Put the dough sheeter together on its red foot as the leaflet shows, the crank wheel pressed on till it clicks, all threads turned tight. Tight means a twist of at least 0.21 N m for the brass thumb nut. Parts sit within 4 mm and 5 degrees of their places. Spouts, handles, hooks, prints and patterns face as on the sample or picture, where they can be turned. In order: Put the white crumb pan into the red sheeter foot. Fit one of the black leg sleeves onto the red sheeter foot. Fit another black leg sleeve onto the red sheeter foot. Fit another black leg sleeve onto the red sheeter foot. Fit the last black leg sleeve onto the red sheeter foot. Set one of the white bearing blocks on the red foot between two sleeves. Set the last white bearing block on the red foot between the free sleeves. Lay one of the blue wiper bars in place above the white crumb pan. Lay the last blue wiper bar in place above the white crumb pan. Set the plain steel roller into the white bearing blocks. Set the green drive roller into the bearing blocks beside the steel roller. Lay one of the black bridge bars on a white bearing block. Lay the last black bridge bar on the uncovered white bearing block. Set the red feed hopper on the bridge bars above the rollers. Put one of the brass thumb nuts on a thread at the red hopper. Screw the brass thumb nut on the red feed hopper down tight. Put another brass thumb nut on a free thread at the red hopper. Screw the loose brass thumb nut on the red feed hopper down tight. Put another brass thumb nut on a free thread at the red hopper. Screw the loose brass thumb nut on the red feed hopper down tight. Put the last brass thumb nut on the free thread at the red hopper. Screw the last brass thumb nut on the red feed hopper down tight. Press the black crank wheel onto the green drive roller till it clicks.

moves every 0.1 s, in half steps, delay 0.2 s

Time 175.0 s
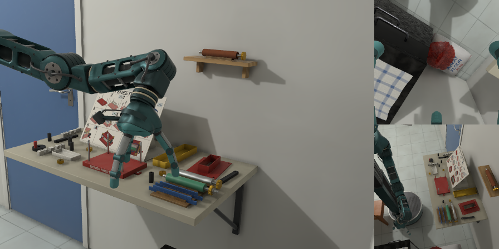C516 R474582437500600500551500586148t500416653i573542653m427542653e421532474

hold
R500500512498490502500t500506500i495497500m505497500
R499502533495474503500t500512500i490494500m510494500
R498508559491464502500t500511500i490494500m510494500
R499514584491460504500t500509500i491495500m509495500
R496518599491460504500t500506500i491495500m509495500
R495518605491460502500t500505500i491495500m509495500
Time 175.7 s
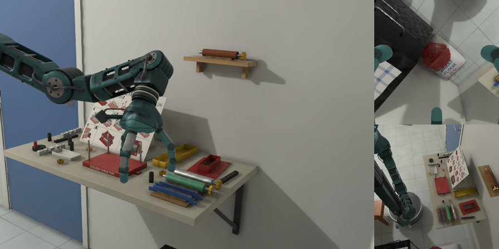C516 R473584449498600495528505596126t500429653i561535653m439535653e418546484

R493520605491462502500t500505500i491495500m509495500
R491522602493462503500t500507500i497498500m503498500
R489522602494462501500t500508500i497498500m503498500
R485522601494464501500t500501500i499499500m501499500
R481522604494464501500t500505500i486492499m514492499
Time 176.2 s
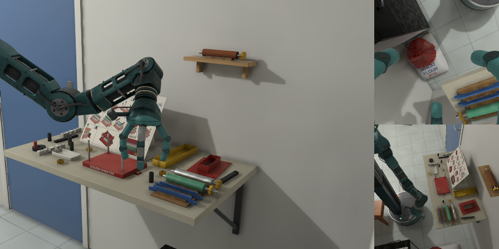C516 R471589477500599486492514599104t500439653i552530653m448530653e410562502

R479522604496464499500t500499500i499499500m501499500
R477522601496464499500t500504500i501500500m499500500
R474522599496464501500i505503500
R470522598496464501500
R466522597498464500500
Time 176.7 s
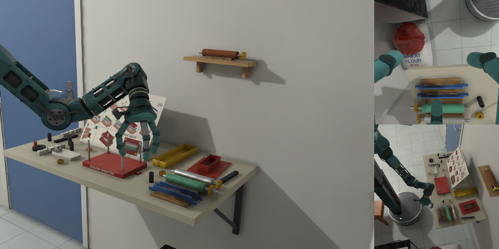C516 R465595505506598482459519589096t500442653i548528653m452528653e398573516

R462522596498464500500
R458522595498466500500
R454522593498466500500
R453522590500466500500
R449522588500466500500
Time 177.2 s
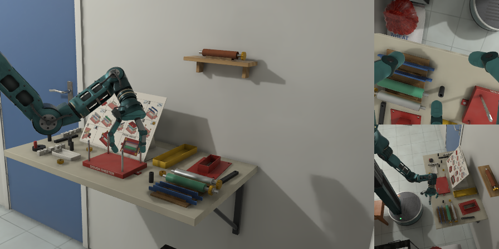C516 R455601531513598482432522570097t500443653i549528653m451528653e385580525

R445522587500468502500
R441522586500470502500
R440522584502470502500
R436520581502472502500
R433520578502474502500
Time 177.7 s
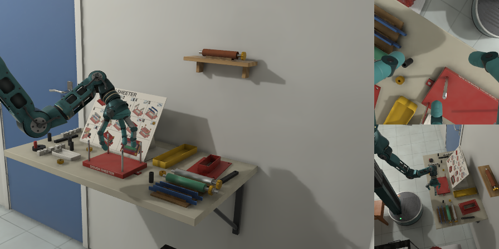C516 R440607555517598486414522546097t500443653i549528653m451528653e372584530

R431520576504476503500
R429522575504476503500
R428522573504478503500
R426520571503480505500
R425522568503482507500
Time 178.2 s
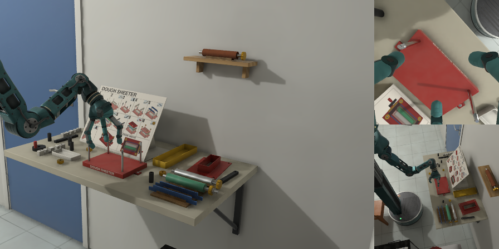C516 R421613576518598491405519525097t500443653i549528653m451528653e362586534

R423522568505484507500
R423522566505486507500
R422524563505486507500
R420526561504488509500
R420528559504490511500
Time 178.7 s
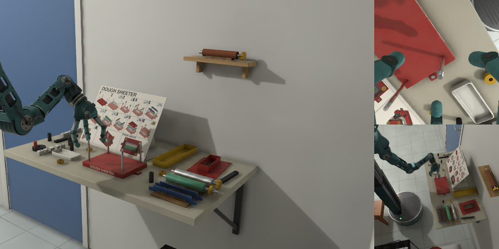C516 R399619595513599497402513511097t500443653i549528653m451528653e355585539

R423532558504492511500
R428536553503494513500
R445538540501496513500
R468534524502496511500
R485522511
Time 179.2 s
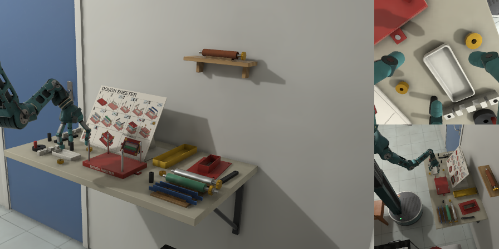C516 R379629609503600499400503504097t500443653i549528653m451528653e350582546

R495508503
hold
hold
R500502502
R492508511500500502500
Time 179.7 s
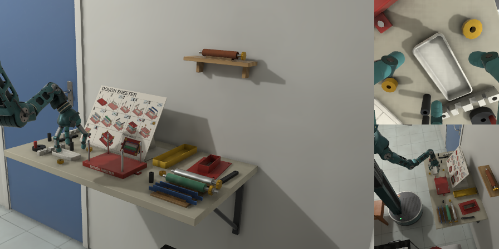C516 R377631611501600500400501503097t500443653i549528653m451528653e349582546

R484516517
R484526517500498500500
R487534514
R493534507
R498528502
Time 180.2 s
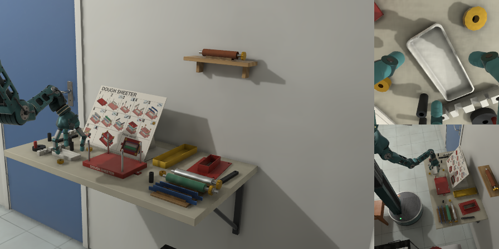C516 R374637614500600500400500502097t500443653i549528653m451528653e348580549

R500516500
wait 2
Rt500502500i498499500m502499500
Rt500508500i493496500m507496500
Rt500511500i490494500m510494500
Rt500511500i490494500m510494500
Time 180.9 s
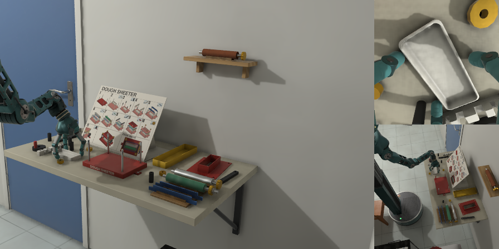C516 R374641614500600500400500502095t500444653i548528653m452528653e348580549

Rt500502499i496498499m504498499
Rt500505499i492495499m508496499
hold
Rt500506499i491495499m507496499
Rm506496499
hold
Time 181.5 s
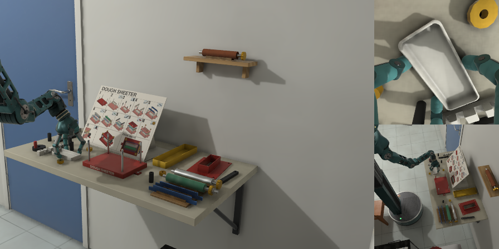C516 R374641614500600500400500502073t500456652i541523653m462522652e348580549

hold
R502482500
R502460498500502500500
R507436495500504498500
R514418493500506498500
R527412487498506498500
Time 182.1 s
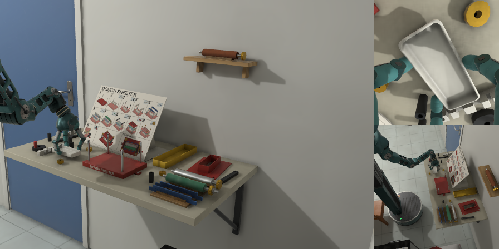C516 R374633614500600500400500504073t500456652i541523653m463522652e348580549

R543416480498506498500
R559428473498506498500
R572440468
R581456464500502500500
R587470463500502502500
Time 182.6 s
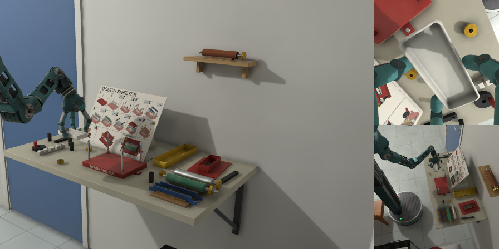C516 R385613609502600500400502509073t500456652i541523653m463522652e352579550

R591486464500500502500
R593496464500498502500
R593512466500498502500
R590526470500496502500
R583542474500496502500
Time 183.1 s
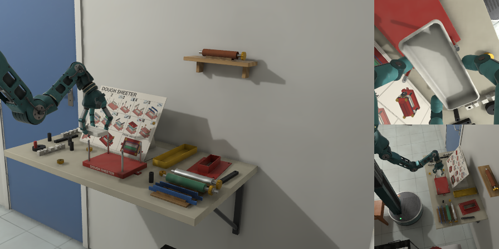C516 R412609598500600500400500509073t500456652i541523653m463522652e367578547

R574556478502496500500
R557570483502496500500
R537576489500496500500
R519562496500496498500
R506542499
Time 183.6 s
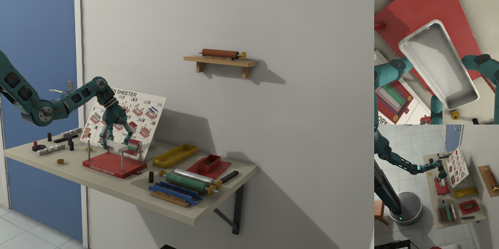C516 R430625593498600500400498504073t500456652i541523653m463522652e374578542

R500522500500498498500
R498508500
hold
hold
R500510500
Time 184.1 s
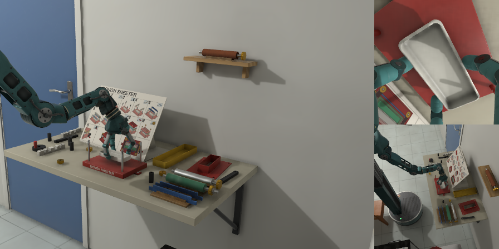C516 R431631593499600500400499503073t500456652i541523653m463522652e374579541

R500522500
R500524500
R500520500502498502500
R500512500
R500504500500500500500
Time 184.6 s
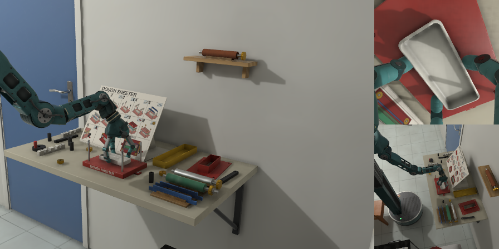C516 R431636593498600500400498502073t500456652i541523653m463522652e374579541

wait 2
Rt500502500i493496499m504498499
Rt500497501i498499500m499501500
Rt500492501i503502500m493504500
Rt500491500i505503500m491505500
Rt500492500i505503500m491505500
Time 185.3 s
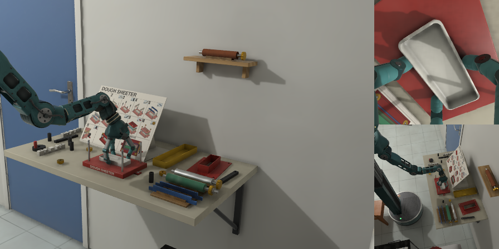C516 R431636593498600500400498502076t500453653i542524653m461523652e374579541

Rt500496500m496503500
Rt500499500
hold
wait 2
R502480500t500506500i495497500m505497500
R502456498t500511500i490494500m510494500
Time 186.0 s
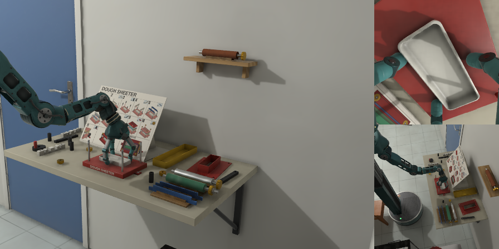C516 R431636593498600500400498502090t500447653i546527653m453527652e374579541

R512430492500502500500t500512500i490494500m510494500
R522416482500506502500t500512500i490494500m510494500
R540416465499506504500t500512500i489494500m510494500
R556430448499504504500t500512500i489494500m510494500
R567450434499502504500t500511500i489494500m511494500
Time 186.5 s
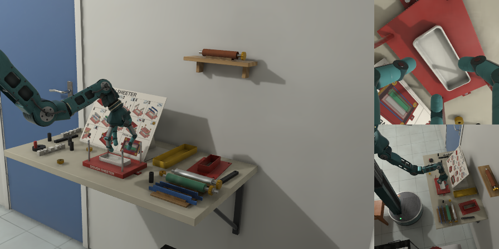C516 R436618589497600500400497505059t500463653i533519653m466519653e378577541

R571468425t500505500i495497500m504497500
R571488421500500502500t500504500i495497500m505497500
R571504423t500503499i496498499m503498499
R572522429500498500500t500506498i493496497m507496497
R573538435500496498500t500501500i498499500m501499500
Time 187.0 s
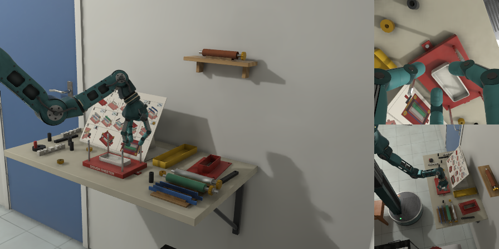C516 R453611571495600500400495506038t500474653i523513653m476514653e387574536

R562558447499496494500t500499501i501501501m500500501
R550568463500496492500
R529562479
R512546492501500494500
R502526500
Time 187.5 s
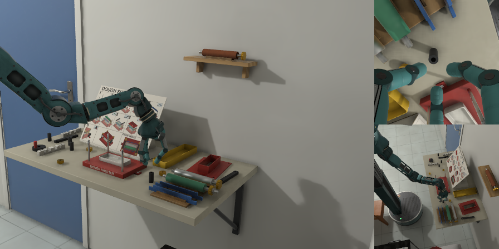C516 R470625556497600500400497503033t500475653i521512653m478513652e395572527

hold
hold
hold
R500516500
R500532500498498500500
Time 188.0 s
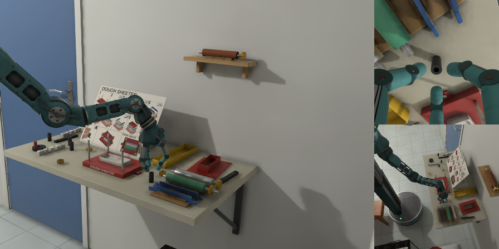C516 R470629556500600501400499503034t500475653i522512653m478513653e394573527

R500536502
R500532502500500498500
R500520500
hold
R500500500
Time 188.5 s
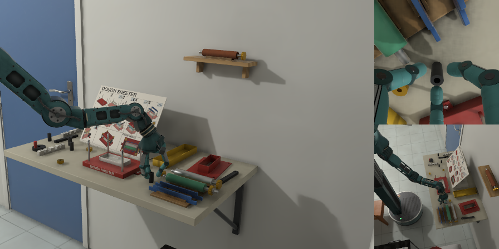C516 R470637556500600500400500503034t500475653i522513653m478513653e394573527

hold
Rt500503500i497498500m503499500
Rt500509500i492496500m507496500
Rt500513500i489494500m511494500
Rt500502499i498499499m502499499
Rt500506497i492495496m508495496
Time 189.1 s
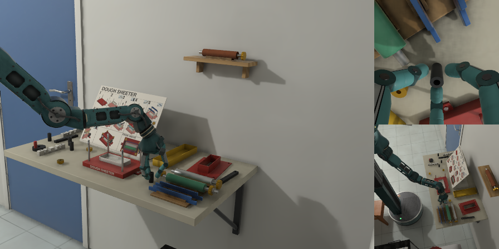C516 R470637556500600500400500503019t500483653i516509653m484510653e394573527

Rt500510495i486492493m513492493
Rt500514494i483490491m517490491
hold
Rt500513494
Rm514492492
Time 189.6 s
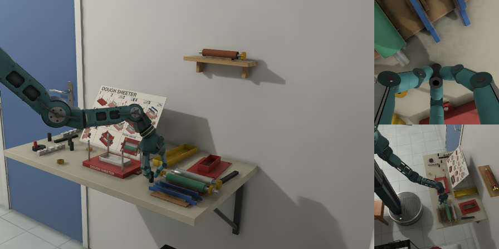C516 R470637556500600500400500503012t500485652i512507652m488507651e394573527

hold
R500496500
R500482500
R498466502
R486444507500498498500
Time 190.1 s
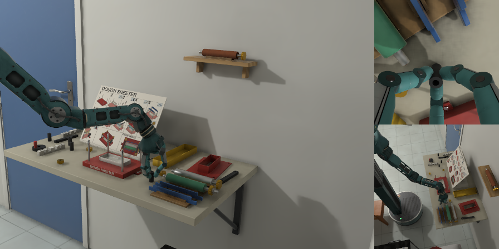C516 R471635556500600500400500503012t500485652i512507652m488507651e394573527

R473428513498496498500
R459424520498498498500
R446428526
R435436527498500500500
R429444526
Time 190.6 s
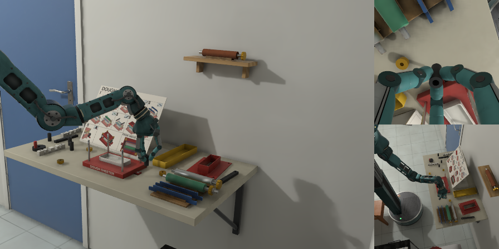C516 R462617560503600500400503501012t500485652i512507652m488507651e388577528

R426454522498502502500
R429466518
R444484513
R464498507500502502500
R483502503
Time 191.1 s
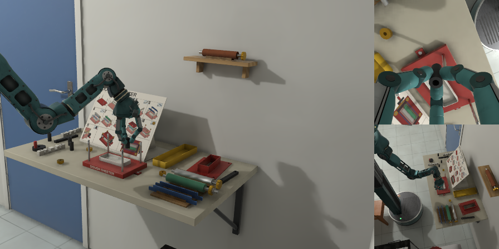C516 R445606565503600499400503502012t500485652i512507652m488507651e380581530

hold
R500500500500500502500
Rt500514493i486490491m513491492
R500502500i486490491m513491492
R500510500498500500500i486490491m513491492
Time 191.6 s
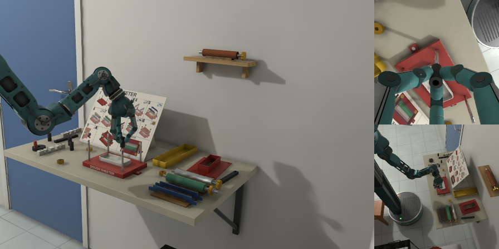C516 R441606566502600498400502503012t500485652i512507652m488507651e378582531

R500518502498500498500i486490491m513491492
R498522502i486490491m513491492
R500522500i486490491m513491492
R500522500i486490491m513491492
R500522500i486490491m513491492
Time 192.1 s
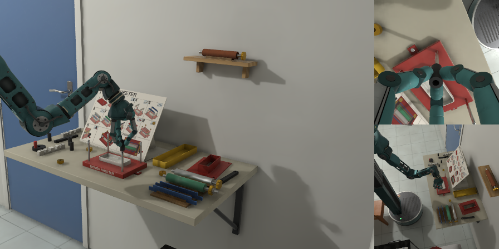C516 R441611566503600498400503503012t500486652i512507652m488507651e376583530

R500514500i486490491m513491492
Ri486490491m513491492
Ri486490491m513491492
Ri486490491m513490493
R500502500i486490491m513490493
R500516500i486490491m513490492
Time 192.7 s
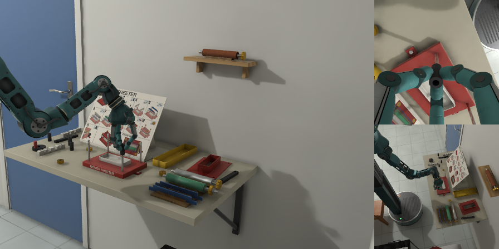C516 R441614566503600498400503503012t500486652i512507652m488507651e376583529

R498534500i486490491m513490492
R498546498i486490491m513490492
R500550500i486490491m513490492
R500552500i486490492m513490492
R500548500i487490492m513490492
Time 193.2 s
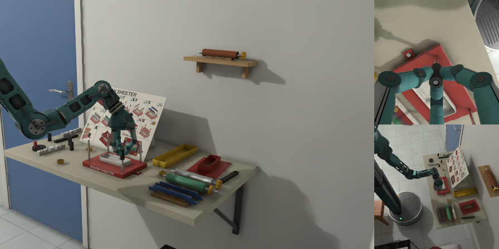C516 R441622566503600498400503503012t500486652i512507652m488507652e373585527

R498538500i487490491m513490492
R500524500i487489491m513490492
R500512500i487489491m513490492
Ri487490492m513490492
Ri487489492m513490492
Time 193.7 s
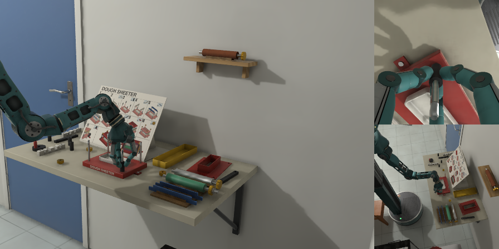C516 R441632566503600498400503503011t500486652i512507652m488507652e372586526

Ri487489492m513490492
Rt500510495i490492494m510492494
Rt500504498i496497498m503497498
Rt500499500i501500500m499500500
Rt500499500m499501500
Rt500498500i501501500m499501500
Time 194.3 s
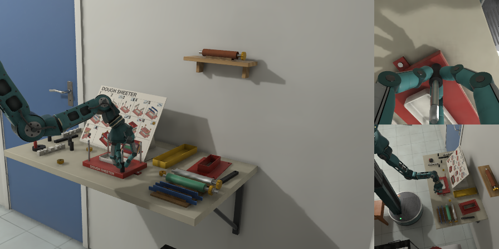C516 R441632566503600498400503503013t500485652i512507652m487507652e372586526

Rt500498500i502501500m498501500
Rt500495500i505503500m495503500
Ri505503500
hold
hold
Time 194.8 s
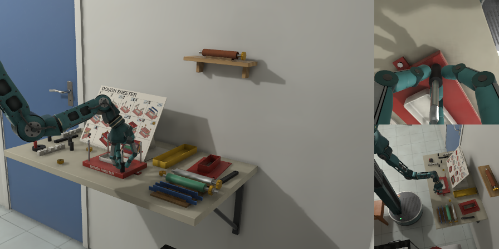C516 R441632566503600498400503503022t500480652i516509652m483510652e372586526

hold
hold
R500480500t500496500i503502500m497502500
R500458500
R500440500t500497500
R500430502
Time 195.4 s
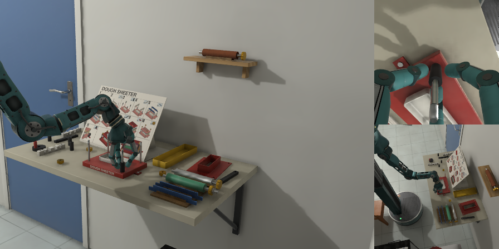C516 R441629566503600498400503503030t500476652i520512652m480512652e372586526

R491434512500492500500
R480446529500484500500
R460470555500480500500
R443492576500478502500
R434502584500480502500
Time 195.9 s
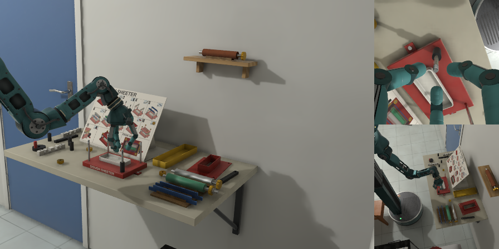C516 R438613570504600499400504495034t500474652i522513652m478513652e373584531

R432504582499484504500
R431506578501488506500
R427508575500492508500
R424508572500492508500
R424508572500494508500
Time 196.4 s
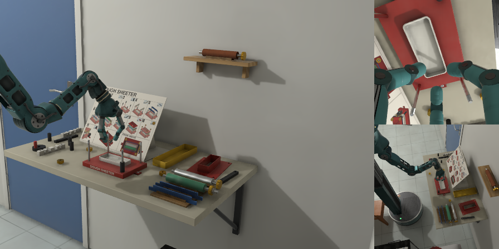C516 R420614592501600498402500480034t500474652i522513652m478513652e367581540

R422510570500494508500
R420510569499494506500
R419512567499492506500
R417514565501490504500
R418516563502488500500
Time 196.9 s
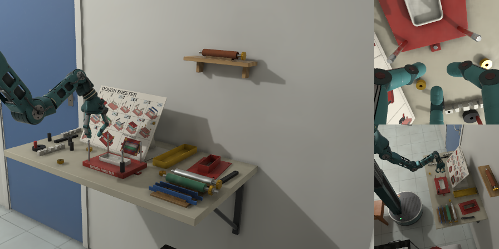C516 R398617612494600497404494473034t500474652i522513652m478513652e361577551

R420520563502486498500
R424528560503482495500
R432536551506480493500
R454540533505482495500
R478534518505486495500
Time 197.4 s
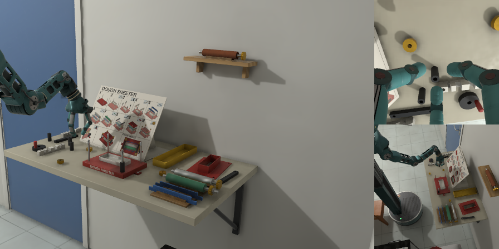C516 R376623629497600497408496460034t500474652i522513652m478513652e351573559

R493520507503492496500
hold
hold
hold
R500516500502500500500
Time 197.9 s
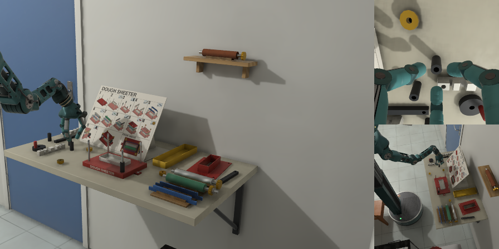C516 R372629632500600499412500452034t500474652i522513652m478513652e349573559

R500532500
R500538498
R502532500
R500520500
R500506500
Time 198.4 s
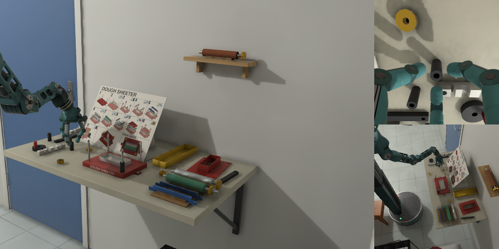C516 R372635632500600500412500452034t500474652i522513652m478513652e349573558

hold
hold
Rt500505500i496497500m504498500
Rt500511500i491495500m509495500
Rt500512500i490494500m510494500
Rt500503500i498499500m502499500
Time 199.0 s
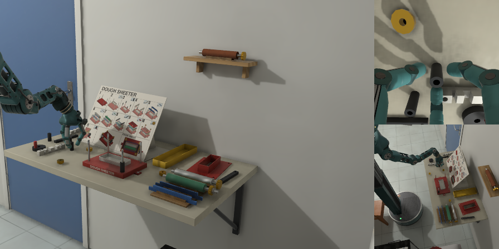C516 R372637632500600500412500452030t500477652i520512652m480512652e349573558

Rt500505498i494496497m506497497
Rt500509496i488493494m511493494
Rt500513494i483490491m516491491
Ri485491491
Rm515491491
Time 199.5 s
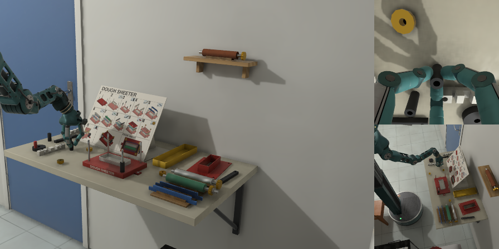C516 R372637632500600500412500452012t500486652i512507652m487508651e349573558

hold
Ri486492492
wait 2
R503482495
R507462487
R517448465500498498500
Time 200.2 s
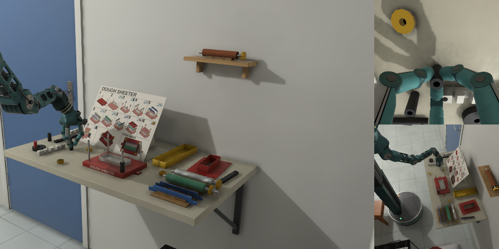C516 R372636632500600500412500452012t500487652i512507651m487508651e349574558

R532442443
R543440431500498498500
R551440431500496498500
R555446432
R559450431498496500500
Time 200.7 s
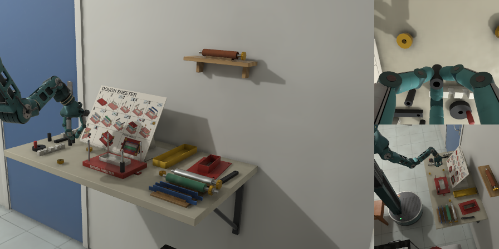C516 R379621620501600502413502451012t500487652i512507651m487508651e352582546

R561456431
R564460429
R560468427500502500500
R553476429500504500500
R538490443498506500500
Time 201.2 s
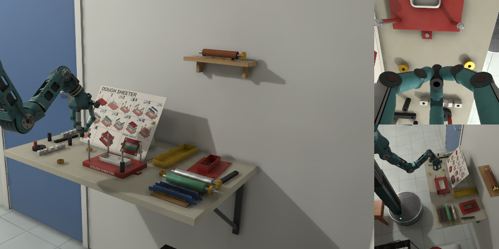C516 R396609600502600502414502449011t500487652i512507651m487508651e358586537

R524498462498506500500
R510502482
Ri486493492m515491491
hold
Ri486493492m515491491
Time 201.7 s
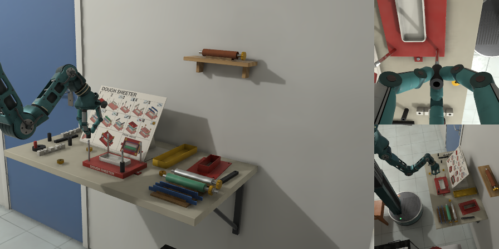C516 R403607589502600501412502452011t500487652i512507651m487508651e360587533

R502500500i486493492m515491491
R500508500i486493492m515491491
R500516502i486493492m515491491
R500522502i486494492m515490491
R500522500i486494492
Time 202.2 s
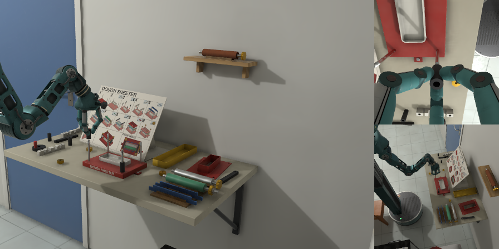C516 R403609589502600501412502452011t500487652i512507651m487508651e360587532

R498522500i486494492
R500520500i486494492
R500514500i486494492
Ri486494492m515490491
Ri486494492m515490491
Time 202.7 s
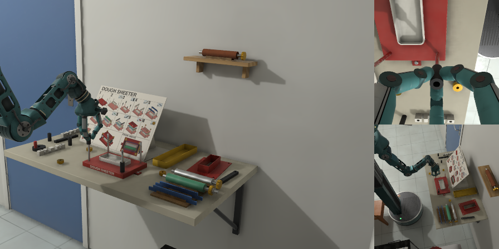C516 R403614589502600501412502452011t500487652i512507651m487508651e359588530

Ri486494492m515490491
R500502500i485494492m515490491
R500516500i485494492m515490491
R498534498i485494492m515490491
R498546498i485494492m515490491
R500550500i485494492m515490491
R500552500t499511494i485494492m515490491
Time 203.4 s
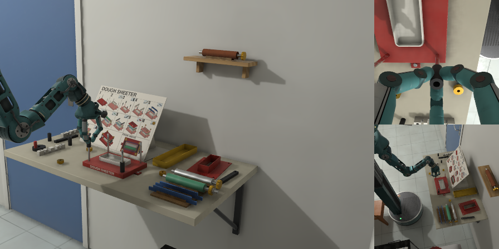C516 R403619589502600501412502452011t500487652i512507651m487508651e357590527

R500550500t499511494i485494492m515490491
R500538500t499510494i485494492m515490491
R500524500t499510495i485494492m515490491
R500512500t499510495i485494492m515490491
Rt499510495i485494492m515490491
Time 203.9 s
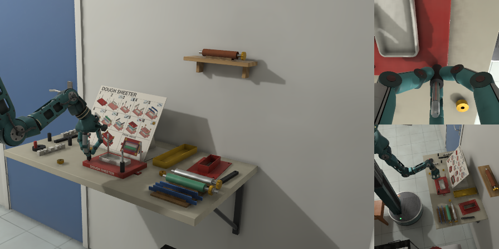C516 R403631589502600501412502452011t500487651i512507651m487508651e356591524

Rt499510495i485495492m515490491
Rt499510495i485495492m515490491
Rt499508496i489496494m511492493
Rt500503499i496499498m504497498
Rt500499500i501500500m499500500
Rt500499500m499501500
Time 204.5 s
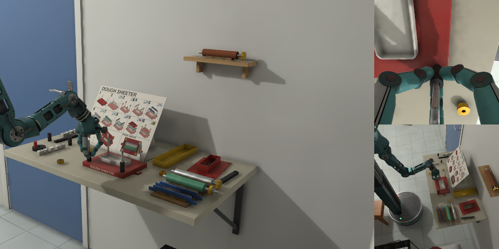C516 R403632589502600501412502452014t500486652i513507652m486508652e355591524

Rt500498500i501501500m499501500
Rt500498500i502501500m498501500
Rt500495500i505503500m496502500
Rt500495500m496502500
hold
Rt500497501i502501501m499501501
hold
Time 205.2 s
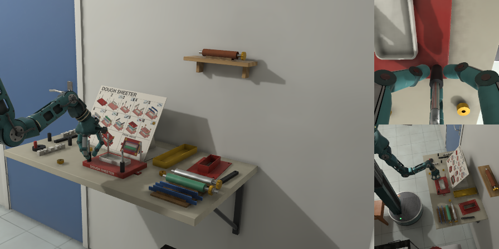C516 R403632589502600501412502452026t500479652i518511652m481511652e355591524

hold
R500482500t500497500i503502500m497502500
R500462500t500497500
R500446500
R500436500
R501432496498504500500
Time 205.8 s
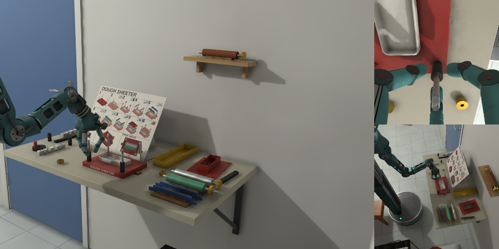C516 R403625589502600502412502452033t500475653i521512652m478513652e356590526

R501436486498510500500
R505454456498518502500
R510474422500528502500
R512486404500532502500
R512492402500532502500
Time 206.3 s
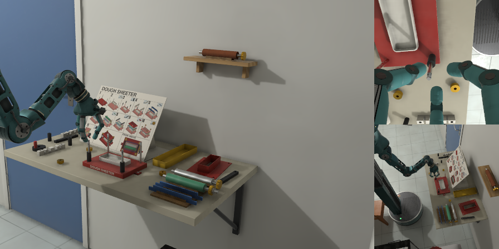C516 R404611580502600501406502465034t500475653i522513652m478513652e358590526

R514494403498532500500
R514494403498530500500
R514490405498528500500
R513490407498524500500
R513490409498520500500
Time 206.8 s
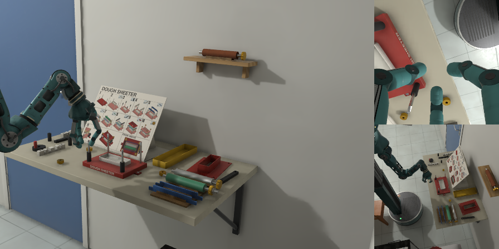C516 R408609553502600501400502493034t500475653i522513652m478513652e355593514

R511490417498514500500
R509494438498510500500
R506498460498506500500
R504500480
hold
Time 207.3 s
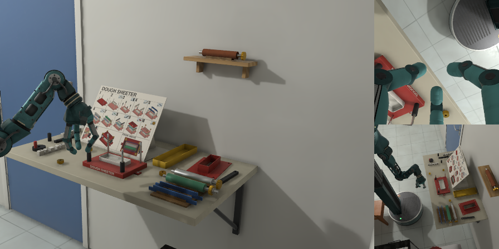C516 R411607534502600500400502506034t500475653i522513652m478513652e352594508

hold
hold
B501500502
B504500508
B508500517
B513500527
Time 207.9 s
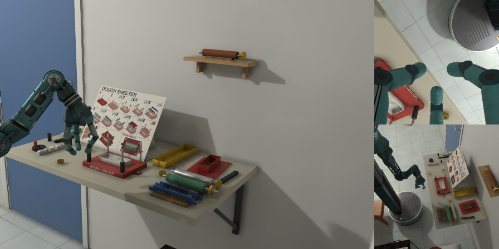C516 R411607534502600500400502505034t500475653i522513652m478513652e352594508

R501502504 B517501535
B521501543
B524501549
R498500502 B528501557
B530502563
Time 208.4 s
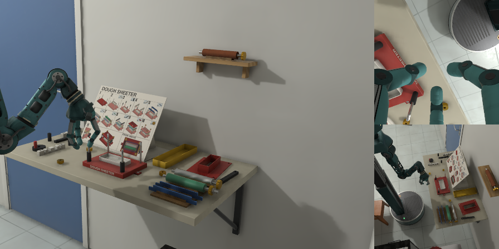C516 R407607554502600500400502491034t500475653i522513652m478513652e353594520

B533502569
B535502572
B537503575
B538503579
B539503580
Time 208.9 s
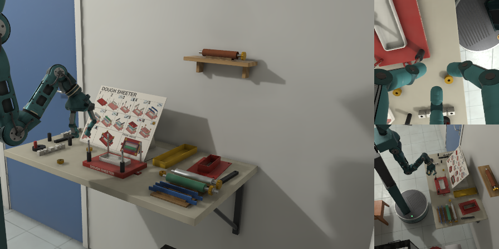C516 R393607588502600500406502465034t500475653i522513652m478513652e350594541

B540503580
B540503580
R498500502 B538503578
B537503576
B535503572
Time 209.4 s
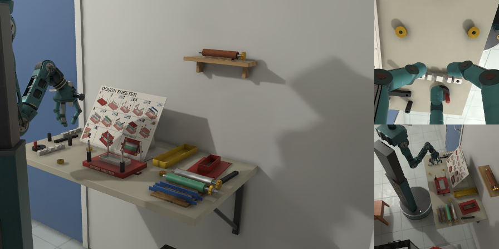C516 R370607619502600501420502440034t500475653i522513652m478513652e342594559

B534503569
B531502563
B528502556
B525502550
B522502544
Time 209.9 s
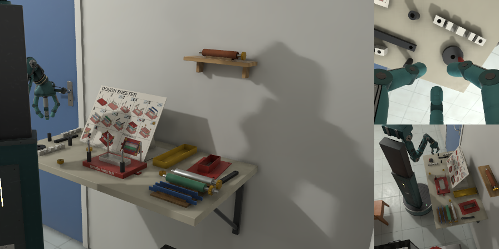C516 R337607643502600501440502420034t500475653i522513652m478513652e327594579

R503498496 B518501536
B513501527
R502500498 B509501519
B505501512
hold
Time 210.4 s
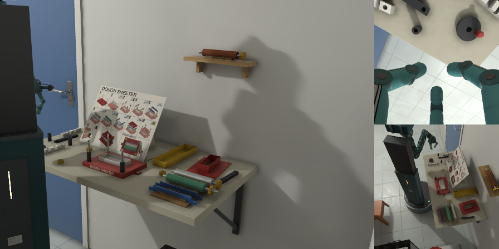C516 R322607650502600501450502413034t500475653i522513652m478513652e319594586

R502498498
hold
hold
hold
R514506501500502500500 B500500500
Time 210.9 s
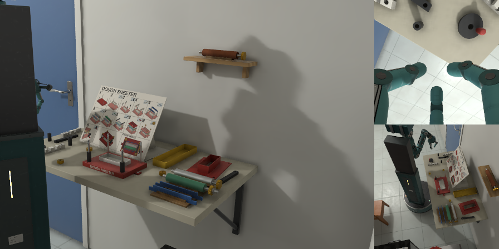C516 R321607650501600501451502413034t500475653i522513652m478513652e318594586

R535516499502506498500
R558528498502514498500
R572536498502520498500
R580540500500526500500
R584542501500532500500
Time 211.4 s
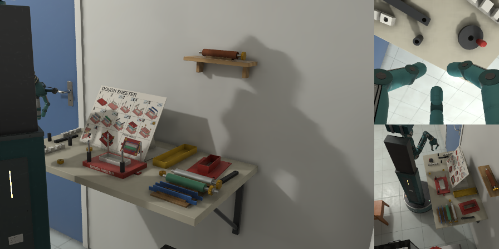C516 R332612650502600502443503418034t500475653i522513652m478513652e320595581

R586544501500536500500
R586544499500538500500
R584540497498536502500
R577536495498532502500
R558530498500524500500
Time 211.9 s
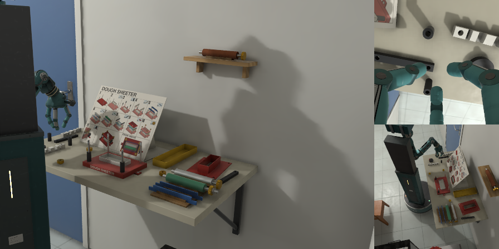C516 R355624650500600501420501441034t500475653i522513652m478513652e322595582

R535522499500516500500
R516510499500510500500
R504502499
hold
hold
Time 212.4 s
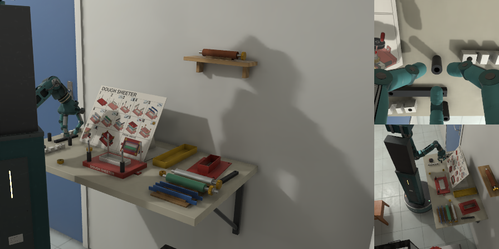C516 R364629649499600500412499453034t500475653i522513652m478513652e324594584

R500516502
R500532502500498498500
R498536500
R498532498500500500500
R500520498
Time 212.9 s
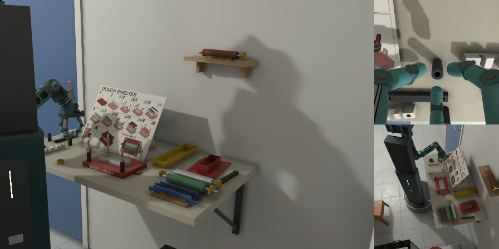C516 R364634649500600500412500452034t500475653i522513652m478513652e323595582

R500508500
hold
hold
R500498500t500503500i498499500m502499500
Rt500509500i493496500m507496500
Rt500513500i490494500m510494500
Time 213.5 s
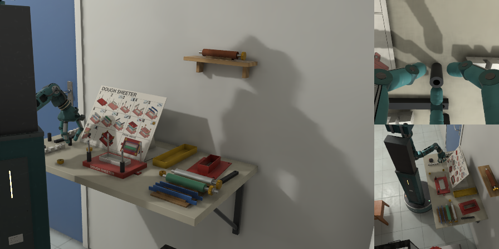C516 R364637649500600500412500452034t500475653i522513652m478513652e323595582

Rt500506500i490494500m510494500
Rt500505500i495497500m505497500
Rt500502499i498499499m502499499
Rt500508496i493496495m507496495
Rt500512494i486492491m513492491
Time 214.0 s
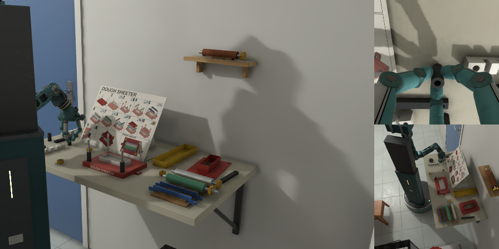C516 R364637649500600500412500452014t500485653i514508654m486508654e323595582

Rt500513493i483490489m517490489
Rm516490491
Ri484491491
hold
hold
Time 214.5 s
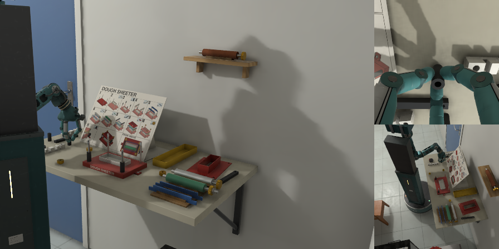C516 R364637649500600500412500452011t500488652i512507652m487508652e323595582

R503482496500504498500
R508464489501512496500
R527460469504522493500
R548462447504532489500
R559466432504534491500
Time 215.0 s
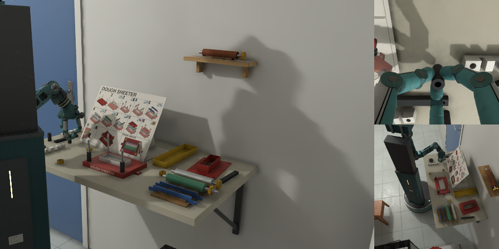C516 R366632648502600501409503458011t500488652i512507652m487508652e323595581

R564472427502532492500
R570474429499530494500
R571476431499530496500
R573476433500530500500
R575476434500528502500
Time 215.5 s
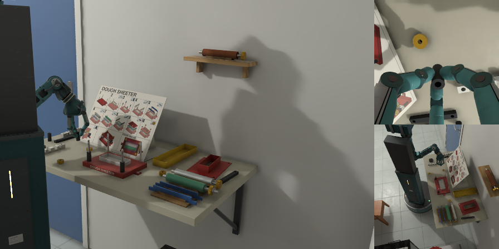C516 R383623629510599502401510487011t500488652i512507652m487508652e323595579

R576476436498526502500
R580478439497528504500
R583476444499528504500
R584476448501528504500
R586476450501528504500
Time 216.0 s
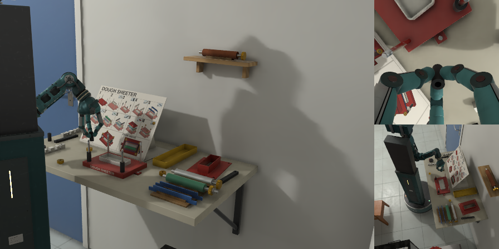C516 R404617611507600500401507514011t500488652i512507652m487508652e336593584

R587476453501528504500
R590476457501528504500
R592476462501530504500
R593476464502532502500
R592478468500532502500
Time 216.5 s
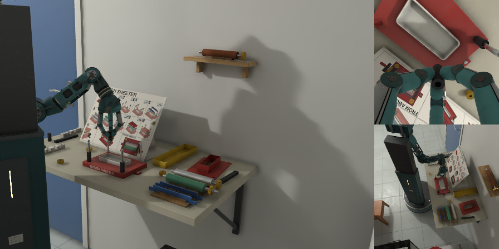C516 R428611598502600500408501540011t500488652i512507652m487508652e359584587

R592482472500532500500
R584486477500532500500
R564494485500530500500
R541502490500526498500
R519504496498516498500
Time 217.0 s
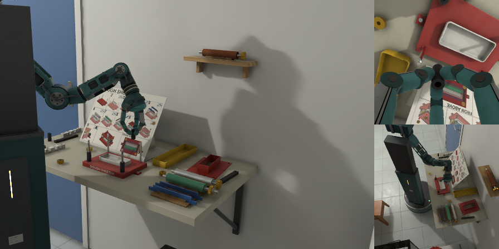C516 R453606591499600501424499565011t500488652i512507652m487508652e380569588

Rt500511495i484492491m517490490
hold
R498500500
hold
R500510498
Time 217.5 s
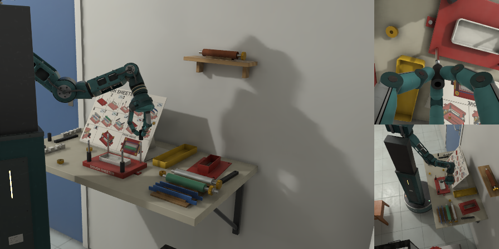C516 R456606590500600500431500572011t500488652i512507652m487508652e382567589

R498518498
R498522498
R500522500500500498500
R498522500
R498522500
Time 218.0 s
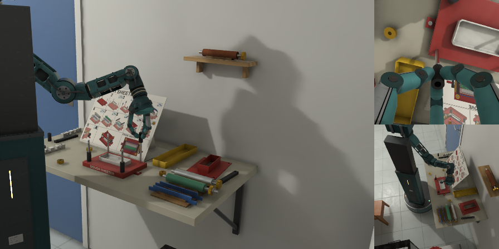C516 R456610589500600500431500572011t500488652i512507652m487508652e381568588

R500514500i484492491
Ri484492491
Ri484492491
Ri484492491
R500502500i484492491
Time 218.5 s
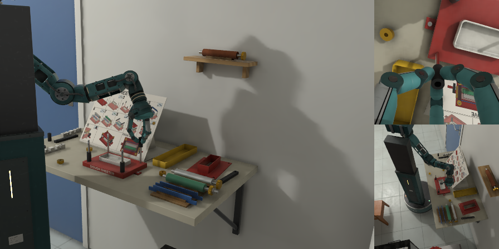C516 R456614590501600500431500572011t500488652i512507652m487508652e380569588

R500516500i484492491
R502532500i484492491
R500546500i484492491
R500552500i484492491
R500552500i484492491
R500548500i484493491
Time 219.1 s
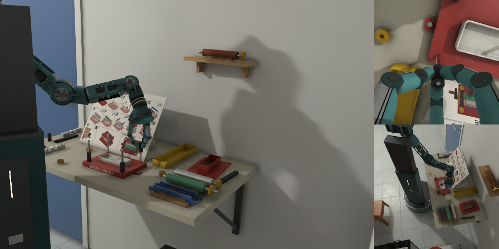C516 R456622590501600500431500572011t500488652i512507652m487508652e379569588

R500538500i484493491
R500524500i484493491
R500510500i484493491
Ri484493491
Ri484493491
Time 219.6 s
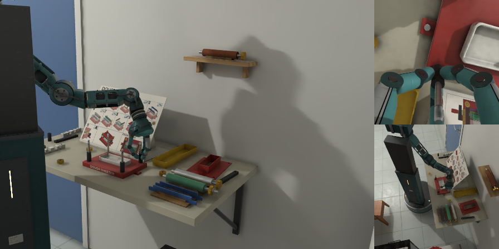C516 R457632590501600501431500572011t500488652i513507652m487508652e380569588

Ri484493491
Rt500509496i488494494m513493493
Rt500503499i496498498m505497498
Rt500499500i501500500m499500500
Rt500499500m499501500
Rt500498500i501501500m499501500
Rt500498500i502501500m498501500
Rt500493500i505503500m495503500
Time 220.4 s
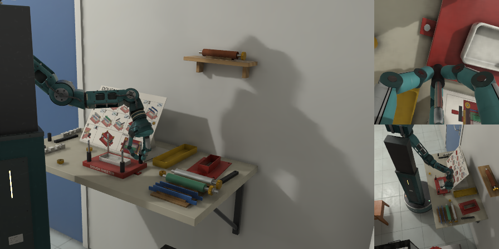C516 R457632590501600501431500572016t500485653i514508652m485509653e379569588

Rt500493500i505503500
Ri503502500m497502500
Rm499500500
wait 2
R500480500t500497500i503502500m498501500
R500460500
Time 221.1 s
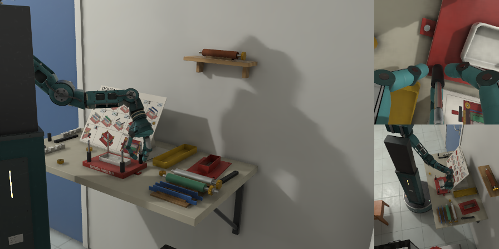C516 R457632590501600501431500572028t500478653i519511652m480511653e379569588

R500442500t500497500m498501500
R498432502
R491428506500496500500
R477434512500490502500
R448456526500482502500
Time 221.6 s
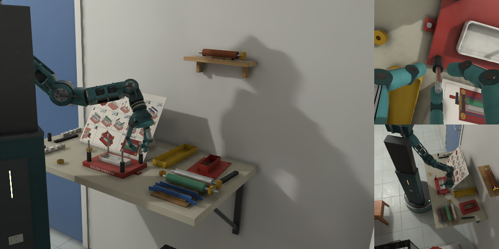C516 R456618590501600501431500572034t500475653i522513652m478512653e379570588

R422474541500478500500
R408488548500478500500
R406494550500478502500
R406500550500478502500
R408504550500476502500
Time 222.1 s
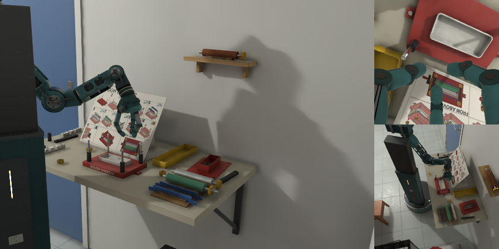C516 R438609599502600500419501559034t500475653i522513652m478512653e365581591

R408506550502476502500
R408508550501474504500
R408508550499472504500
R408510552500472502500
R410510551502472502500
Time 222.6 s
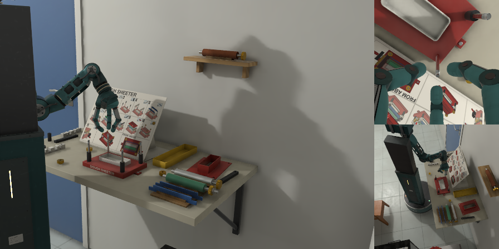C516 R413610613500600500408500539034t500475653i522513652m478512653e347589592

R410512551502472502500
R411512553502472502500
R411514553502472502500
R411516553502472502500
R413516554500472502500
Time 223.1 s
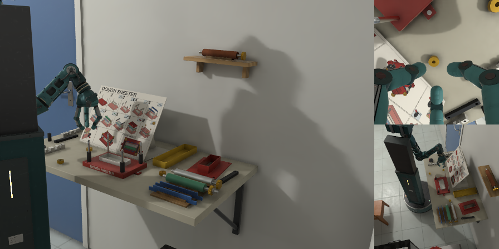C516 R388613627499600501401499513034t500475653i522513652m478512653e332593589

R413516554500472502500
R413518556502472502500
R415520556502472502500
R415522556500472502500
R415522556500474500500
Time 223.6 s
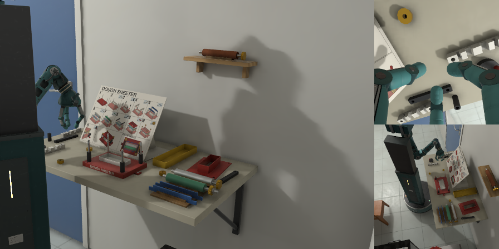C516 R364618642499600500401499486034t500475653i522513652m478512653e325594587

R417524556502474500500
R421528555502474500500
R428530551502476500500
R446528536502478500500
R467522522502482498500
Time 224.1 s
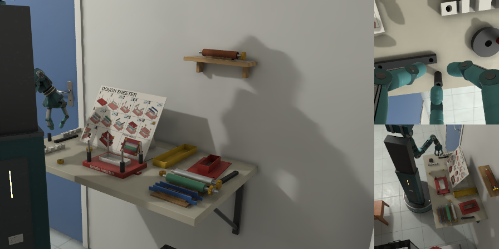C516 R342625657500600499408499462034t500475653i522513652m478512653e321593591

R486514509502490500500
hold
hold
hold
R502516502
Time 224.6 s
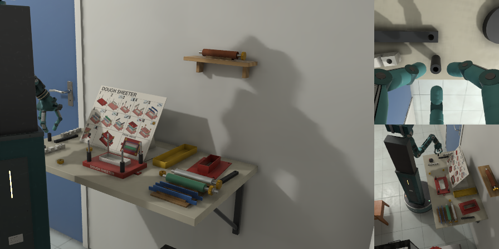C516 R335629661500600500412500452034t500475653i522513652m478512653e320594590

R502530502
R502536500
R502534500
R500520500
hold
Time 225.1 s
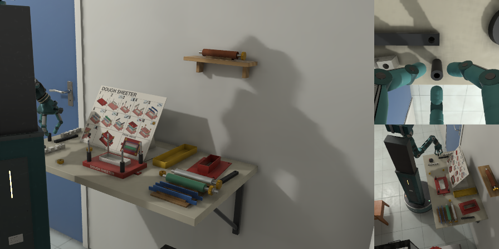C516 R336634661500600500412500452034t500475653i522513652m478512653e320594589

hold
R500500500t500503500i498499500m503498500
Rt500509500i493496500m508496500
Rt500512500i490494500m511494500
Rt500506500i494497500m505497500
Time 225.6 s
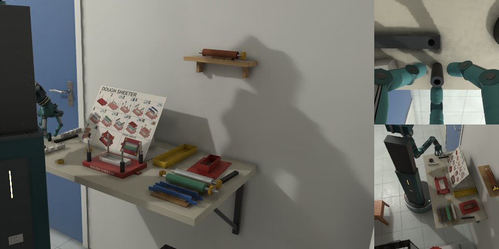C516 R336637661500600500412500452028t500478653i520512653m481511653e320594588

Rt500505498i494496497m507496497
Rt500509496i489494494m512493494
Rt500513493i484491490m517490490
hold
Ri484491491m515492491
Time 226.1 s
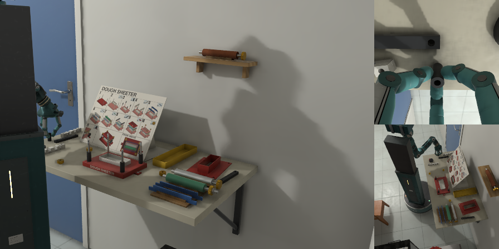C516 R336637661500600500412500452012t500487652i514508652m488507652e320594588

hold
hold
R505482497500506498500t500510495
R514464493500514498500
R541458478500528500500
R571462462500538500500
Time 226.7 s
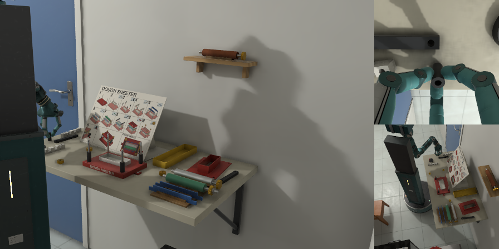C516 R336634661500600501411501455011t500487651i514508652m489507652e320594589

R587468453500538500500
R590472449500534500500
R592474450498532500500
R592474450498530500500
R590474449498528500500
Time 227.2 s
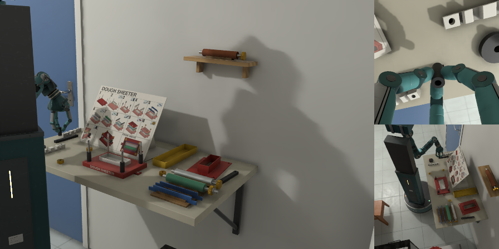C516 R357625650500600501401500486011t500487651i514508652m489507652e324594588

R590472449500526500500
R590472449500522500500
R591472447498520500500
R590470449498518500500
R588468449500518500500
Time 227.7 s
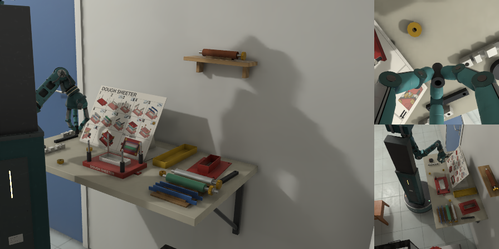C516 R382617636499600501401499510011t500487651i514508652m489507652e332592591

R589468447500516500500
R587468446498512500500
R584470448498510500500
R580476451500508500500
R561486463500506498500
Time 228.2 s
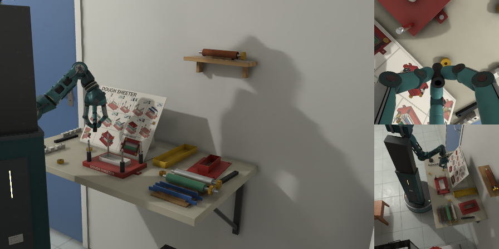C516 R406609621498600501403498524011t500487651i514508652m489507652e348588594

R540496476500504498500
R517502487
R505500497
Ri484490491m515493491
Rm515493491
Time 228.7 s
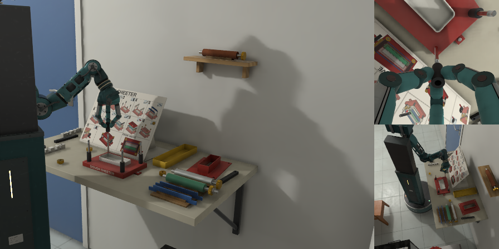C516 R418607614498600501404498528011t500487651i514508652m489507652e354586593

R500502500i484490491m515493491
R500510500i484490491m515493491
R498518500498500498500m515493491
R498520502m515493491
R498520502m515493491
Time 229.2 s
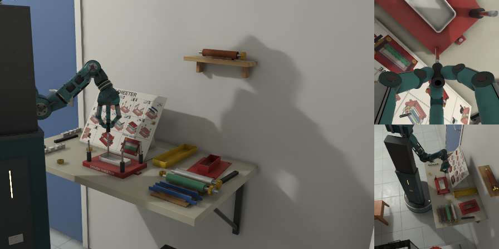C516 R418608614499600501404498528011t500487651i514508652m489507652e353586592

R500522500m515493491
R500522500m515493491
R500514500m515493491
Rm515493491
Rm515493491
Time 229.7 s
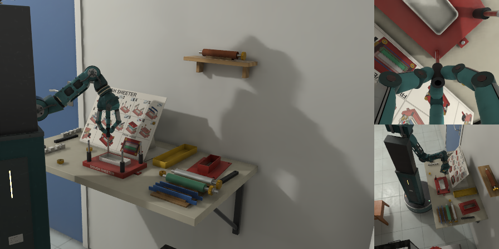C516 R418614614499600501404499528011t500487651i514508652m489507652e350588591

Ri484490490m515493491
R500502500i484490490m515493491
R500516498i484490490m515493491
R500534498m515494491
R500546500t501510495m515494491
R500552500t501510495m515494491
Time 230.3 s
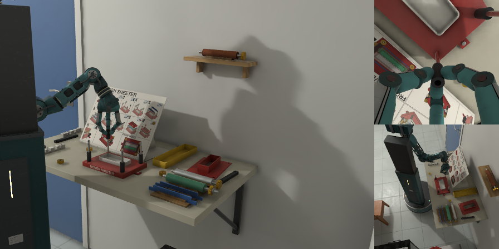C516 R418616614499600501404499528011t500487651i513508652m489507652e349588590

R498552500t501510495i484490490m515494491
R500550500t501510495m515494491
R500538500t501510495i484490490m515494491
R500524500i484490491m515494492
R500510500t501510495i484490491m515494492
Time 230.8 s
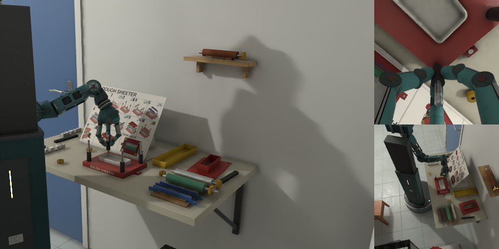C516 R418630614499600501404499528011t500487651i513508652m489507651e345590588

Rt501510495i484490491m515494492
R500500500t501510495i484490490m515494491
Rt501510495i484490490m515494492
Rt501508496i488492493m512495494
Rt500503499i496497498m504498498
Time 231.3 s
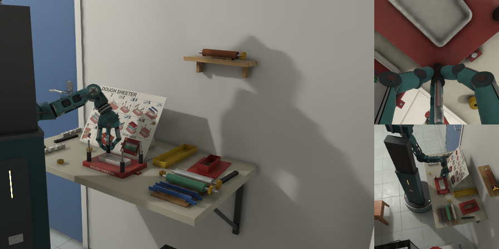C516 R418632614499600501404499528011t500487651i513508652m489507651e345590588

Rt500499500i501500500m499500500
Rt500499500i501501500
Rt500498500i501501500m499501500
Rt500498500i502501500m498501500
Rt500495500i504502500m495503500
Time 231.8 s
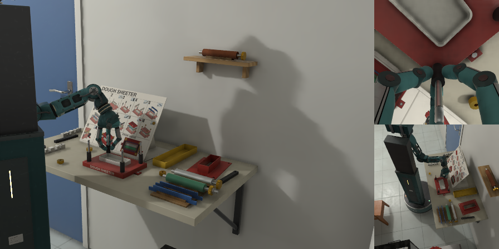C516 R418632614499600501404499528016t500485652i515509652m487508652e345590588

Rt500495500i504502500m495503500
Rt500495500i502501500
hold
hold
Rt500499501
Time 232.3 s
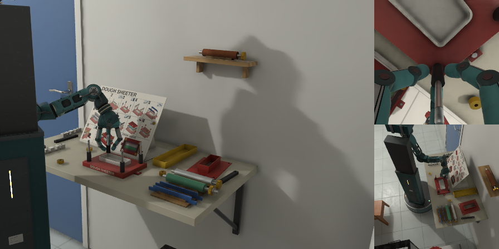C516 R418632614499600501404499528027t500478652i519511652m481511652e345590588

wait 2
R500480500t500494500i506503501m494503501
R500460500t500491500i509505501m491505501
R500442500
R498432502
R492432509500500502500
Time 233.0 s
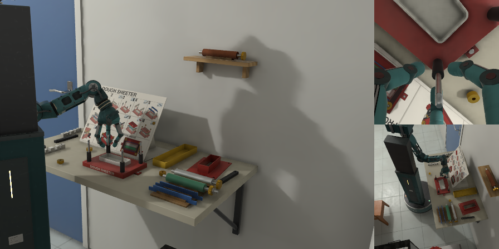C516 R418626614500600501404499528041t500471653i525514653m476514653e346590589

R483440521
R464462548
R447484571502498502500
R435500578
R431506578500496500500
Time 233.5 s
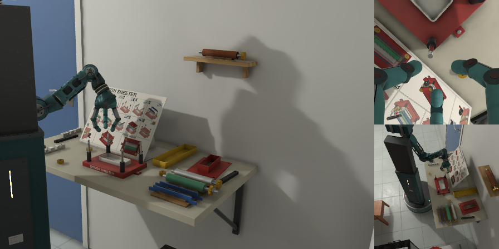C516 R411612624499600501404498528047t500468653i528516653m473516653e348588595

R429508577
R429508575500498500500
R429508575500498500500
R427510575500498498500
R428512573
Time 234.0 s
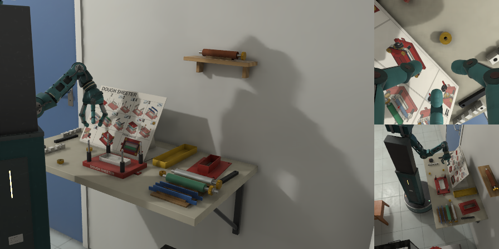C516 R391614645499600501403499525047t500468653i528516653m473516653e340588602

R428512573498500498500
R429512575
R431514576500502500500
R433518576500504500500
R433520576500506500500
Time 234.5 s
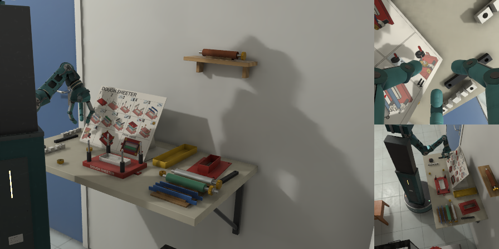C516 R372617665502600499403502526047t500468653i528516653m473516653e333585612

R437524579502510500500
R441530578502512500500
R451542571502514502500
R461550561502514502500
R476548538502512502500
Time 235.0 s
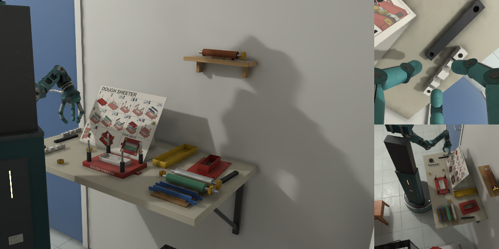C516 R355625686502600499406502535047t500468653i528516653m472516653e328576628

R489538516502510502500
R497522504
R500506500
hold
hold
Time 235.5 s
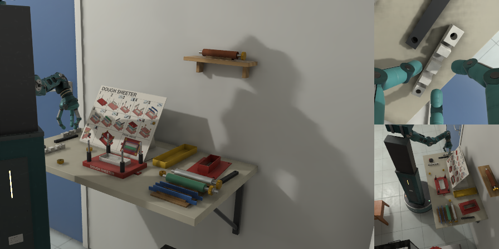C516 R352633691500600500409501542047t500468653i528516653m472516653e327571633

R500516498
R500532498
R500536498
R500532500
R500520500
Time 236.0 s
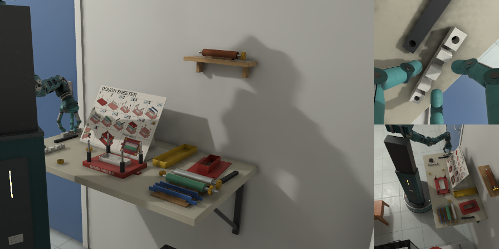C516 R352639691500600500409500541047t500468653i528516653m472516653e327571634

hold
hold
Rt500504500i496498500m503498500
Rt500509500i492495500m508495500
Rt500513500i488493500m511493500
Rt500503499i496498499m504498499
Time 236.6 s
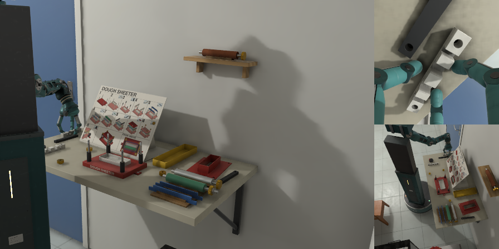C516 R352641691500600500409500541043t500471653i526515653m474515653e327571634

Rt500506497i491495496m508495496
Rt500509496i489494494m511494494
R500500500i489494495m511494495
hold
hold
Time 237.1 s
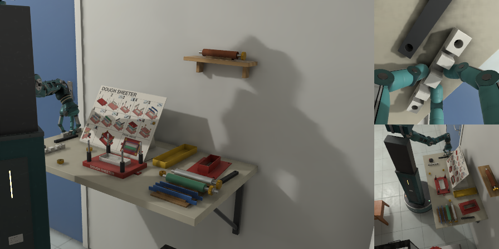C516 R352641691500600500409500541021t500479652i515509650m485509650e327571634

Rm506497498
Ri495497498
R500498500500498500500
R500480498500496500500
R502460492500492500500
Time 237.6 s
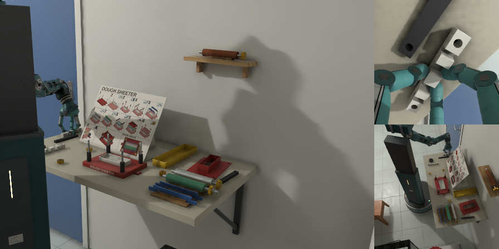C516 R352641691500600500409500541019t500479652i514508650m486508650e327571634

R510444471499484496500
R517436446497476493500
R526440426497476495500
R532448415497478495500
R539458408497482495500
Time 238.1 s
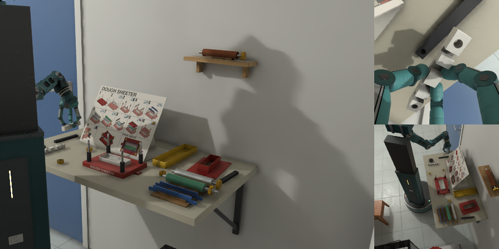C516 R355627681504600499404504526019t500479652i514508650m486508650e327581621

R544464407496486497500
R549468410496490497500
R553472413498494498500
R557474414
R561476414
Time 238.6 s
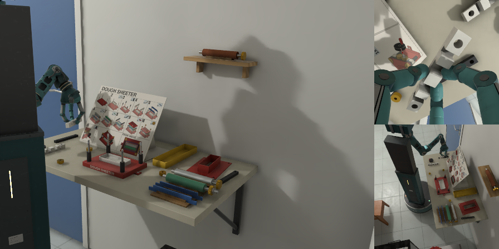C516 R368617656506600498401507514019t500479652i514508650m486508650e329590603

R566480418
R570482420500504500500t500509496i495496497m505496497
R571486425500508502500
R575486426500510502500i495496497m505496497
R576488428500510500500i495496497m505496497
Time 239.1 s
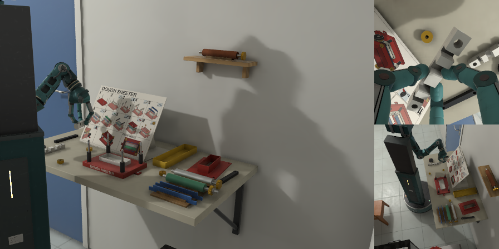C516 R386612634505600499402506517019t500479652i514508650m486508650e333592593

R578490428500512500500i495496497m505496497
R580492429500514502500i495496497m505496497
R582492431500514502500i495496497m505496497
R584494431502514502500i495495497m505495497
R584496431502514502500i495495497m505495497
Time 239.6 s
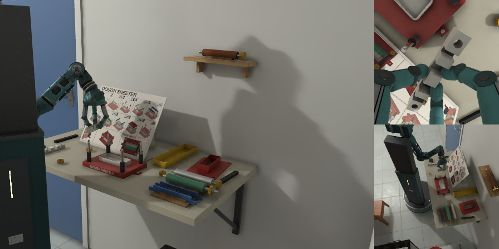C516 R408609614503600499404503528019t500479652i514508650m486508650e344590590

R582498431500516502500i496495497m505495497
R582500431500516500500i496495497m505495497
R580502431500514500500i496495498m505495497
R580502431500514500500i496495498m505495497
R575504432500512500500i496495498m505495497
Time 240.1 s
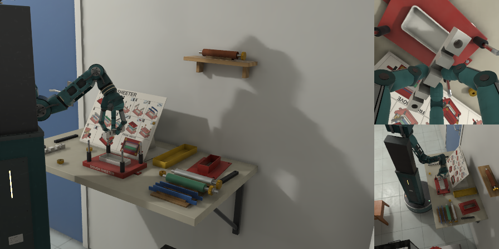C516 R430609595500600500409500541019t500479652i514508650m486508650e359584586

R569506435500512500500i495495497m505495497
R554508448500512500500i495495497m505495497
R536508465500510500500i496495497m505495497
R518506483500506498500i496495497m505495497
Ri496495497m505495497
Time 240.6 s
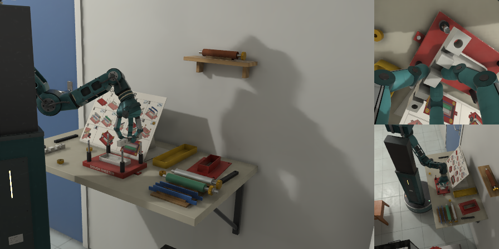C516 R447611579498600500414498551019t500479652i514508650m486508650e371577581

Ri496495497m505495497
Ri496495498m505495497
Ri496495498m505495497
R500502500504500503500i496495498m505495497
R500506500505500503500i496494497m505495497
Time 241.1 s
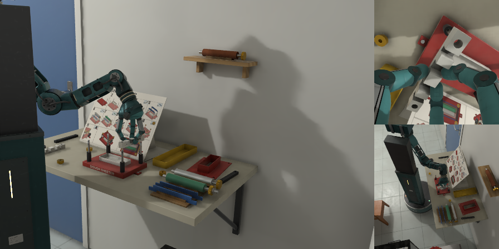C516 R447611579499600501415499552019t500479652i514508651m486508650e371577581

R500504500505500503500i496494497m505495497
Ri496494497m505495497
Ri496495497m505495497
Ri496494497m505495497
Ri496495497m505495497
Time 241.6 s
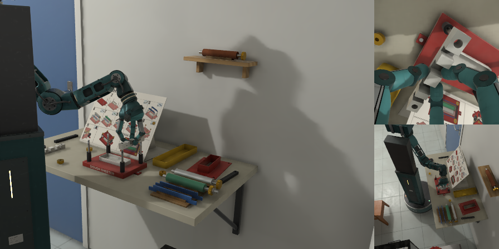C516 R447612579497600504415496552019t500479652i514508650m486508650e372577580

R498506498i496495497m505495497
R498512498i496494497m504495497
R500516498i496494498m504495497
R500516498i496494498m504495497
R500518500i496494497m504495497
R500518500i496494497m504495497
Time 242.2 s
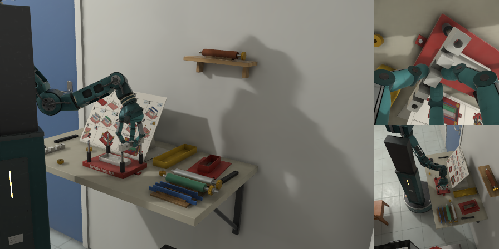C516 R447615579497600504415495552019t500479652i514508651m486508650e371577580

R500512500i496494497m504495497
Ri497494497m504494497
Ri497494497m504494497
Ri497494497m504494497
R498500500i497494497m504494497
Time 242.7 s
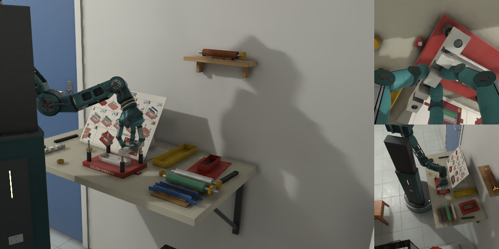C516 R447618579497600504415496552019t500479652i514508650m486508650e371578580

R498512500i497494497m504494497
R500524502i497494498m504494497
R500528500i497494498m504494497
R500528500i497494498m504494497
R500524500i497494497m504494497
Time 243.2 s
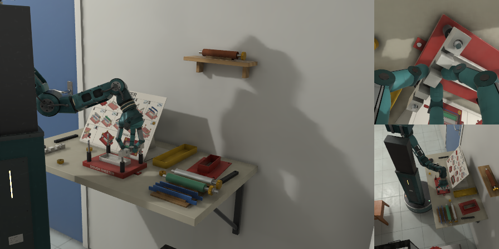C516 R447622579497600504415495552019t500479652i514508650m486508650e370579580

R500516500i497494497m504494497
R500508500i497494498m504494498
Ri497494498m504494497
Ri497494498m504494497
Ri497494498m504494497
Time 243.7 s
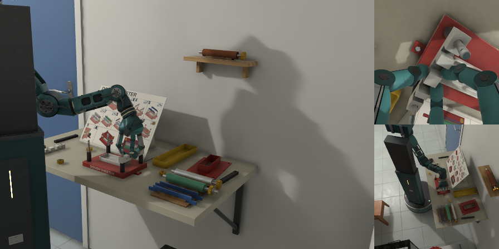C516 R447626579497600504415496552019t500479652i514508650m486508650e369579580

Rt500507497i498495498m503496498
Rt500503499i499498499m501498499
Rt500499500i501500500m499500500
Rt500499500i501501500m499501500
Rt500498500i502501500m498501500
Rt500498500i503501500m498501500
Rt500495500i506503501m494503501
Ri506504502m493504502
Rt500498500i506503502
Ri504502501m496503501
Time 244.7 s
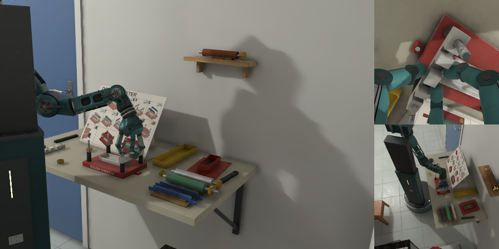C516 R447626579497600504415496552029t500473653i518511651m482510651e369579580

hold
Ri502501500
Rm499501500
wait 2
R500484500t500496500i503502500m497502500
R500466500
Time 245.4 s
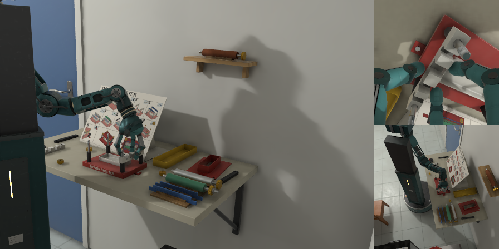C516 R447626579497600504415496552039t500472653i524514652m476514652e369579580

R500448500
R496440501
R477446501498500498500
R454458503497500495500
R431470500498502500500
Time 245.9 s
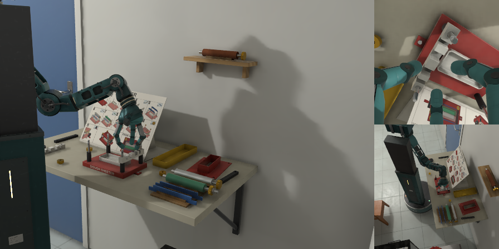C516 R446613579499600504415497552046t500468653i527516652m473516652e370579580

R414476499501506504500
R415478495503506507500
R426480493503502507500
R444486495501498504500
R462492498500494500500
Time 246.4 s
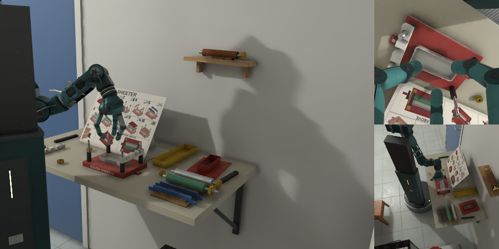C516 R425606578497600504416496554046t500468653i527516652m473516652e358586579

R480496500
hold
hold
hold
hold
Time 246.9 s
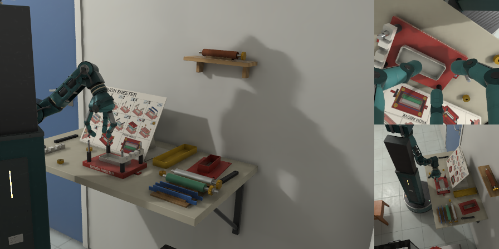C516 R420605578498600504415496552046t500468653i527516652m473516652e355587579

B499500501
B492500508
B480500521
B466499537
B454498550
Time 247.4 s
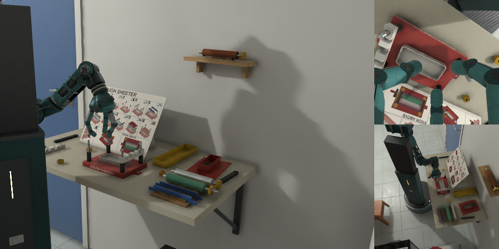C516 R421605578498600504413496550046t500468653i527516652m473516652e356587576

R506502493 B445497558
B441497562
B441497562
B444497559
B450497553
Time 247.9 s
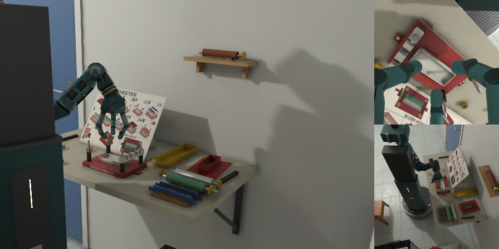C516 R434605573496600504405496530046t500468653i527516652m473516652e370587559

B461498541
B473499526
B488499511
R495498503 B498500499
B502499488
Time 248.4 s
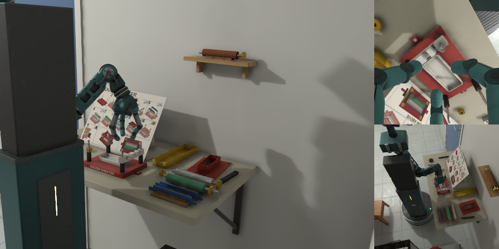C516 R443605572496600503402495517046t500468653i527516652m473516652e381587549

B501500477
B500500468
B499499459
B499499450
B500499442
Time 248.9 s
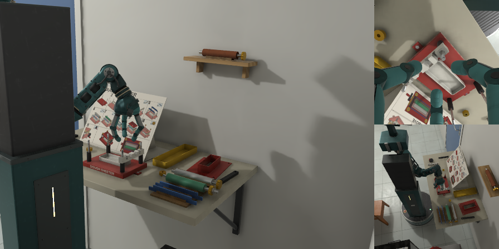C516 R446605565496600503404496526046t500468653i527516652m473516652e383587548

B500499437
R498500500 B500500432
B500500426
B500500423
B500500421
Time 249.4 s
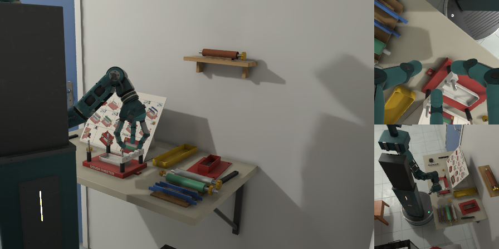C516 R454605544497600504413496549046t500468653i527516652m473516652e389587543

B500500420
B500499419
B500499421
B499499424
B499499428
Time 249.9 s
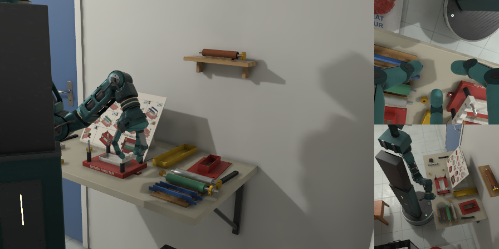C516 R457605517499600505432496573046t500468653i527516652m473516652e395587535

B500499433
B500499440
B500499447
B499499455
B499499463
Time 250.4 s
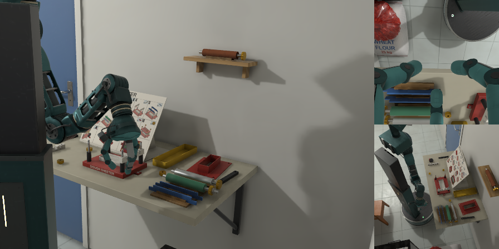C516 R453605495500600505451496587046t500468653i527516652m473516652e397587528

R500500500 B500499472
B500499482
R501500504 B500499493
hold
hold
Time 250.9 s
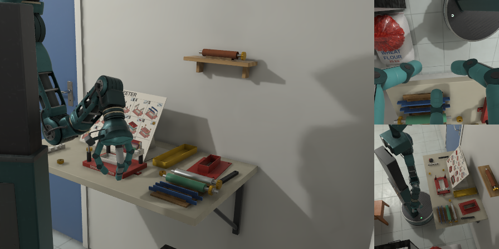C516 R451605487500600505460496591046t500468653i527516652m473516652e398587525

hold
hold
R498496518500486500500 B500500500
R497494542500472500500
R496494571500466500500
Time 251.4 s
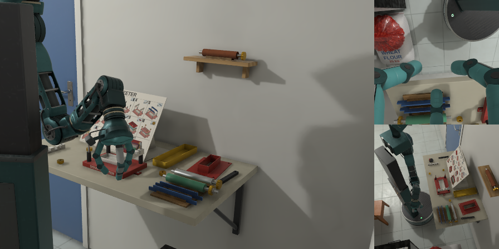C516 R451605489500600505456496590046t500468653i527516652m473516652e397588526

R496496591500464500500
R494498601500464502500
R491498604500464502500
R487498603502466500500
R483500603502466500500
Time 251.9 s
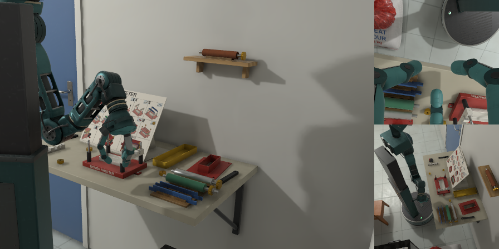C516 R449604513498600503429496570046t500468653i527516652m473516652e392591535

R479500604502464500500
R477502603502464500500
R475502601502464500500
R469502600502462500500
R463504599502462502500
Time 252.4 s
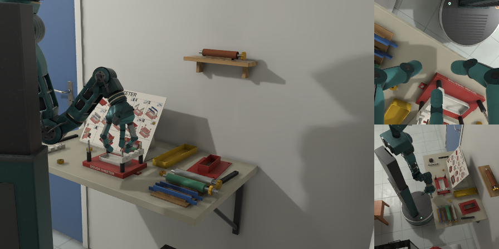C516 R443604541497600502410496542046t500468653i527516652m473516652e384593543

R459506598502462502500
R454506595502462500500
R448506591502460500500
R443506588502460500500
R441506586502460500500
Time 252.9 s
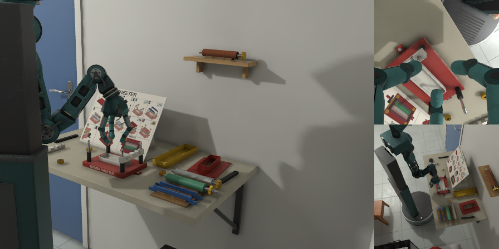C516 R431605567495600500400495507046t500468653i527516652m473516652e376594547

R436508583502458502500
R430510580502458502500
R427512575502458500500
R424512572502458500500
R419514567502458502500
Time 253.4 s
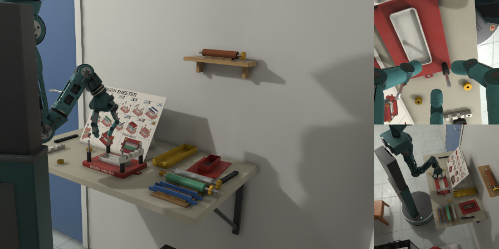C516 R413608589496600498405495468046t500468653i527516652m473516652e370595546

R417514565502460502500
R414516562502460500500
R412518559502458500500
R411520555502458500500
R410522551504460501500
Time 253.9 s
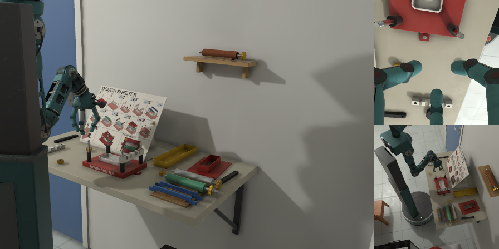C516 R390612606497600497425496434046t500468653i527516652m473516652e368595546

R408526548504460501500
R409528547502458500500
R409534545502456500500
R412540541504456501500
R421550535504454501500
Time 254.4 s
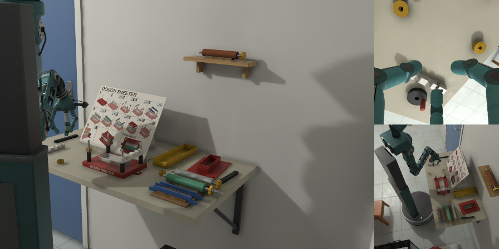C516 R365619618500600497457497410046t500468653i527516652m473516652e366595548

R435558529504454501500
R459554518504464501500
R482542510504474503500
R495524505504486503500
R500508502
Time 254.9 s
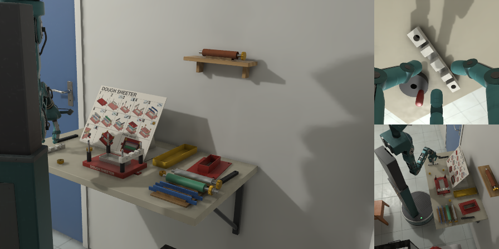C516 R351631625501600499490499401046t500468653i527516652m473516652e365595548

hold
hold
R500516500500500500500
R500532500
R500538500
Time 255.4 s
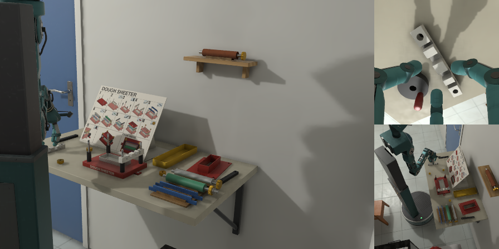C516 R350634625500600500494500400046t500468653i527516652m473516652e366595546

R500534500
R500522498
hold
R500500500
hold
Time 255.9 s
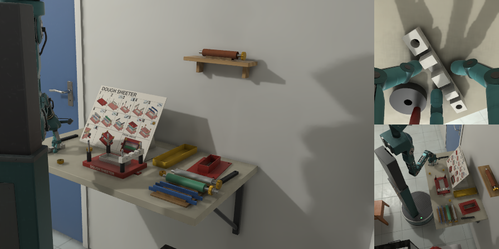C516 R350641625500600500494500400046t500468653i527516652m473516652e366595544

Rt500503500i498499500m502499500
Rt500509500i493496500m507496500
Rt500512500i490494500m510494500
Rt500511500i490494500m510494500
Rt500503499i496498499m504498499
Rt500506497i493496496m507496496
Rt500508496i489494495m509495495
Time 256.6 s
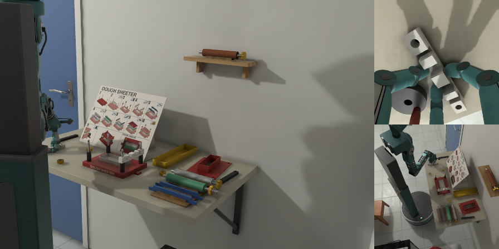C516 R350641625500600500494500400025t500480653i519511653m482510653e366595544

Ri490494495
Ri489494495
Rt500505498m506496497
hold
R500498500
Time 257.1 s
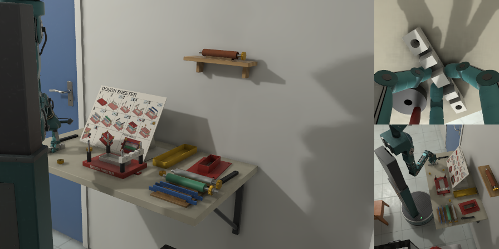C516 R350641625500600500494500400019t500484651i519511652m486508650e366595544

R500486502497508504500
R499474504494518509500
R501472506490534516500
R501478506487548522500
R507480506487554524500
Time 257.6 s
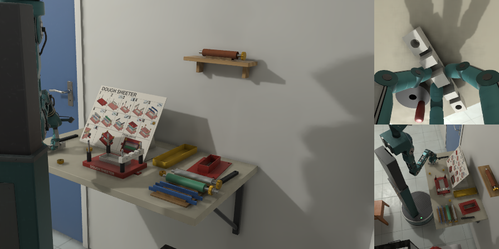C516 R350637625493600497480495402019t500484651i519511652m486508650e365595548

R511482506487554524500
R518482504487554522500
R524482503487556522500
R531482500487556522500
R536484495488554520500
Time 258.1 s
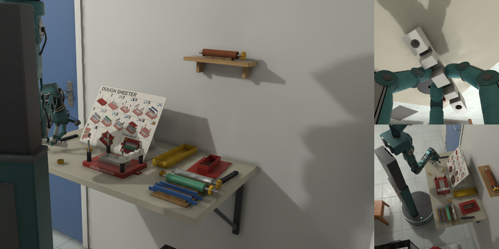C516 R353632627468595495437475426019t500484651i519511652m486508650e366594554

R541486490488554520500
R546488487489554522500
R547488481489556524500
R546490475489556522500
R543492468491554523500
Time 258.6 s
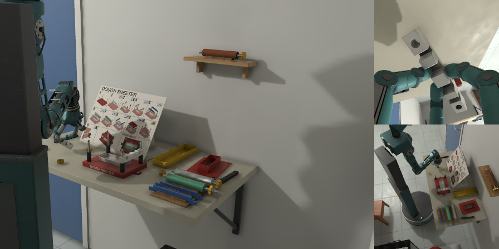C516 R364628624449585508417453470019t500484651i519511652m486508650e369594553

R537492467495554524500
R531492468497554524500
R525492468497554524500
R517492475499554522500
R510490480501556523500
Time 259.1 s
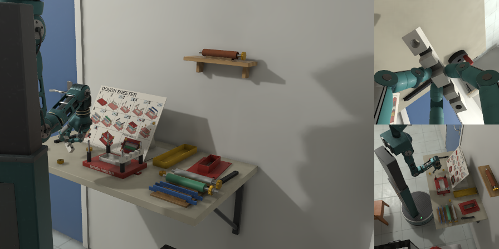C516 R373625616441573534427434515019t500484651i519511652m486508650e368595544

R507490487502556521500
R506488493500556518500
R504488499500556518500
R505488503500558518500
R509488506498558518500
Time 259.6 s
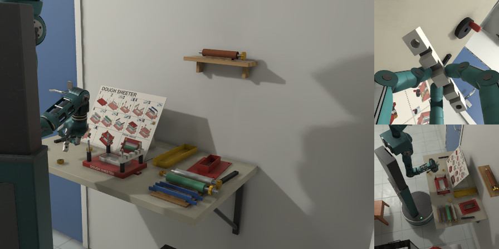C516 R376622614454562564458422546019t500484651i519511652m486508650e361594533

R509488508496558518500
R511490508496558518500
R512490509497558516500
R513490507497558516500
R513492505496558518500
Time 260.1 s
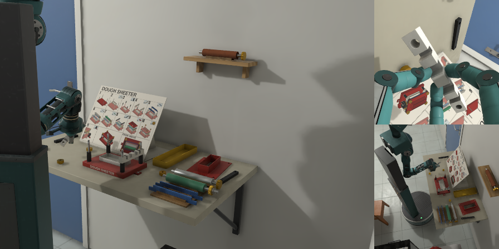C516 R379619617485559579501420560019t500484651i519511652m486508650e359593527

R514494503496558518500
R514494501496560518500
R513494499494560517500
R511494496494558519500
R509494494496558520500
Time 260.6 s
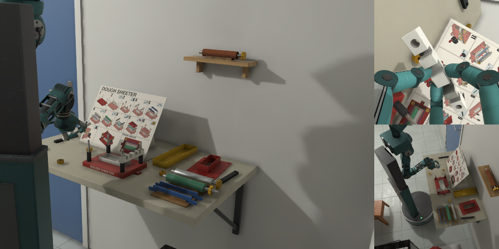C516 R384617617520563575545426550019t500484651i519511652m486508650e361593524

R506494493496558520500
R504494493496556522500
R502496490496556522500
R498496489495556524500
R498494489495556525500
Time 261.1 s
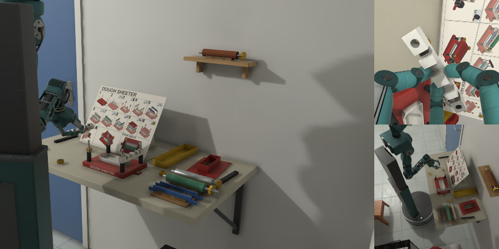C516 R386616614542572555577440519019t500484651i519511652m486508650e364594528

R500494490495556525500
R502492492497556526500
R505490495498554528500
R513488497498554528500
R527486499500554529500
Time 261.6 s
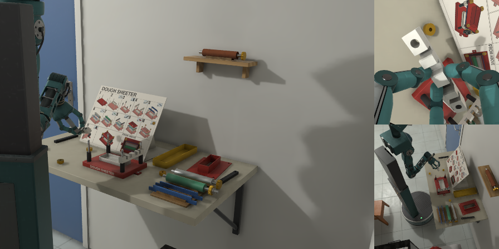C516 R386615612546583531589458481019t500484651i519511652m486508650e366595535

R539486498504554529500
R554486495507554528500
R564486489507554524500
R567488483508554522500
R562492478508556522500
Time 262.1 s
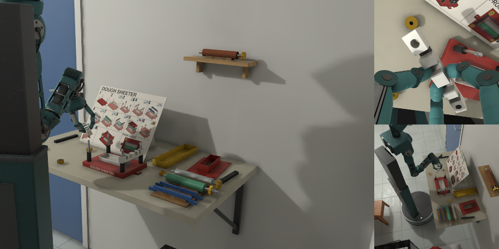C516 R398611610531594512573485433019t500484651i519511652m486508650e369595545

R552494478506556522500
R539498477503556523500
R524502481501554525500
R513504484499554524500m506498498
R504504493499552524500m506498498
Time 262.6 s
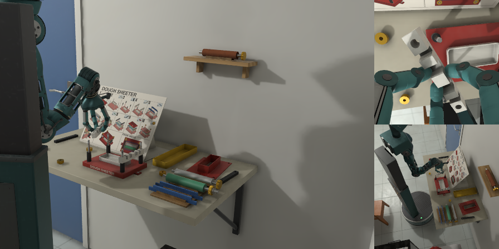C516 R410610604512599504530501405019t500484651i519511652m486508650e372595547

R496504497499546522500m506498498
R496502497499528514500m506498497
Rm506498497
Rm506498497
Rm506498497
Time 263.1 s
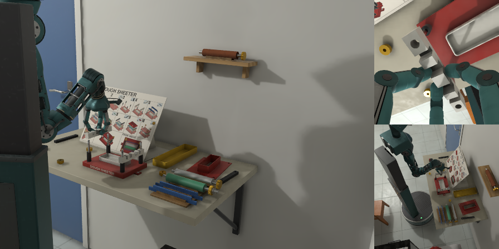C516 R409611602497600502498502400019t500484651i519511652m486508650e373594548

R500502500m506498497
R498510502500500502500m506498497
R498518502499500506500m506498497
R498520500m506498497
R500520500m506498497
R500522500m506498497
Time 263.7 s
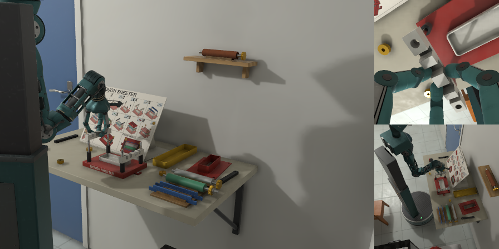C516 R409614602494600502498501400019t500484651i519511652m486508650e372595547

R500522500m506498497
R500514498m506498497
Rm506498497
R500500500m506498497
Rm506498497
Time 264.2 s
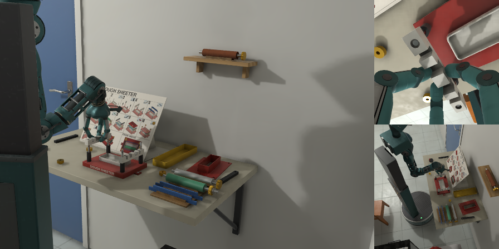C516 R409618602494600502498502400019t500484651i519511652m486508650e370595545

R500502500m506498498
R500512502m506498498
R500522502m506498497
R500528500m507498497
R500530500m507498497
R500524500m506498497
R500516500m506499497
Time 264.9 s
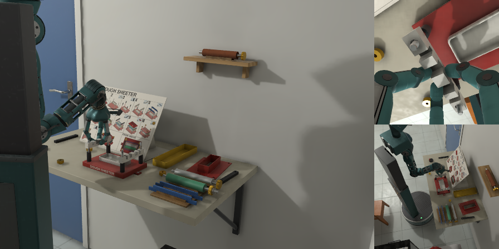C516 R409623602494600502498501400019t500484651i519511652m486508650e368595543

Rm506499497
Rm506499497
Rm507498497
Rm507498497
Rt500503499i492495496m505499498
Rt500501500i497498499m502500500
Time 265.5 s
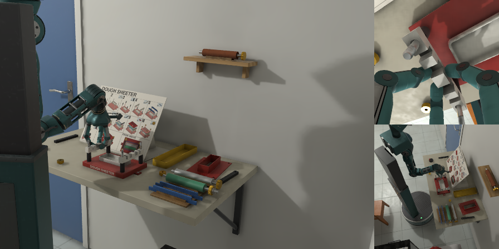C516 R409626603495600502498502400019t500484651i519511652m486508650e367595542

Rt500499500i501500500m499500500
Rt500499500m499501500
Rt500498500i501501500m498501500
Rt500497500i502501500m497501500
Rt500492500i505503499m494504500
Rt500492501i505503500m493504501
Rt500493501i502501500m494504502
hold
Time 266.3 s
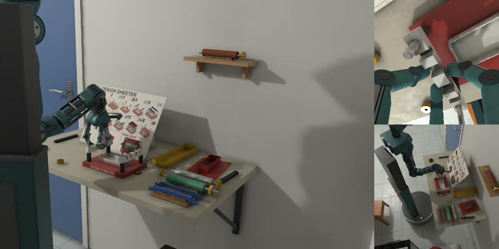C516 R409626602494600502498502400030t500477651i523513652m482511650e367595542

Rm497501501
hold
hold
R500482500m501500500
R500460500t500504499i495497498m505497498
R500442500t500501500i499499500m501499500
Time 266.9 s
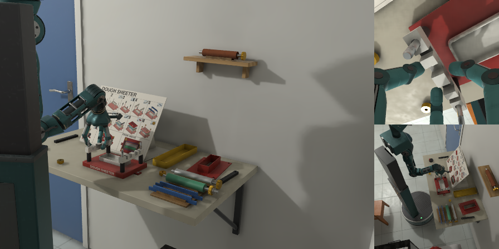C516 R409625602494600502498502400039t500472652i524514652m476514652e368595543

R507436497500502500500t500501500i498499500m502499500
R530454482498510500500t500504499i495497499m505497499
R559478463496516499500t500500501i499500500m500500501
R576492450496518499500t500503500i496498499m504498499
R583498444496516499500t500498501i503502501m497502501
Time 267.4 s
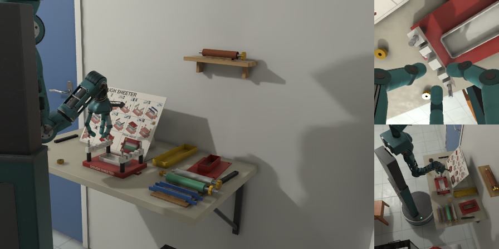C516 R415612598495600501492501400029t500476651i519511651m481511651e375594548

R586502440498514500500
R584502440498512500500
R582502439498512498500
R580504439498510498500
R580506437498508498500
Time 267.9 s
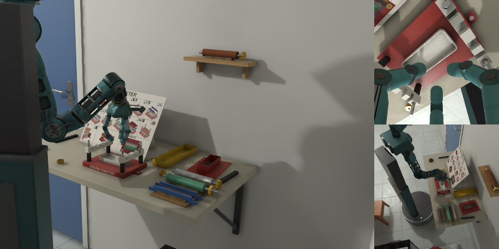C516 R438612582496600501478500402034t500475652i522513652m478512652e386593548

R580506437498508498500
R579508435498510498500
R577508432498510498500
R575510432498508498500
R573510433500508498500
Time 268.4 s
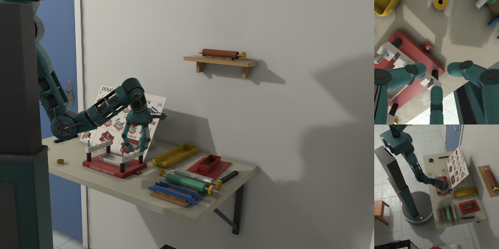C516 R460614564496600500470499405034t500475652i522513652m478513652e399589544

R573512431500508498500
R574512429498508498500
R572514429499510496500
R569516431499510496500
R570520429498510498500
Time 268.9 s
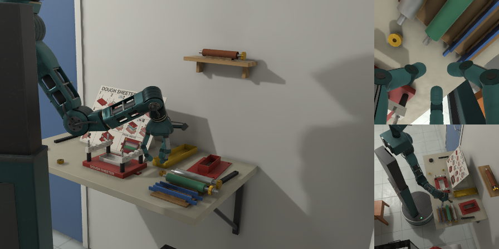C516 R481618545498600501462500407034t500475652i522513652m478513652e413581536

R570522429498512498500
R565524432498514498500
R558526438498514498500
R542526456498512498500
R524524474498510498500
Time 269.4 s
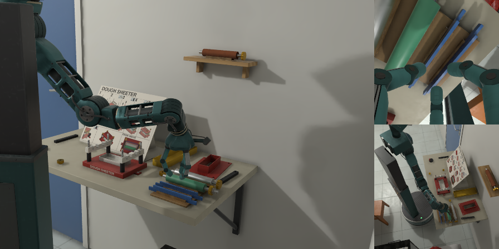C516 R499624526499600500452500412034t500475652i522513652m478513652e427568527

R510514490
R502504498
hold
hold
R484504501
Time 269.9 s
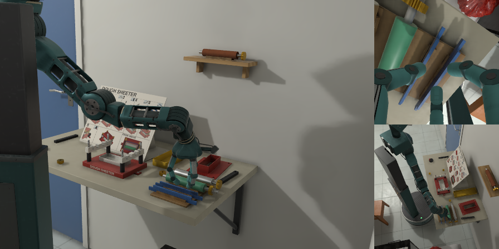C516 R502627523500600500448500415034t500475652i522513652m478513652e430565525

R465506501
R453510502502500498500
R451514502
R463524503
R482532500
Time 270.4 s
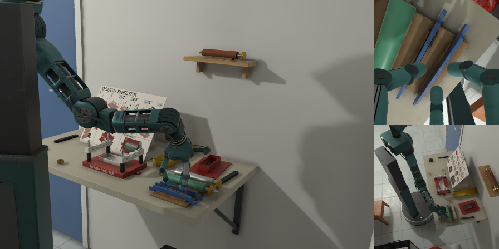C516 R493630523501600501448501415034t500475652i522513652m478513652e420574526

R494534499
R500530500
R500518500
R500506500
hold
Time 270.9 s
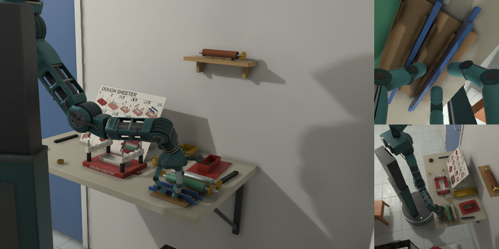C516 R491637523500600501448501415034t500475652i522513652m478513652e418576527

hold
Rt500502501i498499501m502499501
Rt500503501
hold
Rt500503500i498499500m502499500
Rt500503500i498499500m502499500
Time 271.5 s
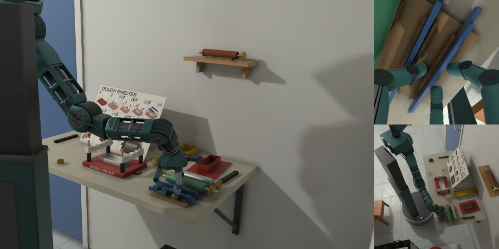C516 R491637523500600501448501415031t500477653i521512653m479512653e418576526

Rt500503500
Rt500503500i498499500m502499500
Rt500503500i498499500m502499500
Rt500503500
Rt500503500i498499500m502499500
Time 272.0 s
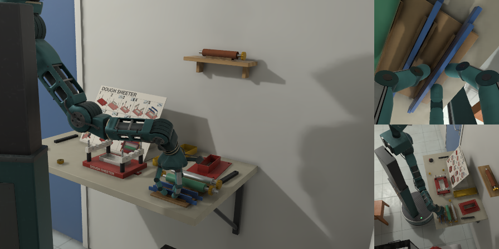C516 R491637523500600501448501415024t500482653i519511653m482511653e418576526

Rt500503500
Rt500503500i498499500m502499500
Rt500503500
Rt500504499i498499500m502499500
Rt500504499
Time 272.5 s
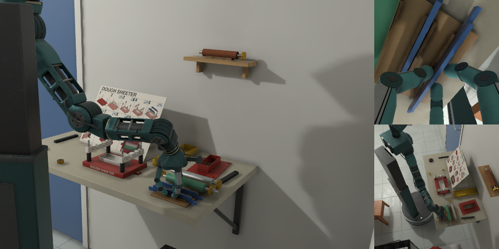C516 R491637523500600501448501415020t500486653i518510654m482510654e418576526

Rt500504499
Rt500503500
hold
hold
R500490502t500507497
R500480502t500508496
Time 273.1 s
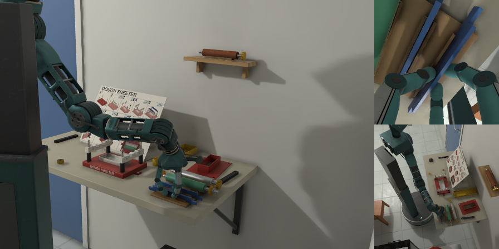C516 R491637523500600501448501415017t500489654i518510654m483510654e418576526

R502476500
R500480500t500508495
R498486500t500508496
hold
hold
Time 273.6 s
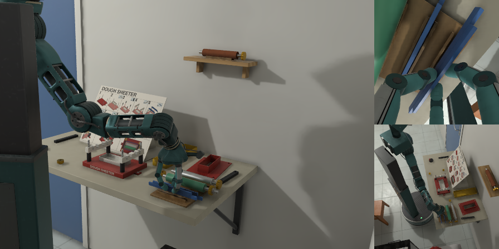C516 R491632523500600501448501415016t500492652i518510654m483510654e418576527

hold
R499482506
R493462515498500502500
R480452537495500503500
R467450563
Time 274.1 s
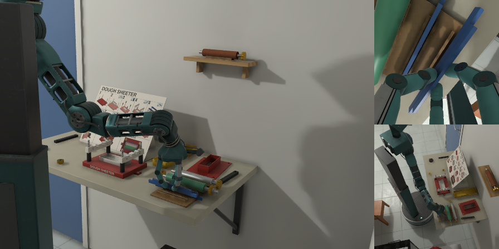C516 R490628525500600500448500415016t500492652i518510654m483510654e418577527

R457456579495498503500
R452466586495498503500
R447474587495498503500
R443478586495498505500
R438480583495498505500
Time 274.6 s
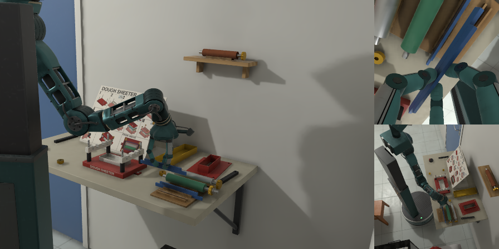C516 R479617545498600495449495414016t500492652i518510654m483510654e410583538

R434484580495498505500
R427486575495498505500
R422488570495498505500
R416490562495500503500
R413494556495500503500
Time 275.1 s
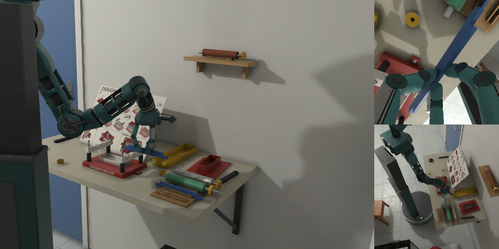C516 R460613566494599490451488414016t500492652i518510654m483510654e399588547

R408496548495500505500
R405500544495502505500
R405506536495502503500
R413512527495502503500
R438518516495504503500
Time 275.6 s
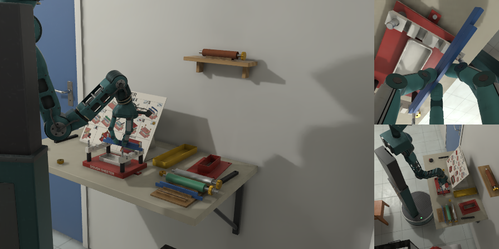C516 R434613579492598485451483415016t500492652i518510654m483510654e383593550

R463522509
R485516505500502502500
hold
hold
hold
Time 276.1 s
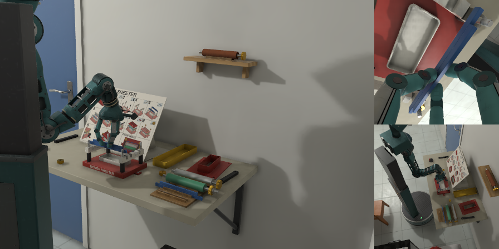C516 R424617582490598483449480416016t500492652i518510654m483510654e376594548

R500508500
R500516500
R500516500
R500512500
R500514500
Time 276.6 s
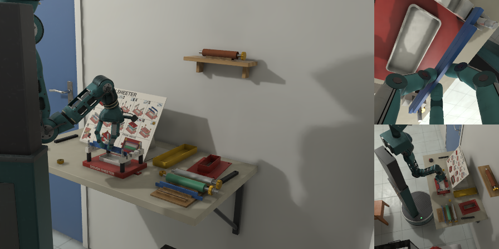C516 R425619582490598483449480416016t500492652i518510654m483510654e375594547

R500518500
R500512500
hold
R500500500
hold
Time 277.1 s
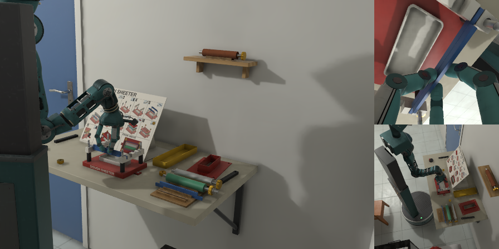C516 R425622582490598483449480416016t500492652i518510654m483510654e373595546

Rt500502499
Rt500501500i499500500m501500500
Rt500499500i501500500m499500500
Ri501501500m499501500
Rt500499499i502501500m498501500
Rt500498499i503502500m497502500
Rt500493499i505503499m495503499
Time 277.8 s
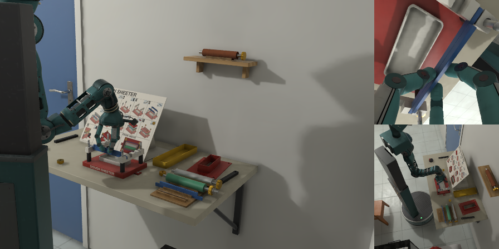C516 R425622582490598483449480416018t500489653i518511654m482510654e373595546

Rt500491500i503502499m497502499
Ri500500499m501500499
Ri497498499m504498499
Ri496497499
hold
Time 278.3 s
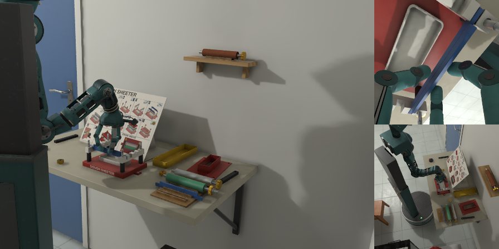C516 R425622582490598483449480416029t500480652i522513653m479512653e373595546

hold
hold
hold
R500482500t500496500i503502500m497501500
R508466500t500495500i504502500m496502500
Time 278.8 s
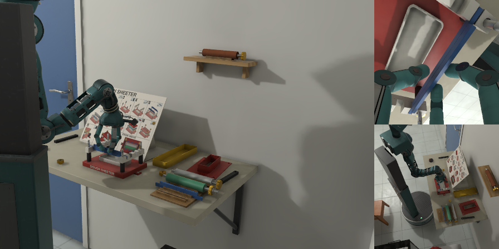C516 R425622582490598483449480416025t500480652i518511652m482511653e373595546

R540468496498502500500
R573480491
R593490484500502502500t500499500
R597494475502502500500
R594496462505500497500
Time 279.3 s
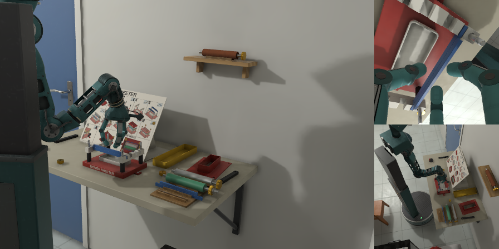C516 R435616580490598482448479417034t500475652i522513652m478513653e386592551

R587498453507498495500
R583500444507496493500
R578500438509496494500
R575504434511494494500
R573506431512494492500
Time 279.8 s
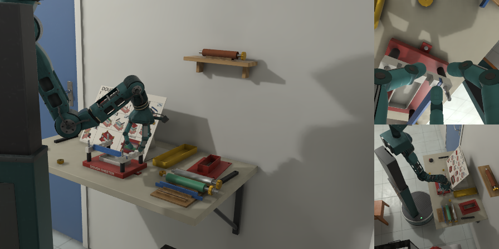C516 R460615568492599488449485415034t500475652i522513652m478513653e401588548

R570508429510496492500
R570510429510498492500
R569512431512498492500
R571514433512498492500
R576518436512500492500
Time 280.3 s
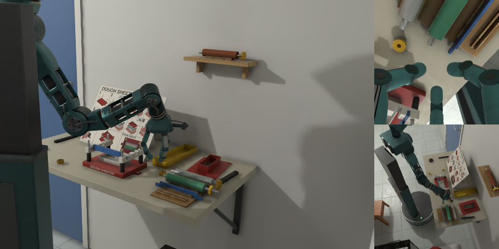C516 R480618549498600498452498413034t500475652i522513652m478513653e412582538

R580522441510502492500
R576526450510504492500
R571526462509506494500
R552526474507506495500
R531522486505504495500
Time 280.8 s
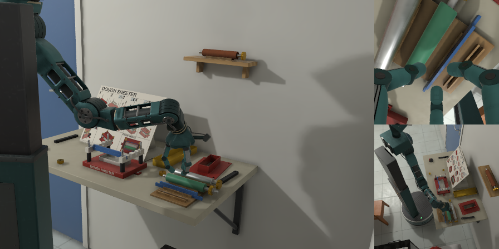C516 R501624534504599509450510414034t500475652i522513652m478513653e427568527

R515514497
R504504501
hold
hold
hold
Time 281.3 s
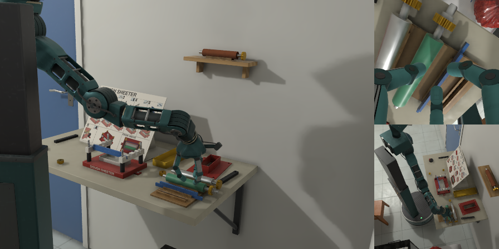C516 R508627531507599512449514415034t500475652i522513652m478513653e431564525

R484502501
R465506501
R451510502500502500500
R449514502
R463524501
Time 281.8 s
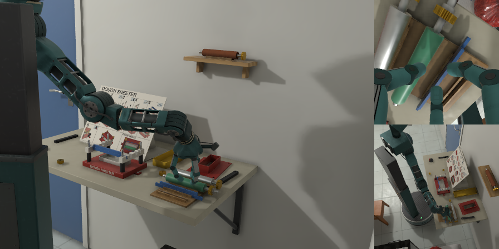C516 R503628531507599512449514415034t500475652i522513652m478513653e424571527

R482534500502500500500
R494536501
R500532500
R502518500
R500504500
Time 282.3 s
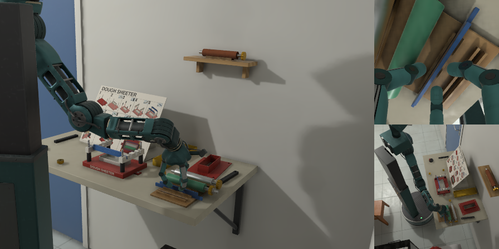C516 R496636532507599513448515416034t500475652i522513652m478513653e419576527

hold
hold
Rt500502501i498499501m502499501
Rt500503501
hold
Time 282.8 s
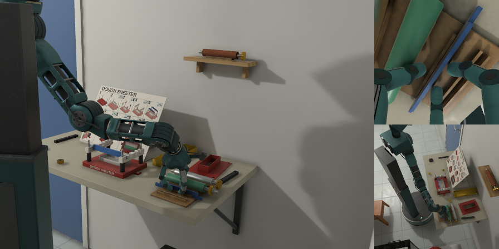C516 R496637532508599513448515416034t500475653i522513653m478513653e419575527

Rt500503500i498499500m502499500
Rt500503500i498499500m502499500
Rt500503500
Rt500503500i498499500m502499500
Rt500503500
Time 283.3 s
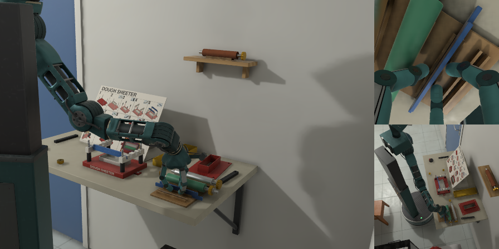C516 R496637532508599513448515416028t500480653i520512654m480512654e419575527

Rt500503500i498499500m502499500
Rt500503500
Rt500503500
Rt500503500i499499500m501499500
hold
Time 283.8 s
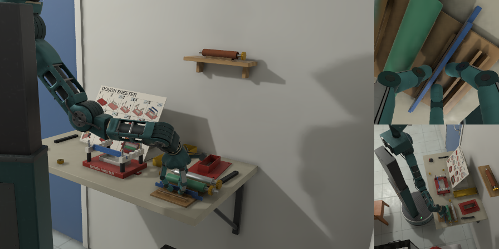C516 R496637531508599513448515416024t500484653i519511654m480511655e419575527

hold
hold
hold
hold
hold
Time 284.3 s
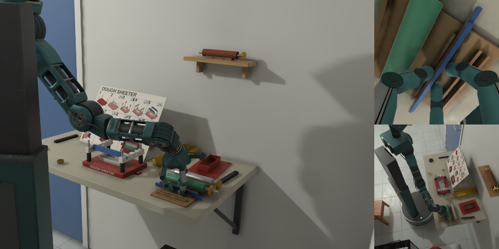C516 R496637532507599513448515416023t500486653i520511654m480511655e419575527

R502498502
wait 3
Rt500502500i499500500m501500500
Rt500499500i499500500
Ri501501500m499501500
Rt500497500i502501500m498501500
Rt500497500i503502500m497502500
Rt500497500i503502500m497502500
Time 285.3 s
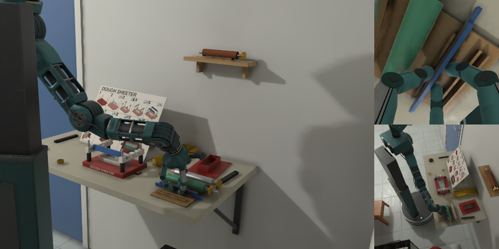C516 R496637532507599513448515416024t500486653i520512655m480512655e419575527

Rt500493500i503502499m497502499
Rt500495499i501500498m500500497
Ri499499498m502499498
Ri497498499m503498499
Rm504498499
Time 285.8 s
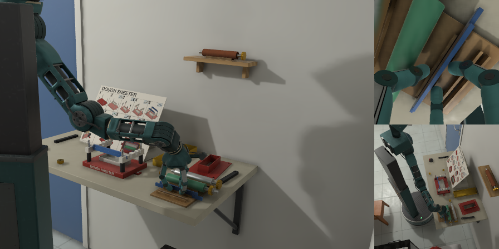C516 R496637532508599513448515416033t500479653i523513653m477513653e419575527

R500502500i497498500m504498499
Rm504498499
R500502500i497498499
Rm504498499
hold
hold
Rt500503500i498499500m502499500
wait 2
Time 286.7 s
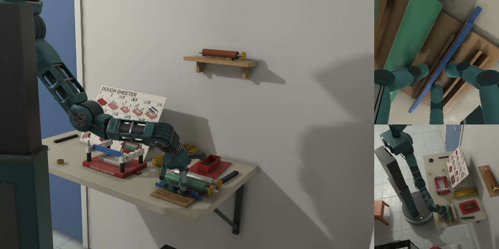C516 R496637531507599513448515416028t500478652i519511652m481511653e419575527

Rt500503500
Ri499499500
Rt500503500m501499500
hold
hold
hold
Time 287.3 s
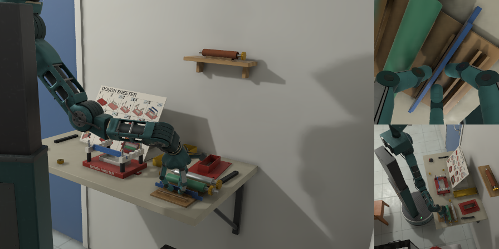C516 R496637531508599513448515416023t500485652i519511653m481511653e419575527

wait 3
R501500504486500507500
R503498507476500516500
R503496505481500512500t500503500
hold
Rt500503500m502499500
Rt500503500
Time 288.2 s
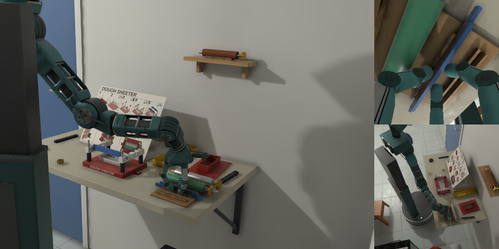C516 R496637532500600501447500415021t500486652i519511653m481511653e422573530

R500500500t500503500
Rt500503500
R500500500t500503500
R500490500t500503500
R498480498t500504499m501499500
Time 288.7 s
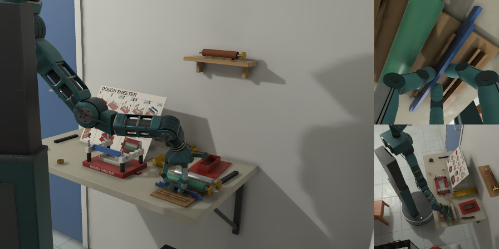C516 R496637532500600501447501415018t500490653i518511653m482510653e422573530

R498476498t500505498
R500480500t500507497i499499500m502499500
R500488502t500508496
hold
R500500500
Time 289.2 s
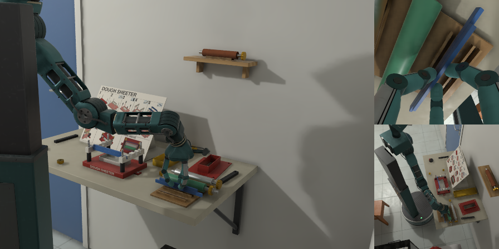C516 R496632532500600501447501415017t500491653i518511653m482510654e422574530

hold
hold
hold
R497480504498500502500
R489462512495500503500
R472452529491502504500
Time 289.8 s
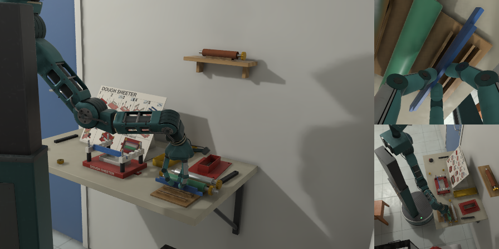C516 R496632532500600501447501415017t500492653i519511653m482510654e422573530

R451450547489504506500
R436454560490502508500
R431462567493502507500
R432470572493502505500
R432476574495500505500
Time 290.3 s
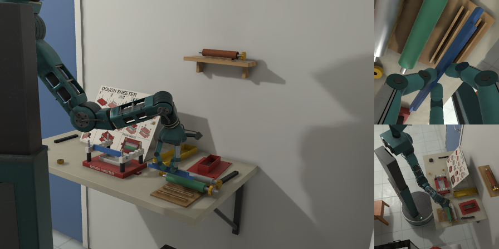C516 R485619543495600493446491416017t500492653i519511653m482510654e414581539

R431480576
R431484578
R433488578500498502500
R435490578
R433494578502498500500
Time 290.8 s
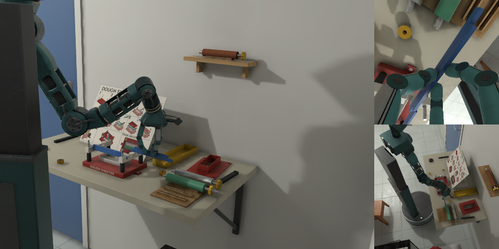C516 R466613563493599489446487417017t500492653i519511653m482510654e402587548

R433498578
R435500578502498500500
R435504578
R436508575
R441510568
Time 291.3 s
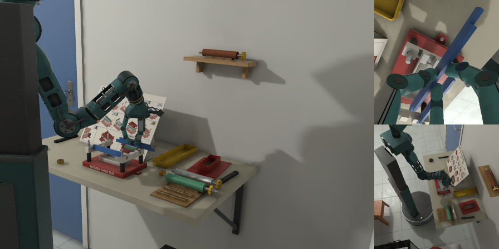C516 R449612583494599490448488416017t500492653i519511653m482510654e393590553

R455514550500498502500
R471514533
R485510515
R495504503502500500500
hold
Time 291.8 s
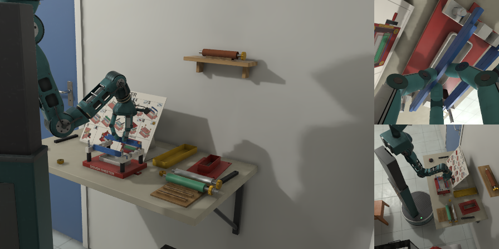C516 R435615598493599489449487415017t500492653i519511653m482510654e386591556

hold
R502508500
R502518500
R502518500500500502500
R502514500
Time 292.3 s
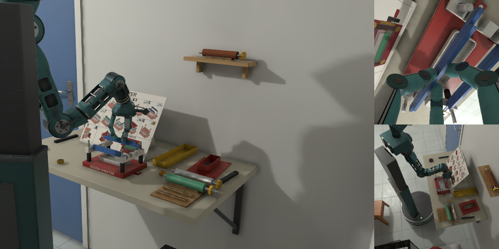C516 R435617599493599490449488415017t500492653i519511653m482510654e385592555

R500514500
R498516500
R498512500
hold
hold
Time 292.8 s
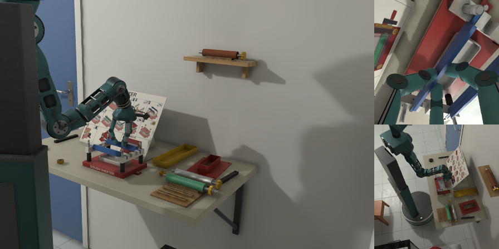C516 R435621599492599490449487415017t500492653i519511653m482510654e384592554

Rt500501499
Ri499500500m501500500
Rt500499500i501500500m499500500
Ri502501500m498501500
Rt500499500i502501500m498501500
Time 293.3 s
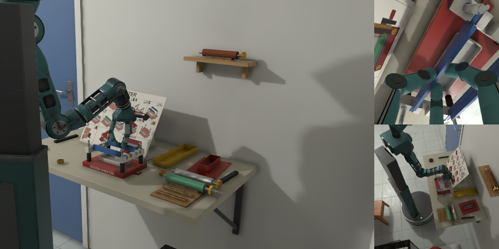C516 R435622599492599490449487415018t500490653i518511653m482510654e384592554

Rt500498500i503502500m497502500
Rt500493500i505503500m495503500
Rt500490500i503502500m498501499
Ri500500499m501499498
Rt500496500i497499499m504498499
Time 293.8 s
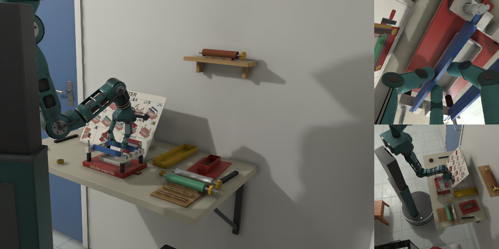C516 R435622599492599490449487415029t500484653i523513653m478513654e384592554

Ri496498499m504498499
Ri496498500
Ri496498500
hold
hold
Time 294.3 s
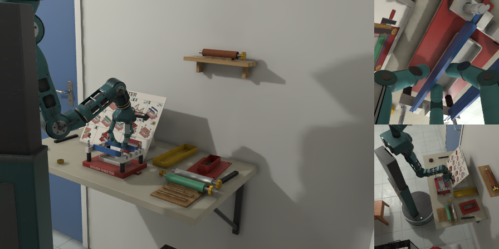C516 R435622599492599490449487415026t500480653i519511653m482511653e384592554

hold
hold
R502484500t500497500i502501500m498501500
R502466500500498500500t500492500i507504500m493504500
R509446504498490500500t500486500i512507500m488507500
R519434508496480501500t500484500i515509500m485508500
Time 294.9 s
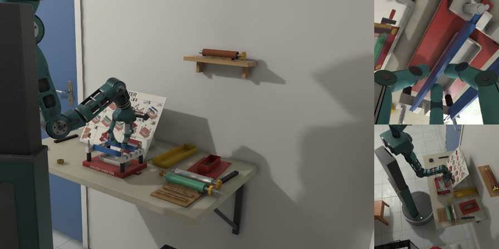C516 R435619599492599490449487415027t500478653i519511653m481511653e385592555

R536438514498474502500
R547452518500472502500
R541466517502478500500
R527476510502484498500
R511486504
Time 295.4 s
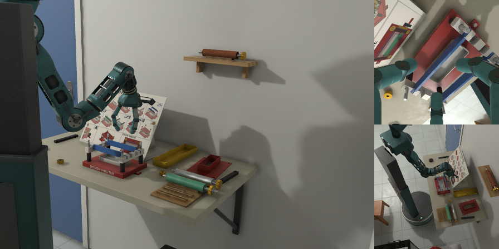C516 R444604602494599487467486407062t500461653i534520653m466520653e399585564

hold
hold
hold
B500500499
B500500492
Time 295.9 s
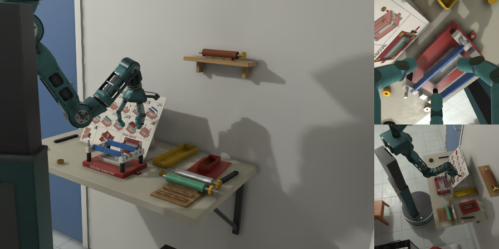C516 R446602603496599488472487405063t500461653i535520653m465520653e401584565

B500500479
R500500498 B500500464
B500500451
B500500441
R502500498 B500500434
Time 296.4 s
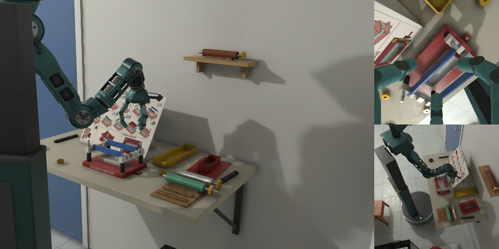C516 R452602597495599488465487407063t500461653i535520653m465520653e405584561

B500500429
B500500427
B500500429
B500500435
B500500443
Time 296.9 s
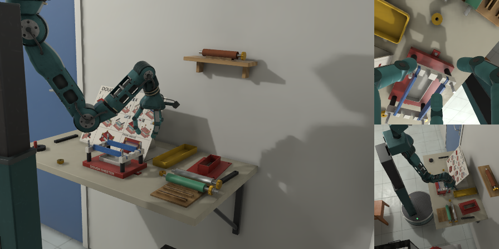C516 R469602572492599490442487420063t500461653i535520653m465520653e414584549

B500500453
B500500466
R498500502 B500500481
hold
R499500504500498500500
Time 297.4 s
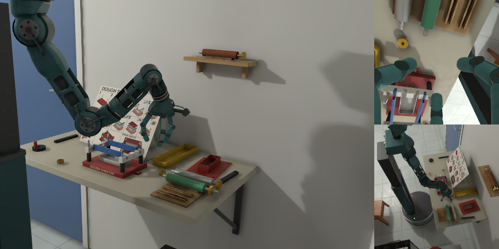C516 R476602552490599492428487431063t500461653i535520653m465520653e418584541

hold
hold
hold
R516508499500498500500
R536516501500496500500
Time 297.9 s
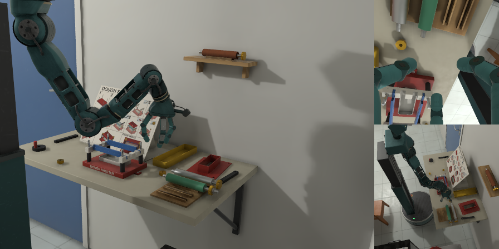C516 R476602553490599492429487431063t500461653i535520653m465520653e418584542

R557528500500492500500
R576538499500490498500
R586544497503488495500
R589544496506486493500
R591542496507484493500
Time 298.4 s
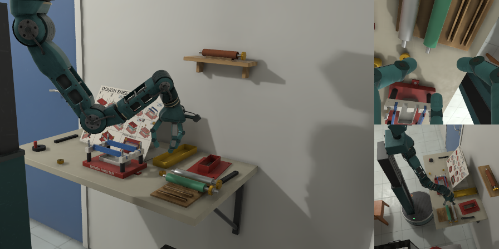C516 R490609553491599492433487427063t500461653i535520653m465520653e426579541

R590540498508484491500
R588536500508484491500
R581532502508486491500
R565526503506490493500
R543518501505494495500
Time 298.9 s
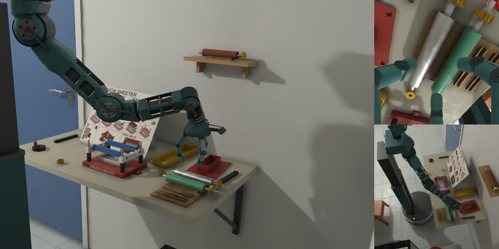C516 R514620552496600497444496417063t500461653i535520653m465520653e442564539

R522508501503496495500
hold
hold
R485504503
R469506502
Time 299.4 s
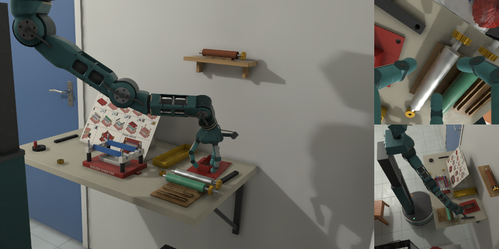C516 R522623553500600500448500415063t500461653i535520653m465520653e448557538

R456508503
R453510502
R459520502
R475530501
R490534500
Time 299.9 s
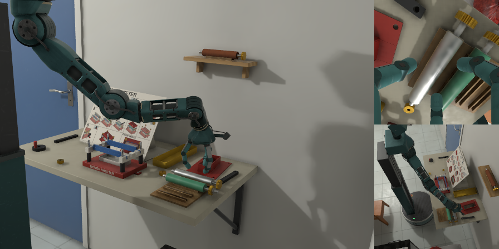C516 R513626553501600500448500415063t500461653i535520653m465520653e437570539

R498536502
R502534500
R500528500
R498514500
hold
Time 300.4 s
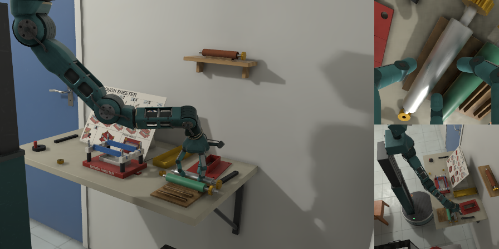C516 R511635553500600500448500415063t500461653i535520653m465520653e436571539

R500500500
hold
Rt500511500i491495500m509495500
Rt500517500i489494500m511494500
Rt500517500
Rt500512499i494496499m506497499
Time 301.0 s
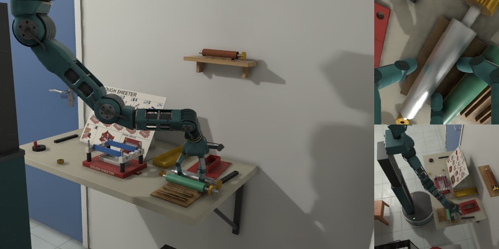C516 R511636553500600500448500415053t500466653i531518653m469518653e436571539

Rt500519496i491495498m509495498
Rt500523493i488493496m512493497
Rt500526491i485491495m515491496
Rt500529487i483490494m516491495
Rt500530485i482490493m518490493
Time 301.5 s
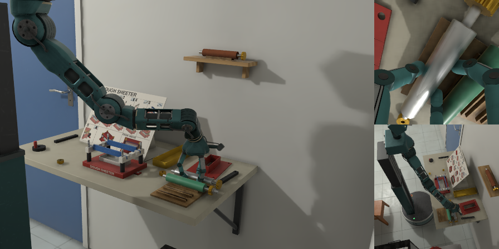C516 R511636554500600500448500415043t500473656i527516654m473516654e436571539

Rt500531485
hold
hold
R498492500
R498482500
R500476498
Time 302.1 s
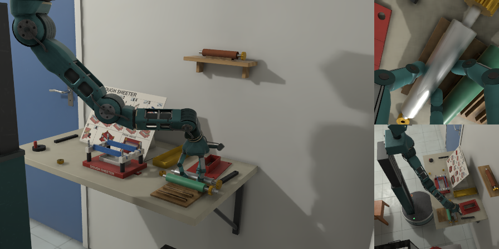C516 R511635553500600500448500415042t500473655i527515654m473515654e436571539

R502474500
R500480500
hold
R500496500
hold
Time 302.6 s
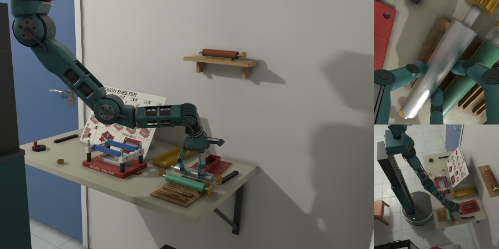C516 R511631553500600500448500415042t500473655i527515654m473515654e435572539

R500494502
R491482504504500499500
R478468510507498495500
R455458519509498494500
R432458531511496494500
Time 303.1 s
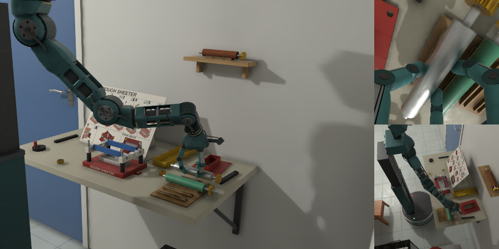C516 R509628554502600503448503414042t500473655i527515654m473515654e433574538

R417460536509496494500
R411462535507496495500
R410466532507496497500
R408470530507498497500
R406472530504498499500
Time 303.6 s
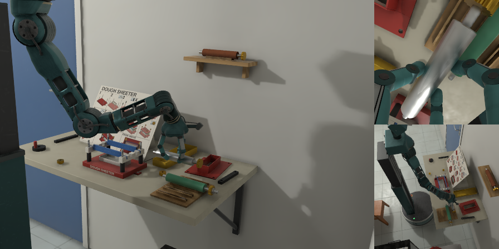C516 R487618563507599511452512413042t500473655i527515654m473515654e413587540

R406474532502498498500
R405478534502498500500
R405482534502498500500
R406484538
R410488541502500500500
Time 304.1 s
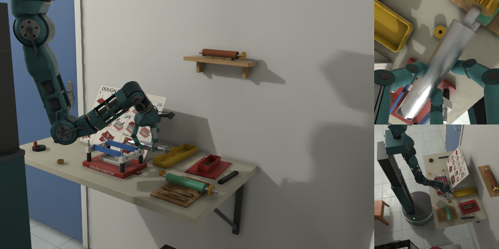C516 R462612572508599513453515413042t500473655i527515654m473515654e393593541

R413492547504502501500
R416498552504504499500
R424508554504504499500
R434516552506506499500
R455522538506506499500
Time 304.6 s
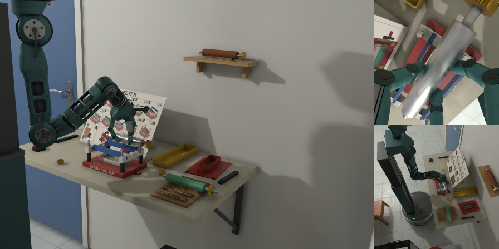C516 R438612585509598515451518414042t500473655i527515654m473515654e375595538

R478524520504504499500
R493516507
R498504502
hold
hold
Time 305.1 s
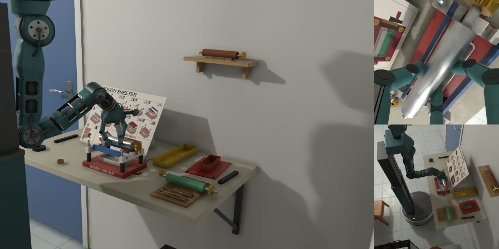C516 R432617591510598518449521417042t500473655i527515654m473515654e368594533

R500504500
R500510502
R498512502
R498508500
R500504500
hold
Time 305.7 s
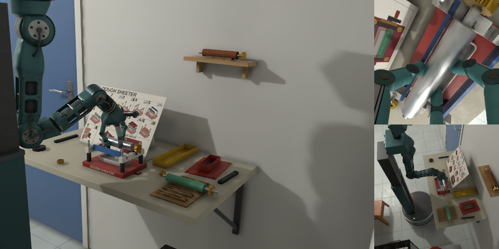C516 R432619591510598518449520417042t500473655i526515654m473515654e367594532

hold
hold
hold
R500502498t500505498i498499499m502499499
Rt500501500i499500500m501500500
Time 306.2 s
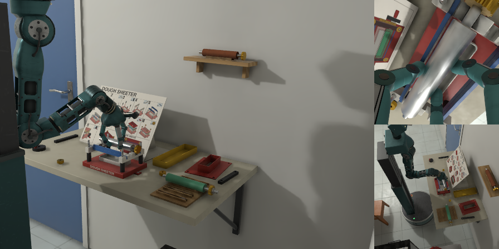C516 R432619592510598518449521417042t500473655i527515654m473515654e367594532

Rt500500499i501500500m499500500
R500502500t500500499i501501500m499501500
R500502502500500500500t500497500i502501500m498501500
Rt500496501i503502500m497502500
R500500500t500491499i506503499m495503499
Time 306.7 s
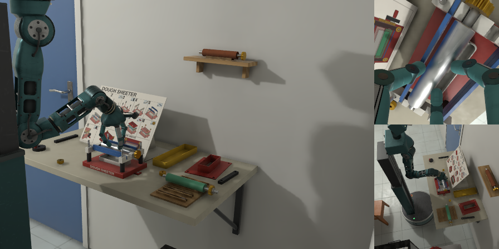C516 R432620591510598518449521417044t500473655i528516654m472516654e367594532

Rt500489498i509505499m492505499
Rt500492498i506503499m495503499
Rt500497499i502501500m499501500
Rt500501500i498499500m502499500
Rt500502500i497498500
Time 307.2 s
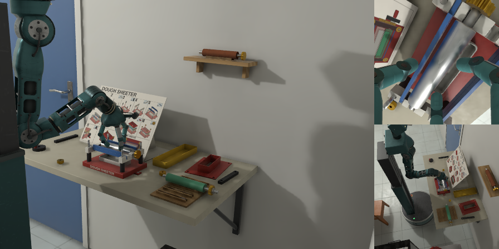C516 R432620591510598518449521417062t500461653i535520653m466520653e367594532

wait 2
Rt500500499m501500499
R500498500
R500494500
R500492500
R500492500
R500494500
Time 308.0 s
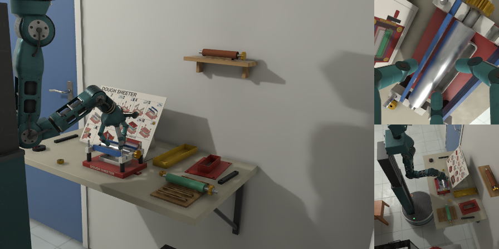C516 R432619591510598518449521417058t500462652i533519653m468519652e367594532

hold
hold
R505484495t500499500i501501499m498501500
R515468487t500498500i502501499
R541472468502502498500i502501500m498501500
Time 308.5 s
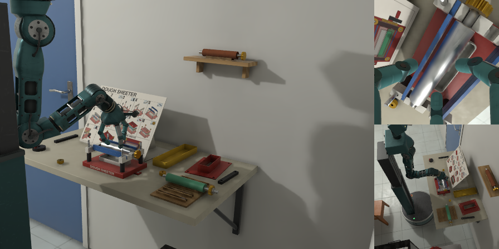C516 R432617591510598518449521417059t500462652i533519653m468519652e368594533

R568488447
R584498438t500499500
R591502437498500502500
R592506439495498503500
R591506443493496503500
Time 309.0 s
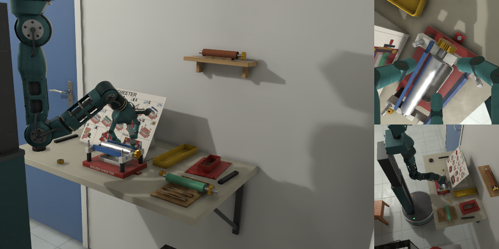C516 R450613578511598519448522417063t500460652i535520652m466520652e379595540

R593506446491496502500
R595506446491496502500
R594508448491496502500
R594508448491496504500
R596508450491498504500
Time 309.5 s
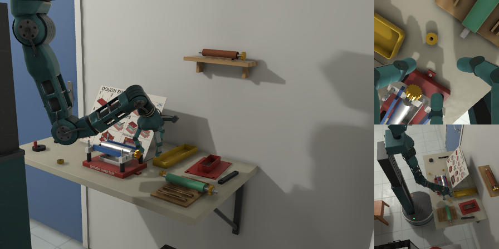C516 R476615562507599513451515414063t500460652i535520652m466520652e404590539

R596510450489498504500
R594512450489500502500
R592514450491502502500
R588518449493504503500
R581520453493506503500
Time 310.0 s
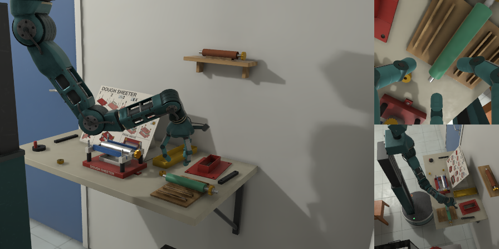C516 R502618548502600505452505413063t500460652i535520652m466520652e428578535

R558524465493506503500
R535524479496506501500
R514516493
hold
R500500502
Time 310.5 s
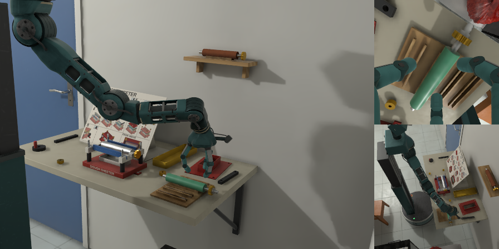C516 R516624540499600501448500415063t500460652i535520652m466520652e441566532

hold
R500500500
R496502501
R479504502
R461506502
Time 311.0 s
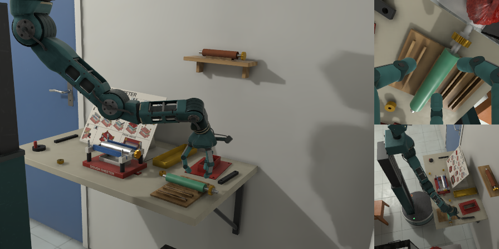C516 R515624540500600501448501415063t500460652i535520652m466520652e440566532

R451514502
R451522502500498500500
R467532499
R488540500
R498542500
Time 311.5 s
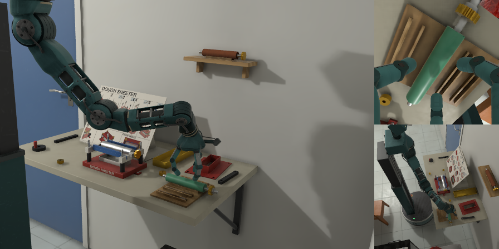C516 R504629540501600501448501414063t500460652i535520652m466520652e430576533

R500536500
R500520500
hold
hold
hold
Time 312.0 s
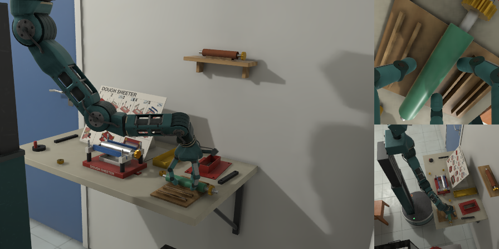C516 R504636540500600501448501414063t500460652i535520652m466520652e429576533

hold
Rt500516501i489494500m511494500
hold
Rt500517500
Rt500513498i493496499m506497500
Rt500520495i490494498m508495499
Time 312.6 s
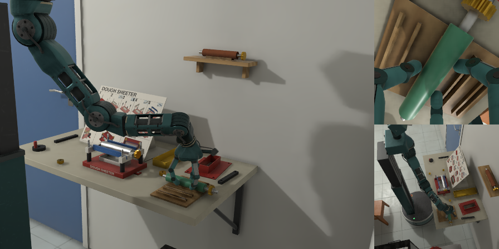C516 R504636540500600501448501414045t500471654i528516653m473516653e429576533

Rt500523493i487492497m511494498
Rt500525490i485491495m514492496
Rt500529487i483490493m516491494
Rt500530485i482490493m517490493
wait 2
R498494500
R498484500
R500476500498500500500
R502472500
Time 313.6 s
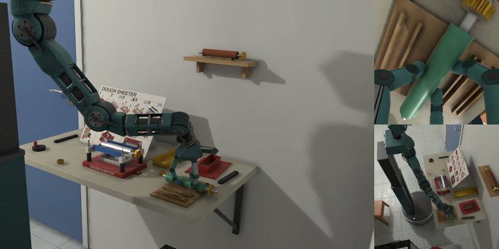C516 R504635540500600501448500414042t500473655i527515654m474515654e429577533

R500478500
hold
hold
hold
R495480503498502502500
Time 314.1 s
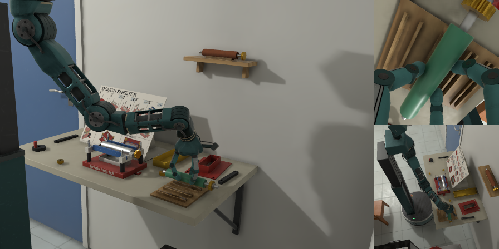C516 R504631540500600500448500414042t500473655i527515654m474515654e429577533

R487462505495502503500
R462452515493502505500
R438450524491504506500
R422454533491504506500
R414460541493502507500
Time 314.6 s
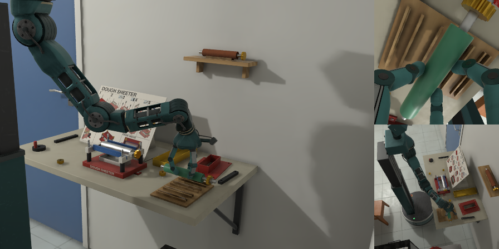C516 R499623542497600496447495415042t500473655i527515654m474515654e425580536

R415468548493502505500
R416474552495502503500
R417480554497502504500
R418482559
R420484561
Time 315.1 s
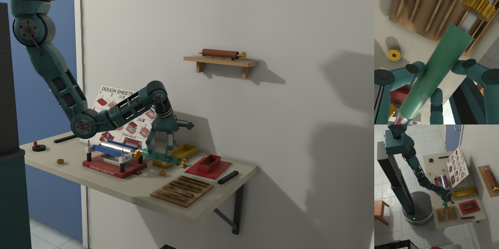C516 R476615554494599489445488417042t500473655i526515654m474515654e411588542

R418488561
R418492559
R418494559
R415496556502498502500
R414500550502496502500
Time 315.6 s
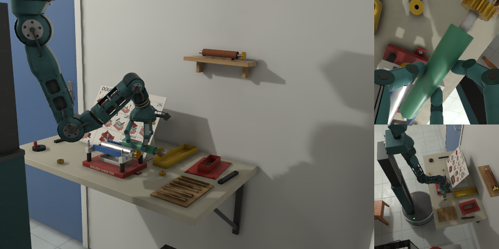C516 R454612571493599489445487417042t500473655i526515654m474515654e396592546

R416506542500496502500
R421512535500496500500
R442514523
R465516513500498502500
R485510505
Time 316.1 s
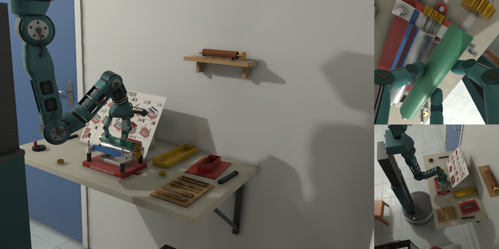C516 R432614582493599488448487416042t500474655i526515654m474515654e383595543

hold
hold
hold
R498504502
R498510502
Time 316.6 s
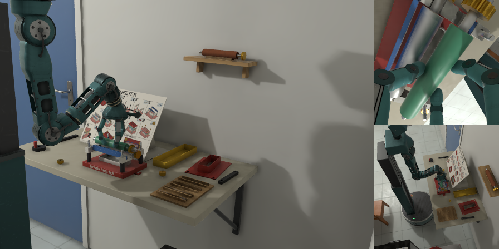C516 R429616583492599488448486415041t500473655i526515654m474515654e381595542

R500512500
R500508500
R500504500
hold
Rt500509497i496498498m503498498
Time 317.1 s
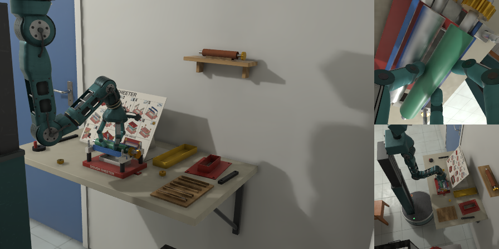C516 R428619584492599488448486415041t500474655i526515654m474515654e380595541

Rt500515494i494496497m505497497
R500502500t500514494i494497497m505497497
Rt500505498i497499499m502499499
Rt500500501i500500501m500500501
Rt500499501i501500501m499500501
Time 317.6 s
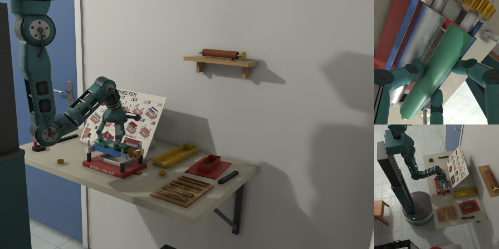C516 R428619584493599488448486415043t500473655i527516653m473516653e380595541

Rt500498500i501501500m499501500
Rt500497499i502501500m498501500
Rt500493499i505503500m495503500
Rt500487498i510506499m491505499
Rt500485498i511506499m490506499
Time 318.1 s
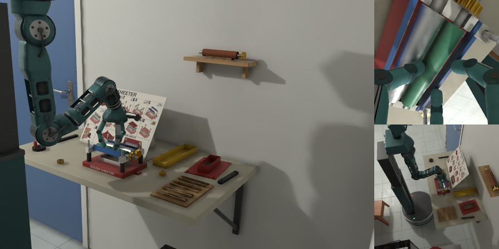C516 R428619584493599488448486415047t500471654i529517654m471517654e380595541

Rt500486498i506504499m495503499
Ri499500500m501499500
Rt500490501i495497500m504497500
Rt500491502
Rt500491503
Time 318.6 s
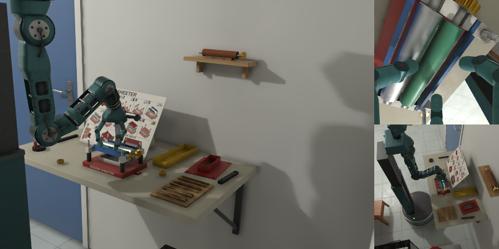C516 R428619583493599488448486415064t500463650i537521653m464521653e380595541

R502502502
R502502502
R502502502t500493503
R502498502
R502494502t500494503
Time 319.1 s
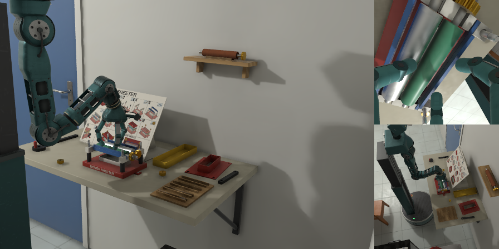C516 R428618583493599489448487415060t500461651i533519653m467519653e380595541

R502496502
Rt500499501
Rt500506499
Rt500507499
R498498500500498500500i497498500m503498500
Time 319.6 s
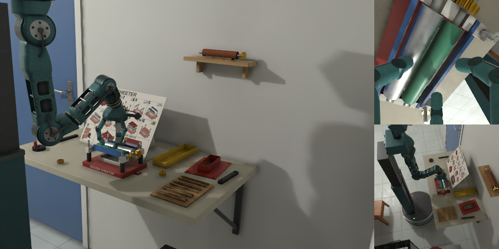C516 R429617584493599488448486415063t500456654i533519653m467519653e381595542

R495486503500492500500t500507499i495497500m505497500
R487474512502486500500t500507499
R467480532502476498500t500510497i490494497m510494497
R444494554502466498500t500502500i498499500m502499500
R433502568502462498500t500500501
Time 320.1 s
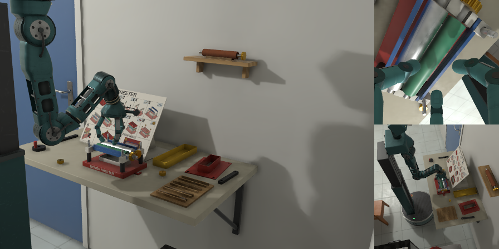C516 R425613587494599489458487410046t500468652i527516652m473516652e382595543

R430506573504462499500t500498501
R429510577504464501500
R433512578504464501500
R435512578506464501500
R434512580506466501500
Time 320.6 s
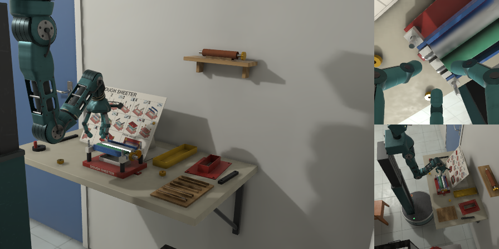C516 R406615607500599490492490401046t500468652i527515653m473515653e381594547

R436512581505466503500
R436514581505464503500
R438514581506464501500
R438514581504464501500
R436516581504464503500
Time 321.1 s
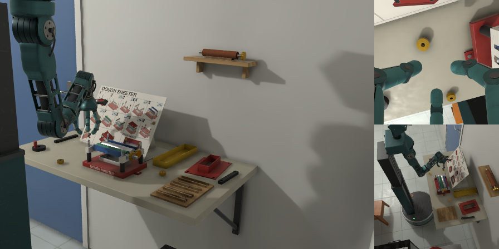C516 R389619629502600494525493403046t500468652i527515653m473515653e381592559

R436518581505464503500
R437520579505464503500
R437520579505462503500
R435522576504462503500
R436526575504462503500
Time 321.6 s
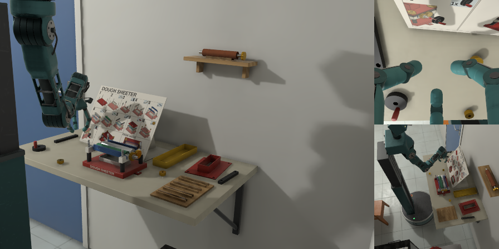C516 R371624650502600497557497418046t500468652i527515653m473515653e378587575

R439532569504462503500
R445538558504462503500
R461536541504468503500
R479532522504476503500
R494518509504486503500
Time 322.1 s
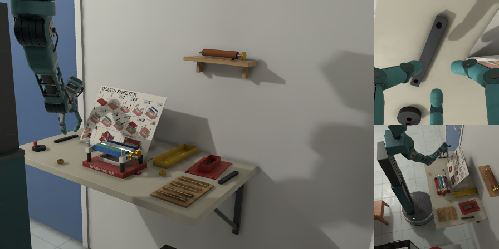C516 R356633667501600499581499442046t500468652i527515653m473515653e373577591

hold
hold
hold
hold
hold
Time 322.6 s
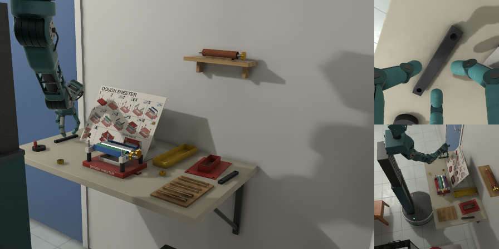C516 R355635668500600501585500447046t500468652i527515653m473515653e373576592

R502516500
R502528498498500500500
R500532500
R500528500
R500518500
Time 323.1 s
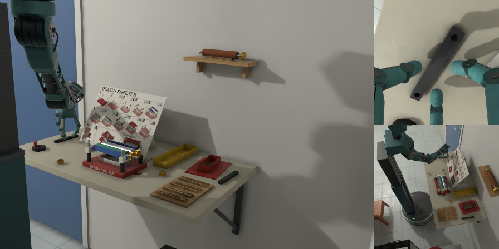C516 R355639668500600500585500447046t500468652i527515653m473515653e374576593

hold
hold
Rt500503500i498499500m503499500
Rt500508500i493496500m507496500
Rt500512500i490494500m511494500
Rt500509500i492496500m508495500
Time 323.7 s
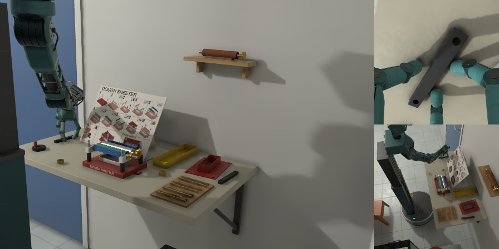C516 R355641668500600500585500447044t500470652i526515652m474515653e374575594

Rt500504499i495497498m505497498
Rt500506497i491495496m509495496
hold
Rt500506498
Ri495497498m504497498
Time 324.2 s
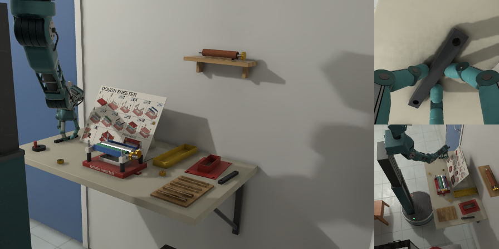C516 R355642668500600500585500447023t500479652i517510651m483510651e374575593

Ri496497498
hold
R498500498
R497482495498496500500
R492462490498492498500i497497498m503497498
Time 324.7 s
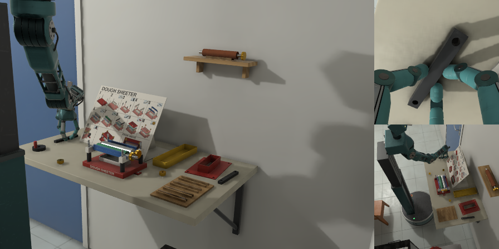C516 R355641668500600500585500447022t500479652i516509651m484509651e374575593

R474450470498486498500t500508497i497496499m503497499
R452448445498480498500i497496499m503496499
R441450431498480498500t500507497i497496499m502496499
R436452424498484498500i497496498m503496498
R438456422498486500500i497495498m503496498
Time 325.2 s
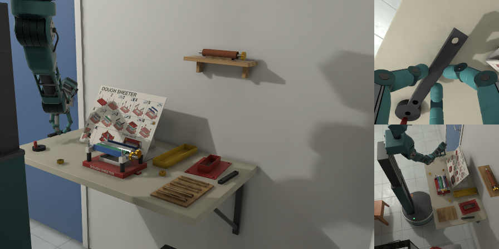C516 R346629658502600499591498459022t500479652i516509652m484509652e370581586

R440456422500488502500i497495498m502495498
R440452422500490502500i498495498m502496498
R440450422500488502500i498495498m502495498
R442448425499486504500i498495498m502495498
R442446427497482504500i498495498m502495499
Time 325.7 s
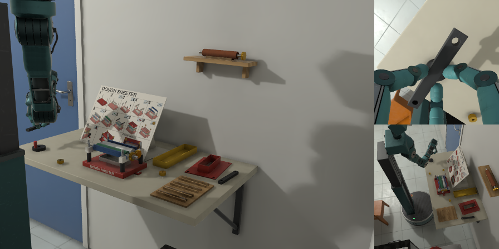C516 R329616636502600501596499470022t500479652i516509651m484509651e365586574

R445446429498478502500i498495498m501495499
R448448434500474500500i498495498m501495499
R460460449498474500500i499495499m501495499
R472474466498476502500i499495499m501495499
R487488485498486502500i499495499m501495499
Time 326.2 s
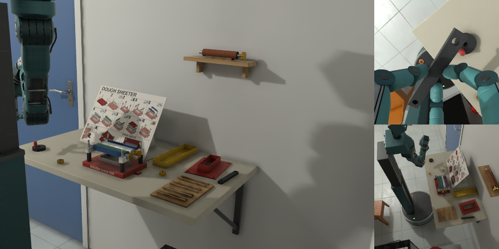C516 R315603618500600501600500491022t500479652i516509651m484509651e358586571

Rt500508497i499495499m501495499
R500500500i499495499m501495499
Ri499495498m501495498
R500500500t500507497i498495498m501495498
Ri498495498m501495498 B500500496
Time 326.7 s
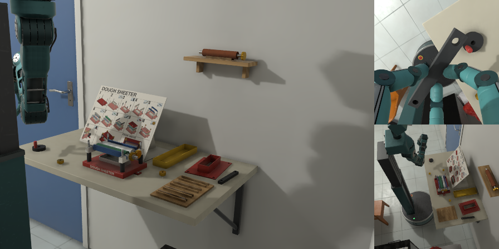C516 R314601616500600500600500497022t500479652i516509651m484509652e357586572

Ri499495499m501495499 B500500490
Ri499495499m501495499 B500500482
Ri499495499m501495499 B500500475
R502500500i499495499m501495499 B500500467
Ri498495499m501495499 B500500461
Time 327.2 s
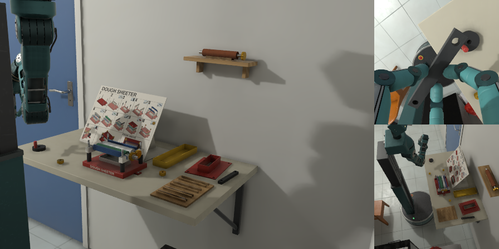C516 R318601619500600500600500492022t500479652i516509651m484509651e360586572

Ri498495499m501495499 B500500455
Ri498495499m501495499 B500500449
R502500500i499495498m501495499 B500500443
Ri499495498m501495499 B500500438
Ri499495498m501495499 B500500434
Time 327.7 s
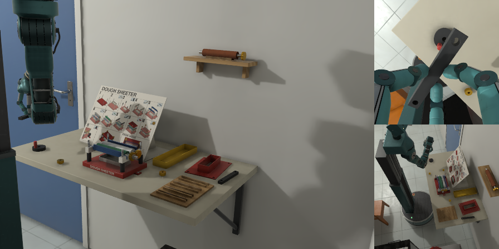C516 R336601626500600500597500475022t500479652i516509652m484509651e369586573

Ri499495499m501495499 B500500430
Ri499495499m501495499 B500500426
Ri499495499m501495499 B500500422
Ri499495499m501495499 B500500420
Ri499495499m501495499 B500500418
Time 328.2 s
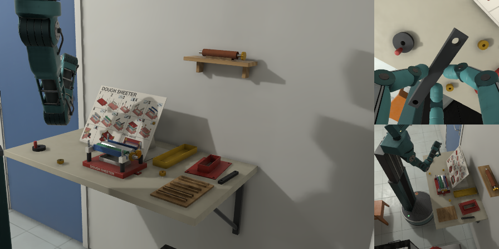C516 R366601630500600500586500450023t500479652i516509651m484509652e383586570

Ri499495499m501495499 B500500417
Ri499495499m501495499 B500500416
Ri499495499m501495499 B500500416
Ri499495498m501495498 B500500416
Ri499495498m501495498 B500500418
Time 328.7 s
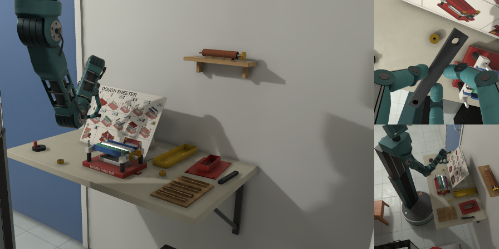C516 R399601625500600500566500425023t500479652i516509652m484509652e397586563

Ri499495499m501495499 B500500420
Ri499495499m501495499 B500500424
Ri499495499m501495499 B500500426
Ri499495499m501495499 B500500430
Ri499495499m501495499 B500500435
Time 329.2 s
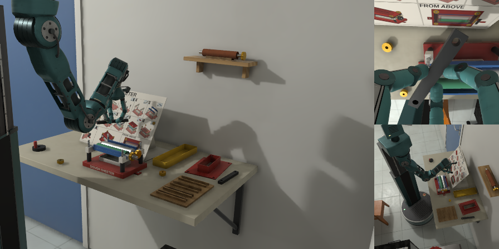C516 R428601610499600500541500409023t500479652i516509651m484509652e408586552

Ri499495499m501495499 B500500440
Ri499495499m501495499 B500500445
Ri499495499m501495499 B500500450
Ri499495499m501495499 B500500457
Ri499495498m501495498 B500500463
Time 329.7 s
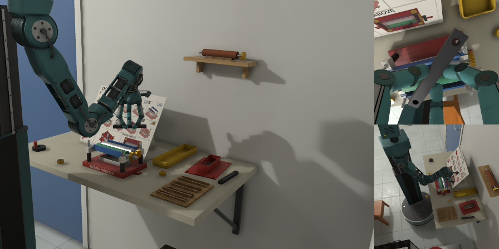C516 R446601594500600500520500402023t500479652i516509652m484509652e413586542

Ri499495498m501495498 B500500470
Ri499495499m501495499 B500500477
R498500502i499495499m501495499 B500500484
Ri499495499m501495499 B500500491
Ri499495499m501495499 B502500500
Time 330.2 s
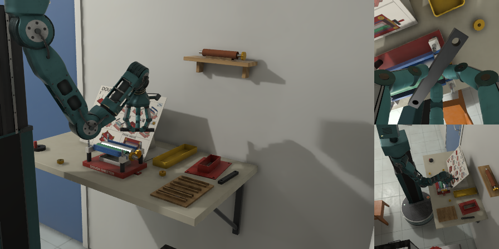C516 R454601585500600500510500400023t500479652i516509651m484509652e415586537

Ri499495499m501495499 B509500514
Ri499495499m501495499 B520501531
R504500501i499495499m501495499 B531501547
Ri499495499m501495499 B540502557
Ri499495499m501495499 B545503565
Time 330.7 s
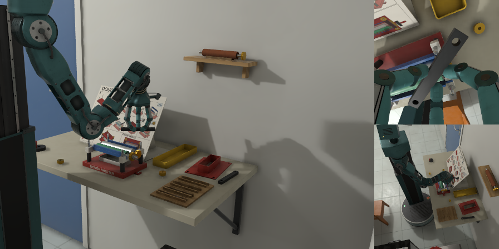C516 R454601589500600500517500401023t500479652i516509652m484509652e421586538

Ri499495498m501495498 B547503568
Ri499495498m501495498 B545503565
Ri499495499m501495499 B541502560
Ri499495499m501495499 B535502551
Ri499495499m501495499 B526501538
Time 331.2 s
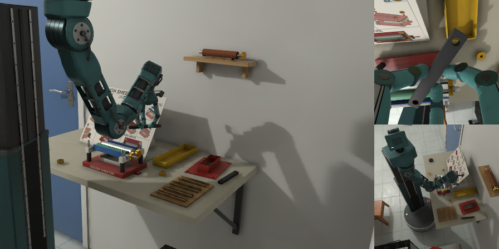C516 R460601602499600500541500409022t500479652i516509651m484509651e438586543

Ri499495499m501495499 B515501521
Ri499495499m501495499
R495498497i499495499m501495499
Ri499495499m501495499
Ri499495499m501495499
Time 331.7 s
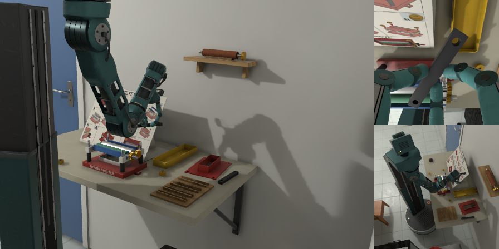C516 R460601606499600500547500412023t500479652i516509652m484509652e444586546

Ri499495499m501495499
Ri499495498m501495498
Ri498495498m501495498
Ri499495499m501495499
Ri499495499m501495499
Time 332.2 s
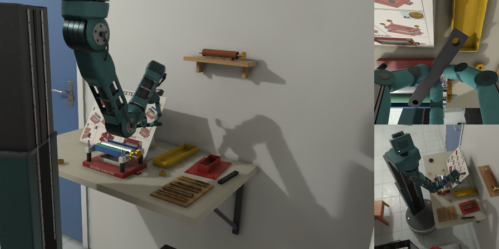C516 R461601605499600500547500412022t500479652i516509651m484509651e444586546

Ri499495499m501495499
R496502501500498500500i499495499m501495499
R480504500502494500500i499495499m501495499
R457510499504488503500i499495499m501495499
R431516500504480503500i499495499m501495499
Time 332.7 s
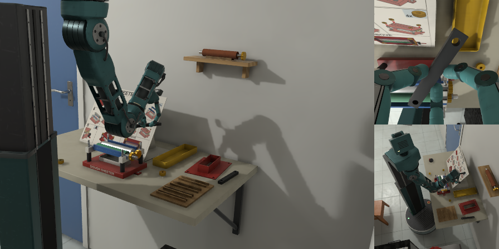C516 R458602606499600501549501413023t500479652i516509652m484509652e443586545

R414520499504472503500i498495499m501495499
R407522495504468503500i498495499m501495499
R406522491504464503500i499495498m501495498
R405520486502462502500i499495498m501495498
R407516485502466502500i499495498m501495498
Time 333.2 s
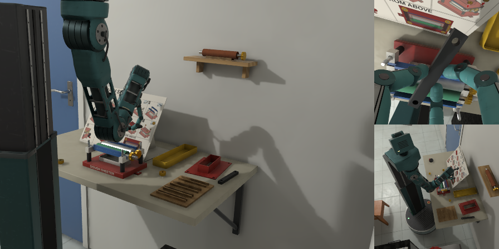C516 R436607605497600503570504429022t500479652i516509652m484509652e434590540

R411512486500474500500i499495499m501495499
R421510486500480500500i499495499m501495499
R443508490500488500500i499495499m501495499
R467508493500494502500i499495499m501495499
R486504497i499495499m501495499
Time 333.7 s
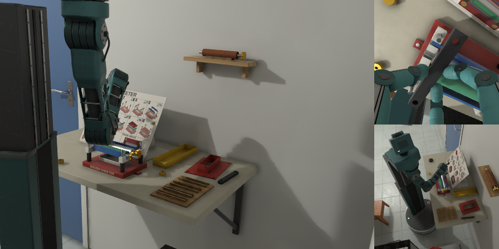C516 R414611601497600503585504447022t500479652i516509651m484509651e427592536

Ri498495499m501495499
R500498500500500500500i498495499m501495499
Ri499495499m501495499
Ri499495498m501495499
R500504500i499495498m501495499
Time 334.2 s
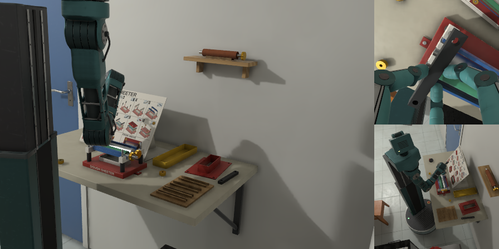C516 R412611601496600502585505448022t500479652i516509652m484509651e426592536

R500512502498500498500i499495498m501495499
R498518502499500496500i499495499m501495499
R498520500i499495499m501495499
R500520498i499495499m501495499
R500522500i499495499m501495499
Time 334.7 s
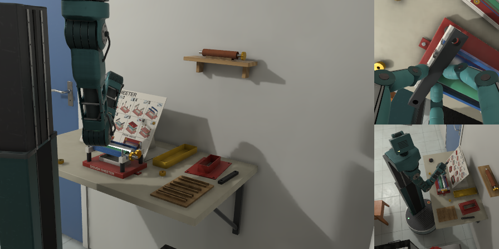C516 R412615601498600502585503448023t500479652i516509651m484509652e426592534

R500520500i499495499m501495499
R500510500i499495499m501495499
Ri498495498m501495498
Ri498495498m501495498
Ri499495499m501495499
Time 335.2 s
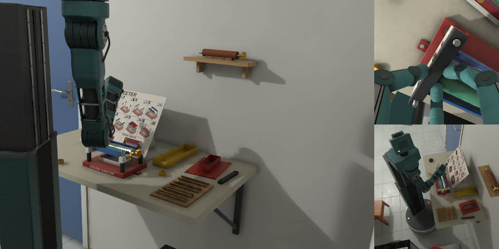C516 R412618601498600502585503448022t500479652i516509652m484509652e425593532

R500502498i499495499m501495499
R500506498i499495499m501495499
R500506500498498500500i499495499m501495499
R500504500i499495499m501495499
R500504500500500500500i499495499m501495499
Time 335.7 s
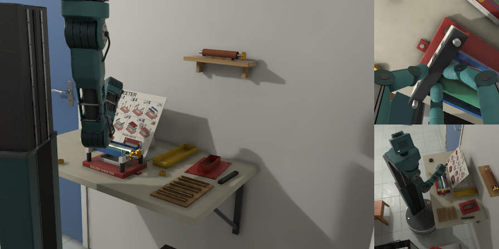C516 R412619601498600501585502448022t500479652i516509651m484509651e425593532

Ri499495499m501495499
Ri499495499m501495499
Rt500505498i499497499m500497499
Rt500501500i500499500m500499500
Rt500499500i501500500m499500500
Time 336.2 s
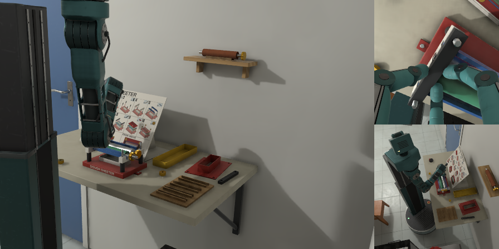C516 R412619601498600502585502448022t500479652i516509651m484509651e425593532

Rt500499500i502501500m498501500
Rt500498499i503502500
Rt500498499m497502500
Rt500495499i507504501m493504501
Rt500496500i509505502m491505502
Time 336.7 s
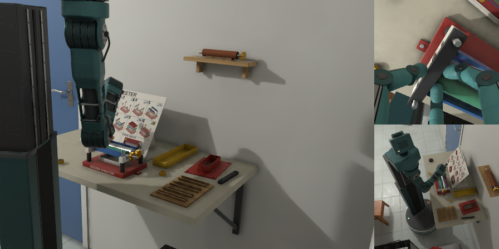C516 R412619601498600502585502448026t500476652i517510651m483510650e425593532

Ri510506503m491505503
R502502500i509505503m492505503
Rm493504502
Ri506504502m495503502
Rm497502501
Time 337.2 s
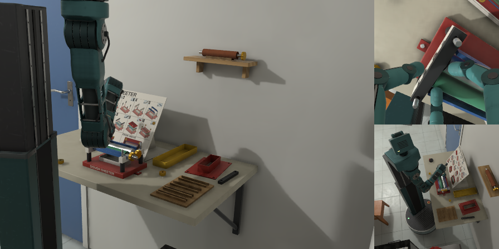C516 R412619601498600502585502448041t500472652i524514652m474515653e425593532

Rm501499500
Rm504498499
R502498500t500497501i509505502m501499499
R502480498500502500500i509505502
R516468499500510500500t500497500i503502500
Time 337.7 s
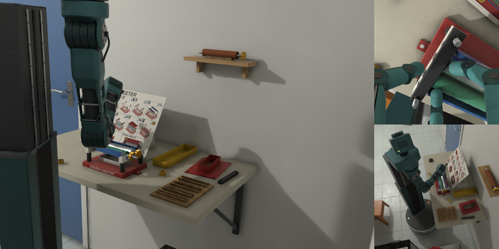C516 R412619601498600502585502448045t500471652i528516653m473515653e425593533

R550472496498520498500i497498499
R580482490496528497500i495497499
R597488485496528497500
R604492483496526497500
R604496481496524497500
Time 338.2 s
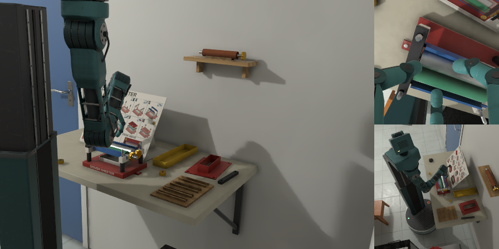C516 R427613599500600500574500433047t500468652i528516653m473516653e429592534

R602498480497522495500
R603500478497520495500
R603502476498520498500
R603502476498520498500
R601504474496518497500
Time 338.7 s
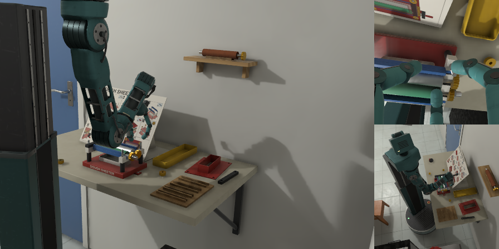C516 R456612593501600498559497419047t500468652i528516653m473516653e437591533

R601508474496518497500
R599510474496518497500
R602512472498518498500
R602514472498518498500
R601516474498518498500
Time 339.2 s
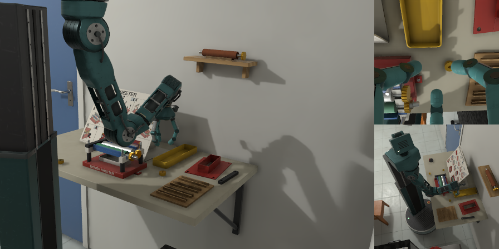C516 R484614586502600495544495410047t500468652i528516653m473516653e448589534

R599518475498520498500
R599522475500520498500
R599524475500520498500
R601526478502522498500
R600528480502524498500
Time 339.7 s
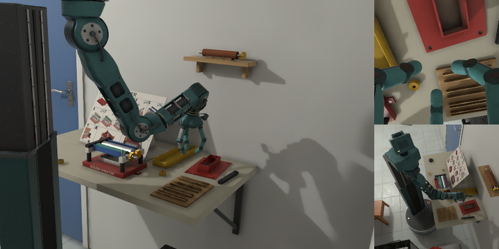C516 R511620579501600494526494404047t500468652i528516653m473516653e461584534

R598532481502524498500
R595536483504524499500
R589540486506528499500
R573540491504528499500
R550538496505524497500
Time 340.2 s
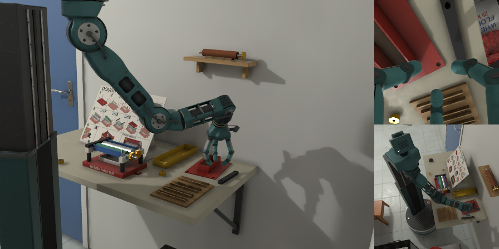C516 R538629573499600497502497400047t500468652i528516653m473516653e477574533

R527528499505518497500
R508514502
hold
hold
R500500500
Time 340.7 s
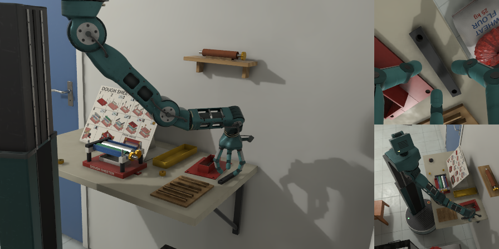C516 R545635573500600500489500401047t500468652i528516653m473516653e481570533

R500504500
R500516500
R498526502
R498528502
R500524500
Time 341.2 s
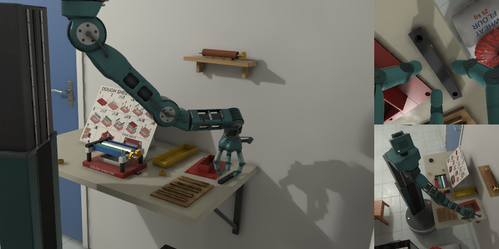C516 R545639573500600500489500401047t500468652i528516653m473516653e482570533

R500512500
hold
hold
Rt500504500i496498500m504498500
Rt500509500i491495500m509495500
Rt500511500i489494500m511494500
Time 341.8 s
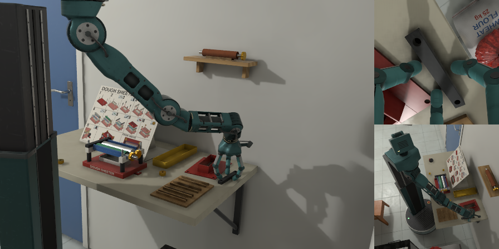C516 R545641573500600500489500401046t500469652i527515653m473516653e482569533

Rt500506500i495497500m505497500
Rt500504499i494497498m506497498
Rt500506498i491495496m508495496
hold
Rt500505498m507496497
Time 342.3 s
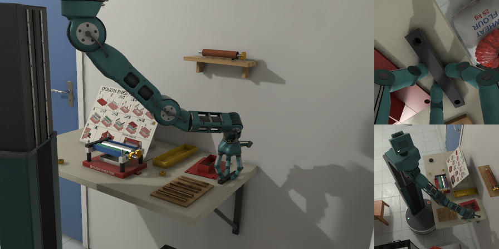C516 R545641573500600500489500401025t500479652i519511652m483510652e482569533

hold
hold
R496484501
R489466502502500500500
R467454503502498498500i491495496
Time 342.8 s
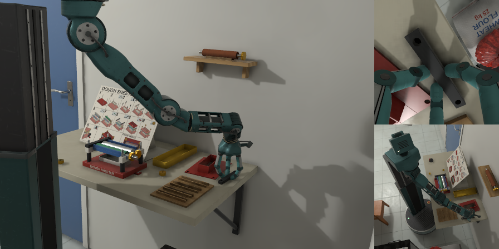C516 R544640573500600500489500401022t500481651i519511652m485509651e481570533

R436452505502498498500
R415456505502498498500
R407460505502498498500
R403466505502498500500
R405472505500498500500
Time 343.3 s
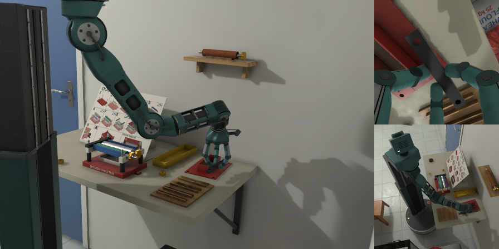C516 R527628574502600502491503400022t500481651i519511652m485509651e465583530

R403474503500496500500
R402472502498496502500
R403474503498496502500
R403476503498494500500
R403476503
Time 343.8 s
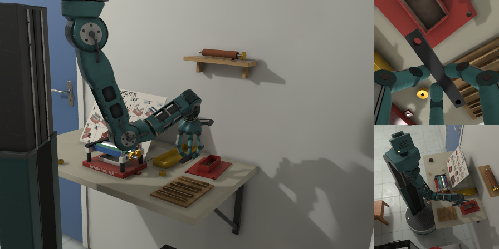C516 R500621575503600502494502400022t500481651i519511652m485509651e446591525

R402476502498496502500
R401476504496496501500
R403478506
R402478508498498502500
R404480509498500500500
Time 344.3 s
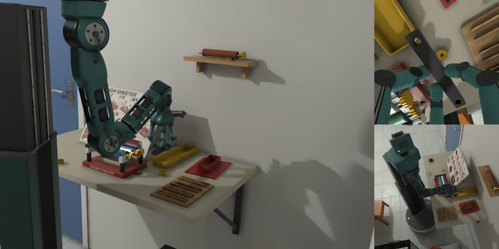C516 R473614576503600500498500400022t500481651i519511652m485509651e433594520

R408484510
R414488511498502502500
R435496509498502502500
R460502508
R481504504500500500500
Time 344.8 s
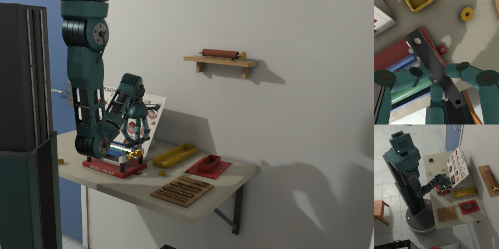C516 R450611578504600498497498400022t500481651i519511652m485509651e426595516

hold
hold
hold
R498508500498500498500
R498518502497500495500
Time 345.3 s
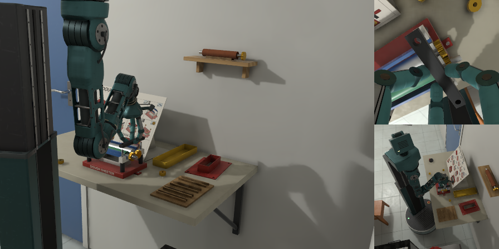C516 R448611579504600498497498400022t500481651i519511652m485509651e426595515

R498520502
R498520500
R500522498
R500522498
R500514500
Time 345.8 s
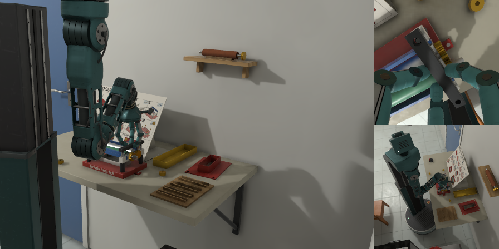C516 R447617579506600496497496400022t500481651i519511652m485509651e424595512

hold
hold
hold
R500502500
R500506500500502500500
hold
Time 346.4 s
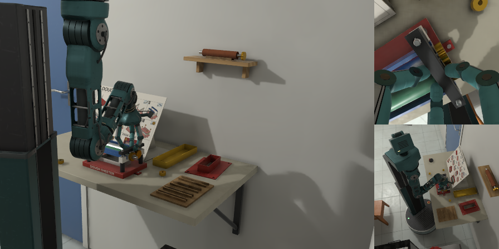C516 R447618579506600496497497400022t500481651i519511652m485509651e424595511

R500502500
hold
hold
Rt500501499i492496496m504498498
Rt500497501i498499499m498501500
Rt500492502i503502500m493504501
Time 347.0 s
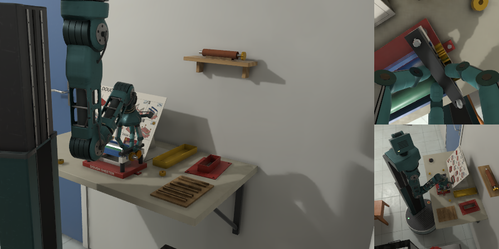C516 R447619579506600496496497400022t500482651i519511652m485509651e424595510

Rt500491502i505503500m491505501
Rt500490502i505503500m491505502
Rt500491502m492504502
Rt500492502
Rt500499500m494504502
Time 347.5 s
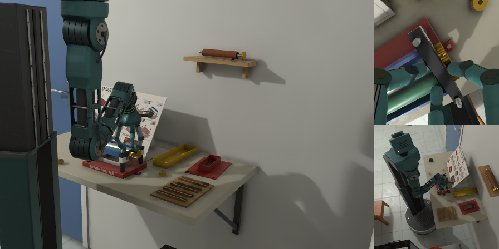C516 R447619579506600497496497400038t500472652i524514652m478513651e424595510

Rt500502500
Rt500503499m494504502
Ri499500500
hold
Rm494504503
R500494498500498498500t500494500i505503500m487507502
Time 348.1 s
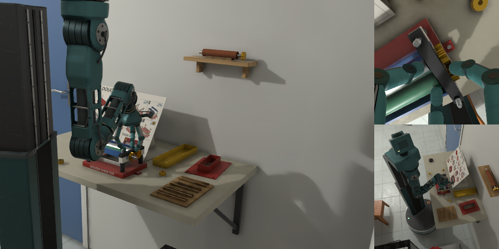C516 R447619579506600496496497400039t500472652i524514652m477514652e424595511

R504474499500496498500t500488500i510506500m481511501
R522460504499484496500t500484500i514508500m483510499
R547458512498464489500t500483500i516509500m488507499
R567470520493450482500t500487500i513507500
R576488528489446475500t500492500
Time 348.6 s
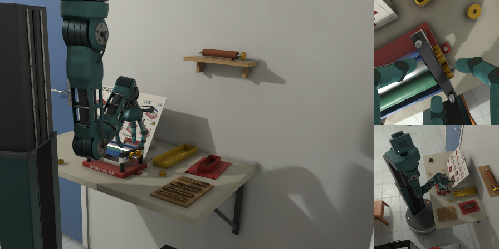C516 R452612580511599497510496401075t500456652i537522653m457525653e427595517

R577502532483446472500
R575512532482448470500
R574516526482448470500
R574516519482448470500
R574514515484448470500
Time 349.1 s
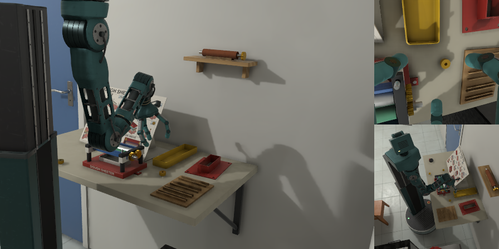C516 R472612587535594495549477416088t500448652i545526653m454526653e433593528

R573514513486446470500
R569512510485446472500
R567510510485446474500
R565508509484444476500
R562508509484442478500
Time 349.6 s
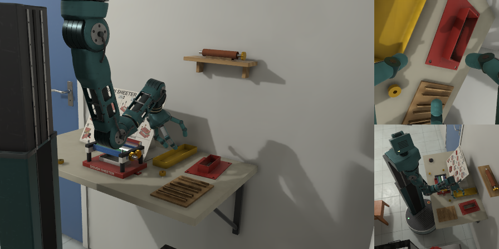C516 R494616591561579507574447458088t500448652i545526653m454526653e439591532

R557508510484442480500
R555508511483442482500
R551508511485442485500
R545508511484442487500
R541506510482440488500
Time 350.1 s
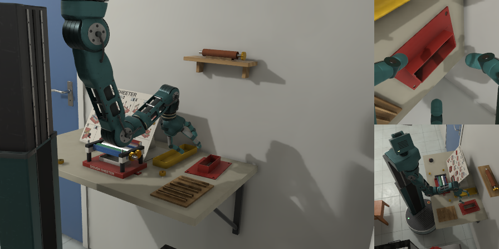C516 R509618594564571528574432504088t500448652i545526653m454526653e443590534

R537508510482440490500
R535508507483440492500
R531508506481440494500
R527506506481442494500
R524506505480442496500
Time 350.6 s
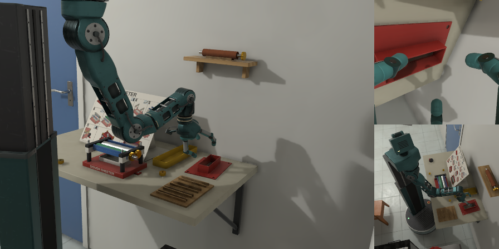C516 R520620597546573550548432555088t500448652i545526653m454526653e454586537

R520506502478442498500
R518504500478442499500
R515504497478442499500
R513502495476442499500
R509502494476442499500
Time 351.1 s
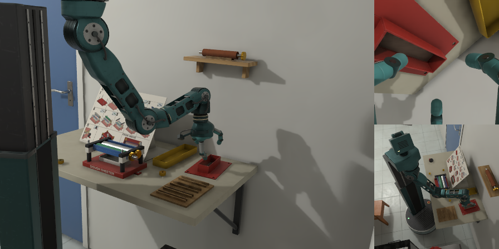C516 R524622598521582554512443582088t500448652i545526653m454526653e462581542

R507500493476444499500
R506500491474444499500
R504500491472444496500
R504502491473444494500
R504504493473444494500
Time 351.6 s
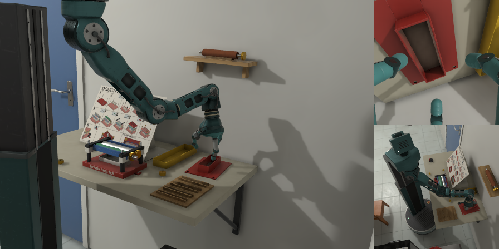C516 R526623595495594535460466585088t500448652i545526653m454526653e471571549

R502508492473446490500
R499512494474444487500
R495518493477446485500
R493522493479450481500
R495518495487464485500
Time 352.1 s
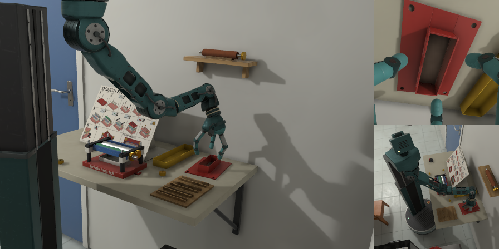C516 R527626592493600507419491558088t500448652i545526653m454526653e468571553

R496510497495484493500
hold
R500500500500500500500
hold
R500502508
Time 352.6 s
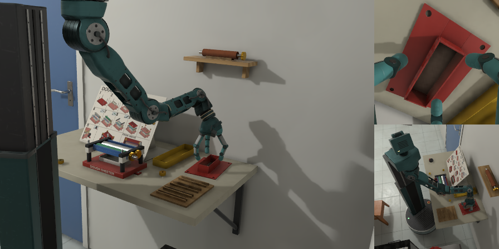C516 R526628591500600500410500544088t500448652i545526653m454526653e464574552

R498504520
R498510530
R497518534
R498524528
R499528514
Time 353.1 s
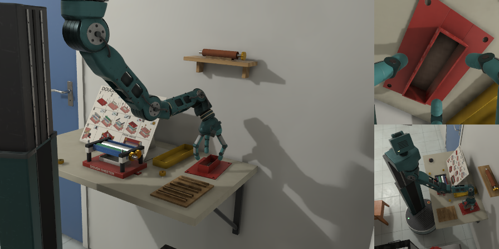C516 R526630597500600500410500544088t500448652i545526653m454526653e465571556

R499530504502500498500
R498528500
R498520498
hold
R502502500
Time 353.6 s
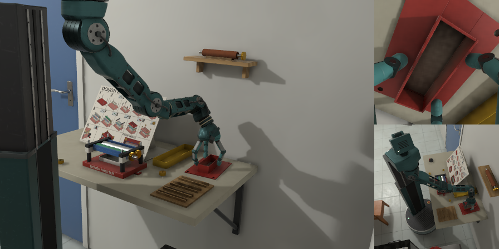C516 R525638599500600501410500544088t500448652i545526653m454526653e466569558

hold
hold
Rt500506500i495497500m505497500
Rt500511500i490494500m510494500
Rt500512500i490494500m510494500
Rt500502500i498499500m502499500
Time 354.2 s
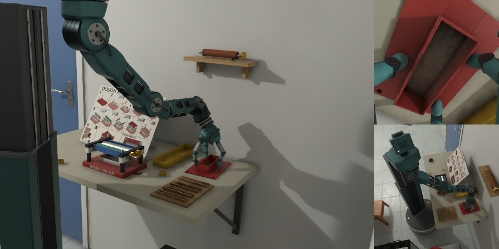C516 R526638599500600501410500544083t500451652i543525653m456525653e466569558

Rt500504499i494497499m506497499
Rt500508498i490494497m509495497
Rt500509498i489494497m511494497
Rt500511498i490494498m510494498
Rt500512498i492495499m508495499
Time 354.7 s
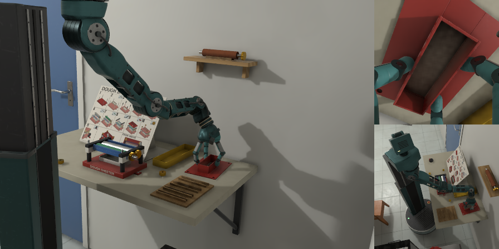C516 R526638599500600501410500544064t500457652i534520652m466520652e466569558

Rt500511498i493495499m507496499
Ri494495498m506496499
R498490500
R498472498500498502500i494495498m505495499
R485460485i495495498m505495498
R461458463502496502500i495495498m505494498
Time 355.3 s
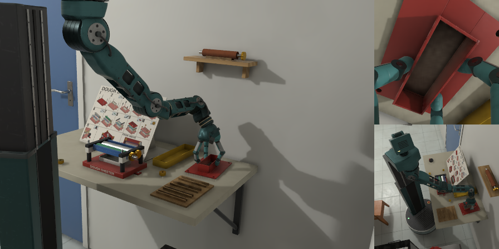C516 R525635599500600500410499543062t500457652i532519652m467519652e465570557

R440462447502494502500i495494498m505494498
R431464439500492500500i495494499m505494499
R429464438498492498500i495494499m504494499
R432462443498492498500i496493499m504494499
R446466456498492500500i496493498m504493498
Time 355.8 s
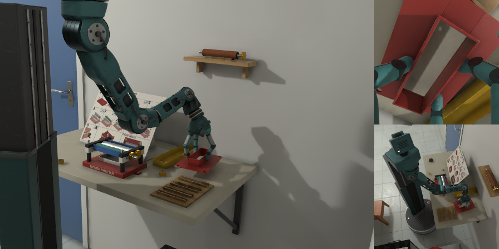C516 R510625585500600501408499538062t500457652i532519652m467519652e452584543

R461476470498492500500t500512498i496493498m504493498
R477486483i496493498m504493498
R491494494i496493499m503493499
Ri497493499m503493499
R500500500i497493499m503493499
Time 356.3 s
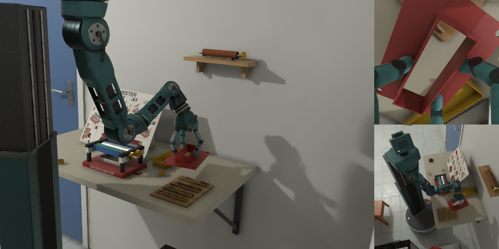C516 R501620578501600501406500533062t500457653i532519652m468519652e445589537

Ri497492499m503493499
R500494498i497492499m503493499
R500480500i497492498m503492498e502482500
R500464500i497492498m503492498e502464500
R500454500i497492498m502492498e502456500
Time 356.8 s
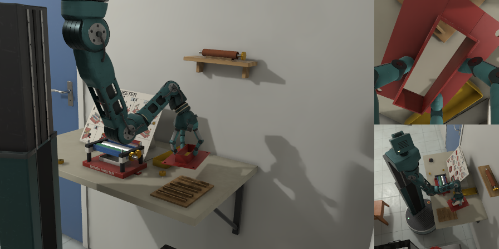C516 R501618578500600500406500534062t500457653i532519652m467519652e445587537

R500448500i497492499m502492499e504456503
R500450500i497492498m502492499e502458502
R500456500i497492498m502492499e502460500
R500466500i497492499m502492499e498462498
R500482500i498492499m502492499e497470495
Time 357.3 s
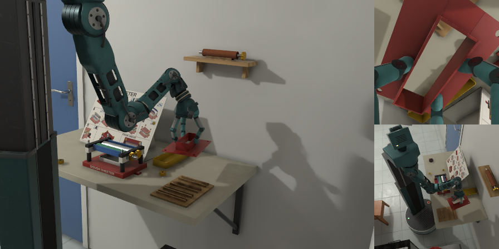C516 R501605578500600500406500534062t500457653i532519652m467519652e446576538

Ri497492499m502492499
Ri497492499m502492499
Ri497492499m502492499
R500496500i497492498m502492499
Ri497492498m502492499
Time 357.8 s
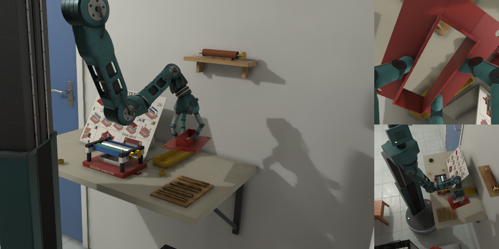C516 R501603578500600500406500533062t500457653i532519652m467519652e445572537

R485496501500490500500i497492498m502492499
R467496503500478502500i497492499m502492499
R442500506502468502500i498492499m502492499
R421502508502460502500i498492499m502492499
R406502511500452500500i497492499m502492499
R400502512500448498500i497492499m502492499
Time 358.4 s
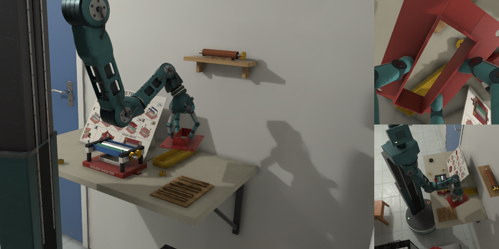C516 R492603579499600501401499516062t500457653i533519652m467519652e438575532

R397504514500446500500i497492499m502492499
R399502514500444500500i497492498m502492499
R401500514502442498500i497492498m502492499
R399500514502442498500i497492498m502492499
R398500512500444500500i498492499m502492499
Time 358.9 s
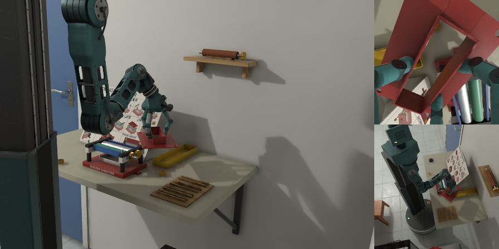C516 R464604582501600500406501465062t500457653i532519652m467519652e427578520

R398500512500446500500i498492499m502492499
R403502515502452502500i498492499m502492499
R407504514501458504500i497492499m502492499
R426508511500466502500i497492499m502492499
R452514506500474502500i497492499m502492499
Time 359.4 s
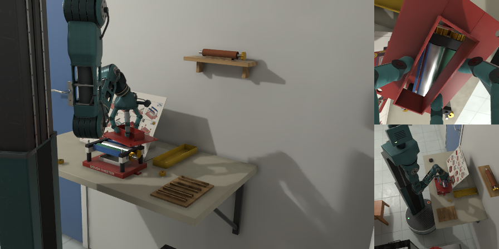C516 R437605586501600501434502425062t500457653i533519652m467519652e425578513

R475512503500484502500t500512497i497492498m502492499
R491504502500494502500i497492498m502492499
Ri497492498m502492499
R502498500i498492499m502492499
Ri498492499m502492499
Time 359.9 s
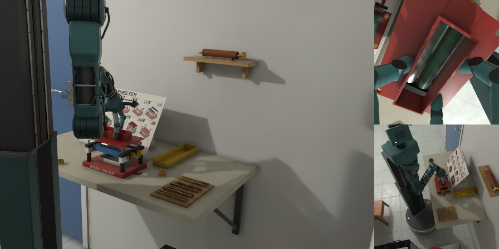C516 R427607587500600501448501415062t500457652i532519652m467519652e425578512

Ri498492499m502492499
R500502498i497492499m502492499
R500510498i497492499m502492499
R500516500i497492499m502492499
R500518500i497492499m502492499
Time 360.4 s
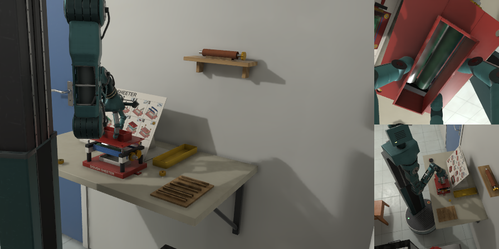C516 R428608587500600501448500415062t500457652i533519652m467519652e425578512

R500514500i497492499m502492499
R500508500i497492498m502493499
Ri497492498m502493499
Ri497492498m502493499
Ri498492499m502492499
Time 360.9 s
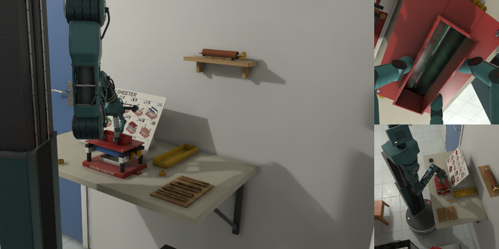C516 R428611587500600501448501415062t500457652i532519652m467519652e425578510

R500500500i498492499m502492499
R500506500i498492499m502492499
R498512500i497492499m502493499
R498512500i497492499m502493499
R500510500i497492499m502493499
Ri497492499m502492499
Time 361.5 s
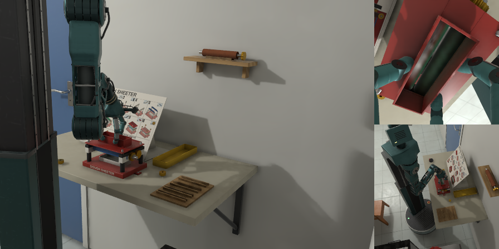C516 R427614587500600501448501415062t500457652i533519652m467519652e425578510

Ri497492498m502492499
Ri497492498m502493499
Ri497492498m502493499
R500500500t500508498i498495499m502495499
Rt500502500i500499500m500499500
R500500500t500499500i501500500m499500500
Rt500499500i501501500m498501500
Rt500499500i502501500m498501500
Rt500498500i503502500m497502500
Rt500494500i509505500m492504500
hold
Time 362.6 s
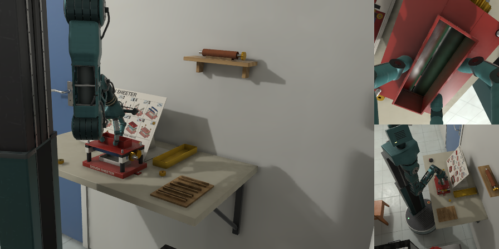C516 R428614587500600501448501415067t500454653i534520652m465520652e425578509

Rt500497500
Rt500501500
hold
Rm499501501
hold
hold
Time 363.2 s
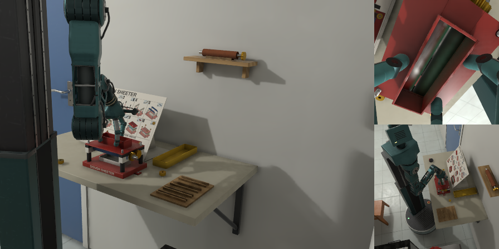C516 R428614587500600501448501415082t500450653i542524652m457525653e425578509

R500480500t500504500i497498501m504498500
R506460499t500510500i492495501m509495500
R535458489497510504500t500512500i490494501m510494500
R568466477493520505500t500512500i489494500m511494500
R590478470496526501500t500512500i489494500m511494500
R601490468498526500500t500504499i495497499m505497499
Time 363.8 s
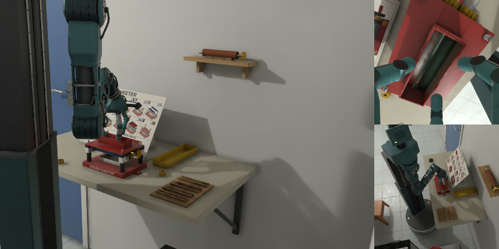C516 R435606585498600499442498419059t500463653i533519653m467519653e425578512

R603502466500526498500t500502500m502499500
R600512470503528496500t500501499i498499499m502499499
R596528471503528495500t500506499i494497498m506497498
R593542474501526494500t500502500i499499500m502499500
R584562479501522494500t500501500i499499500m502499500
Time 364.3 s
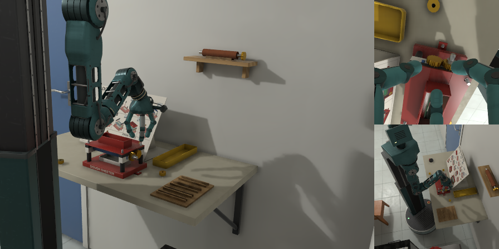C516 R462608576498600501423499436043t500470652i526515652m474515652e424578511

R570576486501520496500t500504499i495497499m505497499
R551588490498516498500t500501500i499500500m501500500
R534590495498512500500t500499501i501501501m498501501
R517572497500508500500
R504550499
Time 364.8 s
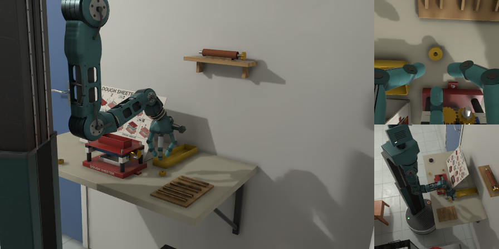C516 R479628572499600500413500451037t500472652i523513651m477513652e424578512

R500526500
hold
hold
hold
R500512500
R500526500498502500500
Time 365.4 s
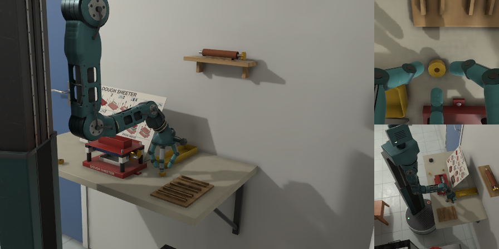C516 R480635572500600501412500452041t500471653i525514652m475515652e424578512

R498530500
R500526500500500500500
R500516500
hold
hold
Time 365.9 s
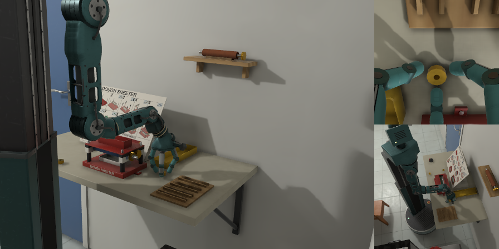C516 R480641572500600500412500452041t500471653i525514652m475515652e424578512

Rt500503500i498499500m502499500
Rt500509500i493496500m507496500
Rt500507500i495497500m506497500
Rt500504498i494497498m506496498
Rt500502500i498499500m502499500
Rt500504500i496498500m504498500
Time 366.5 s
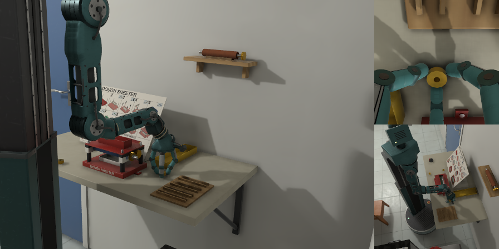C516 R480641572500600500412500452028t500478652i519511652m481511652e424578512

Rt500503501
Rt500499500i499499500m504498500
Rt500504498i494497497m506497497
Rt500510495i488493493m512493493
Rt500514494i484491491m515491491
hold
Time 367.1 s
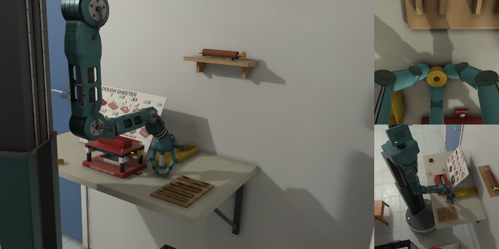C516 R480641572500600500412500452022t500480652i517510652m483510652e424578512

hold
R500482500500498500500
R498460502500494500500
R493438505500484500500
R486422509500476500500
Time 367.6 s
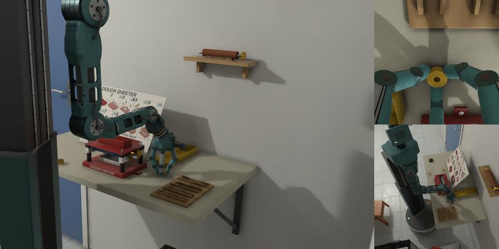C516 R480637572500600500413500451021t500481652i517510652m484509652e424578512

R474416519500470500500
R459420528500468500500
R447432540500470500500
R439444549500474500500
R434460552500476500500
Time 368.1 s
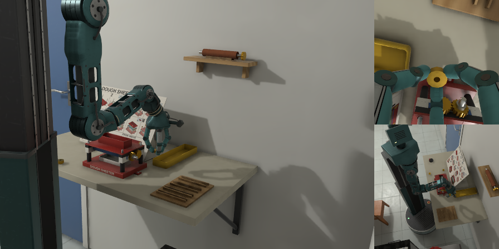C516 R471616579501600500429501429021t500481652i517510652m484509652e425578512

R437474548500480502500
R452486537500484502500
R467498524500488502500
R483502511
hold
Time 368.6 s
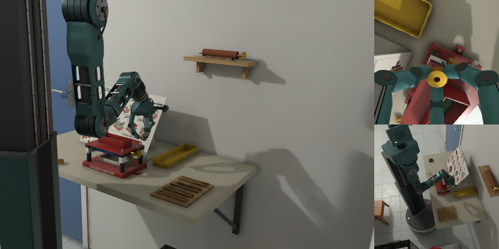C516 R456610590501600500443500418021t500481652i517510652m484509652e426578518

hold
hold
hold
R500512500
R500522500502500498500
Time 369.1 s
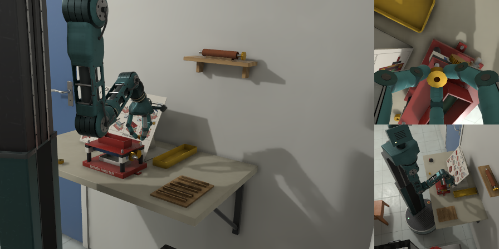C516 R456610590500600500443500418021t500481652i517510652m484509652e426578518

R500518500
hold
R500502500
R498502500i485490492
R500504498i485490492
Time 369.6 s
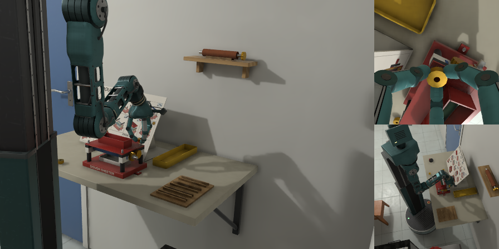C516 R456614590501600501443501418021t500481652i517510652m484509652e426578516

Ri486490492
R500504498i486490492
R500504500i486490492
R500508500i486490492
R500508500i486490492
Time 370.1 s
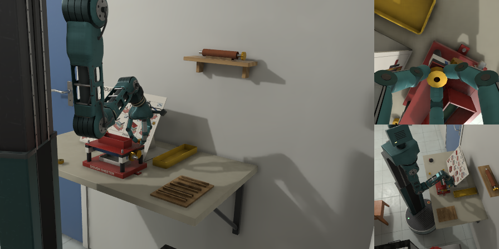C516 R456615590501600501443501418021t500481652i517510652m484509652e426578515

R500506500i486490492
Ri486490492
Ri486490492
Ri486490492
R500502500500506500500i486490492
R500502500500542502500i486490492
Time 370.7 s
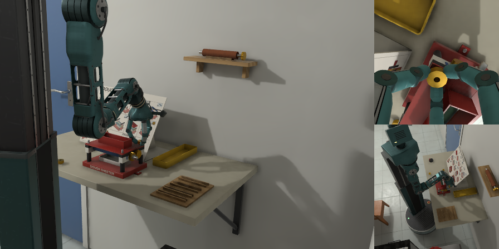C516 R456616590501600501443502418021t500481652i517510652m484509652e425578515

R500502500500580502500i486490492
R500502500500598500500i486490492
R500502500500602500500i486490492
R500502500500604500500i486489492
R500502500500596500500i486489492
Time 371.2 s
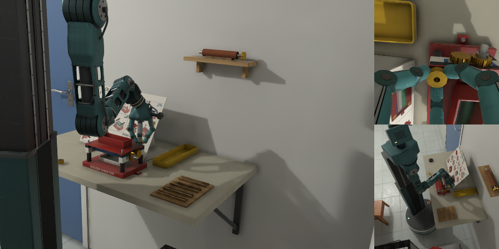C516 R456616590501600501407501463021t500481652i517510652m484509652e427578523

R500502500500560500500i486489492
Ri486489492
Ri486489492
Ri486489492
Rt500509496i489492494m511494495
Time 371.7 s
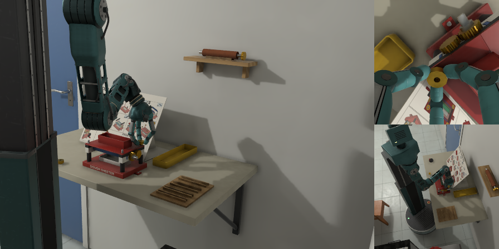C516 R456616590501600501402501518021t500481652i517510652m484509652e428576530

Rt500503499i496497499m504498499
Rt500499500i501500500m499500500
Rt500499500
Rt500498500i501501500m499501500
Rt500498500i502501500m498501500
Rt500494500i505503500m495503500
Rt500494500i506503500m494504500
Rt500495500
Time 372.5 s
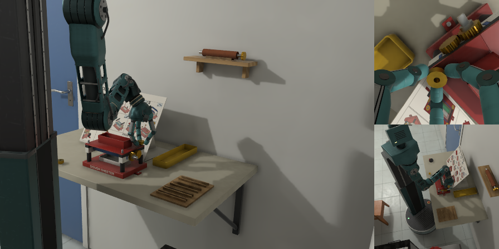C516 R456616590501600501402501518027t500478652i519511652m481511652e428576530

R500500500500502500500
hold
R500500500500500500500
R500498500500494500500
R500498500500468500500
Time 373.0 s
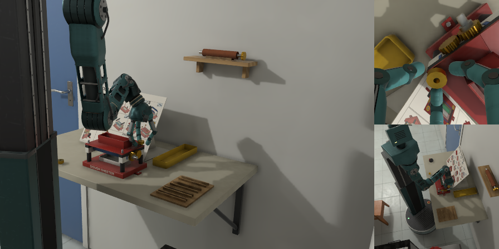C516 R456616590501600501402501519039t500472652i525514652m476514652e428576530

R500500500500442500500
R500500498500428500500
R500498498500432500500
R500498500500458498500
R500500500
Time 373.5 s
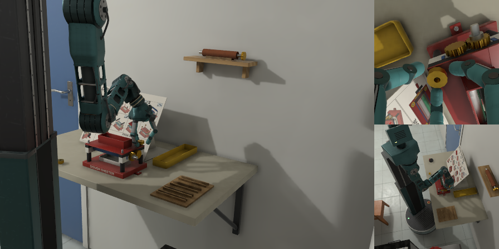C516 R456616590500600501403501475040t500472652i525514652m476514652e427578522

R500500500500498500500
hold
hold
R480500510500500502500
R465500513
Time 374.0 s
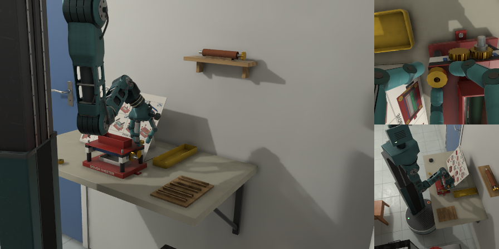C516 R456616590501600501407501463040t500472652i525514652m476514652e426578521

R483498482
R512498449
R525502450
R525502477
R535500519
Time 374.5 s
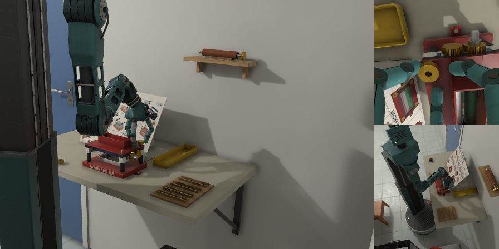C516 R454616586500600500407500463042t500469653i525514652m476514652e425578516

R543500550
R532500552
R507502534m506497499
R465500519m502499500
R435498509
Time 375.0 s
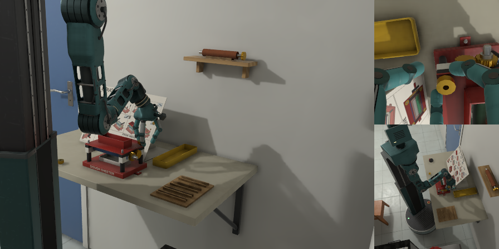C516 R461616593500600500407500463041t500472652i525514652m474515652e428577525

R439498500
R468498489i493496499
R502502462i497499500
R525502440
R530502445
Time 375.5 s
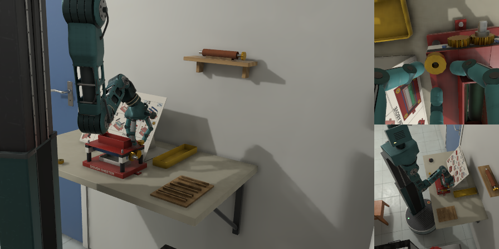C516 R451616592501600501407501463040t500472652i525514652m476514653e426578521

R526502475t500505499
R533500519
R540500551t500501500
R531498555t500499500
R507502536t500499500m506496498
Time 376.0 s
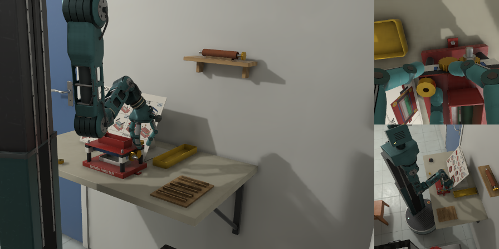C516 R458616587500600501407500463043t500472652i524514652m470517654e427578522

R466502517m502499499
R436498505
R437498499
R467498491i494497498
R501502464i498499499
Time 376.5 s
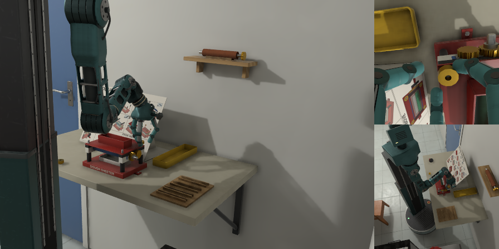C516 R453616593500600500407500463042t500471652i527516653m476514652e426577524

R525502440
R530504445
R526502473t500506499i501500500
R533498519t500502499
R540500551t500501500
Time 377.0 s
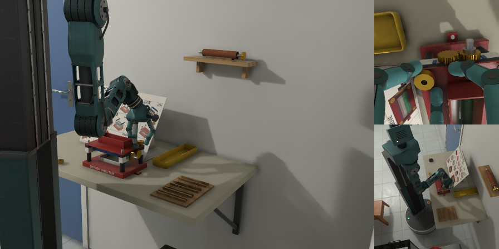C516 R456616584500600501407500463040t500471653i524514652m476514652e425578516

R531500555
R509502537m506496498
R467500520m502499500
R435498507
R437498499
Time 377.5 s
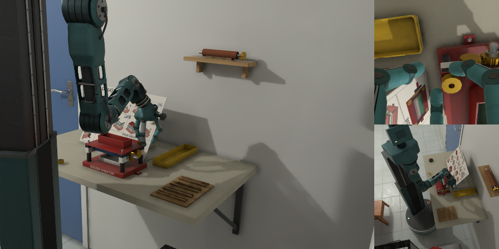C516 R460617594500600500407500463040t500472652i525515652m476514652e428577525

R468498489i493496499
R501502464t500499500i498499500
R524502442
R530504445t500502499
R526502473t500505499
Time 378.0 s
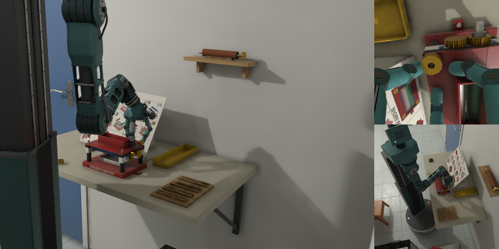C516 R452616590501600501407501463042t500468653i524514652m475514653e426578518

R533498517
R539500551t500501500
R531498557
R509502537m507496498
R468502518m502499499
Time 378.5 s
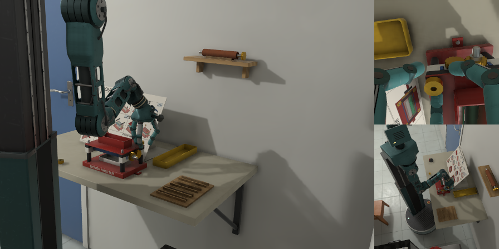C516 R460616590500600501407500463042t500472652i524514652m472516654e428577524

R436498505
R437498499
R466498489i494496498
R499502463i498499499
R524502442
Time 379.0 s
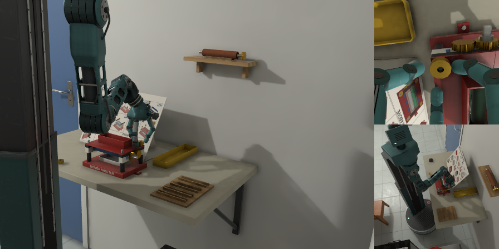C516 R451616593501600501407501463040t500472652i526515653m476514652e426578523

R532504445
R526502473
R531498517
R539500551
R531500557
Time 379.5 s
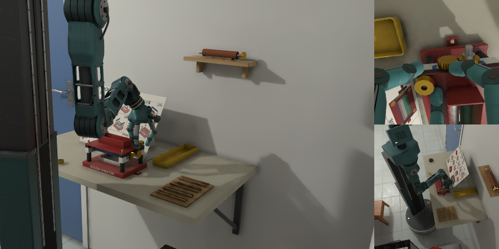C516 R457616584500600501407500463040t500472653i524514652m475514652e426578518

R509502537m506496499
R468500518
R437498507m501500500
R437498499
R466498489i494496499
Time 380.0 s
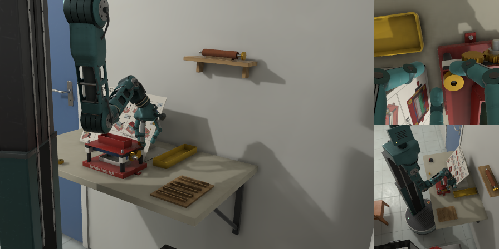C516 R458617594500600500407500463043t500472652i529517653m476514652e427577525

R499502463i498499500
R524502442
R532504445
R526502473
R531498517
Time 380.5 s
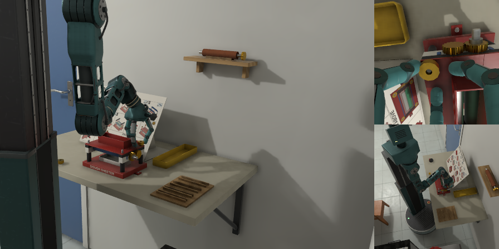C516 R454617586500600500407500463042t500469653i524514652m476514652e425578516

R540500551
R533500556
R509502537m506496498
R465500519m502499499
R438498504
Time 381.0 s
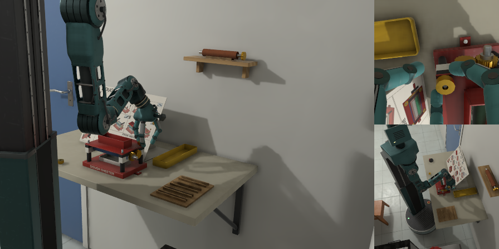C516 R461617593500600500407500463041t500472653i524514652m474515653e428577525

R458498487
R486500479501502504500i494496498
R510500482
Ri499499500
hold
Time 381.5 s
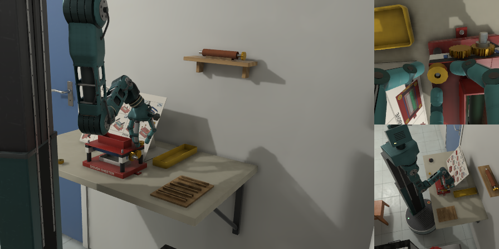C516 R455616590500600500407500463040t500472652i525514652m476514652e426578521

hold
hold
hold
hold
hold
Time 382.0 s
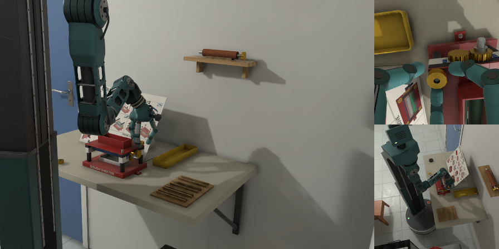C516 R456617590500600500407500464039t500472652i524514653m476514652e427578521

hold
hold
hold
R498500500
R486500507
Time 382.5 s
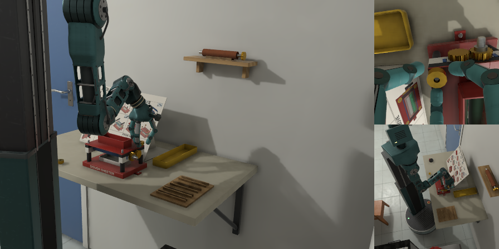C516 R456617590500600500407500464039t500472652i524514653m476514652e427578521

R468500518
R473500501
R502500460
R522500443
R523502458
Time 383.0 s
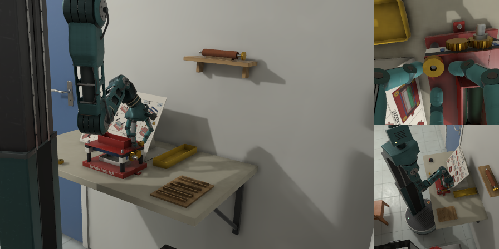C516 R452616591500600501407500463041t500469653i524514653m476514652e426578519

R529500498t500504499
R541500539t500501500
R538500555
R521502545m505497499
R487502526
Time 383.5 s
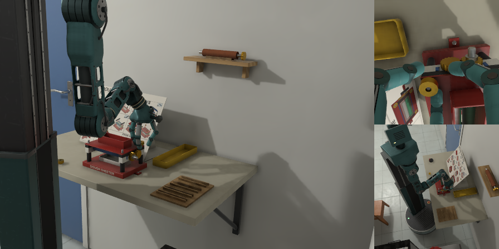C516 R460616589500600500407500463043t500472653i524514653m471517653e428578523

R447498511
R434498503
R443500498
R478500479
R511502449
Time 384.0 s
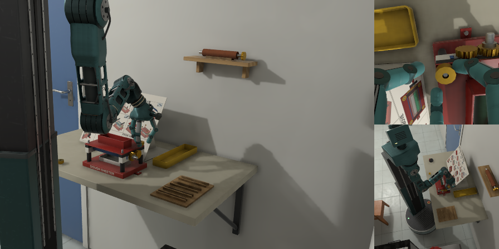C516 R454617593500600500407500463042t500472653i528516654m476514652e427577525

R529502439
R528504453t500506498
R530500494t500506498
R539500537t500501500
R535500556
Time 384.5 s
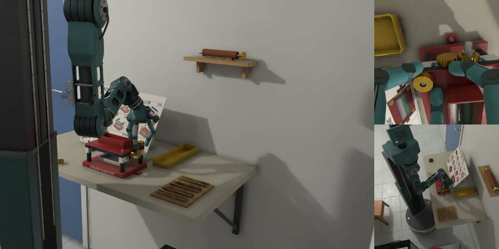C516 R456617584500600500407500463040t500472652i524514653m476514652e426578517

R522500550
R488502528m504497499
R449500512m501499500
R433498500
R444498497
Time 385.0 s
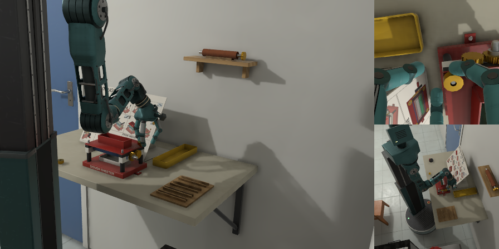C516 R459617594500600499407500463042t500472653i528516653m476514652e427577525

R456500485i492495497
R476502460i491495497
R490502457i490494497
R504500472i494496498
R524500501i499499499
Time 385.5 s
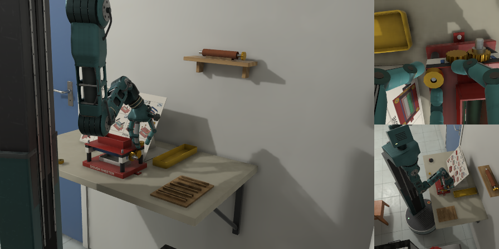C516 R455617588502600500408501462040t500472653i526515653m476514652e426578519

R545500532i503501501
R533500539
R494502519i503502501
R471502500m503498499
R479500494
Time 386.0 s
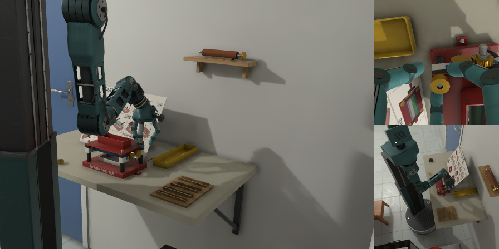C516 R460617590500600500407500463041t500472653i523513652m473516653e427578522

hold
R496500497
Rm499501500
R499500504500482500500
R500500502500448500500
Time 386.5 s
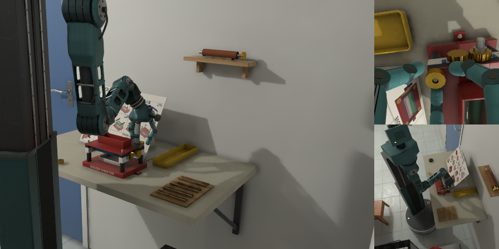C516 R456617589500600500407500464039t500472653i525514652m476514652e426578521

R498500498500424500500
R501500496500418500500
R502500498502436500500
R502500502502468500500
hold
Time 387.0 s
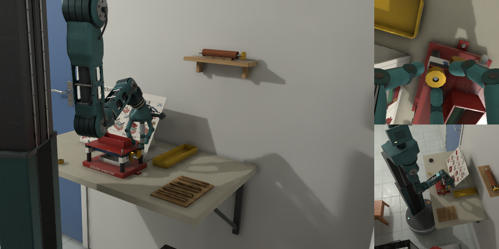C516 R456617590500600500440500420040t500472653i525514652m476514652e426578515

Rm500500501
hold
hold
R500500498
R503502496
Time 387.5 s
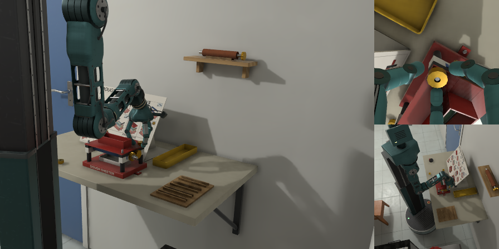C516 R456617590500600500446500416039t500472653i525514652m476514652e426578515

Rm499501500
R501502496
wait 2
Rt500507499i496497500m505497500
Rt500512499i491495500m510494500
Rt500512500i490494500m510494500
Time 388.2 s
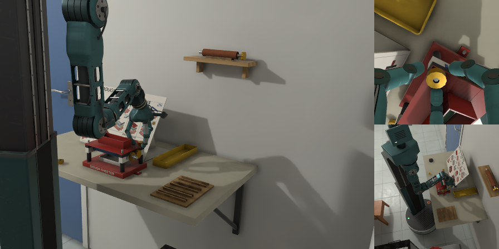C516 R456617590499600500446500416040t500472653i524514652m476514652e426578515

Rt500504500i491495500m506497500
Rt500498499i495497500m500500499
Rt500513493i487492492m515492492
Rt500525487i474485481m528484481
Rt500529485i470483477m532481477
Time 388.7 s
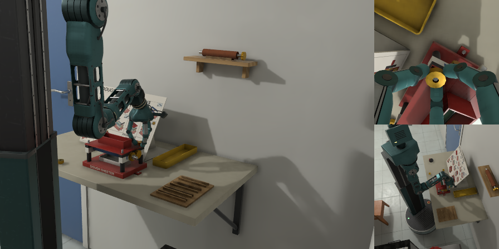C516 R456617589500600500446500416024t500479653i516509653m482510653e425578515

Rt500524488i476486483m526484483
Rm526484483
Ri475486483m527484482
Rt500524487i475485482m527483481
Rt500525487i474485481m528483481
Rt500525486i473484480m529483480
Rt500526486m529482479
R500500502i472484479m530482478
Rt500527485m530481478
Ri471483478m531481478
Rt500529483i469482475m532480475
Rm533479475
R500500502500506500500t500530482i468481473m534479473
R500500502500534500500t500531481i467481472m534478472
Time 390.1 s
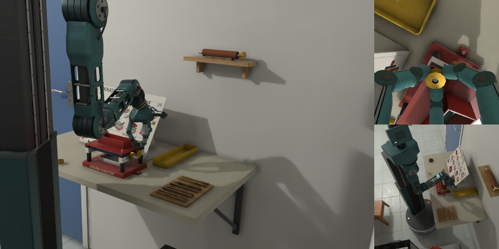C516 R456617589500600500446500416020t500481652i515509652m484509652e425578515

R500500502500564500500m534478472
R500500502500578500500t500531482i467481473m534478473
R500498502500582500500m534478472
R502498502498582500500m534478472
R502500502498582500500m534478472
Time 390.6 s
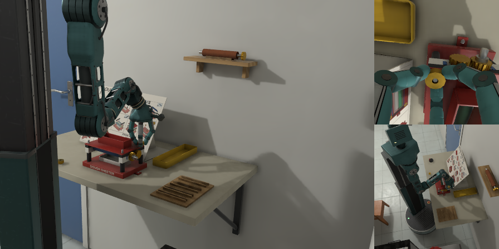C516 R456617589499600501410500456019t500481652i515508652m484509652e426578520

R502498502500582498500m534478472
R502498502500578500500m534478472
R504498503498548500500m534478472
R504498503498518500500m534478472
R504498501m534478473
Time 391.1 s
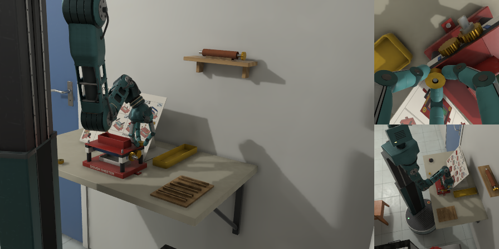C516 R456617590500600500402500520019t500481652i515509652m484509652e428576530

Rm533478473
Rt500524487i474484481m526482481
Rt500508496i490494495m510493495
Rt500499500i501500500m500500501
Rt500499500m499500500
R504500501t500499500i501501500m499501500
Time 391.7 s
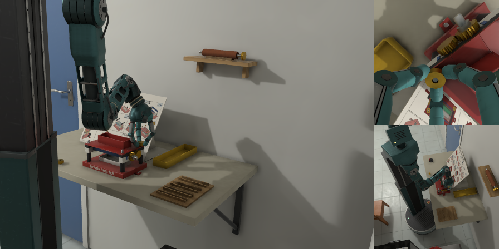C516 R456617590500600500402500522021t500480652i516509652m484509652e428576531

Rt500498499i501500499m498501499
Rt500494499i504503499m496503499
Rt500495500i506503500m494503500
Ri506503500m496502500
Ri503502501m498501501
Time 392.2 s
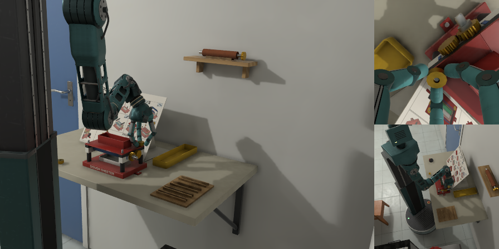C516 R456617590500600500402500522031t500475652i520511652m480512652e428576531

hold
hold
R500500500500466500500
R500500500500432500500i499500500
R500500498500420500500
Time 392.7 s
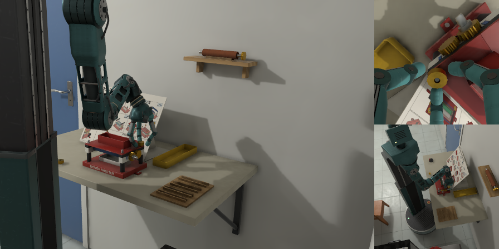C516 R456617590500600500401500512037t500473652i523514652m477513653e428576529

R498502498502418500500
R498502498502418500500
R500502498500420500500
R500502500500420500500
R500500500500426500500
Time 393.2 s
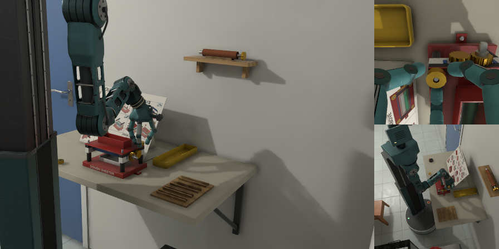C516 R456617590500600500420500440036t500473652i523513652m477513652e426578518

R502500500500454498500m499501500
hold
R500500498500498500500
hold
hold
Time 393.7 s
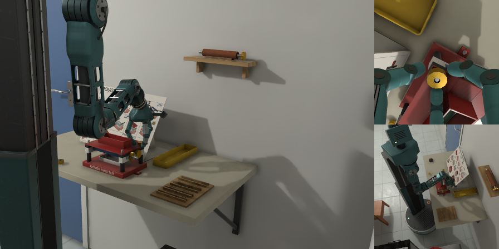C516 R456617590500600500446500416036t500473652i523513652m477513652e426578515

Rt500503500i498499500m502499500
Rt500508500i493496500m507496500
Rt500512500i490494500m510494500
Rt500503499i496498499m504498499
Rt500512494i485492492m515491492
Rt500522486i473485480m527484480
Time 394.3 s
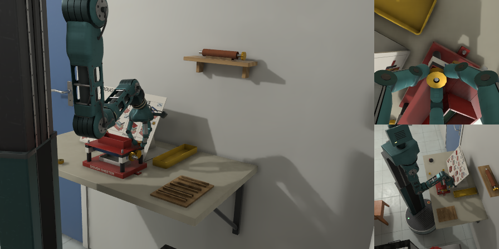C516 R456617590500600500446500416024t500480653i517510653m482510653e426578515

Rt500529482i467481473m534480473
Rt500525485i470482477m530482477
Rt500518490i476486484m523487485
R500498498t500518491
Rt500519490i475485483m524486484
R500498498500506500500
R500498498500534500500t500518490i477486484m523487485
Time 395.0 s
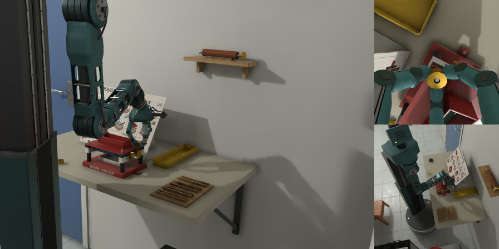C516 R456617590500600500446500416020t500482651i516509651m484509651e426578515

R500498498500564500500t500521488i473484481m526485482
R500498498500578500500t500524486i470483477m529483478
R500498498500582500500t500527484i468481474m532481475
R500498498500582500500
R498498500500582500500t500526484
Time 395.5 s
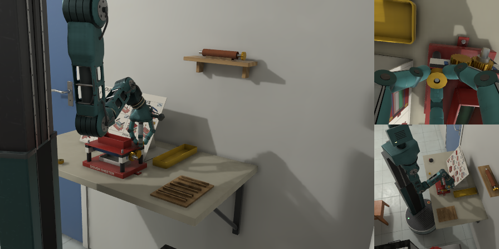C516 R456617590500600500410500456020t500482651i515509651m484509651e426578520

R498498502500582500500i469482475
R499498504500576500500
R499498504500548500500
R501498506500518500500t500524486i470483477m534480474
hold
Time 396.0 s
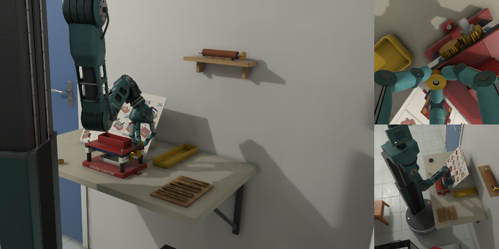C516 R456617589500600500402500520019t500483650i514508650m482510651e428576530

hold
Rt500513493i484491490m519489489
Rt500499500i499500500m501500500
Ri501500500m499500500
Rt500499500i501501500
Rt500499500i501500500m499501500
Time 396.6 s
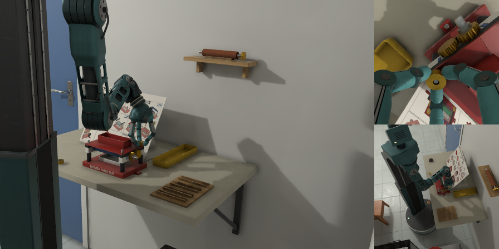C516 R456617589500600500402500521023t500481651i516509651m481511652e428576530

Rt500498500i501500499m498501500
R500500502500500500500t500497500i501501499m497501500
Rm499501500
Ri500500499
hold
hold
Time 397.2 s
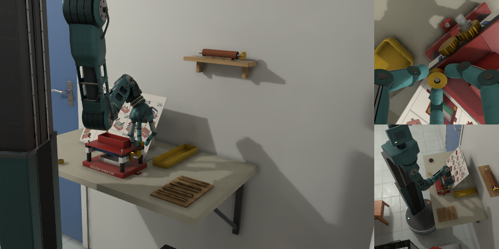C516 R456617590500600500402500522030t500478651i519511651m478513652e428576531

hold
R500482500t500496500i504502500m497501500
R502462502500498500500t500495501i506504501
R510450510500490498500t500495501m497502500
R520448522498478498500t500496501i503502501
R525454546500466502500i501501501
R526466564501460504500
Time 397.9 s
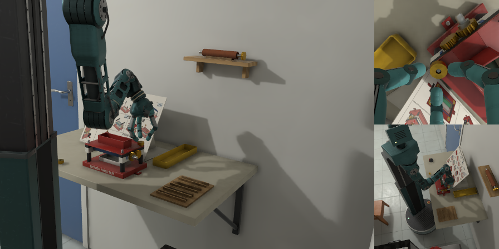C516 R458609591501600500401501516039t500473652i524514651m476514652e429575535

R523478556500466502500
R517486538500476498500
R509494518500488498500
hold
hold
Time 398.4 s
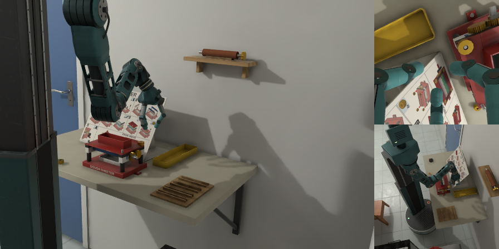C516 R463602604500600500401500488041t500471652i525514652m475514652e432572544

hold
R500500500
B500500496
B500500483
B500500466
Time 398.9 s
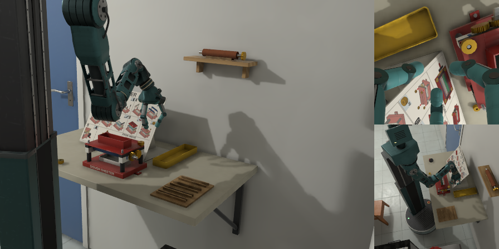C516 R464602604500600500401500487041t500471652i525514652m475514652e432572544

B500500450
R503500496 B500500440
B501500435
B501500436
B501500441
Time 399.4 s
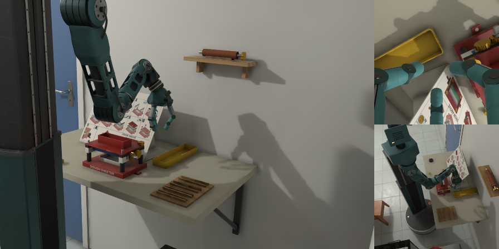C516 R475602595500600500400500501041t500471652i525515652m475514652e436572540

B501500452
B501500467
B500500485
R497500504 B497500497
B491500501
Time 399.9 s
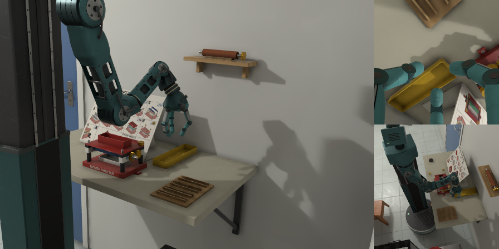C516 R491602579500600500402500522041t500471652i525515652m475514652e441572533

R498498502 B483500500
B475500500
B468500500
B461500500
B454500498
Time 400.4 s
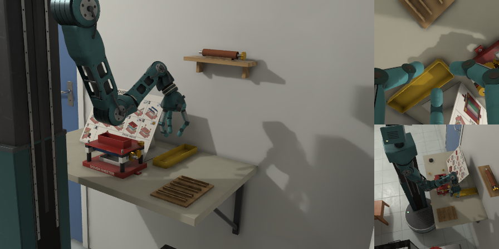C516 R485602580499600500403500524041t500471652i525514652m475514652e432572536

B448499497
R498500502 B443499495
B438499492
B435499489
B432499488
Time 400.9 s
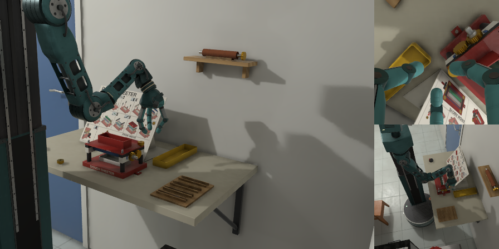C516 R461602589500600500404500527041t500471652i525514652m475514652e405572546

B431500487
B430500485
B429500486
B430500486
B432500485
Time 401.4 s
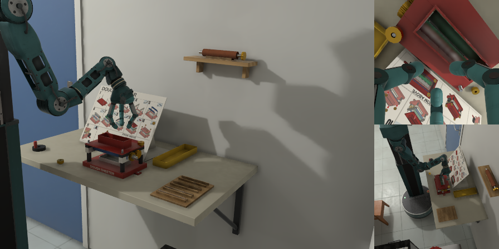C516 R429602600500600500405500531041t500471652i525514652m475514652e372572561

B435500486
B438500487
B443500487
B448500488
B454500489
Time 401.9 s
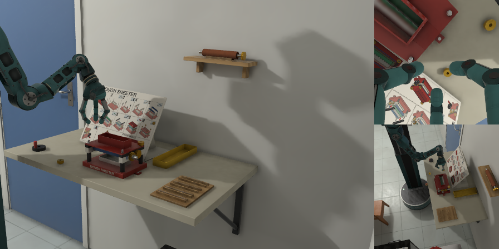C516 R400601613500600500407500536041t500471652i525515652m475514652e341572576

B460500491
B467500493
B474500495
B482500496
B490500497
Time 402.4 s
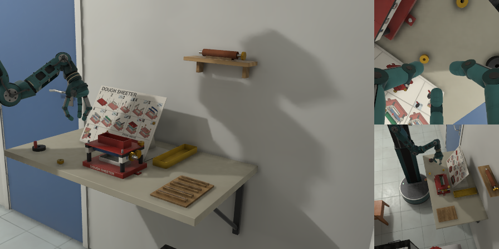C516 R382601621500600500408500539041t500471652i525515652m475514652e324572585

hold
hold
hold
hold
hold
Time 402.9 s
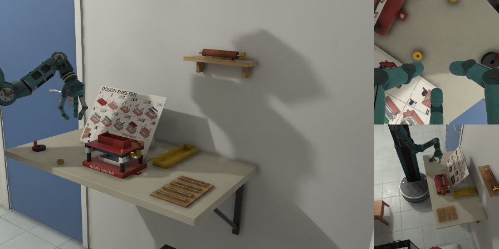C516 R380602622500600500408500539041t500471652i525515652m475514652e322572586

R503514505500498500500
R512532509500494500500
R522554513500494500500
R527572520500494500500
R530580524502492500500
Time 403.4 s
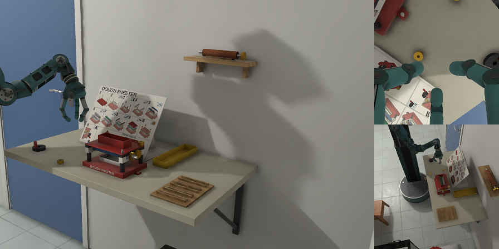C516 R381606624500600500407500537041t500471652i525514652m475514652e322572586

R531580529502492500500
R531578529500494498500
R528572524500494498500
R521554517502494498500
R513536507
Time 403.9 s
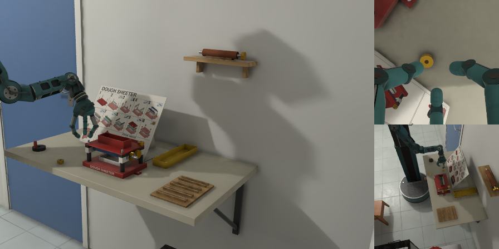C516 R389628630499600499405499531041t500471652i525514652m475514652e327569590

R504518501500498498500
R500504500
hold
hold
R502512498
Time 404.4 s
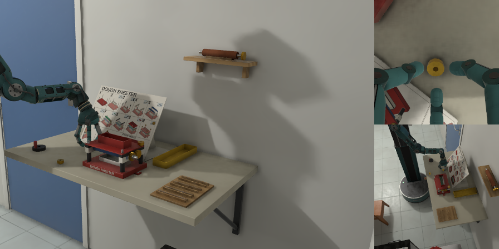C516 R392635632500600500404500528041t500471652i525514652m475514652e328568591

R505526497
R502530498
R500526500
R500516502
hold
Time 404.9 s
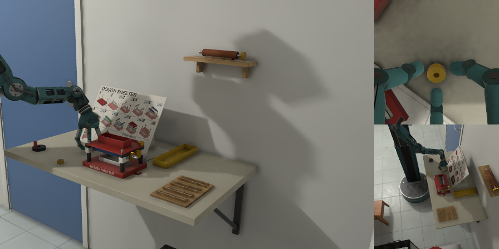C516 R392640632500600500404500528041t500471652i525514652m475514652e329567592

hold
hold
Rt500505500i496498500m504498500
Rt500510500i491495500m509495500
Rt500511500i490494500m509495500
Rt500501499i497498499m503499499
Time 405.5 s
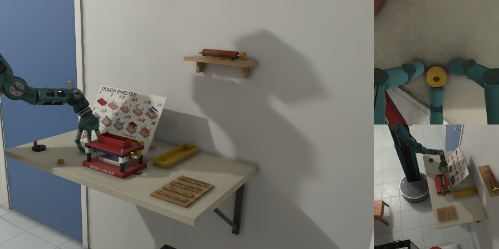C516 R392641632500600500404500528037t500474652i523514652m477514652e330567592

Rt500504498i493496497m506496497
Rt500508496i489494494m511494494
Rt500508497i490494495m509495495
hold
Ri492495496m508495496
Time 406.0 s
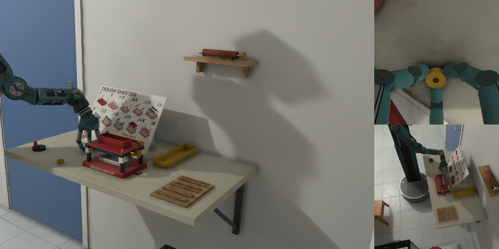C516 R392641632500600500404500528022t500480651i517510651m483510651e330567592

hold
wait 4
R500498498
hold
hold
R500500500
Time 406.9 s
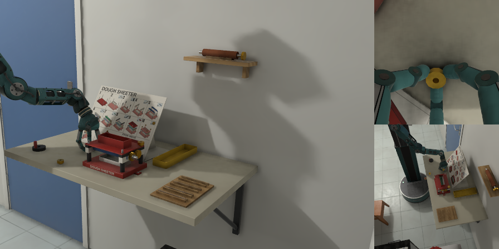C516 R392641632500600500404500528022t500480651i516510651m483510651e329567592

R500498500
R502482500500498498500
R502464498500496498500
R514446491498488498500
R531432480498478498500
R543428472498472498500t500507497i491495495m509495496
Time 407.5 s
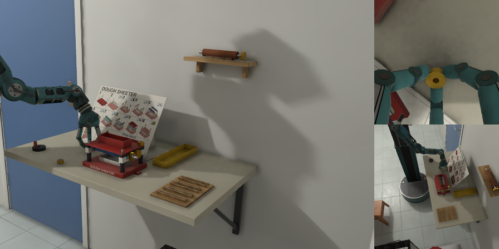C516 R394634631501600500403501524022t500480651i516510651m483510651e328569590

R554430466500468500500t500508496i489494494m511494495
R561434462500464500500t500510496i488493493m512493494
R564440458500464500500i487493494m513493494
R558450457500470502500t500510496
R554460456500476502500
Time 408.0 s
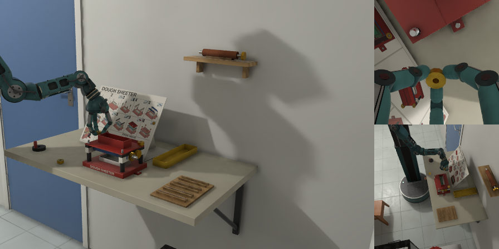C516 R406617623502600500400502497022t500481651i516509651m483510651e332568586

R541476461498484500500
R526492473498490500500
R511498486t500508497i489495495m511494495
Rt500506497i492496496m508496496
Ri492496496
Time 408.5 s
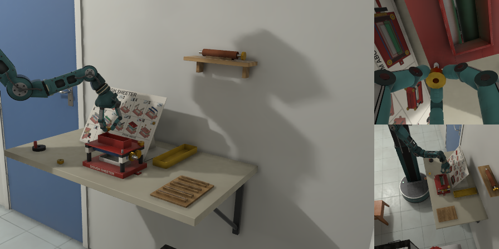C516 R418610613501600500402501480021t500481651i516509651m483510651e341565582

Ri492496496
Ri492496496
hold
R500508500
R500518500
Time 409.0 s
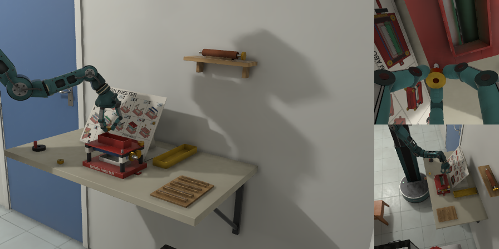C516 R418610613501600500402501480022t500480651i516509651m483510651e341565582

R500520500500500502500
R500512500
R502504500
R500502500
R498502498
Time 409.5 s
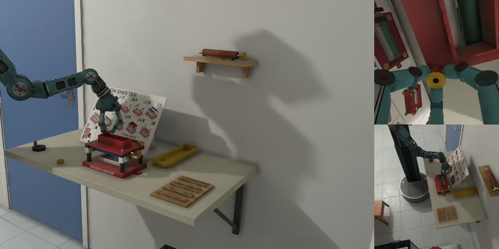C516 R418614613500600499402500480022t500480651i516509651m483510651e341565582

R498502498
R500502498
R500504500i491496496
R500506500i491496496
R500510500i491497496
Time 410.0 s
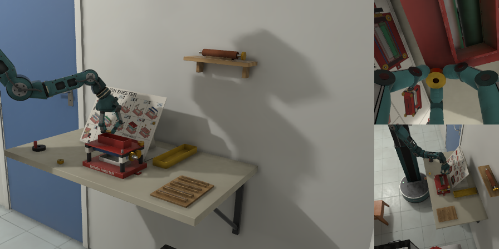C516 R418615613500600499402500480022t500480651i516509651m483510651e341565582

R500508500i491497496
Ri491497496
Rt500507497i490496495m510495495
Rt500506498i491497496m509496497
Ri491497496
R500502498500520500500t500507497i490496495m509495496
R500502498500552500500t500508497i489495495m511494495
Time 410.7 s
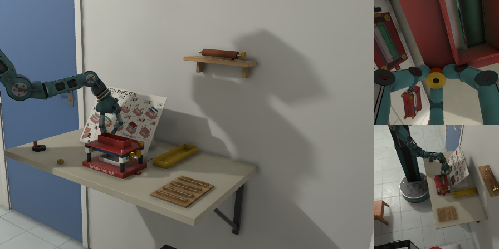C516 R418616613500600500402500480022t500481651i516509651m483510651e341565582

R500502500500574500500t500509496i487495494m513493494
R500502500500582500500t500508497i489496495m511494495
R500502500500584500500t500507498i491497496m510495496
R500502498500584500500t500508497i489496495m511494495
R502502498500584500500t500509496i487495494m513493494
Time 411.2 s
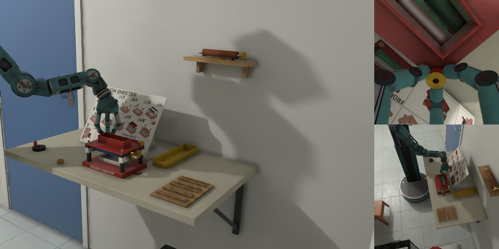C516 R418616613500600500410500543022t500481651i516509651m483510651e344561588

R502504498500584500500t500510495i486494493m514493492
R502502498500564500500i486494493
R502502498500530500500t500509496i486495493
R502502498500508500500i486495493m514493493
Ri486495493m514493493
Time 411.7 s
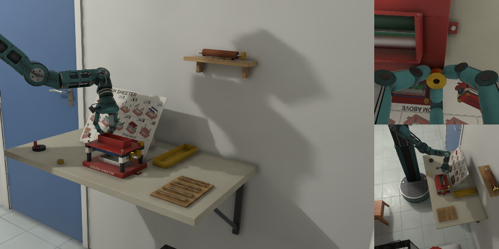C516 R418616613501600500451500587021t500482651i516509651m483510651e352552594

Ri486495493m514493493
Rt500504498i493497497m507496497
Rt500501500i500500501m501500500
Rt500499500i501500500m499500500
Rt500498500i501501500m499501500
Rt500497500i501501500m499501500
Rt500497500i502501500m498501500
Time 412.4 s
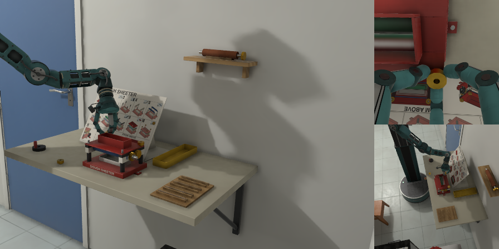C516 R418616613501600500452501587025t500481651i518510652m481511651e352552595

R500500502t500496500i503502499m497502499
hold
Rt500497500i503502500m498501500
Rt500497501i503502501m498501501
hold
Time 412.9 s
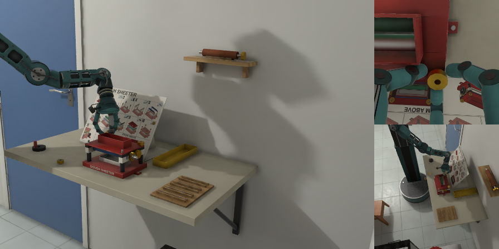C516 R418616613501600500451500587033t500476651i521512651m478513651e352552595

Rt500498501i502501501m498501501
R500500500500480500500
R500500500500448502500
R498500500500426502500t500499500
R498498500500418500500
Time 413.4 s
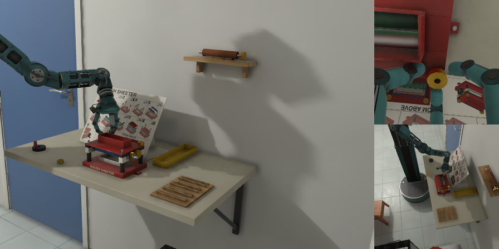C516 R418616613500600500436500577039t500473652i524514652m476514652e350555593

R498498498500436498500
R500498498500468498500
R502500498
hold
hold
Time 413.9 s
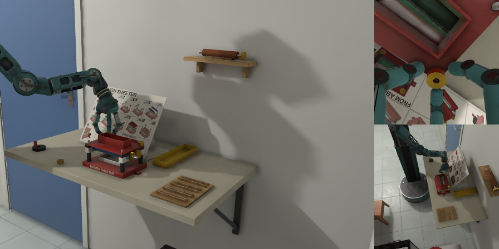C516 R418616613501600500409501541039t500472652i524514652m476514652e344561588

hold
R498500500
R496500499
hold
hold
hold
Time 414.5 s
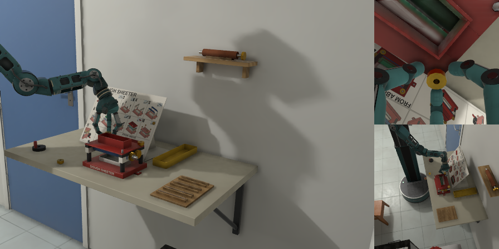C516 R418616613501600500409501541039t500472652i524514652m476514652e344562588

R493500525
R484498540500500502500
R475498501500500502500
R470500455t500501500
R479502445t500505499
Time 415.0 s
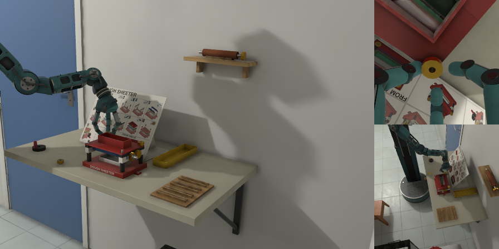C516 R415616617500600500409500541042t500468653i524514652m476514652e342562589

R499502463
R539498488
R566500505t500501500
R560500514t500499500
R529502518t500499500m505497499
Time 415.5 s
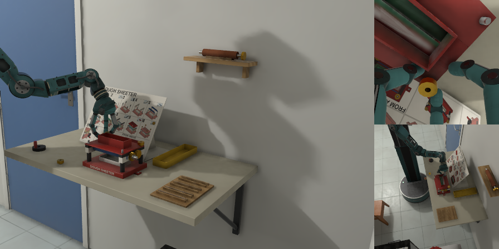C516 R419616610500600500409499541042t500473652i524514652m471517653e345561587

R490500537
R461496549
R456496544
R468500518i495497499
R473504474
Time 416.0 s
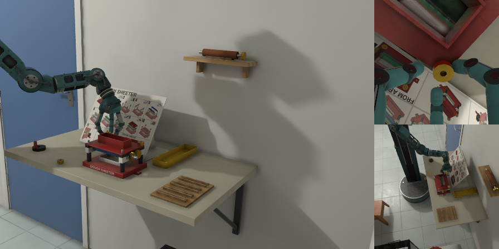C516 R417616618500600500409500541041t500472652i526515653m476514652e345559591

R473504441i499500500
R480504437t500504499
R498502461t500507499
R535496487
R564498507t500501500
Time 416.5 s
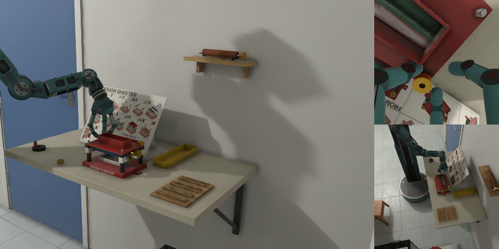C516 R413616610500600500409500541040t500471652i524514652m476514652e339565585

R562500515t500499500m501499500
R533504519m505497499
R493502535
R461496549
R454496546
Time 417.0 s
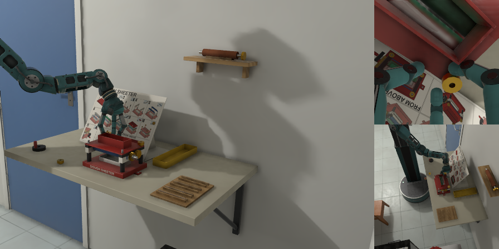C516 R423617614499600499409500541042t500472653i527516653m475514653e348558589

R465498519
R472502476
R475504442
R480506437
R496502458t500507498
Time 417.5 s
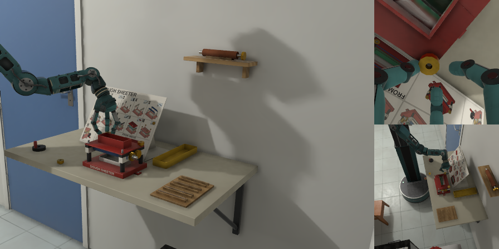C516 R414616614501600500409501541044t500466654i524514653m476514653e340564587

R535496487t500503499
R564500507t500501500
R562500517
R533504519t500499500m506497498
R493502535
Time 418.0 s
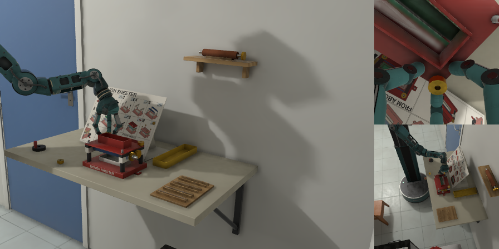C516 R422616611500600500409500541041t500472652i524514653m473515653e348559588

R461496549m501500500
R454496546
R467498520
R472502476
R473504441
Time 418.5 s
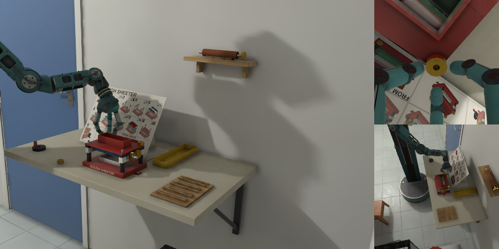C516 R416616619500600500409500541040t500471652i525514653m476514653e344560591

R480506437
R498502459t500508499
R535496487t500503500
R564500507
R562500517t500499500m502499499
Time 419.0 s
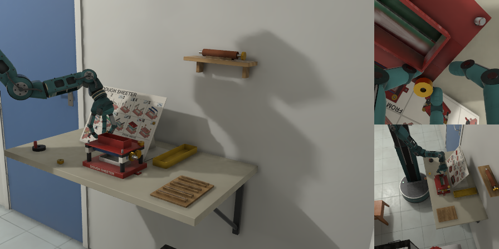C516 R415616609499600501409499541041t500473652i524514653m474515653e342564585

R533504519m506497498
R493502535
R461496549m501500500
R454496546
R465498519
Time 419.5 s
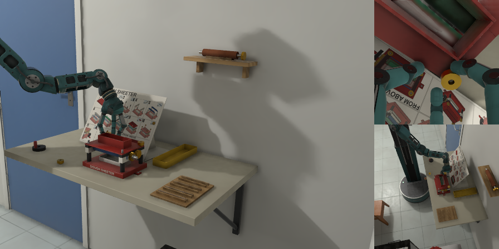C516 R420617616499600500409499541043t500472652i528516654m476514652e347558590

R472504476
R473506441
R480506437
R496502458t500507499
R535498487t500503499
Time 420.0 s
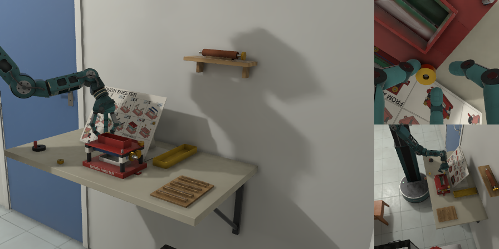C516 R413617611500600500409500541041t500470653i524514653m476514653e339565585

R566500507t500501500
R562498517t500499500
R533502519m506497498
R491502535
R461496549
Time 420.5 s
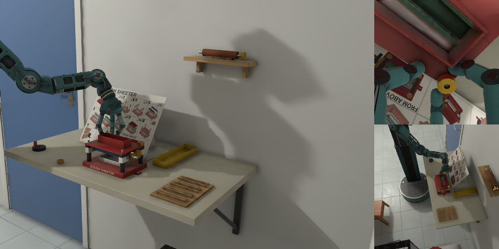C516 R423617612499600500409499541040t500472652i524514653m475515653e348558588

R454498544
R467500520
R472502476
R473504441
R480506437t500505499
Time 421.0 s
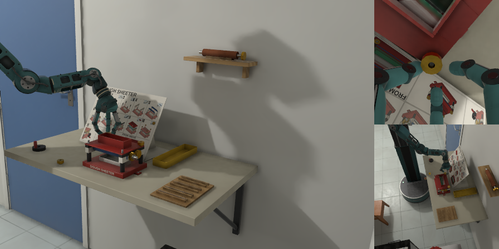C516 R415616618501600500409501541043t500467654i524514653m476514652e342562589

R498502461t500507498
R535498487t500504499
R566500507t500501500
R564500517t500499500
R533502519
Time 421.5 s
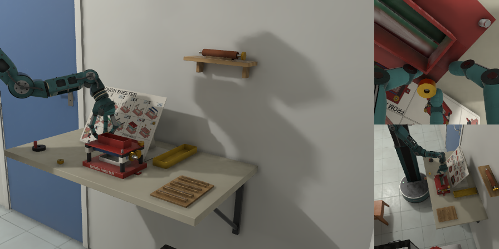C516 R419616610500600500409500541043t500473652i524514653m470517654e345561587

R491500535
R462498545
R461498523
R480500486
R497504477
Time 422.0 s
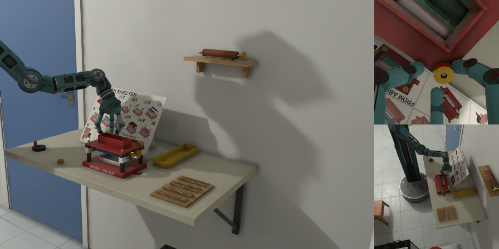C516 R419617616500600500409499541041t500472652i527515653m476514652e347558590

hold
hold
hold
R489498522
R484500538i501500500
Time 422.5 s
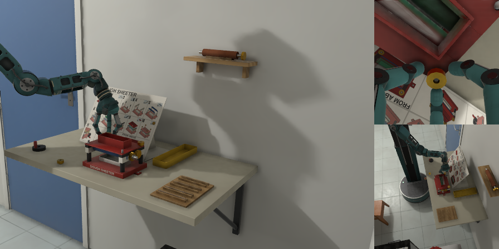C516 R418617613500600500409500541039t500472652i524514652m476514652e344561588

R477500501
R470502455t500502500
R479504445
R499500465t500507499
R537500487
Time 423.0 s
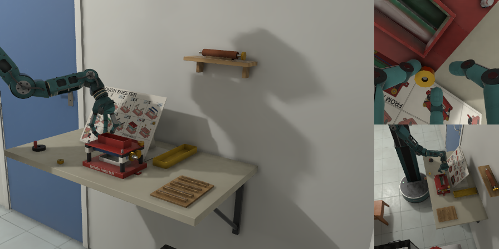C516 R413617611500600500409500541041t500470653i525514652m476514652e339565585

R566500505t500501500
R561500513t500499500m501499500
R531502517m505497499
R490500537
R461500551t500499500
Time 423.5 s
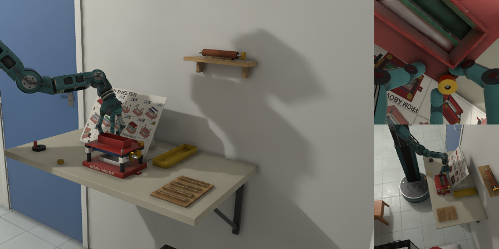C516 R423617612499600500409499541040t500473652i525514652m475515653e349558588

R454500544
R468502518i496497499
R472502476
R473502441i499500500
R480504437
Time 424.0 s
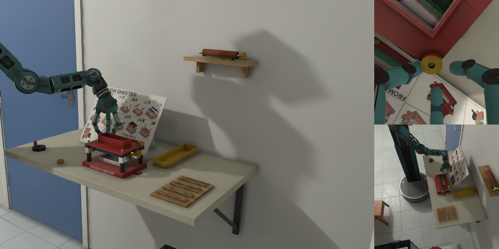C516 R415616618501600500409501541042t500468653i524514652m476514652e342562589

R498502461t500507498
R533500486t500504499
R564500505t500501500
R565500511
R548502514t500498501i487493497
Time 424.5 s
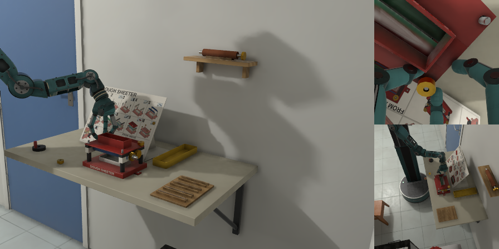C516 R417617611498600501409498542049t500473652i536521655m474515653e345561587

R515502528i477487495
R487500542t500507497i488493495m512493495
R477500530t500520491i474485489m526485486
R474502505t500525488i476486487m530483481
R472500476t500490504i497498502m489506505
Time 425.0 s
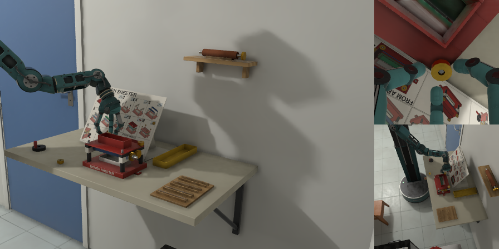C516 R418617618499600500409499542028t500481649i527516651m486508648e346559591

R469500453t500486505i506503506
R485504456t500487504i509505506m473516512
R511502486t500496501i504502502m489507503
R518502502m497502500
hold
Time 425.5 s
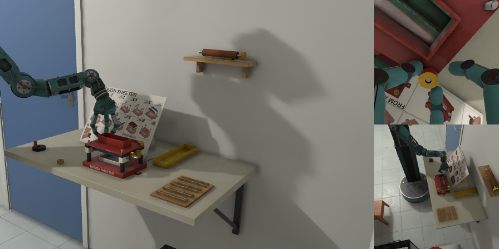C516 R416617612500600500409500541044t500469653i525515653m474515653e343562587

Rt500501500i497499499m501499500
hold
R502502500502494500500t500501500i494497498
R502502500502464500500t500502500i493496498
R502504500500434500500i493496498
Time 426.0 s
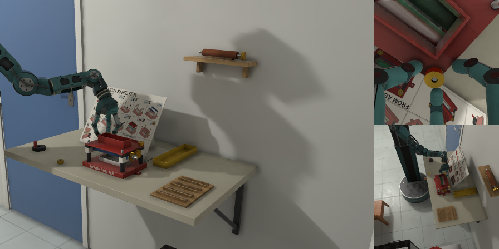C516 R417617613500600500409500540046t500468653i529517654m475514653e344562588

R507504497500418498500t500502500i492495498
R514502491500420498500t500502500i491495497
R521504486498448498500t500504499i490494496
R530502484499478496500t500507498i490494496
Rt500508498i490494497
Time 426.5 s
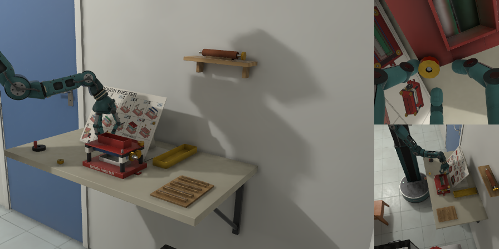C516 R413617615498600501401498485046t500466654i528516653m475514653e340566583

R534502485499492494500t500510498i490494497
Rt500511497i489494497
Rt500512497
Rt500508498i492495498m503499500
Rt500505498i491495499m507496500
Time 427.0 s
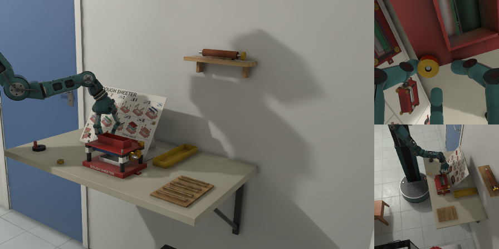C516 R413617615497600501401497484046t500466654i527516653m475514653e340566582

Rt500504499i488493500m511494500
R536502485m510494500
Rt500504499i487492499m505497500
Rt500507498i492495496m503498498
Rt500517494i480488489m513492491
Rt500529488i468481479m525486481
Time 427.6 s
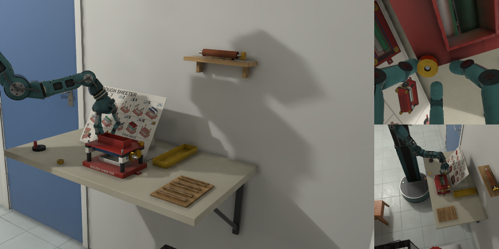C516 R413616615497600501401497483037t500464654i525514655m486508653e340565582

Rt500536483i459476470m530483475
Rt500530485i470483477m523487480
Ri474485480
R520504490
hold
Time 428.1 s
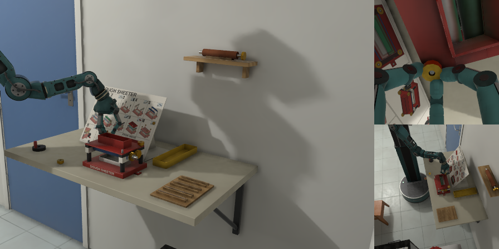C516 R415617615499600501402499481015t500473651i512507648m494503646e340566582

hold
R520504490498534498500
R518504490498570498500
R518504490498582498500
R517504485498584500500
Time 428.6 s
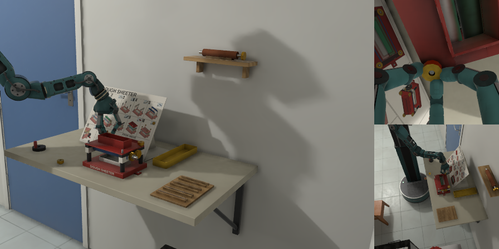C516 R415617615499600501400499497015t500473651i512507648m494503646e341565584

R514504482498586500500
R512504480498586500500
R509504477496586499500
R505504476496580501500
R503504474496552501500
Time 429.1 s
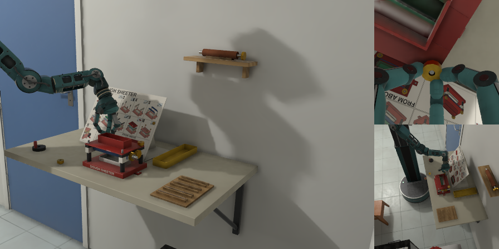C516 R417617616500600502427499568015t500473651i512507648m494503647e349556593

R499504473
hold
hold
Rt500515494i486492491m513493491
Rt500499500i499500500m501500500
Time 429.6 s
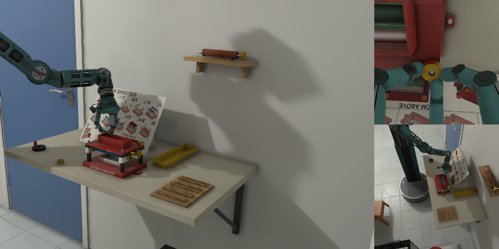C516 R418617617501600501450499587015t500473651i512507648m494503647e353551595

Ri501500500m499500500
Rt500499500
hold
R502506482
Rt500501500m507496497
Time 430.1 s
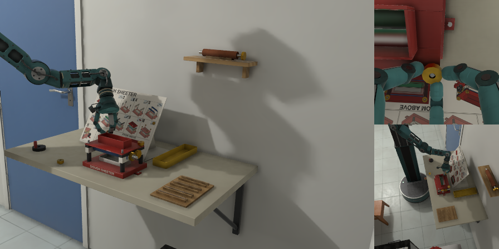C516 R417616615501600501450500587024t500471651i515509649m487508649e352552595

Rt500502500m509495497
R500506488500482502500t500504500m510494496
R500506488500450502500t500504500i497498498m511494495
R500506488498426500500i496498498m512493495
R499506487498418500500i495497498m512493494
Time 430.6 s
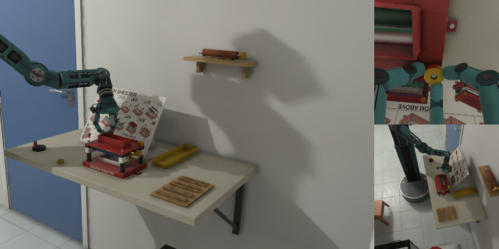C516 R417616615500600501436499577022t500474652i516509649m488507649e350555593

R499506487498416500500m512493494
R502506488500416500500t500502499i494496497m513493492
R504506489500416500500m513492492
R504506489500416500500t500503499i493496497m514492492
R506504491500434498500m514492492
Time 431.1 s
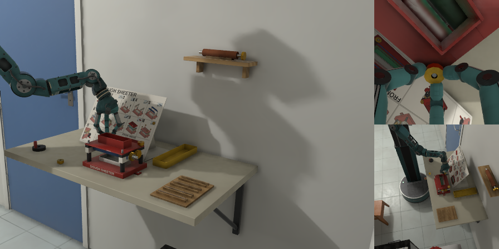C516 R416617615499600501401499510021t500475652i516509649m489506649e342564585

R507504493500468498500i492495497m515491491
hold
Rt500504499i491495496m516491490
Rm517490490
Rt500510496m510494495
Rt500520491i479488488m520489487
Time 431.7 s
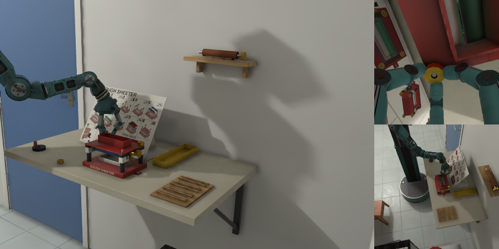C516 R416617614500600501402500481020t500475652i516509649m489506649e340565582

Rt500529484i470483477m529483476
Rt500527485i470483478
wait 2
R507504495498534500500
R507504495498568500500
R507504495498582500500
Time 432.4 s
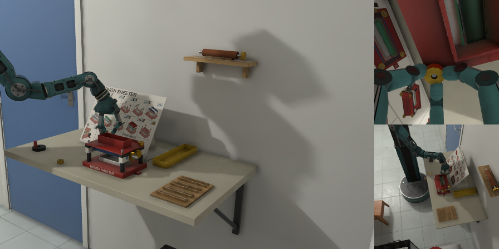C516 R416617614500600501400500490018t500477651i514508649m489506649e340565583

R508504491498586500500
R506504491498586500500
R504504489498586502500
R502504488500584502500i471484479
R502504488498578502500
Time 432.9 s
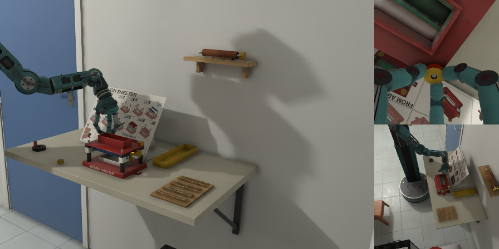C516 R417617615500600501422499563018t500477651i514508649m489506649e347558591

R501504486496550501500
R499504485498520502500
Rt500526486i470485479
R497504485i470485479
Ri470485479
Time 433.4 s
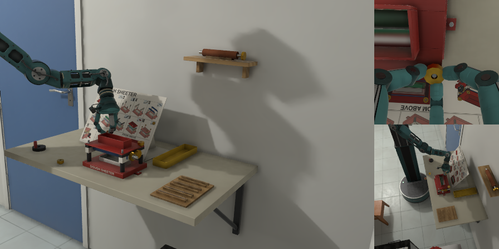C516 R418617615500600501450499587018t500477651i515508649m489506649e353552595

Rt500520490i477488485m524487483
Rt500507497i491496496m509495495
Rt500499500i500500501m500500501
Rt500499500i501500500m499500500
Rt500498500i501501500m499500500
hold
R499504494t500499500
R501502496t500502500i500500499m505497497
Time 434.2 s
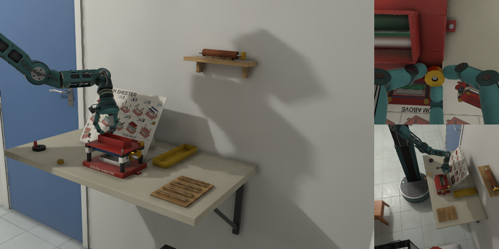C516 R417617614500600501451499587026t500475651i517510650m483510651e353552595

Rm506497497
Rt500502500m506496497
Rm507496497
R499500496500496500500
R499502496500466500500m508495497
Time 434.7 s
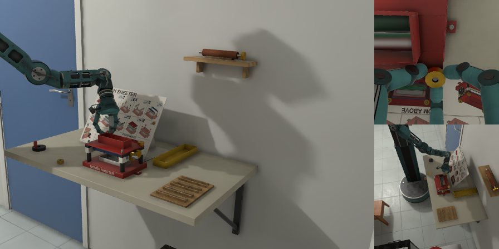C516 R417617614500600501451499587025t500477651i517510649m484509650e353552595

R499502496500434500500m508495496
R497500495500420500500i499499500
R497500493498416500500m507496496
R497500493498414500500i498499499m507496496
R499500494500416498500i497498499m508496496
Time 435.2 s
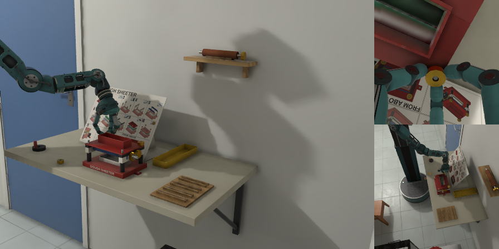C516 R417617614499600500412499548024t500476651i518510650m486508650e345560589

R499500494502416498500
R502500492500422498500
R503500495500450498500t500501499m508495496
hold
hold
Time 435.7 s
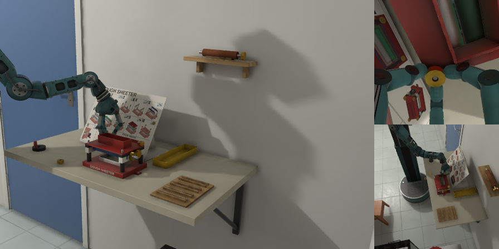C516 R417617614500600500402500482023t500476651i517510649m486508650e340565582

Rt500502500i497498499
Ri498499501m505497499
Rt500513495i485491493m515491492
Rt500523488i473484482m527485481
Rt500525485i470483477m531482475
hold
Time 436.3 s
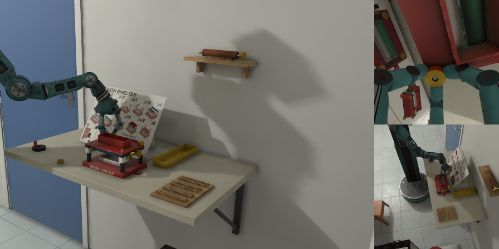C516 R417617614500600501402500480020t500478651i516509650m487508650e340565582

Ri472484479
Rt500524487
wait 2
R503498496498534500500
R503498496498570500500
R503500496500582500500
R503500495500584500500
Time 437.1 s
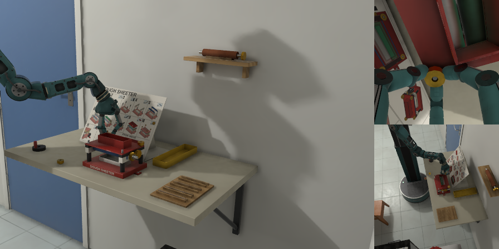C516 R417617614500600501401500490019t500479650i515509649m487507650e340565583

R503498495498586500500
R501498494498586500500
R502498492498584502500
R500498492498578502500
R500498492498550500500
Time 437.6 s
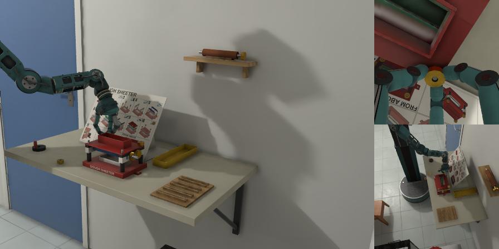C516 R417617614500600501427499569019t500479650i515509649m487508650e349556592

R498498491498520500500
Ri471485479
Ri471485479
Rt500518491i478488486m524486483
Rt500506497i492496496m509495495
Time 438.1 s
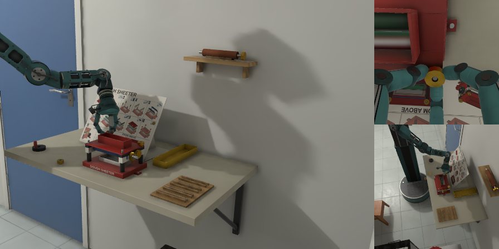C516 R418617614501600501451500587020t500479650i515509649m487508650e352552595

Rt500499500i501500500m500500501
Rt500499500m499500500
Rt500498500i501501500
Rt500499500m501499499
hold
Rt500502500
Rm504498498
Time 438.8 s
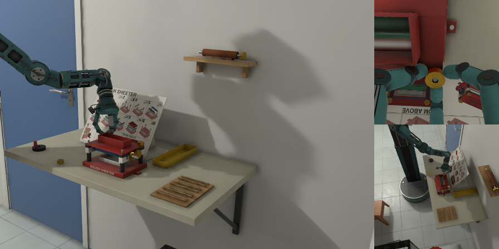C516 R417617614500600500451500587026t500476650i517510650m483510651e352552595

hold
Rm504497498
R500498498t500499500i501500500m504498498
R500482498t500498500i502501500m503498498
R496466497m503498497
R482456496502498502500
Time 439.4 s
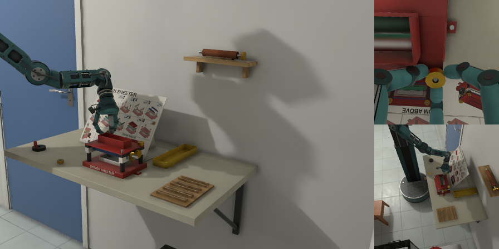C516 R417616614500600500451500587026t500477650i518510650m483510651e352552595

R462460496502494502500t500498501i502501501m496502501
R437484491500490500500t500497501i504502501m491505503
R418512481500488500500t500496502i505503502m491505504
R413530468498484500500m493504502
R419536457498482500500t500497501i503502501
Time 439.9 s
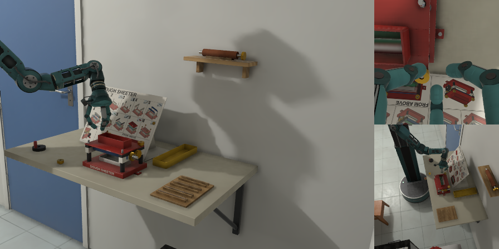C516 R405610611500600501446499584034t500474652i522513651m479512651e341563590

R425540448498482500500
R430542445496482499500
R431546447498486500500
R432550453500490500500
R436556462500494500500
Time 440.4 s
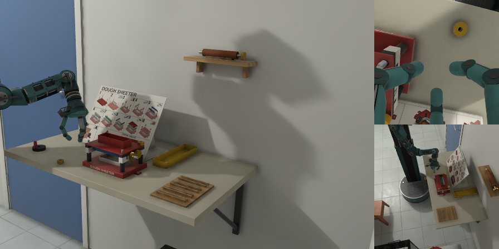C516 R384621598501600499433502574041t500471653i525514652m475514652e318575575

R446556473502498502500
R465550483
R485538493502502502500
R496520499
R500506500
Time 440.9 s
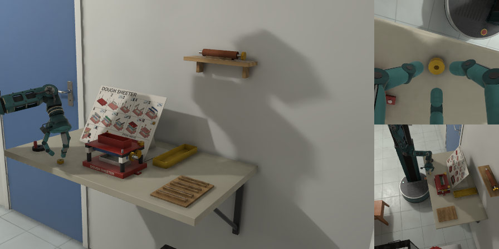C516 R372633591500600500431500572041t500471653i525514652m475514652e306578567

hold
hold
hold
hold
R502500500
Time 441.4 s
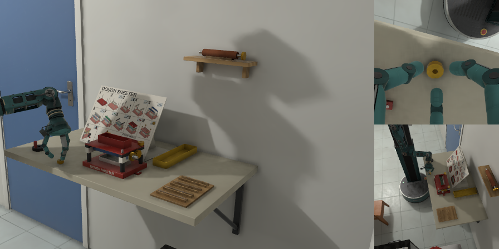C516 R372635591500600500431500573041t500471653i525514652m475514652e305578567

hold
R502498500
hold
R500500500
R500502500
R502514502
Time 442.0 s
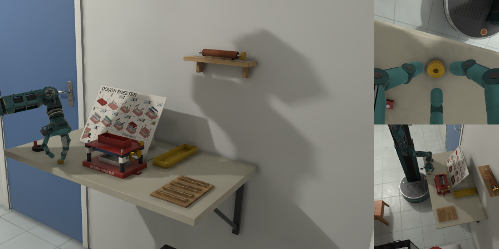C516 R372635591500600500431500573041t500471653i525514652m475514652e306578567

R504524503
R502528502
R500526500
R498516500
R500506500
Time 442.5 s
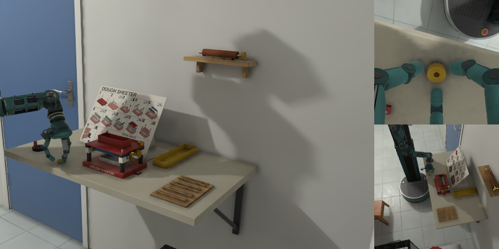C516 R373640592500600500431500573041t500471653i525514652m475514652e306578567

hold
hold
Rt500503500i498499501m501499501
Rt500509500i494496501m506496501
Rt500512500i490494500m510494500
Rt500502499i496498499m503498499
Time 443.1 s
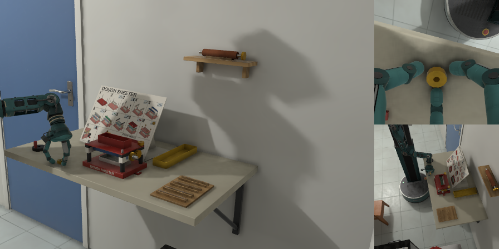C516 R373641592500600500431500573037t500474653i523514653m476514653e306578567

Rt500506497i491495496m509495496
Rt500508496i489494494m511494494
hold
hold
R500482500500496498500
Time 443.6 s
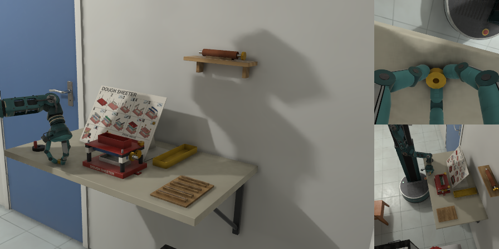C516 R373641592500600500431500573022t500481651i517510651m483510651e306578567

R502462498498490498500
R515442497496478497500
R527428495497466495500
R542422494497456495500t500508497i489494495m511494495
R555424493497452495500t500510496i488493494m512493494
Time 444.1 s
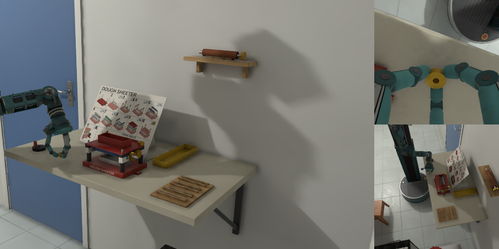C516 R375632591502600499423502564022t500481651i517510651m483510651e305578567

R565430493498452498500t500511495i486492493m514492493
R569438492500452500500
R575452495502456502500
R574468497502462502500
R560486498501470504500
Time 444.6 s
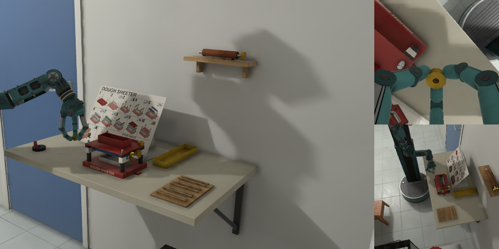C516 R394612589504600500402504521021t500481651i516509651m483510651e316576569

R539498500501480504500
R518502502500490502500t500509496i489494495m511494495
R504500501t500507497i491495496m510495496
Rm509495496
Ri491495496
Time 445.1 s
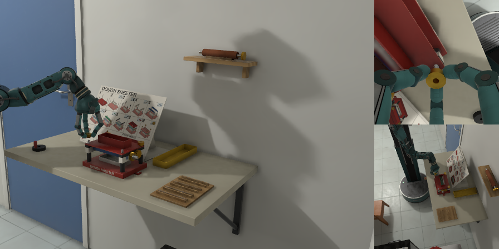C516 R403611589501600501400501505022t500481651i516510651m483510651e325574571

hold
hold
hold
R500502500
hold
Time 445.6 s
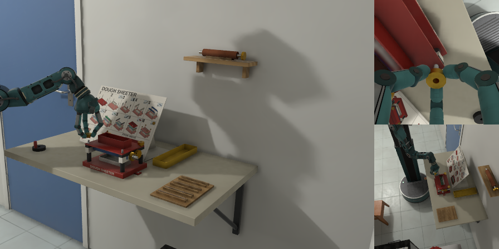C516 R403611589501600501400501505022t500481652i517510652m483510652e325574571

hold
hold
R500508500502500500500
R500518500
R500516500502498498500
R500506500
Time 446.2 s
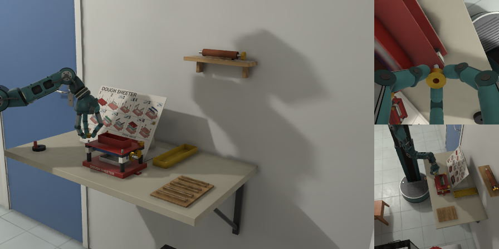C516 R403612589501600501400501505022t500481652i517510652m483510652e324574570

R498502500
R498502500
R500502500
R500504498
R500504498
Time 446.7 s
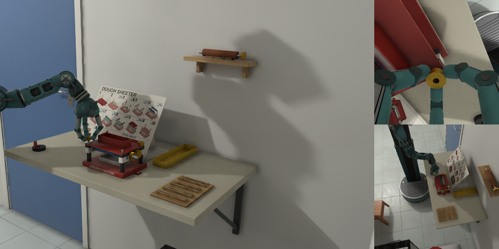C516 R403614589502600502400502504022t500481652i517510652m483510652e323575570

R500504500
R500508500
R498510500
hold
Ri490496496m511494495
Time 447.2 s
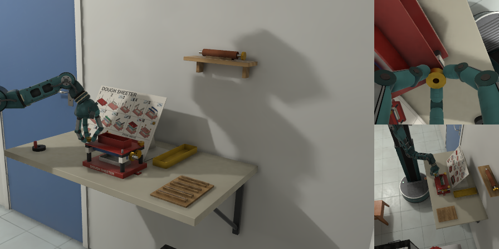C516 R403616589502600502400502504022t500481652i516509651m483510652e323575570

Rt500509496i489495495m512493494
Rt500511495i487494494m514493493
R500502500500506502500i487493493m514492492
R500502500500536502500i487494493
R498502500502566502500i487494493
R500502498502580502500
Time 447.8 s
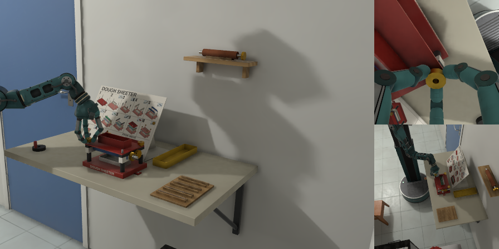C516 R403616589501600502401501515021t500481651i516509651m483510651e324574571

R500502498500584502500
R500502500500584502500
R500502498502584502500
R500502498502584502500
R500502498500578502500
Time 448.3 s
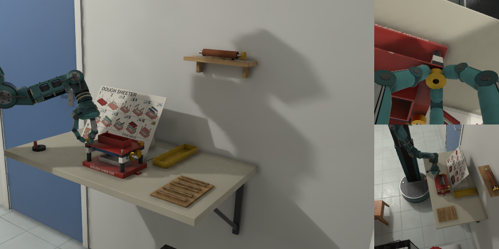C516 R403616589502600503440499580021t500481651i516509651m483510651e332571576

R500502498500548502500i487494493
Ri487494493
Ri487494493
Ri487494494
Rt500508497i490495496m511494495
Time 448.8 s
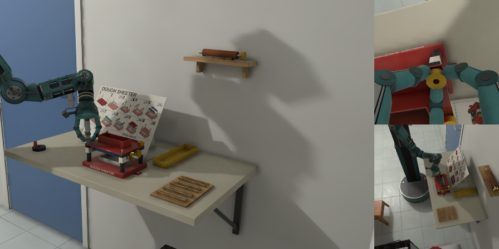C516 R403616590502600502473499596021t500482651i516509651m483510651e337568579

Rt500503499i496498499m504498499
Rt500499500i501500500m499500500
Rt500499500
Rt500498500i501501500m499501500
R500500498500500500500t500497500i502501500m499501500
R502500500t500494500i505503500m496502500
Rt500494501i505503500m495503500
Rt500495501
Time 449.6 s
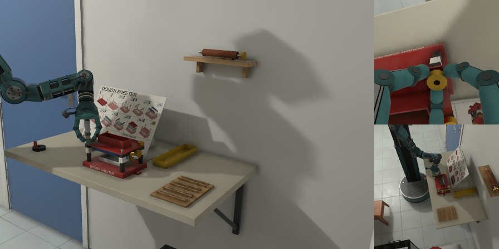C516 R403616589502600502474499596028t500478651i519511652m480512652e337568579

Ri503502501
hold
Rt500499500
R500500500500494500500
R500500500500464500500
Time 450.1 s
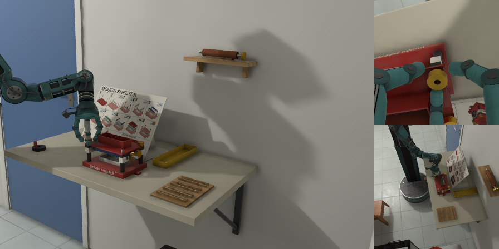C516 R403616589502600502473499596040t500472652i524514652m475514652e337568579

R498500500500434500500
R498498500498420498500
R498498500498424498500
R498498500500452498500
R500500498500484498500
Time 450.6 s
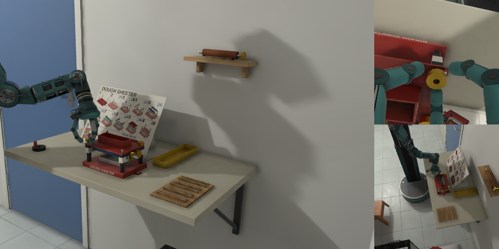C516 R403616589501600502426500568040t500472652i524514652m475514652e330572575

hold
hold
hold
hold
hold
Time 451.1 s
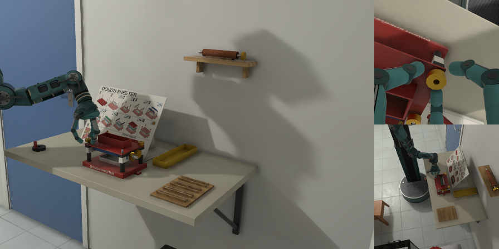C516 R403616589502600502422500562040t500472652i524514653m475514652e328572574

R498498502
hold
R500500500
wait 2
R501498525500500502500
R498498540497500504500
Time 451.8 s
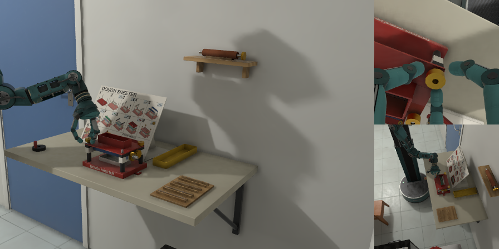C516 R403616589502600502422500562040t500472652i524514653m475514652e328572575

R478498508497500504500
R460500465
R467502452
R491500465t500506499
R535498479
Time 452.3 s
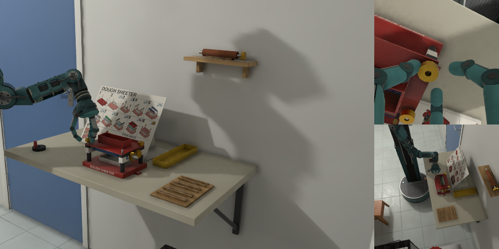C516 R398616589500600500422500562043t500468653i524514653m475514652e325574574

R566502489t500501500
R562500498t500499500m502499500
R532502511t500499500m506497499
R498500538
R474498558m501499500
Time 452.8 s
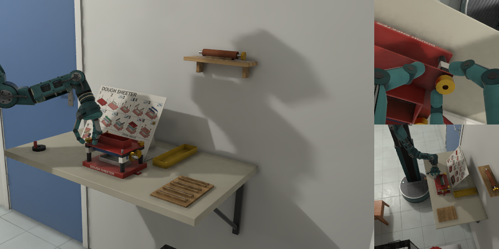C516 R408616586499600501422499562041t500472652i524514653m474515652e333570575

R469498553
R472498525i494497498
R467502481i498499499
R461502449
R466504446t500504499
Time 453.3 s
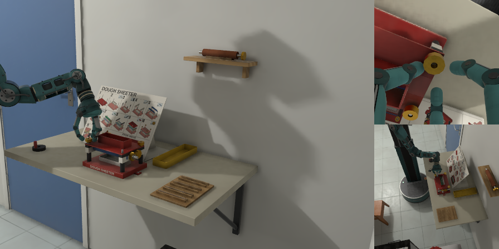C516 R402615595501600501422500562041t500470653i524514652m476514652e329572577

R489502463t500506498
R533498478t500502499
R565500491
R565500501
R534504511m506496498
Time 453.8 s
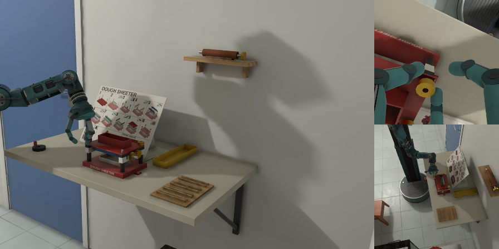C516 R401616586500600501422499562043t500472652i524514652m470517654e330572574

R499500536
R474496558t500500501m501500500
R468496555
R474498525i495497499
R469502481i498499500
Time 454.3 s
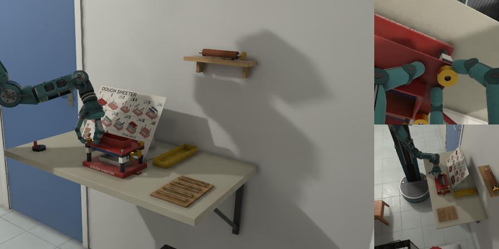C516 R405616593500600501422499562041t500472652i527516653m476514652e332570578

R461502449
R467504444t500503499
R487502463t500506498
R531498480t500502499
R563500491
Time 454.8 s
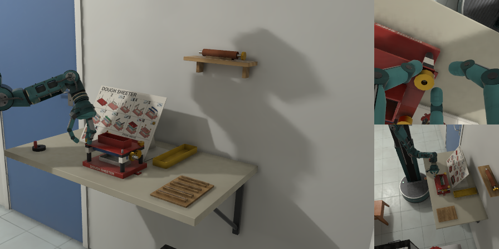C516 R398616587500600501422499562040t500471653i524514652m476514652e325574573

R565500501t500499500
R536504512m506496498
R501502537
R474496558m501500500
R468496555
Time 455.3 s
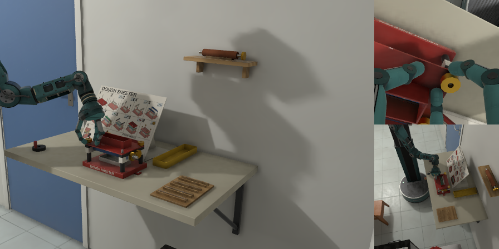C516 R408617588499600500422499562040t500472652i525514653m476514652e333570576

R474498525
R469502481
R461502449
R467504444t500504499
R488502461t500507499
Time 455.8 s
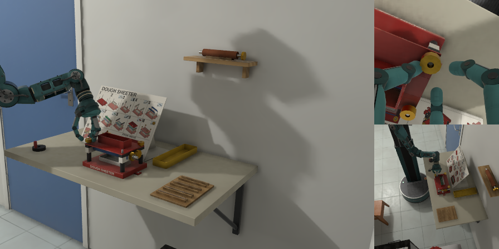C516 R401616593501600500422500562043t500467653i524514653m476514653e326573575

R533498480t500502500
R565500493
R565500501
R537504510m506496498
R501500537
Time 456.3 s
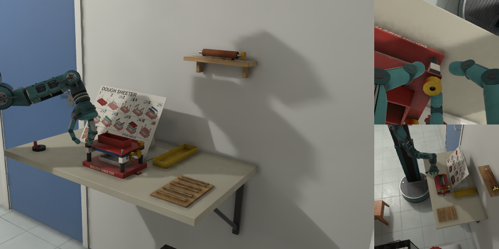C516 R405616586500600501422500562042t500472653i524514653m472516654e332571574

R474496558m501500500
R468496555
R472498525
R467502483
R461502451
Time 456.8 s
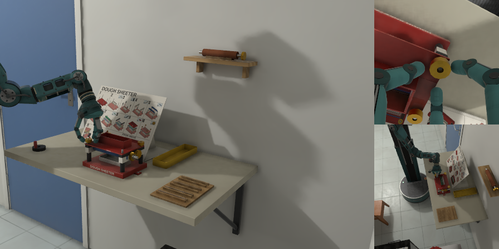C516 R403616595500600501422500562040t500472653i525515653m476514653e331571578

R467504444
R488502461t500507498
R531498480t500502499
R565500491
R565500501
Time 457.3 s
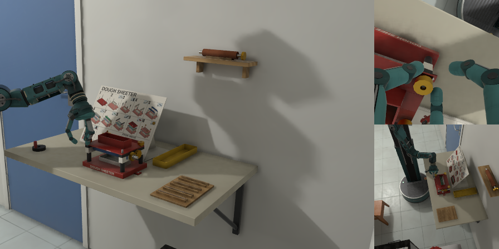C516 R398616586500600501422499562040t500472652i524514653m475514653e327573573

R536504512m506496498
R501502537
R474496556m501500500
R469496553
R474498527
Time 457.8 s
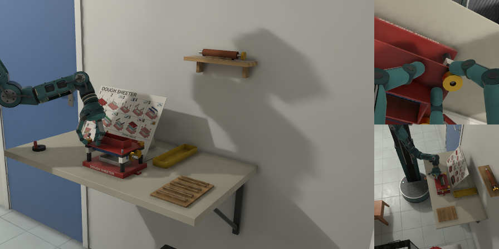C516 R408617589499600500422499562041t500472652i527516653m476514652e333570576

R467502483
R461504449
R467504444
R487500463t500506499
R531498480
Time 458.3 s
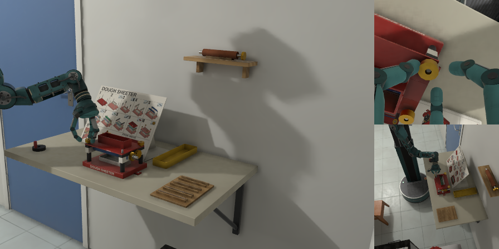C516 R399617589500600500422500562042t500469653i524514653m476514653e324574573

R565502491t500501500
R565500501t500499500m502499499
R537502510m506496498
R501500537
R475498554m501500500
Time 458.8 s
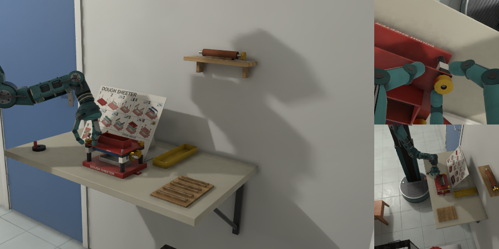C516 R407617587499600500422499562040t500472652i524514653m474515653e333571575

R469496530
R478498489
R490504478
hold
R501500494
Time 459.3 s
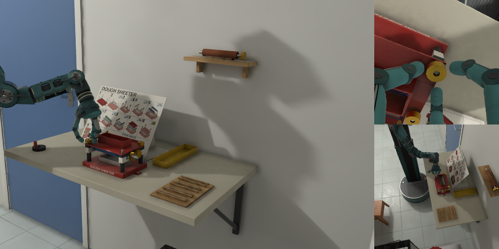C516 R402616591500600500422500562040t500472652i525514653m476514653e329572575

hold
R497498504
R499500526
R496502538
R479500504
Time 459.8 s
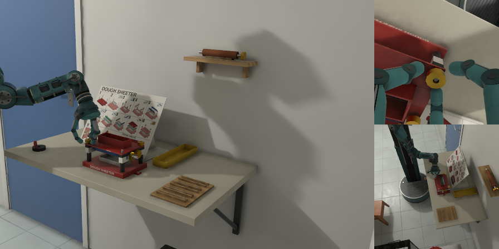C516 R403616590500600501422500562040t500472652i524514653m476514653e330572576

R461500461
R467502452t500504499
R491500465t500506499
R535500481
R567502491t500501500
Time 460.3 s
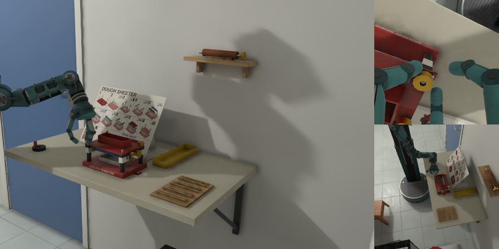C516 R398617587500600501422500562040t500471652i524514653m476514653e325574573

R564500499t500499500
R533502509m505497498
R499500536
R473498560
R468498555
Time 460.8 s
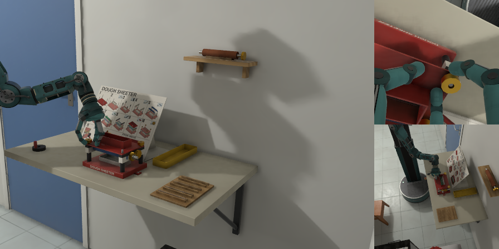C516 R408617588499600500422499562039t500472652i524514653m476514652e333570576

R474500525
R467502481
R460502449m499500501
R467504444t500504499
R489500463t500507499
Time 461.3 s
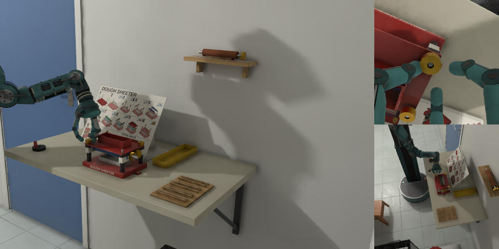C516 R401616593501600500422500562043t500466654i524514653m476514652e326573575

R533500480t500503500
R565500491t500501500
R565500501t500499500
R553498509m507496498
R511506494502500502500m509495497 B500500500
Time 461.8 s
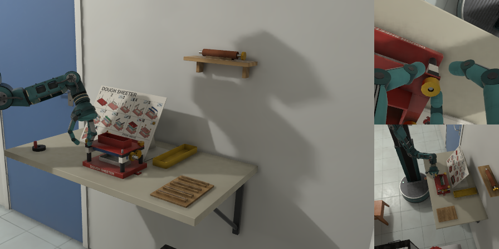C516 R401617586497600501421497561044t500473653i524514653m469518654e329572574

Rt500499500m510494497
Rt500499500m511494497
R513502499497504495500m511494497
Rm512493497
Rt500498500i501501500m511494497
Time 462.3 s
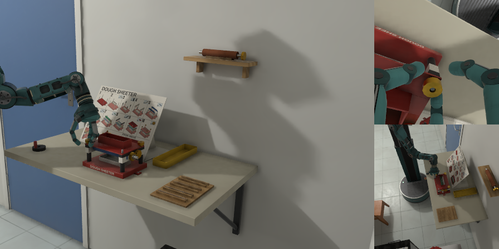C516 R401618586493600502419493559043t500472652i524514653m471517653e330572574

R513498495t500498500i502501500
R513490495t500497500
R513482495m511493496
R513476497
R511474494t500501500m512493495
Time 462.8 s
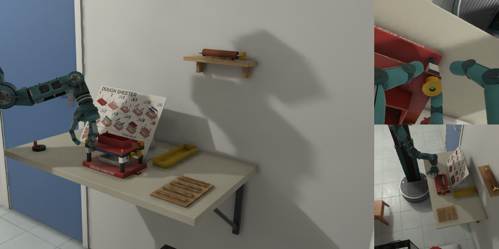C516 R401617587493600501420494559046t500469652i526515653m471516654e330572574

R503478495
R501484494
Rm503498499
Rm494503502
Rm492505503
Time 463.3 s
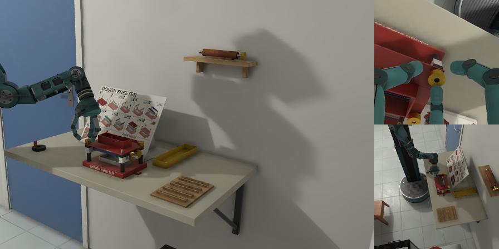C516 R403612586495600501420496560037t500470652i526515653m482510649e332571574

hold
hold
R499498514499502496500i499500500m499500500
R499500524500506492500t500505499i493496498m506497498
R500510520500504492500t500502500i498499500m501499500
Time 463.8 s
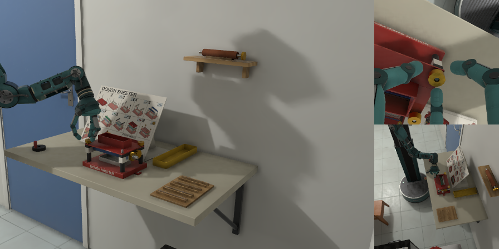C516 R403612586495600501420496560043t500470652i526515653m475515652e332571575

R500518508t500505498i493496497m507496498
R500522502t500499501i502501501m498501502
R500522498m498501501
R500514498t500498501
hold
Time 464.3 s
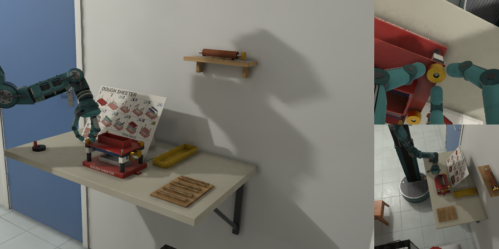C516 R403616590500600500422500562035t500473652i522513652m478513652e330572576

hold
hold
R500500500500466500500
R500500500500430500500
R500500500500418500500
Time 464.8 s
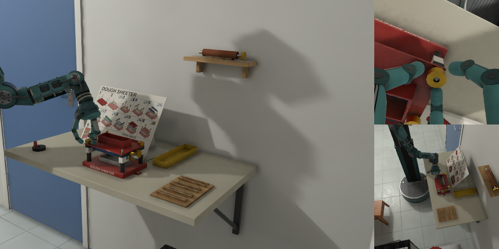C516 R403617590500600500420500560039t500472652i524514653m476514652e328572575

R500498498500424500500
R500498498500452498500
hold
R500500500500498500500
R500500500
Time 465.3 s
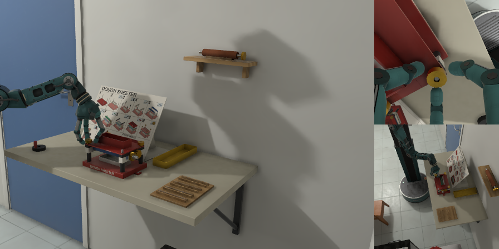C516 R403617590500600500400500505039t500472652i524514653m476514652e324574571

Rt500502500i497498500m502499500
R500500500t500508500i492496500m507496500
Rt500512500i489494500m510494500
Rt500509500i493496500m508496500
Rt500507497i489494495m510494495
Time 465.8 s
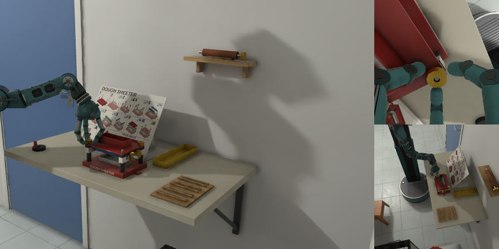C516 R403617590500600500400500505030t500477652i520511653m479512653e324574571

Rt500517490i476486484m522487485
Rt500527482i465480471m533481473
Rt500528483i465480471m534481473
Rt500526484
hold
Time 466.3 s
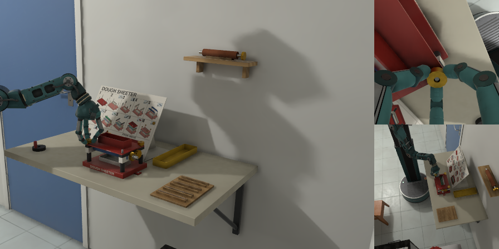C516 R403617590500600500400500505020t500482651i516509652m484509651e324574571

hold
Rm532482474
hold
R498496500
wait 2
R498496498502534500500
R498496498500568500500
R498496500500582500500
R498496500500584500500
R498496500500584500500
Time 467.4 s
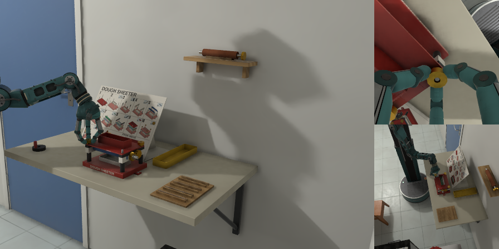C516 R403617590500600500407500537020t500482651i516509652m484509651e327573574

R498496500500584500500
R498496500500584500500
R498496500498576500500
R498494500498548500500i465479471m533482475
hold
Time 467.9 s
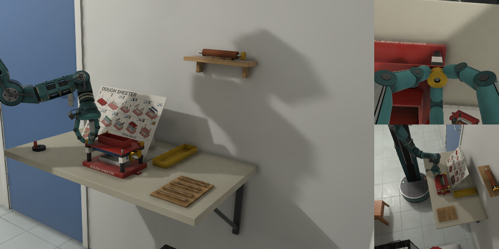C516 R403617590500600500460500592020t500482651i516509652m484509651e337568580

hold
hold
Rt500514493i480488488m518490490
Rt500501500i499500500m501500500
Rt500499500i501500500m499500500
Rt500499500i501501500
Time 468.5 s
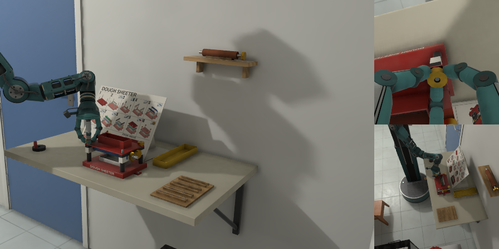C516 R403617590500600500473500596020t500482651i516510652m484509652e338567580

Rt500499499i501501499m499500499
Rt500498499i501501499m499501499
Rt500494500i505503500m496503500
Rm495503500
hold
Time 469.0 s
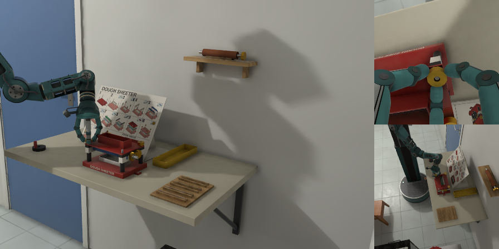C516 R403616590500600500473500596027t500478651i519511652m481511652e338567580

hold
Rm500500501
Rm500500501
hold
Rt500500501
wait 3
R502502502
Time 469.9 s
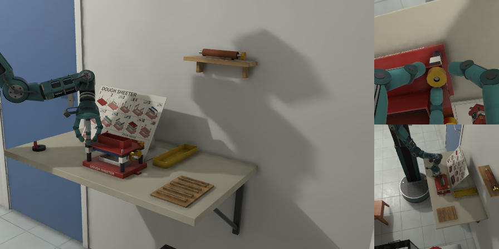C516 R403616590500600500473500596037t500473653i523514653m477513653e338567580

hold
R500502500
hold
hold
hold
R500500500502466500500
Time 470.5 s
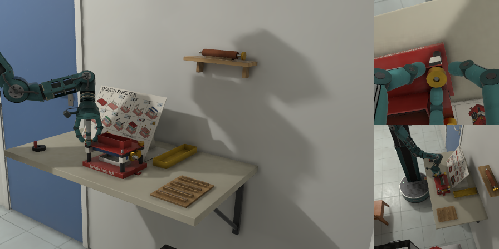C516 R403617590500600500473500596037t500473653i523514653m477513653e338567580

R500500500502430500500
R498500500500418500500
R498500500500418500500
R500500498500418500500
R500500498500418498500
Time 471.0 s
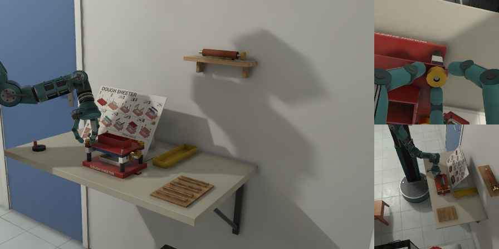C516 R403617590499600500426499567037t500474653i523514653m477513653e331571576

R500500500500416498500
R500500500500422500500
R500498498500452500500
hold
R500502500500498500500
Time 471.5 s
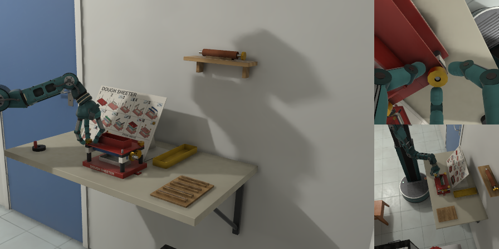C516 R403617590500600500400500505037t500474653i523514653m477513653e325574571

R500502500
Rt500504500i497498500m503498500
Rt500509500i492495500m508495500
Rt500505499i496498499m504498499
Rt500509496i488493494m512493494
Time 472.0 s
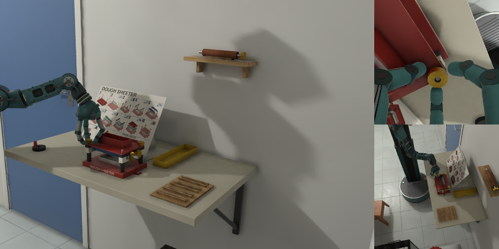C516 R403617590500600500400500504030t500477653i521512653m479512653e325574571

Rt500518491i477487486m522487487
Rt500521489i473484483m526485484
hold
Rt500520489i473485483m526485483
Rt500523487i471483479m530483479
Rt500526485i468481476m532481476
Rt500527484i466481474m534480474
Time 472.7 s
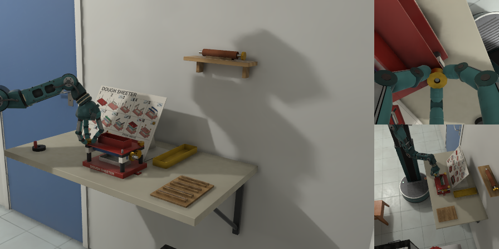C516 R403617590500600500400500504020t500483651i516509651m484509651e324574571

R500496502500506500500
R498498502500536500500m534480473
R498498502500566500500
R498498502500580500500
R500498502500584500500
R500496502500586500500
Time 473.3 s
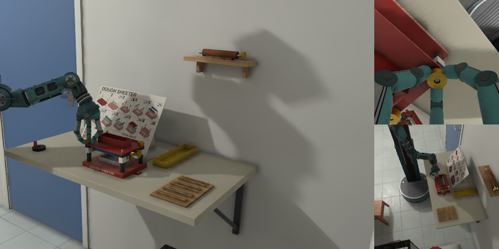C516 R403617589499600500410499543020t500483651i516509651m484509651e327573574

R499496504498586500500
R499498504498586500500
R502496502500580500500
R502496502500550500500
R502496500498520500500
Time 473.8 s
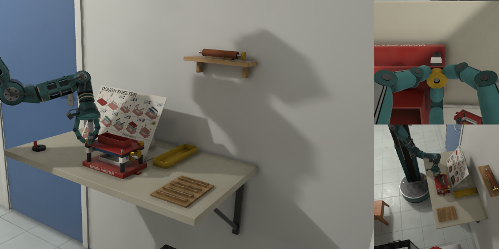C516 R403617590500600501465499594020t500482651i516509651m484509651e337568579

hold
Rt500528483i467482475m532481474
Rt500522488i474485483m525485482
Rt500508497i490495496m509494496
Rt500499500i501500500m499500500
R500498498t500499500
Rt500499499i501501499m499501499
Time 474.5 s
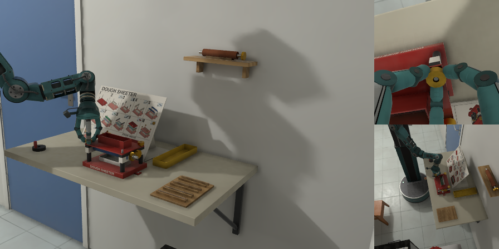C516 R403617590500600500473500596021t500480652i516509652m484509652e338567580

Rt500498499i501501499m499501499
Rt500495500i503502500m496502500
Ri504502500m495503500
Ri504502501m495503501
hold
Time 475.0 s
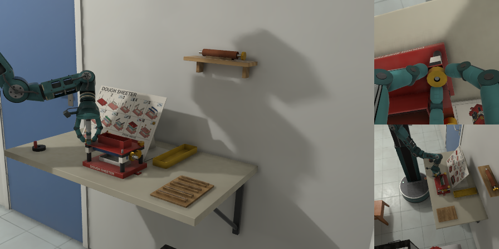C516 R403617590500600500474500596030t500476652i520512652m481511651e339567580

Rt500499500m499501501
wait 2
R500500500502464500500
R500500500502430500500
R498500500500418500500
R498500500500418500500
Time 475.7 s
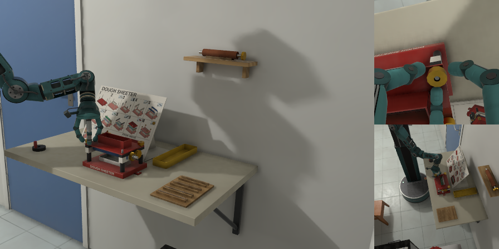C516 R403617590500600501456499590037t500473652i523513653m477513652e335569578

R498500500500418500500
R500500498500418498500
R500500498500416498500
R500500498500424500500
R500500500500452500500
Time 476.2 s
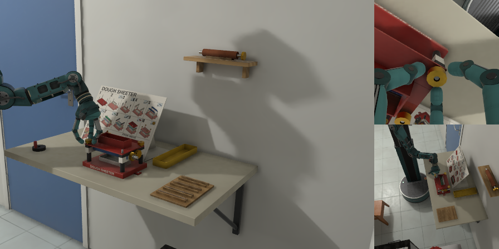C516 R403617590500600500406500533037t500473652i523513653m477513652e326574572

hold
hold
hold
R500500498500500500500t500505500i495497500m505497500
Rt500510500i490494500m510494500
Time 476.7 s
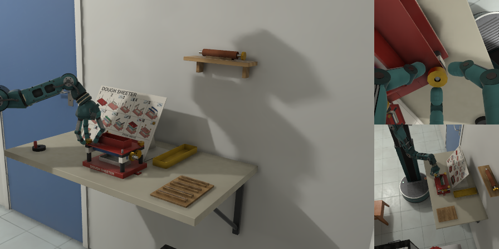C516 R403617590500600500400500505037t500473652i523513653m477513652e324574571

Rt500511500i490494500m510494500
Rt500507498i490494496m509495496
Rt500515492i479488486m521488486
Rt500525484i467481474m532481474
Rt500527482i466480471m534481472
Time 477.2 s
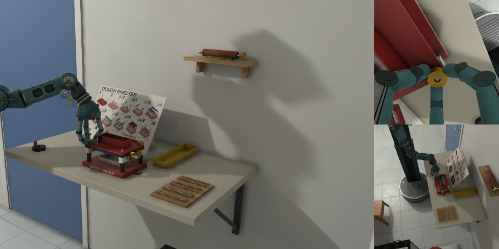C516 R403617590500600500400500504022t500481653i517510653m483510653e324574571

Rt500526483m533481473
R498496500t500525484i465480472
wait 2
R498496500500536500500
R498496500500570500500
R498496500500584500500
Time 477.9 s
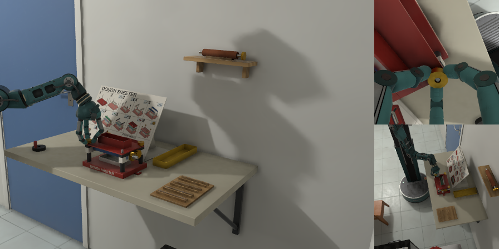C516 R403617590500600500400500507019t500483651i516510652m485509651e325574571

R499496504500586498500
R501498504500586498500t500524485i468482474
R501496506500586500500
R503496507500588500500
R505496505498582500500
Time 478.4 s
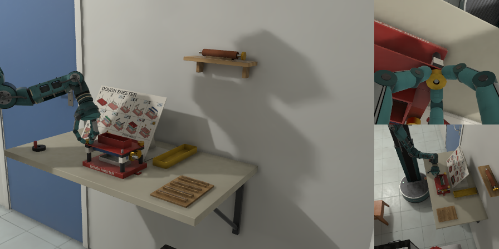C516 R403617589500600501433499574019t500483650i514508651m482510652e332570577

R504498501498554500500i469483475
hold
R498498498t500528484i466481474m530482476
hold
Rt500520489i472484481m524486483
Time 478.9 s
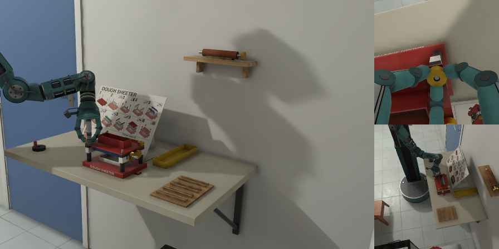C516 R404617590500600500472500596019t500482651i517510652m486508651e338567580

Rt500507497i490494495m509495495
Rt500499500i500500501m499500500
Rt500499500i501500500
Rt500498500i501501500m499501500
Rt500498499i501501499m499500499
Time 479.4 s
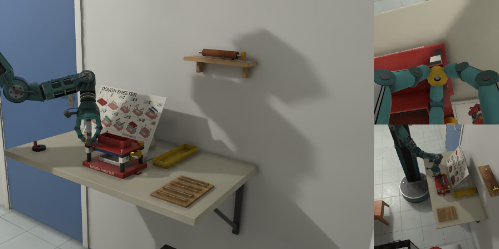C516 R404617590500600500473500596023t500480651i518511653m484509651e339567580

Rt500497499i503502499m498501499
Rt500497500i502501500
Rt500499500
Rt500500501i502501501m497502501
Rt500499501m496502501
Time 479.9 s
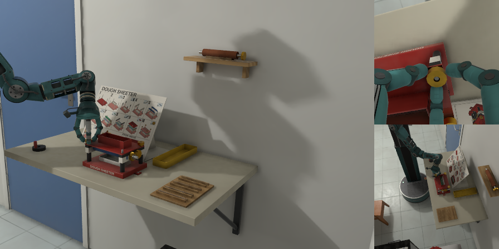C516 R403617590500600500473500596029t500476651i521512652m482511651e339567580

Rt500498501
Rt500498501m497501501
Rt500498501
hold
R500496500t500497500i503502500m497502500
R500484500t500497500
R498470500m498501500
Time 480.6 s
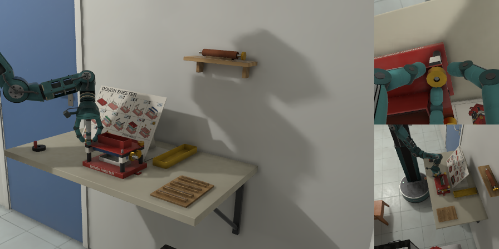C516 R403617590500600500473500596036t500474653i522513653m477513652e339567580

R488462491500496500500
R473462480500492500500
R452476466498488500500
R434492454496486499500
R425500446494486499500
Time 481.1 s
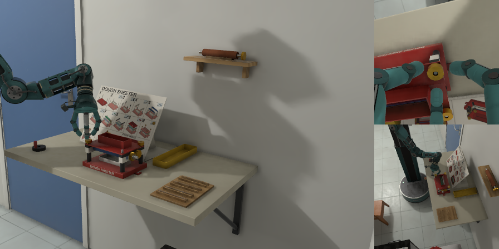C516 R400609588500600500470500596041t500471653i525515653m475514652e336568579

R425500446494488499500
R430500451498490502500
R440502455502490502500
R456504466504492503500
R470504477505494503500
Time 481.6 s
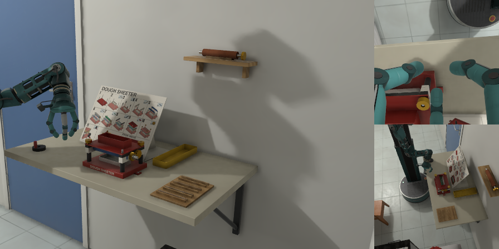C516 R380608573501600497458503591042t500471653i525515653m475514652e313577568

R486504489
R496502497
hold
hold
hold
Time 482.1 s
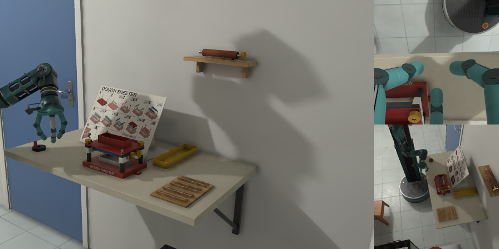C516 R374609569500600500455500589042t500471653i525515653m475514652e309578566

hold
B500500504
B500500512
B500500522
B500500531
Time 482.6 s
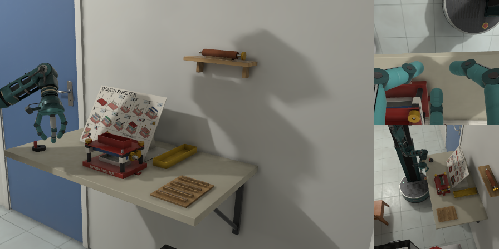C516 R374609570500600500454500589042t500471653i525515653m475514652e309578566

B500500539
B500500546
B500500553
R500500502 B500500559
B500500565
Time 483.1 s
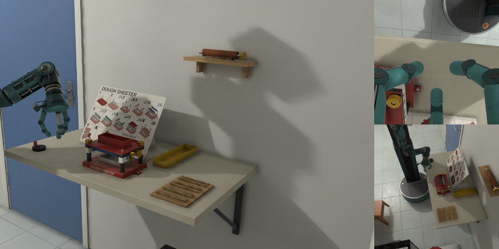C516 R374609585500600500441500580042t500471653i525515653m475514652e310578571

B500500570
B500500574
B500500577
B500500580
B500500581
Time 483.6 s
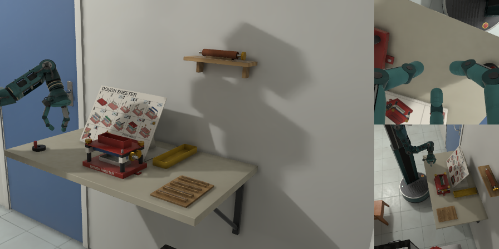C516 R367609609500600500421500562042t500471653i525515653m475514652e310578578

B500500582
B500500581
B500500579
B500500577
B500500574
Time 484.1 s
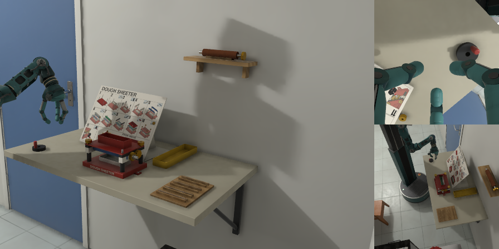C516 R353609633500600500406500535042t500471653i525515653m475514652e307578586

B500500570
B500500564
B500500558
B500500552
B500500544
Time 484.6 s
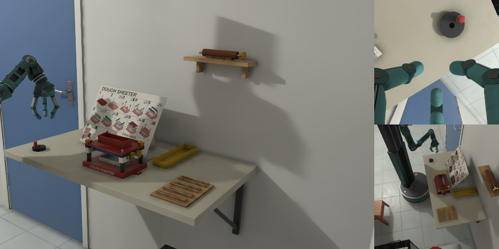C516 R335609649500600500400500510042t500471653i525515653m475514652e303578592

B500500536
B500500529
R502500498 B500500521
B500500511
B503500503
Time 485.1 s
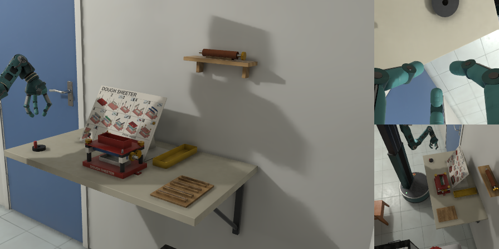C516 R325609655500600500400500497042t500471653i525515653m475514652e300578594

B513500500
B529500499
B543500499
B549500500
B547500500
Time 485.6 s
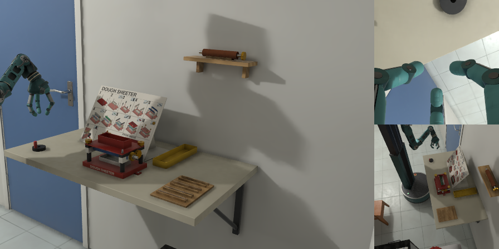C516 R332608661500600500400500496042t500471653i525515653m475514652e309578601

B538500500
B523500500
hold
hold
hold
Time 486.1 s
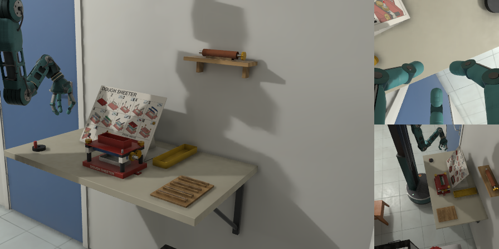C516 R349609671499600500400499496042t500471653i525515653m475514652e323578610

hold
hold
hold
hold
hold
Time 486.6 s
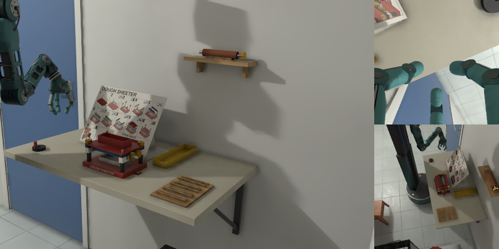C516 R348609671500600500400500496042t500471653i525515653m475514652e323578610

hold
hold
R509512516499502506500
R517524534500502512500
R522536553499498514500
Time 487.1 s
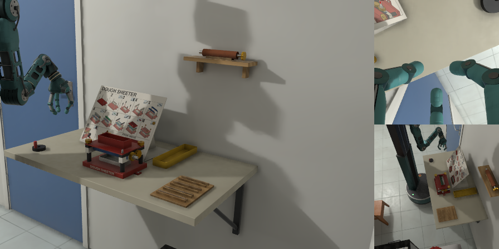C516 R347610672498600500400498497042t500471653i525515653m475514652e323577611

R520544570500490512500
R520548582500478510500
R521548586503468507500
R529548586504462501500
R541546580505460497500
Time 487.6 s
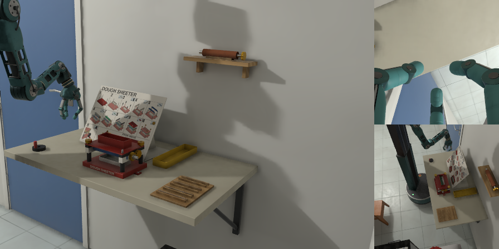C516 R353621691487599498402487482042t500471653i525515653m475514652e328574626

R561542560506468493500
R578538537504482491500
R585530511504500489500
R585522493505514487500
R566516485504524489500
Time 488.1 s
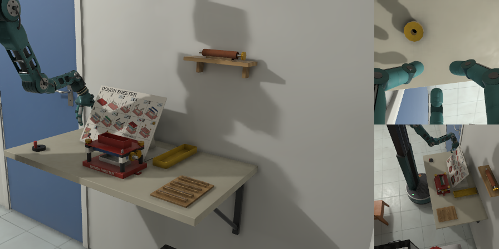C516 R371632704493600498408493462042t500471653i525515653m475514652e335569637

R544510487504526491500
R522504494501516494500
hold
hold
hold
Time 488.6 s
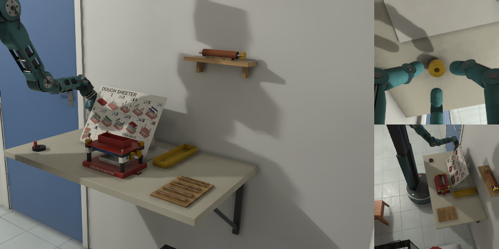C516 R381635702500600500403500477042t500471653i525515653m475514652e338567638

R498514498
R496526497
R496530499
R500526502
R500516500
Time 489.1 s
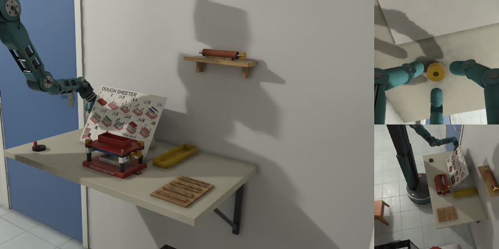C516 R381639702500600500403500477042t500471653i525515653m475514652e338567638

R500506498500500498500
hold
R500500500
Rt500503500i498499500m502499500
Rt500509500i493496500m506496500
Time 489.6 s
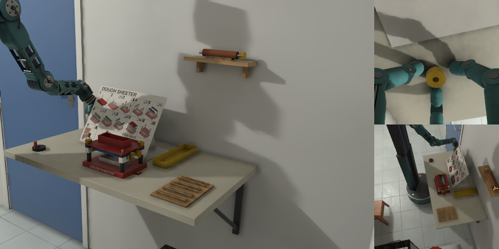C516 R381641702500600500403500477041t500471653i525514652m475514652e338567639

Rt500512500i490494500m510495500
Rt500502500i498499500m501499500
Rt500506497i492496497m507496497
Rt500510495i487492493m513493494
Rt500513495i485491493m515491493
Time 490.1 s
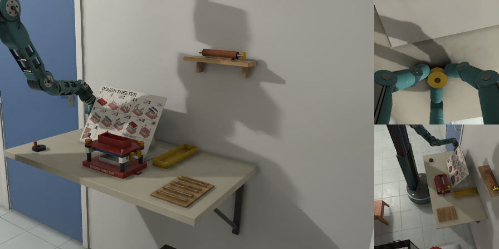C516 R381641702500600500403500477026t500479652i518511652m481511652e338567639

Rt500511496i486492493
hold
hold
R495484505500498500500
R487470512500496498500
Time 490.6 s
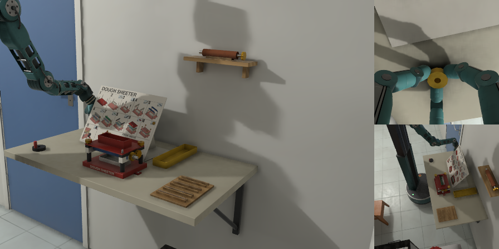C516 R381642702500600500403500477021t500482652i517510652m483510651e338567639

R460468516500492492500
R432472513497488485500
R420476483496492481500i485491492
R421480447496498479500t500511495i484491492m514492493
R439478420498504479500
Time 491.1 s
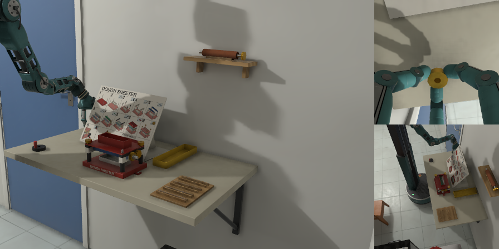C516 R368634703510599499405510470021t500482652i517510652m483510651e330570635

R460472408500508482500
R479468402501512484500
R494464401503514486500
R506460401502518488500
R514458403502520490500
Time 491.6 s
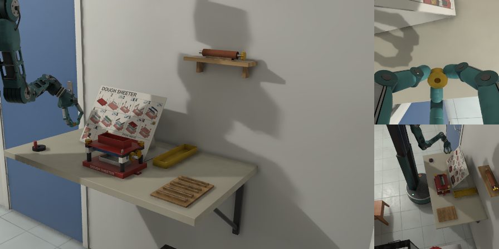C516 R359626679527596498406526477021t500482652i517510652m484510651e322578610

R521458406499522494500
R527458408499524496500
R533458409500526498500
R539460410500526500500
R545464411497530504500
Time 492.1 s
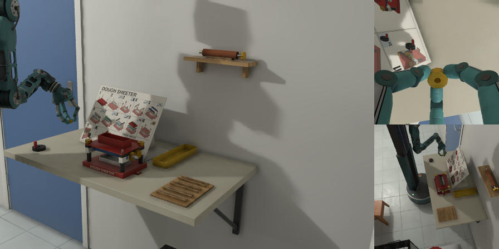C516 R364615655532595494405532495021t500482652i517510652m484510651e321578595

R550468416497532505500
R561476423496532507500
R572482427498532510500
R581488433498530510500
R589492437498528508500
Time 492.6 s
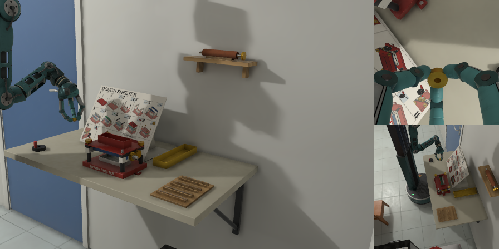C516 R380606630522596485407525525021t500482652i517510652m484510651e316578592

R591496437501524506500
R589496437503520507500
R585496434501518504500
R584496431502516502500m515493493
R580496429504514501500m515493493
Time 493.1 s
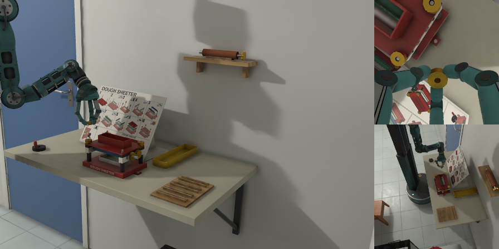C516 R402605612511598483413517546021t500482652i517510652m484510651e327578603

R579496424504514501500m515493493
R573494421504514501500m515493493
R570494418504514501500m515493493
R567494414504514501500m515493493
R561494411504514499500m515493493
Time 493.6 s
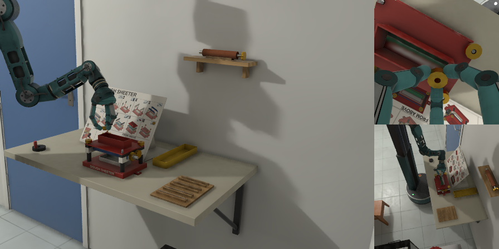C516 R422604591506599486420513558021t500482652i517510652m484509651e344575602

R557494410506514499500m515493493
R555498413510516502500m515493493
R550514435513518505500m515493493
R545528462515518505500m515493493
R530534482511514504500m515493492
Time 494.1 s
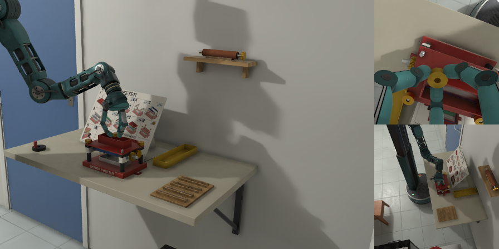C516 R438604569502600494429505570021t500482652i517510652m484509652e362568594

R516532491m515493492
R505520495500502498500m515493492
Rm515494493
Rm515494493
Rm515494493
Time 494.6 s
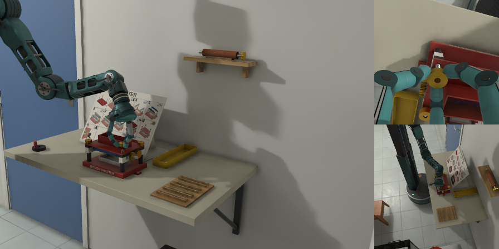C516 R442611566500600500434500575021t500482652i517510652m484509652e367565591

Rm515494492
R500510502502500500500m515494492
R500518502502500498500m515494492
R498514502m515494493
R500506502m515494493
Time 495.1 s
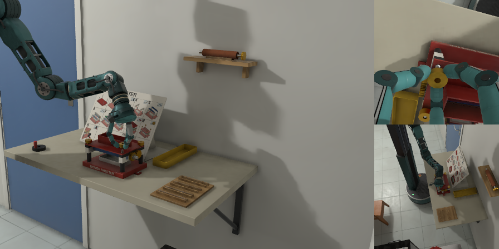C516 R442612566500600500434500575021t500482652i517510652m484509651e366565591

R500504500t500507497i489493495m510497496
R498502500m510497496
R498504500m511497495
R502502498m511497495
R502504500m511497495
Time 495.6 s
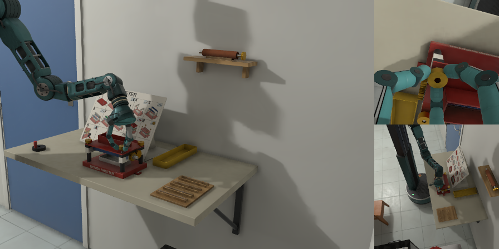C516 R442614566501600500434500575022t500482652i517510652m483510652e365566591

R500504502i489493494m511497495
R500506502m511497495
R500508500m511497495
R500506500m511497495
Rm511497495
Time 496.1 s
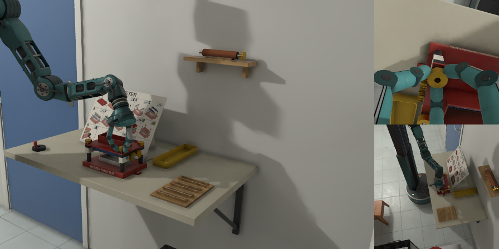C516 R442616566500600500434500575021t500482652i517510652m483510652e365566591

Rt501509496i487492493m512496494
Rm513496494
R500502502500506500500m513496494
R500502502500536500500i486492493m514496494
R500502502502566500500t501511495i485491492m515495493
R502502502502580500500i485491492m516494493
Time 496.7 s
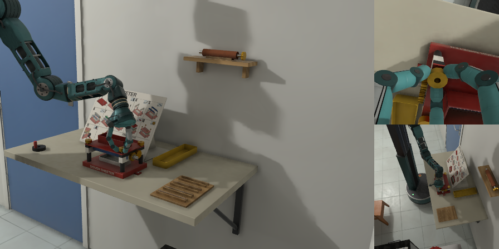C516 R442616566501600500443500582021t500482652i517510652m484509651e367565592

R502502502500584502500t501511495i485491492m516495493
R502502502500584502500t501511495i485490492m515495493
R502502502500584502500t501511495i485490492m515495493
R502502502500584500500t501511495i485490492m515495493
R502502502500578500500t501511495i485490492m515495493
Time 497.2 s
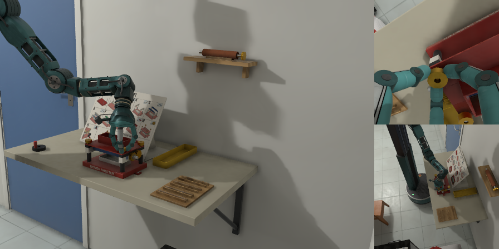C516 R442616566501600500516500599021t500482652i517510652m484509651e379556592

R502502502502550500500t501511495i485490492m515495493
Rt501511495i485490492m515495493
Rt501511495i485490492m515495493
R502502502500500500500t501511495i485490492m515495493
Rt501509496i488492494m512496495
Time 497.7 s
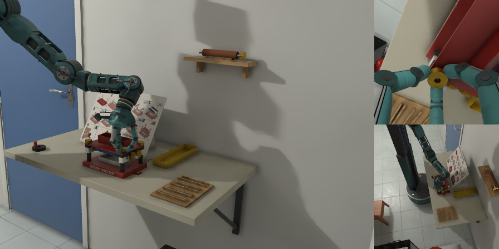C516 R442616566501600500551499586021t500482652i517510652m484509651e386549590

Rt500503499i496497499m504499499
Rt500499500i501500500m499500500
Rt500499500
Rt500498500i501501500m499501500
Rt500498500i502501500m498501500
Rt500494500i505503500m495503500
Rt500492500i505503500m494503500
Rt500494500
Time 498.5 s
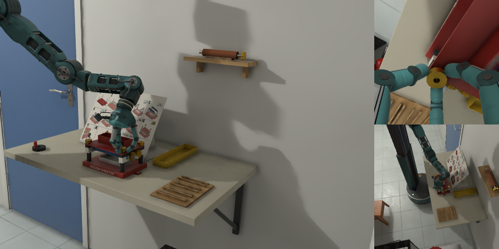C516 R442616566501600500551499586029t500477652i520512652m481511652e386549591

Rt500498500i503502501m497502501
Ri503502501
hold
R500500500500494500500i503502500
R502500502500466500500
R502500502500434500500i501501500
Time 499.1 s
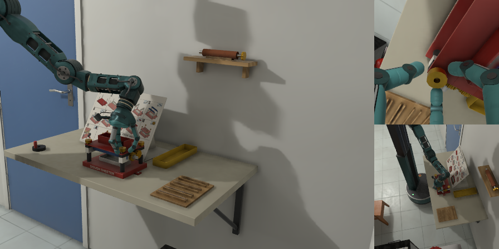C516 R442616566501600501550499587039t500472652i524514653m476514653e385549591

R498498500498420500500i499500500
R498498500498424500500
R498498500500452500500
hold
hold
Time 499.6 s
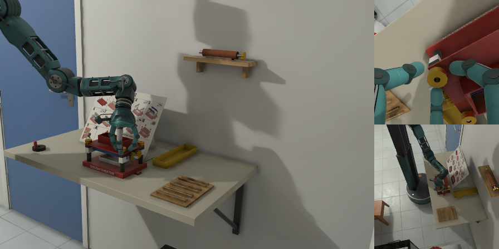C516 R442616566500600500493500600040t500472652i525514652m476514653e375559592

R502502500500500500500
hold
R501500504
R512498519
R520496531
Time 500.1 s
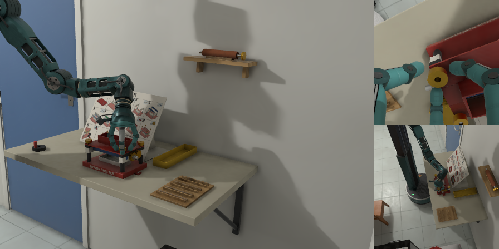C516 R442616566500600501490499600040t500472652i525514652m476514653e375559593

R488498520
R447500501
R443502490500500502500
R469500483t500506499
R510498461
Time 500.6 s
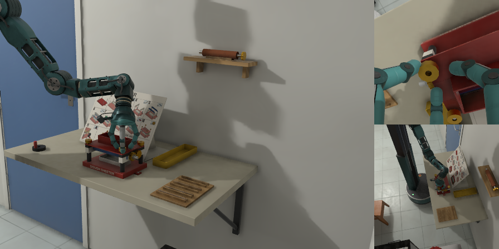C516 R438616569500600500490500600042t500468653i525514652m476514653e369564594

R538502445t500501500
R542502456t500499500
R530502486m505497498
R527498528m502499499
R526498561
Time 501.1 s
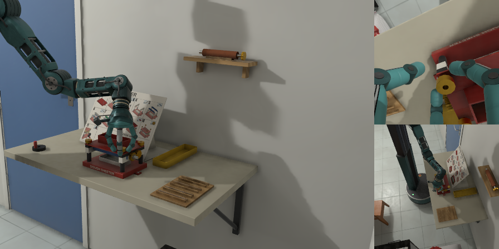C516 R443616561500600500490500600041t500472653i525514652m475515653e376558590

R518496561
R499500535i494496498
R463504509i498499499
R436502493
R436502485
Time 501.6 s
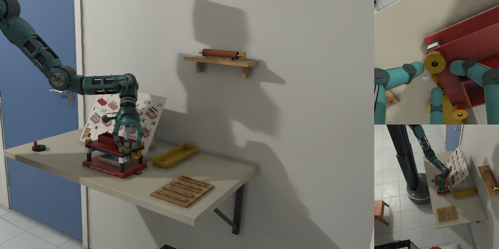C516 R445616571500600500490500600040t500471653i525514652m476514652e376559594

R467500483t500506498
R510498463t500502499
R539502449
R542502456
R530502484m505497499
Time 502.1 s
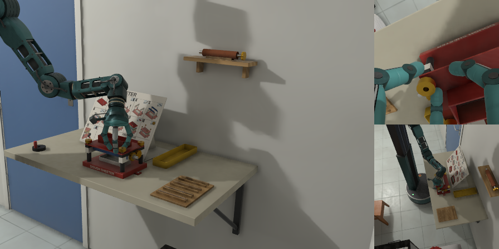C516 R437616566500600501490499599041t500472652i525514652m473515653e371563593

R527500526m502499500
R526496561
R518496561
R499500536i494496499
R463504511i498499500
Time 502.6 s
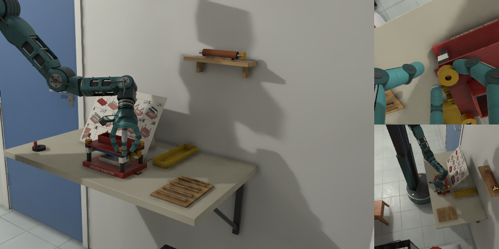C516 R446616568500600500490500600042t500472652i528516653m476514653e379556594

R436502493
R436504483t500503500
R465500483t500506499
R507496465
R539500449
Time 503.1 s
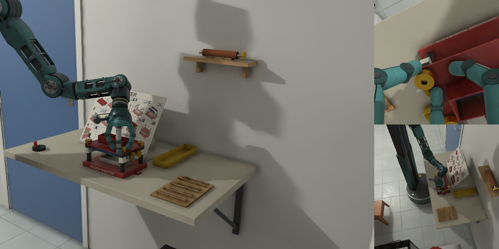C516 R436616568500600500490500600040t500471653i524514652m476514653e369564594

R546502454t500499500m502499499
R532504482t500499500m505497498
R527500526
R524496560
R518496563m500500501
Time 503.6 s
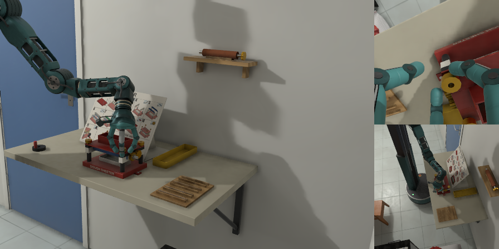C516 R444617561499600500490499600041t500471652i526515653m475514652e378557591

R499500536i494496498
R463504509i498499499
R436502493
R438504485t500503499m500500499
R467500483t500507499
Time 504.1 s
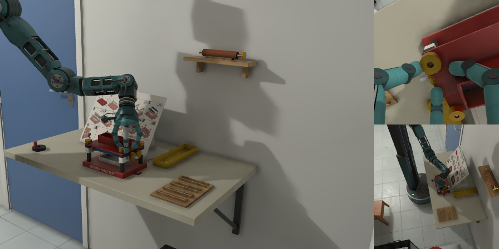C516 R443616570501600499490501599043t500467653i524514652m476514653e372562594

R508498463t500503500
R539500449t500501500
R544502456t500499500m502499500
R532504482m505497499
R528500524
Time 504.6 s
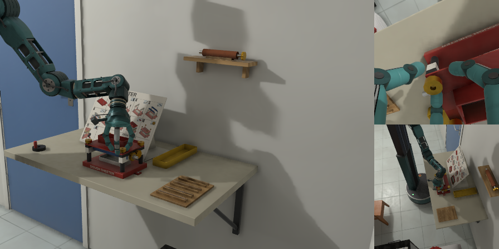C516 R441616562500600500490500600042t500472652i524514652m473516653e375559590

R527496559
R518494563i496498500
R498498538i494496499
R463504511
R436504493i499500500
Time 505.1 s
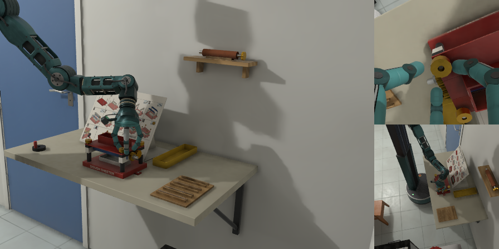C516 R446616570500600500490500600041t500472652i526515653m476514652e378557594

R436504483
R465500483t500507498
R509496465t500503499
R539500449t500501500
R544502454
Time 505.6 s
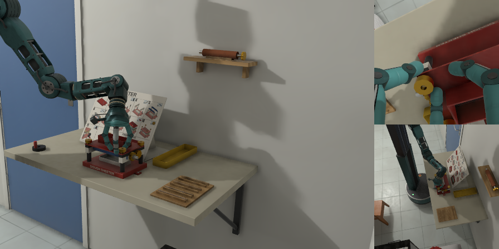C516 R436616567500600500490500600039t500472652i524514652m475514652e370563593

R532504482
R527500526t500499500
R524496560
R518496563
R501500537i494497498
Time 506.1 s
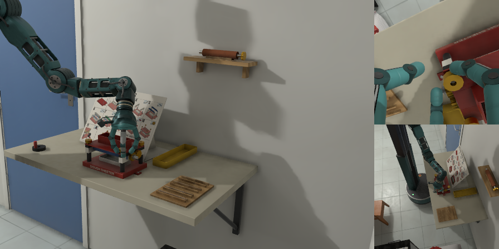C516 R445617563499600501490499600043t500472652i529517654m476514652e379556592

R465504509i498499499
R436502493
R436502485
R465500483t500506499
R508498463
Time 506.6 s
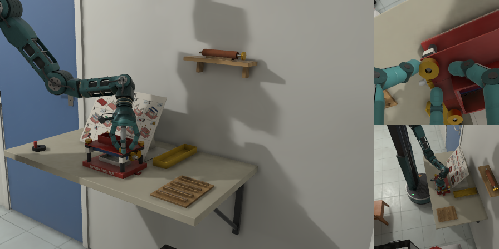C516 R438617569500600500490500600042t500468653i524514652m476514652e369564594

R539502449t500501500
R546502456
R532504482
R528500524
R523496556
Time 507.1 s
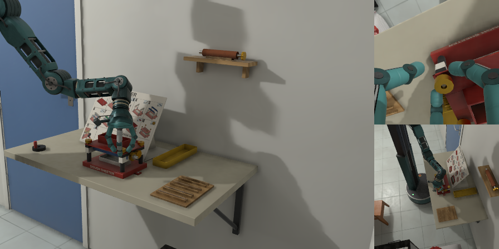C516 R443617561500600500490500600040t500472652i524514652m475515653e376558590

R504496552
R480498518i495497499
R478504498
R490502490
hold
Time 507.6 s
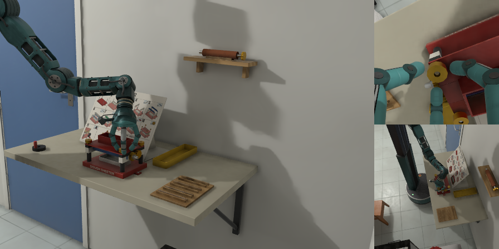C516 R442616568500600500490500600040t500472652i525514652m476514652e374560593

hold
hold
hold
R503500507
R503500505
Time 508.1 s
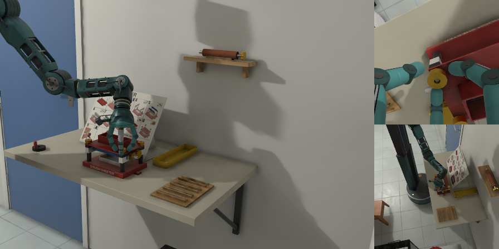C516 R441616566500600500490500600039t500472652i524514652m476514652e374560593

R502500500
hold
hold
hold
R517500518
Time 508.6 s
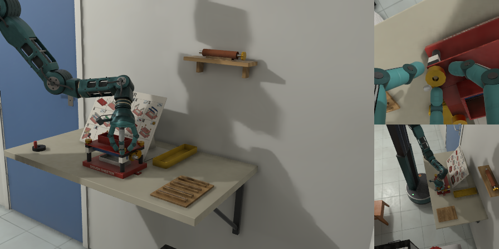C516 R442617567500600500490500600039t500472652i524514652m476514652e375560593

R524500532
R488500520
R444502503
R440502492
R468500485t500507498
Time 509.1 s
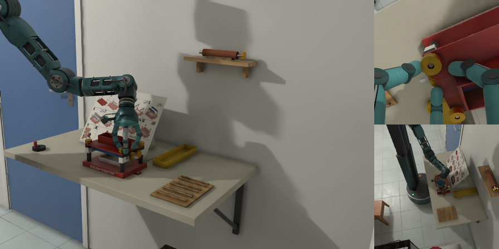C516 R442616570501600500490500600043t500466654i524514652m476514652e372562595

R508498461
R538502445t500501500
R541502457t500499500m501500500
R530502486
R527500528
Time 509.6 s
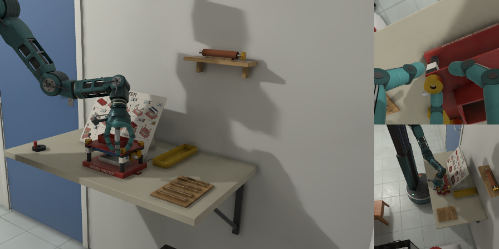C516 R441616562500600500490500600040t500473652i524514652m474515653e375559590

R526498561
R520498561
R499502536i495497499
R463504511
R434502493
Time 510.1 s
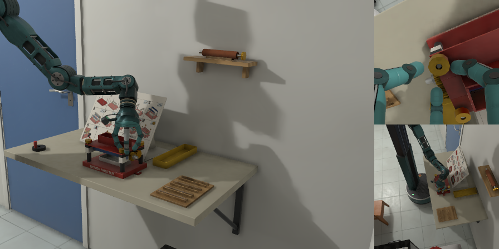C516 R446616570500600500490500600041t500472652i525514653m475514653e378557594

R434502482t500503500i501500500
R462500484t500508499
R505498464
R539502449t500501500
R545502458t500499500
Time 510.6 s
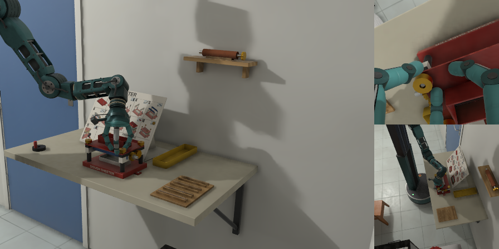C516 R436617567500600500490500600040t500472653i524514652m475514653e370563593

R532502484
R527500526
R524498560
R518500561i496497500
R499502536i494496499
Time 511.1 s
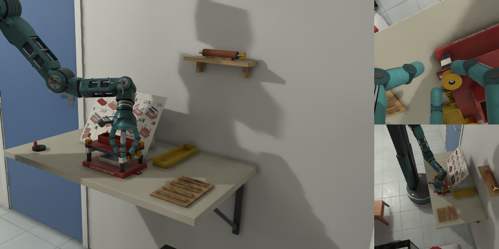C516 R444617562499600500490499600043t500472653i528516653m475514653e378557591

R465504511i498499500
R436502493
R434502482
R459502483t500508498
R505500466t500504499i501501500
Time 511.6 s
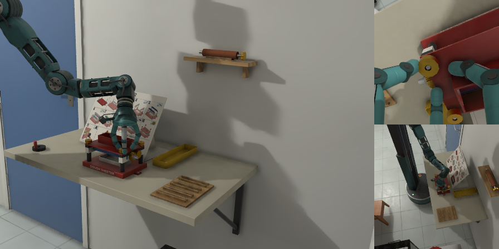C516 R439617569500600500490500600043t500466654i523513652m475514653e370563595

R539500449t500501500
R545500458
R534504485t500499500
R527502526
R522500553
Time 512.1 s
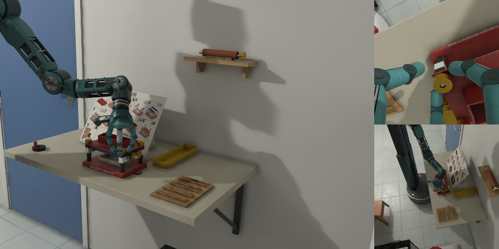C516 R443617562500600500490500600040t500472653i525514652m475515653e376558590

R501500543i496498500
R478502510i495497499
R477504491
Ri499500500
hold
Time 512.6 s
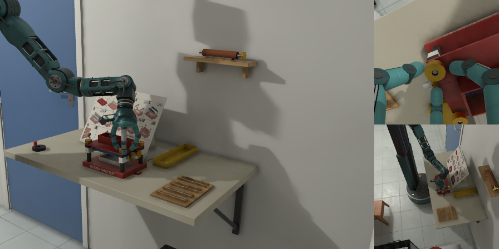C516 R442617568500600500490500600040t500472652i524514653m475514653e375560593

Ri501500500
hold
hold
hold
R500500498
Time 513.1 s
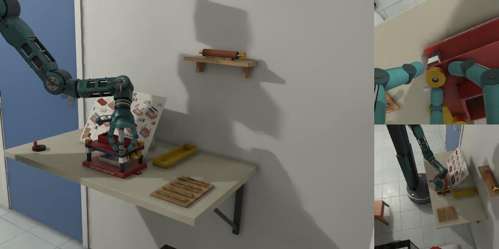C516 R442617567500600500490500600040t500472652i524514653m476514653e374560593

hold
hold
hold
hold
R500502500500466500500
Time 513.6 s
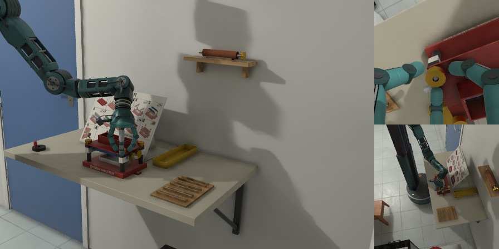C516 R442617567500600500490500600040t500472652i524514652m476514653e374560593

R500502500500430500500
R498500500500418500500
R498500500500422500500
R500500498500452498500
R502500500500482498500
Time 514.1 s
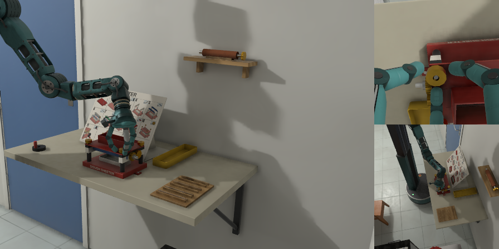C516 R442617567500600500445500584039t500472652i524514652m476514652e367565592

hold
R500500500
hold
Rt500503500i497498500m503498500
Rt500509500i492496500m508495500
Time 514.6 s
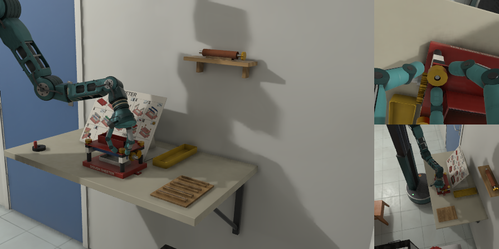C516 R442617567500600500433500575040t500472652i524514652m476514653e365566592

Rt500512500i490494500m511494500
Rt500506500i495497500m505497500
Rt500507496i489494494m510494494
Rt500518489i476486484m521488485
Rt500527483i466480473m531482475
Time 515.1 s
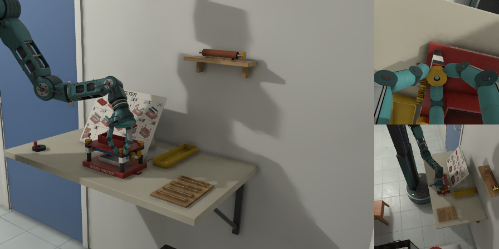C516 R442617567500600500434500575023t500479653i518511653m484509652e365566592

Rt500527483
Rt500524486i470483478m526485480
Rt500527484i468481475m529483477
Ri467481474
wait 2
R500498500500536500500
R500498500500570500500
R502498500500582502500t500525486i471482478m526484481
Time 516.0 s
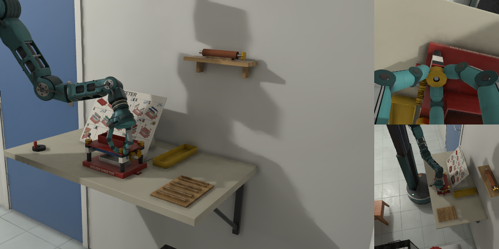C516 R442617567500600501436500577019t500481651i516509651m486508650e366565592

R500498500500584502500t500527483i468481474m529483477
R500498500500586500500
R498498500500584500500i469480475
R498498502500584500500
R497498504500580500500t500527484i467480474m528483478
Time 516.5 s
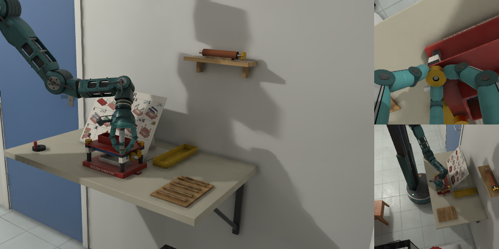C516 R442617567500600500507500600019t500480651i516509651m487508650e379556592

R497498505500552500500t500526485i467479474m528483478
Ri467479474m528483478
R496498507502506500500i467479474m528483478
Ri467479474m528483478
Rt500520490i473483482m522487485
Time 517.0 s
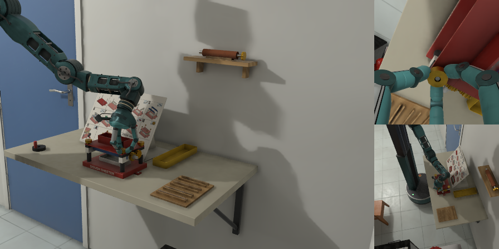C516 R442617566500600499550500587019t500482650i517510651m486508650e386549591

Rt500507497i490494495m508495496
Rt500499500i500500501m499500500
Rt500499500i501500500
Rt500499499i501501499m499501499
Rt500499499i502501499m499500499
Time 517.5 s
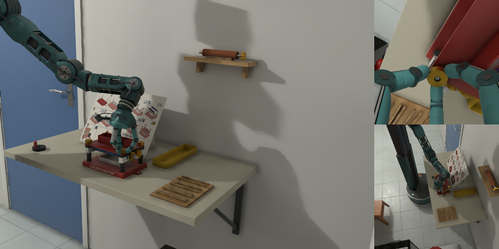C516 R442617566500600500551500586023t500480651i519511652m484509651e386548591

Rt500499499i503501500m499500499
Rt500499499
hold
Ri503502501
hold
Rt500501501i504502501
hold
R502502502500494500500t500501500
R501502504500464500500i504502501
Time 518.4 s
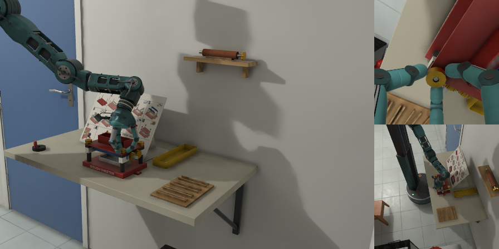C516 R442617566500600500551500586028t500477651i520511651m482510651e386548591

R501502504500432500500
R500500502500418500500i499500500
R498500502500416500500t500502500
R500500500500416498500
R500500500500418498500
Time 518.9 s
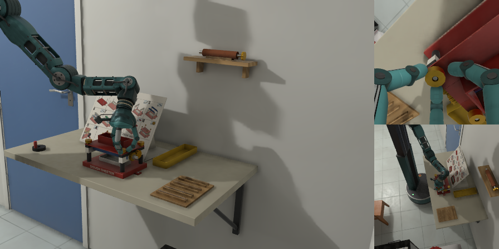C516 R442617567499600500504500600030t500477651i523513652m482510650e376559593

R500500500500418500500
R500502500500424500500t500502499
R500500500500452498500
Rt500500499
R498500500500498500500
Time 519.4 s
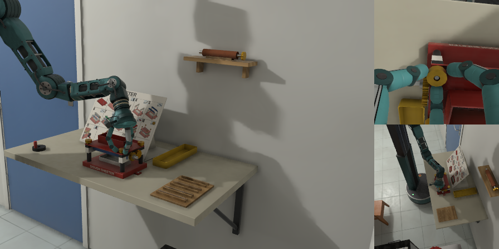C516 R442617567500600500436499577028t500478651i522512652m482510650e366566592

hold
Rt500498502i499499501m498501502
Rt500504502i494497501m503498502
R500500500t500508502i491495501m506497502
Rt500502499i495497498m504498498
Rt500511493i483490489m516491490
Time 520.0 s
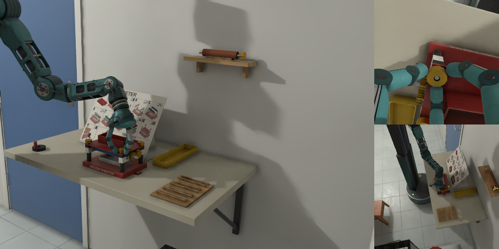C516 R442617567500600500434500575026t500479652i519511653m483510652e365566592

Rt500522485i470483477m527484478
Rt500527483i467481473m531482475
Ri468481475m530483477
hold
Rt500526485m529483478
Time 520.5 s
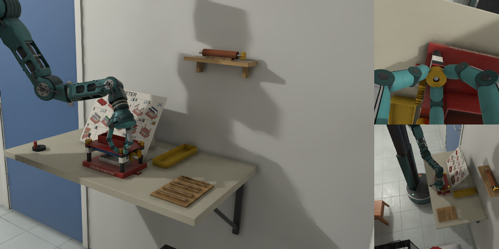C516 R442617567500600500434500575019t500480651i516509651m486508650e365566592

hold
hold
hold
R502498500500534500500
R502498500500570500500
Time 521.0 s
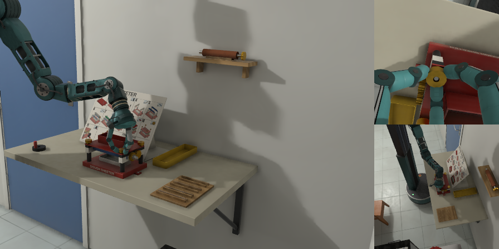C516 R442617567500600500434500575019t500480651i516509651m486508650e365566592

R500498500500582500500
R498498498500584500500i469481475m527483478
R498498502500586502500i467480475m527484479
R495498503500586502500i467479474m527483479
R497498505500586500500i467479474
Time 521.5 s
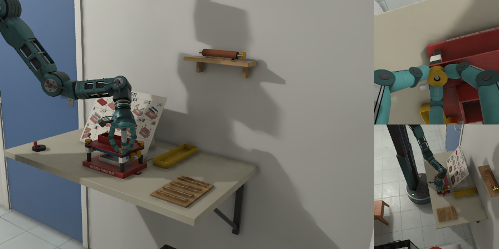C516 R442617566501600501491499600019t500481650i518510651m487507650e376558593

R495498505500580500500i466479473m527484479
R493498505500552502500i465478473m525485481
R487500503501522504500t500527484i466478473m521487484
Ri467478473m523486482
Ri468478474
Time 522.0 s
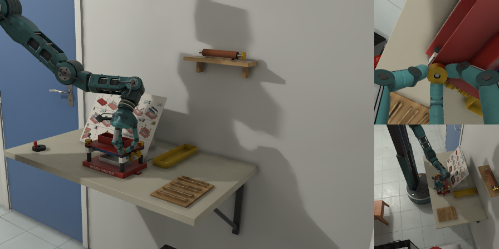C516 R443617566501600500548500587019t500480651i518510651m489506649e386548591

Rt500521489i475483482m520488487
R493500503t500508497i491494495m507496496
Rt500499500i501500500m501500500
Rt500499500i501501500m499500500
Rt500498500i502501500m499500500
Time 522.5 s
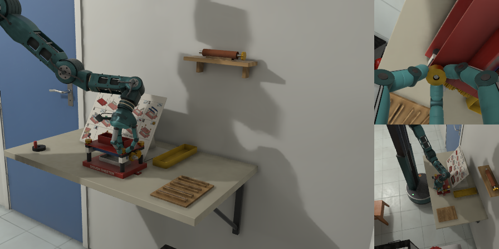C516 R443617566501600500550500587020t500479651i517510652m488507650e386548591

Rt500498499i503501499m499500499
Rt500497500i503502500m500500499
Rt500499500i504502500
Rt500501500i504503500
hold
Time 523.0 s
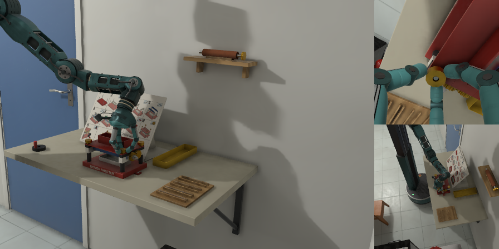C516 R442617566500600500551500586027t500475651i518510651m483510651e386548591

Ri505503501m502499499
hold
Ri505503502
R499498504t500498500i508504502m499500499
R499482504t500491501i515508502m489506500
R499462506500498500500t500485501i522513501m481511500
R491450512500484500500t500483501i526515500m478513501
R475450523498470500500t500488501i515509500m486508502
R452464543498458500500i502501500m494503501
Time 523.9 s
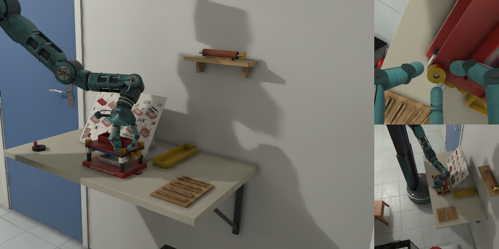C516 R441612567500600500549500587056t500465652i535520652m471517651e384551592

R432480562500450500500t500497500i495497500
R426490573498448502500i494497501
R429496577498448502500i496498500
R436500583500450502500
R441502586500452500500
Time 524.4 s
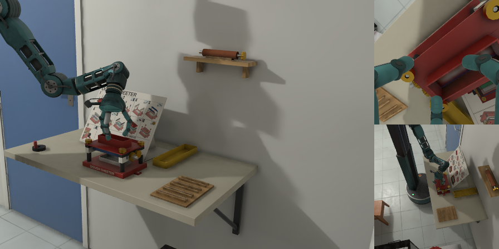C516 R426605582500600499509501600074t500456652i540523653m461522652e363568601

R445504589500452500500
R447506589500452500500
R449506590500454500500
R449504590500454500500
R449504590502456502500
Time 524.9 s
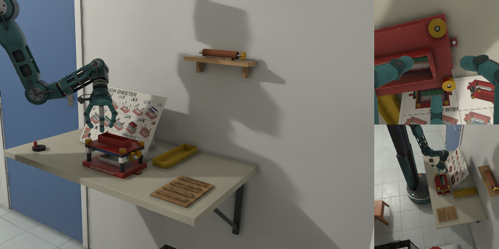C516 R411606605501600498463503593073t500455652i539522652m461522652e344575607

R447506587502456502500
R444508584502456500500
R440508584502456500500
R437506577504458503500
R439506567504460503500
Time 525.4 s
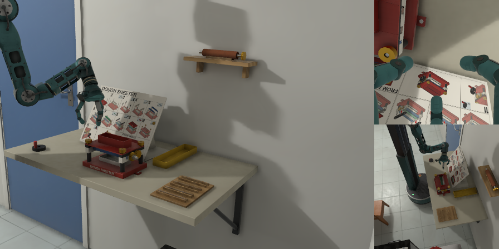C516 R396607629502600498428503570073t500455652i539522652m461522652e332577608

R453508550504464503500
R469506532504470503500
R485504515502482502500
hold
hold
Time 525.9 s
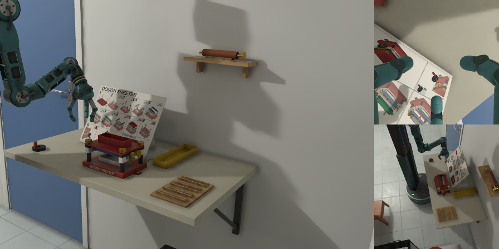C516 R383609644501600500409500542073t500455652i539522652m461522652e327578606

hold
hold
hold
R498498498
hold
hold
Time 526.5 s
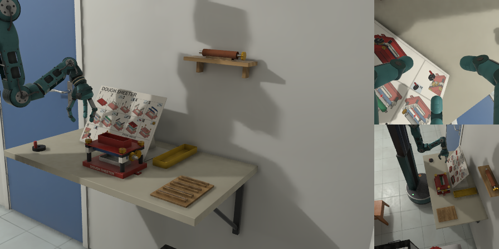C516 R383609644500600500409500541073t500455652i539522652m461522652e327578605

hold
B499500498
B495500491
B488500481
B482500470
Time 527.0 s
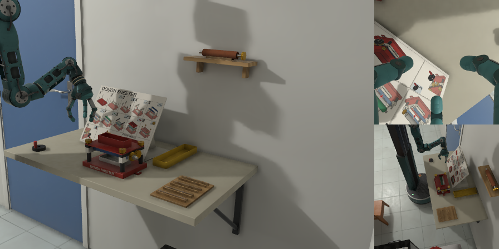C516 R383609642500600500409500542073t500455652i539522652m461522652e326578605

R497498495 B476501460
B471501451
B466502445
B462502438
R498500500 B459503433
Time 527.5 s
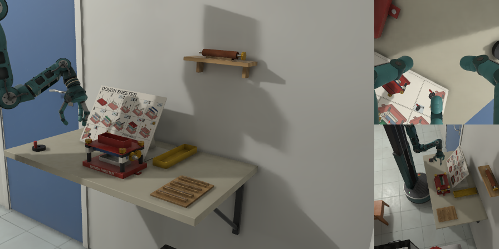C516 R378609622500600500417500556073t500455652i539522652m461522652e316578594

B456503428
B453503424
R498498500 B452504423
B452504420
B452504422
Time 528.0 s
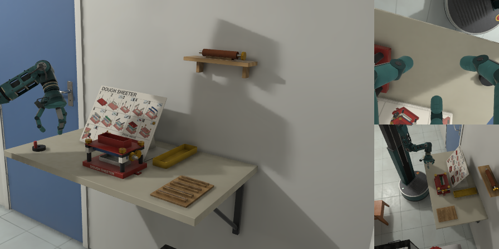C516 R363609589500600500436500577073t500455652i539522652m461522652e295578580

B453504425
B455503427
B457503431
B460503436
B465503442
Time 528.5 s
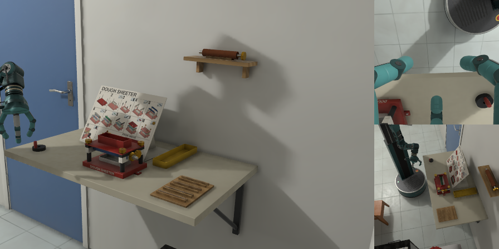C516 R338609562500600500461500592073t500455652i539522652m461522652e271578572

B469502451
B474502460
B480501468
B486501476
R504502501 B491501486
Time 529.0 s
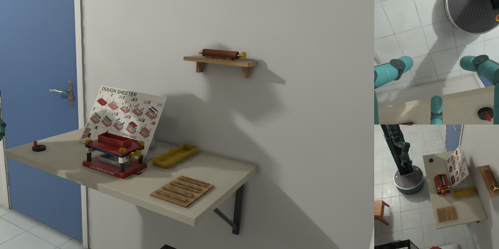C516 R318609549501600500478500598073t500455652i539522652m461522652e254578571

R504502501
hold
R502500500
hold
hold
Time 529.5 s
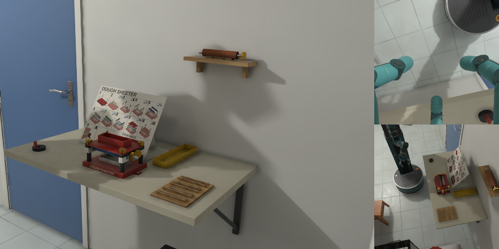C516 R316609548500600500480500598073t500455652i539522652m461522652e252578571

hold
hold
hold
hold
R504504519500498500500 B500500500
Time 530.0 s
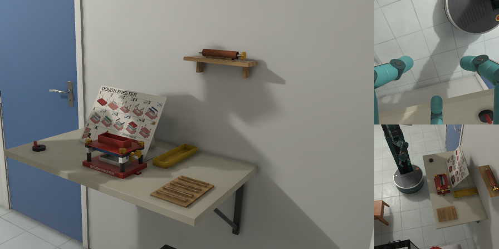C516 R315609548500600500480500598073t500455652i539522652m461522652e252578571

R506508540500494498500
R509514565498494498500
R515518585498494498500
R519522594500494498500
R521524596500494498500
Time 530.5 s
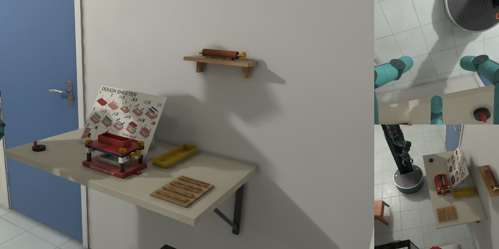C516 R318611561502600499476501597073t500455652i539522652m461522652e251578573

R521524598
R521524598502496498500
R523522599502496498500
R523522599502496498500
R525522599502496498500
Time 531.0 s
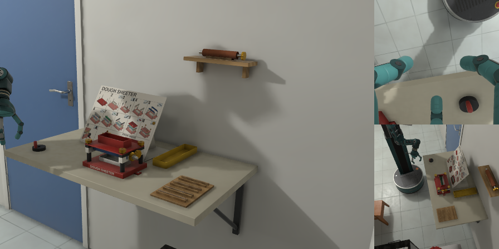C516 R323618588503600499472502596073t500455652i539522652m461522652e259577579

R525524597502496498500
R527522595500494498500
R527522595500494498500
R526520593500494498500
R523518584500494498500
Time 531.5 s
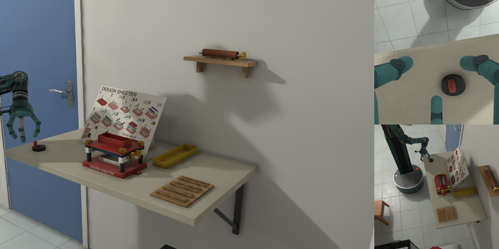C516 R331624615505600499468503595073t500455652i539522652m461522652e270572592

R519516565501492496500
R512512543
R506506520502496498500
hold
hold
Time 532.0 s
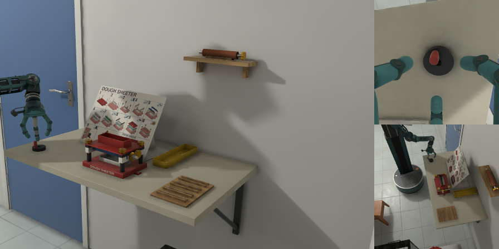C516 R335628630507600499463504593073t500455652i539522652m461522652e276566602

hold
R500516500500498500500
R500534500500496502500
R500542500
R502542498500498500500
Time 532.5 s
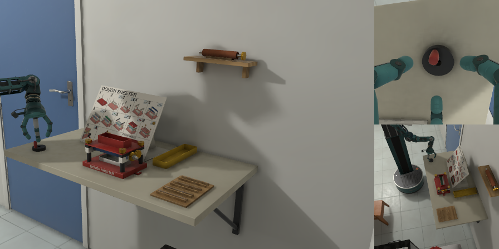C516 R335632630506600499461503592073t500455652i539522652m461522652e277566602

R500540498
R500534500
R500520502
hold
hold
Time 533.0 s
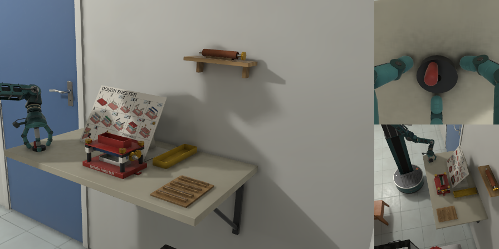C516 R335641630506600499460503592072t500455652i538522652m461522652e278565604

Ri500500501
Rt500503500i498499501m502499501
Rt500508500i493496501m507496501
Rt500512500i490494500m510494500
Rt500503499i495497499m505497499
Rt500513496i482490494m517490494
Rt500524491i470483486m530483486
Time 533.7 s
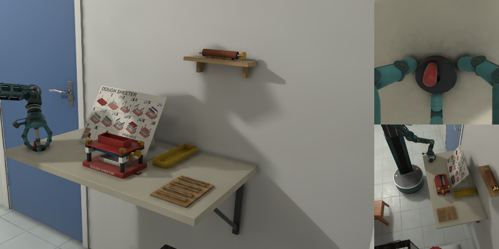C516 R335641630506600500460503592057t500464653i532519652m468518653e279565604

Rt500532487i463479479m536479479
Rt500530487
Rt500528487m534481480
Rt500526488i466481482m532482482
Rt500525489i468481483m531482483
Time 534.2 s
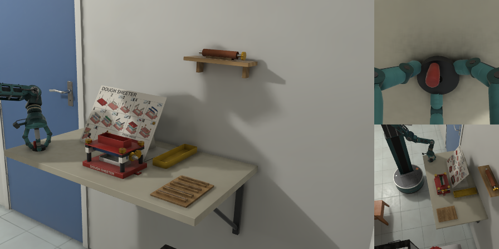C516 R335641630506600499460503592048t500468651i529517651m472516651e278565604

R500500500500496500500t500524490i469482484m530483484
R500496498500478500500
R500494498500458500500m529484485
R500496498500448498500
R500498500502446498500
R500498500502446500500
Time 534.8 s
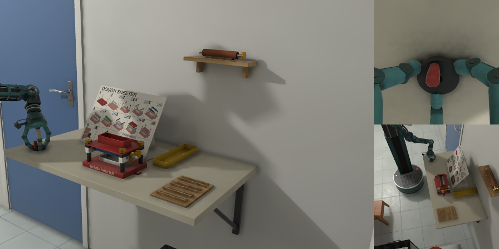C516 R335641630506600500446503584048t500468651i529517651m472516651e275567601

R500500500500446500500
R500500500500444498500
R500500498500444498500
R500500498500446500500
R500500498500446500500t500523490m529485485
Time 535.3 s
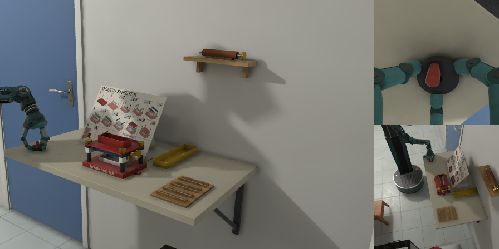C516 R335640630505600504409503541048t500468651i529517651m472516651e266573591

R500502500502448500500m529485485
R500506500500454500500m529485485
R502504500500472498500t500524490m530485485
R500500498m530485485
Rm530485485
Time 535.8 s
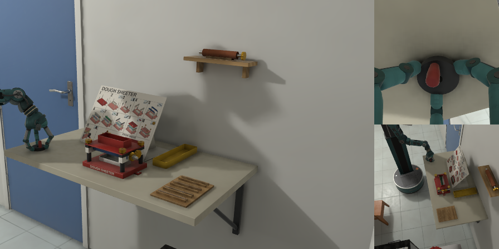C516 R335641630503600506400503496048t500468651i529517651m472516651e264575586

Rm530485485
R500500500t500518494i475486490m523488490
Rt500506499i491495498m508496498
Rt500499500i501500500m499500500
hold
Rt500499500i501501500m499501500
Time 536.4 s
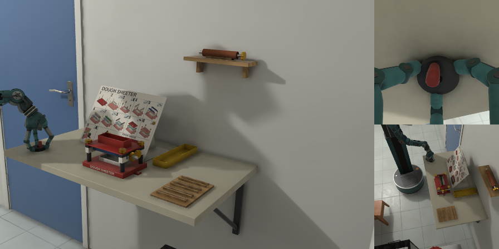C516 R335641630503600507400504495050t500467652i530517651m472516652e263575586

Rt500498500i501501500m499501500
Rt500494500i505503500m495503500
Rt500492500i507504501m493504500
Rt500494500i508505501
Ri508505501
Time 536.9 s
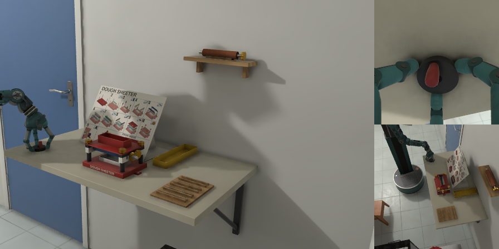C516 R335641630503600507400504495062t500460652i534519651m466519652e263575586

Ri507504501m499501500
Ri506504502m500500501
Rm500500501
Ri505503501
Rt500500501
R498504498500502500500
R496504497500522502500i504502501
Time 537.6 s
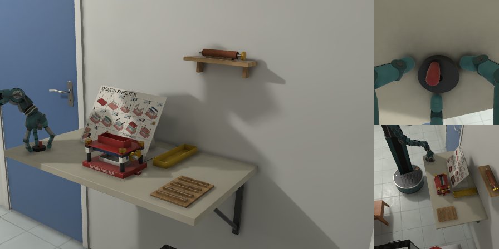C516 R335641630503600507400504495070t500457652i539522652m463521653e264575586

R496504499500544502500
R498504502500556500500
R498506500500560500500i501501501
R498506502502560500500
R496506501502560500500i500500501
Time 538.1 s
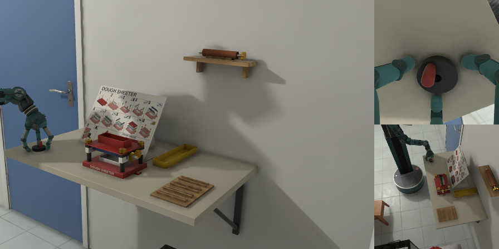C516 R335641630504600505404503527072t500457653i541524653m463521653e266573591

R498506502500560500500i499500501
R498506502500560500500
R497506504500560500500
R499508504500560500500i500500501
R500508502500558500500i501500500
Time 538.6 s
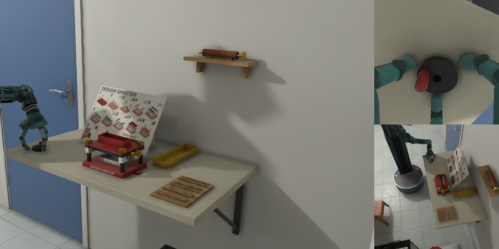C516 R335641629506600502432502573070t500457653i539522653m463521653e273569599

R500508502500552500500
R500506502500532498500i501501500
hold
hold
Rt500504500i499499501m503499500
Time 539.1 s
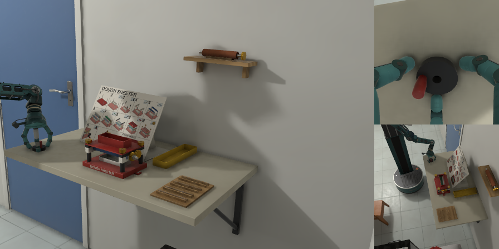C516 R335641630505600499467502594069t500457653i538522652m463521653e279564604

Rt500509500i494496501m507496500
Rt500513500i490494501m511494500
Rt500508500m510494500
Rt500501500i489494500m501500500
Rt500512495i489494496m514492494
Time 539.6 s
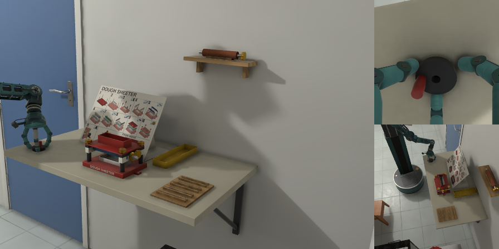C516 R334641630505600500467502594057t500466653i535520652m468518653e279564604

Rt500525489i476486488m528483485
Rt500533483i466480479m539477475
R502504500t500532485i467481481m537478477
Rm536478478
Rt500531485m536478478
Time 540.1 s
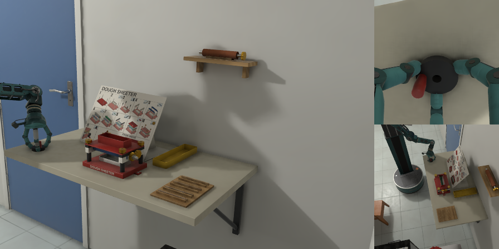C516 R335641630506600499467502594048t500469652i529517651m472516652e279564604

Rm536478478
Rm536478478
R502500500m536478478
R502484500500496500500m536477478
R500460500500490500500m536477478
R498432498500472500500m535477478
R497410495500454500500m535477478
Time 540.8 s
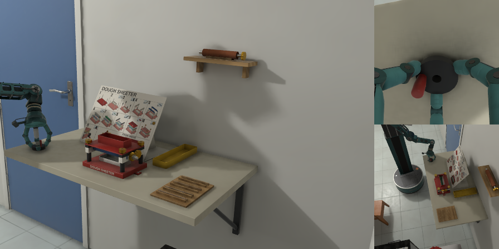C516 R335637630506600500464503593048t500468652i529517651m472516652e278565603

R493400493498446500500m535477478
R488398489498444500500m535477478
R480402490500444500500i468481482m535476478
R471412492500448500500i468481482m535476478
R476436489500458500500i468481482m535476478
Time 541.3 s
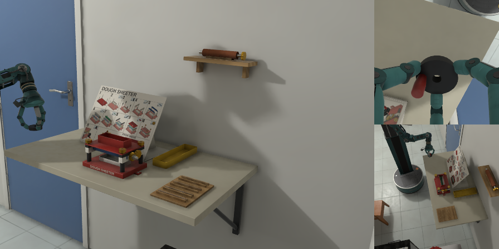C516 R332611628506600502425503566048t500469652i529517651m472516652e269571595

R487460485500468500500i468481482m535476478
R496480489500482500500i468481482m535476478
Ri468481482m534476478
Ri468481482m534475478
Ri468481482m534475478
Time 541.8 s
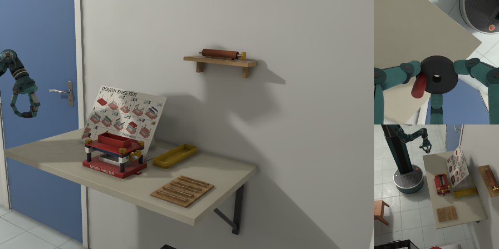C516 R328601625505600504411503545048t500469652i529517651m472516652e266573591

Ri468481482m534475478
Ri468481482m534475478
Ri468481482m534475477
Rm534475478
Ri469481483m534475478
R500500502i469481483m534475478
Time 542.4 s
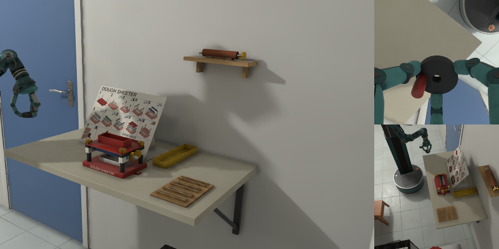C516 R329601626505600504411503546048t500468652i529517651m472516652e266573592

Ri469481483m534474478
Ri469481483m534474477
Ri469481483m534474477 B501500500
Ri469481483m534474477 B505500500
Ri469481483m534474477 B510500499
Ri469481483m534474477 B516500499
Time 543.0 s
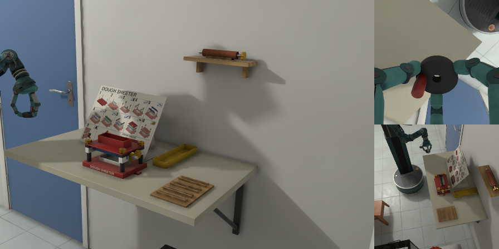C516 R329601626505600504411503546048t500469652i529517651m472516652e267573591

Ri470481483m534474477 B522500498
Ri470481484m534474477 B527500497
Ri470481484m534474477 B531500497
Ri470481484m534474477 B536500497
Ri470481484m534473477 B541500496
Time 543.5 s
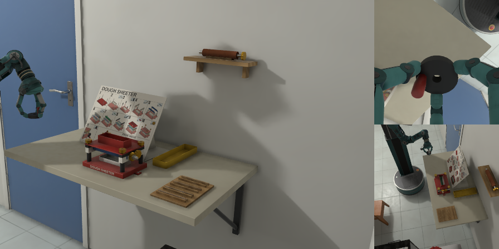C516 R339601621505600504411503546048t500469652i529517651m472516652e279573587

Ri470481484m534473477 B545500496
Ri470481484m534473477 B549500496
Ri470481484m534473477 B553500495
Ri471481484m534473477 B558500495
R500500498i471481485m534473477 B561499495
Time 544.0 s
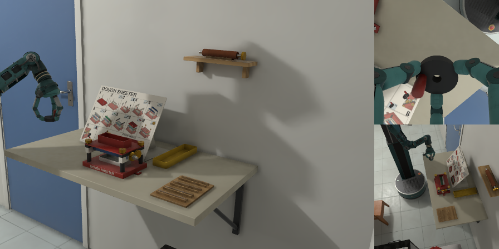C516 R363601612506600503412503547048t500469652i529517651m472516652e302573577

Rt499531485i471482485m534473477 B563499495
Rt499531485i471482485m534473477 B566500496
Rt499531485i471482485m534473477 B569500497
Rt499531485i471482485m534473477 B570500494
Rt499531485i471482485m534473477 B571499494
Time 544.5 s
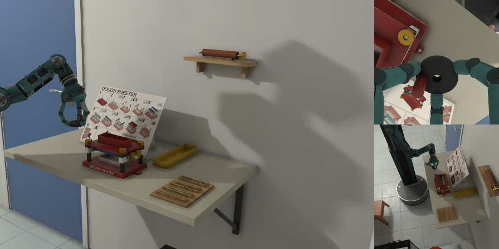C516 R395601597506600503413503549048t500469652i529517651m472516652e335573563

Rt499531485i471482485m534472477 B573499494
Rt499531485i471482485m534472477 B574499495
Rt499531485i472482485m534472476 B575500496
Ri472482485m534472476 B574500496
Ri472482485m534472476 B573500494
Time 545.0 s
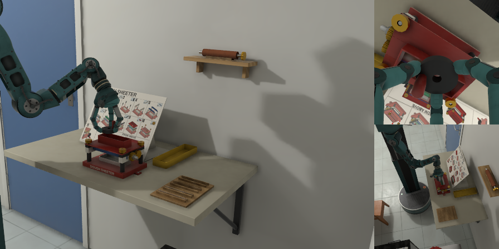C516 R433601579506600503414503551048t500469652i529517651m472516652e373573546

Ri472482485m534472476 B572499493
Ri472482485m534472476 B571499494
Ri472482485m534472476 B570500496
Ri472482485m534472476 B567500497
Rt499531485i472482486m534472476 B565500495
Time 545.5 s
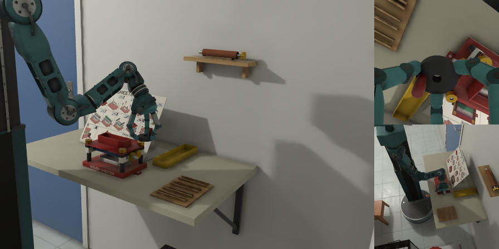C516 R467601562506600503415503553048t500469652i529517651m472516652e402573533

Rt499531485i473482486m534472476 B562499494
Rt499531485i473482486m533471476 B559500495
Rt499531485i473482486m533471476 B555500497
Rt499531485i473482486m533471476 B552500497
Rt499531485i473482486m533471476 B548500495
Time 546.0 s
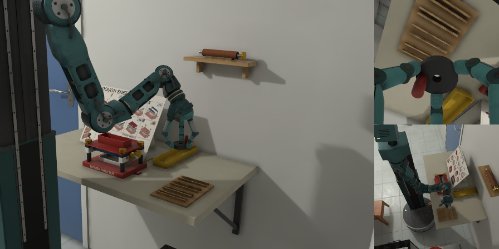C516 R502601544505600503416503554048t500469652i529517651m472516652e439573514

Rt499531484i473482486m533471476 B544500496
Rt499531484i473482486m533471476 B539500497
Rt499531485i473482487m533471476 B534500497
R498498502500500500500t499531485i473482487m533471476 B529500497
Rt499531485i473482487m533471476 B524500498
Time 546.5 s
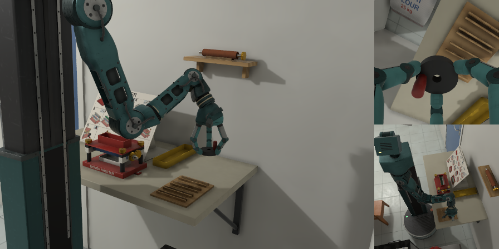C516 R525601532505600503416503555048t500469652i529517651m472516652e460573504

Rt499531485i473482486m533471476 B519500499
Rt499531485i474482487m533471476 B514500499
Rt499531485i474482487m533471476 B508500499
Rt499531485i474482487m533471476
Rt499531485i474482487m533470476
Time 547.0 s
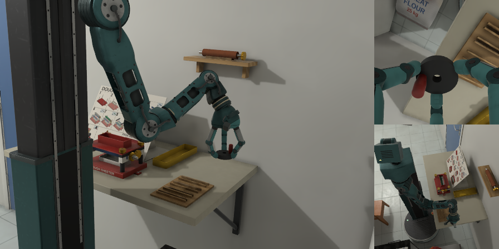C516 R535601526505600503417503556048t500469652i529517651m472516652e469573499

Rt499531485i474482487m533470476
Rt499531485i474482487m533470476
Rt499531485i474482487m533470476
Rt499531485i474482487m533470476
Rt499531485i474482487m533470476
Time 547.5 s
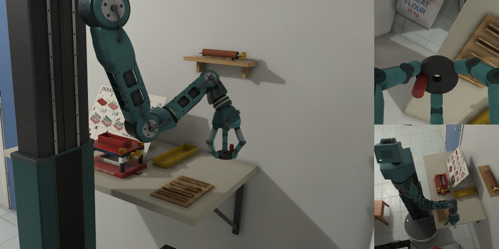C516 R534601526506600503417503556048t500469652i529517651m472516652e469573499

R498500500t499531485i474483487m533470476
Rt499531485i475483487m533470476
Rt499531485i475483487m533470476
R498500502502500502500t499531485i475483487m533470475
R484506509506502509500t499531485i475483488m533470476
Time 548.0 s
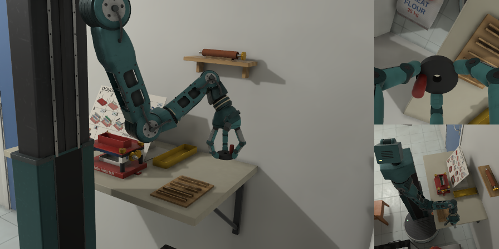C516 R534601526506600503417503556048t500469652i529517651m472516652e469573499

R466514517512502519500t499531485i475483488m533470476
R445522528518502530500t499531485i475483487m532470476
R429528536524500540500t499531485i475483487m532470476
R422534541527500546500t499531485i475483488m532470476
R421536545529498549500t499531485i475483488m532470476
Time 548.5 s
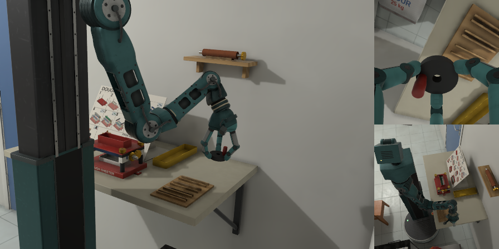C516 R525605531488598514419482556048t500469652i529517651m472516652e468573498

R421536547529500549500t499531485i476483488m532469476
R419534547526504550500t499531485i476483488m532469476
R417532546524508552500t499531485i476483488m532469476
R413530545520510551500t499531485i476483488m532469476
R413528545516510552500t499531485i476483488m532469476
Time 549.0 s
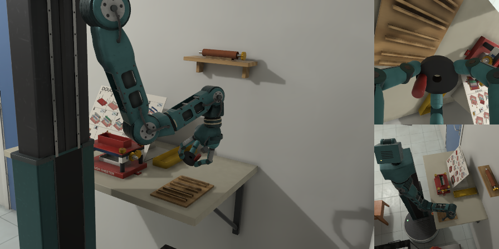C516 R502614544447576537439436546048t500469652i529517652m472516651e467574496

R413528545511508553500t499531485i476483488m532469476
R413530545509508555500t499531485i476483488m532469476
R415530546509508555500t499531485i476483488m532469476
R417530546507508555500t499531485i476483488m532469476
R424526542504506550500t499531485i476483488m532469476
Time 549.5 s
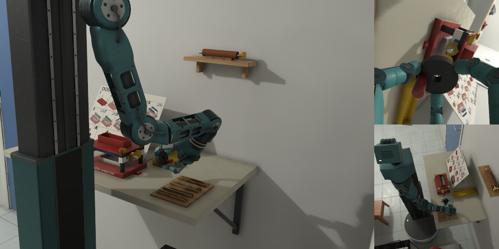C516 R477621557422537550483410540048t500469652i529517651m472516651e466574498

R441520531501506537500t499531485i477483488m532469476
R463514519499504524500t499531485i477483488m532469476
R482508509500502512500t499531485i477483488m532469476
Rt499531485i477483489m532469476
R498500500t499531485i477483489m531469476
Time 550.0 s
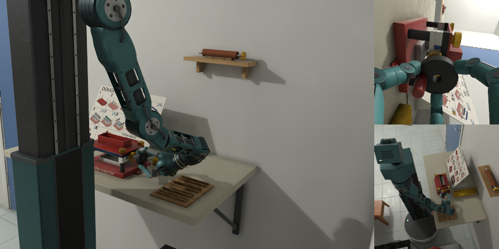C516 R461625566416506555518409538048t500469652i529517651m472516651e470572504

Rt499531485i477483489m531469476
R498502500t499531485i477483489m532468476
R495506505502498500500t499531485i477483489m531469477
R490510508502498502500t499531485i477483489m531469477
R493508507t499531485i477483489m531468477
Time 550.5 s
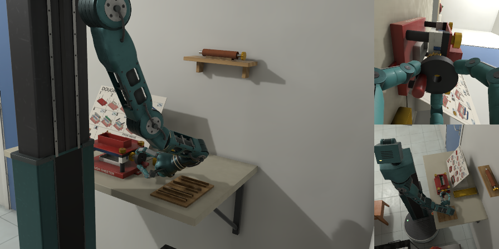C516 R461625566416506555518409537048t500469652i529517652m472516651e470572504

Rt499531485i478483489m531468476
Rt499531485i478483489m531468476
Rt499531485i478483489m531468477
Rt499531485i478483489m531468477
Rt499531485i478483489m531468477
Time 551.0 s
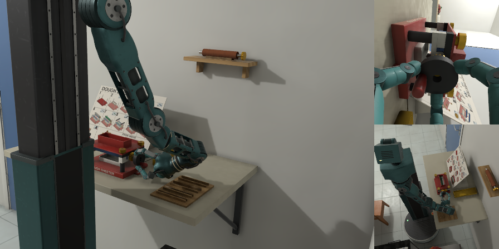C516 R459627567416505554519409537048t500469652i529517652m472516651e471571506

Rt499531485i478483489m531468476
R500498502t499531485i478483489m531468476
R497498504t499531485i478483489m531468477
R496498501t499531485i478483489m531468477
R496500501t499531485i478483489m531468477
R496502501t499531485i478483489m531468477
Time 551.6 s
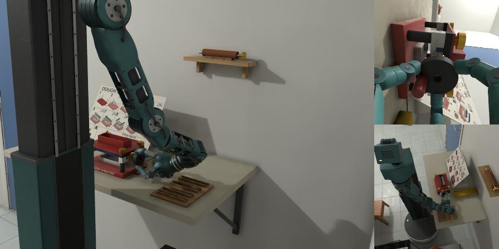C516 R459626567416505554519409537048t500469652i529517652m472516651e470571505

R495500503t499531485i478483489m531468476
R493498505t499531485i478483489m531468476
R493500505t499531485i478483489m531468476
R495500503t499531485i479483489m531469477
R497498504t499531485i479483489m531469477
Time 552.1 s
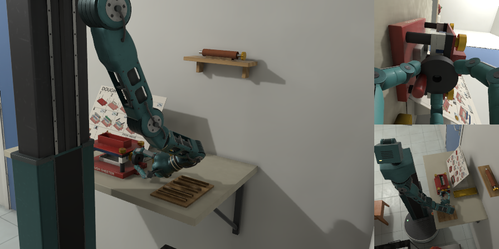C516 R458626568416505554519409537048t500469652i529517652m472516651e470571505

R498498502t499531485i479483489m531469477
Rt499531485i479483489m531469476
Rt499531485i479483489m531468476
Rt499531485i479483489m531469476
R498500502t499531485i479483489m531469477
R491500504t499531485i479483490m531469477
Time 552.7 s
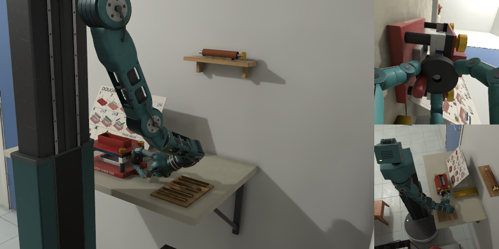C516 R457626569416505554519409537048t500469652i529517651m472516651e469572505

R489500506t499531485i479483490m531469477
R486500507t499531485i479483490m531469477
R484500509t499531485i479483490m531469477
R482500510t499531485i479483490m530469478
R479500512t499531485i479483490m530469478
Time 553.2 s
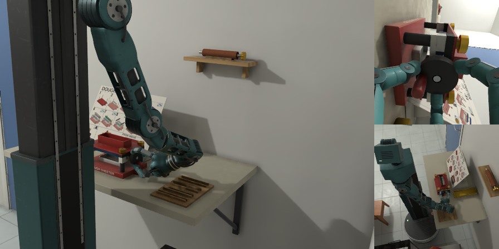C516 R456626569416505554519409537048t500469652i529517651m472516651e468572505

Ri466480480
hold
R480500510500498500500
hold
hold
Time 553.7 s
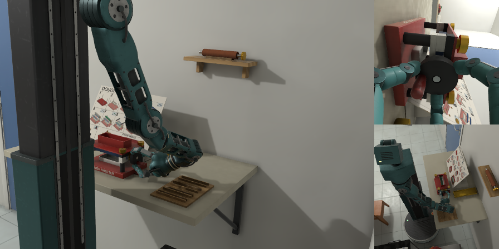C516 R455626570416505554519409537048t500468652i529516651m472516651e468572505

R484500507
R491500504
R498500500
R503500496
R505500495
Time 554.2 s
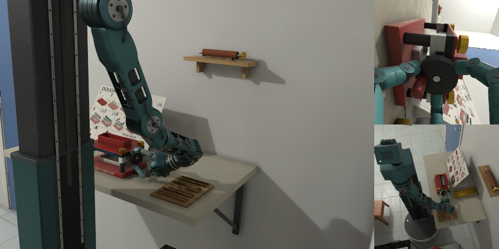C516 R456626569416505554518409537048t500468652i529516651m472516651e468572506

hold
R505500495502500500500
hold
R502500498500500500500t500530486i468481482m534480480
Rt500515495i483490494m518490493
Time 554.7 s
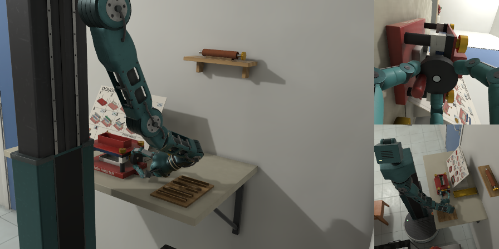C516 R456626569416504554519409537048t500468652i529517651m472516651e469572506

R502500498t500499500i499500500m501500500
Ri501500500m499500500
Rt500499500i501501500m499500500
Rt500499500i501501500m499500500
Rt500497500i502501500m498501500
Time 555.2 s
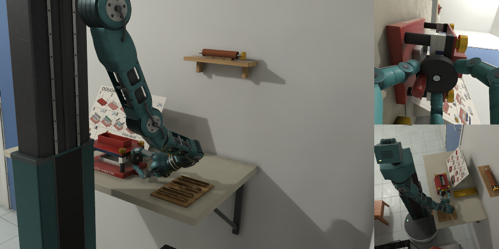C516 R456626569416504554519409537054t500466652i531518652m470518652e469571506

Rt500492500i506503500m494503500
Rt500493500i506503500m494503500
Ri503502500
hold
hold
R514496491
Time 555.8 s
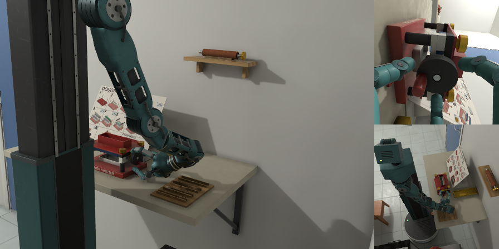C516 R457627569416505554519409537067t500458652i536521652m464521652e469571506

R530494482
R542486474
R547476471
R549462469
R547452471
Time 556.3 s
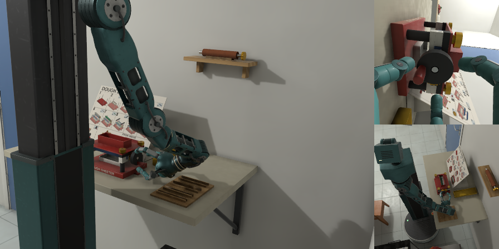C516 R464624565416505554519409537068t500458652i536521652m463521652e472571504

R535456477
R524470484
R512486492
R504494499
hold
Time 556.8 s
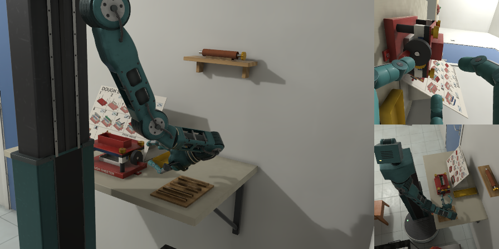C516 R473614558416505554518409537068t500458652i536521652m463521652e474571500

hold
hold
hold
hold
hold
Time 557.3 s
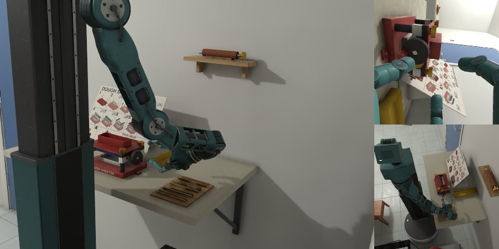C516 R474614558416505554519409537068t500458652i536521652m463521652e474571500

hold
hold
hold
hold
hold
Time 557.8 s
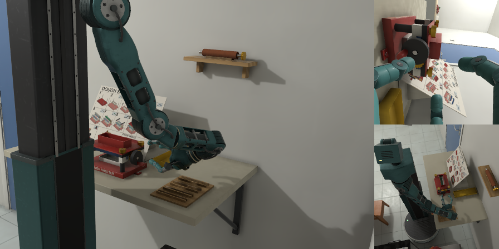C516 R474614558416505554519409537068t500458652i536521652m463521652e474571500

done
